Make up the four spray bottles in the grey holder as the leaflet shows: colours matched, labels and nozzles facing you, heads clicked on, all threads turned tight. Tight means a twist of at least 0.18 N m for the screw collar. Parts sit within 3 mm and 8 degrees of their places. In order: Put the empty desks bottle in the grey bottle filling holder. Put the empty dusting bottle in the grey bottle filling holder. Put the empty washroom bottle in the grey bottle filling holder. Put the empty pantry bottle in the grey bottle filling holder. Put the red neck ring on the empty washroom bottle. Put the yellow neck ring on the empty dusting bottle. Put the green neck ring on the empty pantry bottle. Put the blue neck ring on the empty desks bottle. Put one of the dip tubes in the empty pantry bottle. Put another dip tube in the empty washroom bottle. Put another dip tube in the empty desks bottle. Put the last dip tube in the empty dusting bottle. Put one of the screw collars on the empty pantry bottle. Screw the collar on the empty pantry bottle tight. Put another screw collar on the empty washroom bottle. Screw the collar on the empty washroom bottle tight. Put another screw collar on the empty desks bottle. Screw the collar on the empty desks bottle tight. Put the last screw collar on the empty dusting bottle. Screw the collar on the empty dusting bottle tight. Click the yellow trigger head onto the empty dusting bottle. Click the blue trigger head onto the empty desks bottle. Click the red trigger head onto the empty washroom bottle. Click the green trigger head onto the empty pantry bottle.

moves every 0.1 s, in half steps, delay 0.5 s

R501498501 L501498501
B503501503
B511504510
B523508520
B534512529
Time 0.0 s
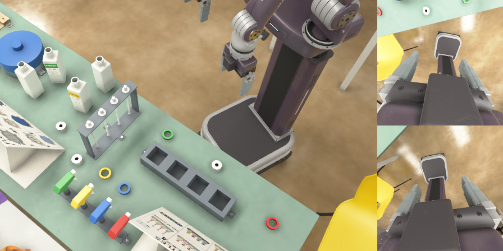C560 R518742504500600500449500586094e547626528 L547740428500600500449500586094e585628449

B544515538
B552518545
B558521551
B561523554
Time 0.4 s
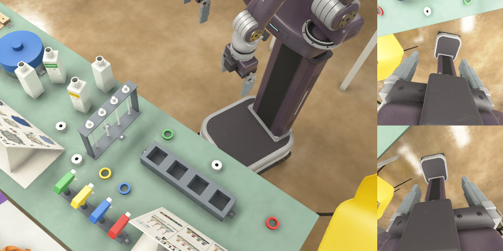C560 R517741501500600500447500585094e545626526 L547739426500600499447500585094e584628448

B562524556
R506498500 B562524555
B559522552
B554520547
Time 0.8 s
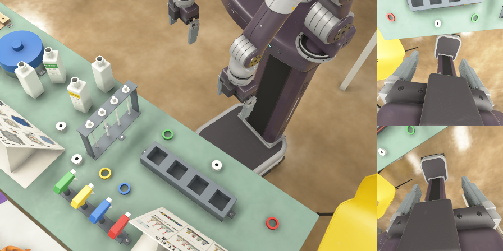C560 R505741474500600500438500579094e533626506 L544740403500600500438500578094e580628432

B547517541
B538513533
B527509524
B515505514
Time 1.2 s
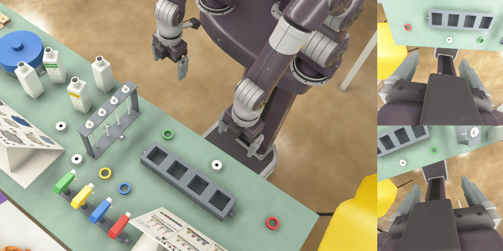C560 R497742437500600500426500568094e519626473 L546740373500600500426500567094e577628407

hold
hold
hold
hold
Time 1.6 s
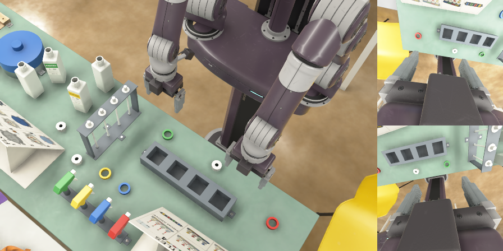C560 R494742409500600501419500559094e512626447 L550740351500600500419500559094e577628388

hold
hold
hold
hold
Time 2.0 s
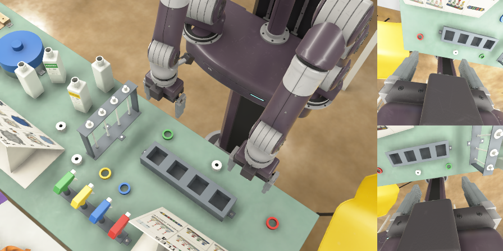C560 R494741407500600500418500558094e511626441 L552739350500600500418500558094e578628385

hold
R492504514 L513502504
R481512526 L530506503
R464522546500502500500 L557512507
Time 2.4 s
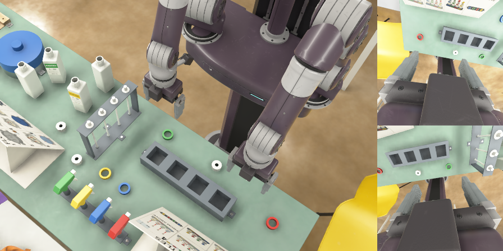C560 R494742406500600500418500558094e510626441 L551740349500600500418500558094e577628384

R449530568500504500496 L581518511
R439538588 L601522513
R433542597500504503500 L612524515
R429546601 L618526515
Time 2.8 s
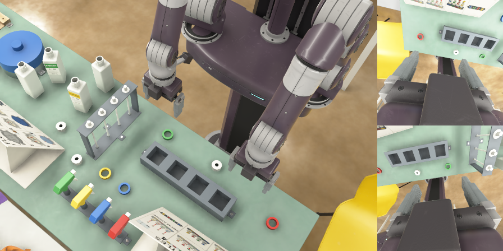C560 R493742408500600500418500558094e510626441 L553740350500600500418500558094e578628384

R428546600503504503496 L621528515
R428546600503504503500 L621526512
R428546600 L618526512
R426544601503504503500 L608524514
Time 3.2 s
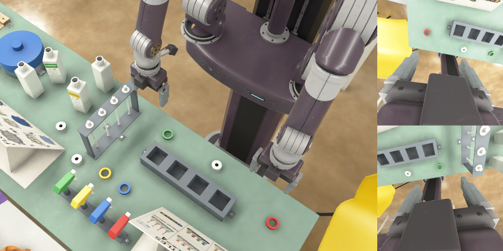C560 R482749422501600500419501559090e502628443 L570744351499600500418499558094e584627384

R428544602503504503496 L595522513
R428544602 L571516509
R426546601501504501500 L547510506500502497500
R426546601 L523504502
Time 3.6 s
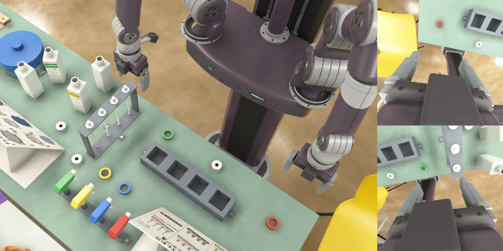C560 R467759442501600499421501561086e486634449 L595750354498600500418499558094e595628381

R429544598503504503496
R435540589
R445536575503502503500 L503498500
R463526553
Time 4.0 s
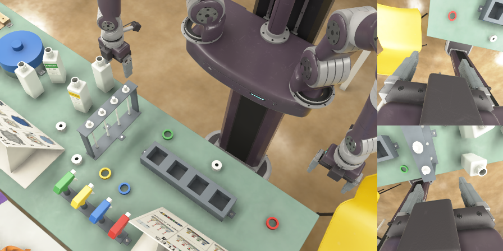C560 R454767460501600499422501563082e471643462 L611754356499600500418499558094e607631377

R478514532503502503500
R492506514
R499500504
hold
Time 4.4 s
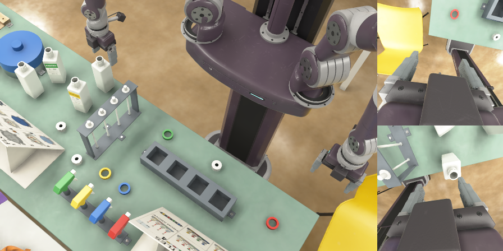C560 R440777479501600499424501565078e461654476 L613755356499600500419500558094e608631377

R500498500500500500500
hold
hold
hold
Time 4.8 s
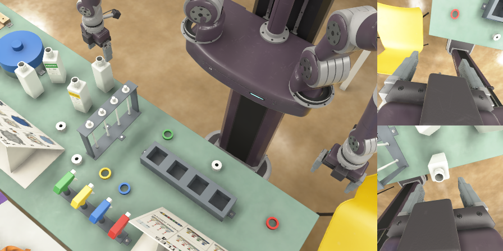C560 R434781487500600500424500565078e458659481 L613755356500600500419500558094e608631377

hold
R503498500 L503500500
R503496500
hold
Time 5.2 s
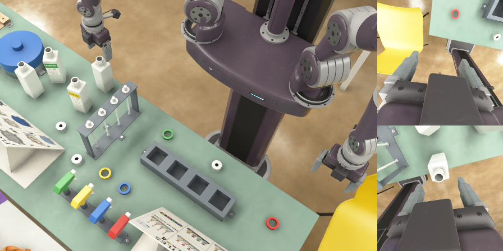C560 R434781487500600500424500565078e458659481 L613755356500600500419500558094e608631377

R501498499
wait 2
R498506496
R497516492500498500500
R495536490
R495554490500496500500
R497566494
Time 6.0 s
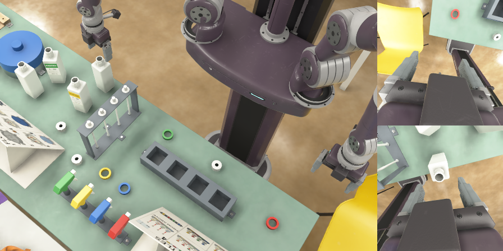C560 R434781487500600500424500565078e459659481 L613755356500600500419500558094e608631377

R499570499
R501562501
R503548500
R503528500
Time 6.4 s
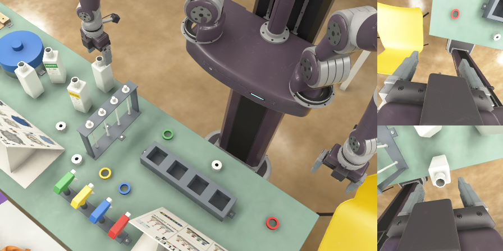C560 R433786486501600500424500565078e456662480 L614755356500600500419500558094e608631377

R503514500
R501504501
hold
hold
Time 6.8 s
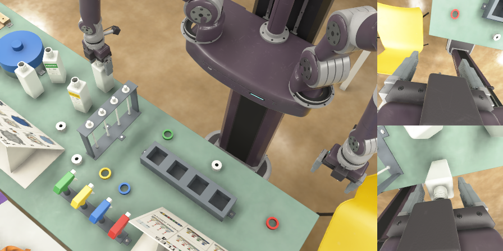C560 R433800485501600500423501564078e451675481 L613755356500600500419500558094e608631377

R501498499500500500462
hold
hold
R501498501
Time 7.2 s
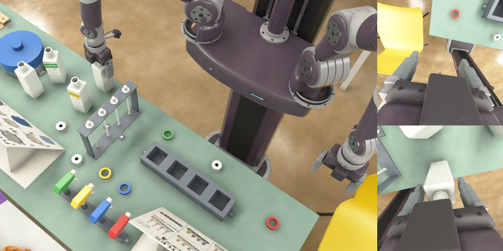C560 R433803485500600500423500564078e450679481 L613755356500600500419500558094e608631377

hold
hold
hold
R503484497
R504464496
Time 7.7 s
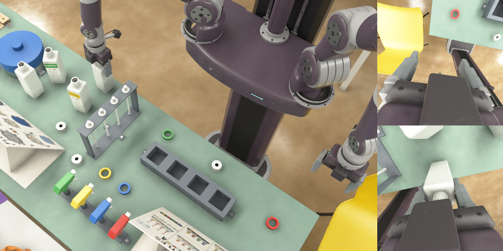C560 R433803485500600500423500564058e450679481 L613755356500600500419500558094e608631377

R511436488
R521412478
R529394467
R536386459
R538382454
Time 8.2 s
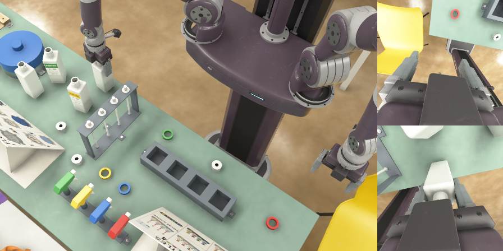C560 R433802485500600500423500564058e451678481 L613755356500600500419500558094e608631377

R541382451499500499500
R542384449
R544390448
R551402441
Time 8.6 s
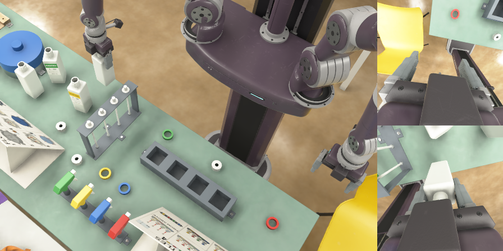C560 R437783480499600501423499564058e457662477 L613755356500600500419500558094e608631377

R559418432
R567444418499498499500
R575468409
R581490403
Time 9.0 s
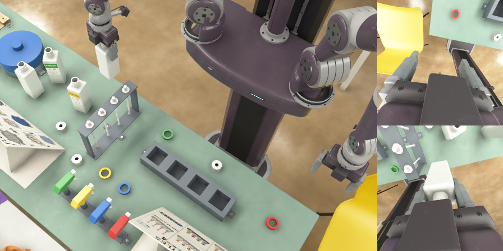C560 R445759470499600501423499564058e473641469 L614755356500600500419500558094e608631377

R584504400
R584520400
R582530402496498496500
R582536402
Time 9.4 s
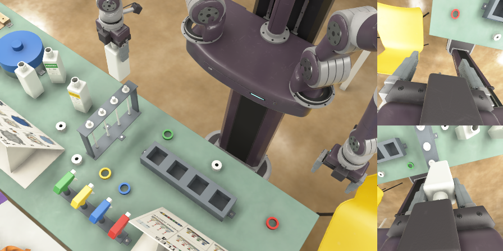C560 R458744455499600501423498563058e492628462 L614755356500600500419500558094e608631377

R581538403
R581540403
R584542403497498497500
R584542403
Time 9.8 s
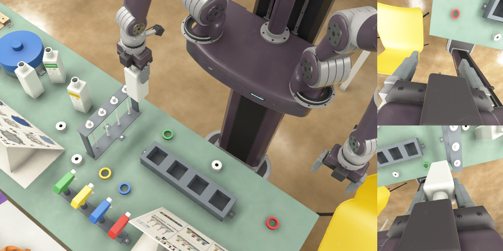C560 R474746434498600502422498563058e500626453 L614755356500600500419500558094e608631377

R582540404
R582540404
R582540404
R582540404 L500498503
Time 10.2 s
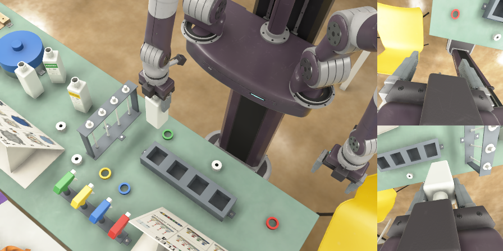C560 R491754414499600501422498562058e503631437 L614755356500600500419500558094e608631377

R581540406497498497500
R581542406
R582542407
R577540410
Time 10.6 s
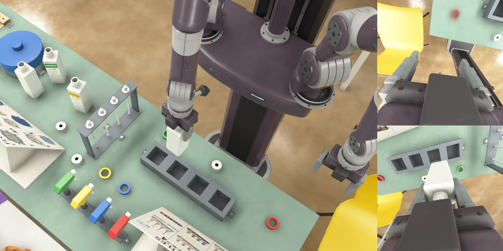C560 R507763394499600501421498562058e512640420 L614755356500600500419500558094e608631377

R569538419
R552534439
R539530459499498499500
R519522480
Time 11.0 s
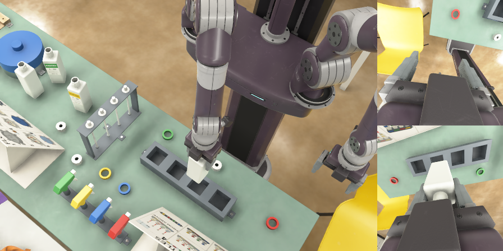C560 R523772374499600501421499561058e522651407 L614755356500600500419500558094e608631377

R507512493
R500504500
hold
hold
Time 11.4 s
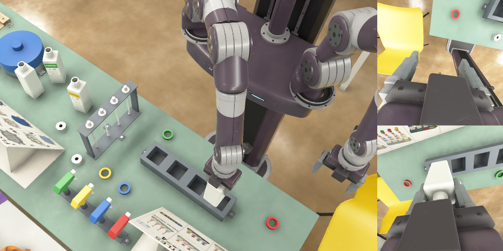C560 R536779359499600501421499561058e531664399 L614755356500600500419500558094e608631377

hold
hold
hold
R499498507
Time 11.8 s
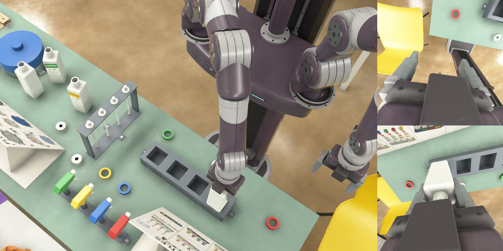C560 R538782357500600500420500561058e533668397 L614755356500600500419500558094e608631377

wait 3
R502504504
R505510510
R509516517
R513522521
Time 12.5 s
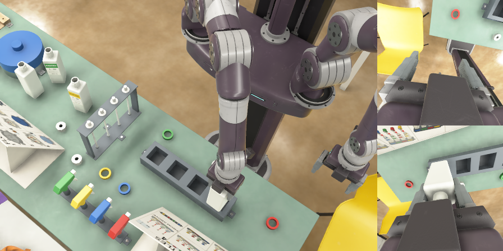C560 R537782357500600500420500561058e533668397 L614755356500600500419500558094e608631377

R515524519500498500500
R510522515
R505518510
R500516506
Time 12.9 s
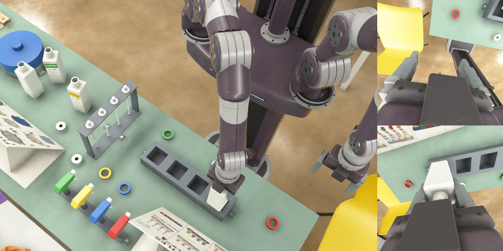C560 R538784358500600501420500561058e533669397 L614755356500600500419500558094e608631377

R499518504
R500522503
R500528503
R499536504
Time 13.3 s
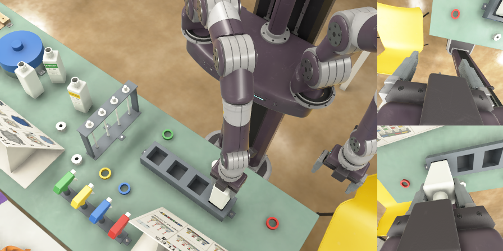C560 R541789361500600501420499560058e535671396 L614755356500600500419500558094e608631377

R499536501
R499530501
R499520501497500500500
R500510503
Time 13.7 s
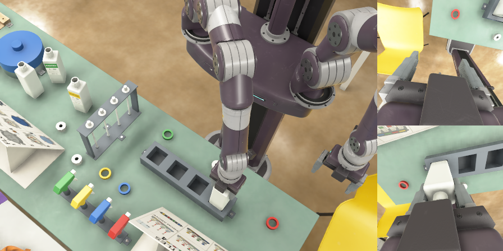C560 R541793361500600501420500560058e535675395 L614755356500600500419500558094e608631377

hold
R500502503
hold
hold
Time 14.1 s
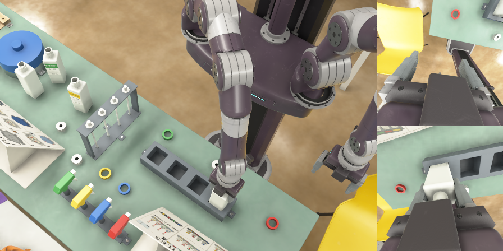C560 R541800361500600501420499560058e536681393 L614755356500600500419500558094e608631377

R500502503500500500514
hold
hold
hold
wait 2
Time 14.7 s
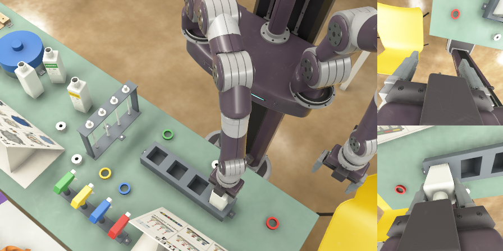C560 R541801361500600500420500560058e536682393 L614755356500600500419500558094e608631377

R500484503
R499464501
R499434501
R496410504500502500500
R483402512500510500500
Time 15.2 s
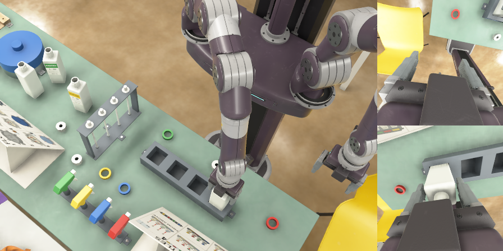C560 R541802361500600500420500560072e536683393 L614755356500600500419500558094e608631377

R465412519501520501500
R437438531503534500500
R412464543501548499500
R394484554500558500500
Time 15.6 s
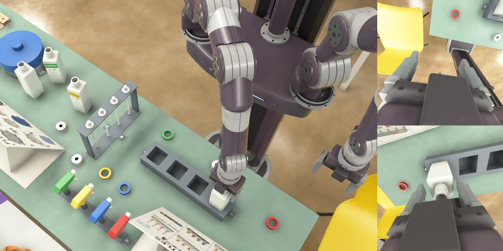C560 R541792361500600500420500560072e535676395 L614755356500600500419500558094e608631377

R384492558501564501503
R383496565501566501500
R383498568501568501500
R386498571501568501500e419486522 Le499500501
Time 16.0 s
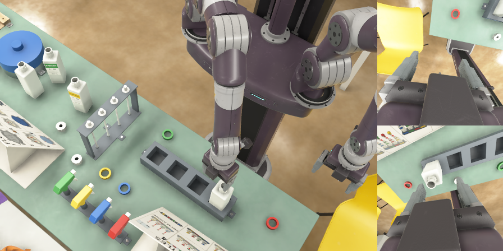C560 R532777366500600500432500573072e530661401 L614755356500600500419500558094e608631377

R387498572501568501500
R387498575501566501500
R389500577501568501500
R390498578501568501500
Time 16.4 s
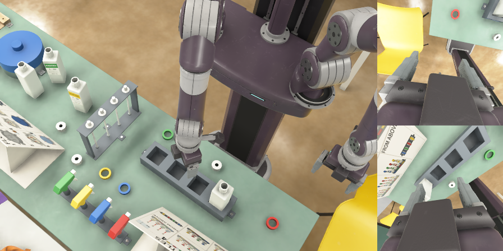C560 R511775376501600499465501594075e515655406 L614755356500600500419500558094e608631377

R392498582501568501500
R395498585501568501500
R396498586503568503500
R398498588503568503500
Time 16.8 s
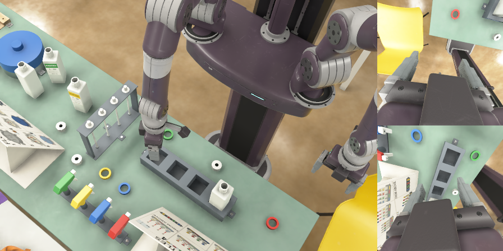C560 R486775392501600499518501598075e498652412 L614755356500600500419500558094e608631377

R401498590501566501503
R402498592501566501500
R403500593501568501500
R406504596503568503500
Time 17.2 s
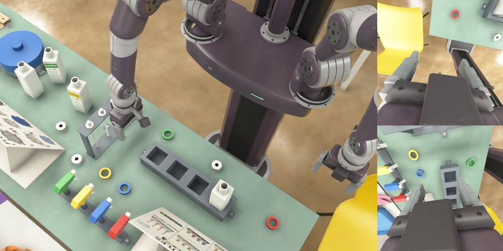C560 R464774408501600499562500578075e482652423 L614755356500600500419500558094e608631377

R408508597503566503500
R411514597501566501500
R415520596501564501500
R425524588501558501500
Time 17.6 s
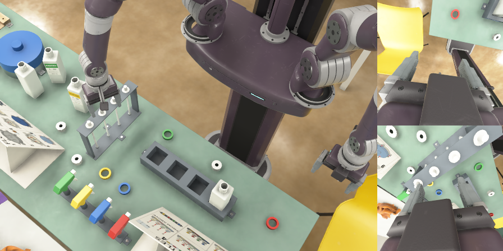C560 R443774426501600499591499541078e469653437 L614755356500600500419500558094e608631377

R437522578503550503500
R458516556503536503500
R474510533501520501500
R489504514501508501500
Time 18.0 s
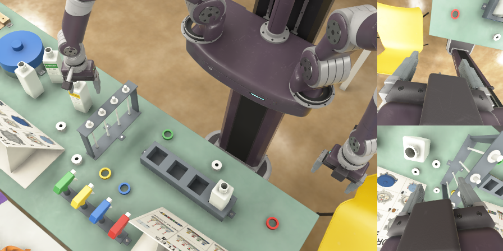C560 R427776443501600499600499501078e459658451 L614755356500600500419500558094e608631377

hold
R501498501
hold
hold
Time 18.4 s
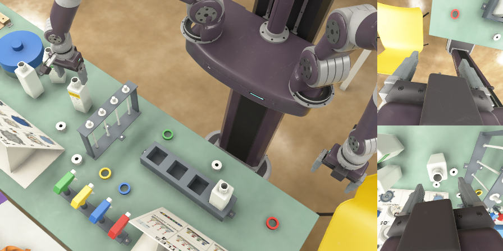C560 R413781459501600499593499465078e452665461 L613755356500600500419500558094e608631377

hold
R503498500
R504498498
hold
hold
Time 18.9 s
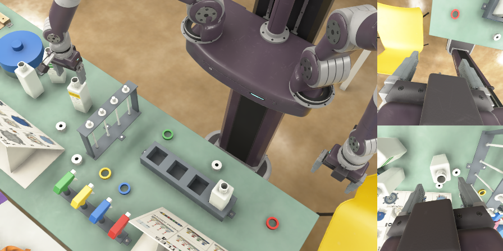C560 R412781460500600500593500463078e451667462 L613755356500600500419500558094e608631377

hold
R503506503
R504516504
R506536506
R506552506
R507564504
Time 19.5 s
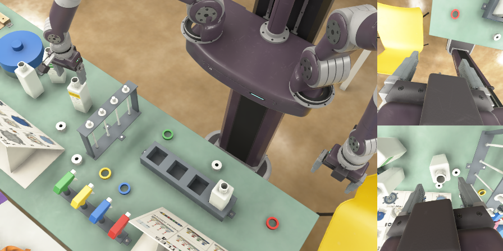C560 R413781460500600500593500463078e451667462 L613755356500600500419500558094e608631377

R503566503
R501558501
R501544501
R503526500
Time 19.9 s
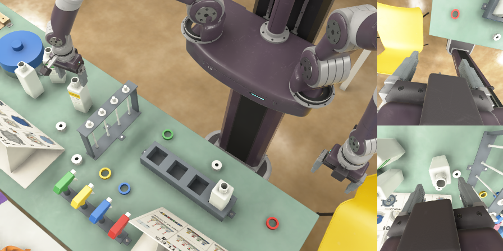C560 R413787460500600500593500463078e450670462 L614755356500600500419500558094e608631377

R503514500
hold
hold
hold
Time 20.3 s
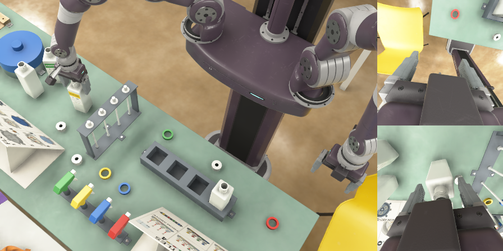C560 R413800461501600500593499463078e447681462 L613755356500600500419500558094e608631377

R501498501500500500462
hold
hold
hold
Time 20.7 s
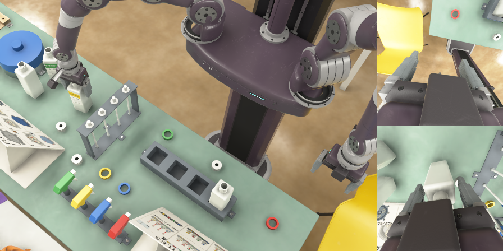C560 R413803461500600500593500463078e446685462 L613755356500600500419500558094e608631377

hold
hold
R501482501
R501460501
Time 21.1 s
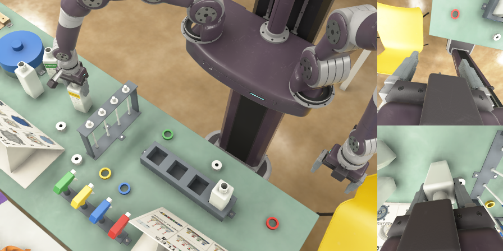C560 R413803461500600500593500463058e446685462 L613755356500600500419500558094e608631377

R503428500
R503402500
R503378500
R503370500
R503374500
R501386501
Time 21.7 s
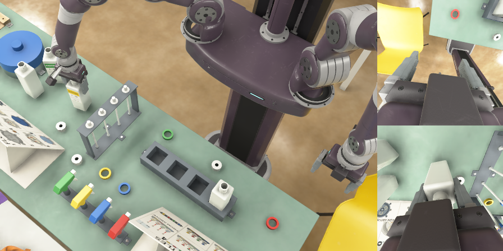C560 R413798461500600500593500463058e447681462 L613755356500600500419500558094e608631377

R501414501
R501444501
R501474501
hold
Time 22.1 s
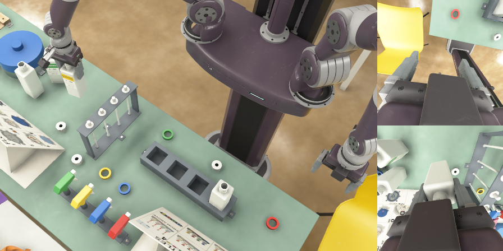C560 R413777461499600500593501463058e454662462 L613755356500600500419500558094e608631377

hold
hold
B500499501
B499492506
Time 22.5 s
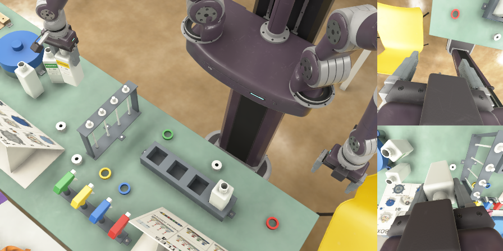C560 R413758461500600500593500463058e460651463 L614755356500600500419500558094e608631377

B497479515
B495465525
B493453534
B493444540
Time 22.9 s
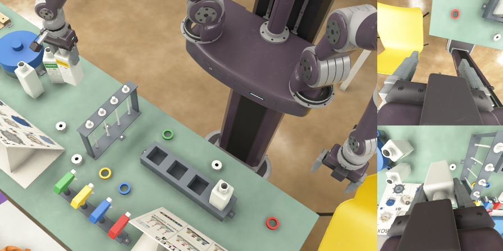C560 R413758461500600500593500463058e461650463 L613755356500600500419500558094e608631377

B493439543
B493440542
B493446539
B494455533
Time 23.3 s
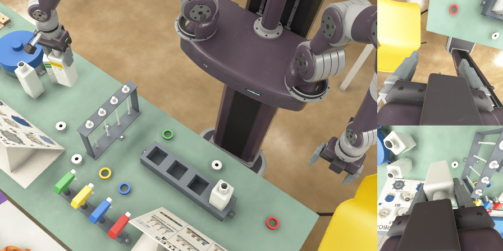C560 R407757459500600501595500468058e455650464 L612755365499600501416499554094e605631384

B495467524
B497482513
hold
hold
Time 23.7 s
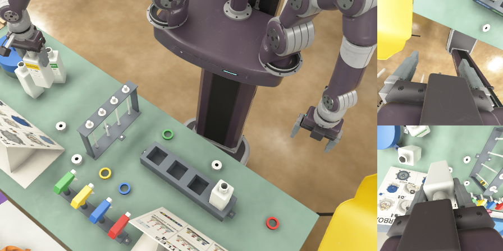C560 R386758457501600500598499479058e436650466 L602754388500600500410500543094e595631405

hold
hold
hold
hold
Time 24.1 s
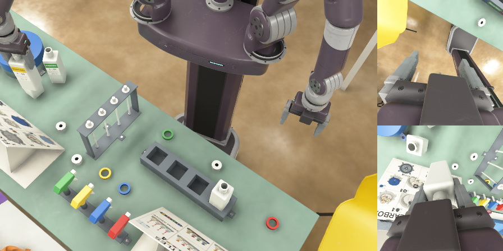C560 R378758454501600500599499485058e425650466 L597754398500600500408500538094e588631417

hold
hold
hold
hold
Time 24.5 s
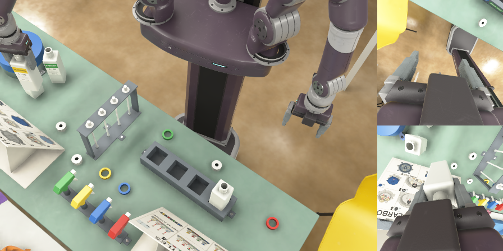C560 R379758453500600500599500485058e424650466 L598755397500600500408500538094e588631417

R514494494500492500500
R528490488500480500500
R553482473500462500500
R575474461500446500500
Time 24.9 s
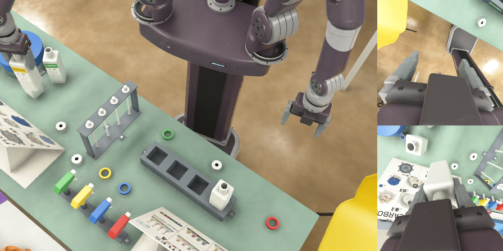C560 R379758454500600500599500485058e424650466 L598755398500600500408500538094e587631417

R595466449500434500500
R606464446500426497500
R609464443500422497500
R609464443500420497500
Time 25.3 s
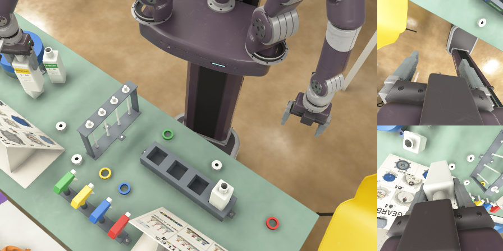C560 R382757452500600500600500495058e426649466 L597755398500600500408500538094e588631417

R609468443500420497500
R609470443498420496500
R610478442498420496500
R613486442497420497500
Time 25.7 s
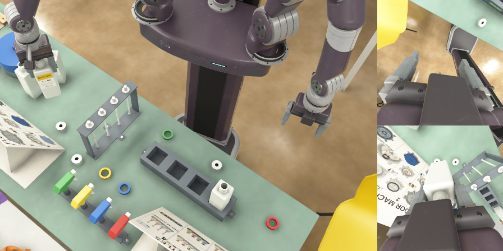C560 R399751442499600501593501536058e438640461 L598755397500600500408500538094e587631417

R612496443499420499500
R609506443500420497500
R603526446500424497500
R595544449498430496500
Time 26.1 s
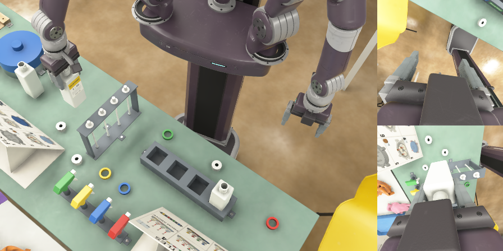C560 R424744429499600501553500585058e453632457 L598755397500600500408500538094e587631417

R588564454498436496500
R582580457497440497500
R579586457499442499500
R578588461499444499500
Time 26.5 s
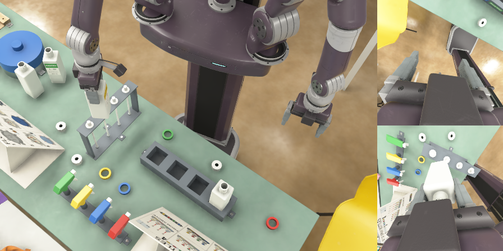C560 R446744417499600501499499600058e465630453 L598755397500600500408500538094e587631417

R574584463499446499500
R566578469497452497500
R550564476497464497500
R532550486499476499500
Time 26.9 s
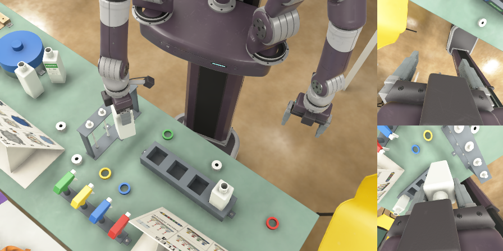C560 R464759407499600501455499589058e471638439 L598755397500600500408500538094e587631417

R515530493499488499500
R504514498
R499504501
hold
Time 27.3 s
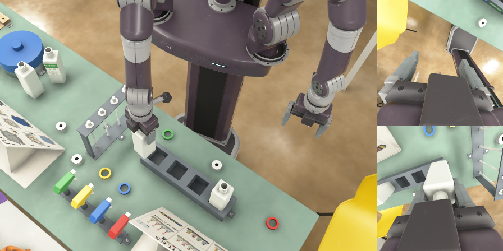C560 R477774399499600501428499570058e480652425 L598755397500600500408500538094e587631417

hold
hold
hold
hold
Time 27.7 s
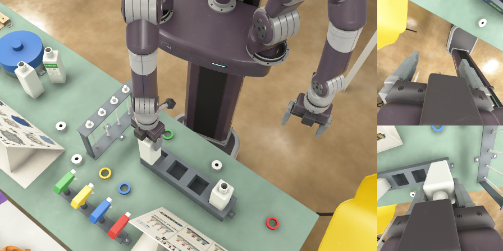C560 R482781397500600501421500561058e483659421 L598755397500600500408500538094e588631417

R499498504
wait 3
R502504507
R506510511500498500500
R513516518
R519522521500498500500
R519524521
R516522518499498499500
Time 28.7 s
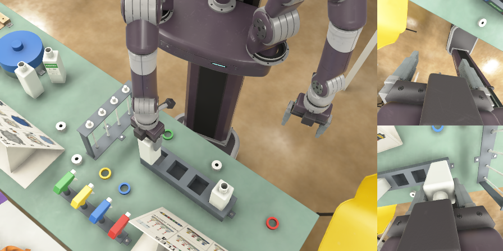C560 R482782397500600500421500561058e482659421 L598755397500600500408500538094e588631417

R507518513499498499500
R503518508
R500518503
R500520503
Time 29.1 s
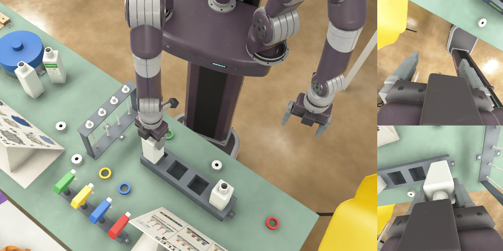C560 R485786400500600501420500560058e484661420 L598755397500600500408500538094e587631417

R499528504
R499536504
R499536501
R499532501
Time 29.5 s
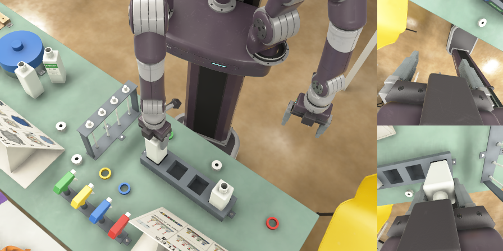C560 R486790402500600500420500559058e486665419 L598755397500600500408500538094e588631417

R499522501
R499512504
R499504504
hold
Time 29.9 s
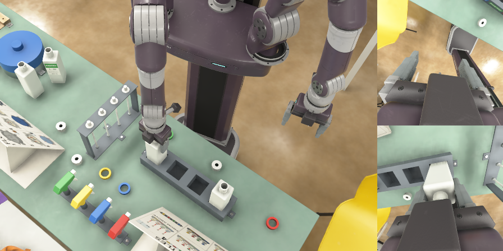C560 R487796402500600500419500559058e486671416 L598755397500600500408500538094e588631417

hold
hold
R500502503500500500514
hold
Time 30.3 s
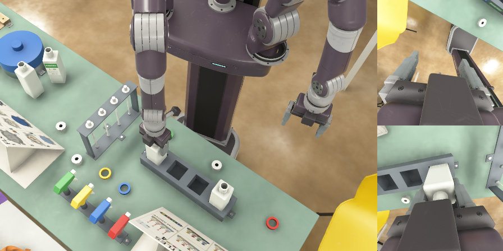C560 R487801402500600500420500559058e486675415 L598755397500600500408500538094e588631417

hold
hold
hold
hold
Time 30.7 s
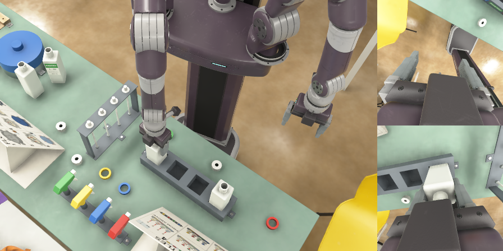C560 R487801402500600500420500559058e486675415 L598755397500600500408500538094e588631417

R497482503
R497462503
R499430501
R496406504
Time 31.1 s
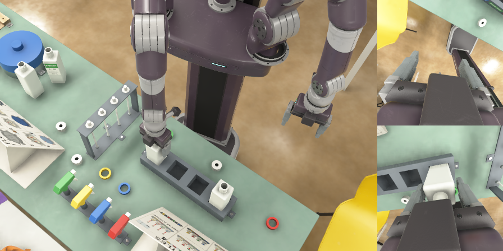C560 R487802402500600500419500559072e487676415 L598755397500600500408500538094e588631417

R481400515
R460412525
R430440541
R405466556
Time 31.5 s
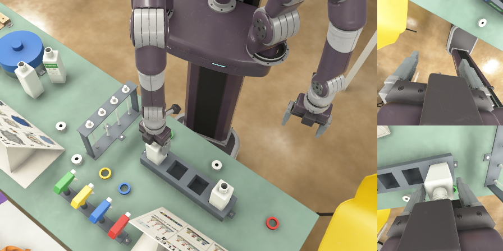C560 R486796402500600500420500559072e486672416 L598755397500600500408500538094e588631417

R389486565
R382492570501500501503
R379496573
R380498574
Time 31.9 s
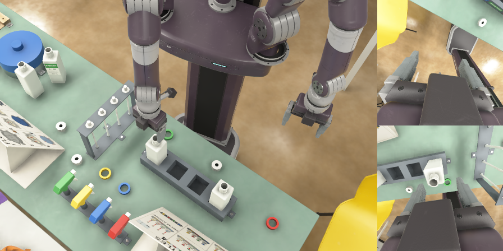C560 R483779404500600499419501559072e483655424 L598755397500600500408500538094e588631417

R382500573
R382500573
R380502574
R379504573
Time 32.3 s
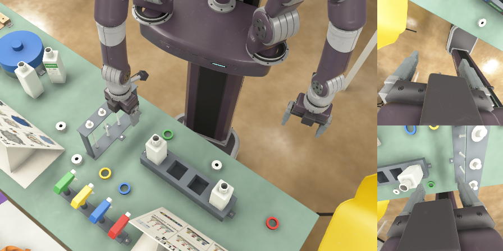C560 R459774418501600500419501559075e467649432 L598755397500600500408500538094e588631417

R379506573
R380508574
R382510573502498504500
R382512573503498503503
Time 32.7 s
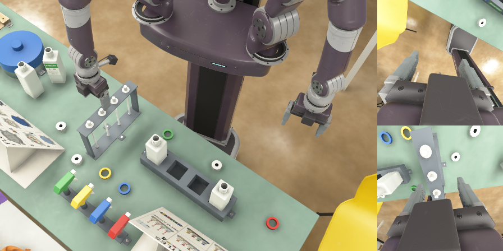C560 R435774433501600499419501559075e448649443 L598755397500600500408500538094e588631417

R382512573
R382512573501500501500
R383510571500500503500
R386510571
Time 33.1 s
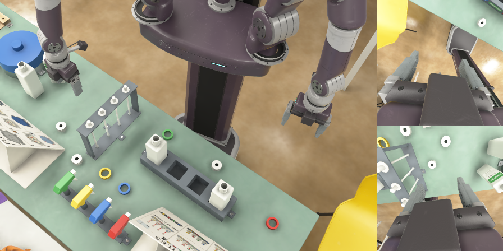C560 R410776447501600499419501559075e432652456 L598755397500600500408500538094e588631417

R394510565
R408510556
R435508540
R462504525
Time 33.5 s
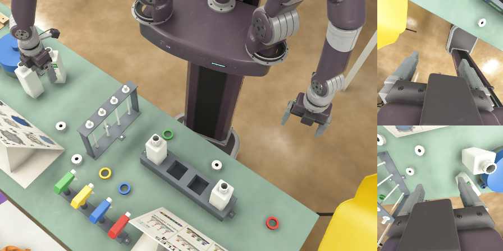C560 R386778461501600499419502558078e420660467 L598755397500600500408500538094e588631417

R483502512
hold
hold
hold
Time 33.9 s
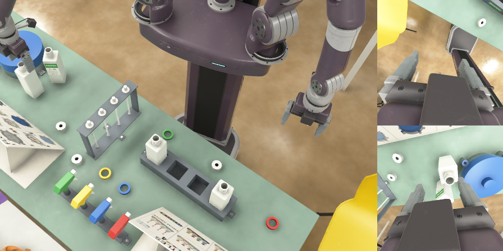C560 R366781474501600499419501558078e412670476 L597755398500600500408500538094e588631417

hold
hold
R503498500
R504496498
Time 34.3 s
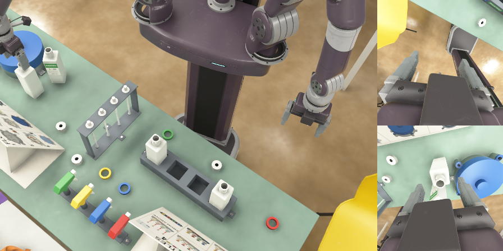C560 R362781476500600500419501558078e410674478 L598755398500600500408500538094e588631417

hold
R503498500
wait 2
R504510504
R506526508
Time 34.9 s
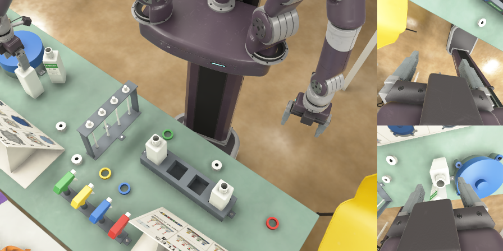C560 R362781475500600500419500558078e410674478 L598755398500600500408500538094e588631417

R507554510
R504574507
R504580504
R503570503
R501546501
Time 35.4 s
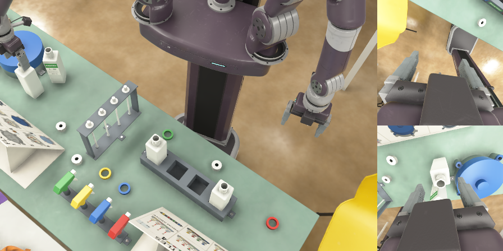C560 R363782476500600500419500558078e410674478 L598755398500600500408500538094e588631417

R503524500
hold
hold
hold
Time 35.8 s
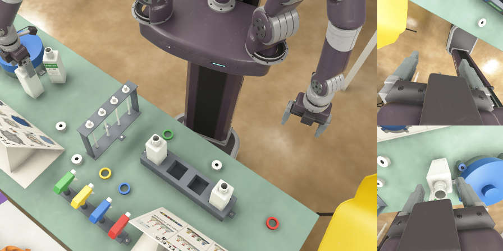C560 R363794477501600500419501558078e407685479 L598755398500600500408500538094e588631417

R501498501500500500462
hold
hold
hold
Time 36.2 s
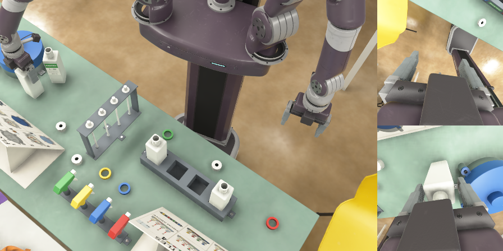C560 R364803477500600500419500558078e406691479 L597755398500600500408500538094e588631417

hold
hold
R504484498
R510466495500502500500
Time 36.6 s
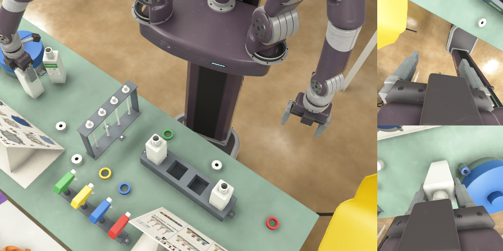C560 R364803477500600500419500558059e406691479 L598755398500600500408500538094e588631417

R526444484500508500500
R547428473500516500500
R570420459500522500500
R588418448500526497500
R598420444500530497500
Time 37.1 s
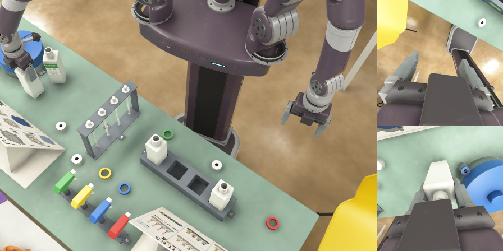C560 R364802477500600500419500558058e406690479 L597755398500600500408500538094e588631417

R599422442500532497500
R599424442500532497500
R599424442498530496500
R599424442498530496500
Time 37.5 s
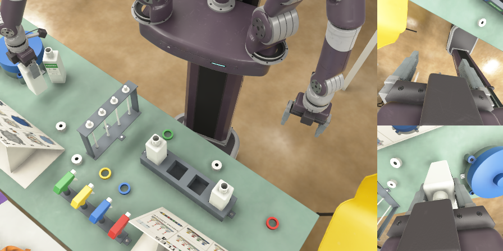C560 R374787470499600500427499568058e411674475 L598755398500600500408500538094e588631417

R599424442500530497500
R597424441499532499500
R597424441497532497500
R600428441498532496500
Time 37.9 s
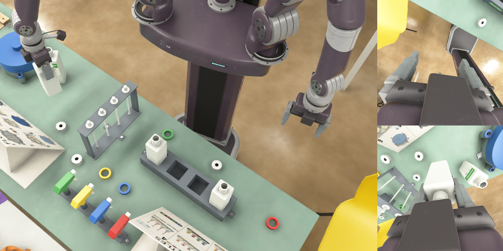C560 R394771458499600501444499583058e424655467 L598755397500600500408500538094e587631417

R602436439500532497500
R606452438500532497500
R609468435498534496500e563476486
R614486432498536496500e553488479
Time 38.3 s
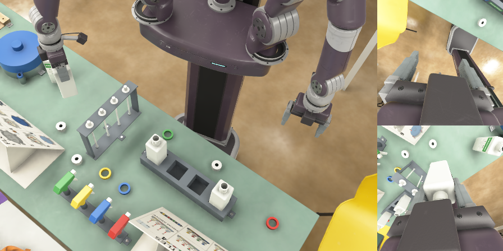C560 R414756446498600500463499593058e442639462 L598755397500600500408500538094e587631417

R616496430497538497500e550496470
R617504429497538497500e549504466
R617506429497538497500e547508459
R618508430498536496500e547514456
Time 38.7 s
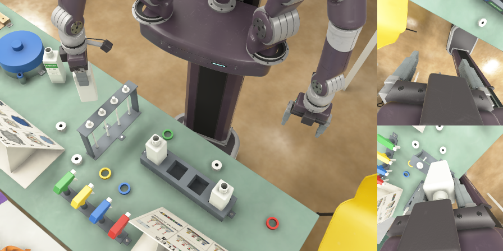C560 R432745435498600501483499599058e460630461 L598755397500600500408500538094e587631417

R617508432498536496500e550518453
R617510432497538497500e550522453
R617512432497538497500e552526450
R609522438498534496500e551534449
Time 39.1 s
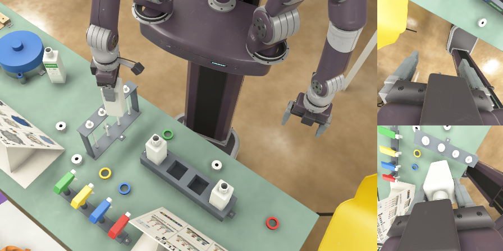C560 R458744418498600501513499599058e471629455 L598755397500600500408500538094e588631416

R596536445498530496500e548542446
R571564457497524497500e541554439
R550590470499516499500e536566435
R531608482499510499500e528578436
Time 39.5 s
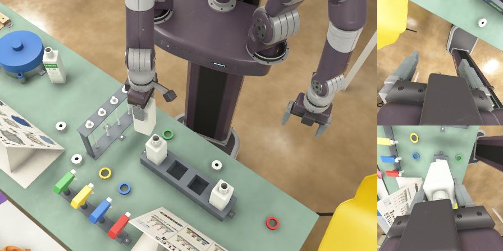C560 R482746404498600501539500592058e482632446 L598755397500600500408500538094e588631416

R517614491497506497500e522582441
R510598495496504499500
R506574500
R503544500
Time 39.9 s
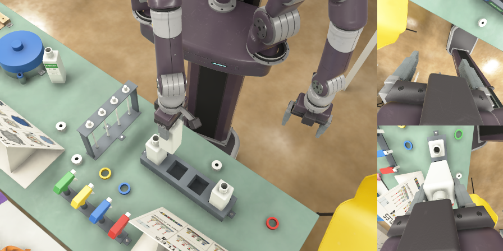C560 R499753394499600501555500584058e492641434 L598755397500600500408500538094e588631417

R500522503
R500506503500502500500
hold
R499498501
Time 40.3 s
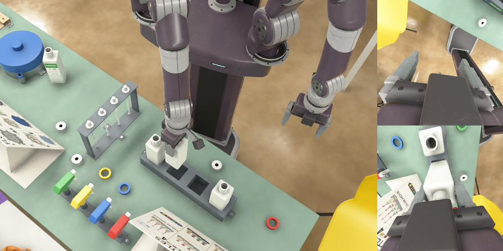C560 R503777390500600500559500581058e497657422 L598755397500600500408500538094e587631417

hold
hold
hold
R497498503
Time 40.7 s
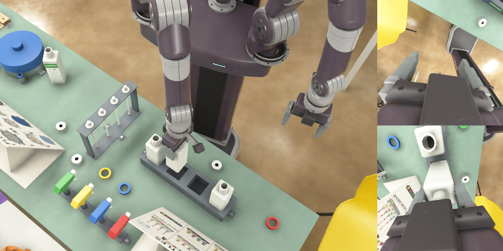C560 R504782390500600500560500580058e498662420 L598755397500600500408500538094e587631417

R496498504
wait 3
R500506500
R503514497
R506524494
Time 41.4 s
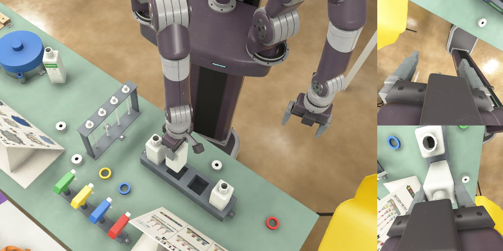C560 R503782390500600500560500580058e498662420 L598755397500600500408500538094e587631417

R505530491499498499500
R503528494
R501522499
R500520503
R499520501
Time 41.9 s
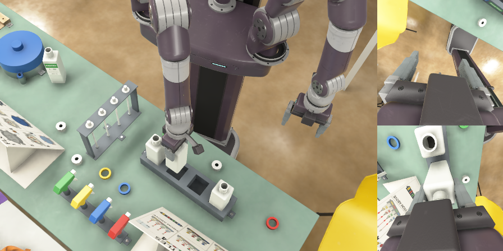C560 R504783390500600500560500580058e498663419 L598755397500600500408500538094e587631417

R499528501
R499534501
R500538503
R499536504
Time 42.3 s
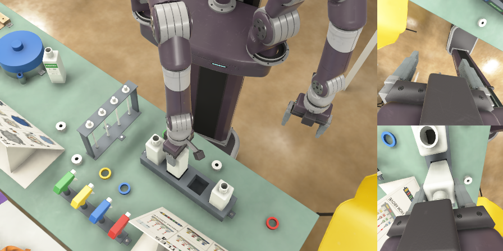C560 R505789388500600500559500581058e499669416 L598755397500600500408500538094e587631417

R499526501
R499514501
hold
R499502504500500500500
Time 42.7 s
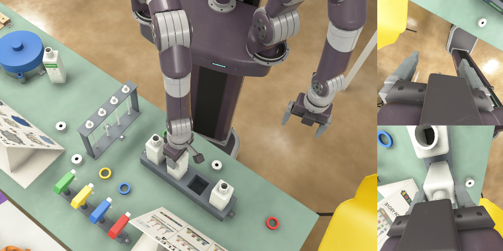C560 R505795388500600500559500581058e499674415 L598755397500600500408500538094e587631417

hold
hold
R499504504500500500514
hold
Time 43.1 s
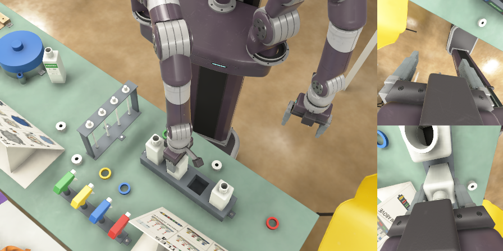C560 R505801388500600500559500581058e500679413 L598755397500600500408500538094e587631417

hold
hold
R499496501
hold
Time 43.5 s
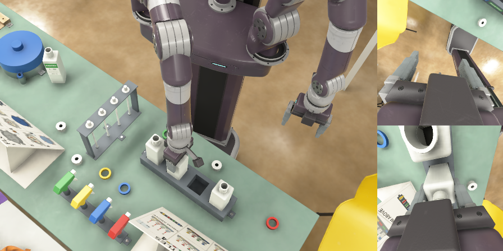C560 R505801388500600500559500581058e500679413 L598755397500600500408500538094e587631417

hold
hold
R500482503
R500462503
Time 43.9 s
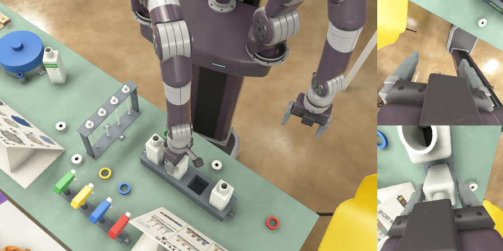C560 R505802388500600500559500581072e500680413 L598755397500600500408500538094e587631417

R499430501
R494406506
R481400517500498500500
R464414532501494499500
R438442554503490500500
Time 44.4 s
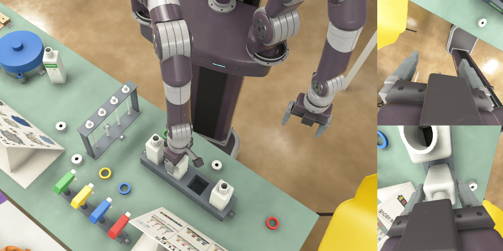C560 R505801388500600500559500581072e500678413 L598755397500600500408500538094e587631417

R416468572501488501500
R403488585501486501500
R396494589501484501503
R394496592501484501500
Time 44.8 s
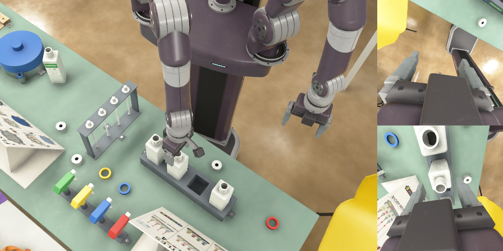C560 R504786389500600499559501581072e498663419 L598755397500600500408500538094e587631417

R395496593501484501500
R395496593501484501500e415490546 Le501500499
R395498593501484501500e418496569 Le503500497
R395498591503484500500
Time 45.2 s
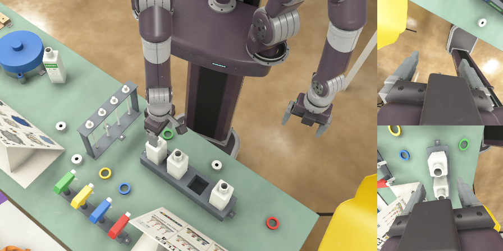C560 R491775400500600499553501585072e487652426 L598755397500600500408500538094e587631417

R395496591501484499500
R393498589501484499500
R393500586500484500500
R391500586501484501500
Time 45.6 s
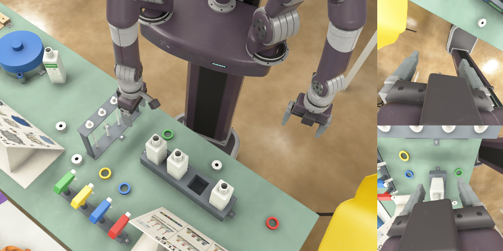C560 R469775419500600499543501590075e470649432 L598755397500600500408500538094e588631417

R391502589503484503500
R391506589503484503500
R391506589503484503503
R391508589503484503500
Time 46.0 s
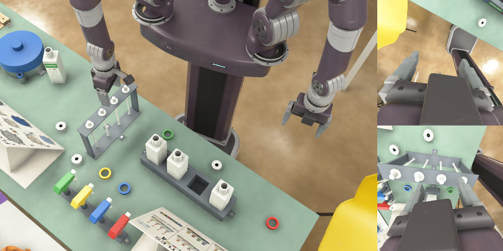C560 R446775440501600499531501595075e448649443 L598755397500600500408500538094e588631417

R389508588503484503500
R389506588501484501500e552550588 Le497500503
R388502589500484500500
R395502588496482499500
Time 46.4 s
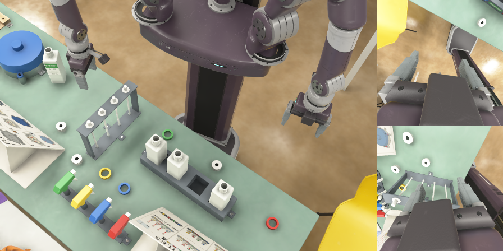C560 R425777458501600498520501598075e430650460 L598755398500600500408500538094e588631417

R402500586490480499500
R431506564494486500500
R456506538501494501500
R478502518
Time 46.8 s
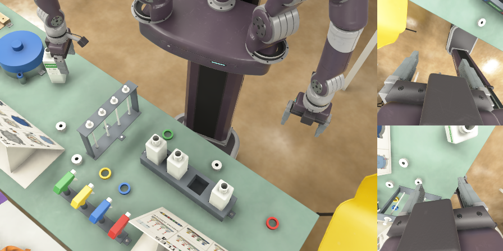C560 R404780475499600502509498600078e417654475 L597754398500600500408500538094e588631415

hold
R503498500
hold
hold
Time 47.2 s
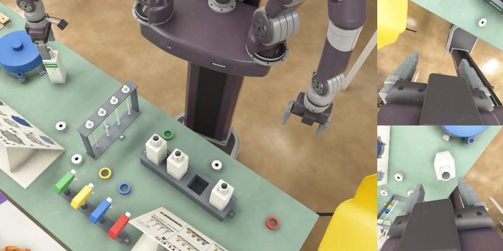C560 R388781490501600499499501600078e421664488 L598755398500600500408500538094e588631417

hold
R501500499
hold
hold
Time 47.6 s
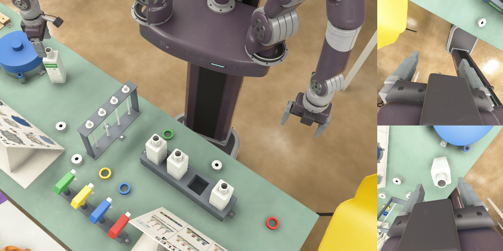C560 R383782493501600500498500600078e420666490 L597755398500600500408500538094e587631417

hold
R506512503
R507528504
R507554504
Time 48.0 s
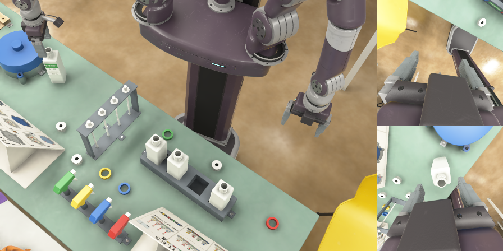C560 R383782493500600500498500600078e420666489 L598755398500600500408500538094e587631417

R506572503
R506578503
R504568501
R503544500
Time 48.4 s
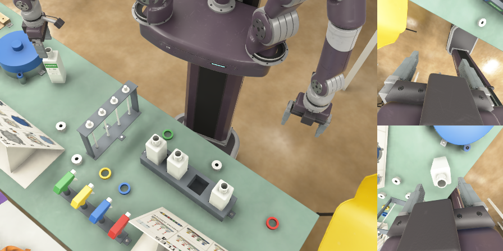C560 R384783493500600500498500600078e420666489 L598755398500600500408500538094e587631417

R503522500
R501508501
hold
hold
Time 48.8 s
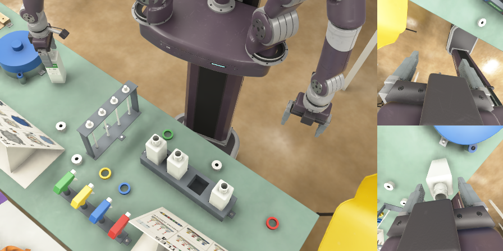C560 R385796494501600500498500600078e416677490 L598755398500600500408500538094e588631417

R501498499500500500462
hold
hold
hold
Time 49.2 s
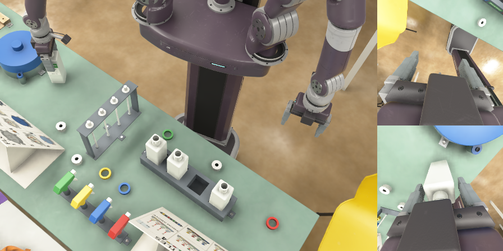C560 R385803494500600500498500600078e414683490 L598755398500600500408500538094e588631417

hold
hold
R504484498500498500500
R508468494500496500500
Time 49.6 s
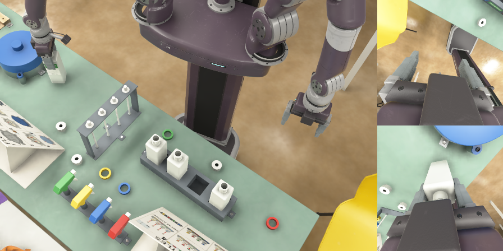C560 R385803494500600500498500600058e414683490 L598755398500600500408500538094e587631417

R521446484501490501500
R537432469500482500500
R555422453500472500500
R572422441500466497500
R579422434500462497500
R582422431499460499500
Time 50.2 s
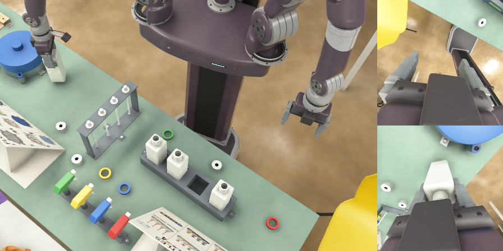C560 R386799493500600500496500600058e415680490 L597755398500600500408500538094e587631417

R584424431499458499500
R583424433500458497500
R583424433498458496500
R583424430498460496500
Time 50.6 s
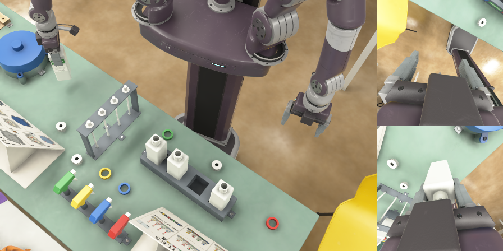C560 R397783483499600501475499597058e423664484 L598755398500600500408500538094e587631417

R583424430498460496500
R582426431500458497500e582440484
R583430430497458497500e573440487 Le499502501
R584436428497458497500e562446487 Le495504509
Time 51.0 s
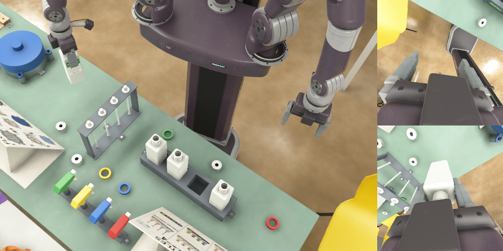C560 R414768469499600501448498585058e438648475 L598755398500600500408500538094e587631417

R589452427498456496500e558464489 Le493504513
R593466423498454496500
R597484418498452496500
R601494417498450496500e522500485 Le504498493
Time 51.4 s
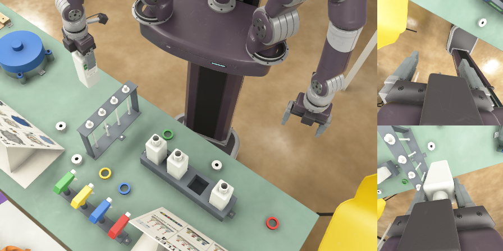C560 R431752454499600501425498566058e457635470 L598754397500600500408500538094e588631416

R602500415498448496500
R602504415498450496500
R601506417498450496500
R601506417498450496500
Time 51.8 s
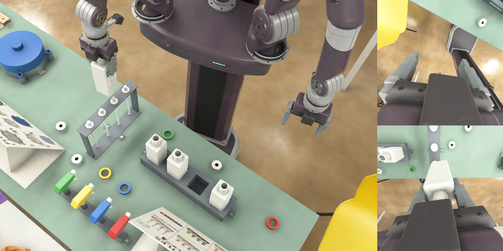C560 R449743439498600501408498540058e470626467 L598755398500600500408500538094e587632418

R601506417498450496500
R601506417498450496500
R601508417498448496500
R601508417497448497500
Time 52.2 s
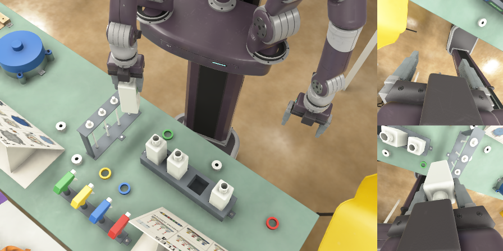C560 R470744421498600501400498505058e477628460 L598755397500600500408500538094e587631417

R600508418497450497500
R598510420497452497500
R591524424497454497500
R582542431499458499500
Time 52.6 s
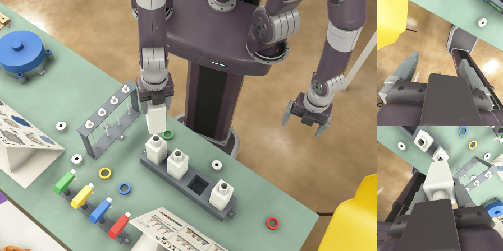C560 R490745404499600501405499469058e486632448 L598755397500600500408500538094e587631417

R564570447499468499500
R547592462497476497500
R532606475497484497500
R521606484497488497500
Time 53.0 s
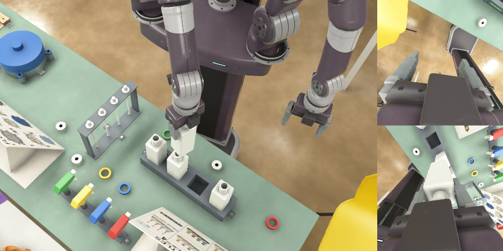C560 R510747387499600501421500438058e496640436 L598755397500600500408500538094e587631417

R513590493
R508568497499496499500
R504540498
R501518501
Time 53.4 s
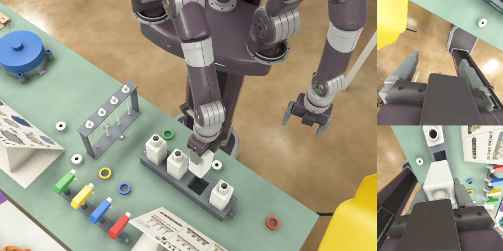C560 R522760377499600501435500424058e505656424 L598755397500600500408500538094e587631417

hold
R499500504
hold
hold
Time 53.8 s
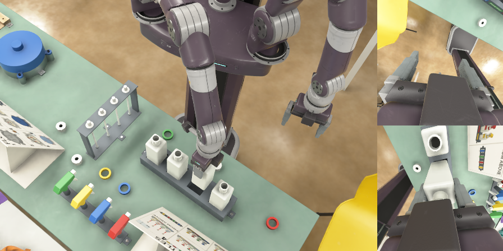C560 R525780374500600501440501420058e509670418 L598755397500600500408500538094e587631417

R499498501
hold
hold
R497496503
hold
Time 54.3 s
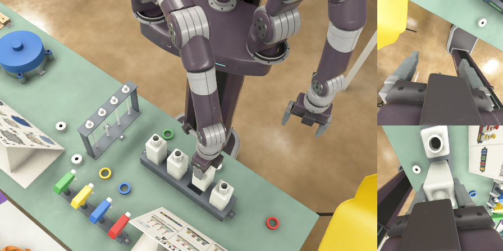C560 R525782374500600500440500420058e509673417 L598755397500600500408500538094e587631417

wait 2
R496506504
R492514506
R487524507
R486530506
R489530506
R493524504
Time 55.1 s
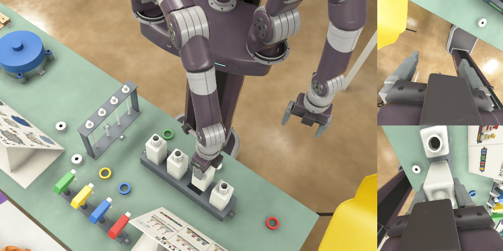C560 R525782374500600500440500420058e509672417 L598755397500600500408500538094e587631417

R497520503
R497520503
R499526501
R499534504
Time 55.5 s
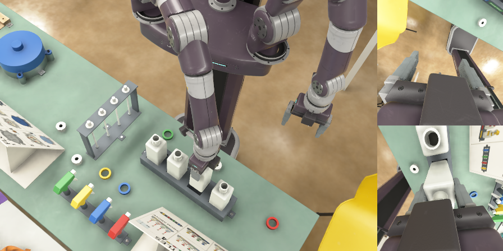C560 R523785375500600501440501420058e508676416 L598755397500600500408500538094e587631417

R500538503
R499536501
R499526501
R499514501
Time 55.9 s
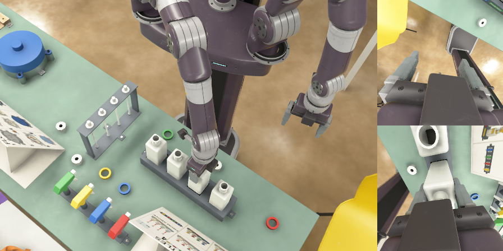C560 R522792375500600501440501420058e508680415 L598755397500600500408500538094e587631417

R499504504
hold
hold
hold
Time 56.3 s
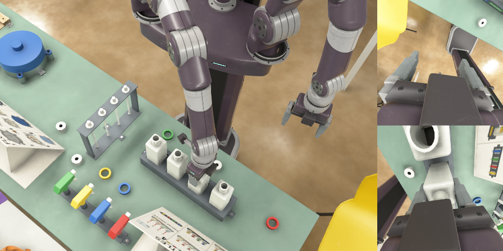C560 R522799375500600501440501420058e509686414 L598755397500600500408500538094e587631417

R499504504500500500514
hold
hold
hold
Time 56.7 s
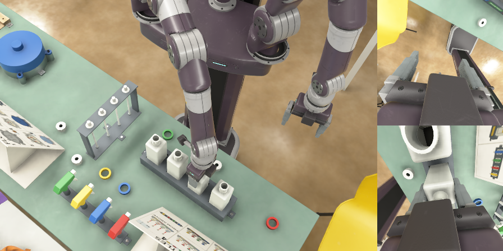C560 R522801375500600500440500420058e509688414 L598755397500600500408500538094e587631417

hold
hold
R499482501 L496510493500502500500
R499464501 L494524480500504500495
R499438501 L489546462500506500500
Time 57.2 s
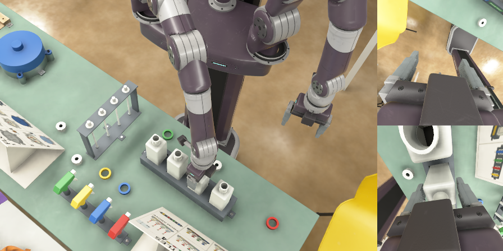C560 R522802375500600500440500420072e509688414 L598755397500600500408500538094e587631417

R497416503 L484566444499508499496
R488402510500506500500 L480582428499508499500
R472404523500514500500 L478590421497510500495
R452422542501526501500 L477592420497512500500
R431442558503536500500 L477594420497512500496
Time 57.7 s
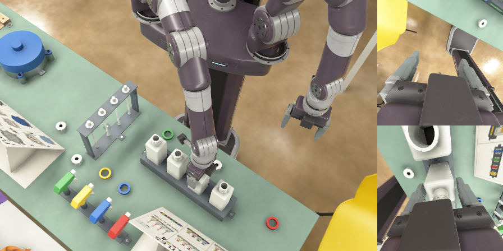C560 R522798375500600500440500420072e509685414 L597757395500600500408499539089e588633414

R414458570503544500500 L475594419497512500500
R407466577501548501500 L477594417497512500495
R403470582501550501500 L477594417497512500500
R400472582501552501500 L478592419497510500496
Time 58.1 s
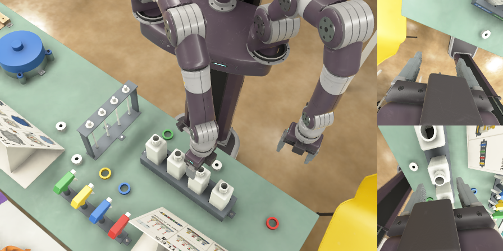C560 R521783376500600499438500421072e506668419 L595771383500600501410500544080e589648396

R402472580503552500500 L481586424497510500500
R403472582503552500500 L481576433496510499500
R402472583501552501500 L486556451
R400472582503552503500 L491534469496504502500
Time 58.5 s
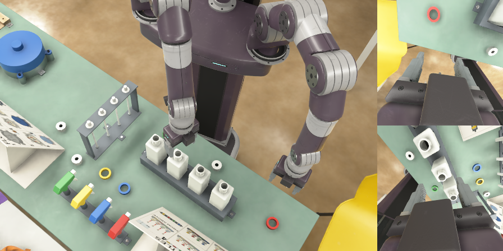C560 R506771388501600499420500440072e496654426 L590792366500600501414499551071e585669381

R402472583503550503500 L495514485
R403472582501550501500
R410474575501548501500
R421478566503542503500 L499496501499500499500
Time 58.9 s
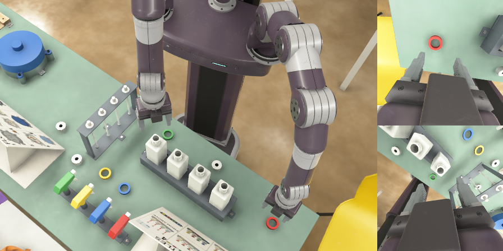C560 R486765404501600499404501473072e484644435 L586811349500600502418499558067e581691374

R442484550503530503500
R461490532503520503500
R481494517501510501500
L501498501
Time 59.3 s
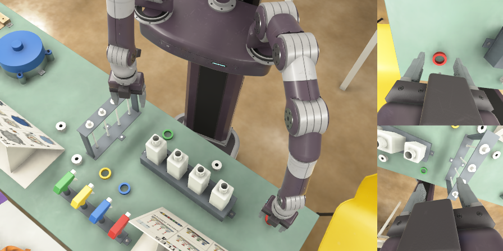C560 R464759422501600499401501514072e472637447 L585818343499600501420499560067e581697373

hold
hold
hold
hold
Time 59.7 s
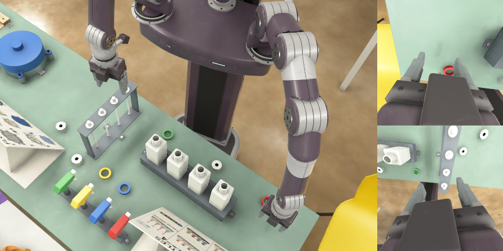C560 R452756432501600499407501536072e465634455 L584818343500600500420500560067e580697373

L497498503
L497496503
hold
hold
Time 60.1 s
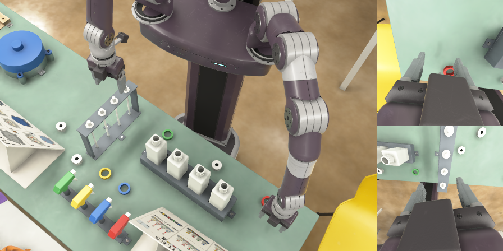C560 R451755433500600500407500537072e465634455 L585818343500600500420500560067e580697373

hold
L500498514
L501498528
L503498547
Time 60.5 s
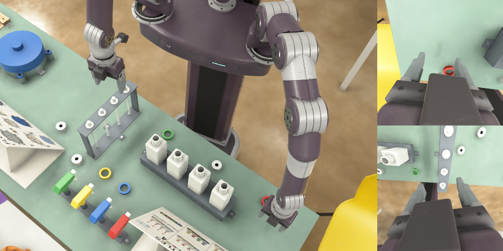C560 R451756433500600500407500537072e465634455 L584817343500600500420500560067e580697373

L505496562
L506498572
L505498571
L503498555
L501498537
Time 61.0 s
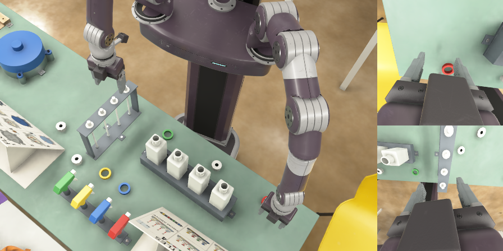C560 R451756433500600500407500537072e465634455 L584817347500600500420500560067e581696374

L502498518
hold
hold
hold
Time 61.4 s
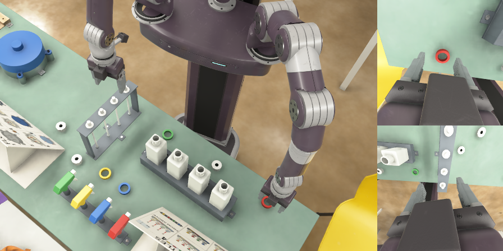C560 R451756433500600500407500537072e465634455 L585817359500600500420500560067e583692376

L499506501
L499516501
L499532501e501532490
L500544500
L499546501
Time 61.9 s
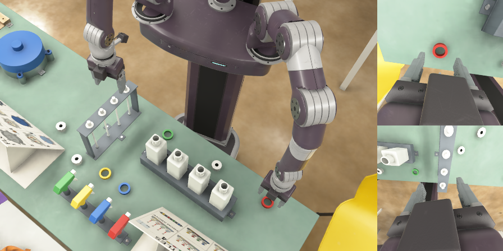C560 R451756433500600500407500537072e465634455 L586817364500600500420500560067e583691376

L500536500
L500524503
L500512503
hold
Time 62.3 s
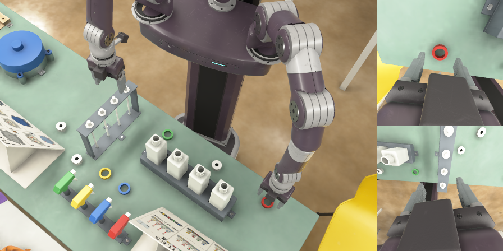C560 R451756433500600500407500537072e465634455 L586821364500600500420500560067e583695376

hold
L500498503500500500463
hold
hold
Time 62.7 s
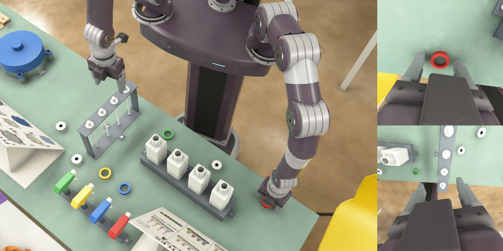C560 R451755433500600500407500537072e465634456 L586829364500600500420500560067e583703375

hold
hold
hold
L497482503
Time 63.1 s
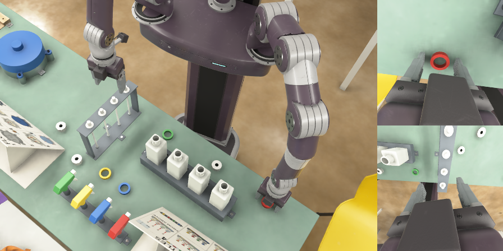C560 R451756433500600500407500537072e465634456 L586830364500600500420500560056e583704375

L492464503
L480438506
L465418511
Re501500501 L444402516e451406514
Re503500503 L430398519e438402524
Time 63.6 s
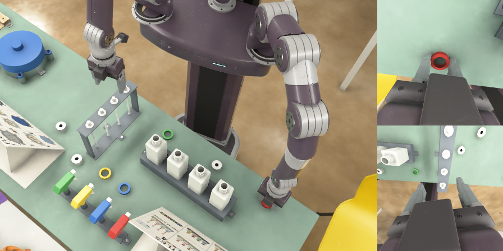C560 R451756433500600500407500537072e465634456 L586830364500600500420500560040e583704375

L423396520
L420396521
L419398522
L413404522
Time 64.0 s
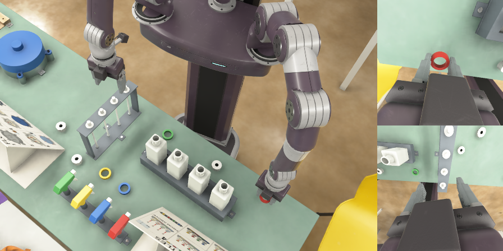C560 R451756433500600500407500537072e465634456 L580816365500600499420500560040e580692375

R500498503 L404420525
L395438527
L385460531
L376476532
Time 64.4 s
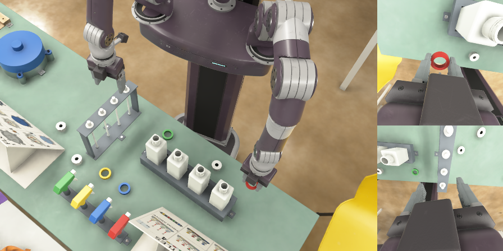C560 R451756433500600500407500537072e466634456 L564794369500600499420500560040e567671380

L372486533
L372490533
L378494533
L388496531
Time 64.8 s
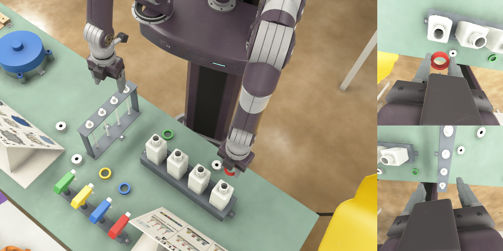C560 R451756433500600500407500537072e466634456 L547780373501600499420501560040e552656390

L413502525
L441508516
L471510508
L490508505
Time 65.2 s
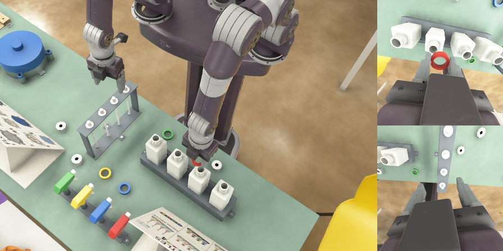C560 R451756433500600500407500537072e466634456 L521777379501600500420501560040e535654399

L499504501
hold
hold
hold
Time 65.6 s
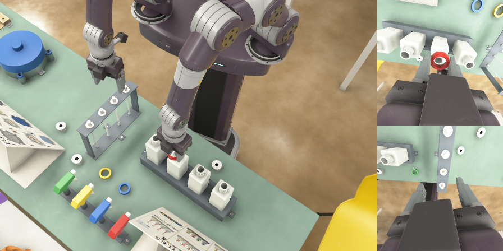C560 R451756433500600500407500537072e466634456 L503777384501600500420501560040e524657405

hold
hold
L504500501
hold
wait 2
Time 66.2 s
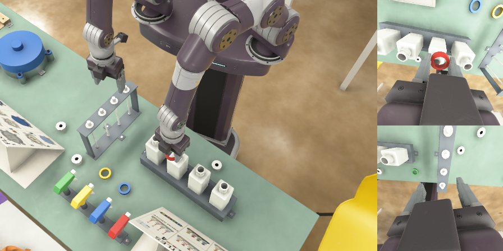C560 R451756433500600500407500537072e466634456 L501779384500600500420500560040e523658405

L507500504
L513502510
L520506516
L523510519
L519512515
L513512510
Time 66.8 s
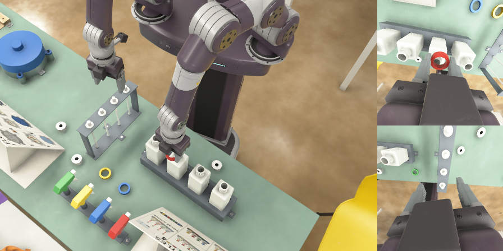C560 R451756433500600500407500537072e466634456 L501779384500600500420500560040e523658405

L507512507
L503514503
L501520501
L501526501
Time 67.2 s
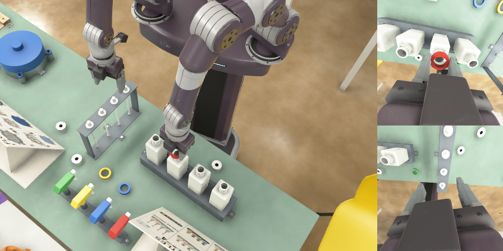C560 R451756433500600500407500537072e466634456 L505781387500600500420500560040e524658405

L501530501
L501530501
L501520501
L503510503
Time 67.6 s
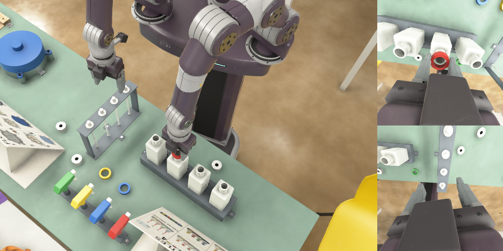C560 R451756433500600500407500537072e466634456 L506784388500600500420500560040e523660404

hold
hold
hold
L501500501500500500516
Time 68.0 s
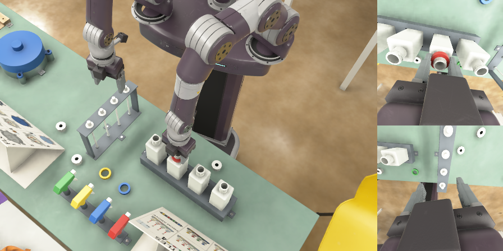C560 R451756433500600500407500537072e466634456 L506790388500600500420500560040e521666403

hold
hold
L503498500
hold
L501498501
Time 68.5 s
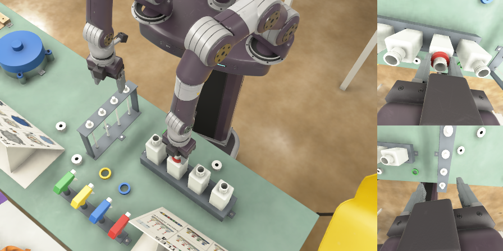C560 R451756433500600500407500537072e466634456 L506791388500600500420500560040e521667402

hold
hold
hold
R498504490500502500500 L501482501
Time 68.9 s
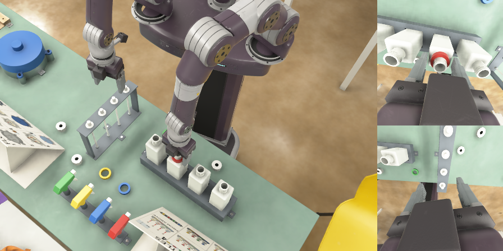C560 R451756433500600500407500537072e466634456 L506791388500600500420500560056e521667402

R496512475500504500500 L504464501
R493524452500508500500 L513440501500498500500
R488536431500512500497 L528424502500496500500
R485546411499514501500 L554418501500492500500
R485550400499516501500 L582426503501488499500
R483552396499518501500 L606438504501486499500
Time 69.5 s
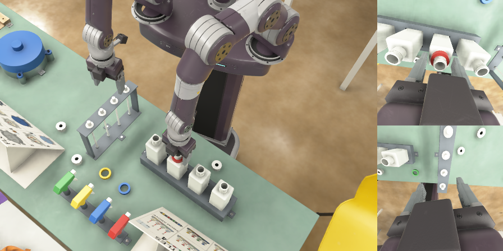C560 R450756432500600500408500538072e465635455 L506789388500600500420500560056e521666402

R482554397497518500500 L620446507501484499500
R483552404496516502500 L626450507500482497500
R485550417496514502497 L625452508500482497500
R490542438497510500500 L616456508500482497500
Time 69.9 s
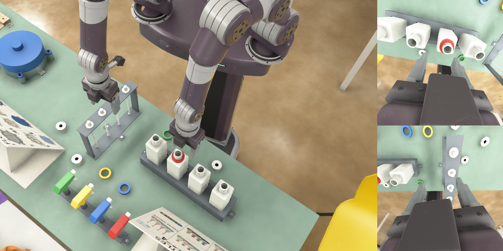C560 R448763419500600501411500545069e462643443 L511776388499600500418500558056e529653406

R493532461497506500500 L603460507501484499500
R497518480 L578470505500490497500
R497510494 L551480504500494497500
L526490502500496497500
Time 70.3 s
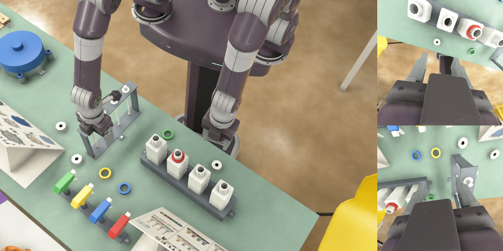C560 R444775398500600501417500555069e458657429 L534764389499600500412499548056e546640408

hold
hold
hold
hold
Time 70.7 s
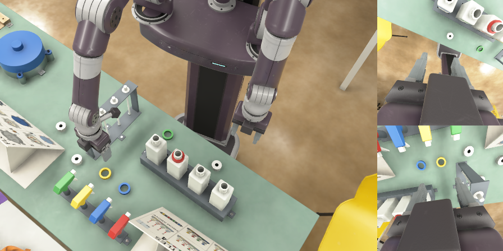C560 R442782388500600501420500559066e457666422 L555756390499600500408499539056e561633413

L502498504
R503498503
hold
hold
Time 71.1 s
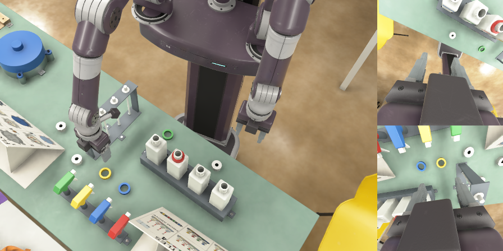C560 R442783388500600500420500559066e457667422 L558755390500600500407500537056e563632413

R501498501
hold
hold
R499510504
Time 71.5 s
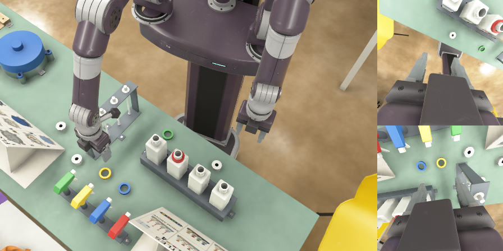C560 R442783388500600500420500559066e457667422 L558755390500600500407500537056e563632414

R494524506
R493548507
R493566507
R497582506
R499588504499502501500
R500590503
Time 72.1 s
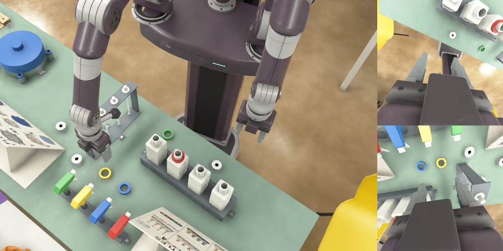C560 R442784388500600500420500559066e457667422 L558755390500600500407500537056e563632414

R500588503499500501500
R501588501
R501586501
R500574503
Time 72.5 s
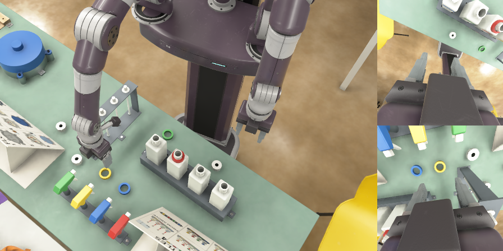C560 R441799389500600501420500559066e455678419 L558755390500600500407500537056e563632414

R500558503
R501538501
R500520500
hold
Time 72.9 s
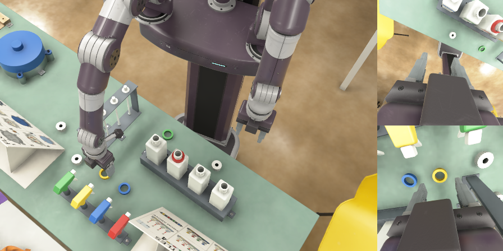C560 R441818389500600501420500560066e454696417 L558755390500600500407500537056e563632414

hold
hold
R501500501500500500464
hold
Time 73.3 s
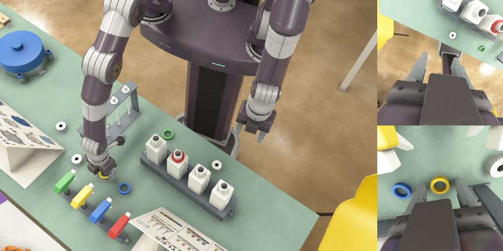C560 R441829389500600500420500560066e454709417 L558755390500600500407500537056e563632414

hold
R500498503
hold
hold
hold
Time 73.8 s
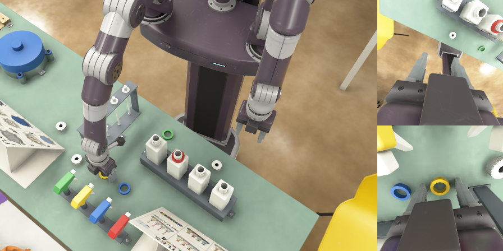C560 R441830389500600500420500560051e454710417 L558755390500600500407500537056e563632414

R501484501
R501464501
R500436500
R500412500
R506392503
R513384504
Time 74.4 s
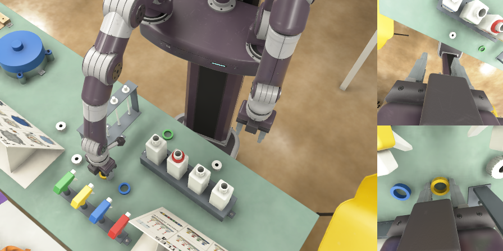C560 R441830389500600500420500560041e454710417 L558755390500600500407500537056e563632414

R533392509
R554404513
R578418516
R597426520
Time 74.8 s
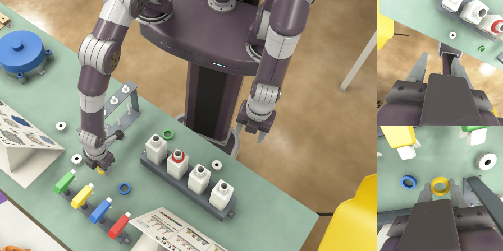C560 R441815389499600499420500560041e454698417 L558755390500600500407500537056e563632414

R607434524501502499500
R610438524
R604450521
R594462520
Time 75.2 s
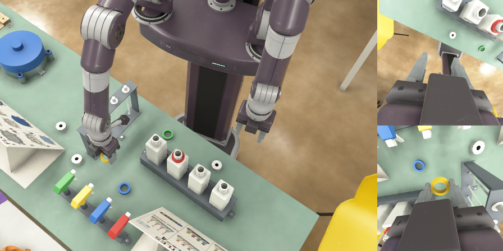C560 R449794391499600499420500560041e459676419 L558755390500600500407500537056e563632413

R574480518
R551494513
R526504508
R507506504
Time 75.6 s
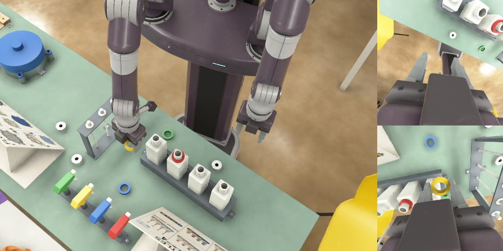C560 R470780395499600499420499561041e473661423 L558755390500600500407500537056e563632413

R500504503
hold
hold
hold
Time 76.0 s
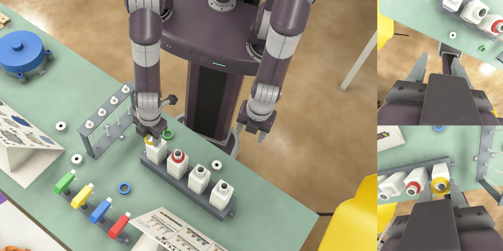C560 R484777398499600500420499561041e484656426 L558755390500600500407500537056e563632413

R504502507
R507506515
R512512522
R512514522
R508516518
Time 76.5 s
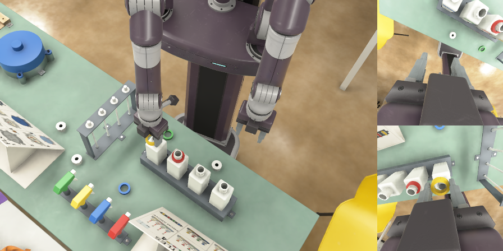C560 R484778398500600500420500561041e484657425 L558755390500600500407500537056e563632413

R503518511
R502520504
R500524503
R500530503
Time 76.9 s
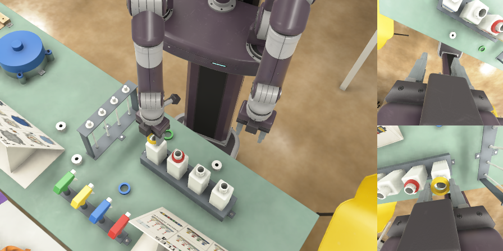C560 R485779399500600500420500561041e486658425 L558755390500600500407500537056e563632413

R500534503
R499526504
R499516501
hold
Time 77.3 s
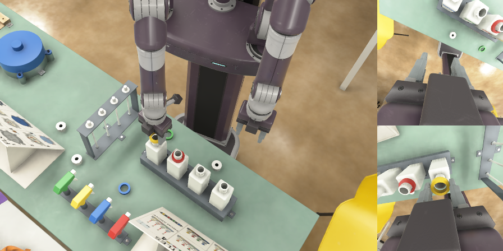C560 R487784402500600500420500560041e486660424 L558755390500600500407500537056e563632413

hold
hold
R500498503500500500515
hold
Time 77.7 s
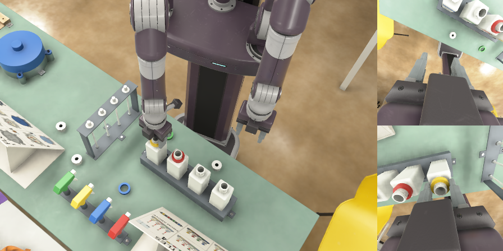C560 R487790402500600500420500560041e487666421 L558755390500600500407500537056e563632413

hold
hold
hold
hold
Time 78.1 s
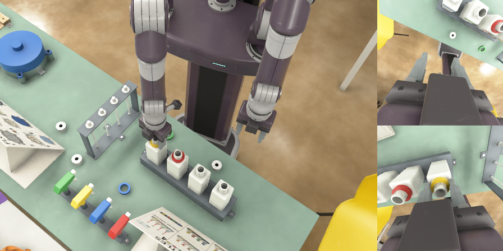C560 R487791402500600500420500560041e487667421 L558755390500600500407500537056e563632413

hold
hold
R499500501
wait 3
R500482503 L514498505
R502462504500502500500 L533498509
R512444508500510500500 L561498514
R526438513500520500504 L585498518
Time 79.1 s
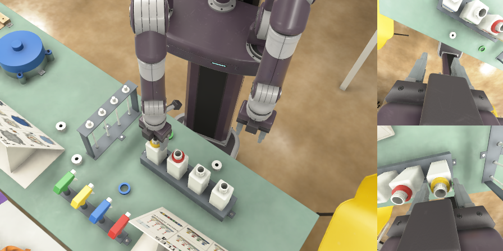C560 R487791402500600500420500560056e486667421 L558755390500600500407500537056e563632413

R546458530500542500500 L607498521
R559488545500564500507 L618500524
R554520565501580499500 L615500524
R539544575501586499500 L601500521
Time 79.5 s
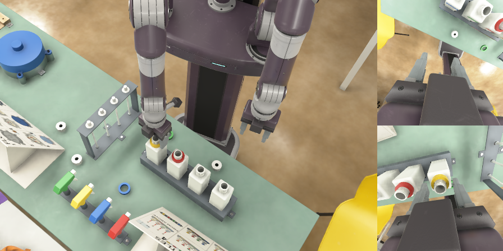C560 R487786402500600500421500562056e487664423 L563755391500600500407500537056e565632414

R512570580501580499500 L573498516501500496500
R492588572500568500503e515578490 L547498511e517502502
R480602559500552500500e505598480 L521498506e514500500
R480606544499536499500 L507498504
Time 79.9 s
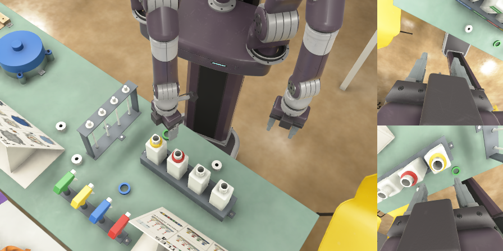C560 R497780409500600499447500585063e493656428 L585755395498600499407499537056e578631416

R484594532499522499500
R489572520499512499500
R493544510500506500500
R497522506
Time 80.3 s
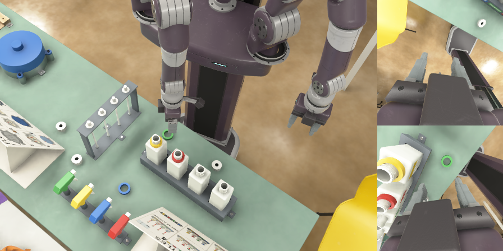C560 R499796424499600500498500600066e499666427 L599755397499600500407499537056e587632418

hold
hold
hold
L499498501
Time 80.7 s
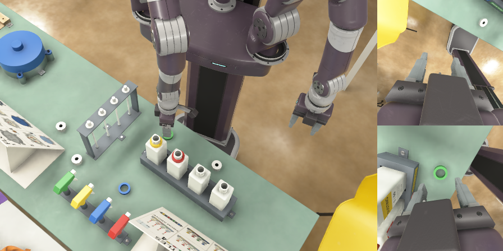C560 R496813429500600501512499599066e498686423 L599755397500600500407500537056e588632417

hold
L496498502
hold
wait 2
R497506503499490499500
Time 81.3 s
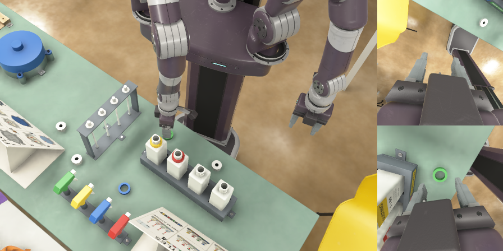C560 R496815429500600501513499599066e498689423 L599755397500600500407500537056e588632417

R496516502499480499500
R494534503500476500500
R496550502500478500500
R497554503
R499546501497496500500
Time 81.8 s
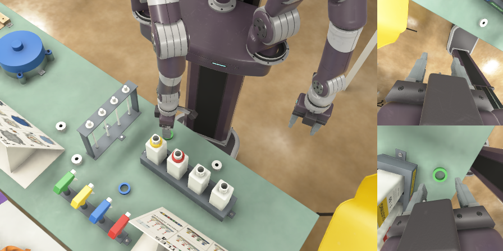C560 R496815429500600501513499599066e498689423 L599755397500600500407500537056e588632417

R499532501
R499516501
hold
R499500501
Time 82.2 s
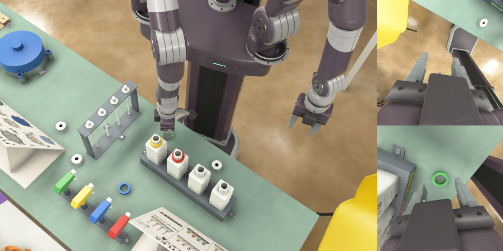C560 R496820429500600501499499600066e498696422 L599755397500600500407500537056e588632417

R499500501500500500464
hold
hold
hold
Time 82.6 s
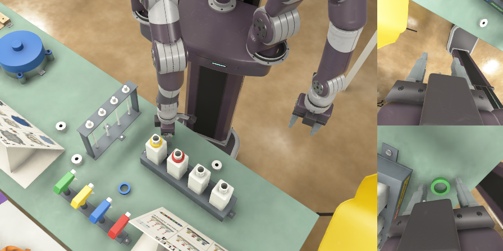C560 R496829429500600500496500600066e498703422 L599755397500600500407500537056e588632417

hold
hold
R500484503
R500466503
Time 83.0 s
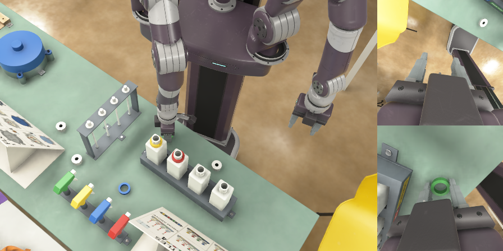C560 R496830429500600500496500600041e498703422 L599755397500600500407500537056e588632417

R499440501
R499416501
R497394503
R499384504
R500388503
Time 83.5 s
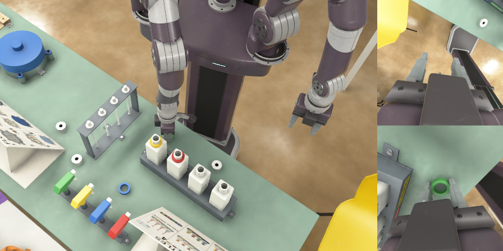C560 R496828429500600499496501600040e498702422 L599755397500600500407500537056e588632417

R499400501
R497428503
R497454503
R499478501
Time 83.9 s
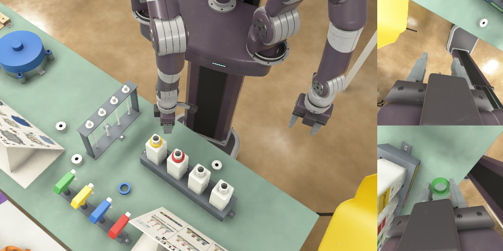C560 R496812429500600499496501600040e498686423 L599755397500600500407500537056e588632417

hold
hold
hold
hold
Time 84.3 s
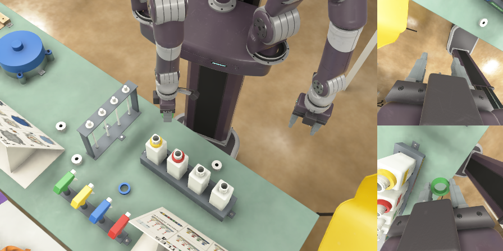C560 R496792429500600499496501600040e496665429 L599755398500600500407500537056e588632417

hold
B501507494
B504520484
B507534472
B509545463
B511554456
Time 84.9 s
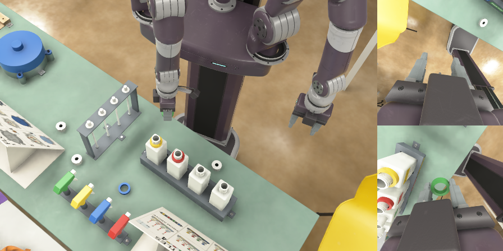C560 R496789429500600500496500600040e496663430 L599755397500600500407500537056e588632417

B513559453
B513558453
B512553456
B510546462
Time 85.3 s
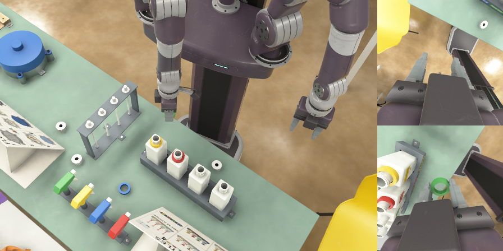C560 R498789428500600499500501600040e500663428 L600754392501600500409501541056e591632411

B507535471
B504521482
hold
hold
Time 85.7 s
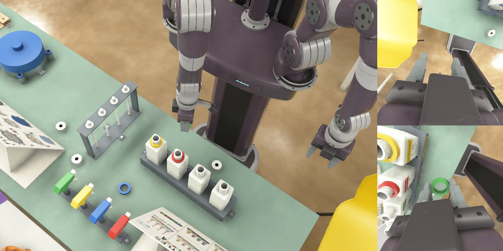C560 R513789418499600500513500599040e513663419 L609755368500600500415500553056e601632390

hold
R500498503
hold
hold
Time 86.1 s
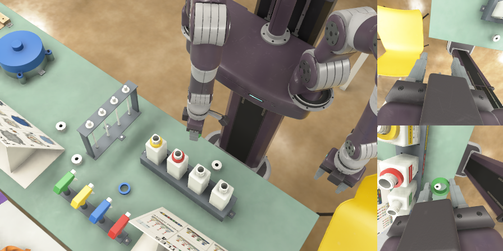C560 R519789411500600500521500598040e520663412 L611755354500600500420500560056e605631376

hold
hold
hold
R498490490500490500500
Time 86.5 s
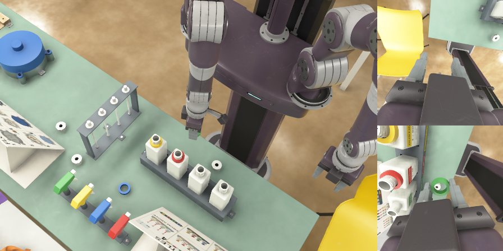C560 R519789412500600499522501598040e520662412 L610755354500600500420500560056e605632376

R502478472500476500500
R504464443500454500500
R505454419500434500500
R503452401500420500500
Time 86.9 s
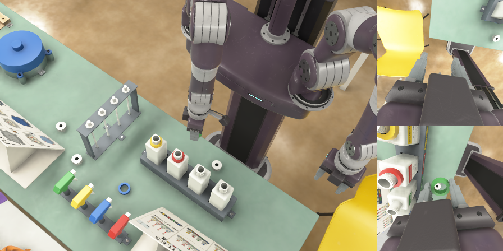C560 R520789411500600500522500598040e520662412 L611755353500600500420500560056e605632375

R503458392500412500500
R503470392500412500500
R503482401500416500500
R502496422500434500500
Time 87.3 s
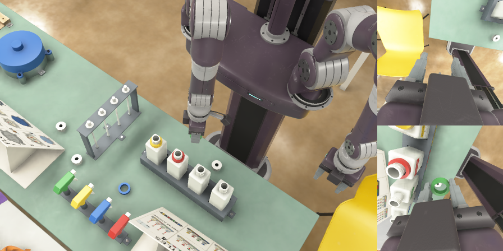C560 R520785405500600500504500600040e521659412 L611755353500600500420500560056e605632375

R501504449499456499500
R501508476497478500500
R498506493497492500500
R499504501
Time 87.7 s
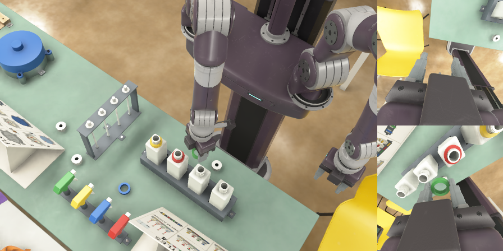C560 R520777383500600500446500584040e522655409 L611755353500600500420500560056e605632375

R500500503
hold
hold
R502502510
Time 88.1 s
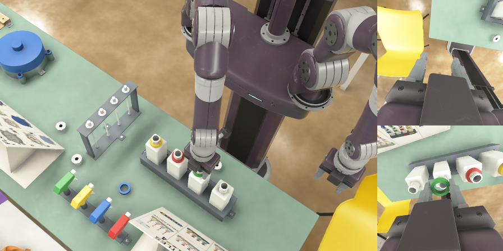C560 R521777370500600500420500561040e522659405 L611755353500600500420500560056e605632376

R503508517
R506514522
R509518525
R506518520
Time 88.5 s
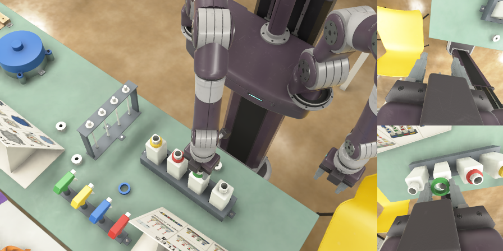C560 R521778370500600500420500560040e522660405 L611755353500600500420500560056e605632375

R503516511
R499520504
R500526503
R500532503
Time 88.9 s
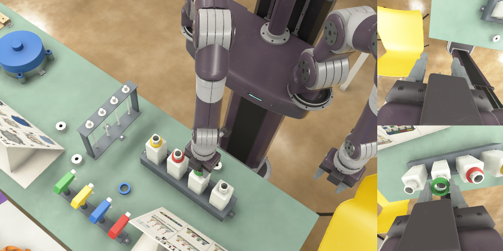C560 R522780373500600500420500560040e522661405 L611755353500600500420500560056e605632375

R500532503
R497526503
R499516504
hold
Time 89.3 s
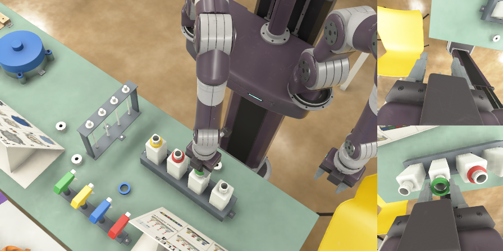C560 R523784375500600500420500560040e523663404 L611755353500600500420500560056e605632375

hold
hold
R499498501500500500516
hold
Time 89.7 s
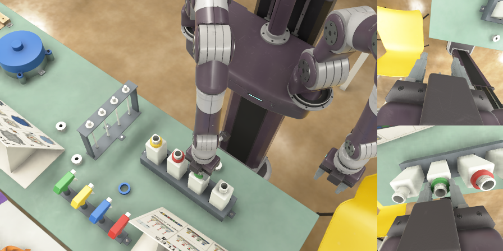C560 R522791375500600500420500560040e523669401 L611755353500600500420500560056e605632375

hold
hold
hold
hold
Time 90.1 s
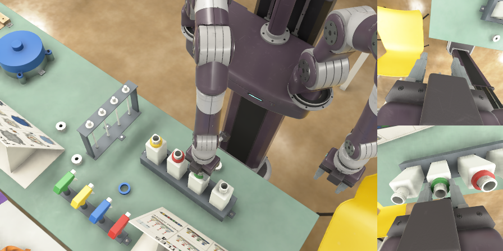C560 R523791375500600500420500560043e523669401 L611755353500600500420500560056e605632375

R500486503
R500468503
R492448503
R479438505500502500500
R455446504500506500500
R429464502500508500503
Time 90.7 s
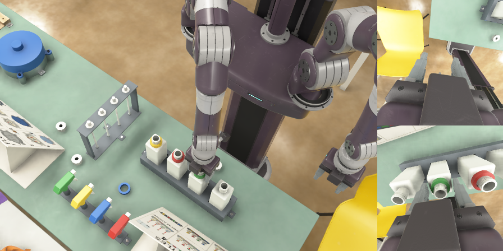C560 R522791375500600500420500560056e523669401 L611755353500600500420500560056e605632375

R407494503500510500500
R392522500501512501503
R390546503501514501500
R393560503500512500500
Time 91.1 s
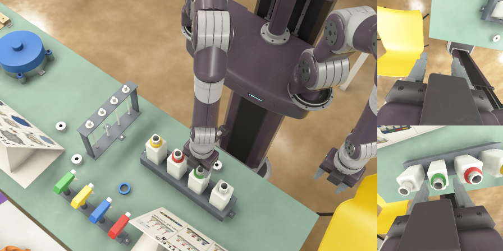C560 R520781375500600499421500561056e522662405 L611755353500600500420500560056e605632375

R397568504499512501500
R400572504500512503503
R400574504500512503500
R400574504499512501500
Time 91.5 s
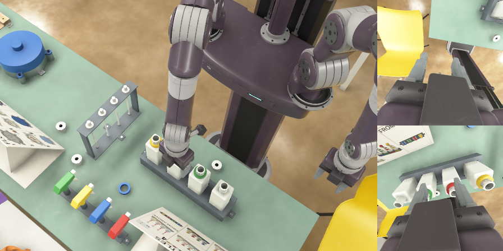C560 R500781375500600500426500567061e510661406 L611755353500600500420500560056e605632375

R408572504499510501500
R419568504499508501500
R442558503497506503500
R462544502497506503503
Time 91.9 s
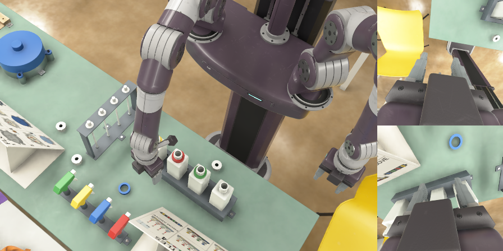C560 R479795375501600501432500573064e495674404 L611755353500600500420500560056e605632375

R480528503
R493514502
hold
hold
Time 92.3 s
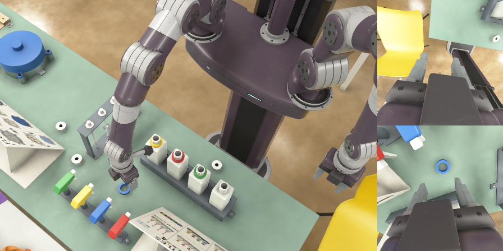C560 R463808375501600501436500577064e482691404 L611755353500600500420500560056e605632376

R500500503
hold
R500500503
R501506501
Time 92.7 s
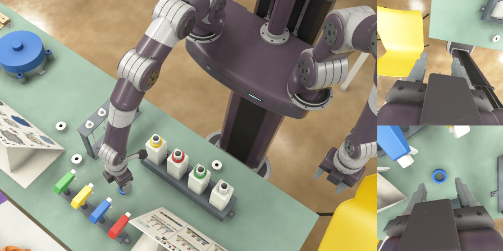C560 R458815376501600500438500579067e479699405 L611755353500600500420500560056e605632376

R503518503
R504536504
R504548501
R503552503
R503544503
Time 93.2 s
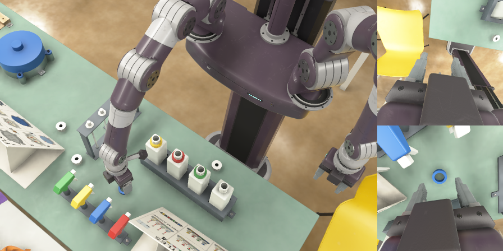C560 R458816375500600500438500579067e479699405 L611755353500600500420500560056e605632376

R500528503
R501514501
hold
R500500500
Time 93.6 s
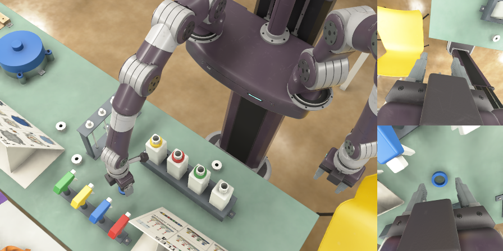C560 R459823375500600500438500579067e480706405 L611755353500600500420500560056e605632376

hold
R500498503501500501463
R500498503
R500498503500500500500
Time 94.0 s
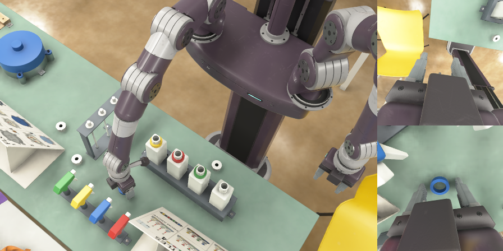C560 R459829376500600500438500579067e480713406 L611755353500600500420500560056e605632376

hold
hold
hold
R501484501
R501466501
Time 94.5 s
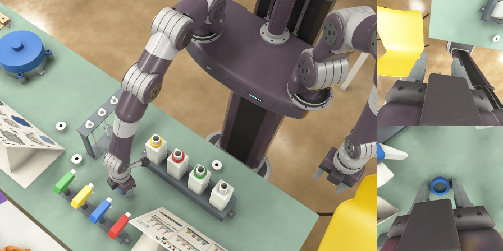C560 R459830376500600500438499579041e480713406 L611755353500600500420500560056e605632375

R506440500
R516422498500498500500
R537410493501496499500
R559410490501494499500
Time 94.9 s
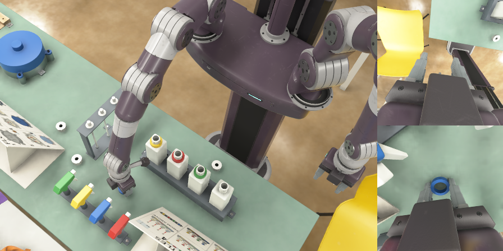C560 R459830376500600500438500579040e480713406 L611755353500600500420500560056e605632376

R582420484501492499500
R599428480501490499500
R607432480501490499500
R607434480501490499500
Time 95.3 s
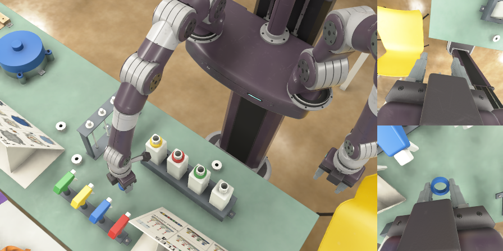C560 R460819375499600499438500578040e481702405 L611755353500600500420500560056e605632375

R607434480501490499500
R608434479500490497500
R608436479500490497500
R608440479503490497500
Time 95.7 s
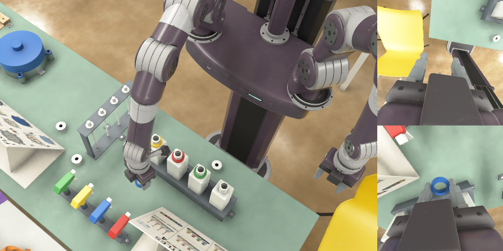C560 R478800371499600499433500574040e491684402 L611755353500600500420500560056e605632375

R613448477503488497500
R615460477500488497500
R613474480500490497500
R603486482500490497500
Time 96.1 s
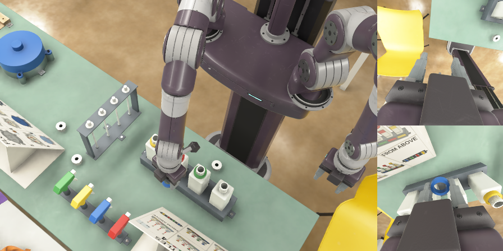C560 R498789367499600499429499570040e507671401 L611755353500600500420500560056e605632375

R579498487
R552504492500496500500
R527508495
R508508500499498499500
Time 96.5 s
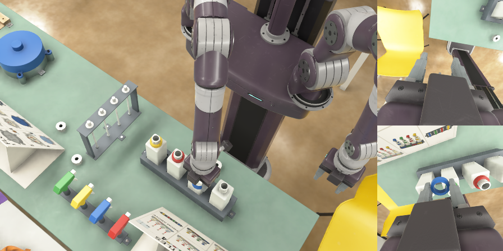C560 R523778361499600500423499564040e522664401 L611755353500600500420500560056e605632375

hold
hold
hold
hold
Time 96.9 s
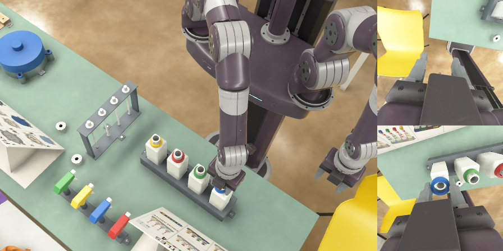C560 R538777358499600501420499560040e532665401 L611755353500600500420500560056e605632376

R503502508
R507508515
R510512521
R509514522
R505516515
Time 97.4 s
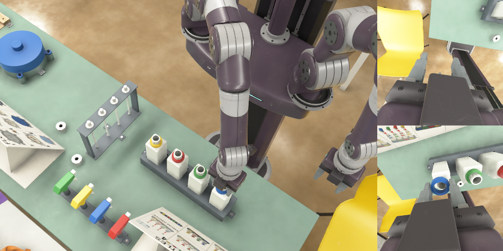C560 R538778358500600500420500560040e533666400 L611755353500600500420500560056e605632376

R502518510
R500520503
R500524503
R500530503
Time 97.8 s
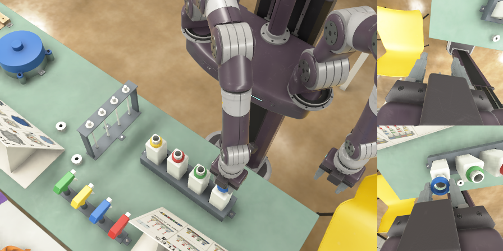C560 R540780360500600500420500560040e534667401 L611755353500600500420500560056e605632376

R500534503
R499526501
R499514501
hold
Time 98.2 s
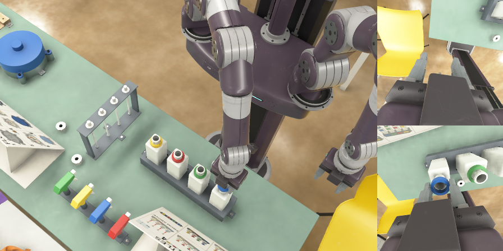C560 R541785362500600500420500560040e534669400 L611755353500600500420500560056e605632376

hold
hold
R500500503500500500516
hold
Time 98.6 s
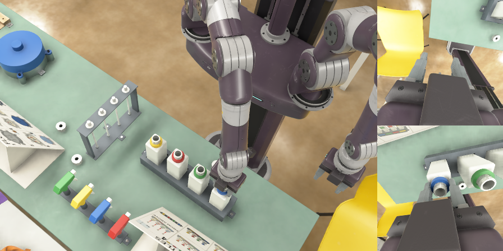C560 R541791362500600500420500560040e535674398 L611755353500600500420500560056e605632376

R500498503
hold
hold
hold
R500484503
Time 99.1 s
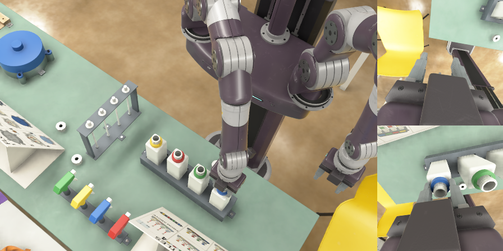C560 R540791362500600500420500560041e535675398 L611755353500600500420500560056e605632376

R497466503
R492444509
R481434517500500500497
R461438535
R439452553501500501497
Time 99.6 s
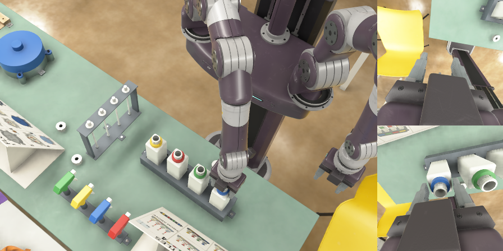C560 R541791362500600500420500560056e535675398 L611755353500600500420500560056e605632376

R418472569
R406488579
R400496585
R399496586501500501495
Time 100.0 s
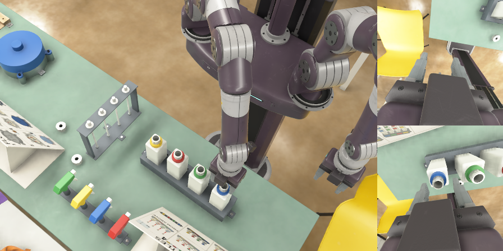C560 R539781363500600499420500560055e533666401 L611755353500600500420500560056e605632375

R399496586
R399496586
R400496588
R399496586501500501496
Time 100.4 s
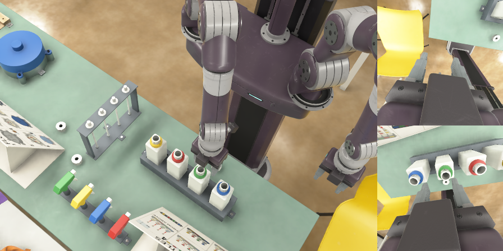C560 R524775376500600499420500560052e523656408 L611755353500600500420500560056e605632375

R399498586
R399498586
R400496588
R399496586501502501495
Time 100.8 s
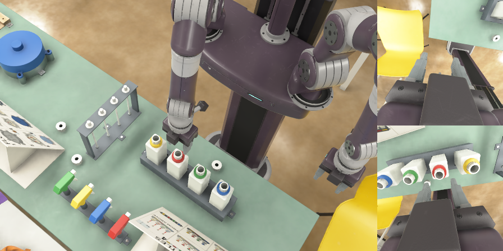C560 R503774393500600499420501559047e509651415 L611755353500600500420500560056e605632375

R399496586
R402496586503500503500
R407498580
R418498572
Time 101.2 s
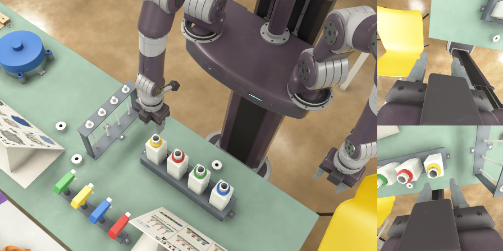C560 R483774410501600499420501559043e493649425 L611755353500600500420500560056e605632375

R439498553
R461498535501500501497
R483498517501500501497
R496498507
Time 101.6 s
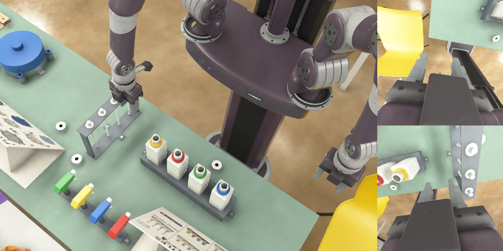C560 R463773427501600499420501560038e479649438 L611755354500600500420500560056e605632375

hold
hold
hold
hold
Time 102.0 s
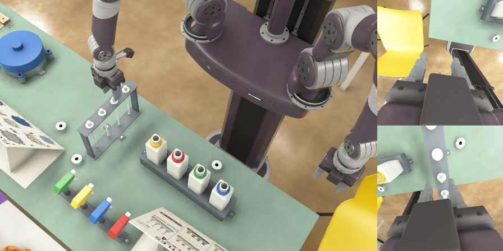C560 R450773438501600499420501560035e472650447 L611755354500600500420500560056e605632375

R501512501
R504528501
R507544501
R507552501
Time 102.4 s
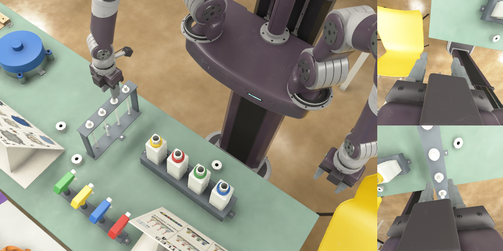C560 R449773438500600500420500560035e472650447 L611755354500600500420500560056e605632375

R503540503
R501522501
R501508501
hold
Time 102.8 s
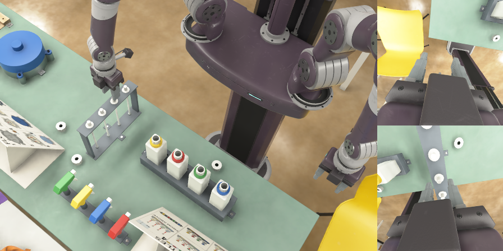C560 R449775438500600500420500560035e471653446 L611755354500600500420500560056e605632375

hold
R501498501499500501465
hold
hold
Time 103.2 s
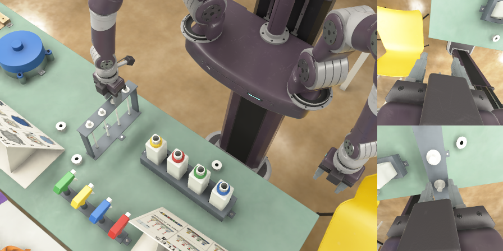C560 R450783438500600500420500560035e467659445 L611755353500600500420500560056e605632375

hold
hold
hold
hold
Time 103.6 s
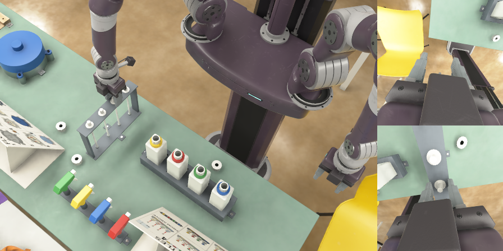C560 R450784438500600500420500560033e467660445 L611755354500600500420500560056e605632375

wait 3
R500482500
R501460499
R503428500
R503402503501500499500
R501378501
R501368501
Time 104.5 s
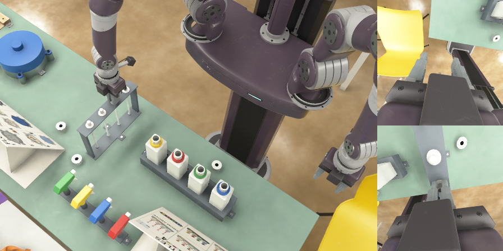C560 R450784438500600500420500560010e467660445 L611755354500600500420500560056e605632375

R504366498
R510374495
R524396481
R544422462
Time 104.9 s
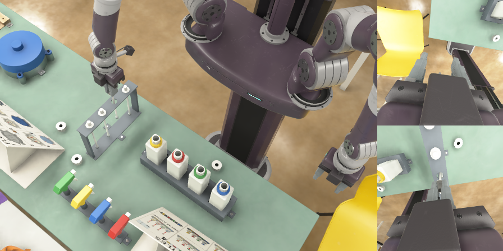C560 R450771438499600500420499560010e474649447 L611755354500600500420500560056e605632375

R571454440
R588480424
R600494415
R604500411
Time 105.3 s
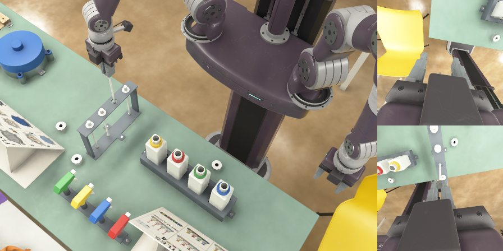C560 R451741437499600500420499560010e490632454 L611755354500600500420500560056e605632375

R605502409
R605502412
R605500412
R604500411
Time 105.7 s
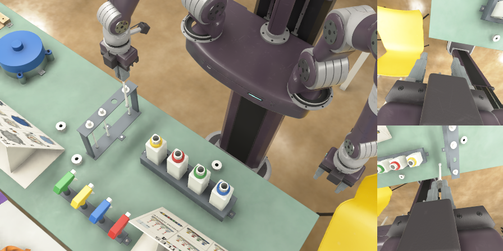C560 R466733424498600501420498560010e503626454 L611755354500600500420500560056e605632375

R605500409
R604502411
R601504417
R593506423497502497500
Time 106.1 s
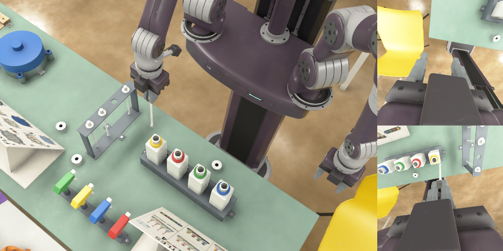C560 R485733408498600501420498560010e510626448 L611755354500600500420500560056e605632375

R573508440
R550512459
R525512480
R508510494
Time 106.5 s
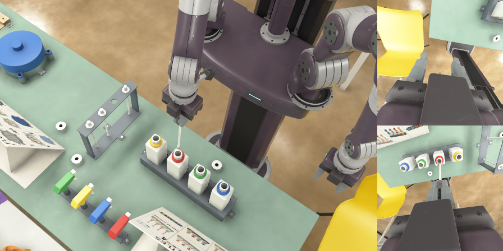C560 R508734387498600501420498560010e516628437 L611755353500600500420500560056e605632375

hold
R500502503
hold
hold
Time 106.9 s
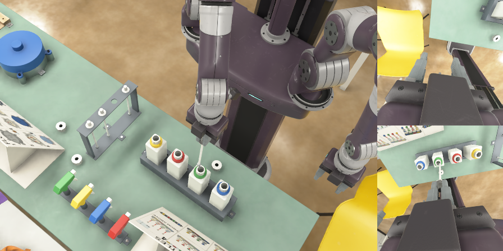C560 R522736375499600500420499561010e522633428 L611755353500600500420500560056e605632375

hold
hold
R496498504
hold
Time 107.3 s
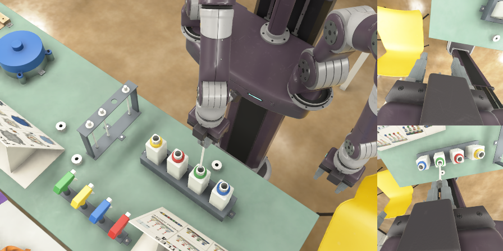C560 R522737375499600500420500561010e522634426 L611755353500600500420500560056e605632375

R497498506
hold
hold
hold
R502506504
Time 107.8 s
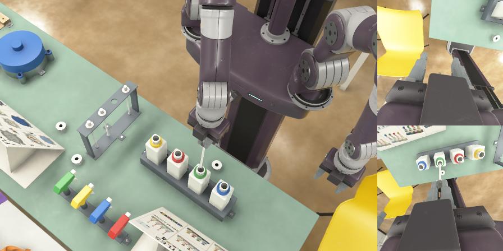C560 R522737374499600500420500561010e522634426 L611755353500600500420500560056e605632375

R504514504
R504524504
R503536506
R502552504
R500564503
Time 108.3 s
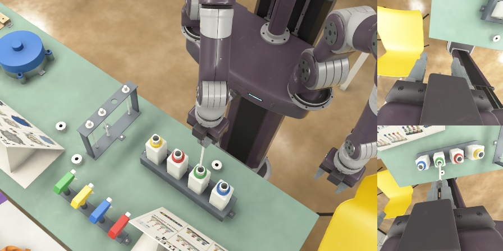C560 R522737375499600500420500561010e522633427 L611755353500600500420500560056e605632375

R497578503
R497584503
R497588503
R499586504
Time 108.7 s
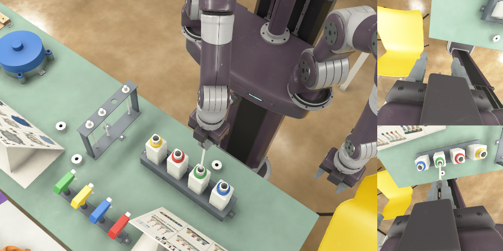C560 R523742375499600500420499560010e523636424 L611755353500600500420500560056e605632375

R499574504
R499558504
R497538503
R497520503
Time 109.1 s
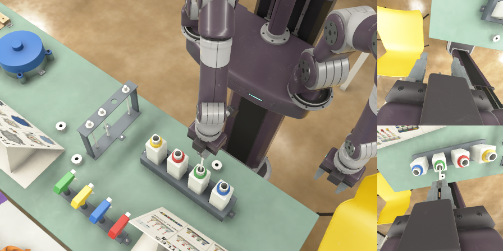C560 R523758375500600501420499560010e523644416 L611755353500600500420500560056e605632375

hold
R500500503
hold
hold
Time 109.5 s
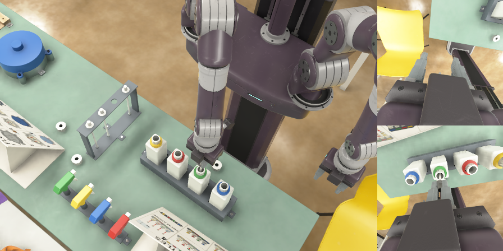C560 R523773375500600500420499560010e523655408 L611755353500600500420500560056e605632375

R500504503
R501508501
R501514501
R500518503
R500520503
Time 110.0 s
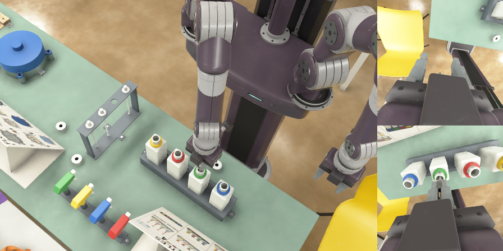C560 R523776375500600500420500560010e523657407 L611755353500600500420500560056e605632375

R500522503
R500516503
R499510504
R499504504
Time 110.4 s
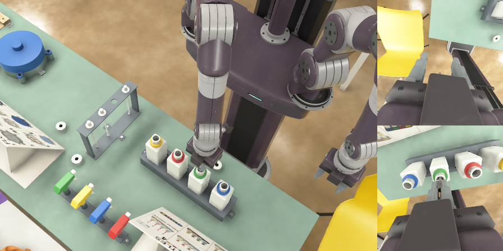C560 R523778375500600500420500560010e523658406 L611755353500600500420500560056e605632375

hold
hold
R499500501500500500519
hold
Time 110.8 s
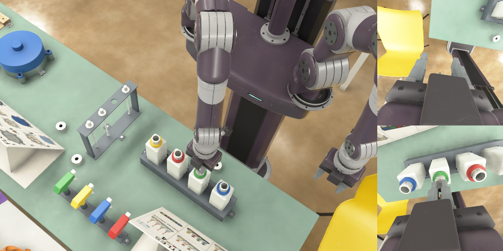C560 R523782375500600500420500560010e523662404 L611755353500600500420500560056e605632375

hold
R500498503
hold
hold
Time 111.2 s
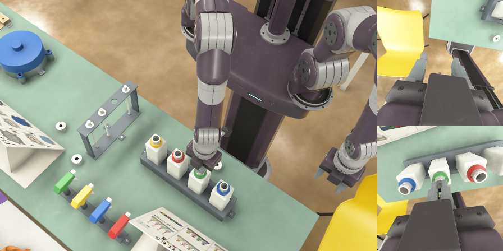C560 R523783375500600500420500560010e523662404 L611755353500600500420500560056e605632375

hold
R500482503
R497466503
R488450510
R472444521
R447452535
R422468550500500500503
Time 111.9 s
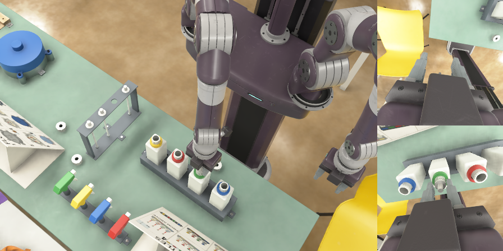C560 R523783375500600500420500560029e523663404 L611755353500600500420500560056e605632375

R403486562
R394498568
R390502569
R390504572
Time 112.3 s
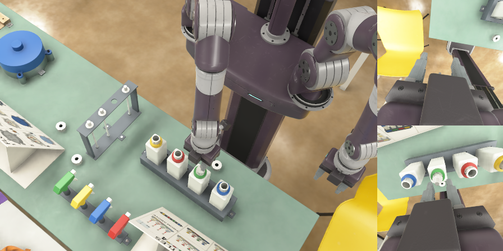C560 R520774377500600500420500560029e521655408 L611755353500600500420500560056e605632375

R389504574
R389504574503500503500
R387502572
R387502572501500501503
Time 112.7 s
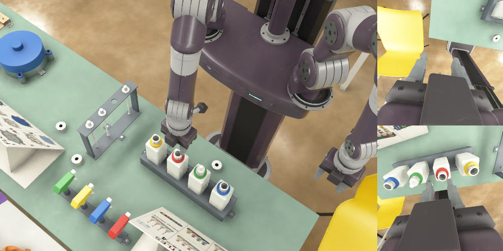C560 R502771388500600499420501560032e509649415 L611755353500600500420500560056e605632375

R389504574
R390504572
R399502566
R411502559
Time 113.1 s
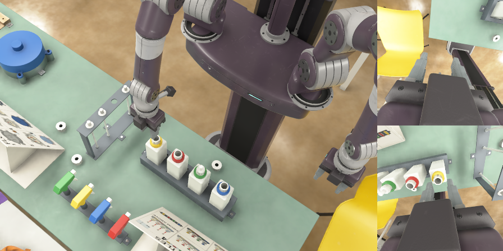C560 R480771403501600499420501560032e493649423 L611755353500600500420500560056e605632375

R433502544
R458500529
R481500515
hold
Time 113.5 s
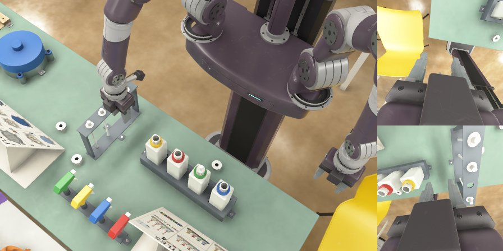C560 R457772417501600499420502560035e478651433 L611755353500600500420500560056e605632375

hold
hold
R500498503
hold
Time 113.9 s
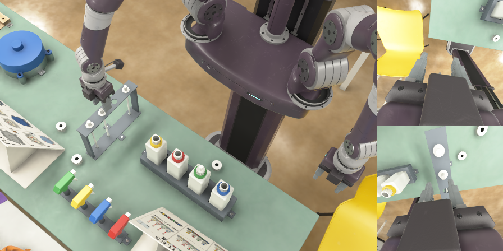C560 R443773426501600500420501560035e470653440 L611755354500600500420500560056e605632375

R499506501
R500518500
R499534501
R497548500
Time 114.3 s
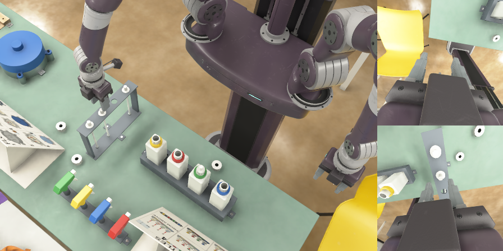C560 R442773427500600500420500560035e470654440 L611755353500600500420500560056e605632375

R499548501
R500532500
R501514501
R501504501
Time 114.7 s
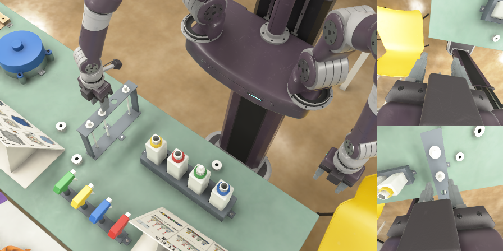C560 R442774427500600500420500560035e469655440 L611755354500600500420500560056e605632375

hold
hold
R501498501500500500464
hold
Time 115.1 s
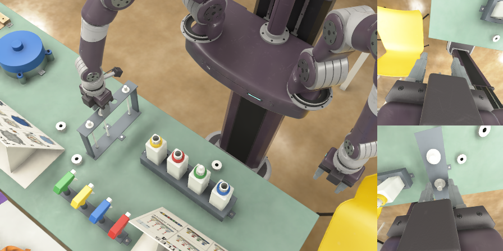C560 R441783427501600500420500560035e465662438 L611755353500600500420500560056e605632375

hold
hold
hold
hold
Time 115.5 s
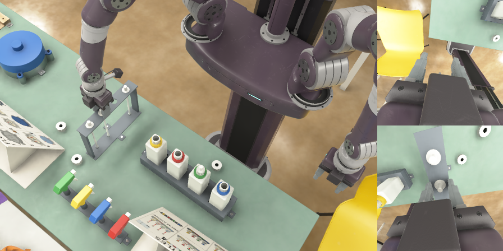C560 R441784427500600500420500560035e465663438 L611755354500600500420500560056e605632375

hold
hold
R503498500
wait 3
R501482501
R501464501
R501434501
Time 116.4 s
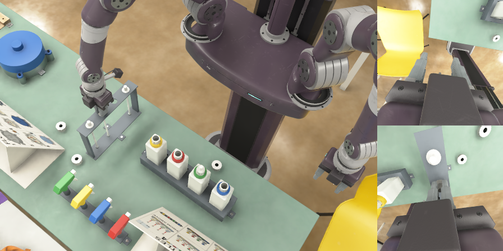C560 R441784426500600500420500560010e465663438 L611755354500600500420500560056e605632375

R503408503
R503384503500500500500
R501374501
R503370500
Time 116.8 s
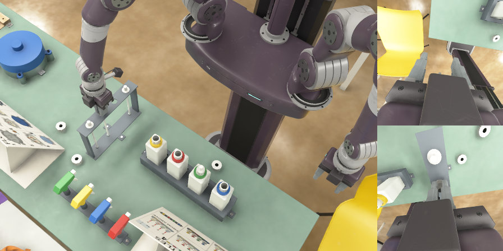C560 R441782426500600500420500560010e466662438 L611755353500600500420500560056e605632375

R507374498
R521392490
R539414479
R567446464
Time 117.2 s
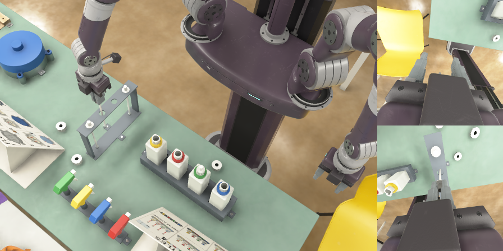C560 R441762426499600500420499560010e473648442 L611755354500600500420500560056e605632375

R589472450
R606490441
R613498436
R614500435
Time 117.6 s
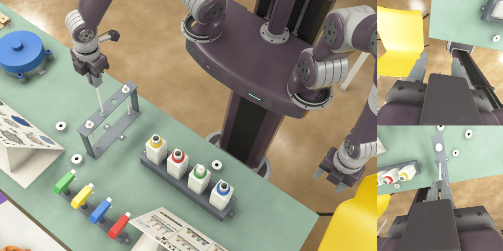C560 R444738425499600500420499561010e486634448 L611755354500600500420500560056e605632375

R616500436
R614502438498498496500
R614502438
R609504440
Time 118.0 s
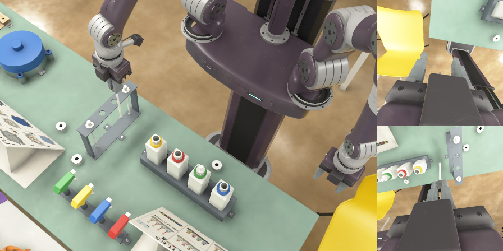C560 R462733414498600501420498561010e499628447 L611755354500600500420500560056e605632375

R599506445
R575510458
R552512475
R525512488
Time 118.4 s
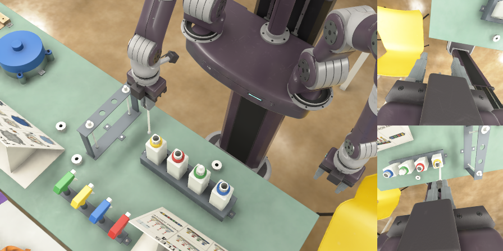C560 R486733400498600501420498560010e508627444 L611755354500600500420500560056e605632375

R508510497
hold
hold
hold
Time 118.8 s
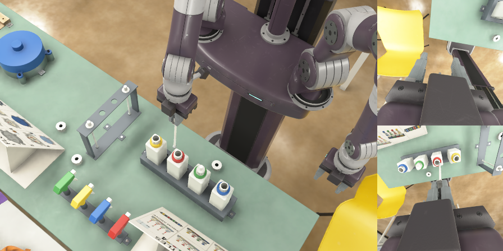C560 R504735390499600501420499560010e515628438 L611755353500600500420500560056e605632375

hold
hold
hold
R497500503
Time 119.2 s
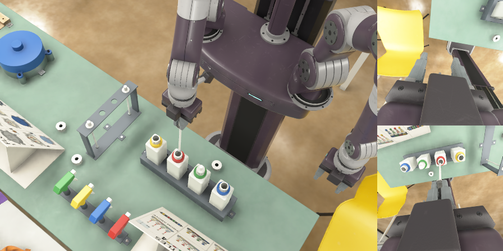C560 R506737388500600500420500560010e516629436 L611755353500600500420500560056e605632375

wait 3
R499506504
R496514504
R494526506
R494536503
R496552504
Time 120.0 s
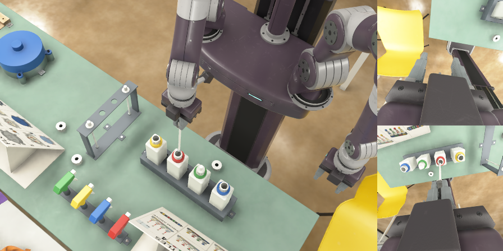C560 R506737388500600500420500560010e516630436 L611755353500600500420500560056e605632375

R497564503
R500576503
R500584503
R500590503499500501500
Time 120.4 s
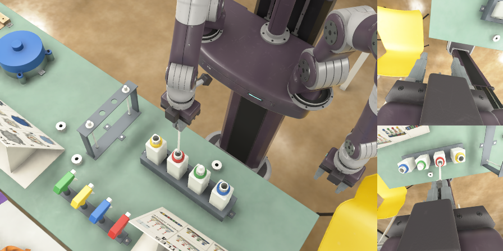C560 R505741389500600500420500560010e515631434 L611755353500600500420500560056e605632375

R499588501
R500576503
R500558503
R500538503
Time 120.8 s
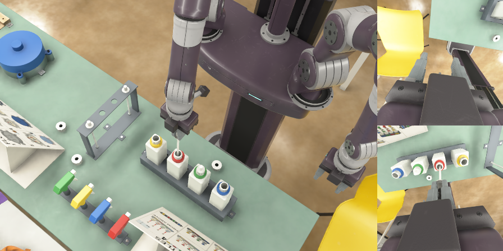C560 R505755389500600501420500560010e513637425 L611755353500600500420500560056e605632375

R499520504
hold
hold
hold
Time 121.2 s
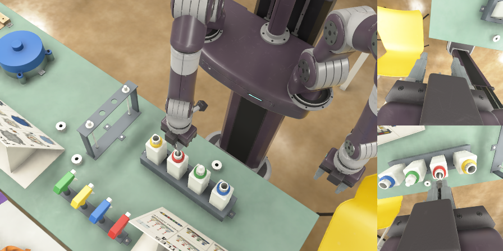C560 R505772389500600501420499560010e511649415 L611755353500600500420500560056e605632375

R501504501
R501510499
R500514500
R501516501
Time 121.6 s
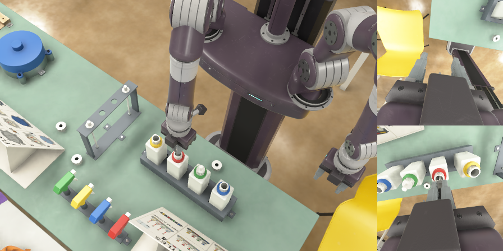C560 R505776389500600500420500560010e510654412 L611755353500600500420500560056e605632375

R500520503
R500522503
R500518503
R500510503
hold
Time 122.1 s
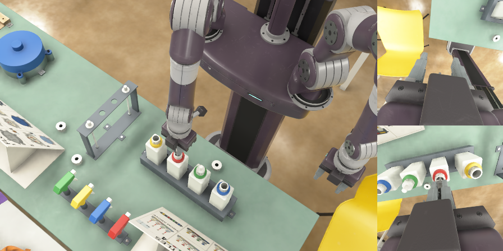C560 R505778389500600500420500560010e510655411 L611755353500600500420500560056e605632375

hold
hold
R500500503500500500519
hold
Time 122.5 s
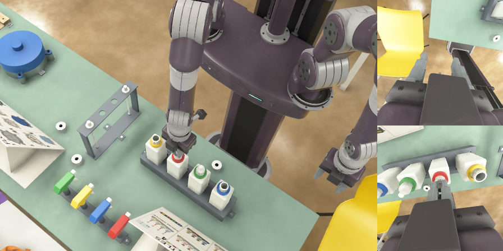C560 R505783389500600500420500560010e510659409 L611755353500600500420500560056e605632375

hold
hold
hold
hold
R499484504
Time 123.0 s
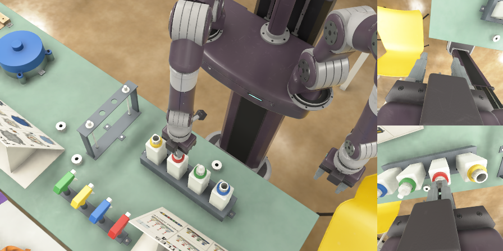C560 R505783389500600500420500560012e510659408 L611755353500600500420500560056e605632375

R499470504
R492454512
R482446525
R466450545
R451464566500500500503
R437484584
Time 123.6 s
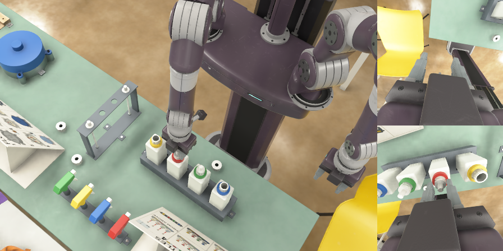C560 R505782389500600500420500560029e510659409 L611755353500600500420500560056e605632375

R428498597
R425504602
R425504602
R425504602
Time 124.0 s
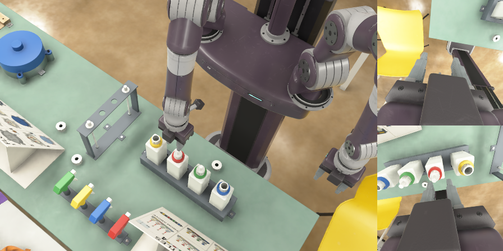C560 R501773393500600500420500560029e508650416 L611755353500600500420500560056e605632375

R425504602501500501503e437500567
R425504602e441502574
R426502601e444506579
R432502592e454506575
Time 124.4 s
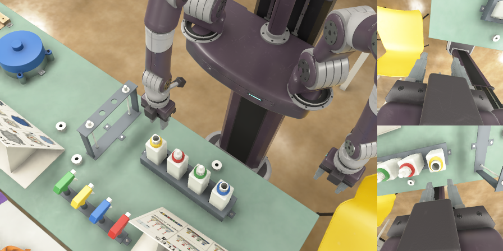C560 R490771409500600499420501560032e497646426 L611755353500600500420500560056e605632375

R440502581e465508566
R456502561e476506549
R471500539e485504530
R486500520e492502514
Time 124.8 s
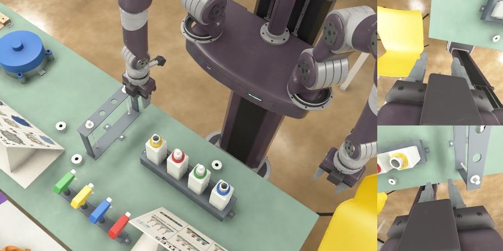C560 R473772432500600500420500560035e483646439 L611755353500600500420500560056e605632376

Re497502506
hold
hold
hold
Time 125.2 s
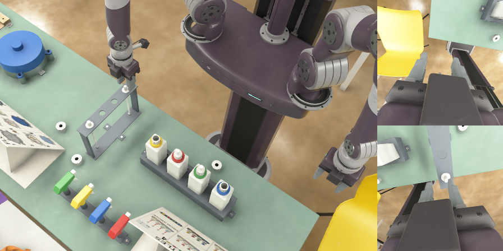C560 R461773448500600499420501560035e475647452 L611755354500600500420500560056e605632376

hold
R501512501
R504526501
R504542501e486540495 Le501500499
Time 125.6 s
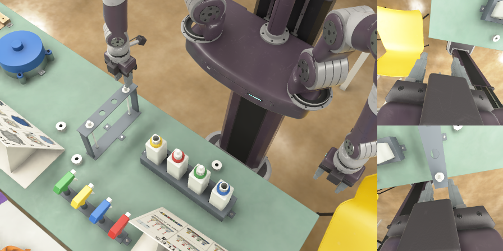C560 R459773450500600500420500560035e474648454 L611755354500600500420500560056e605632376

R503550500
R503540500
R501522501
R503508503
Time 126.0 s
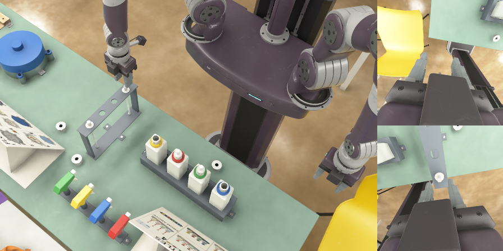C560 R459773450500600500420500560035e473649454 L611755354500600500420500560056e605632376

hold
hold
R500498500500500500464
hold
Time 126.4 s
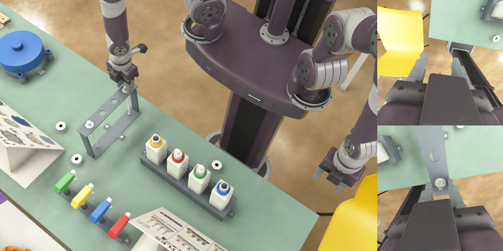C560 R459783450500600500420500560035e469657452 L611755354500600500420500560056e605632376

hold
hold
hold
hold
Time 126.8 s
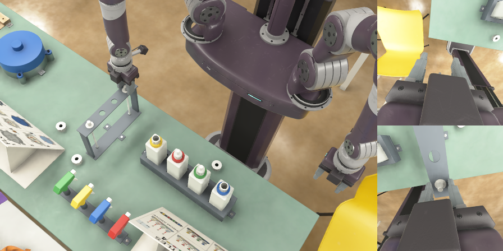C560 R460784450500600500420500560035e469658452 L611755354500600500420500560056e605632376

R500484503
R500462503
R501430501
R503404500
R501382499
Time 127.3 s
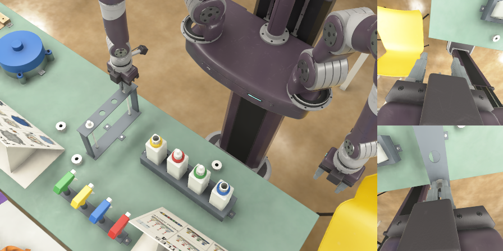C560 R460784450500600500420500560010e469658452 L611755354500600500420500560056e605632376

R500372500
R503368500e604424530 Le501500499
R507374496e594432526
R521392481e575440514 Le501500501
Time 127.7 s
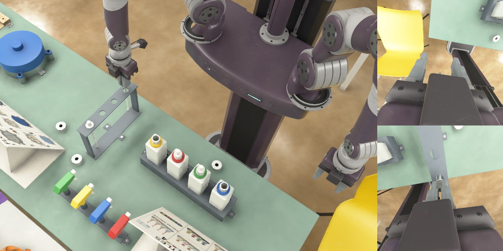C560 R459774450499600500420499560010e473651454 L611755354500600500420500560056e605632376

R534418461
R558452436
R576472417498500496500
R588488407
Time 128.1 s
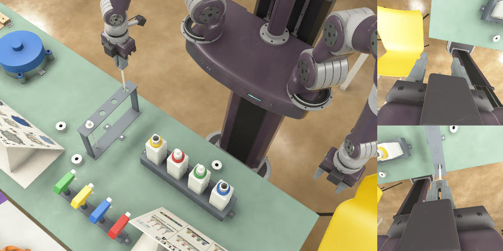C560 R460748450499600500420499560010e492633459 L611755354500600500420500560056e605632375

R592494403
R594496401
R594496401
R594496401
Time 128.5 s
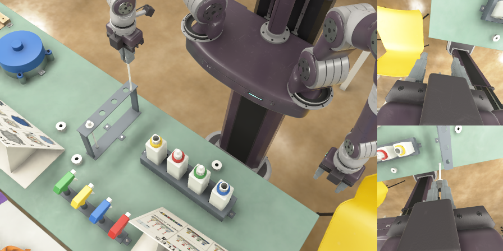C560 R468733440499600501420498560010e508623461 L611755354500600500420500560056e605632376

R595496403
R595496403
R595496403
R594498401
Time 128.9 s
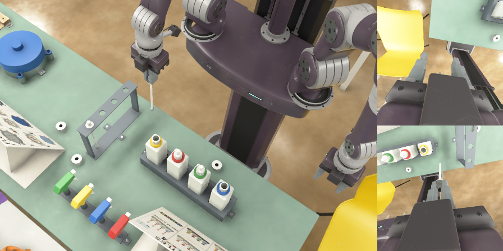C560 R484732423499600501420498560010e514623458 L611755354500600500420500560056e605632376

R594500401
R595502403
R594504404
R588510410
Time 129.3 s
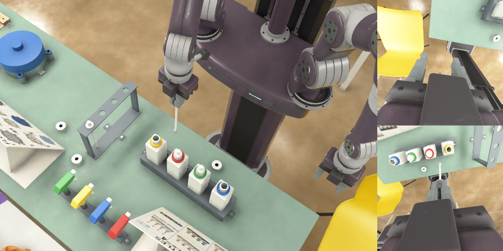C560 R505731400499600501420499560010e517624448 L611755354500600500420500560056e605632376

R580516419
R562520437
R543522458
R522518480
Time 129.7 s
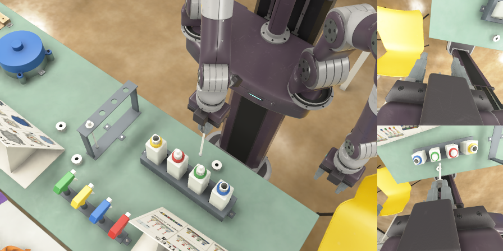C560 R522730382499600501420499560010e522628434 L611755353500600500420500560056e605632376

R508514494
hold
hold
Re503496491
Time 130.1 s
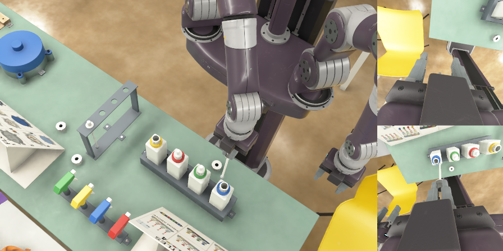C560 R538733365499600501420499560010e530636420 L611755353500600500420500560056e605632376

hold
hold
hold
R497506503
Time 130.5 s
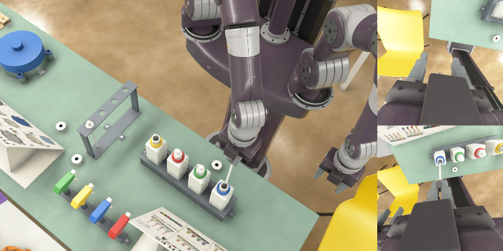C560 R541736362500600500420500560010e531639417 L611755353500600500420500560056e605632376

R496514504
R494526503
R494536503
R496550502
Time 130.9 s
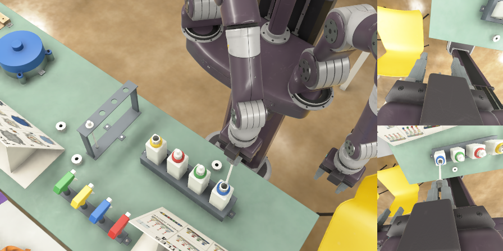C560 R541736361500600500420500560010e531638417 L611755353500600500420500560056e605632376

R497564503
R499578504
R500586503
R500588503
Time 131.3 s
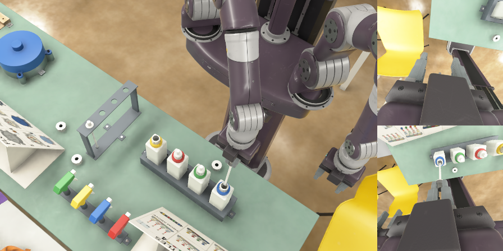C560 R540741362500600500420500560010e531640416 L611755353500600500420500560056e605632376

R500586503
R499576504
R499560504
R500538503
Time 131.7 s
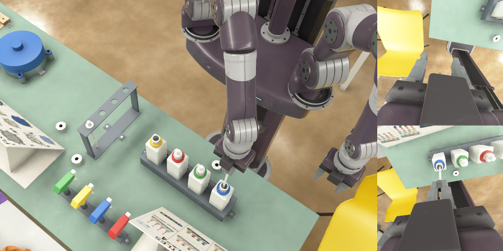C560 R540755362500600501420500560010e532647410 L611755353500600500420500560056e605632376

R500520503
R500506503
hold
hold
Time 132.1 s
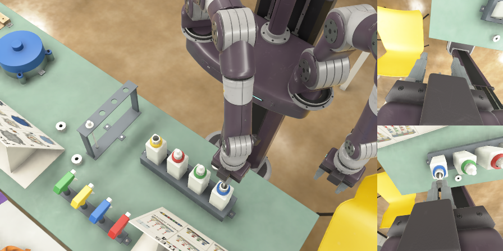C560 R540772362500600500420500560010e533658403 L611755353500600500420500560056e605632376

hold
R501504501
R501510501
R501514501
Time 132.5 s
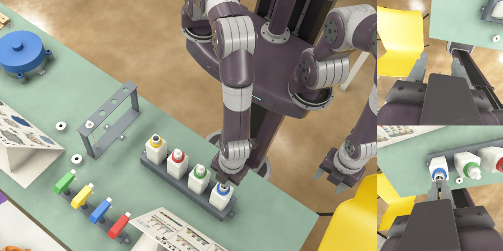C560 R540776362500600500420500560010e534662401 L611755353500600500420500560056e605632376

R500518503
R500520503
R500520503
R500516503
R500512503
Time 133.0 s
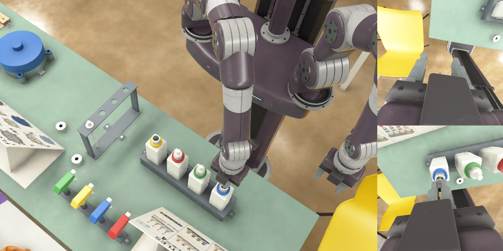C560 R540778362500600500420500560010e534663401 L611755353500600500420500560056e605632376

hold
hold
hold
R500502503500500500519
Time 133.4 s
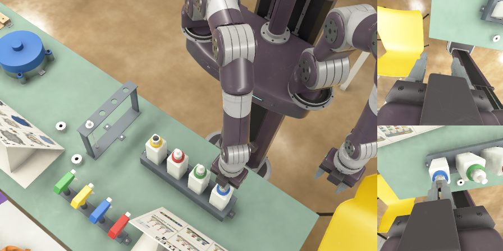C560 R540782362500600500420500560010e534666399 L611755353500600500420500560056e605632376

hold
hold
Re501496493 Le499500501
hold
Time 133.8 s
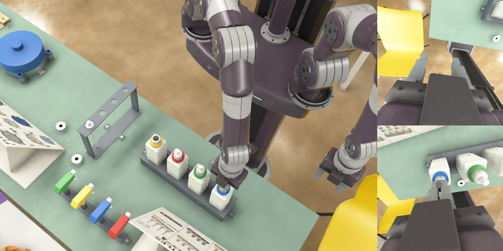C560 R541783361500600500420500560010e534667399 L611755353500600500420500560056e605632376

hold
R497498503
hold
hold
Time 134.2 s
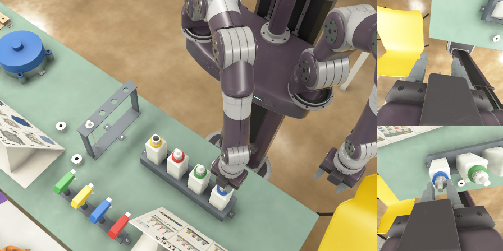C560 R541784361500600500420500560029e535668399 L611755353500600500420500560056e605632376

R500484503
R499466504
R489450509
R471442516
R444450527
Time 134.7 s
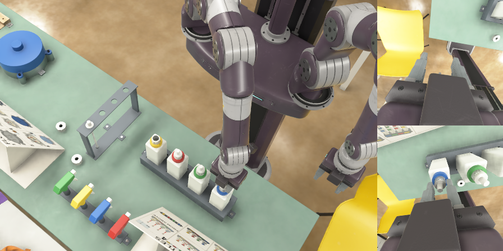C560 R540784361500600500420500560029e535667398 L611755353500600500420500560056e605632376

R420466540501500501503
R400486551
R388496554
R384502558
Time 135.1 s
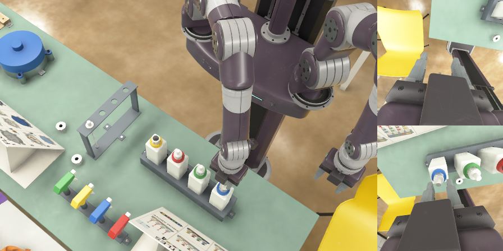C560 R539776362500600499420501560029e534662400 L611755353500600500420500560056e605632376

R383502560
R383502560
R384502558
R383502560
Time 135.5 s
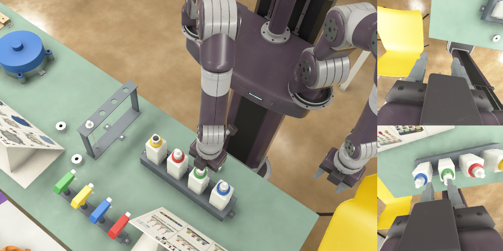C560 R525770369500600500420500560032e524653405 L611755353500600500420500560056e605632376

R383502560
R383502560
R383502560500502503503
R381502558
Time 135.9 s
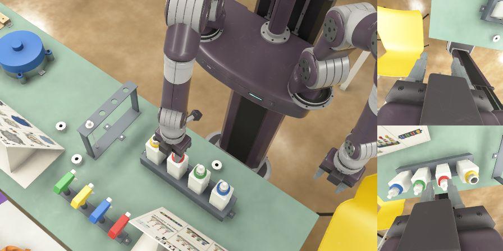C560 R498771382501600500420501560032e508651409 L611755353500600500420500560056e605632376

R383502560501500501500
R383504560
R386504560
R394502554
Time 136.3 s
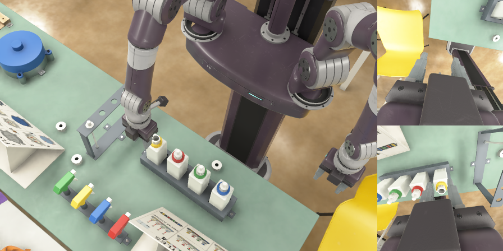C560 R474771394501600500420501560033e492651416 L611755353500600500420500560056e605632376

R406500546
R430500536
R455500524
R479500513
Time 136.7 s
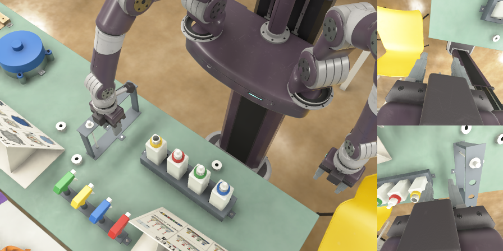C560 R450772405501600500420501560035e476653425 L611755353500600500420500560056e605632376

R493498504500500503500
hold
hold
R501500501
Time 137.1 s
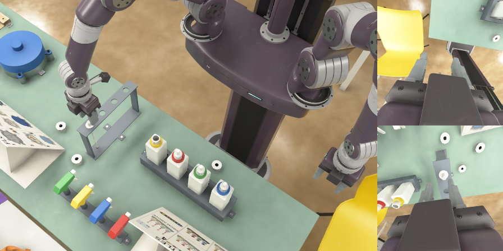C560 R433773414501600500420501560035e466657433 L611755354500600500420500560056e605632376

hold
hold
R503498500
hold
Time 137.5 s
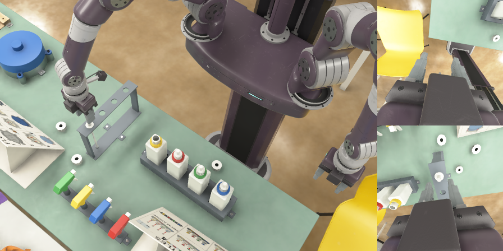C560 R431773415500600500420500560035e465658434 L611755353500600500420500560056e605632376

hold
hold
R501512501 Le497506511
R504528501
R504544501
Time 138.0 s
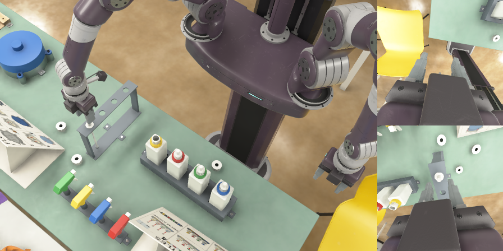C560 R431773415500600500420500560035e465658434 L611755354500600500420500560056e605632376

R501548501
R503542503
R503524503
hold
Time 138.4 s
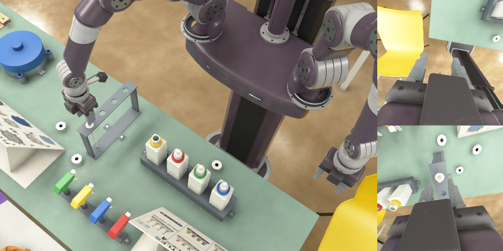C560 R432775415500600500420500560035e465659433 L611755353500600500420500560056e605632377

R501500501
hold
R501498501500500500464
hold
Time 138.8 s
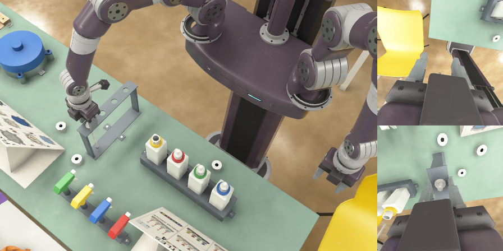C560 R432784414500600500420500560035e463666432 L611755353500600500420500560056e605632377

hold
hold
hold
hold
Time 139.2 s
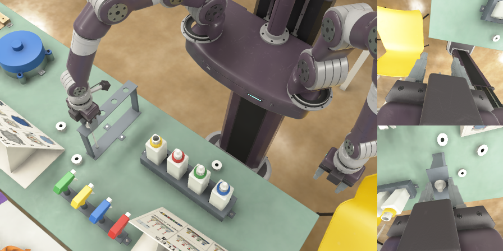C560 R432784415500600500420500560035e462667432 L611755354500600500420500560056e605632377

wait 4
R501482501
R501464501
R501438501
R501414501
R501392501
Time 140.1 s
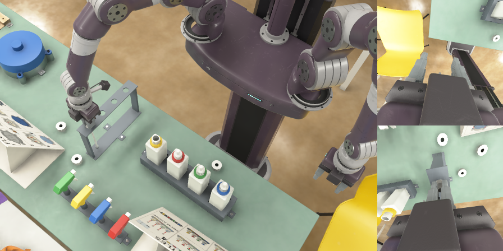C560 R432784415500600500420500560010e462667432 L611755354500600500420500560056e605632377

R501380501
R501374501
R504376501
R518390498
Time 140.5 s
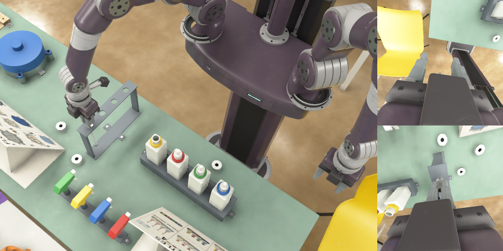C560 R432777414500600500420500560010e465661433 L611755354500600500420500560056e605632377

R535408495
R561434488
R586462482
R608484479
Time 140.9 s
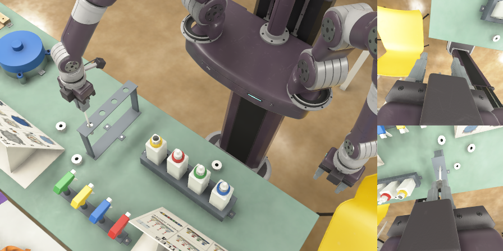C560 R432754414499600500420499560010e473646438 L611755354500600500420500560056e605632377

R620494476
R624498474
R622502475
R614504479
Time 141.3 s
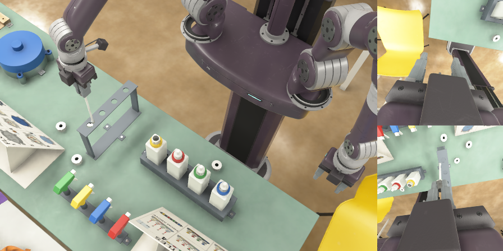C560 R439735413499600500420499560010e485634442 L611755354500600500420500560056e605632377

R603506482
R577510485
R551512490
R524512495
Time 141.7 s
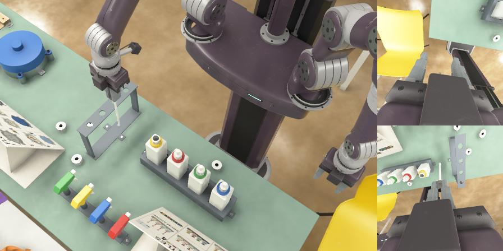C560 R462733408499600501420499561010e498629443 L611755353500600500420500560056e605632377

R508510500
hold
hold
hold
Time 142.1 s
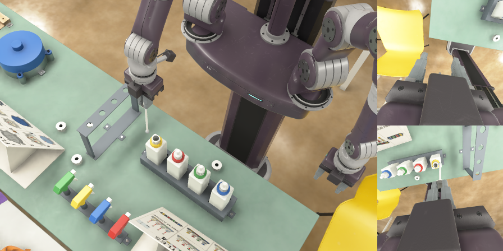C560 R481734403499600500420499560010e508627443 L611755354500600500420500560056e605632377

R503506503
R503514503
R503526503
R504536504
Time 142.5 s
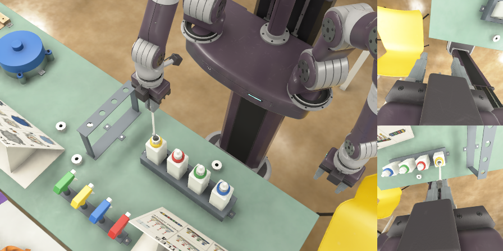C560 R486737402500600500420500560010e508627442 L611755353500600500420500560056e605632377

R503552503
R501564501
R500578503
R499586501
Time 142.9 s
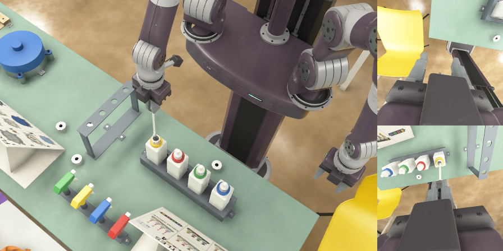C560 R486738402500600500420500560010e508628441 L611755354500600500420500560056e605632377

R499588501
R499586501
R499576504
R499560504
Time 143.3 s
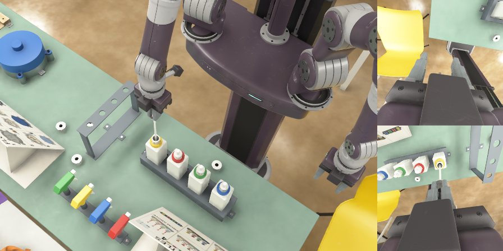C560 R487750403500600501420500560010e504632434 L611755354500600500420500560056e605632377

R500538503
R500520503
hold
R502502504
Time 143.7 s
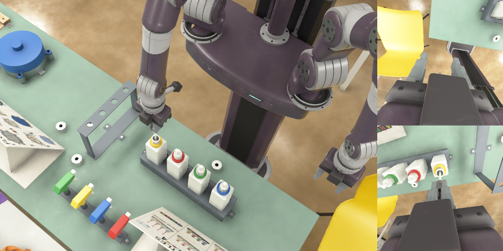C560 R487769402500600501420500560010e498644423 L611755353500600500420500560056e605632377

hold
hold
R500502500
R500508500
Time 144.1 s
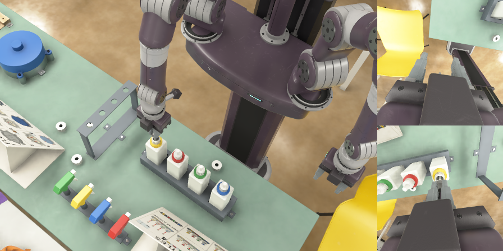C560 R487776402500600500420500560010e495652418 L611755353500600500420500560056e605632377

R501514501
R501518501
R500520503
R500520503
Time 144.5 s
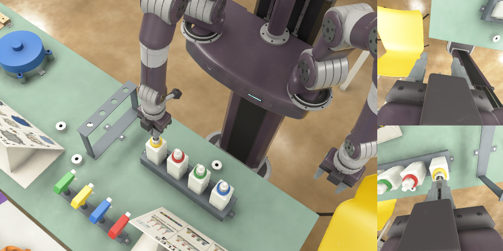C560 R487777403500600500420500560010e495652418 L611755353500600500420500560056e605632377

R500516503
R500512503
hold
hold
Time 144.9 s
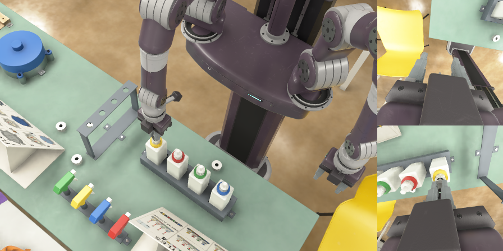C560 R487780402500600500420500560010e495654416 L611755353500600500420500560056e605632377

hold
hold
R500500503500500500519
hold
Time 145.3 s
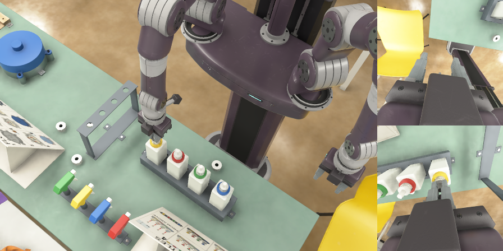C560 R487783402500600500420500560010e494658414 L611755353500600500420500560056e605632377

hold
hold
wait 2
R501482501
R499466501500502500503
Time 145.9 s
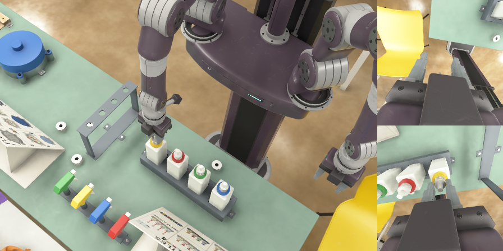C560 R487783402500600500420500560029e494658414 L611755353500600500420500560056e605632377

R484450502500506500500
R466446504500514500503
R436460500500526500500
R410480502500538500506
R385498502500548500500
R374510502500554500506
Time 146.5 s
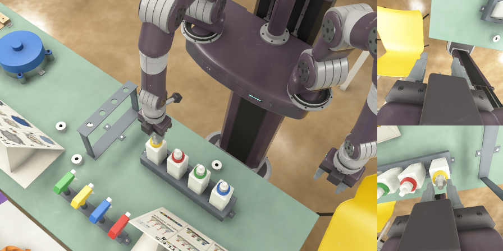C560 R487780402500600500421500561033e495655416 L611755353500600500420500560056e605632377

R370518501501556501500
R370518501500554503505
R368516502500554503500
R371516502500554503505
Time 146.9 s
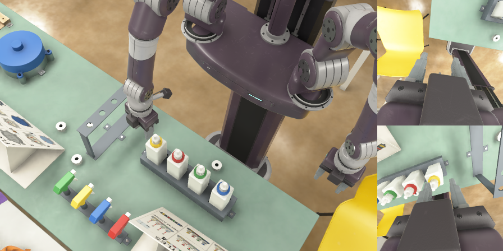C560 R475772402500600500432500573042e489650422 L611755354500600500420500560056e605632377

R378518503500552503500
R390518503500548503500
R415520502500536503500
R443520502499524501500
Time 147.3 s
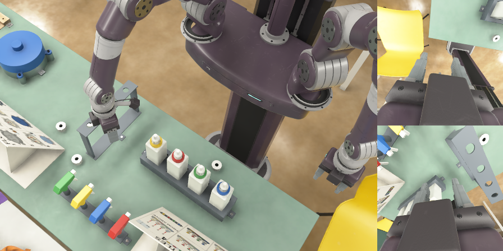C560 R449775402501600500465500594053e475658425 L611755353500600500420500560056e605632377

R472516501499512501500
R492510500500506503503
hold
R501500501
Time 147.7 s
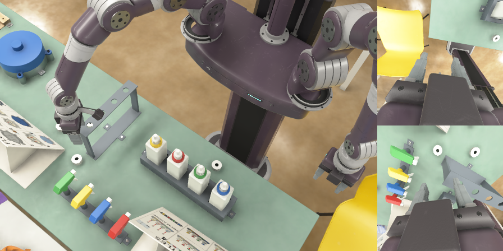C560 R424779402501600500501500600058e462670427 L611755354500600500420500560056e605632377

hold
hold
hold
hold
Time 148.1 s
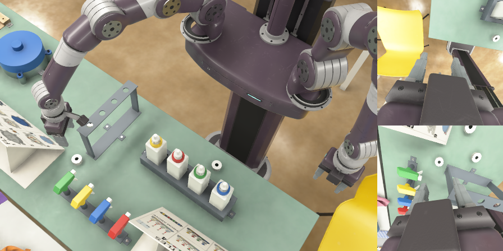C560 R416782403501600500513500599059e458677428 L611755354500600500420500560056e605632378

R496506502
R490516502
R487532502
R489546500
R493556502499500501500
R499560501
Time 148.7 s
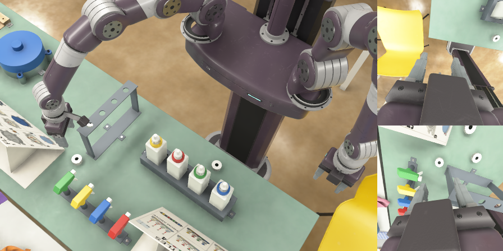C560 R416782402500600500513500599061e459677428 L611755354500600500420500560056e605632377

R501560501
R503560500
R501560501
R501562501
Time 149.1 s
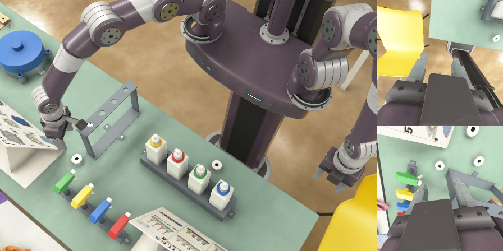C560 R414787402500600501513499599061e457684427 L611755354500600500420500560056e605632377

R501562501
R501562501
R501560501
R501560501
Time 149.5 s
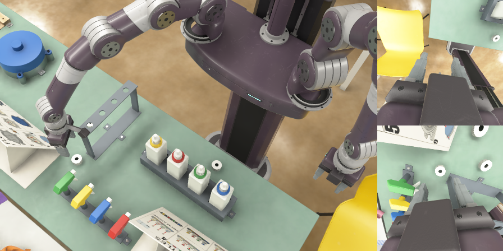C560 R413802402500600500513500599061e455695427 L611755354500600500420500560056e605632378

R501552501
R501544501
R501530501
R503518500
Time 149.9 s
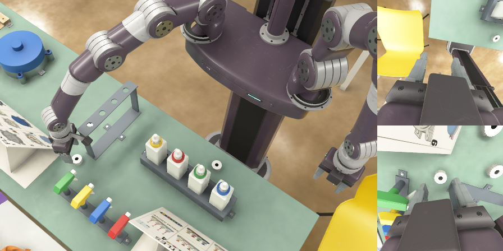C560 R413813402500600500513500599061e456709427 L611755354500600500420500560056e605632378

R500506500
hold
hold
R500498500500500500463
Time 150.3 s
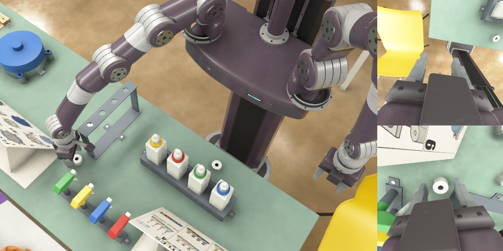C560 R413826403500600500513500599061e458723428 L611755354500600500420500560056e605632378

hold
hold
R503498503
hold
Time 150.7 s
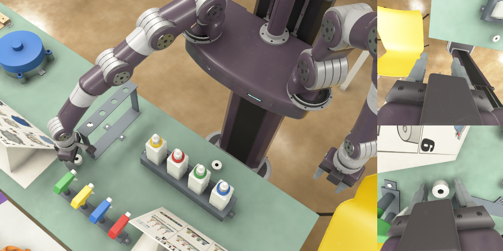C560 R413829403500600500513500599061e459726429 L611755354500600500420500560056e605632377

hold
hold
R501482501
R501462501
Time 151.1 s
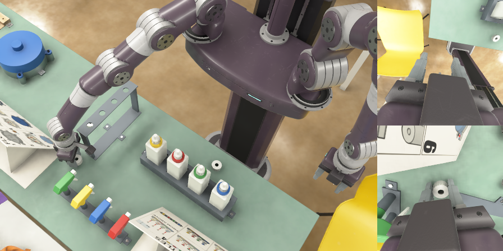C560 R413829402500600500513500599035e459727429 L611755354500600500420500560056e605632377

R500430500
R501404501
R501382501
R503372503
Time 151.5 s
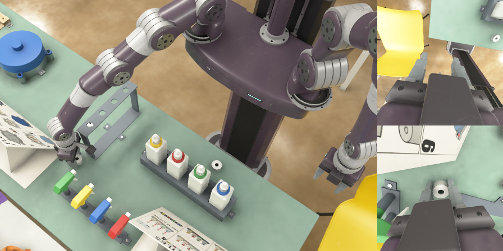C560 R413829403500600500513500599035e459727429 L611755354500600500420500560056e605632377

R503366503
R504368501500496497500
R513382498500486497500
R525404496501472499500
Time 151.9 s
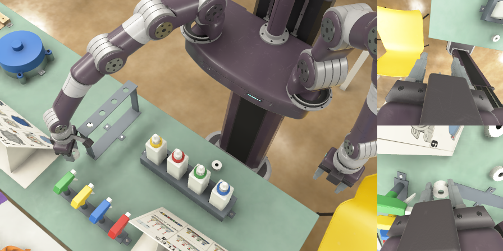C560 R413814402499600500513501599035e456710427 L611755354500600500420500560056e605632377

R544434495501452499500
R561460491501432499500
R575480491501416499500
R580490488501408499500
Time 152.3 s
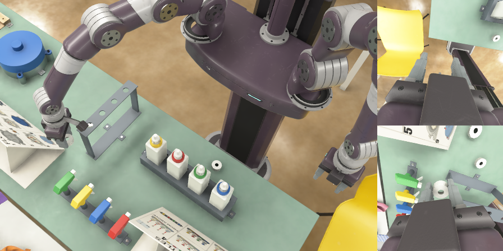C560 R413787402499600499511501599035e457684428 L611755354500600500420500560056e605632377

R583494488500406500500
R583494488500406500500
R583494488501404499500
R583496488501404499500
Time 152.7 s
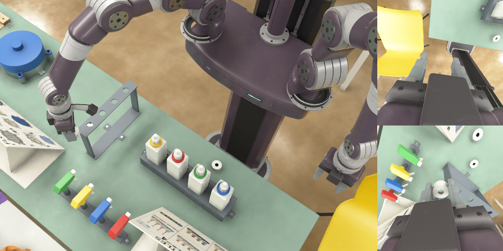C560 R423775401499600499472500596035e463669428 L611755354500600500420500560056e605632377

R582496486500406500500
R580496488500406500500
R582494489501406499500
R583494488501406499500
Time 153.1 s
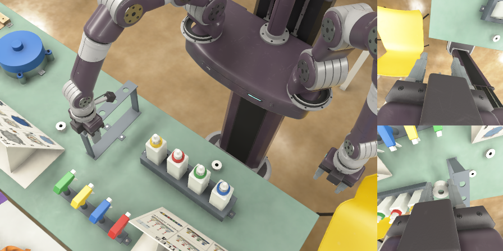C560 R440774398499600499418500558035e471662425 L611755353500600500420500560056e605632377

R583496488501406499500
R580496488499406499500
R580494488499406499500
R582494489499406499500
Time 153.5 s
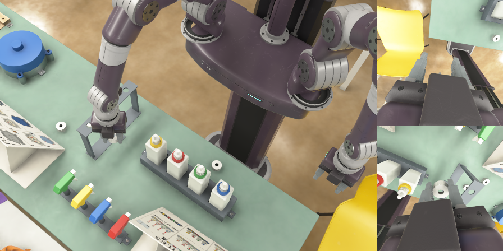C560 R454774395499600500400499501035e480657421 L611755353500600500420500560056e605632377

R580496488500406500500
R583496488501406499500
R583496488501406499500
R582496486499406499500
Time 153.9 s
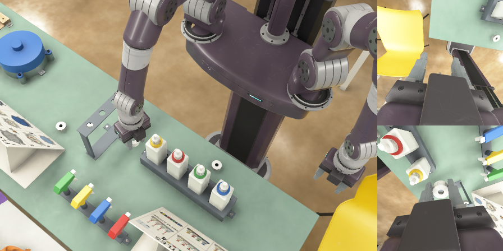C560 R473773392499600500427499432035e490654418 L611755353500600500420500560056e605632377

R580496488499406499500
R582496489500406497500
R582496489501408499500
R580496488499408499500
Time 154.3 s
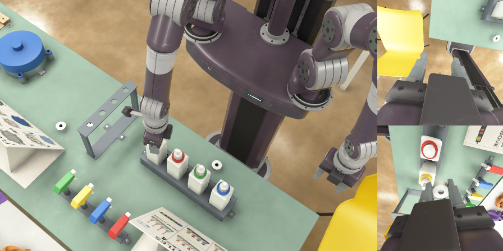C560 R490772389499600500486500401035e500651415 L611755353500600500420500560056e605632377

R576498487499412499500
R570502490500420497500
R554506493501438499500
R535510495499458499500
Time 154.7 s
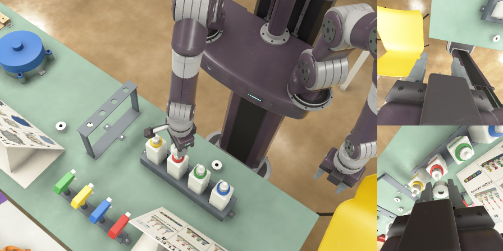C560 R507771386499600500552500414035e511650413 L611755353500600500420500560056e605632377

R517510497499478499500
R506508500
hold
hold
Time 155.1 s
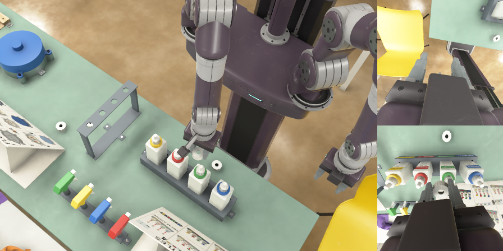C560 R522772383499600500591501459035e522651412 L611755353500600500420500560056e605632377

R500500503
hold
hold
hold
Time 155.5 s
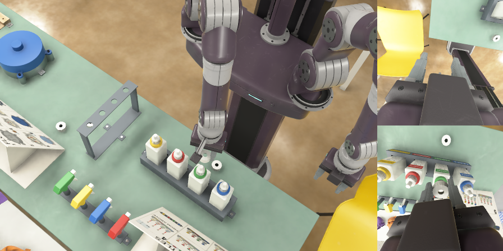C560 R526774383500600500596500473035e525652410 L611755353500600500420500560056e605632377

R497498503
hold
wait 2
R496500496
R493502487
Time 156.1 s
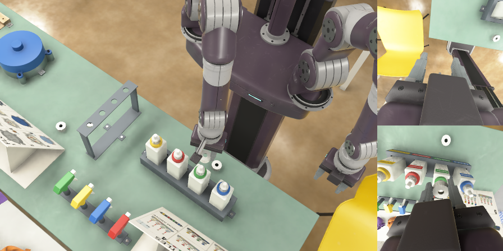C560 R526774383500600500596500472035e525653410 L611755353500600500420500560056e605632377

R490504479
R488506475
R491510483
R495512490
R499514499
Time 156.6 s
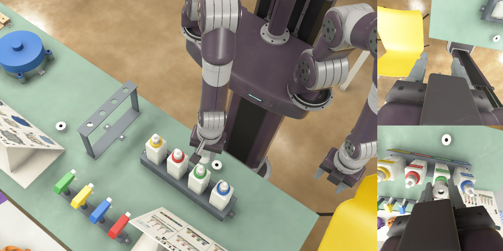C560 R525774382500600500596500472035e525653410 L611755353500600500420500560056e605632377

R499516501
R499520504
R500522503
R500524503
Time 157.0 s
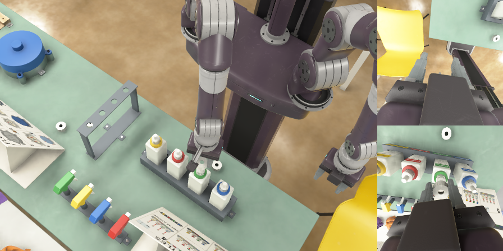C560 R523776378500600500596500472035e523656407 L611755353500600500420500560056e605632377

R500522503
R500516503
R499510501
hold
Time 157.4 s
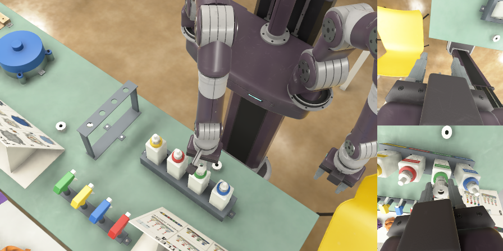C560 R523780377500600500596500472035e523659406 L611755353500600500420500560056e605632377

hold
hold
hold
R501504501500548500500
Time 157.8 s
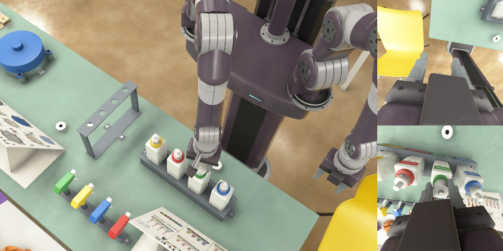C560 R523784377500600500596500472035e524662404 L611755353500600500420500560056e605632377

R504504498500598500500
R506504497500620500500
R504504496500622500500
R503504494499624499500
R501504496499624499500
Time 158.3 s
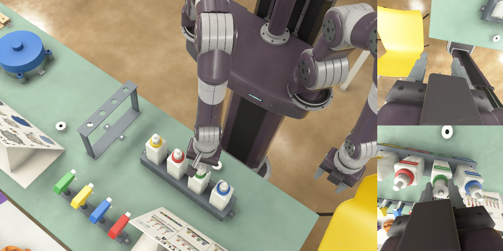C560 R523784377500600500596500472035e523663403 L611755353500600500420500560056e605632377

R500504494500624500500
R497504494500624500500
R496504496499622499500
R494504497499622499500
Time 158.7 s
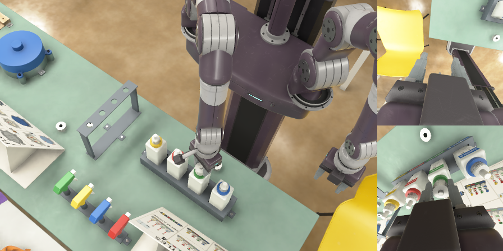C560 R524784376499600500550500413035e524663403 L611755354500600500420500560056e605632377

R491504497500624500500
R491504497500624500500
R492504500500624500500
R490504502500624500500
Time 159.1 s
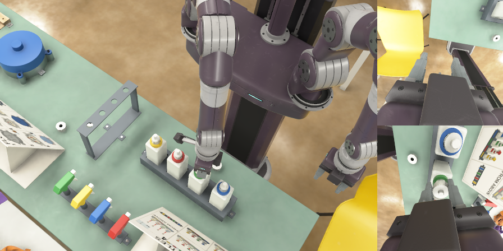C560 R524784374499600500464500407035e524664403 L611755353500600500420500560056e605632377

R490504505500624500500
R492504506500624500500
R493504507499624501500
R492504509499624501500
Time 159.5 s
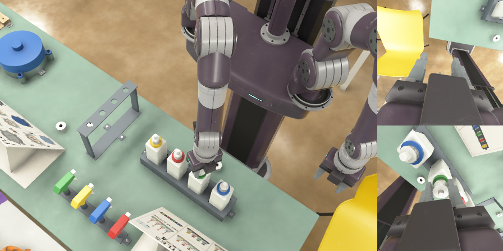C560 R523785373500600500405500468035e523664402 L611755353500600500420500560056e605632377

R493504510500624500500
R496504510500624500500
R499504510500622500500
R500504511500622500500
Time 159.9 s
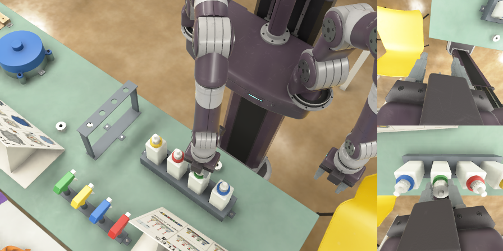C560 R522785374500600501415500553035e522664402 L611755354500600500420500560056e605632377

R502504510500624500500
R503504508500624500500
R506504508500624500500
R504504507500616500500
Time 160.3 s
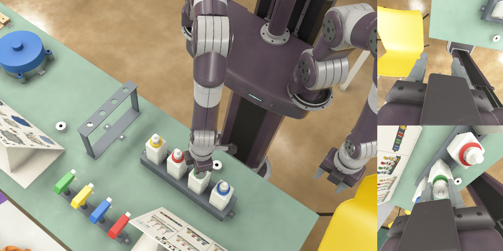C560 R521785375500600500487500599035e521664403 L611755354500600500420500560056e605632377

R503504506500574500500
R502504504500530500500
hold
hold
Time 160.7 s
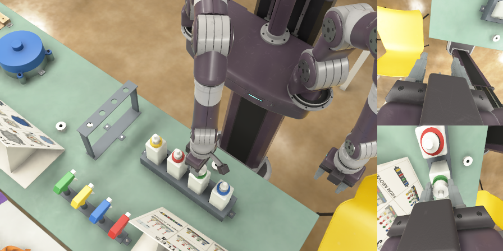C560 R521785376500600500568500573035e522663403 L611755354500600500420500560056e605632377

R499504504500500500513
hold
hold
hold
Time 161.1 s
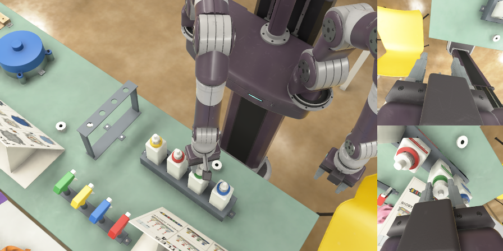C560 R522785377500600499596500527035e523663403 L611755353500600500420500560056e605632377

R500498503500492500500
R500498503500452500500
R500498500500406500500
R500498500500382500500
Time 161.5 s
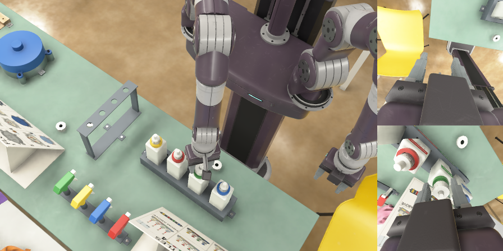C560 R522786377500600500596500526048e523664403 L611755353500600500420500560056e605632377

R499498501500378500500
R499498501500378500500
R499500501500378500500
R501500501500378500500
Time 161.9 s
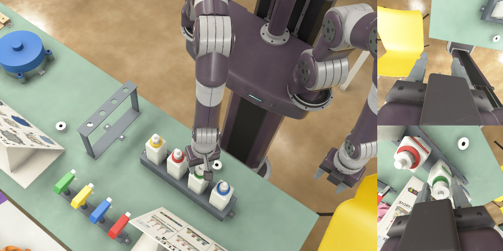C560 R522786377500600500592500539048e523664403 L611755353500600500420500560056e605632377

R501498501499378499500
R500498500499378499500
R499498501500378500500
R500500503501378501500e503498491 Le499500501
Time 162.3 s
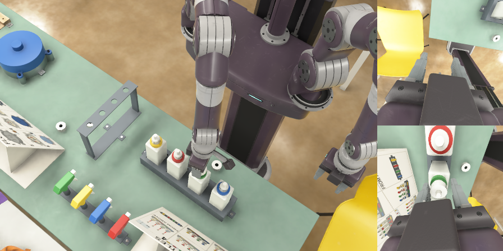C560 R522786377500600500530500595048e523664403 L611755353500600500420500560056e605632377

R500498503500378500500
R500498500500378500500
R500500500500378500500
R499500501500378500500
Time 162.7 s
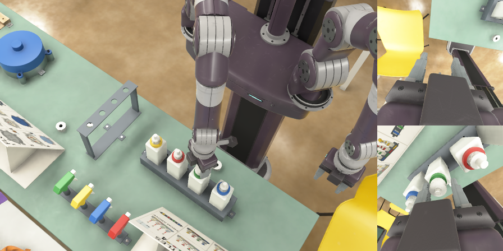C560 R522786376500600500445501584048e523664403 L611755353500600500420500560056e605632377

R499498501500378500500
R499498501500378500500
R501498501500378500500
R500498503500378500500
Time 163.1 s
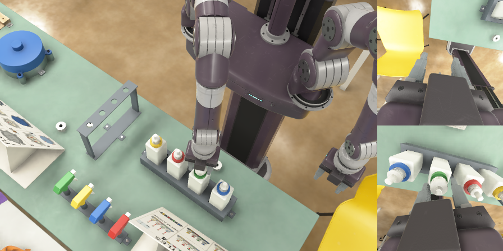C560 R522786376500600500401500511048e523664402 L611755353500600500420500560056e605632378

R499498501499378499500
R499498501499378499500
R500500500499378501500
R500500500499376501500
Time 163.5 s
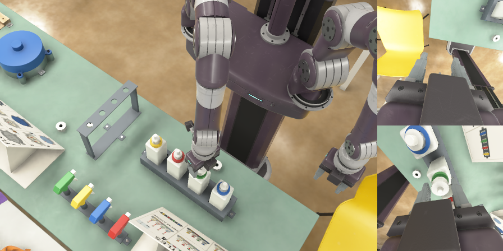C560 R522786376500600501428500430048e523664402 L611755353500600500420500560056e605632378

R501498501500378500500
R499498501500378500500
R499498501500386500500
R499498501499426499500
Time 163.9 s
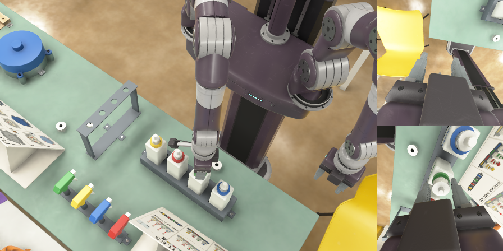C560 R522786376500600500508500400048e523664402 L611755353500600500420500560056e605632378

R500498503
hold
hold
R500498503500500500483
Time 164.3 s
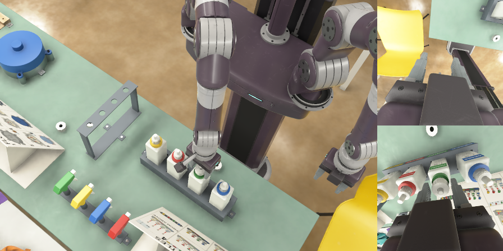C560 R523786375500600500576500435048e523664402 L611755353500600500420500560056e605632378

hold
hold
hold
R499498501500508500496
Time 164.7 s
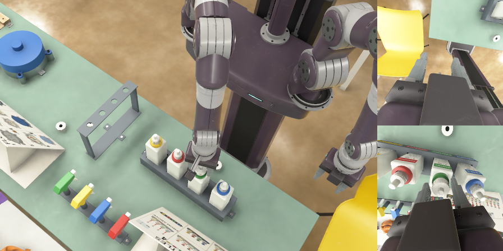C560 R522786375500600500596500473048e523664402 L611755353500600500420500560056e605632378

R499500501500550500500
R500500503500594500500
R500500503499618501500
R500500503499622501500
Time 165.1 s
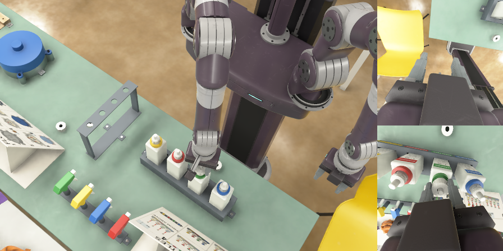C560 R523786375500600500596500473034e523664402 L611755353500600500420500560056e605632378

R499500501500622500500
R499500501500622500500
R499500501500622500500
R499500501500622500500
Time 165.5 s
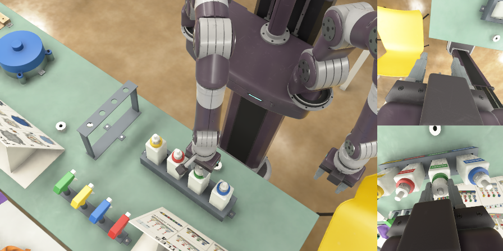C560 R523786375500600500582500442034e523664402 L611755353500600500420500560056e605632378

R499500501500624500500
R500500503500624500500
R500500503499622501500
R499500501499622501500
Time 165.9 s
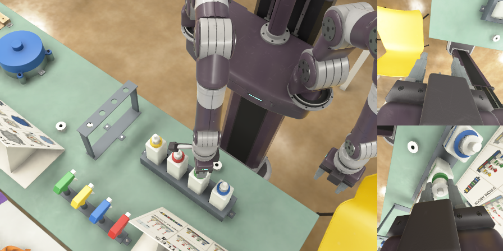C560 R523786375500600500497500400034e523664402 L611755353500600500420500560056e605632378

R499500501500622500500
R499500501500622500500
R499500501500622500500
R499500501500622500500
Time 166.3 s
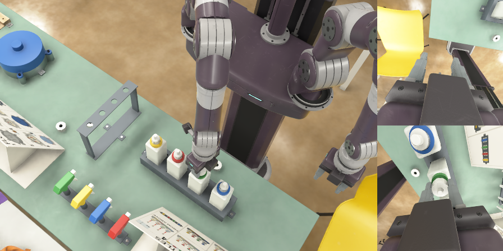C560 R523786375500600500420500440034e523665402 L611755353500600500420500560056e605632378

R499500501499622501500
R500500503499624501500
R500500503500624500500
R497500503500622500500
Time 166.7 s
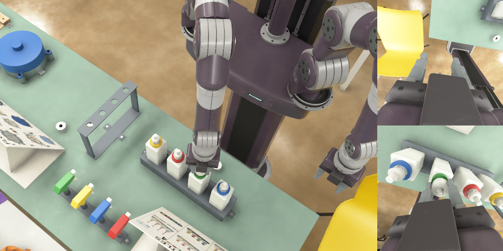C560 R523786375500600501401500512034e523665402 L611755353500600500420500560056e605632378

R497500503500622500500
R500500503500622500500
R500500503499622501500
R500500503499622501500
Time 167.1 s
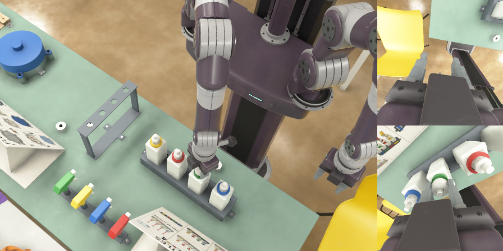C560 R523786375500600500446500584034e523665402 L611755353500600500420500560056e605632378

R499500501500624500500
R499500501500614500500
R499500501500574500500
hold
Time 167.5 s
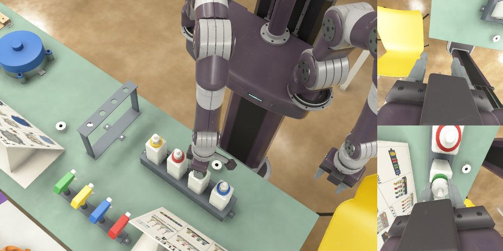C560 R523786375500600500531500595034e523665401 L611755353500600500420500560056e605632378

hold
R500500503499500501500
hold
hold
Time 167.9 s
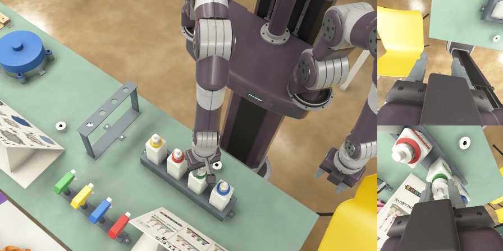C560 R523787375500600500593500538034e523665401 L611755353500600500420500560056e605632378

R497500503499500499514
hold
R499498501
hold
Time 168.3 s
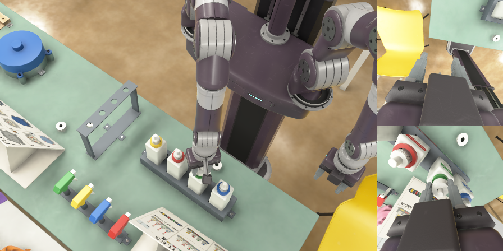C560 R523787375500600500597500526034e523665401 L611755353500600500420500560056e605632378

R500498503500492500500
R500498503500452500500
R500498503500410500500
R499498501499388501500
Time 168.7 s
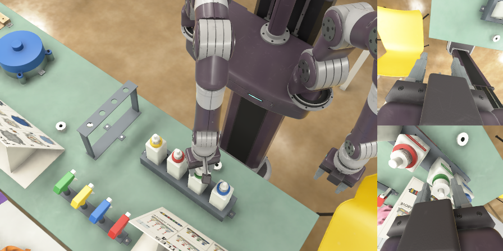C560 R522787375500600500597500526048e523665402 L611755353500600500420500560056e605632378

R499498501499382501500
R500498503500382500500
R500500503500382500500
R500500503500382500500
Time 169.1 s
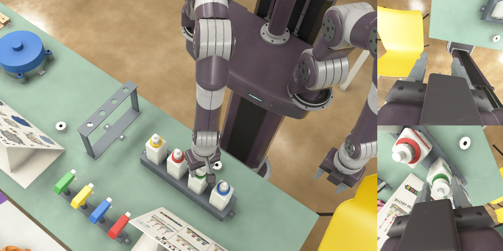C560 R523787375500600500589500546048e523665402 L611755353500600500420500560056e605632378

R500498503500382500500
R500498503500384500500
R499498504500384500500
R499500504500382500500
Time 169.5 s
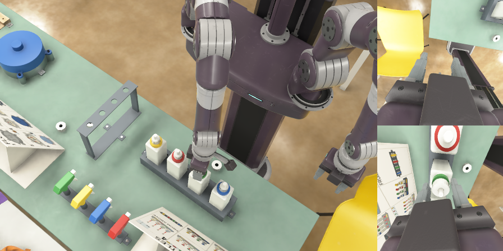C560 R523787375500600500534500594048e523665402 L611755353500600500420500560056e605632378

R500500503500382500500
R499498501500382500500
R499498501500382500500
R500498503500382500500
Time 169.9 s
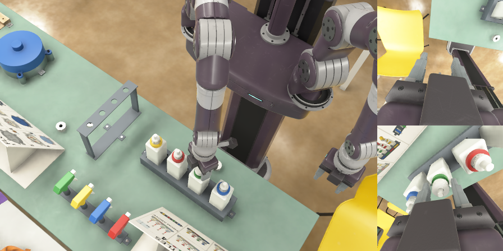C560 R523787375500600500443500582048e523665402 L611755353500600500420500560056e605632378

R499500504500384500500
R499498504499384501500
R500498503499382501500
R500498503500382500500
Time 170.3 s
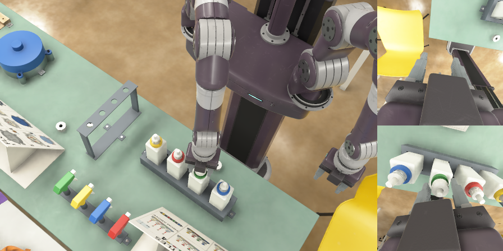C560 R522787375500600500401500511048e523665402 L611755353500600500420500560056e605632378

R500500503500382500500
R500500503500382500500
R500498503499382501500
R499498501499382501500
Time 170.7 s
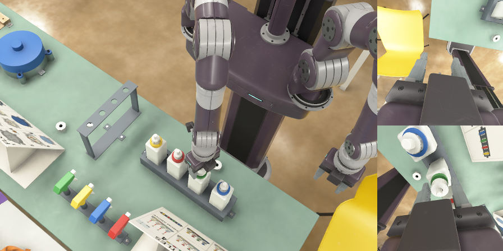C560 R522787375500600500419500441048e523665402 L611755353500600500420500560056e605632378

R499498501500384500500
R499498501500384500500
R500498503500390500500
R499498504500430500500
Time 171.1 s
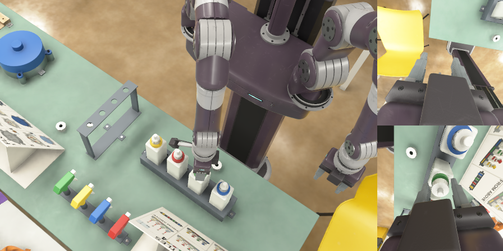C560 R523787375500600500502500400048e523665402 L611755353500600500420500560056e605632378

R499498504500472500500
hold
hold
R500500503499502499482
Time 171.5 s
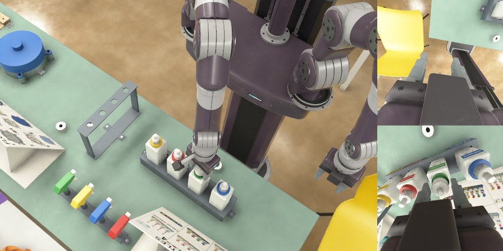C560 R522787375500600500576500435048e523665402 L611755353500600500420500560056e605632378

hold
hold
hold
R499498501500508500495
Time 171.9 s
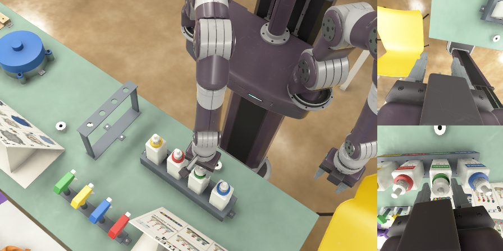C560 R522787375500600500588500453048e523665402 L611755353500600500420500560056e605632378

R499498501500546500500
R500498503500590500500
R500498503500614500500
R500498503500618500500
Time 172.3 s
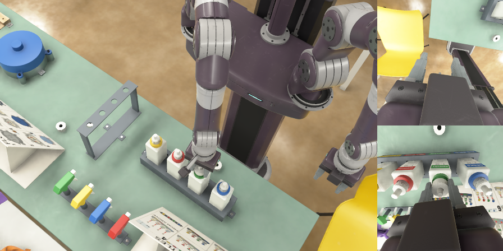C560 R522787375500600500588500452035e523665402 L611755353500600500420500560056e605632378

R500498503500618500500
R500498503500618500500
R499498501500618500500
R499498501500616500500
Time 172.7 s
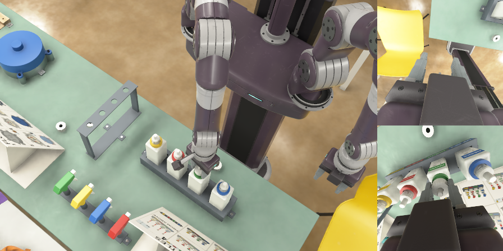C560 R522787375500600500560500420035e523665402 L611755353500600500420500560056e605632378

R499498501499616501500
R499498501499618501500
R501498501500618500500
R500500503500618500500
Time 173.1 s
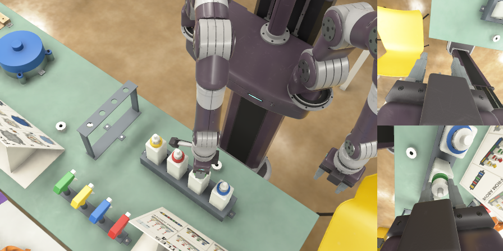C560 R523787375500600500479500402035e523665402 L611755353500600500420500560056e605632378

R499500501499618501500
R499498501499618501500
R499498501500618500500
R500498503500618500500
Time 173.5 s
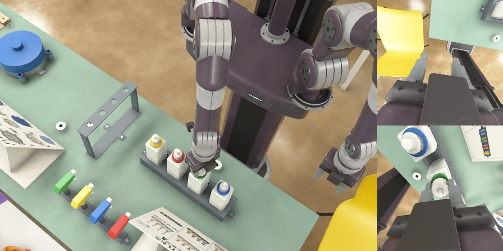C560 R522787375500600500413500451035e523665402 L611755353500600500420500560056e605632378

R500498503500618500500
R500498503499616501500
R497498503499618501500
R497498503500618500500
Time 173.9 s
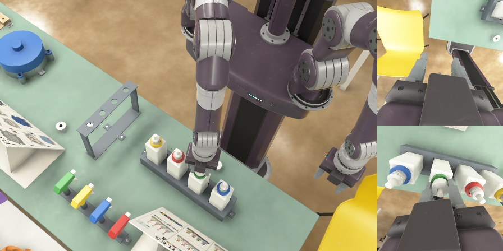C560 R523787375500600500406500533035e523665402 L611755353500600500420500560056e605632378

R499498501500618500500
R500498503500618500500
R500498503499618501500
R500498503499620501500
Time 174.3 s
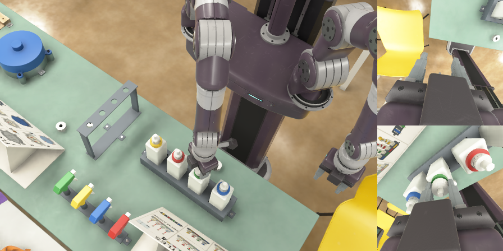C560 R523787375500600500462500593035e523665402 L611755353500600500420500560056e605632378

R500498503500618500500
R499500501499612499500
R499500501500572500500
R499498501499530501500
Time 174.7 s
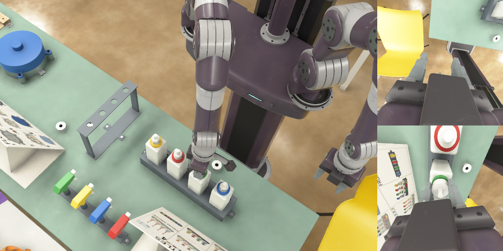C560 R523787375500600500544500590035e523665402 L611755353500600500420500560056e605632378

hold
hold
R499498501500500500512
hold
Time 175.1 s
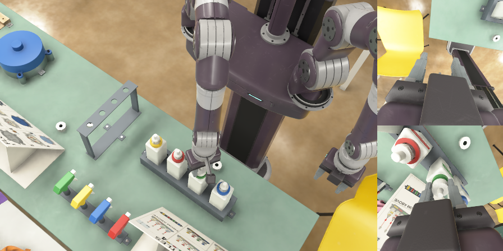C560 R523787375500600500595500531035e523665402 L611755353500600500420500560056e605632378

hold
hold
hold
hold
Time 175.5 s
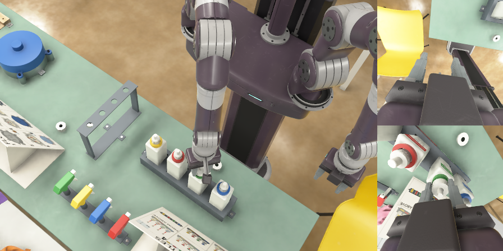C560 R523787375500600500597500526035e523665402 L611755353500600500420500560056e605632378

R500484503
R499466504
R493444507500496500500
R482432513500488500500
R461438527500476500500
R437454543500462500503
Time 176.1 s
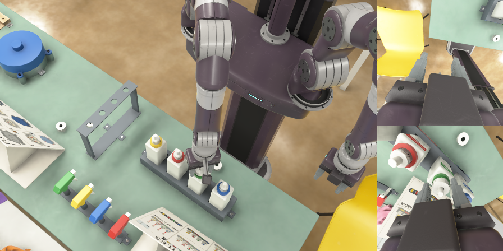C560 R523787375500600500597500526047e523665402 L611755353500600500420500560056e605632378

R415476557500446500500
R399496566501436501500
R392506571501432501500
R390508572501430501500
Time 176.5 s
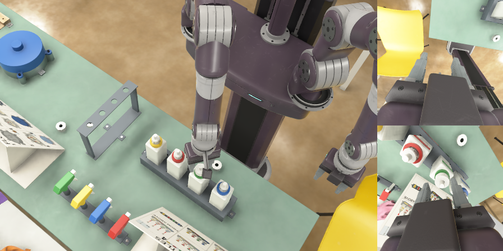C560 R521777376500600499596500529047e522657406 L611755353500600500420500560056e605632378

R392508574501430501500
R390508575501430501504
R390510575501430501500
R390510575500430503500
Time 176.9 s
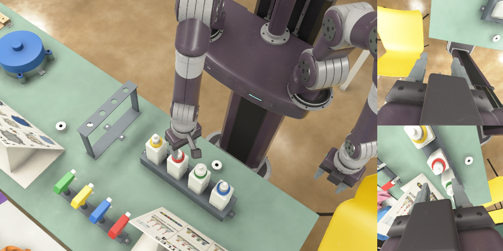C560 R505771386500600499580501560050e511650413 L611755354500600500420500560056e605632378

R392512574500430503500
R390512572502432504500
R390510572502432504500
R390510575502430504504
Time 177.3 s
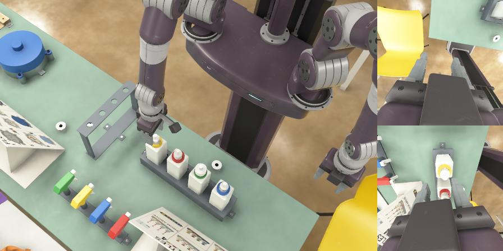C560 R486773399501600499547500588050e494650421 L611755353500600500420500560056e605632378

R390512575501430501500
R392512574501432501503
R399514569502436504500
R408514562502442504500
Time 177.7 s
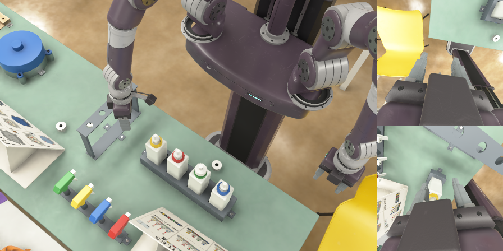C560 R461775415501600499493501600054e479653431 L611755354500600500420500560056e605632378

R431516547503454503500
R456516532501468501500
R478514518500484503500
R493510507
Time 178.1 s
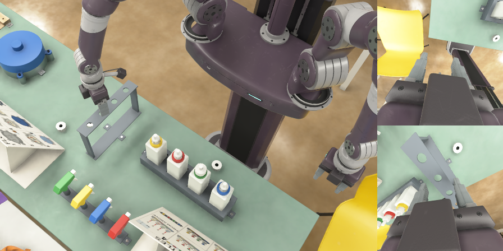C560 R441777428501600499451502587059e466658442 L611755354500600500420500560056e605632378

hold
hold
hold
hold
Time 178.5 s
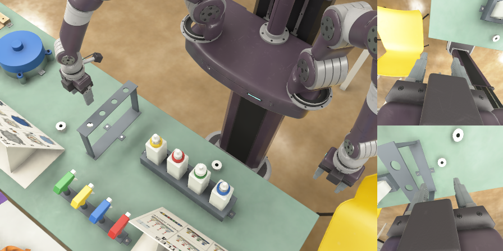C560 R424781439501600500423501564059e458664449 L610755354500600500420500560056e605632378

hold
R503498500
hold
hold
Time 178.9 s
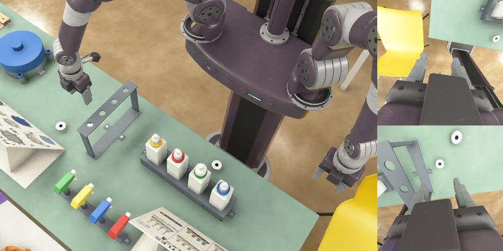C560 R422783441500600500420500560059e457666449 L611755354500600500420500560056e605632378

hold
R503510503
R503524503
R503546503
R501564501
R503580503
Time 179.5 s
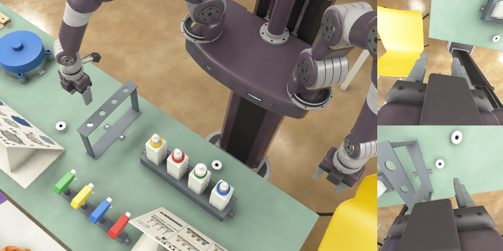C560 R423783440500600500420500560059e457666449 L611755354500600500420500560056e605632378

R501586501
R501588501
R501588501
R503588503
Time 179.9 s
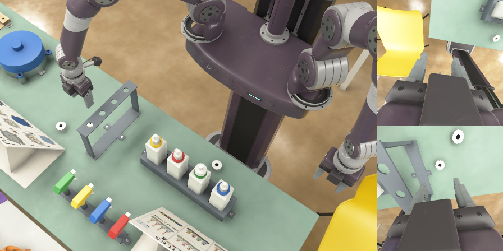C560 R423788441500600500420500560059e456670449 L611755354500600500420500560056e605632378

R503584503
R501574501
R501558501
R503536500
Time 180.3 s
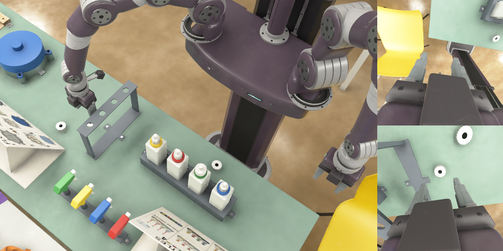C560 R423808441501600500420501560059e451686448 L611755354500600500420500560056e605632378

R503518500
R500506500
hold
hold
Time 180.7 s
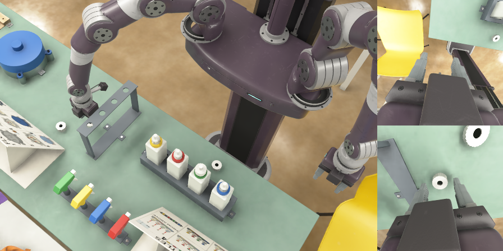C560 R423823441501600500420501560059e450703448 L611755354500600500420500560056e605632378

R501498501500500500465
hold
hold
hold
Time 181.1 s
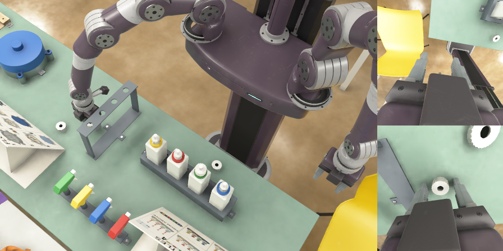C560 R423829441500600500420500560059e450708448 L611755354500600500420500560056e605632378

hold
hold
R501480501
R501460501
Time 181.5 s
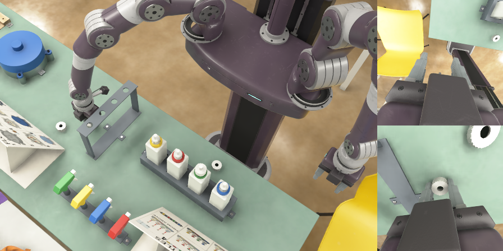C560 R423829441500600500420500560035e450708448 L611755354500600500420500560056e605632378

R500426500
R501400501
R500376500
R503366500
R503362500
R503362503
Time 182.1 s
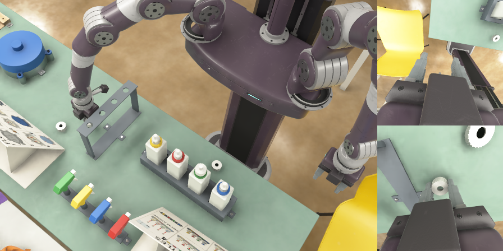C560 R423825441500600500420500560035e450704448 L610755354500600500420500560056e605632378

R501362501
R501362501
R501370501
R501384501
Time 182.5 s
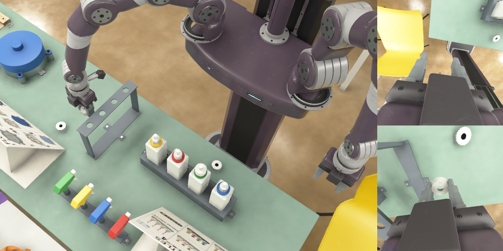C560 R423802441499600499420500560035e452682448 L611755354500600500420500560056e605632378

R501414501
R503444500
R500472500
hold
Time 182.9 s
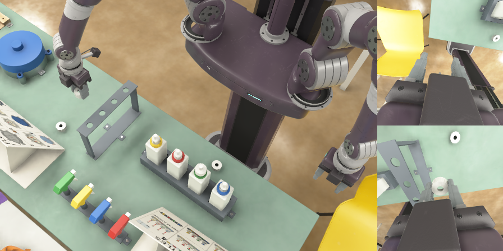C560 R423773441499600500420500560035e461659450 L611755354500600500420500560056e605632378

hold
R501498501
hold
B500495504
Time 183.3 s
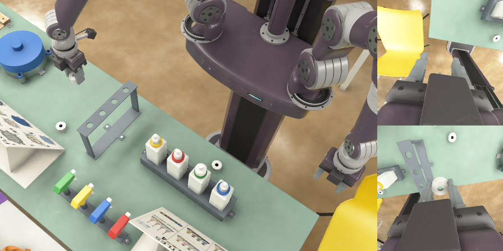C560 R423755441500600500420500560035e468647453 L611755354500600500420500560056e605632378

B499486511
B498475520
B498465528
B498455535
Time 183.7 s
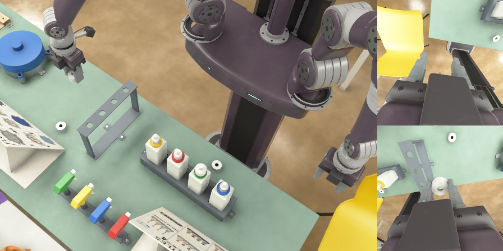C560 R423754441500600500420500560035e469646453 L611755354500600500420500560056e605632378

B498447541
B497441546
B497436551
B498432554
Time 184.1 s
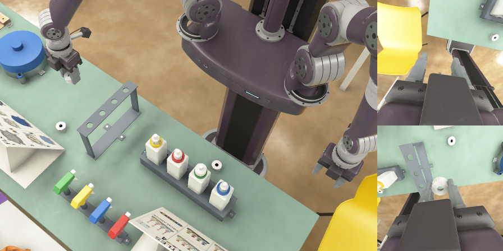C560 R419753439500600500418500557035e465646453 L610755359500600500418500557056e603632382

B498429555
B498429555
B498431554
B498434552
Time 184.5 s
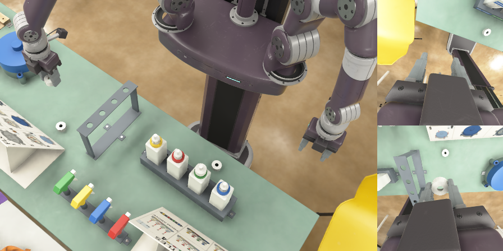C560 R403754435500600500411500547035e449646454 L602755380500600500412500547056e594632400

B498439548
B498445543
B498453537
B498461531
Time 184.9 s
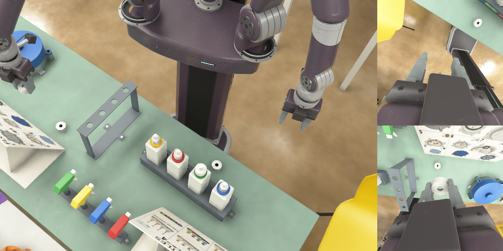C560 R384754427500600500405500532035e427646453 L590755404500600500405500532056e579632422

B498471523
B498482515
hold
hold
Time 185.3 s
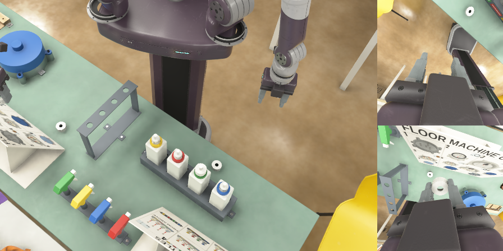C560 R369754417500600500402500519035e407646449 L576755422500600500402500519056e563632439

hold
hold
hold
hold
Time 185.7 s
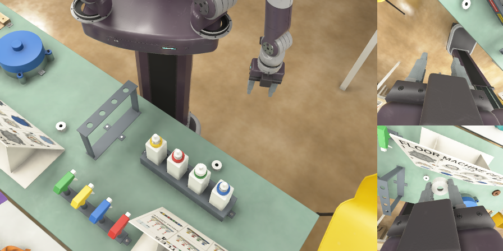C560 R363754412501600500401501513035e398646445 L569755430501600500401501513056e554633447

hold
hold
hold
R517500500500488500500
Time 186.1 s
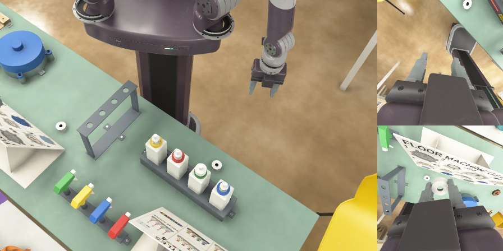C560 R365754412500600500401500513035e398646445 L571755429500600500401500513056e553632447

R535502498500474500500
R566506494500452500500
R592508490500432500500
R613510488500418500500
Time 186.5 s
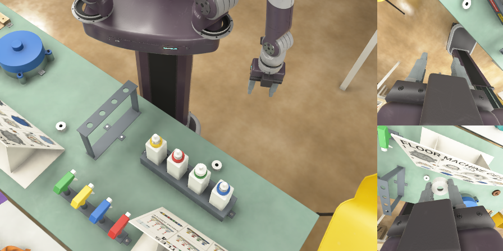C560 R364754412500600500401500513035e398646445 L570755429500600500401500513056e553632447

R626512487499410499500
R631514487500404497500
R631514487500404497500
R628514487500404497500
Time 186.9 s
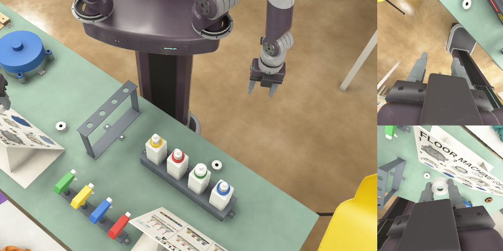C560 R371755412500600500400500494035e402645445 L570755429500600500401500513056e553632447

R628514487500404497500
R628514487500404497500
R630514485500404497500
R631514487498404496500
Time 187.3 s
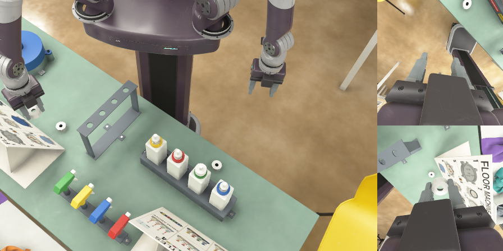C560 R399758408499600500429500430035e414642441 L570755429500600500401500513056e553632447

R631514487498404496500
R628514487500404497500
R628514487500404497500
R628514487498404496500
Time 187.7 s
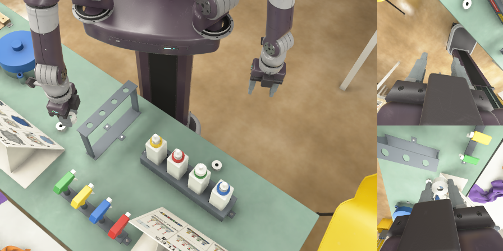C560 R425761405499600501489501401035e429643437 L570755429500600500401500513056e553632447

R630514488498404496500
R628512487500404497500
R628514487500404497500
R623514487500408497500
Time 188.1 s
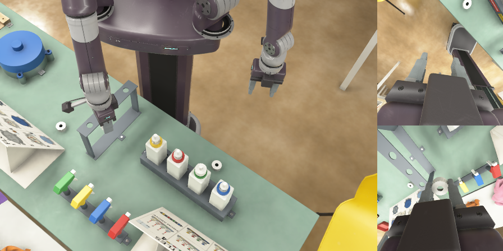C560 R452765401498600501555501417035e445646434 L571755429500600500401500513056e553632447

R613516488500416497500
R586516491500436497500
R558518494498456496500
R530514498498478496500
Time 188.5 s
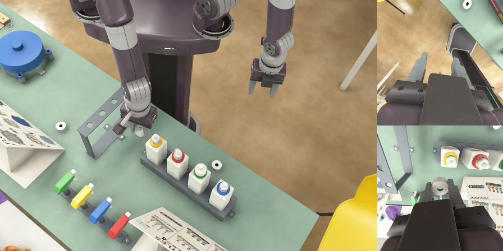C560 R475767398499600500593501463035e461651432 L571755429500600500401500513056e553632447

R511510500500492497500
R500504500
hold
hold
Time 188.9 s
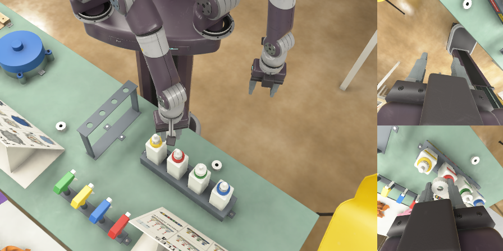C560 R499771395499600500597501524035e474660432 L571755429500600500401500513056e553632447

hold
hold
hold
R497498503
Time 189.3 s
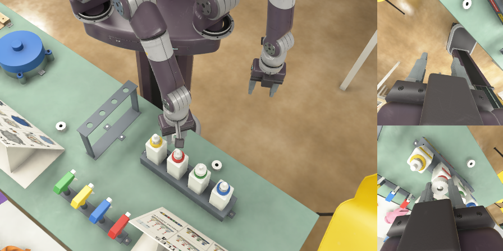C560 R502773395500600500595500530035e476663431 L571755429500600500401500513056e553632447

hold
R497498503
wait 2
R498500496
R503500489
R506502479
R508504471
R509506473
R505510480
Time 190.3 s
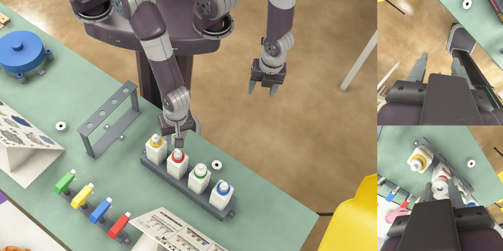C560 R502773395500600500595500530035e476662431 L571755429500600500401500513056e553632447

R503512489
R500512497
R500514503
R500516503
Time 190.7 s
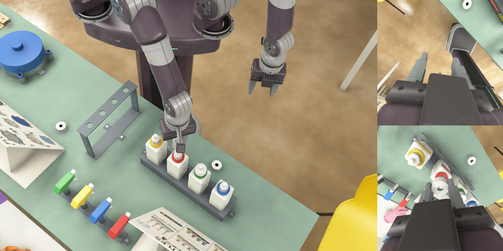C560 R503774390500600500595500530035e477665429 L571755429500600500401500513056e553632447

R499520501
R497522503
R497520503
R497518503
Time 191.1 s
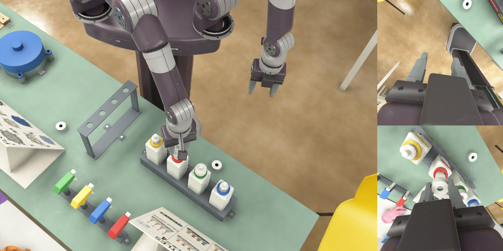C560 R504777387500600500595500530035e477669427 L571755429500600500401500513056e553632447

R499514501
R499508501
hold
hold
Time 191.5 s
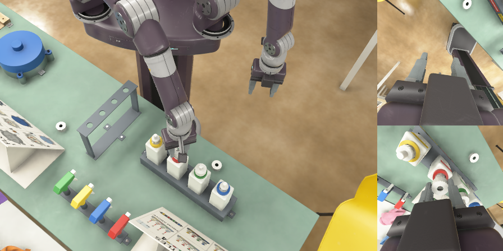C560 R504780387500600500595500530035e478672426 L571755429500600500401500513056e553632447

R497502503500548500500
R496502502500598500500
R496502502500620500500
R497502503500622500500
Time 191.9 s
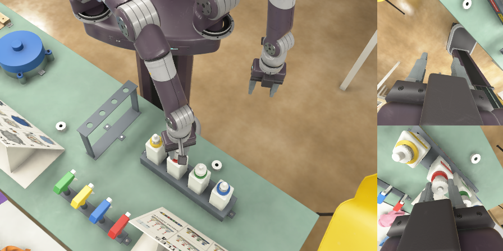C560 R504784387500600500595500530035e479675425 L571755429500600500401500513056e553632447

R497502503500624500500
R496502504500624500500
R494502503500624500500
R497502503500624500500
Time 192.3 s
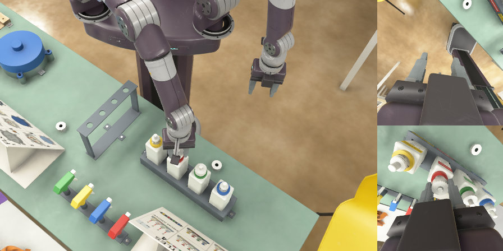C560 R504784387500600500600500498035e479675425 L571755429500600500401500513056e553632447

R497502503500624500500
R497502503500624500500
R497502503500624500500
R497502503500624500500
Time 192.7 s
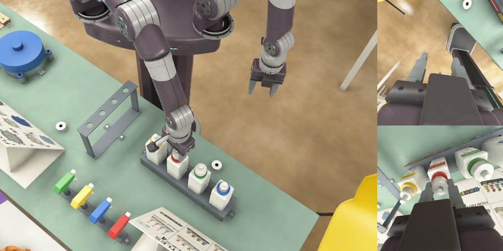C560 R504784387500600500562500422035e479675425 L571755429500600500401500513056e553632447

R497504503499622501500
R497504503499622501500
R497504503500624500500
R497502503500624500500
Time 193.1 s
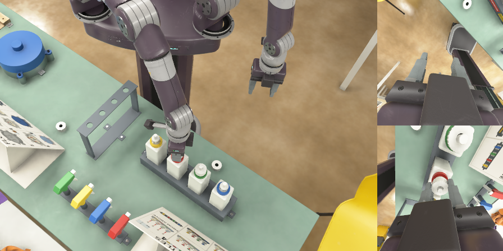C560 R504784388500600500479500402035e478675425 L571755429500600500401500513056e553632447

R497502503500624500500
R497504503500624500500
R497504503501624501500
R499504501501624501500
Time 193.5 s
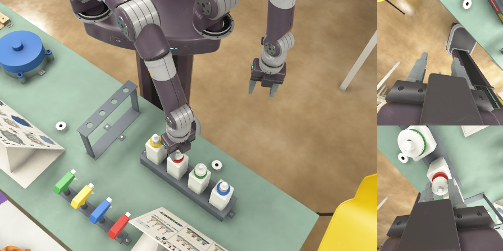C560 R504785388500600500411500454035e479675425 L571755429500600500401500513056e553632447

R499504501501624501500
R497504503500622500500
R497504503500622500500
R497504503500624500500
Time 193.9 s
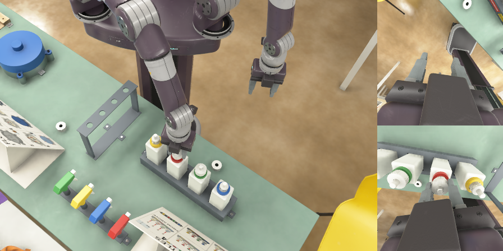C560 R504785388500600500404500529035e479675426 L571755429500600500401500513056e553632447

R499504501501624501500
R497504500501616501500
R497502503500574500500
R496502504500530500500
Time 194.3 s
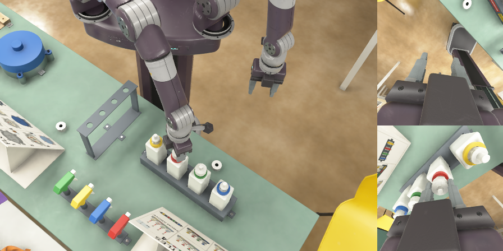C560 R505785388500600500462500593035e479675425 L571755429500600500401500513056e553632447

hold
R497502503
R497502503500500500513
hold
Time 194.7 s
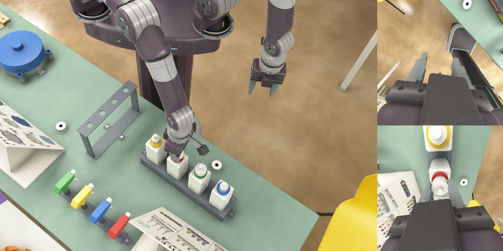C560 R505785387500600500547500588035e479676425 L571755429500600500401500513056e553632447

hold
hold
R497498503500492500500
R497498503500452500500
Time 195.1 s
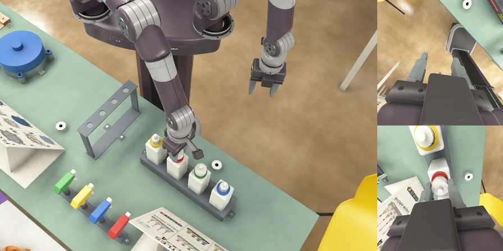C560 R505785387500600500565500576035e479675425 L571755429500600500401500513056e553632447

R499498501500408500500
R499498501500382500500
R500498503500378500500
R499498504500378500500
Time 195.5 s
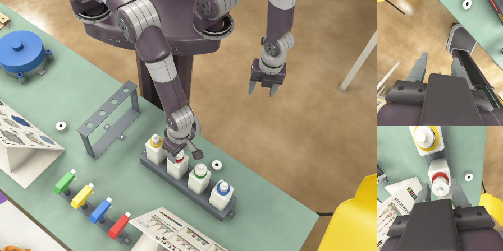C560 R505786387500600500565500576048e479676425 L571755429500600500401500513056e553632447

R497498503501378499500
R497498503501378499500
R499498501500378500500
R499498501499378499500
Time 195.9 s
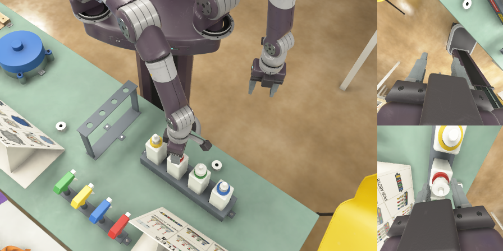C560 R504786387500600500527500596048e479676425 L571755429500600500401500513056e553632447

R499498501500378500500
R497498503500378500500
R497498503500376500500
R497498503500376500500
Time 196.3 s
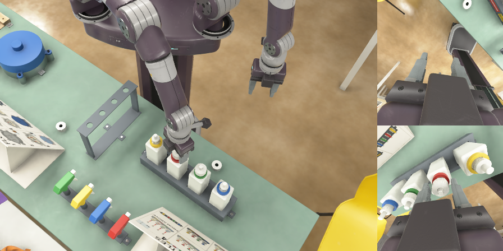C560 R504786388500600500442499582048e479676425 L571755429500600500401500513056e553632447

R497498503500378500500
R499500501500378500500
R499500501500378500500
R499498501500378500500
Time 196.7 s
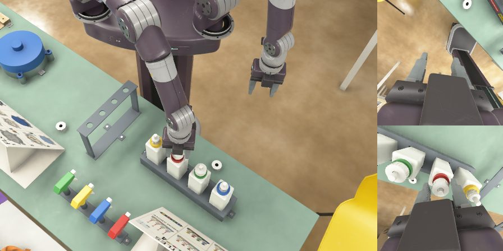C560 R505785388500600500400500507048e479676425 L571755429500600500401500513056e553632447

R497496503499378499500
R497498503499378499500
R497498503500378500500
R499498501500378500500
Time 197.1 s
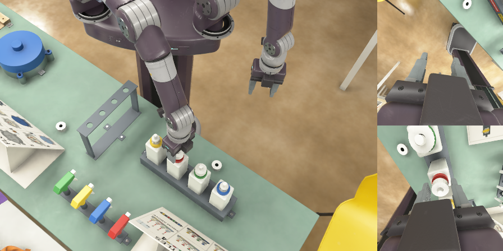C560 R504786388500600500440500420048e479676425 L571755429500600500401500513056e553632447

R499498501500378500500
R497500503499378499500
R497498503499378499500
R497498503499378499500
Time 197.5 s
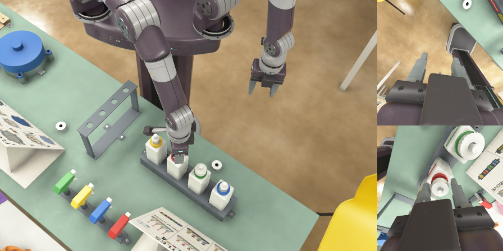C560 R504786388500600500524500403048e479675425 L571755429500600500401500513056e553632447

R499498501500386500500
R499498501500426500500
hold
hold
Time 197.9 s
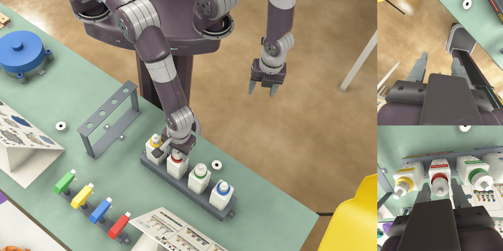C560 R504786388500600500590500456048e479676425 L571755429500600500401500513056e553632447

hold
R497498503500500500482
hold
hold
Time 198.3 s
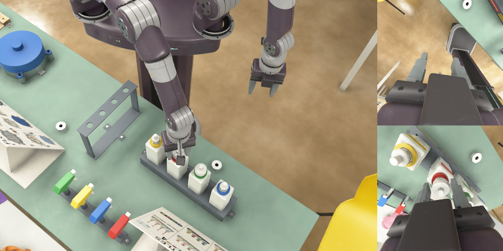C560 R504786388500600500596500530048e479676425 L571755429500600500401500513056e553632447

hold
R500498503500526500500
R500500503500574500500
R497500503500610500500
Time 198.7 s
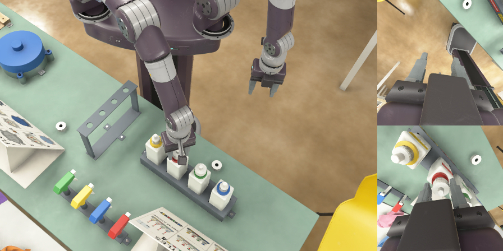C560 R504785388500600500595500531035e479676425 L571755429500600500401500513056e553632447

R497500503500620500500
R497500503500622500500
R499500501500622500500
R499500501500622500500
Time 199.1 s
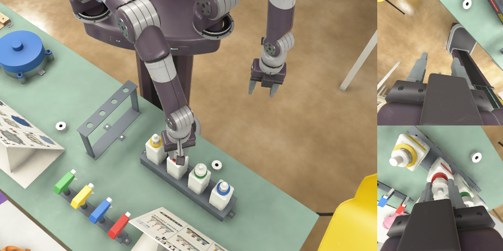C560 R504786388500600500598500518035e479676425 L571755429500600500401500513056e553632447

R499500501500622500500
R499500501499622501500
R499500501499622501500
R497500503500622500500
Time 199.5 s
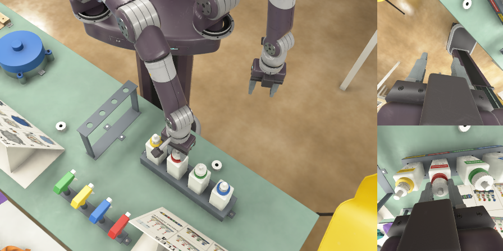C560 R504786388500600500578500437035e479676425 L571755429500600500401500513056e553632447

R496500502500624500500
R496500502500624500500
R499500501500622500500
R499500501500622500500
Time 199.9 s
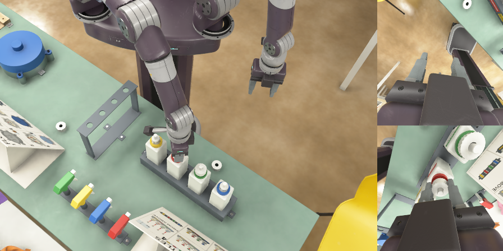C560 R504786388500600500512500401035e479676425 L571755429500600500401500513056e553632447

R499500501500622500500
R497500503500622500500
R497500503500622500500
R497500503500622500500
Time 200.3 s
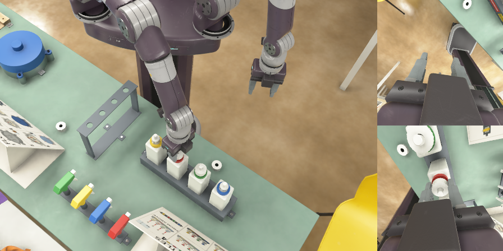C560 R504786388500600500423500436035e479676425 L571755429500600500401500513056e553632447

R497500503501622501500
R497500503501622501500
R497500503500622500500
R497500503500622500500
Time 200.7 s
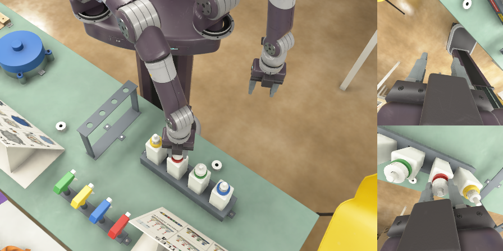C560 R504786388500600500402500519035e479676425 L571755429500600500401500513056e553632447

R497500503500622500500
R499500501501622501500
R499500501501624501500
R497500503500596500500
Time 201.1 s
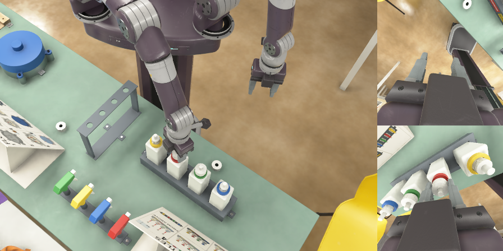C560 R504786388500600500452500588035e479676425 L571755429500600500401500513056e553632447

R497500503500550500500
hold
hold
hold
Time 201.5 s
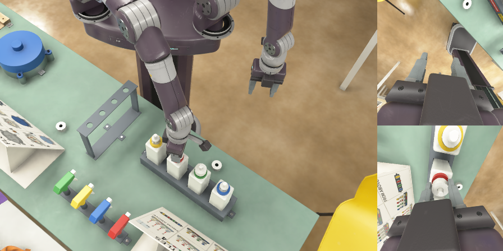C560 R504786388500600500537500593035e479676425 L571755429500600500401500513056e553632447

R497500503500498500513
hold
R499498501
hold
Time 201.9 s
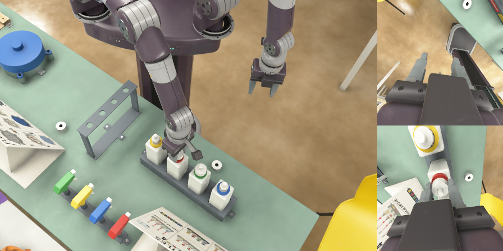C560 R504786388500600500566500575035e479676425 L571755429500600500401500513056e553632447

R499496501500474500500
R499498501500430500500
R499498501499396499500
R500498503499384499500
R497498503500382500500
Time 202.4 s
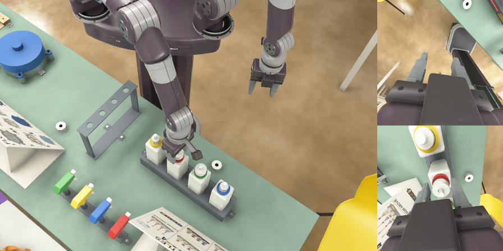C560 R504787388500600500565500576048e479677425 L571755429500600500401500513056e553632447

R497498503500382500500
R499498501500382500500
R499498501500382500500
R497498503500382500500
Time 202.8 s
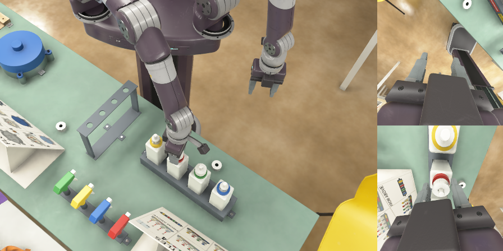C560 R504787388500600500528500596048e479677425 L571755429500600500401500513056e553632447

R497498503500382500500
R499498501500382500500
R500498503500382500500
R500498503500382500500
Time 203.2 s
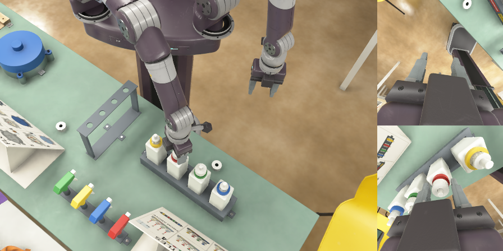C560 R504787388500600500455500589048e479676425 L571755429500600500401500513056e553632447

R497498503500382500500
R497498503500382500500
R497498503500384500500
R499498501500384500500
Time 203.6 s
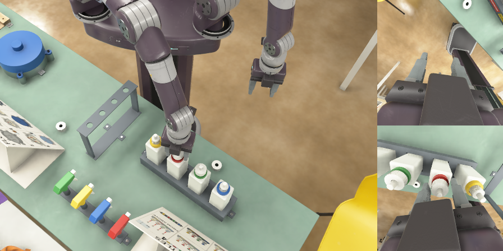C560 R504787388499600500401500515048e479676425 L571755429500600500401500513056e553632447

R499498501500382500500
R499498501500382500500
R499498501500382500500
R497498503499382499500
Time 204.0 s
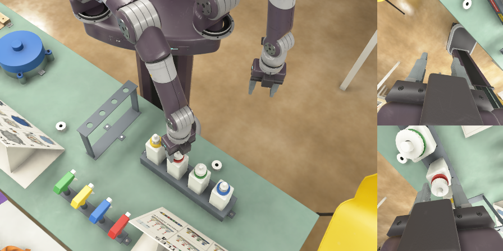C560 R504786388500600500424500435048e479676425 L571755429500600500401500513056e553632447

R497498503499382499500
R497498503500382500500
R499498501500382500500
R499500501500382500500
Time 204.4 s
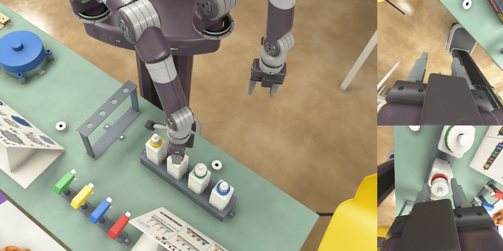C560 R504786388500600500499500400048e479676425 L571755429500600500401500513056e553632447

R499498501499382499500
R500498503499408499500
R497498503500454500500
hold
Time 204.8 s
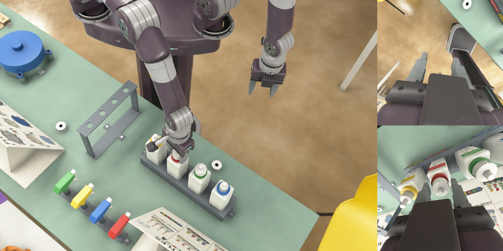C560 R504786388500600500574500433048e479676425 L571755429500600500401500513056e553632447

R499498501
hold
R499498501500500500482
hold
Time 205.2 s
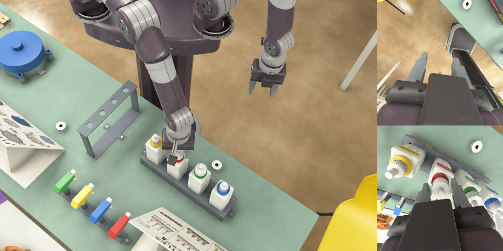C560 R504786388500600500600500506048e479676425 L571755429500600500401500513056e553632447

hold
hold
R499498504499526499500
R499498504499570499500
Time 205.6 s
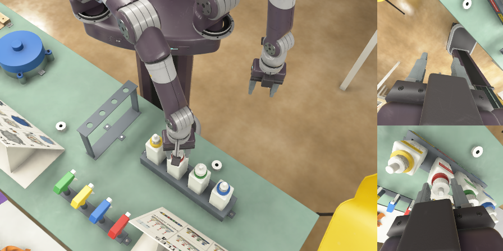C560 R504787388500600500599500511048e479677425 L571755429500600500401500513056e553632447

R499498501500604500500
R499498501500616500500
R499498501500618500500
R499498501500618500500
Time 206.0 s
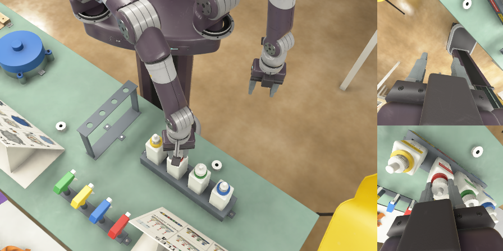C560 R504787388500600500599500511035e479677425 L571755429500600500401500513056e553632447

R499498501500618500500
R499498501500618500500
R499498501499618501500
R499498501499618501500
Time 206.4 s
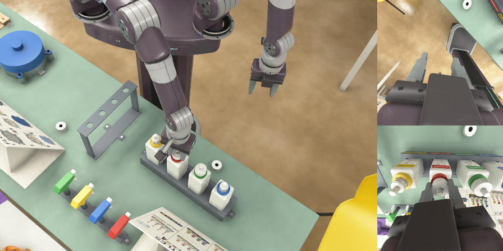C560 R504787388500600500591500459035e479676425 L571755429500600500401500513056e553632447

R499498501499618501500
R499498501499618499500
R499498501499618499500
R496498502500618500500
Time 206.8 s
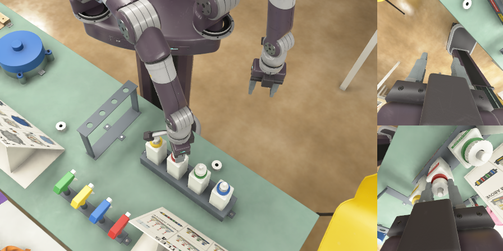C560 R504787388500600500519500402035e479677425 L571755429500600500401500513056e553632447

R497498503500618500500
R497498503500618500500
R497498503500618500500
R497498503500618500500
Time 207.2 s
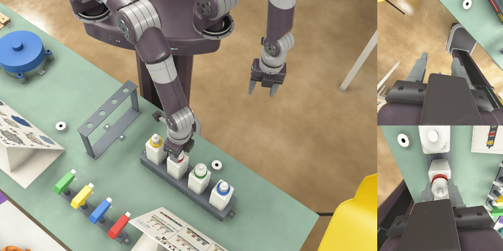C560 R504787388500600500439500421035e479677425 L571755429500600500401500513056e553632447

R499498501501618501500
R499498501501618501500
R497498503500618500500
R497498503499618501500
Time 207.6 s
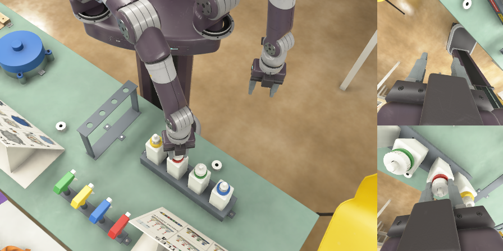C560 R504787388500600500400500494035e479677425 L571755429500600500401500513056e553632447

R497498503500618500500
R497498503500620500500
R499498501500620500500
R499498501500618500500
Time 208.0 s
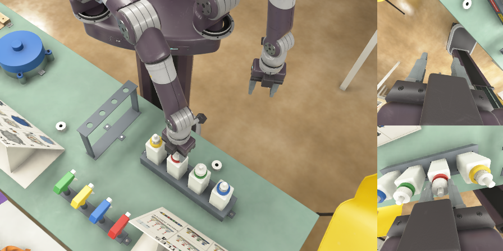C560 R504787388500600501430500571035e479677425 L571755429500600500401500513056e553632447

R499498501500594500500
R499498501500550500500
hold
hold
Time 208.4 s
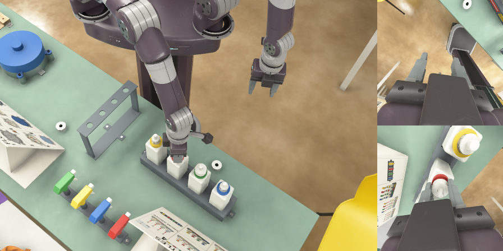C560 R504787388500600500507500600035e479677425 L571755429500600500401500513056e553632447

hold
R497498503500500500513
hold
hold
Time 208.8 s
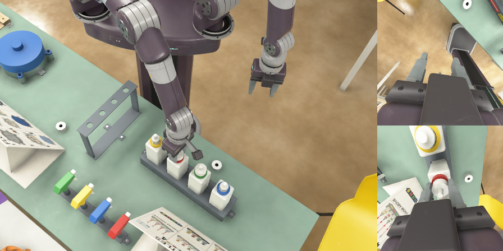C560 R504787388500600500564500577036e479677425 L571755429500600500401500513056e553632447

hold
hold
hold
R499482501 L491512495
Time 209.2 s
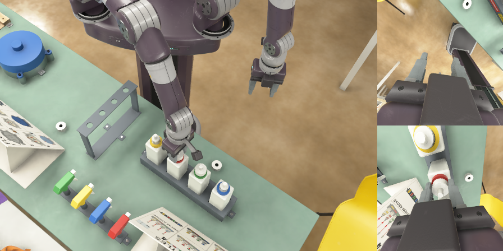C560 R504787388500600500565500576048e479677425 L571755429500600500401500513056e553632447

R497462503 L483528486
R492440506500494500500 L470556474
R479426510500486500500 L458578460
R454426520500468500500 L449596452
R426438532500450500500 L443604446499500499503
R402456542501432501500 L442608445
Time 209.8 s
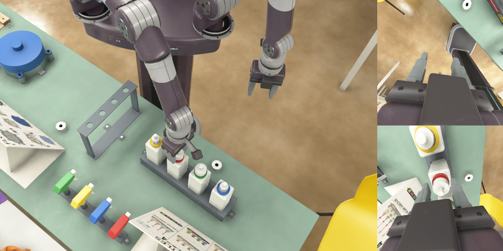C560 R504785388500600500565500576048e479676425 L570757428500600500401500513056e554633446

R385470551501420501500 L442608445
R378478553501414501500 L443606444497502500500
R376478556500414503500 L445604442
R377478557500414503500 L449598446
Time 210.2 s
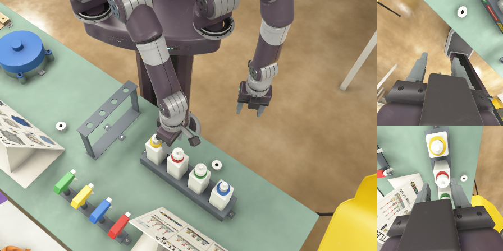C560 R498771390501600500552500585048e474663429 L562774419500600501401500513056e556645431

R378480556501414501500e462478514 L455590455e449598516
R380480554501414501500 L467566466
R377478557501412501500 L478540479
R377476557500412503500 L486518489
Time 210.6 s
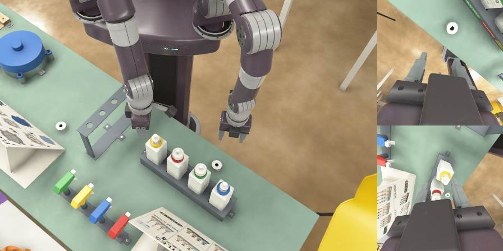C560 R475765400501600500498500600048e462650434 L550798407500600501401500514059e549668412

R380480554500414503500
R387482550500422503500
R399484545502430504500
R426486535502448504500
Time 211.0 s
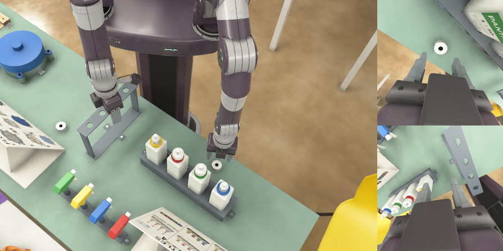C560 R451760411501600499441501581048e447641439 L542815398500600501401500514059e540687411

R453490524502466504500
R476496513502482504500
hold
R497498503
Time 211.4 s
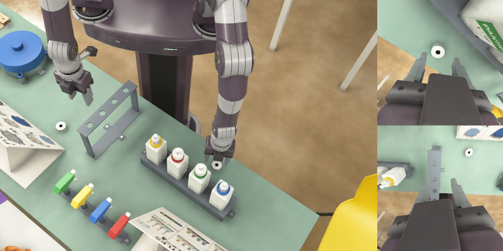C560 R427756422502600499406502534048e432635447 L540816397500600500401500514059e539690410

R499498501
hold
hold
L500498503
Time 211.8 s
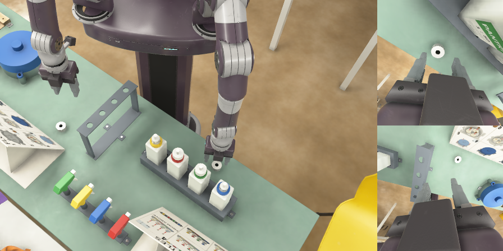C560 R419755425500600500401500513048e427633451 L540816397500600500401500514059e539690410

L503498503
hold
hold
hold
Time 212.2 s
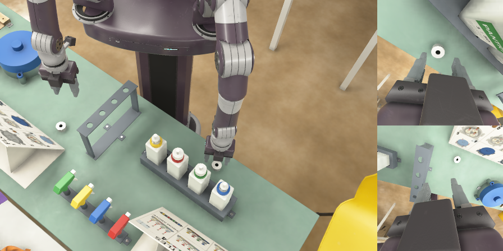C560 R418755425500600500401500513048e427633451 L540816397500600500401500514059e539690410

L501506501
L501518501
L504534501
L506544500
L504546501
L503538503
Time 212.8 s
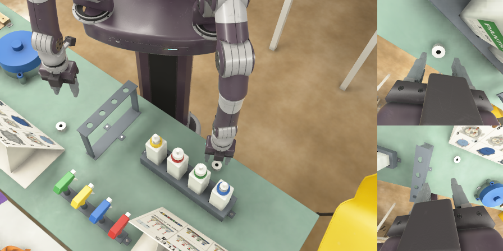C560 R418755425499600500401499513048e427633451 L541816397500600500401500514059e539690410

L500524503
L500512503
hold
hold
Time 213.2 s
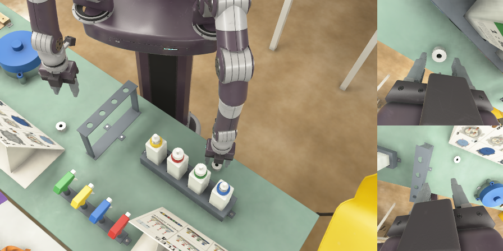C560 R418755425500600500401500513048e427633451 L541821397500600500401500514059e540697409

hold
L499500501500500500465
hold
hold
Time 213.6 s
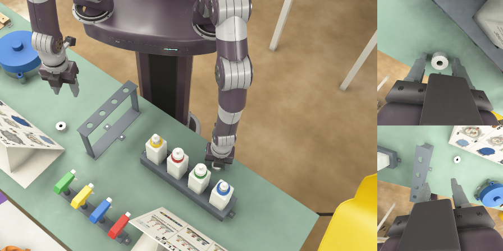C560 R418755425499600500401499513048e427633451 L542829397500600500401500514059e540703408

hold
hold
hold
L504484501500498500500
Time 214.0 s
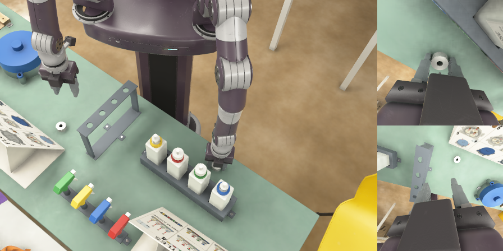C560 R418755425499600500401499513048e427633451 L542829397500600500401500514042e540703409

L511468497500492500500
L531450491500476500500
L552440486501458499500
L577436477501436499500
L591438468500418500500
L590440464500408500500
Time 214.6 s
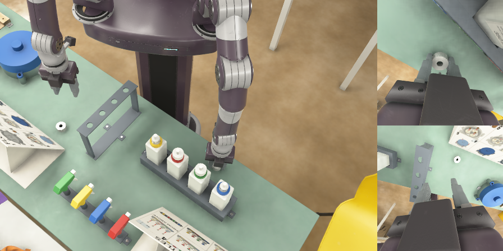C560 R418755425499600500401499513048e427633451 L542827397500600500401500513035e540702409

L580440462500404500500
L564440464501402499500
L549440466501402499500
L530440465501404499500
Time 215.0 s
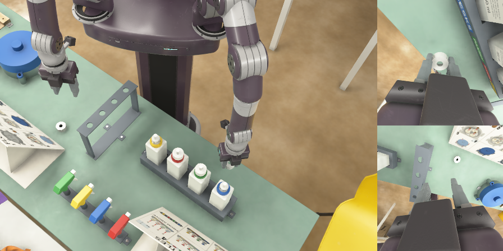C560 R418755425500600500401500513048e427633451 L552817394500600500401500485035e547692410

L515440467500404500500
L498440468499404499500
L482440469500404500500
L464440468500404500500
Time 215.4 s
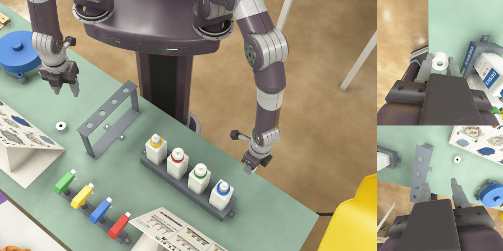C560 R419755425499600500401499513048e427634451 L570803386500600500440500420035e557683412

L448440470500404500500
L433440469500402500500
L419442470500404500500
L406452474499408501500
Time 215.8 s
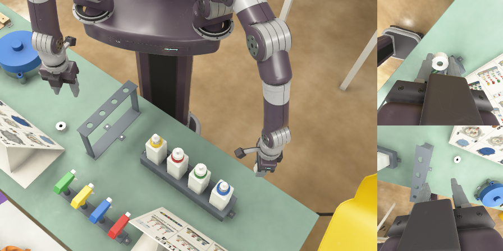C560 R419755425499600500401499513048e427633451 L573792379500600500496500400035e557676413

L405464476499416501500
L420482482500434503500
L442496489501456501500
L469506495500476500500
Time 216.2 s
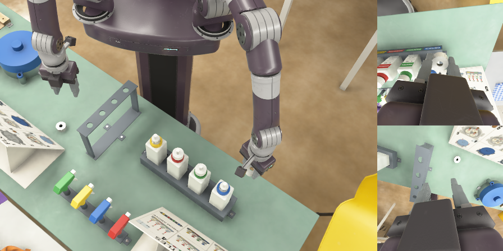C560 R419755425499600500401499513048e427633451 L563780372501600500562500421035e549667412

L490508499
Re499500499 Le500510503
hold
hold
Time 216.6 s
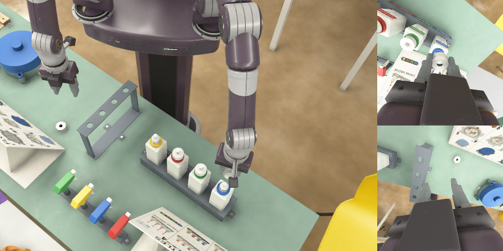C560 R418755425499600500401499513048e427633451 L543773367500600500596500472035e538662412

hold
L501500496
L504500487
L505504480
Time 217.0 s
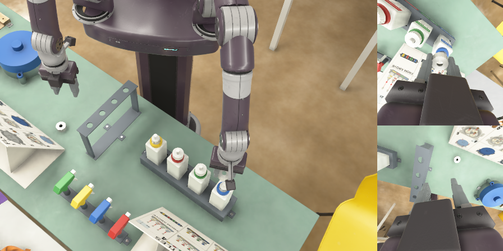C560 R418755425499600500401499513048e427633451 L541774366501600500598499479035e536664411

L506506479
L505510483
L503512491
L500514500
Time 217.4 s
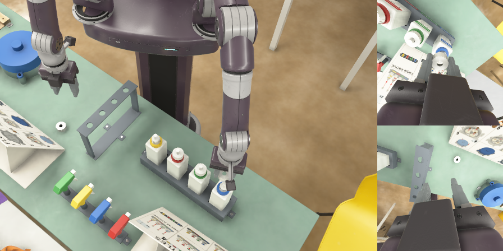C560 R418755425500600500401500513048e427633451 L541774365501600500598499479035e536664411

L500514503
L500518503
L500522503
L500524503
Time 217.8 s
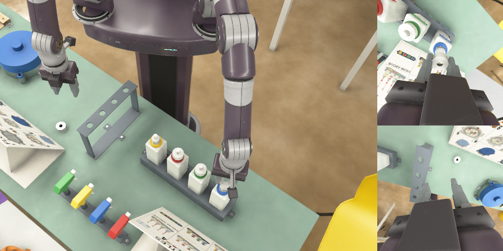C560 R418755425499600500401499513048e427633451 L542776361501600501598500479035e537668409

L500522503
L499514501
L500508500
hold
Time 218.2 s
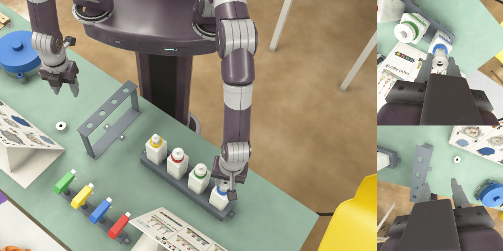C560 R418755426499600500401499513048e427633451 L542780361501600500598499479035e537670408

L500502503
hold
hold
L500502503500548500500
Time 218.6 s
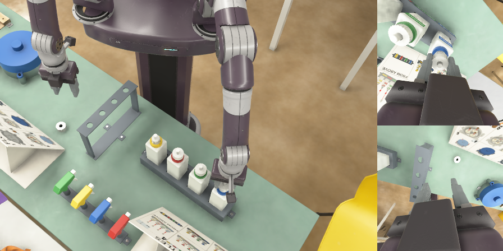C560 R418755425499600500401499513048e427633451 L542784361501600500598499479035e537674406

L500502503499598501500
L500502503499622501500
L500502503500622500500
L499502501500622500500
L499502501500622500500
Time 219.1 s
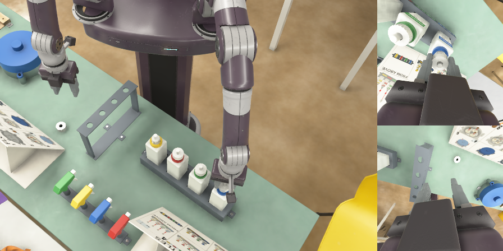C560 R418755425499600500401499513048e427633451 L542784361501600500598499479035e537674406

L499502501499624501500
L500502503499624501500
L500502500499624501500
L500502500500622500500
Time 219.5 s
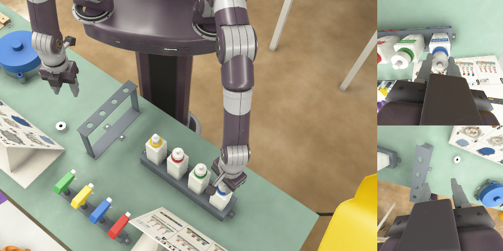C560 R418755426499600500401499513048e427633451 L542784361500600500556500417035e537674406

L499502501499622501500
L499502501499624501500
L499502501499624501500
L499502501499622501500
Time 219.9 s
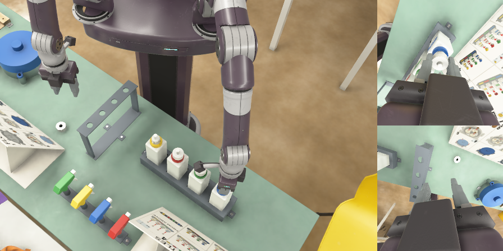C560 R418755426499600500401499513048e427633451 L542784361500600500471500404035e537674406

L499502501499622501500
L499502501499622501500
L499502501499624501500
L499502501499624501500
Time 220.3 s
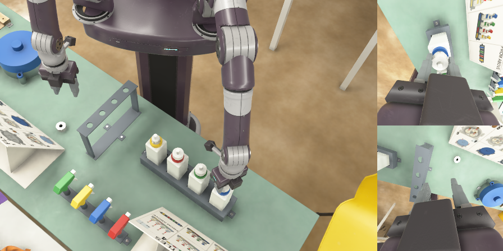C560 R418755425499600500401499513048e427633451 L542785361500600500413500451035e537674406

L499502501499622501500
L499502501500622500500
L500504503500622500500
L500504503499624501500
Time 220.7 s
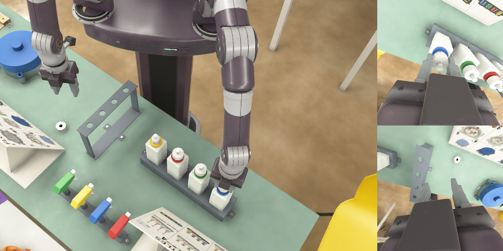C560 R418755425499600500401499513048e427633451 L542785361500600500407500536035e537674406

L500504503499624501500
L500504503500622500500
L499502501500622500500
L499502501499616501500
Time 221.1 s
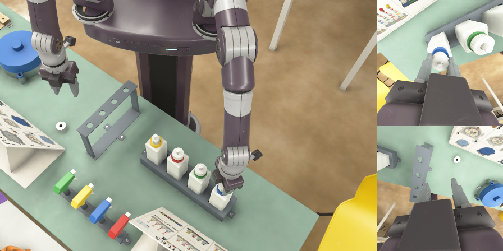C560 R418755425499600500401499513048e427633451 L542785361500600500479500598035e537674405

L500502503499576501500
hold
hold
hold
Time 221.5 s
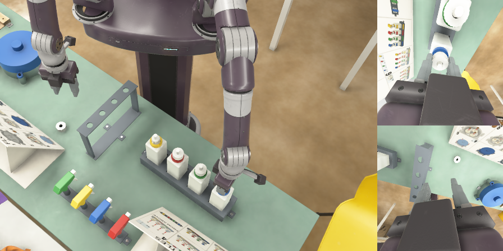C560 R418755426499600500401500513048e427633451 L542785361500600501553500585035e537674405

L499502501500500500513
hold
hold
hold
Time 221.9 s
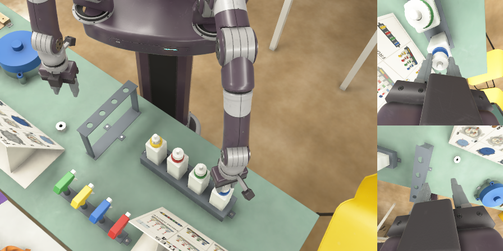C560 R418755425499600500401499513048e427633451 L542785361500600501594500535035e537674405

L500498503500474500500
L499498504500428500500
L500498503499392499500
L500498503499378499500
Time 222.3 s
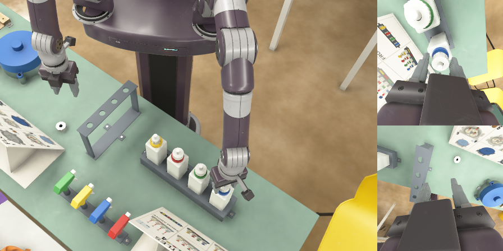C560 R418755425499600500401499513048e427633451 L542786361500600501594499535048e537675405

L500498503500378500500
L499498501500378500500
L499498501500378500500
L500498503500378500500
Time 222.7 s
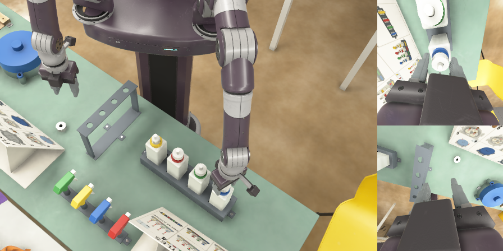C560 R418755425499600500401499513048e427633451 L542786361500600501584500555048e537675405

L501498501500378500500
L501498501500378500500
L499498501500378500500
L499498501500378500500
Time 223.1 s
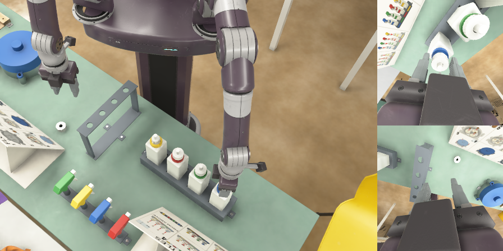C560 R418755425499600500401499513048e427633451 L542786361500600500500500600048e537674405

L500498503501378501500
L500498503501378501500
L500498503500378500500
L500498503500378500500
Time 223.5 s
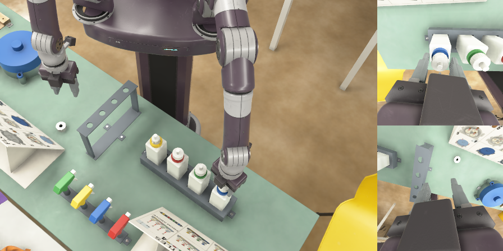C560 R418755425499600500401499513048e427633451 L542786361500600500423500564048e537674405

L500498503500378500500
L499498501500378500500
L499498501500378500500
L500498503500378500500
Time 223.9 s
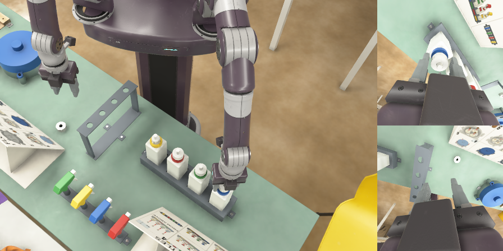C560 R418755425499600500401499513048e427633451 L542786361499600500400499492048e538674405

L500498503500378500500
L501498501500378500500
L500498500500378500500
L499498501500376500500
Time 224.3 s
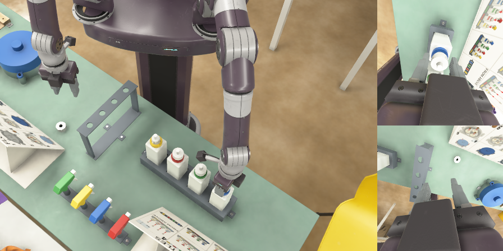C560 R418755425499600500401499513048e427633451 L542786361500600500443500418048e537674405

L499498501500378500500
L500498503501378499500
L500498503501404499500
L500498503499450499500
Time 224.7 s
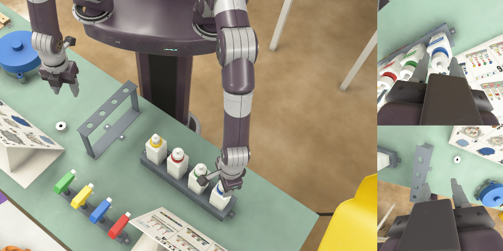C560 R418755425499600500401499513048e427633451 L542786361500600500538500407048e537674405

hold
hold
hold
L499498501500502500483
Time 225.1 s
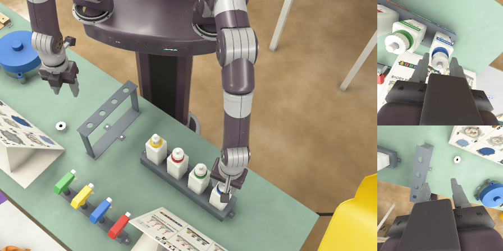C560 R418755425499600500401499513048e427633451 L542785361500600500592500460048e537674404

hold
L500500503500500500500
hold
L500500503500526500500
L500500503500574500495
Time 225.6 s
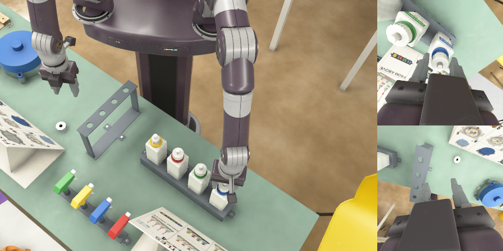C560 R418755425499600500401499513048e427633451 L542785361500600500598500481048e537674404

L499500501500608500500
L500500500500620500500
L501500501500622500500
L501500501499622501500
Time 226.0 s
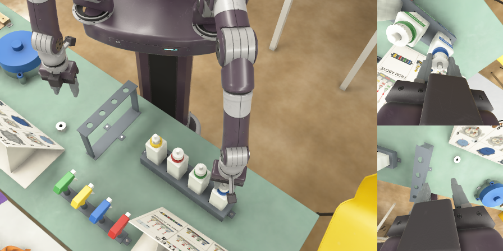C560 R418755425499600500401499513048e427633451 L542785361500600500598500481036e537674404

L499500501499622501500
L499500501500622500500
L499500501500624500500
L500500500499624501500
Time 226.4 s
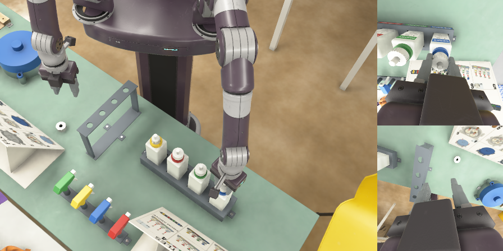C560 R418755425499600500401499513048e427633451 L542786361501600500566500425036e537674404

L500500500499622501500
L500500500499622501500
L499500501497622500500
L499500501499622501500
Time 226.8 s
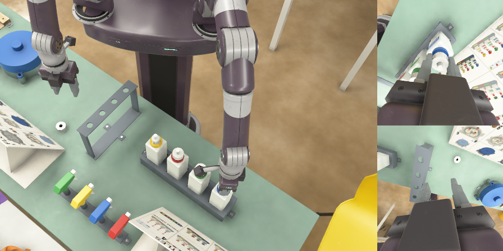C560 R418755425499600500401499513048e427633451 L542786361500600500484500401036e537674404

L499500501499622501500
L499500501499622501500
L500500503499622501500
L500500503500622500500
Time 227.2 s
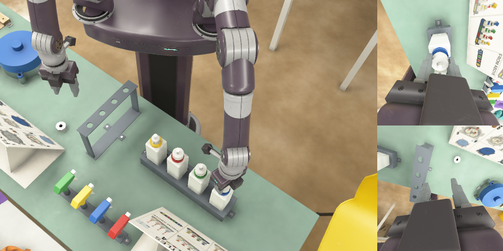C560 R418755426499600500401499513048e427633451 L542786361500600500413500451036e537674404

L499500501500622500500
L499500501500624500500
L500500503499624501500
L500500503499622501500
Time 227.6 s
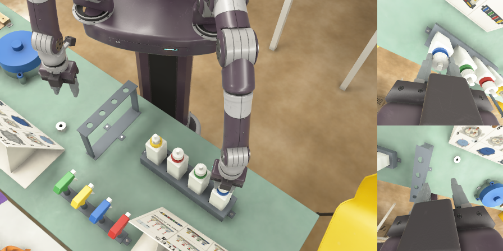C560 R418755425499600500401499513048e427633451 L542786361500600500407500536036e537674404

L501500501500622500500
L500500500499622499500
L499500501499622501500
L499500501499622501500
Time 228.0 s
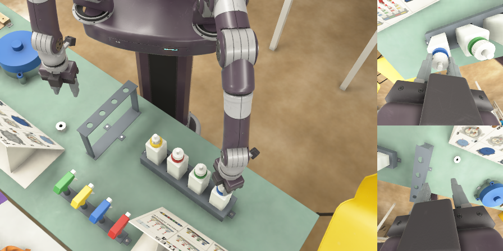C560 R418755425499600500401499513048e427633451 L542786361500600501468499595036e537674404

L499500501499596501500
L499500501499550501500
hold
hold
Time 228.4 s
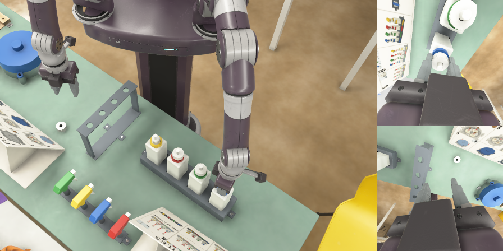C560 R418755425499600500401499513048e427633451 L542786361500600501544499590036e537674404

hold
L499500501499500501513
hold
hold
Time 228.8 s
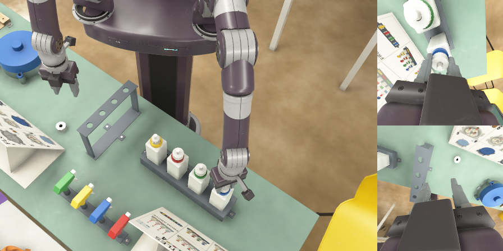C560 R418755425499600500401499513048e427633451 L542786361500600501594499535036e537674404

hold
L501496501499474499500
L501496501500428500500
L500498503500394500500
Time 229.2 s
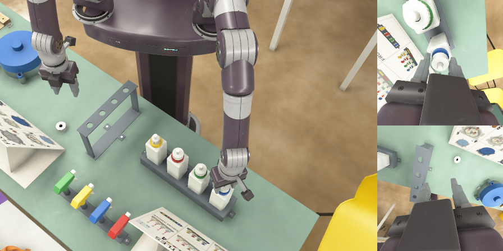C560 R418755425499600500401499513048e427633451 L542786361500600501594500534044e537674404

L499498501500384500500
L499498501500382500500
L499498501500382500500
L500498503501382499500
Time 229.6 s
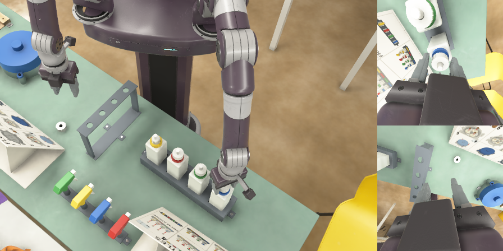C560 R418755425499600500401499513048e427633451 L542787361500600500589500546049e537674404

L500498503501382499500
L500498503500382500500
L500498503500382500500
L501498501500382500500
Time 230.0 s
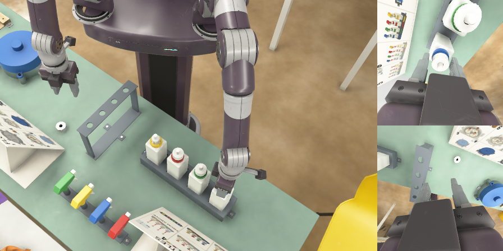C560 R418755425499600500401499513048e427633451 L542787361499600500525500597049e538674404

L499498501500382500500
L499500501500382500500
L500498503500382500500
L500498503500382500500
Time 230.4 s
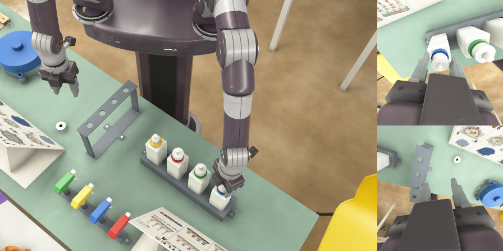C560 R418755425499600500401499513048e427633451 L542787361500600500444500583049e537674404

L500498503500382500500
L500498503500382500500
L500498503500382500500
L499498501499382501500
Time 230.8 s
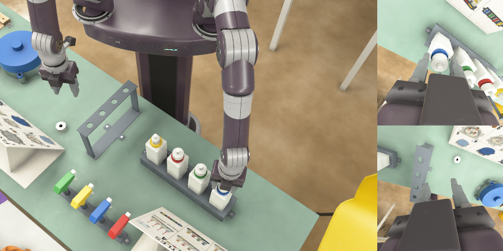C560 R418755425499600500401499513048e427633451 L542787361500600500401500512049e537674404

L499500501499382501500
L500498503500380500500
L500498503500382500500
L500498503500382500500
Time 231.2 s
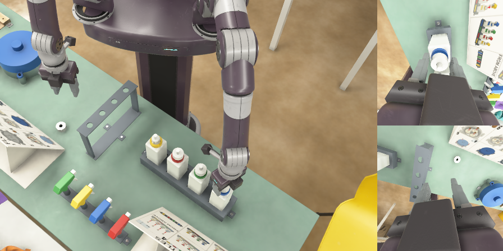C560 R418755425499600500401499513048e427633451 L542786361500600500426500433049e537674404

L500498503500382500500
L501498501500382500500
L499498501500382500500
Re499500499 L499498501500406500500e499506504
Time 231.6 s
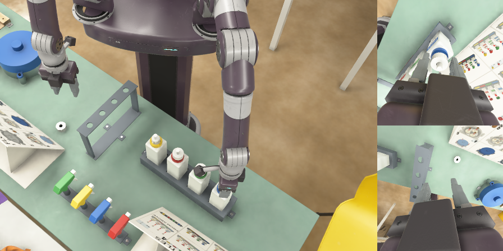C560 R418755425499600500401499513048e427633451 L542787361500600500503500400049e537674403

L500498503500452500500
hold
hold
hold
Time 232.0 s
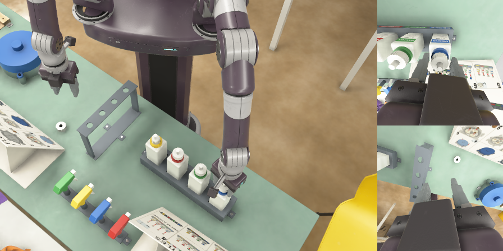C560 R418755425499600500401499513048e427633451 L542787361500600500577500436049e537674403

L499498501500500500482
hold
hold
hold
L500498503500526500500
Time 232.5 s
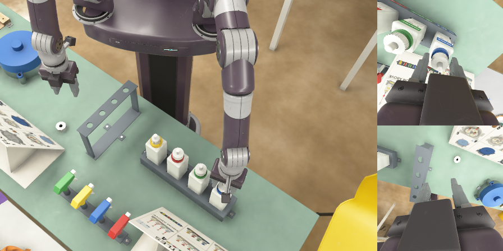C560 R418755425499600500401499513048e427633451 L542787361500600500593500464049e537674404

L500498503500572500500
L499498501499606499500
L500498500500616500500
L500498500500618500500
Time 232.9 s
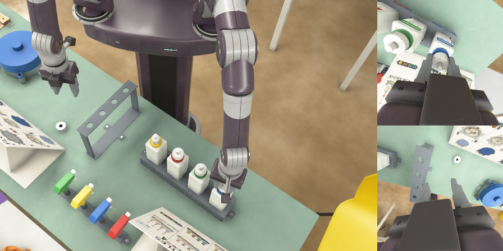C560 R418755425499600500401499513048e427633451 L542787361500600500593500464035e537674404

L501498501499618501500
L501498501499618501500
L501498501499618501500
L499498501497620500500
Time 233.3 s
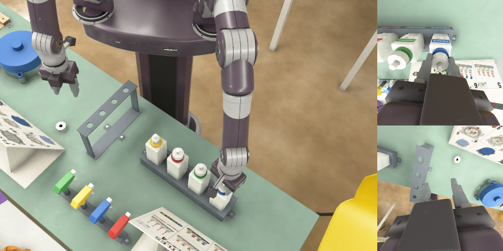C560 R418755425499600500401499513048e427633451 L542787361501600500561500421035e537674404

L499498501497620500500
L499498501499618499500
L500498500500618500500
L499498501500618500500
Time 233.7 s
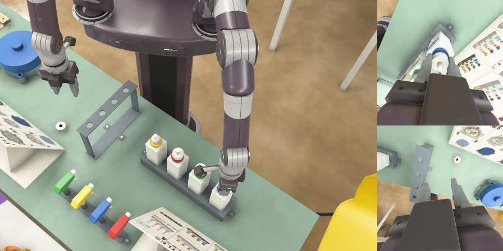C560 R418755425499600500401499513048e427633451 L542787361500600500481500402035e537674404

L499498501499618501500
L499498501499618501500
L500498503500618500500
L500498503500618500500
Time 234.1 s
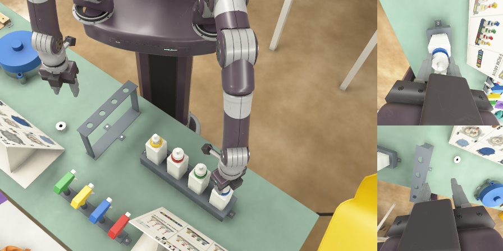C560 R418755425499600500401499513048e427633451 L542787361500600500419500442035e537674404

L500498503500618500500
L501498501500620500500
L501498501497620500500
L500498503497618500500
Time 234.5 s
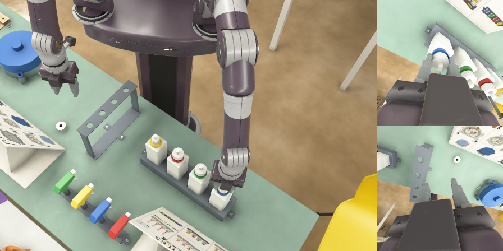C560 R418755425499600500401499513048e427633451 L542787361499600500403499523035e538674404

L500498503499618499500
L500498500499618499500
L499498501500620500505
L499498501499620501500
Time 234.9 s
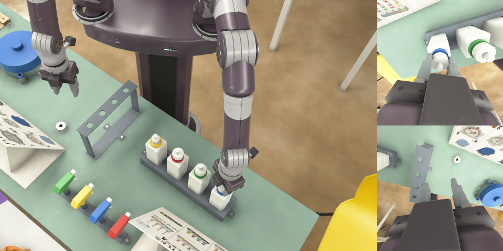C560 R418755425499600500401499513048e427633451 L542787361499600501453499588035e538675404

L499498501499620501500
L501498501500594500500
L499498501500548500500
L499498501
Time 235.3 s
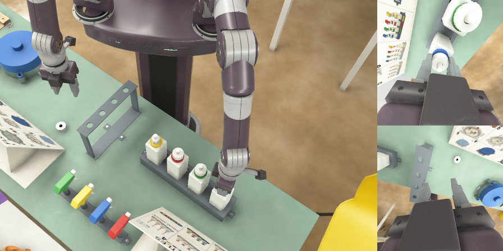C560 R418755425499600500401499513048e427633451 L542787361500600501545499589036e537675404

hold
hold
L499498501500502500513
hold
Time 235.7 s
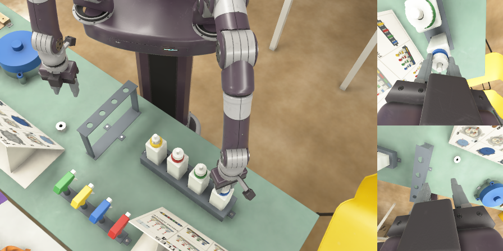C560 R418755425499600500401499513048e427633451 L542787361500600501592499540035e537675403

hold
hold
hold
hold
R494512506 L500482503
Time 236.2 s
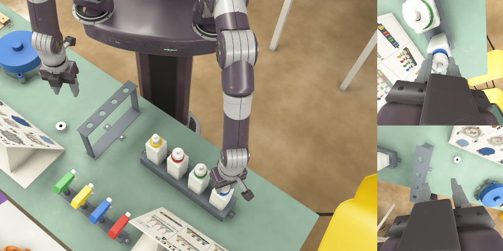C560 R418755425499600500401499513048e427633451 L542787361500600501594499535046e537675403

R489528509499500499503 L502464504
R482554513 L502440507499494501500
R474576519500502500500 L505426515500484500500
R467596524 L512428531500466500500
R462608525500500500504 L520440549500446500500
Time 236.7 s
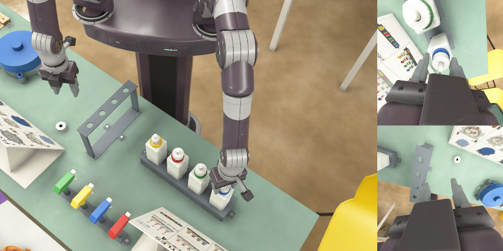C560 R418755425499600500401499513048e427633451 L542787361500600501594499534048e537675403

R463614528 L527458567501426501500
R463612528497500500500 L533472578503414500500
R463612528 L536478584503408500500
R464610526499502501504 L535480585503406500500
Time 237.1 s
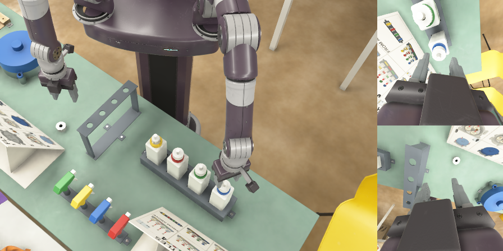C560 R414768428500600500401500513051e421641443 L543774363500600500591500542048e537666407

R467602524 L535482585503406500500
R469588521 L536482584501406499500
R479564516 L536480584501406499500
R488540510 L535480585503406500500
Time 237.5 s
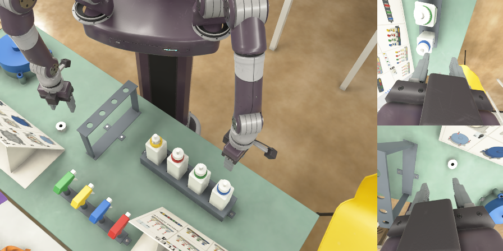C560 R406792433501600500401501513055e407662433 L549767376500600500557500582048e540654417

R494518506 L536482584503406500500
Re586508607 L538482585503406500500e511478558
Re589502604 L538482585503406500500
Re589502604 L535482583501408499500
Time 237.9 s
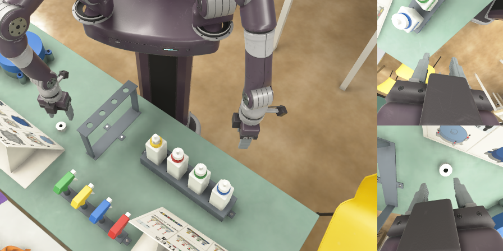C560 R400811437502600500401502514059e396684432 L555763391500600499502501600048e544647427

Re589502604 L532482577501414499500e512476542
Re588502605 L529484569503424500500e514478532
Re588502605 L523490552503442500500e513482521
Re588502605 L515494534503462500500e510488510
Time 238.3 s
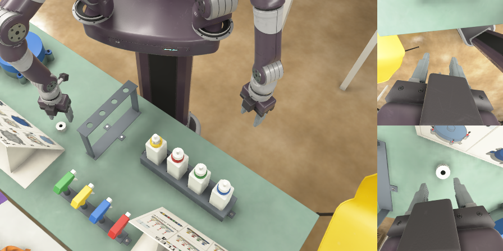C560 R399816438501600500401501514059e394690432 L563759410499600499433500574048e547641438

Re588502605 L508496518501482499500e507492501
Re588502605
Re588502605
Re588502605
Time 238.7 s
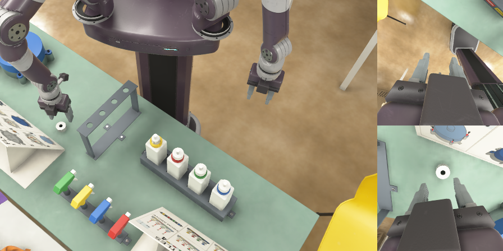C560 R398816438501600500401501514059e394690432 L569755425500600499403500525048e549636448

Re588502605
Re588502605
Re588502605
Re588502605
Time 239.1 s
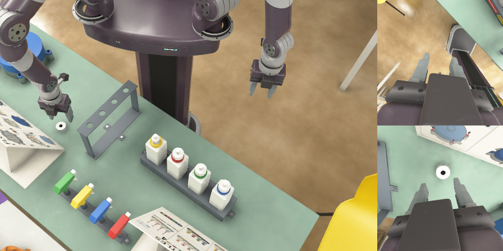C560 R398816438501600500401501514059e394690432 L570755428500600500401500514048e551634450

Re588502605
Re588504605
R501500501e589504604
Re589504604
Re589504604
Re589504604
Re589504604
Re589504604
Re589504604
Re589504604
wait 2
R496504496
R490512490
R487528488
R487542488499500501500
R491548492
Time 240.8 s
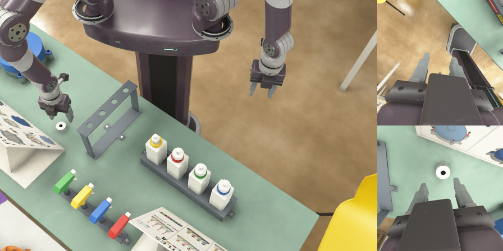C560 R399816438501600500401501514059e394690432 L570755428500600500401500514048e551634450

R497544497
R500530500
R501514501
R500504503
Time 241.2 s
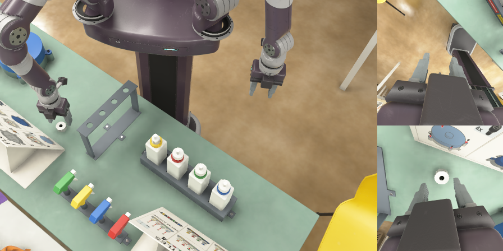C560 R397821436501600500401501514059e393693432 L570755428500600500401500514048e551634450

hold
hold
R501498501500500500465
hold
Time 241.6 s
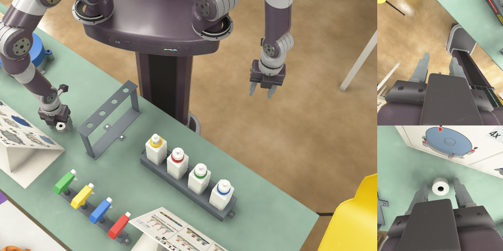C560 R396828435500600500401500514059e393702431 L570755428500600500401500514048e551634450

hold
hold
hold
hold
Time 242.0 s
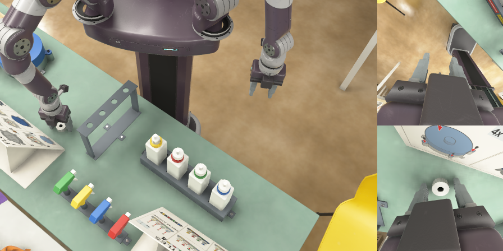C560 R396829435500600499401500514059e393702431 L570755428500600500401500514048e551634450

R501484499500498500500
R503466494500496500500
R508438480500486500500
R515418464500474500500
R523402447500460500500
R529396437501452499500
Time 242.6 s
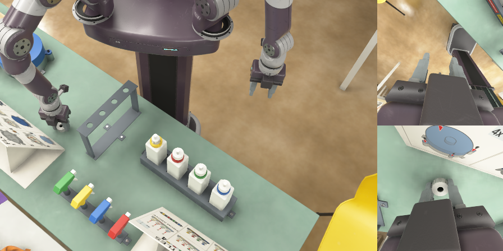C560 R396829435500600499401500514034e393702431 L570755428500600500401500514048e551634450

R534394433501446499500e555398477 Le499500501
R534396433501444499500
R536398435500440500500
R542404438500436500500
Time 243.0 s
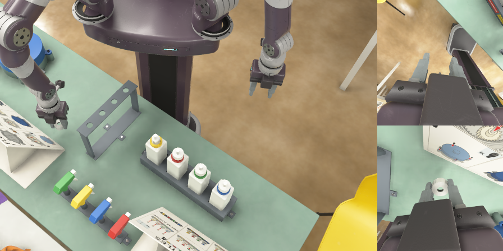C560 R397818431500600499400500504034e397691429 L570755428500600500401500514048e551634450

R551420435501430499500
R559438432501422499500
R566460433500412497500
R572478439500406497500
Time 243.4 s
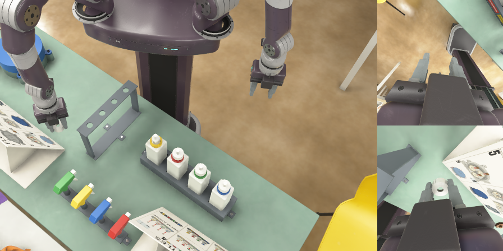C560 R404793415500600500407499463034e408670425 L570755428500600500401500514048e551634450

R578488447499404499500
R582488457499404499500
R586490471499404499500
R589490482499404499500
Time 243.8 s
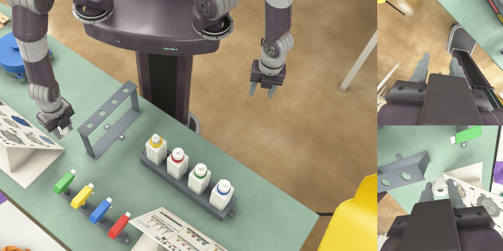C560 R415778402499600500438499421034e420656425 L570755428500600500401500514048e551634450

R592490493499404499500
R595488505500402500500
R598490519501402499500
R601490530501404499500
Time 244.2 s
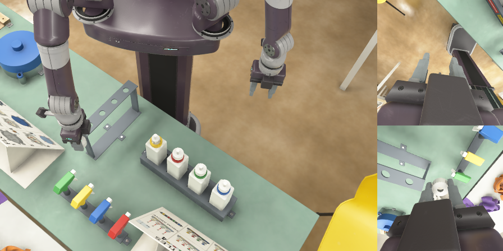C560 R431776391500600500502500400034e432656422 L570755428500600500401500514048e551634450

R604490541500404497500
R606490551500404497500
R602492558501408499500
R596494561501416499500
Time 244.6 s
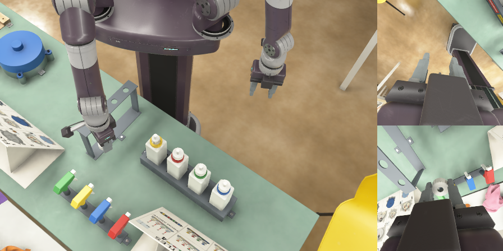C560 R450774390499600500566500425034e445655423 L570755428500600500401500514048e551634450

R576500553501436499500
R552506538501456499500
R526510522501476499500
R510510510500490497500
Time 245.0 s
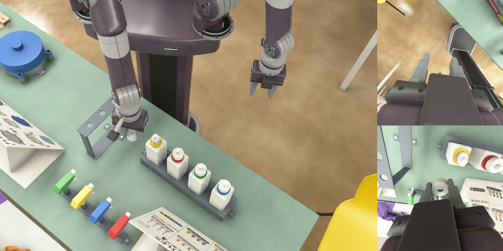C560 R472772399499600499599501483034e459653428 L571755428500600500401500514048e551634450

hold
R499502501
hold
hold
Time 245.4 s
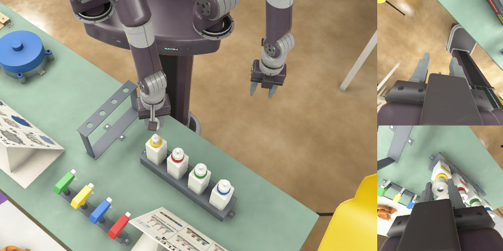C560 R486773408499600500597501524034e469653434 L571755428500600500401500514048e551634450

R498498496
R497500486
R496504475
R496508472
R498510476
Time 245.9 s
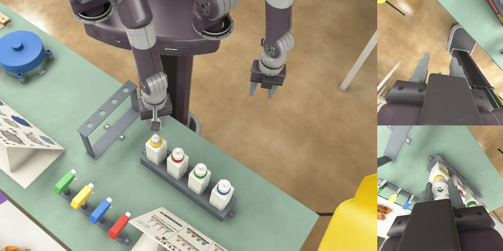C560 R486774408500600500597500526034e470654434 L570755428500600500401500514048e551634450

R498512487
R499514499
R497516503
R499520501
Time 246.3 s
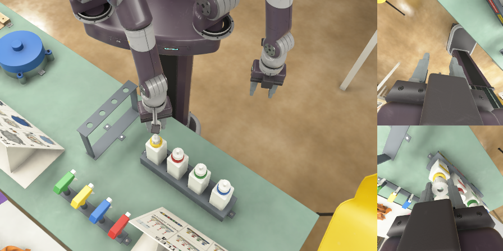C560 R486774405500600500597500526034e470655432 L571755428500600500401500514048e551634450

R499522501
R497524503
R499522501
R499518501
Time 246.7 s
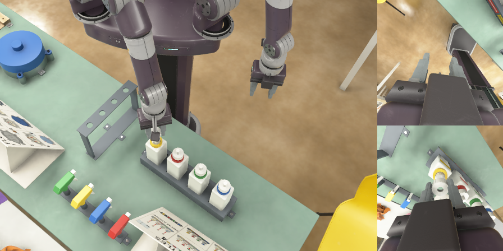C560 R486777401500600500597500526034e470658430 L571755428500600500401500514048e551634450

R499510501
R497504503
hold
hold
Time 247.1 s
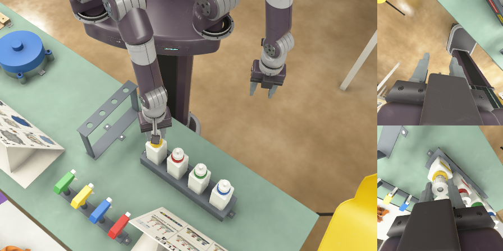C560 R486781402500600500597500526034e471662428 L570755428500600500401500514048e551634450

hold
R497504503500550500500
R497504503500598500500
R497504503500622500500
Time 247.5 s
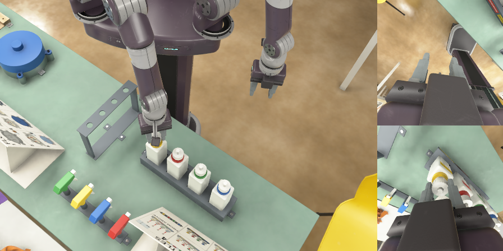C560 R486784401500600500597500526034e472664427 L570755428500600500401500514048e551634450

R497504503500624500500
R497504503500624500500
R497504503501624499500
R497504503501624499500
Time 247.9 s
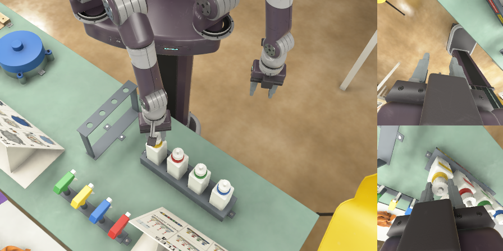C560 R486784401500600499600500504034e472664427 L571755428500600500401500514048e551634450

R499504504500624500500
R499504504500624500500
R497504503500624500500
R497504503501624499500
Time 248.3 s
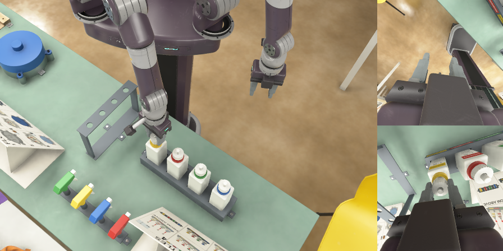C560 R486784401500600499574500433034e472664427 L571755428500600500401500514048e551634450

R497504503501624499500
R497504503500624500500
R497504503500624500500
R497504503500624500500
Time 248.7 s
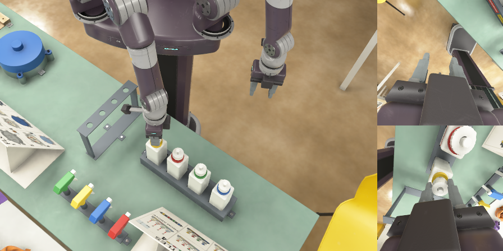C560 R486785401500600499495499400034e472664428 L570755428500600500401500514048e551634450

R497504503500624500500
R497504503500624500500
R497504503500624500500
R497504503500624500500
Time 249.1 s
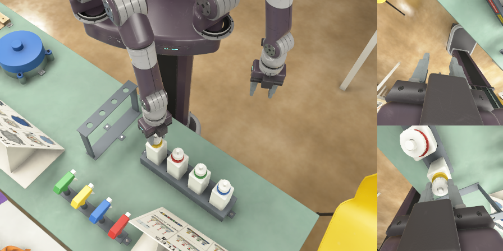C560 R486785401500600500413499450034e472665427 L570755428500600500401500514048e551634450

R497504503500624500500
R497504503499624499500
R497504503499624499500
R497504503500624500500
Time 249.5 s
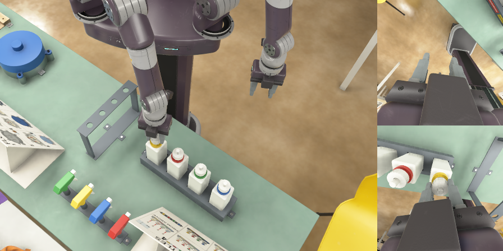C560 R486785401500600500406500535034e472665427 L570755428500600500401500514048e551634450

R497504503500624500500
R497504503500624500500
R497504503500616500500
R497504503500576500500
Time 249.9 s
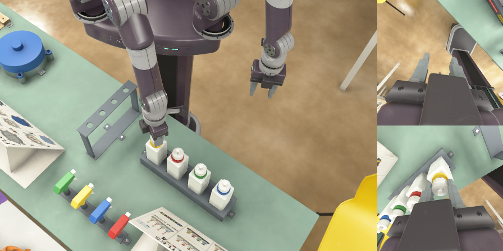C560 R486785401500600500468500595034e472665427 L571755428500600500401500514048e551634450

hold
R497504503500506500500
hold
R497504503500500500514
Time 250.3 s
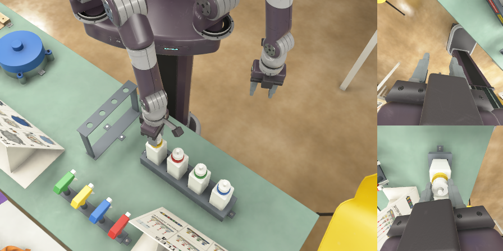C560 R486785401500600500553500585034e472665427 L571755428500600500401500514048e551634450

hold
hold
hold
R500498503500492500500
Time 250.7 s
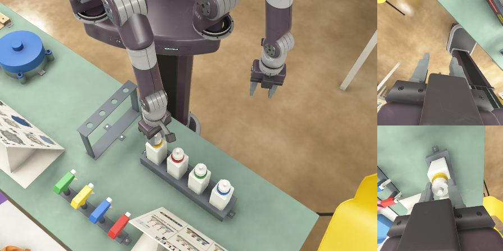C560 R486785401500600500570500571034e472665427 L571755428500600500401500514048e551634450

R499498504500452500500
R497498503500408500500
R499498501500382500500
R499498501500378500500
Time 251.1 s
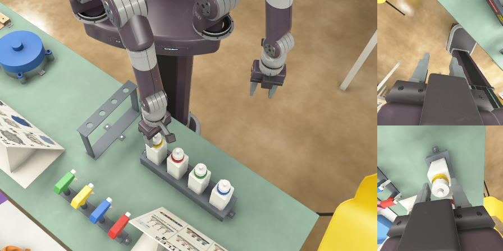C560 R486786401500600500570500571048e472666427 L571755428500600500401500514048e551634450

R499498501500378500500
R499498501500378500500
R499498501501378499500
R497498503501378499500
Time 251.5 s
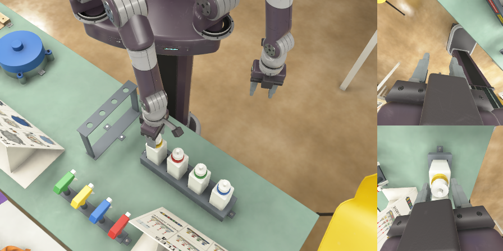C560 R486786402500600500533500594048e472666427 L571755428500600500401500514048e551634450

R497500503500378500500
R499500501500378500500
R499498501500378500500
R499498501500378500500
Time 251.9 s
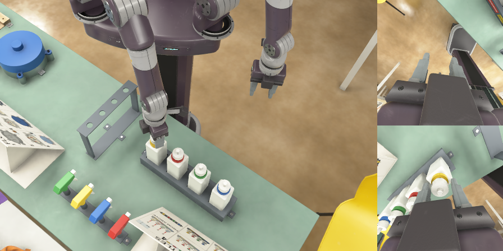C560 R486786402500600500448500585048e472666427 L571755428500600500401500514048e551634450

R497498503500378500500
R497498503500378500500
R499498501500376500500
R499500501500376500500
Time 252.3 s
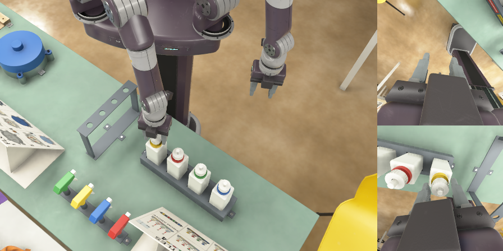C560 R486786402500600500403500525048e472666427 L570755428500600500401500514048e551634450

R499500501500378500500
R497498503500378500500
R497498503500378500500
R499498501500378500500
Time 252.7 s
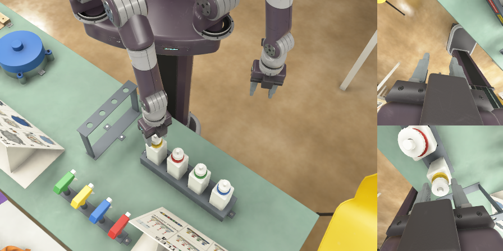C560 R486786402500600500426500433048e472666427 L571755428500600500401500514048e551634450

R499498501500378500500
R499498501499378499500
R497500503499378499500
R497500503500378500500
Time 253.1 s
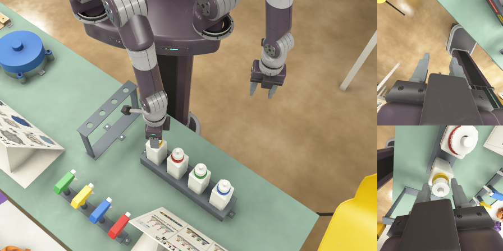C560 R486786402500600500506500400048e472666427 L571755428500600500401500514048e551634450

R499498501500378500500
R499498501500386500500
R499498501500428500500
R499498501500472500500
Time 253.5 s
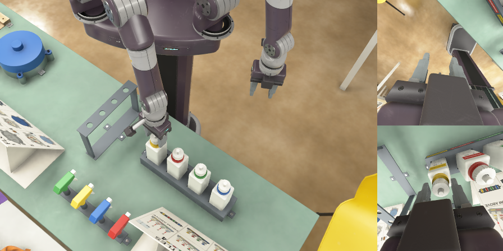C560 R486786401500600500581500441048e472666427 L571755428500600500401500514048e551634450

R499498501
hold
hold
hold
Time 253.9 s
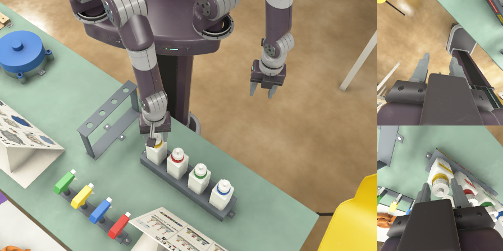C560 R486786402500600500598500520048e472666427 L571755428500600500401500514048e551634450

R497498503
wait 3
R497498503499500499482
hold
R499498501500500500500
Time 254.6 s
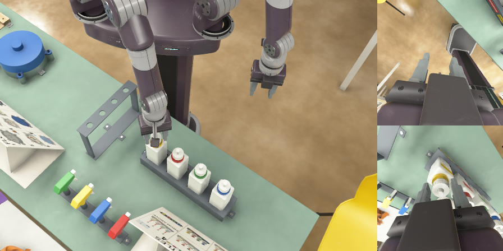C560 R486786402500600500597500524048e472666427 L571755428500600500401500514048e551634450

hold
R499498501500526500500
R497498503500574500500
R497498503500608500500
R497498503500620500500
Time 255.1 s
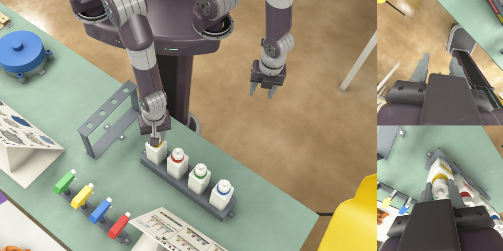C560 R486786402500600499597500524035e471665428 L571755428500600500401500514048e551634450

R497500503500622500500
R499500501500622500500
R499500501501622501500
R499500501501622501500
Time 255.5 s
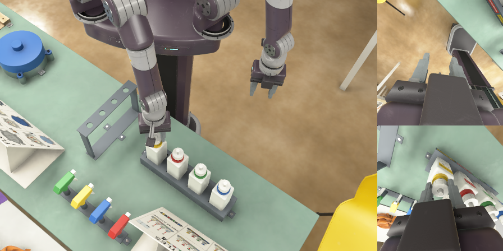C560 R486786402500600500600500501035e471665427 L571755428500600500401500514048e551634450

R497500503500622500500
R497500503500622500500
R497500503500624500500
R499500501500624500500
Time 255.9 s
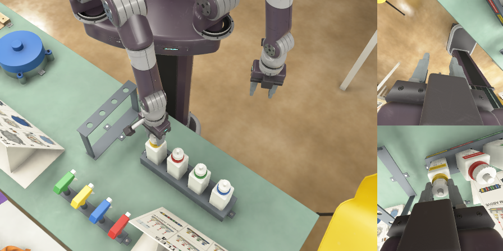C560 R486786402500600500565499424035e471666427 L570755428500600500401500514048e551634450

R499500501500622500500
R499500501500622500500
R497500503500622500500
R497500503499622501500
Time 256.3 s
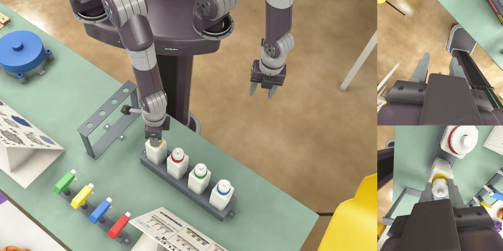C560 R486786402500600500483500401035e471666427 L571755428500600500401500514048e551634450

R496500502499622501500
R497500503500622500500
R497498503500622500500
R499498501500622500500
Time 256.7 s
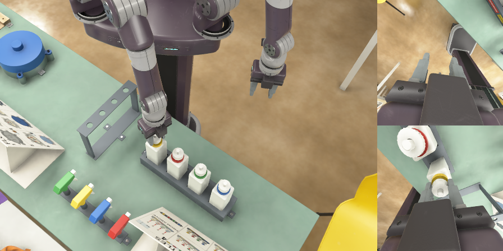C560 R486786402500600500419500442035e471666427 L571755428500600500401500514048e551634450

R499500501500622500500
R499500501500622500500
R497498503500622500500
R497498503500624500500
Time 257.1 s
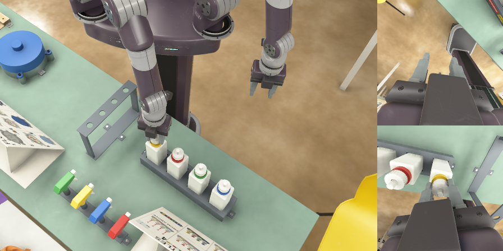C560 R486786402500600500407500536035e471666427 L571755428500600500401500514048e551634450

R499498501500624500500
R499500501500622500500
R499500501500596500500
R499498501499548501500
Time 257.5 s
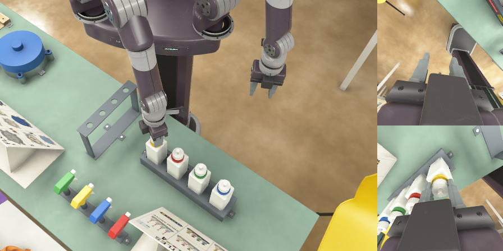C560 R486786402500600500468500595035e472666427 L571755428500600500401500514048e551634450

R499498501499514501500
hold
hold
R497498500500498500513
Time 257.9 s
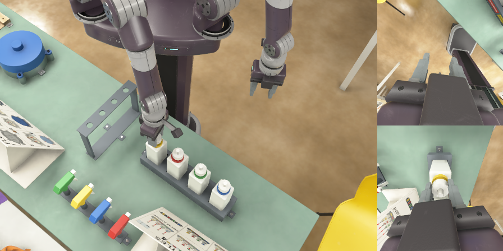C560 R486787402500600500544500590035e471666427 L570755428500600500401500514048e551634450

hold
hold
hold
R497498503497476500500
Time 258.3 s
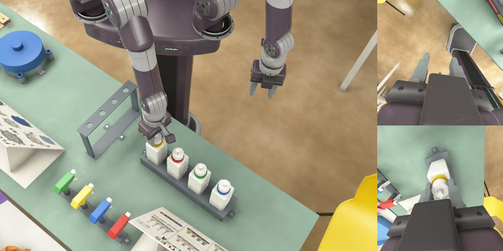C560 R486787402500600500571500571035e472666427 L571755428500600500401500514048e551634450

R497498503499430499500
R499498504500396500500
R499498501500384500500
R499500501500382500500
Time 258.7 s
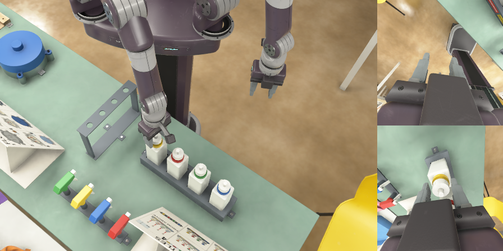C560 R486787401500600501570500571048e472666427 L570755428500600500401500514048e551634450

R499500501500382500500
R497498503500384500500
R499498501500384500500
R499498501500382500500
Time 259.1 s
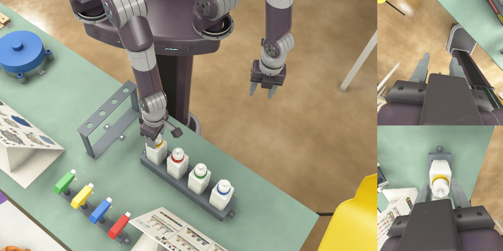C560 R486787402500600500535500594048e472666427 L571755428500600500401500514048e551634450

R499498501500382500500
R497498503500384500500
R497498503500384500500
R499498501500382500500
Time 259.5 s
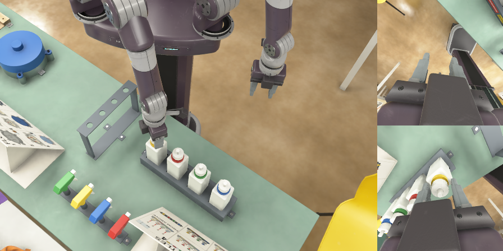C560 R486787402500600500452500588048e472666427 L571755428500600500401500514048e551634450

R499498501500382500500
R497500503500382500500
R497500503500384500500
R499498501500384500500
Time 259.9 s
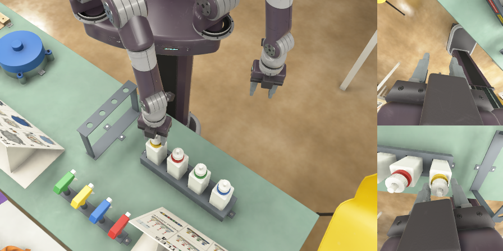C560 R486787402500600500403500523048e472666427 L571755428500600500401500514048e551634450

R499498501500382500500
R499498501500382500500
R497498503500382500500
R499498501500382500500
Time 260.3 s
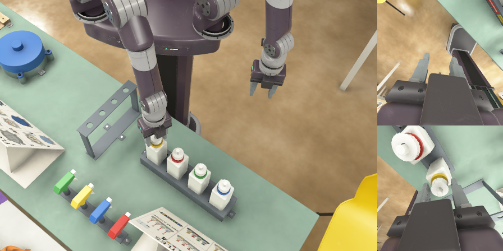C560 R486787402500600500419500442048e472666427 L571755428500600500401500514048e551634450

R499498501500384500500
R499498501499384499500
R499498501499382499500
R497500503500382500500
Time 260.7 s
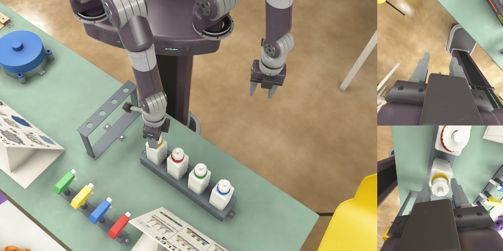C560 R486787402500600500490500401048e471666427 L571755428500600500401500514048e551634450

R499500504500382500500
R500498503499408499500
R499498501499454499500
R497498503500488500500
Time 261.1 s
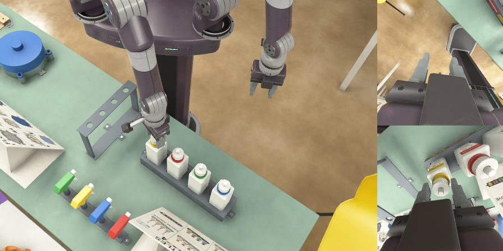C560 R486787402500600500568500426048e471666427 L571755428500600500401500514048e551634450

hold
R499498501
R499498501500500500482
hold
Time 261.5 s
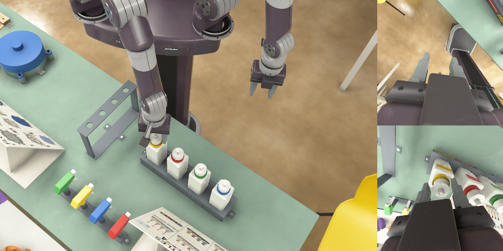C560 R486787402500600500600500491048e472666428 L570755428500600500401500514048e551634450

hold
hold
R499500501500526500500
R499500501500572500500
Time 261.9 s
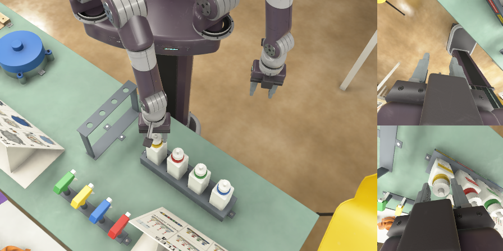C560 R486787402500600500600500502047e471666427 L570755428500600500401500514048e551634450

R499498501500604500500
R497498503499616501500
R497500503499618501500
R497500503500616500500
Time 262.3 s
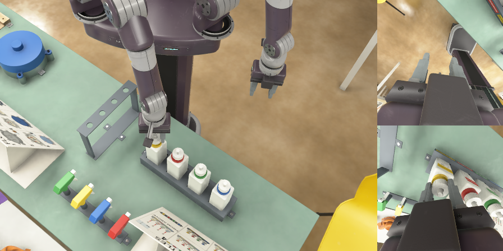C560 R486787402500600500600500502035e471666427 L571755428500600500401500514048e551634450

R497498503500616500500
R499498501500618500500
R499498501500618500500
R499498501500618500500
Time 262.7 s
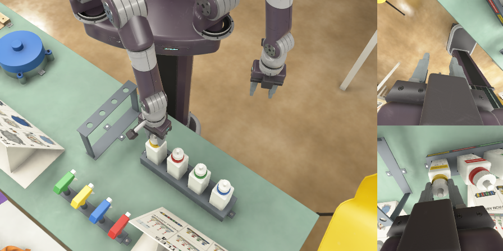C560 R486787402500600500575500433035e472666427 L571755428500600500401500514048e551634450

R497498500500618500500
R497498500500618500500
R497498503499616501500
R497498503499616501500
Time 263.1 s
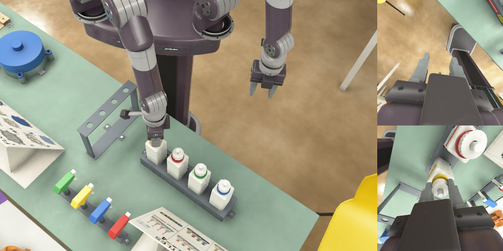C560 R486787402500600500510500401035e471666428 L570755428500600500401500514048e551634450

R499498501500618500500
R499498501500618500500
R497500503500618500500
R497500503500618500500
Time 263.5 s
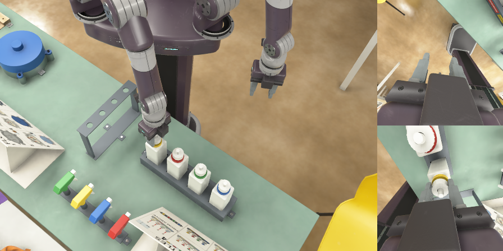C560 R486787402500600500432500427035e471667427 L571755428500600500401500514048e551634450

R496498502500618500500
R497498503500616500500
R497498503501616501500
R497498503501618501500
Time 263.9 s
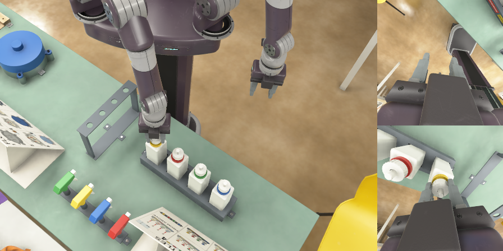C560 R486787402500600500401500513035e471667427 L571755428500600500401500514048e551634450

R497498503501618501500
R497498503500618500500
R497498503500618500500
R497498503500620500500
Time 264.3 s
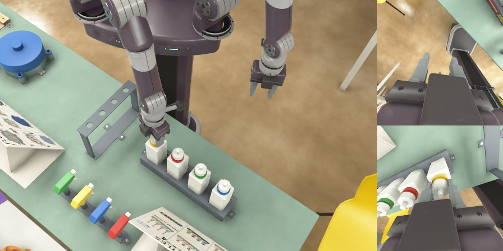C560 R486787402501600500444501583035e471667427 L571755428500600500401500514048e551634450

R499498501500594500500
R500498500499548501500
hold
R499498501
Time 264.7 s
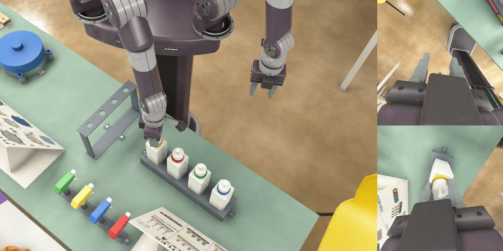C560 R486787402500600500524500597035e471667427 L571755428500600500401500514048e551634450

R499498501499502499500
hold
hold
R499498501500502500513
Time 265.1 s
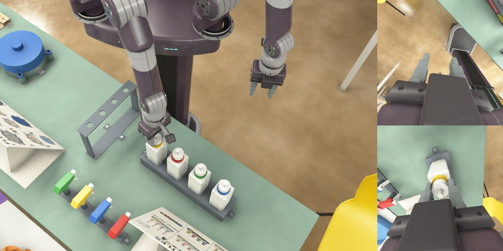C560 R486787402500600500570500572035e471667427 L571755428500600500401500514048e551634450

hold
hold
hold
hold
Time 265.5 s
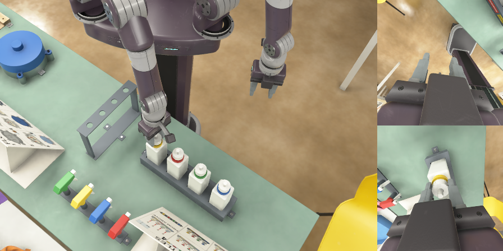C560 R486787402500600500570500571035e472667427 L570755428500600500401500514048e551634450

hold
R497482503
R496464502500498500500
R490444496500494500500
R480432489500486500500
R460444473500468500500
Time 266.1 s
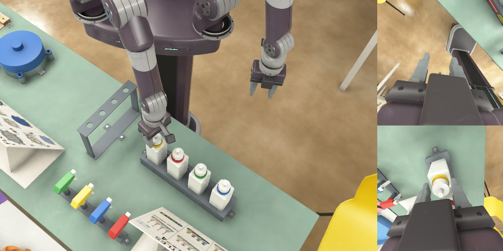C560 R486787402500600500571500571048e472667427 L570755428500600500401500514048e551634450

R437468456500448500500
R415502441501434501500
R402528432501424501500
R398546428499420501500
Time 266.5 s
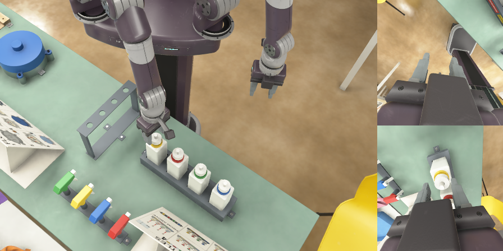C560 R485781401500600500569500572048e470661429 L571755428500600500401500514048e551634450

R398552431497420500500
R399554432499422501500
R399554432499422501500e439566451 Le499500501
R401556433497422500500e437572456
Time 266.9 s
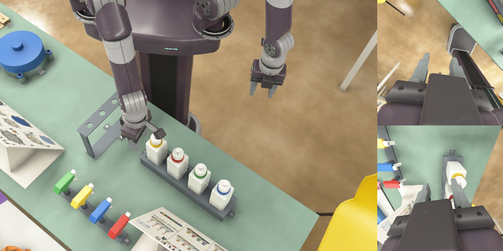C560 R471774391500600500536500593048e460657427 L570755428500600500401500514048e551634450

R401556433497422500497e437580465 Le501502499
R408552437496428502500e446580473
R419544446496436502500
R442534462499454501500
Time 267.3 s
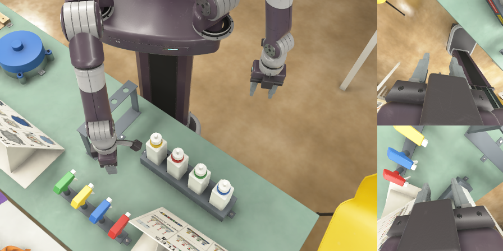C560 R451785376500600501480499598048e448669416 L570755428500600500401500514048e551634450

R464520477499472501500
R483510489499486501500
hold
hold
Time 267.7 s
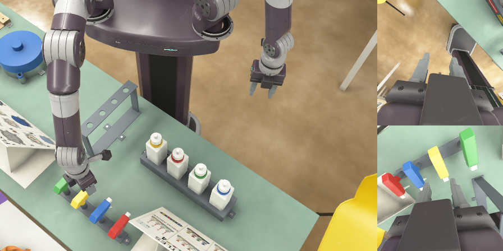C560 R433795364501600501437500578045e435684408 L570755428500600500401500514048e550634450

hold
hold
R501512501497500500500
R503526503
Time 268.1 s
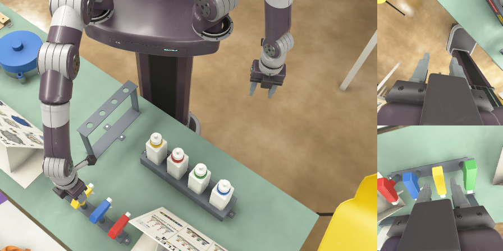C560 R425801358500600501420500560045e430694407 L570755428500600500401500514048e550634450

R504542504
R503548503
R501538501
R500522503
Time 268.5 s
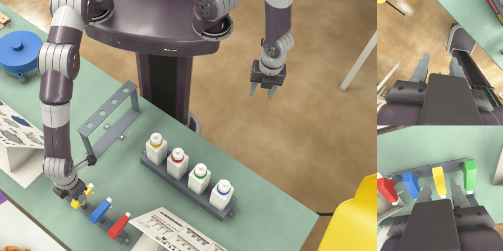C560 R425801358500600500420500560045e430694406 L570755428500600500401500514048e550635450

hold
hold
hold
R499498501500500500467
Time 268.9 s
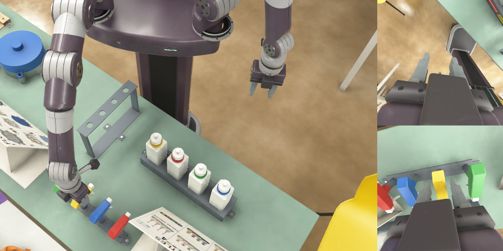C560 R426810358500600500420500560045e431701406 L570755428500600500401500514048e550635450

hold
hold
hold
hold
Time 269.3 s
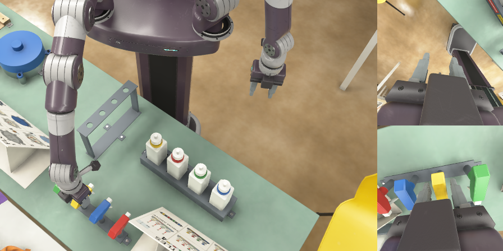C560 R426812358500600500420500560045e431704406 L570755428500600500401500514048e550634450

hold
R500484503
R500464503
R504436504
R513416512
R529408528
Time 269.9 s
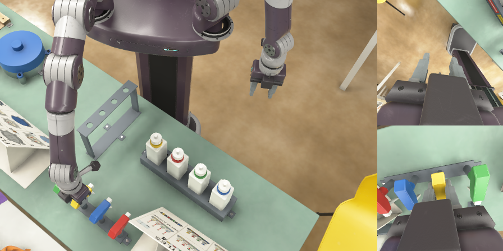C560 R426811358500600500420500560025e431704406 L570755428500600500401500514048e550635450

R548412545
R567422560
R581432571
R587438577
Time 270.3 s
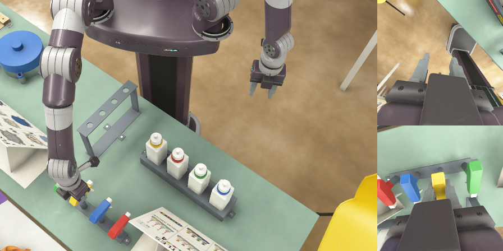C560 R426803359500600499420500560025e431697406 L570755428500600500401500514048e550635450

R588440578
R588440578
R590440580
R588442581
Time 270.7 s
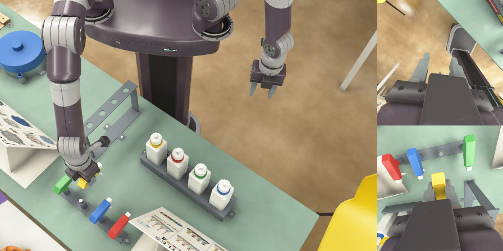C560 R437786368500600498420501560025e437676411 L570755428500600500401500514048e550635450

R587448580
R580468573
R570490563
R548510545
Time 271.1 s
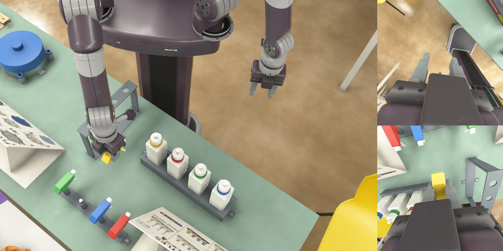C560 R456773384499600498420500560025e448660420 L570755428500600500401500514048e550635450

R529522528
R512522514
R503514506
R500506503
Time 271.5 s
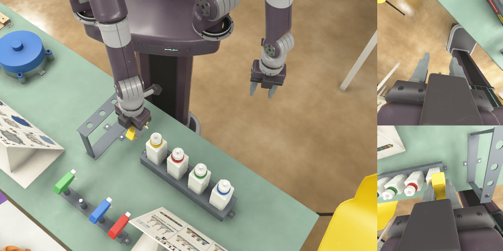C560 R471765397499600499420500560025e458649432 L571755428500600500401500514048e550635450

hold
hold
hold
R504498501
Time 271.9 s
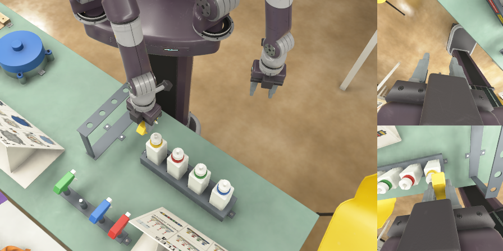C560 R479769403500600500420500560025e464650434 L571755428500600500401500514048e550635450

R511498500
R523498497500502500500
R530500495
R528502496
R520506497
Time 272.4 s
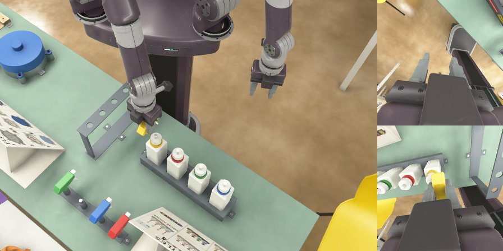C560 R479769403500600500420500560025e464651433 L571755428500600500401500514048e550635450

R508510500
R500512500
R499514501
R499512501
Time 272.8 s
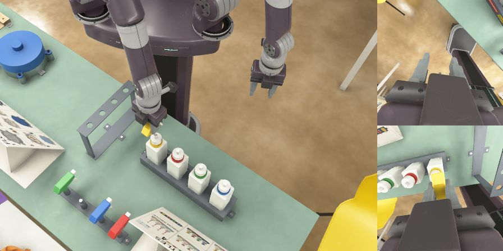C560 R484769403500600500421500561025e467652433 L571755428500600500401500514048e550635450

R499508501
R497506503
hold
hold
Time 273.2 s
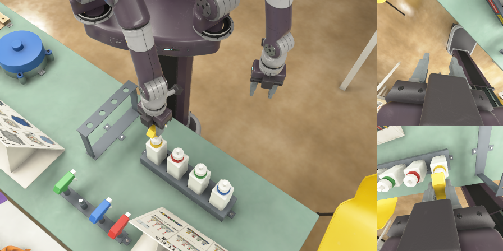C560 R486772402500600500421500561025e469654432 L571755428500600500401500514048e550635450

hold
R497504503
R497508503
R497514503
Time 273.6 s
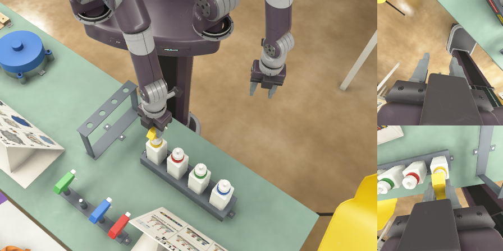C560 R487774402500600500421500561025e469656432 L571755428500600500401500514048e550635450

R497518503
R497520503
R497520503
R497522503
hold
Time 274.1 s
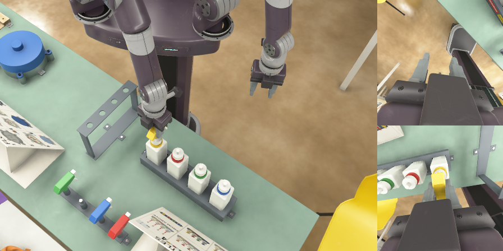C560 R487774402500600499421500561025e469656431 L570755428500600500401500514048e550635450

R497514503
R496504502
R497496503
R496488504
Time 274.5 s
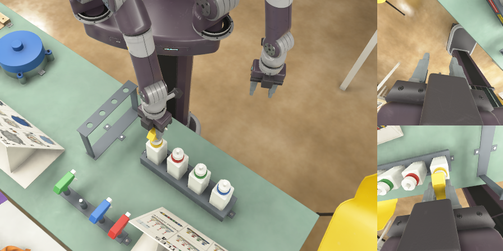C560 R487776402500600499421501561025e470658431 L570755429500600500401500514048e550635450

R497484503
R497486503
R497492503
hold
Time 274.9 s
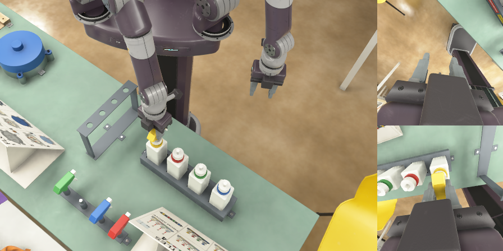C560 R487777402500600500421501561025e470658430 L571755428500600500401500514048e550635450

hold
R497502503
R497506503
R497510503500502503500
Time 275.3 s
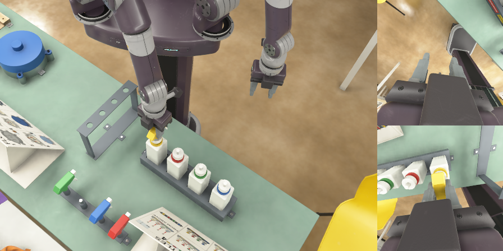C560 R487774402500600499421501561025e469657431 L571755428500600500401500514048e550635450

R497510503500502500520
R496504502500500500500
R497500500
hold
hold
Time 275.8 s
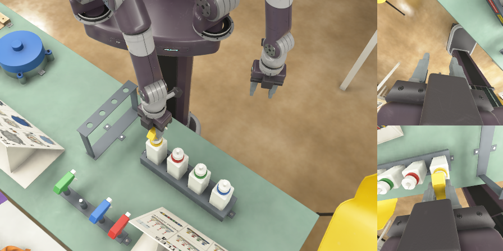C560 R487775402500600499421501561025e469657431 L571755428500600500401500514048e550635450

hold
hold
R497482503
R497464503
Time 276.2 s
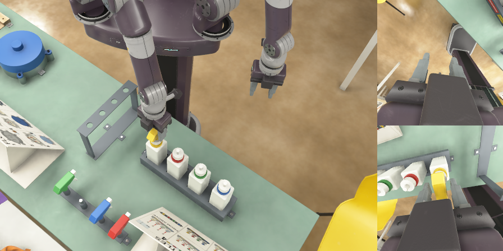C560 R486776402500600500421500561045e470658431 L570755428500600500401500514048e550634450

R499446501
R499438504
R500446503
R497464503
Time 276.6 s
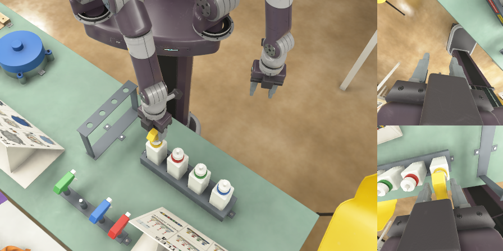C560 R487777402500600500421500561045e470658431 L571755428500600500401500514048e550635450

R499484501
hold
hold
hold
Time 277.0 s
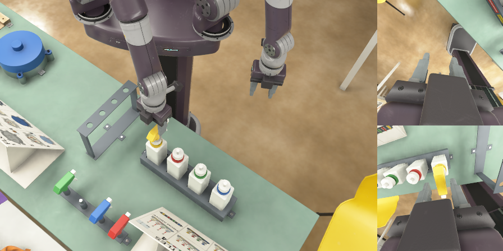C560 R486767402500600499421501561045e467651435 L570755428500600500401500514048e550635450

R497498503 B500501500
B504507500
B510519500
B516532501
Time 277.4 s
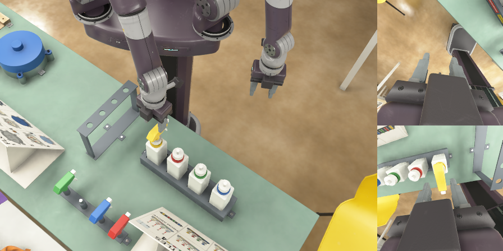C560 R487762402500600499421500561045e466648436 L571755428500600500401500514048e550635450

B522543501
B526551502
B528554502
B527553501
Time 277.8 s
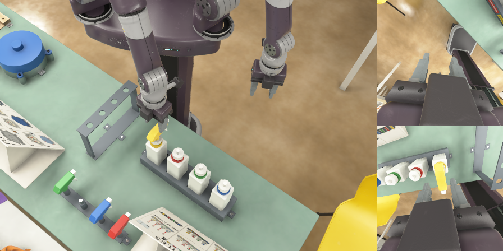C560 R487762401500600499421501561045e467648436 L571755428501600500401501514048e551635450

B524549501
B520540501
B514528501
B508514500
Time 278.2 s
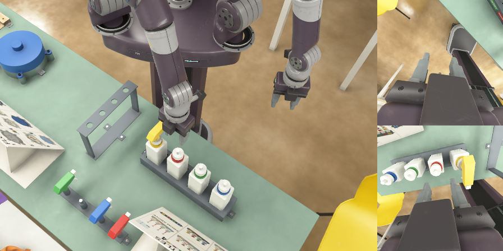C560 R506762389500600499421500561045e483648425 L590755416500600500401500513048e567635439

hold
hold
hold
hold
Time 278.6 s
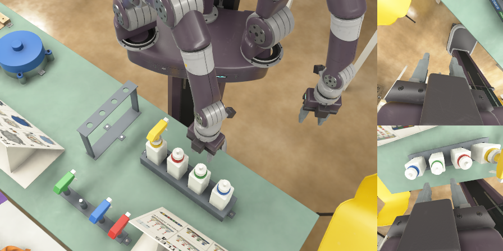C560 R524762377500600500420500561045e501648413 L608755404500600500401500513048e585634427

hold
hold
hold
hold
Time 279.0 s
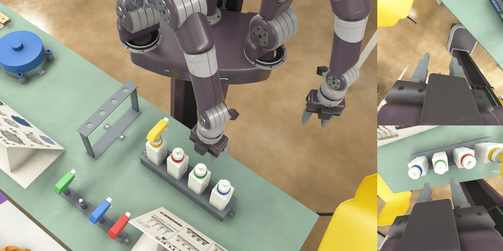C560 R524762376500600499420501561045e504648410 L608755403501600500401501513048e588634425

R482504499
R467512491
R444524480
R421534472
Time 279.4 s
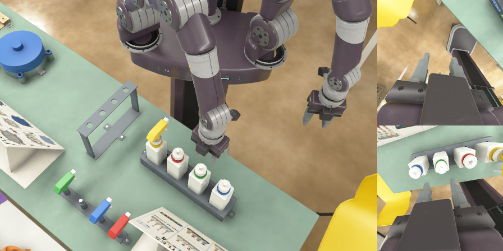C560 R526763376500600500420500561045e505648410 L609755402500600500401500513048e589635424

R400544466
R387548462
R383550461
R384550462
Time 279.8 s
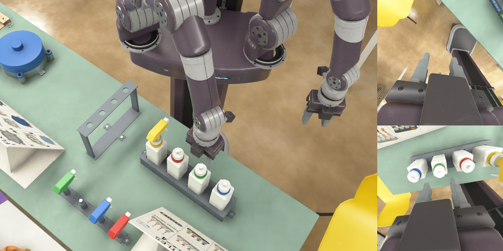C560 R521764374500600500420500560045e503649409 L609755403500600500401500513048e588635425

R384550462
R384550462
R384550462
R384550462
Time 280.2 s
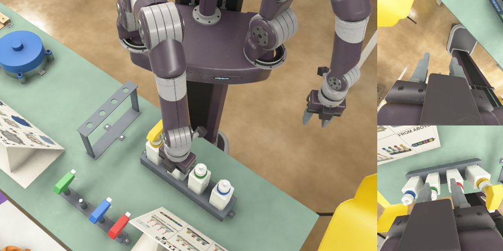C560 R501774367501600500420500560045e494654400 L609755403500600500401500513048e588635425

R383550461
R386548461
R396544465
R410538470
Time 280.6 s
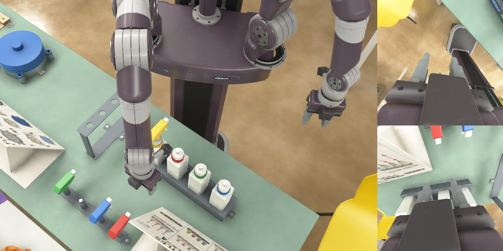C560 R477784359501600500420501560045e479664392 L609755403500600500401500513048e589635425

R434528479
R459518488
R481506493
R494500497
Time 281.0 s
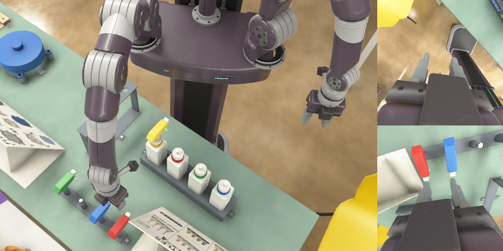C560 R454795350501600500420501561045e463677386 L609755403500600500401500513048e589635425

hold
hold
hold
hold
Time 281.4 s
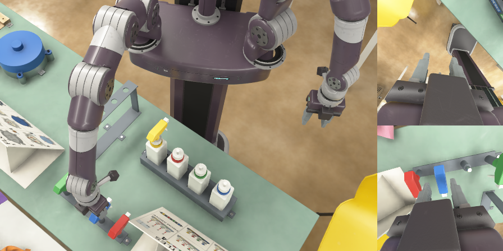C560 R442801346501600500420500561045e454687385 L609755403500600500401500513048e589634425

R501498501
hold
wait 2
R500512506
R500528506500498500500
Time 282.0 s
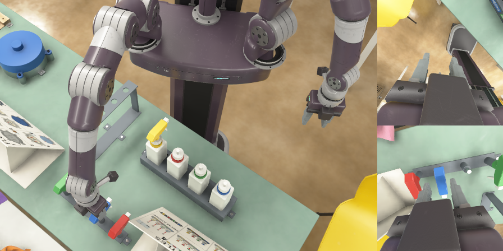C560 R442801346500600500420500561045e454687385 L609755403500600500401500513048e589635425

R499542507
R500548506500498500500
R500538506
R500522503
hold
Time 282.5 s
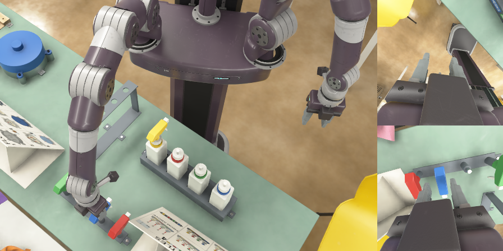C560 R442801346500600500420500561045e454688385 L609755403500600500401500513048e589635425

R500502503
hold
R501498501500500500467
R500498500
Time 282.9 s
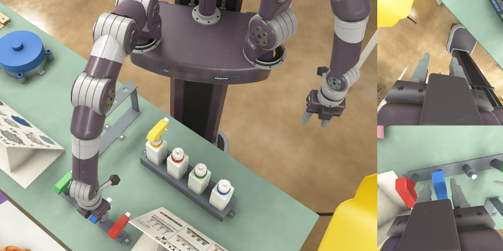C560 R442811347500600501420500559045e454696384 L609755403500600500401500513048e589635425

hold
hold
hold
hold
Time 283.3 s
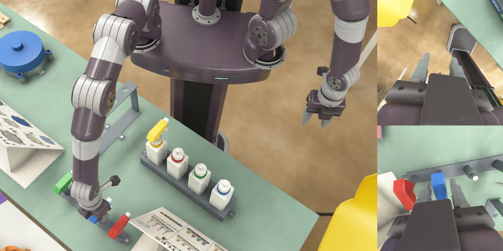C560 R442812347500600500420500559045e454697384 L609755403500600500401500513048e589635425

R499484501
R500466503
R506438503
R513418504
R534412508
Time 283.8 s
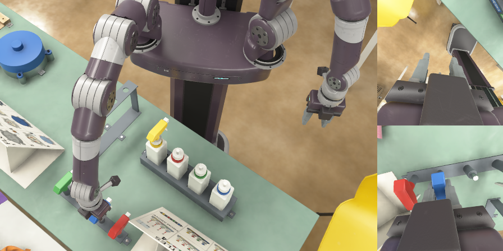C560 R442812347500600500420500559025e454697384 L609755403500600500401500513048e589635425

R560416513
R587428519
R604438521
R614446522
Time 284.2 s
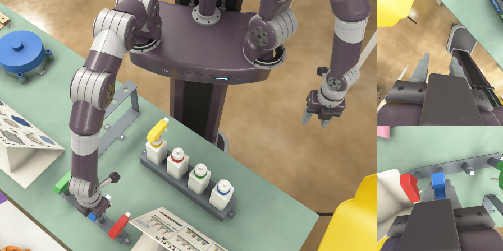C560 R442805347500600500420500559025e454691385 L609755403500600500401500513048e589635425

R615448524
R615448524
R615446524
R617446525
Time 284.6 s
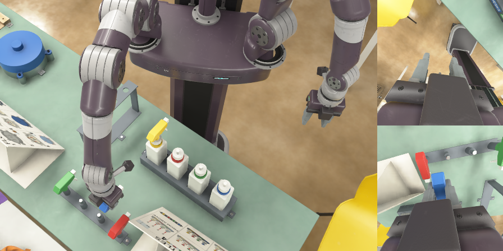C560 R453789349499600499420500559025e462674387 L609755403500600500401500513048e589635425

R615448527
R617452525
R617458525
R618468524501502499500
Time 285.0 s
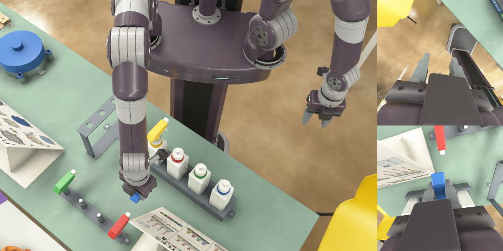C560 R480776353499600499420500560025e477663392 L609755403500600500401500513048e589635425

R618480524
R608498523
R591514520
R563524515
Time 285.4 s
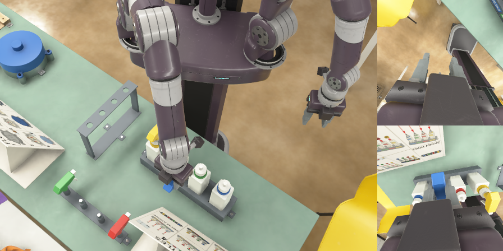C560 R501767357499600499420500560025e491655398 L609755403500600500401500513048e589635425

R536528509
R514522505
R502512504
R499504504
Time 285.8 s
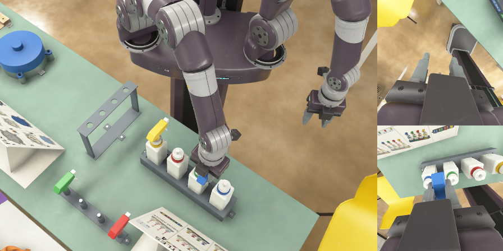C560 R525763361499600500420499560025e504655403 L609755403500600500401500513048e588635425

hold
hold
hold
hold
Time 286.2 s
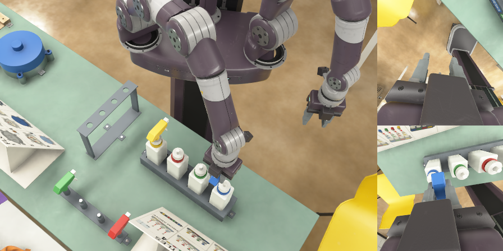C560 R534769362499600500420499560025e510660402 L609755403500600500401500513048e588634425

hold
R496498502
hold
R497498503
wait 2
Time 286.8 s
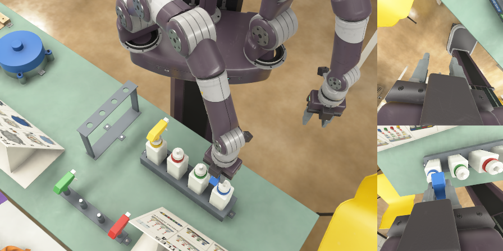C560 R534769363500600500420500560025e510660402 L609755403500600500401500513048e588635425

R504498501
R511498500
R523500499
R530502498
R527504498
R517508500
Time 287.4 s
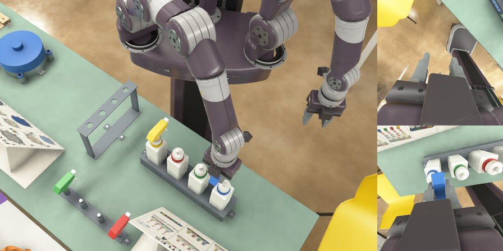C560 R534769363500600500420500560025e510660402 L609755403500600500401500513048e588635425

R507512501
R501512501
R497512503
R497512503
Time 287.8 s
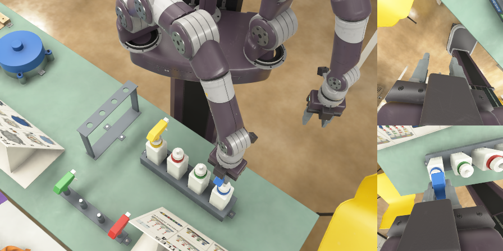C560 R538770362499600500420499560025e513662402 L609755403500600500401500513048e588635425

R499510501
R497510503
R497512503
hold
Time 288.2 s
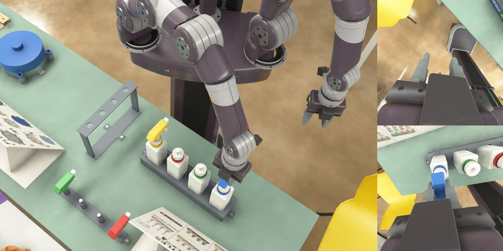C560 R541772362500600500420500560025e514665402 L609755403500600500401500513048e588634425

hold
R496506502
R496498502
R497486503
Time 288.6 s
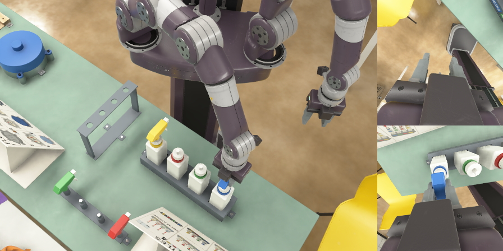C560 R541773362500600499420500560025e515666401 L609755403500600500401500513048e589635424

R497474503
R490470505
R483474506
R475484506
R469494506
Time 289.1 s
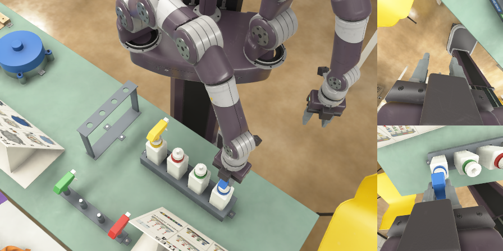C560 R541773361500600500420500560025e515665401 L609755403500600500401500513048e589635425

R472502506
R479506505
R487508505
R494506503
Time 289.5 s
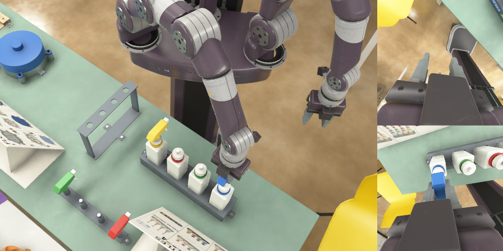C560 R539768362500600500420500560025e513661403 L609755403500600500401500513048e588634425

R497504503
hold
hold
hold
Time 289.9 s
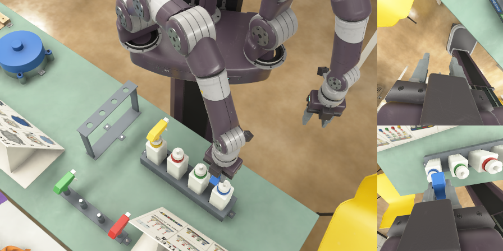C560 R534768363500600500420500560025e510660403 L609755403500600500401500513048e588635425

R504498501
R514498500
R524498498
R530500498500502500500
R525504496
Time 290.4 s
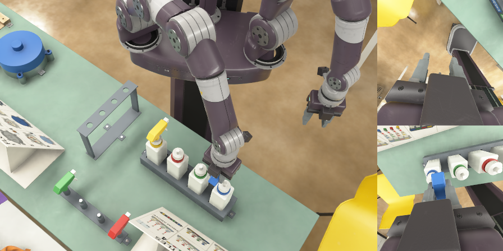C560 R534769363500600500420500560025e510660402 L609755403500600500401500513048e588635425

R517508500
R507510501
R501512501499500499500
R499514501
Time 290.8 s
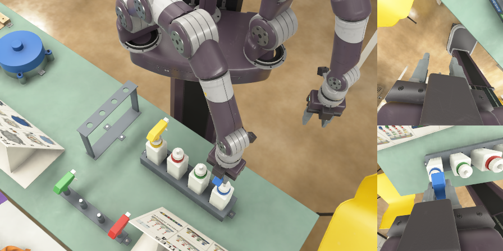C560 R537769362500600500420500560025e512661402 L609755403500600500401500513048e588635425

R497512503
R497508503
R497506503
hold
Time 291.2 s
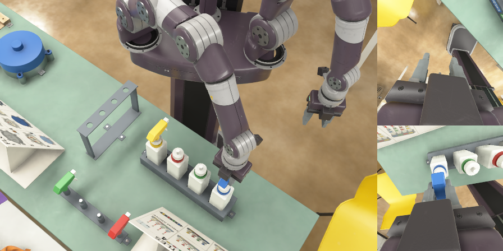C560 R541771361500600500421500561025e514664402 L609755403500600500401500513048e588634425

hold
R499504501
R499508501
R497514503
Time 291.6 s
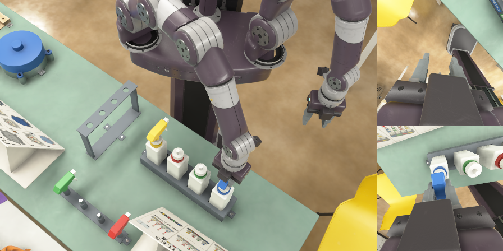C560 R541774361500600500421500561025e515666401 L609755403500600500401500513048e588634425

R497518503
R497522503
R497522503
R497522503
hold
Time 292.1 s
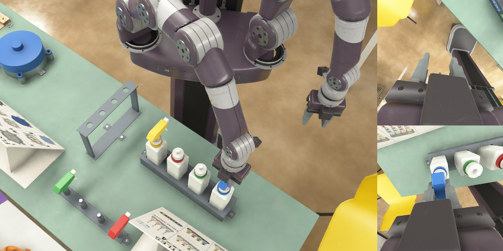C560 R541774361500600500421500561025e515667401 L609755403500600500401500513048e588634425

R497510503
R497504503
R497496503
R497488503 L499498501
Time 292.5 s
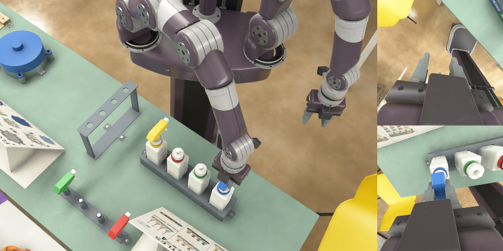C560 R541776361500600500421500561025e515668400 L609755403500600500401500513048e589635424

R497482503
R499482501
hold
hold
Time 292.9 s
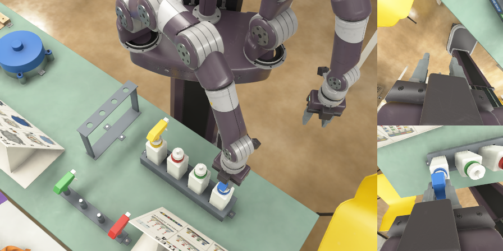C560 R541777361500600500421500561025e515669400 L609755403500600500401500513048e589635425

hold
R499502501
R497506503
R497510503
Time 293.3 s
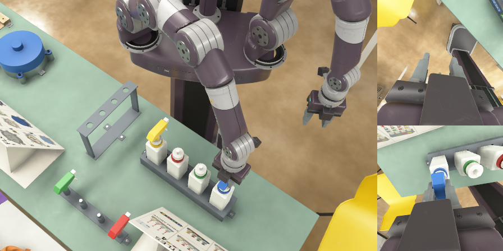C560 R541775361500600500421500561025e515667401 L609755403500600500401500513048e589635425

R497508503500500500520
R499504501
hold
hold
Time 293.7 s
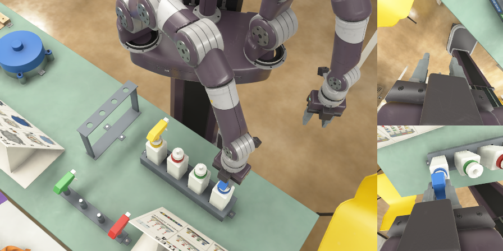C560 R541775361500600500421500561025e515667401 L609755403500600500401500513048e589635425

hold
hold
hold
R497484503
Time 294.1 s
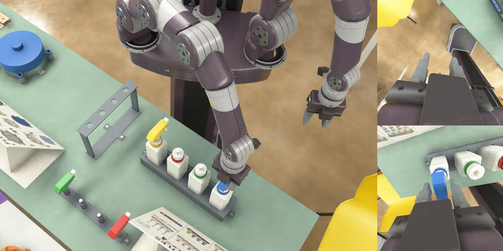C560 R541777361500600500421500561045e515668400 L609755403500600500401500513048e589635425

R497468503
R487448499
R473438494
R447442486
R423454479
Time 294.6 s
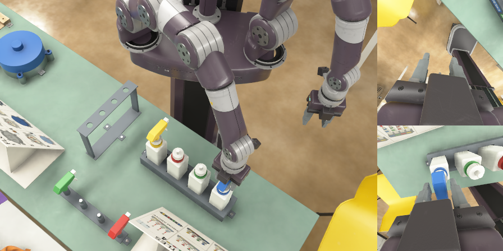C560 R541777361500600500421500561045e515668400 L609755403500600500401500513048e589635425

R399472470
R386484463
R380492464
R380490464500498500500
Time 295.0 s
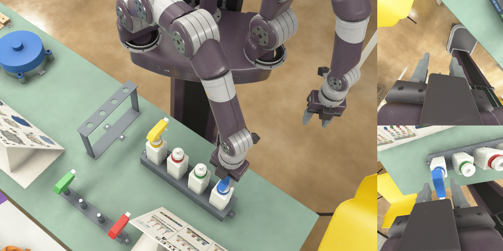C560 R537766360500600500421500561045e512661402 L609755403500600500401500513048e589635425

R379492465
R377492464
R377492464
R379492462
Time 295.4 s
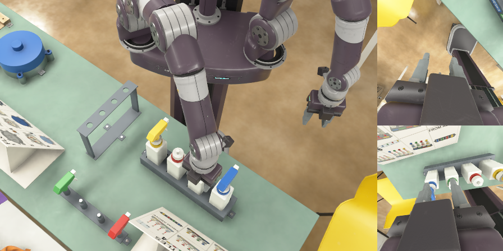C560 R517761354500600500421500561045e500655400 L609755403500600500401500513048e589635425

R380496464
R383500464
R397514469
R416528475
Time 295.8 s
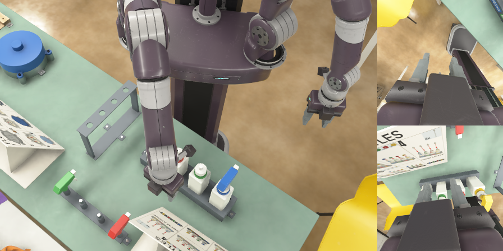C560 R495760347501600500420501560045e486655396 L609755403500600500401500513048e589635425

R444538483
R469538492
R486526498
R497514500
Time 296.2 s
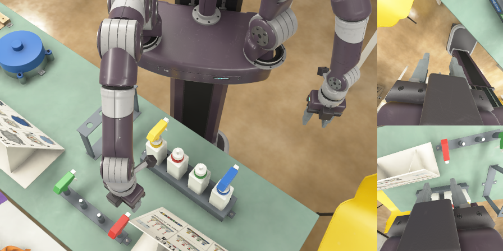C560 R471759339501600501420500560045e473658392 L609755403500600500401500513048e589635425

R500504503497498500500
R500500503
hold
hold
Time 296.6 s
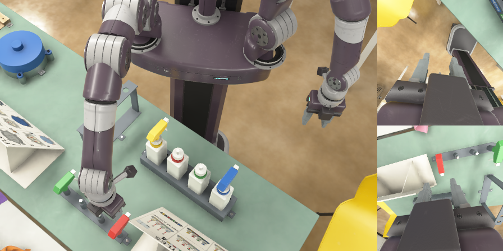C560 R458767335501600501420500560045e466666388 L609755403500600500401500513048e589635425

hold
hold
R501498501
hold
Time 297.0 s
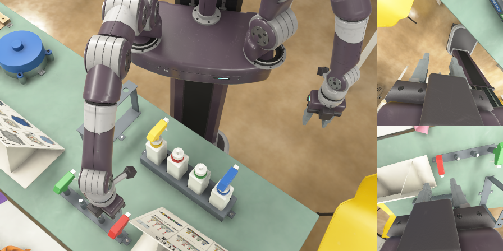C560 R458768335501600500420501560045e466666388 L609755403500600500401500513048e589635425

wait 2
R497510503
R497524503
R497544503501500501500
R497556503
R499564501
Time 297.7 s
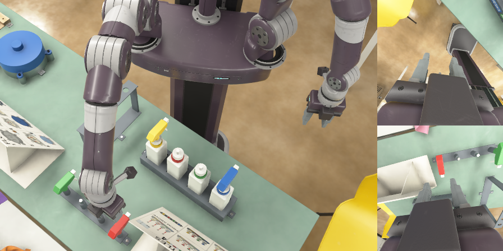C560 R458768335501600500420501560045e466667388 L609755403500600500401500513048e589635425

R499564501
R500564503
R500564503
R500564503
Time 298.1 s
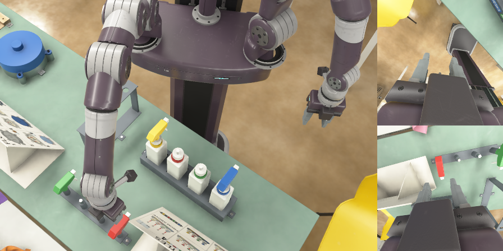C560 R458774335500600501420500560045e466670387 L609755403500600500401500513048e589635425

R499564501
R499564501
R499562501
R500556503
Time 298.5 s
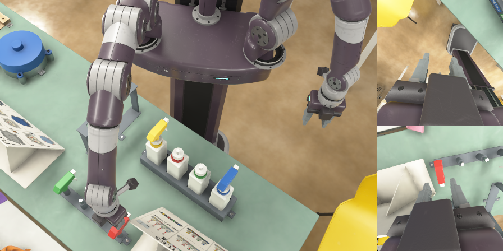C560 R458788335500600501420499560045e465681383 L609755403500600500401500513048e589635425

R500548503
R499532501
R499518501
hold
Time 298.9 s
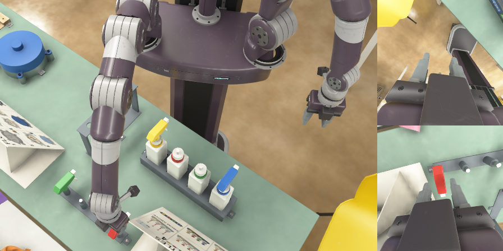C560 R458802335500600501420499560045e465693381 L609755403500600500401500513048e589635425

hold
hold
R500498503500500500467
hold
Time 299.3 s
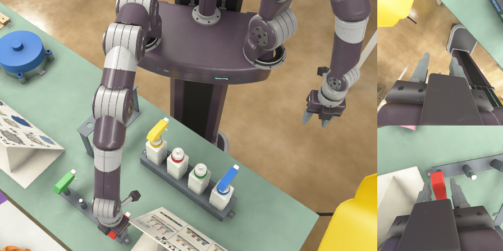C560 R457811335500600501420500560045e465702381 L609755403500600500401500513048e589635425

hold
hold
hold
hold
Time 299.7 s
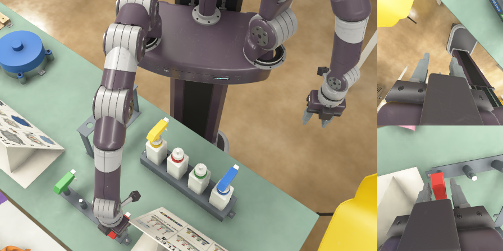C560 R458812335500600500420500560045e465703381 L609755403500600500401500513048e589635425

R497486503
R497466503
R497436503
R499410504
R502388504500500500500
R504380507
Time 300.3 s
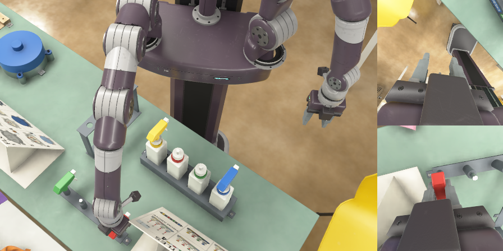C560 R458811335500600500420500560025e465703381 L609755403500600500401500513048e589635425

R515390522
R528406540
R546428562
R559446583
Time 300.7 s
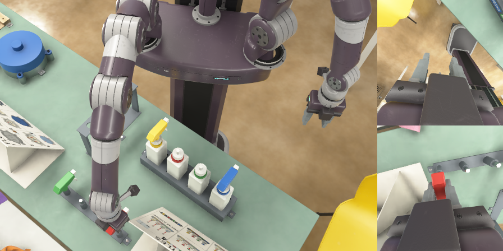C560 R458798335500600500420500560025e465692382 L609755403500600500401500513048e589635425

R568458597
R569462601
R571466603
R572466601501502499500e544440550 Le499500501
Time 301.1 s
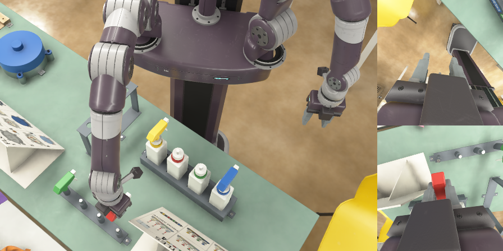C560 R461778339500600499420500559025e467671387 L609755403500600500401500513048e589635425

R573470603
R571478603
R562496595
R553508578
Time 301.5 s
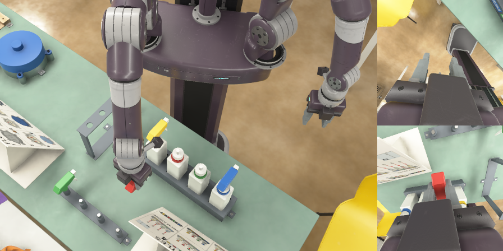C560 R476768360499600499420500559025e475655398 L609755403500600500401500513048e589635425

R537522554
R521526531
R509522514501500499500
R500512506
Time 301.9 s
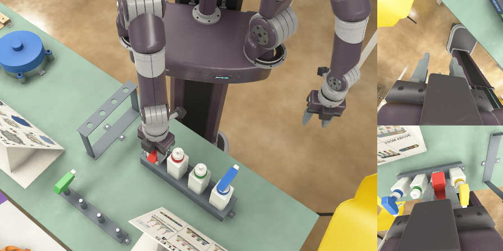C560 R489764378499600499420500560025e484644409 L609755403500600500401500513048e589635424

R497506503
R499500501
hold
hold
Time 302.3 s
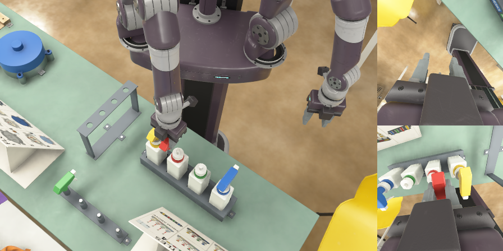C560 R497768390500600500420500560025e491644411 L609755403500600500401500513048e589635425

R504498501
R513500501
R524500498500502500500
R532500498
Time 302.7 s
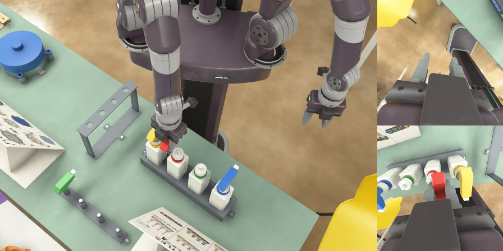C560 R498769390500600500420500560025e491646410 L609755403500600500401500513048e589635425

R528502496
R520506499
R508510500
R501514501
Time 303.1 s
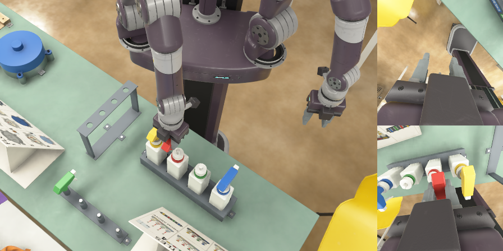C560 R500769390500600500420500560025e492646411 L609755403500600500401500513048e589635425

R497514503
R497512503500502500500
R499510501
R497510503
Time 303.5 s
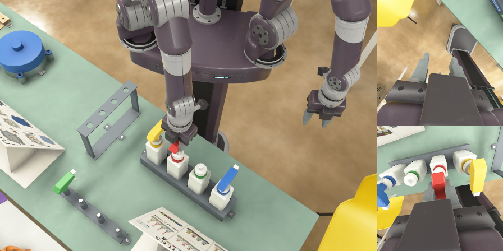C560 R505770389500600500421500561025e496647410 L609755403500600500401500513048e588635425

hold
hold
hold
R497504503
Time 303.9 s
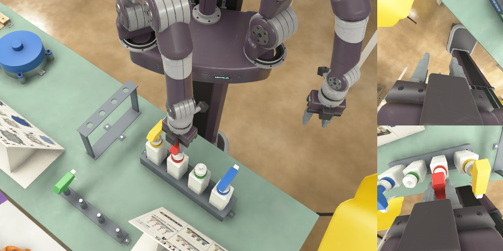C560 R505773389500600500421500561025e497649409 L609755403500600500401500513048e589635425

R497498503
R497486503
R496472502
R490470502
R482478505500498500500
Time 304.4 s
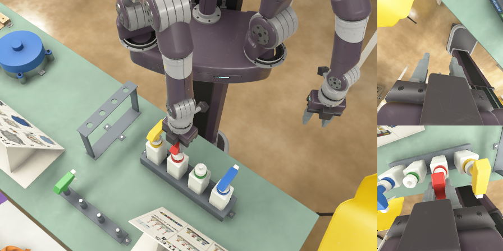C560 R505773389500600500421500562025e497649409 L609755403500600500401500513048e589635425

R473488505
R469496506500498500500
R472502504
R477508503
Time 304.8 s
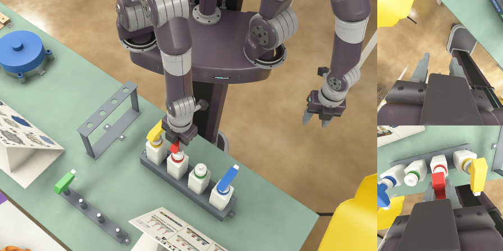C560 R505770389500600500421500562025e496647411 L609755403500600500401500513048e588635425

R487510505
R494508503
hold
hold
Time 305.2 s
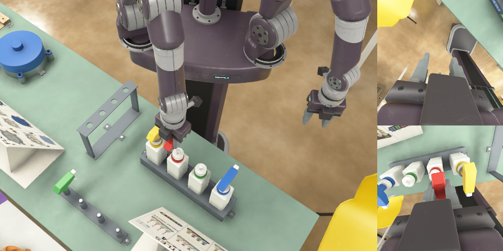C560 R500767390500600500420500561025e492645412 L609755403500600500401500513048e589635425

hold
R504498501
R513498501
R525500499
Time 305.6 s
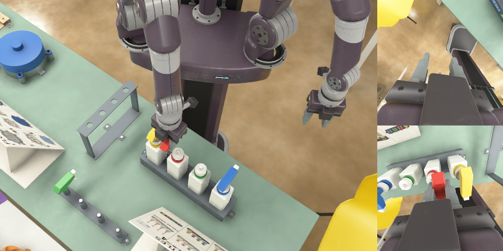C560 R498769390500600500420500560025e491646411 L609755403500600500401500513048e589635425

R532502498500502500500
R528504496
R518506498
R508510500
R501514501
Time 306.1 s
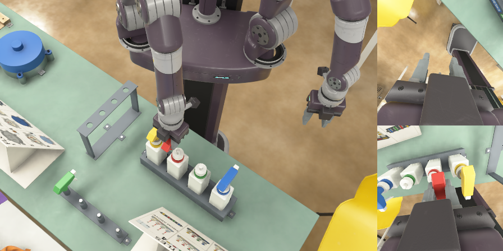C560 R499769390500600500420500561025e492646411 L609755403500600500401500513048e588635425

R497514503
R497512503
R499510501
R497510503
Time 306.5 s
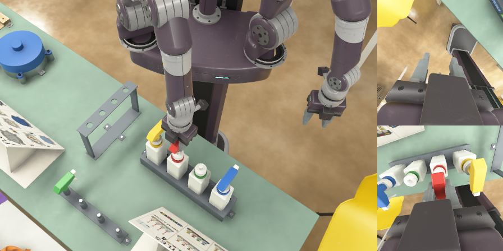C560 R505770389499600500421499561025e496647410 L609755403500600500401500513048e588635425

hold
hold
hold
R499504501
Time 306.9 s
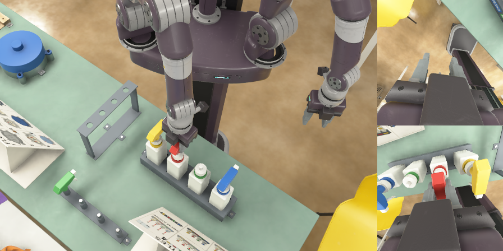C560 R505773389500600500421500561025e497649409 L609755403500600500401500513048e589635425

R497498503
R497486503
R496474502
R492470503
R483478506
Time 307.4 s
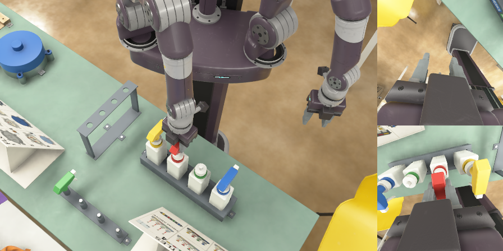C560 R505773389499600500421500561025e497649409 L609755403500600500401500513048e589635425

R473486505
R468496505500498500500
R472502504
R477508503
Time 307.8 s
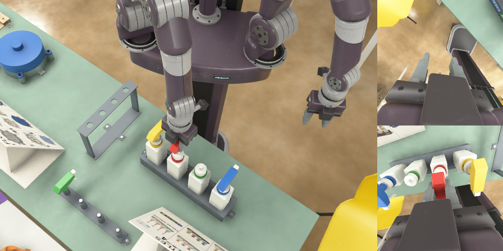C560 R505770389500600500421500561025e496647410 L609755403500600500401500513048e588635425

R486508503
R494508503
hold
hold
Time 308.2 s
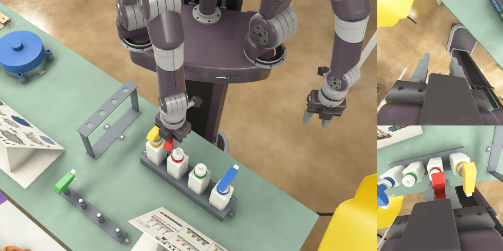C560 R500767390500600500420500561025e492645412 L609755403500600500401500513048e589635425

hold
R504498501
R513498501
R524500498
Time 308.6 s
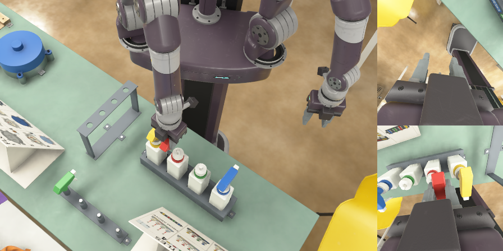C560 R498769390500600500420500560025e491646411 L609755403500600500401500513048e589635425

R531502496500502500500
R528504496
R520506499
R510510501
R501514501
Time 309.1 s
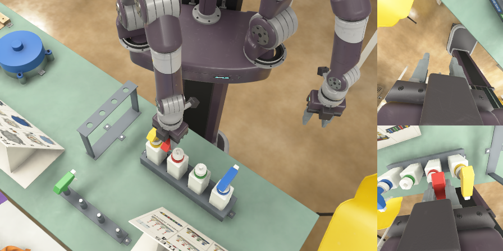C560 R499769390500600500420500561025e492646411 L609755403500600500401500513048e588635425

R497514503
R496512502
R499510501
R499510501
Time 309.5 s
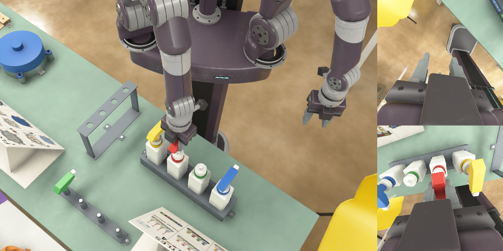C560 R504770389499600500421499561025e496647410 L609755403500600500401500513048e588635425

hold
hold
R496504502
R497498503
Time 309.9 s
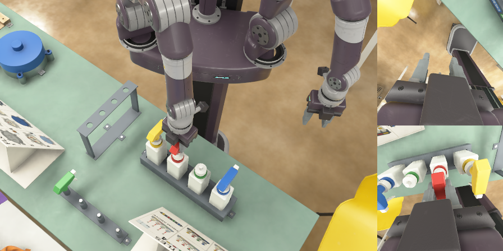C560 R505773389500600500421500561025e497649409 L609755403500600500401500513048e589635425

R499486501
R496472502
R490470505
R483478506
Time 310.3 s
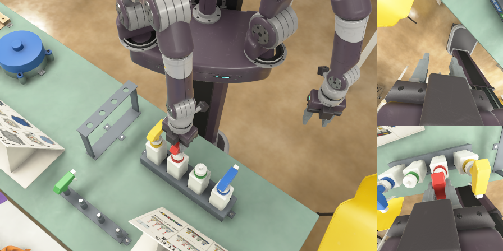C560 R505773389499600500421500561025e497649409 L609755403500600500401500513048e589635425

R473488505
R468496505500498500500
R472502504
R477508503500498500500
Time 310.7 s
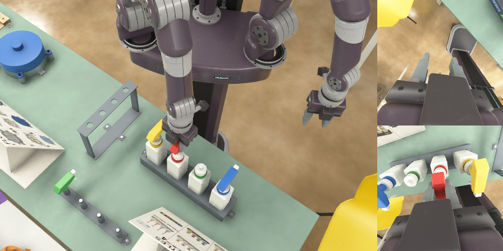C560 R505770389500600500421500561025e496647411 L609755402500600500401500513048e588635425

R486510503
R494508503
hold
hold
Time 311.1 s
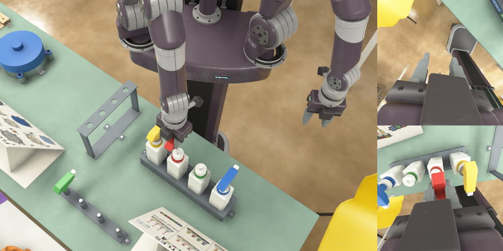C560 R501767390500600500421500561025e492645412 L609755403500600500401500513048e589635425

hold
R504498501
R514500500
R525500496500502500500
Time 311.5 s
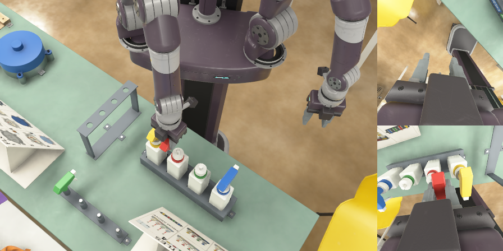C560 R497769390500600500420500560025e491646411 L609755403500600500401500513048e589635425

R531500496
R527504498500502500500
R517508500
R507512498
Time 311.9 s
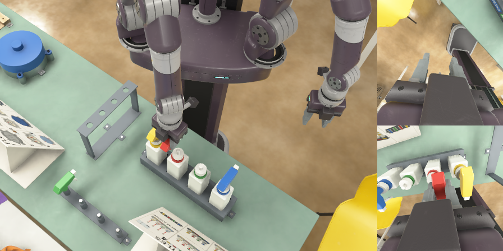C560 R498769390500600500420500560025e491646411 L609755403500600500401500513048e589635425

R500514500
R497514503
R497512503
R499510501
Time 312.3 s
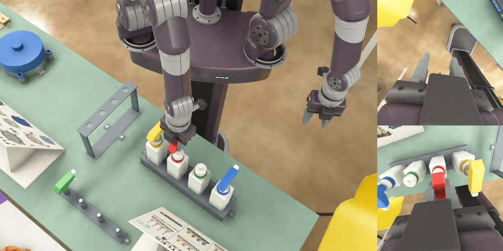C560 R504770389499600500421499561025e495647410 L609755403500600500401500513048e588635425

R499506501
R499502501
hold
hold
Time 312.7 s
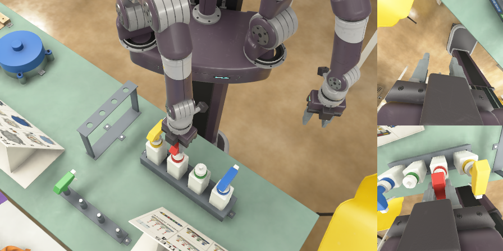C560 R505773389500600500421499561025e497649409 L609755403500600500401500513048e588635425

R499504501
R499510501
R497516503
R496518502
R496518502
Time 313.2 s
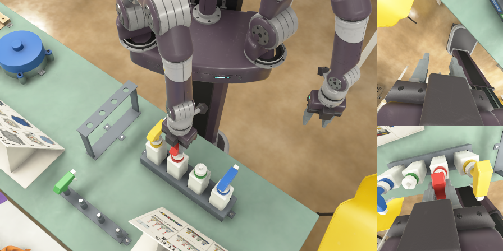C560 R505774389500600500421500561025e497651408 L609755403500600500401500513048e589635425

R497518503
hold
R496508502
R496500502
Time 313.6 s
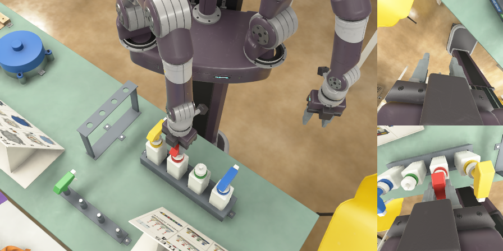C560 R505776389500600500421500561025e497652407 L609755403500600500401500513048e589635425

R497492503
R499486501
R499484501
hold
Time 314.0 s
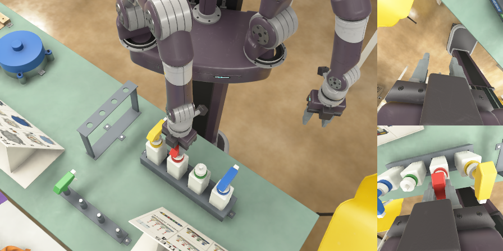C560 R505777389500600500421500561025e498653406 L609755403500600500401500513048e589635425

hold
hold
hold
hold
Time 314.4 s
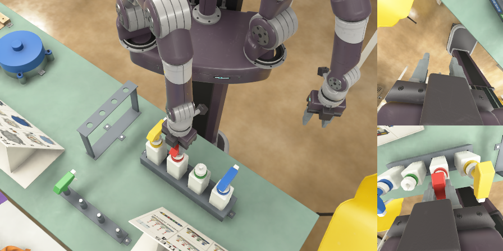C560 R505775389500600500421500561025e497652407 L609755403500600500401500513048e588635425

hold
R496498502
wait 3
R499502501
R499506501
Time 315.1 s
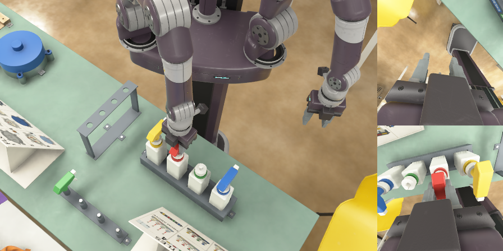C560 R505775389500600500421500561025e497651408 L609755403500600500401500513048e588635425

R497510503
R497510503499502499520
hold
R499500501500500500500
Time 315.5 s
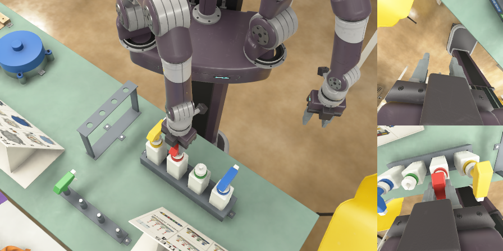C560 R505775389500600500421500561025e497651408 L609755403500600500401500513048e589635425

hold
hold
hold
R497484503
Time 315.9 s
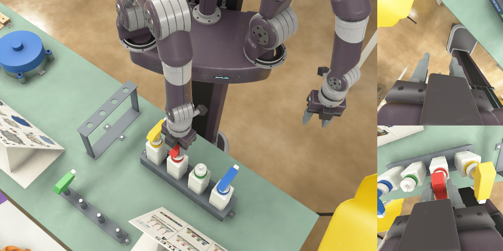C560 R505777389500600500421500562045e497653407 L609755403500600500401500513048e589635425

R496468502
R484452499
R470444497
R443452493
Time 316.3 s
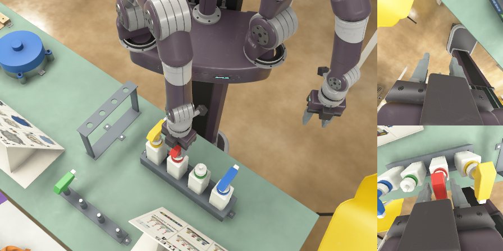C560 R505777389500600500421500562045e498653407 L609755403500600500401500513048e589635425

R416472487
R395498480
R382518479
R378536478
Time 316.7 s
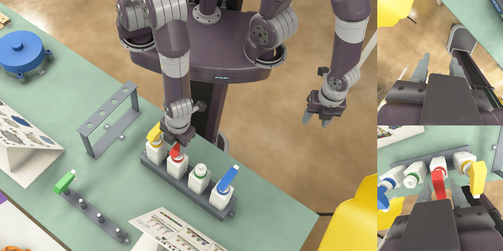C560 R504771388500600500421500562045e495648409 L609755403500600500401500513048e589635425

R379544479500498503500
R381550481
R382552482
R383554480
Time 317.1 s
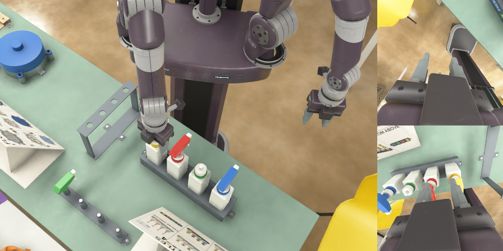C560 R489765386501600500421501562045e484643411 L609755403500600500401500513048e589635425

R383554480
R383554480497498503500
R385554482
R385554482
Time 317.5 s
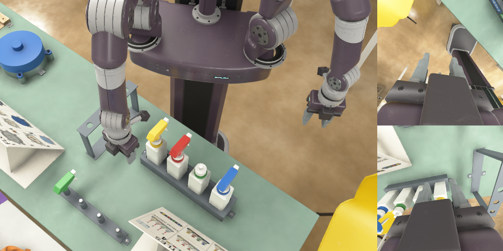C560 R461775381501600501421500561045e467651403 L609755403500600500401500513048e589635425

R385554482
R396550484
R411542487
R435530490
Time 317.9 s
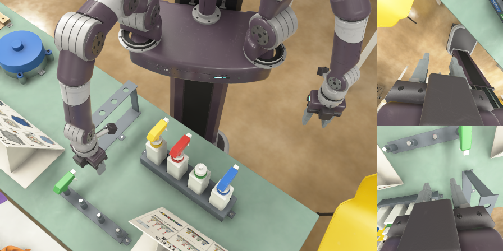C560 R441785377501600500420501561045e450662399 L609755403500600500401500513048e589635425

R460520495
R483508498
hold
hold
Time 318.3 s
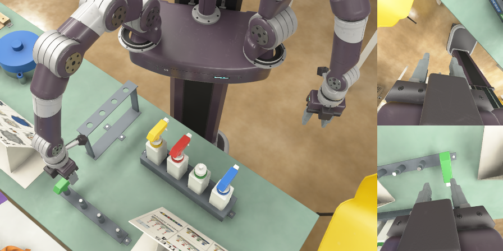C560 R416797372501600500420501560045e436677398 L609755403500600500401500513048e589635425

R500500503
R500502503
R506512503
R510524501500498500500
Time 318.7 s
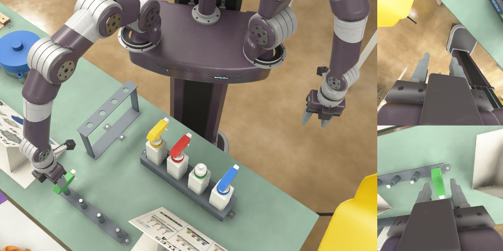C560 R408801371500600500420500560045e430684399 L609755403500600500401500513048e589635425

R511540503
R509548503
R504540501
R503522500
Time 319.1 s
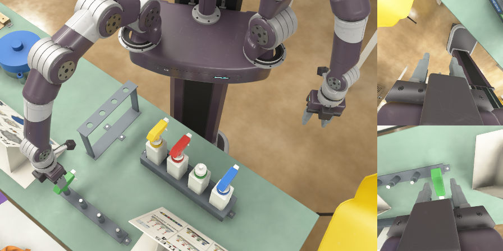C560 R408801371500600500420500560045e430684399 L609755403500600500401500513048e589635425

R501508501
hold
hold
R501496501500500500467
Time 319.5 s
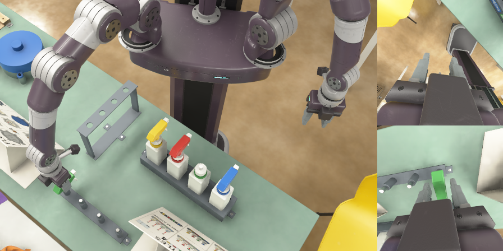C560 R410809371500600500420500560045e431691397 L609755403500600500401500513048e589635425

hold
hold
hold
hold
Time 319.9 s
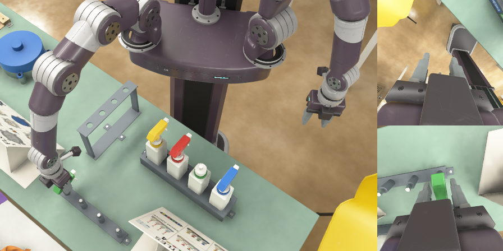C560 R410812371500600500420500560045e431694397 L609755403500600500401500513048e589635425

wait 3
R501498501
R503498503
hold
hold
R503482503
R503464503
R509436503
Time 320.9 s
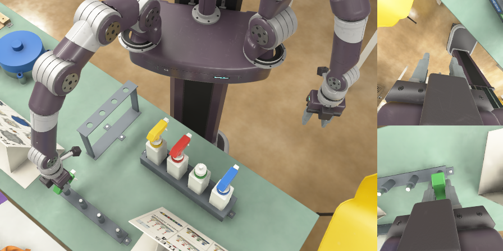C560 R410812371500600500420500560025e431693397 L609755403500600500401500513048e589635425

R517416502
R538406503
R564410505
R589422508
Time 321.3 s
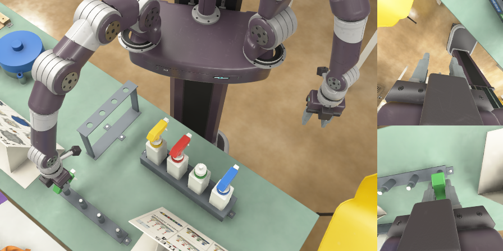C560 R410811371500600500420500560025e431692397 L609755403500600500401500513048e589635425

R608432508
R616438508
R618438510
R618438510
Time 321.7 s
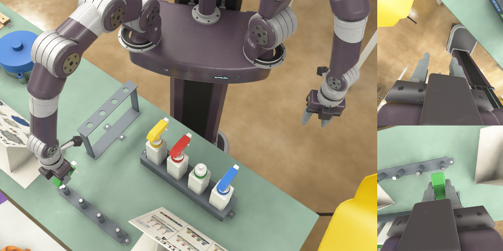C560 R416793371499600499420500560025e434677399 L609755403500600500401500513048e589635425

R618438510
R618438510
R616438508
R618440510
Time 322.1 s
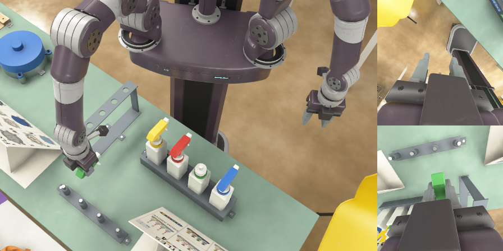C560 R438779372499600500420499560025e449661400 L609755403500600500401500513048e589635425

R618444510
R621456509
R623470509
R626488509
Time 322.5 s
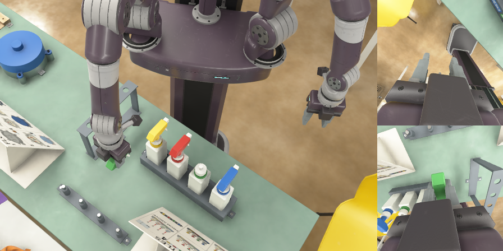C560 R462767374499600500420499560025e466649404 L609755403500600500401500513048e588635425

R623504509
R605528508
R585546506
R554554504
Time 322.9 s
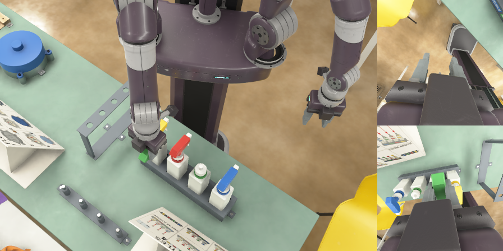C560 R486757376499600500420499560025e480641411 L609755403500600500401500513048e588635425

R528550502
R510536501
R503520503
hold
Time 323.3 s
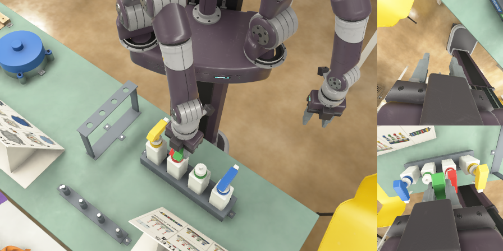C560 R510760377499600500420499560025e494643412 L609755403500600500401500513048e588635425

hold
hold
hold
hold
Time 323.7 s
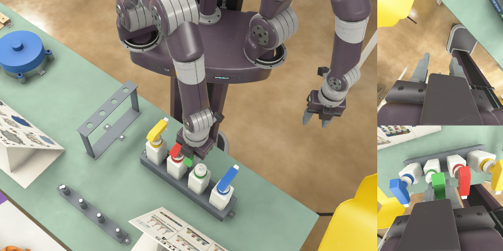C560 R515769377500600500420500560025e501650408 L609755403500600500401500513048e588635425

R494498500
hold
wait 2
R504500501500502500500
R513502498
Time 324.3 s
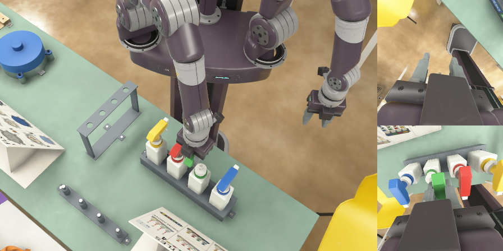C560 R516769377500600500420500560025e501651407 L609755403500600500401500513048e589635425

R524502495500502500500
R531504494499504499500
R527506495
R520508497
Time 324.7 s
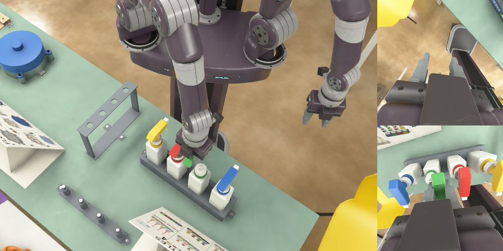C560 R515769377500600500420500560025e501651407 L609755403500600500401500513048e589635425

R508512500
R501514501
R497514503
R497512503
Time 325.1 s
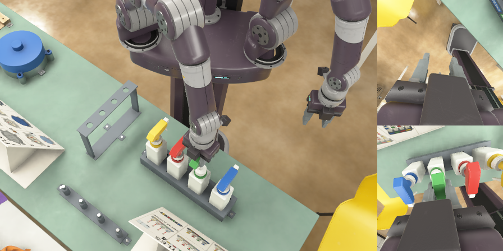C560 R521770376500600500421500562025e504653407 L609755403500600500401500513048e588635425

R499508501
R499506501
hold
hold
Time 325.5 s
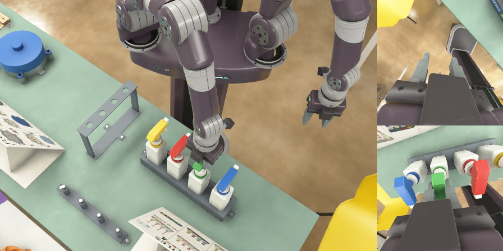C560 R523773375500600500421500562025e506655406 L609755403500600500401500513048e588635425

hold
R497504503
R499506501
R497512503
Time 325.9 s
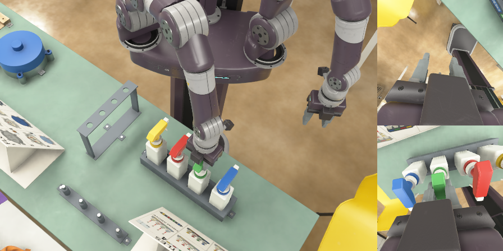C560 R523775375500600499421500562025e506657405 L609755403500600500401500513048e589635425

R497516503
R497518503
R497520503
R497518503
hold
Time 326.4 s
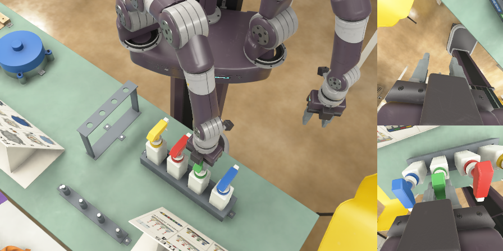C560 R523775375500600499421501562025e506657405 L609755403500600500401500513048e588635425

R497510503
R497506503
R497498503
R497490503
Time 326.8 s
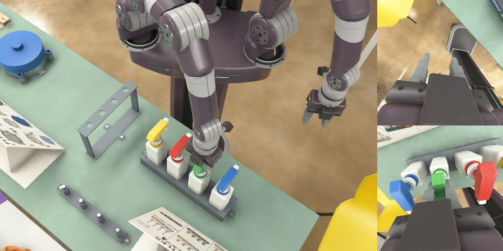C560 R523777375500600499421501562025e507659404 L609755403500600500401500513048e589635425

R497486503
R497486503
R497492503
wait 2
R499502501501500501500
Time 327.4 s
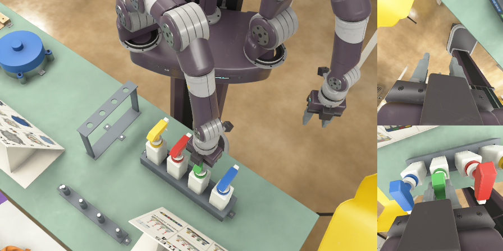C560 R523777375500600499421501562025e507658404 L609755403500600500401500513048e588635425

R499506501
R497508503
R497508503500500500520
hold
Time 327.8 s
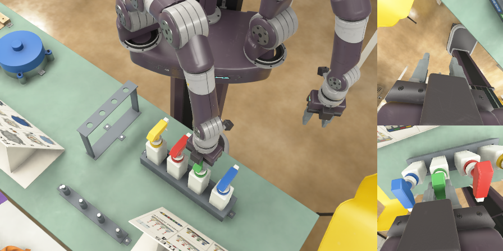C560 R523775375500600499421501562025e506657405 L609755403500600500401500513048e588635425

hold
hold
R499500501
hold
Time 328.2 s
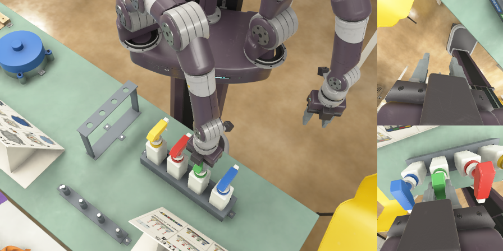C560 R523777375500600500421500562025e507658404 L609755403500600500401500513048e588635425

hold
hold
R497482503
R496464504
R486444506499498499500
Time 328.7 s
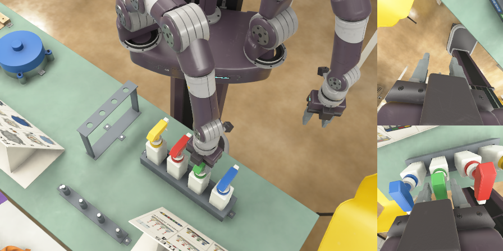C560 R523777375500600500421500562045e507659404 L609755403500600500401500513048e588635425

R469434512500494500500
R443438523500488500500
R415452532500480500500
R392470541501474501500
R379480543501472501500
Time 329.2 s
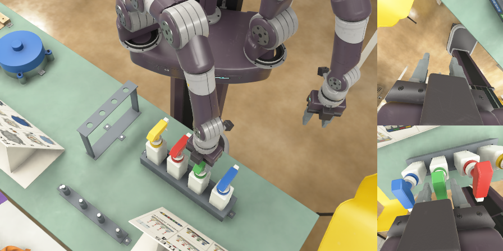C560 R522774375500600500421500562045e506656405 L609755403500600500401500513048e588635425

R374484546501470501500
R374484546501470501500
R374486549500470503500
R375486547500472503500
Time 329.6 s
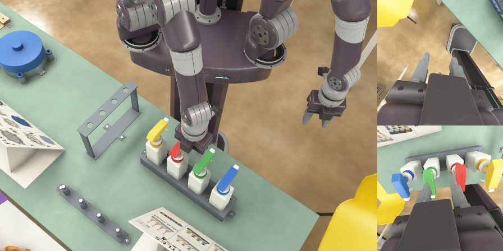C560 R512762379501600499416501555045e497645412 L609755403500600500401500513048e588635425

R382488546502474504500
R396488540502476504500
R424492530502482504500
R450494521500488503500
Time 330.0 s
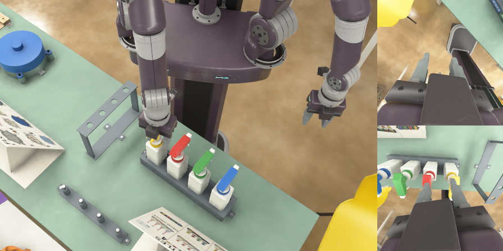C560 R487758388502600500407502536045e482638417 L609755403500600500401500513048e589635425

R475498512
R490498505
hold
R499500501501500501500
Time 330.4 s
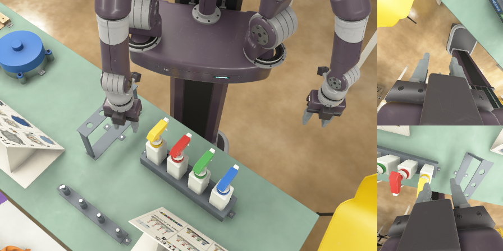C560 R466756396501600499402502520045e469635424 L609755403500600500401500513048e589635425

R499500501
hold
hold
hold
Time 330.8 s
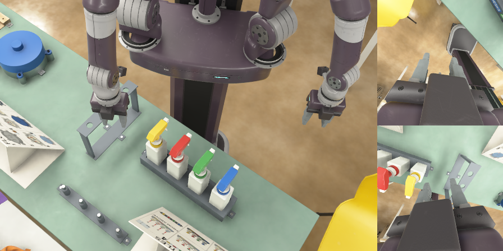C560 R458755399501600499401501512045e465634426 L609755403500600500401500513048e589635425

hold
hold
hold
hold
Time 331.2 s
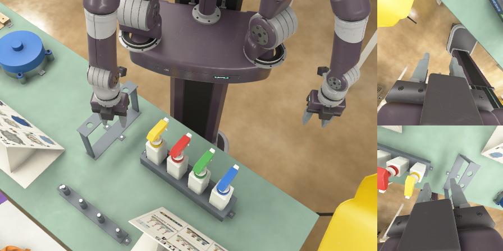C560 R458755399500600500401500512045e465634425 L609755403500600500401500513048e589635425

hold
hold
hold
hold
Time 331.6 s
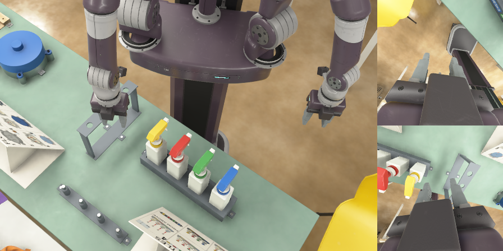C560 R458755399500600500401500512045e465634425 L609755403500600500401500513048e589635425

hold
hold
hold
hold
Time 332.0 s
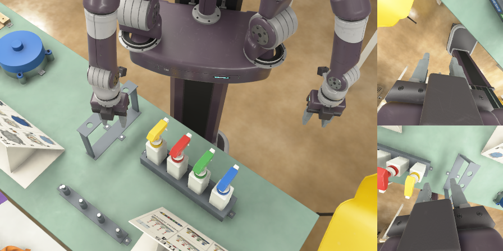C560 R458755399500600500401500512045e465634425 L609755403500600500401500513048e589635425

done
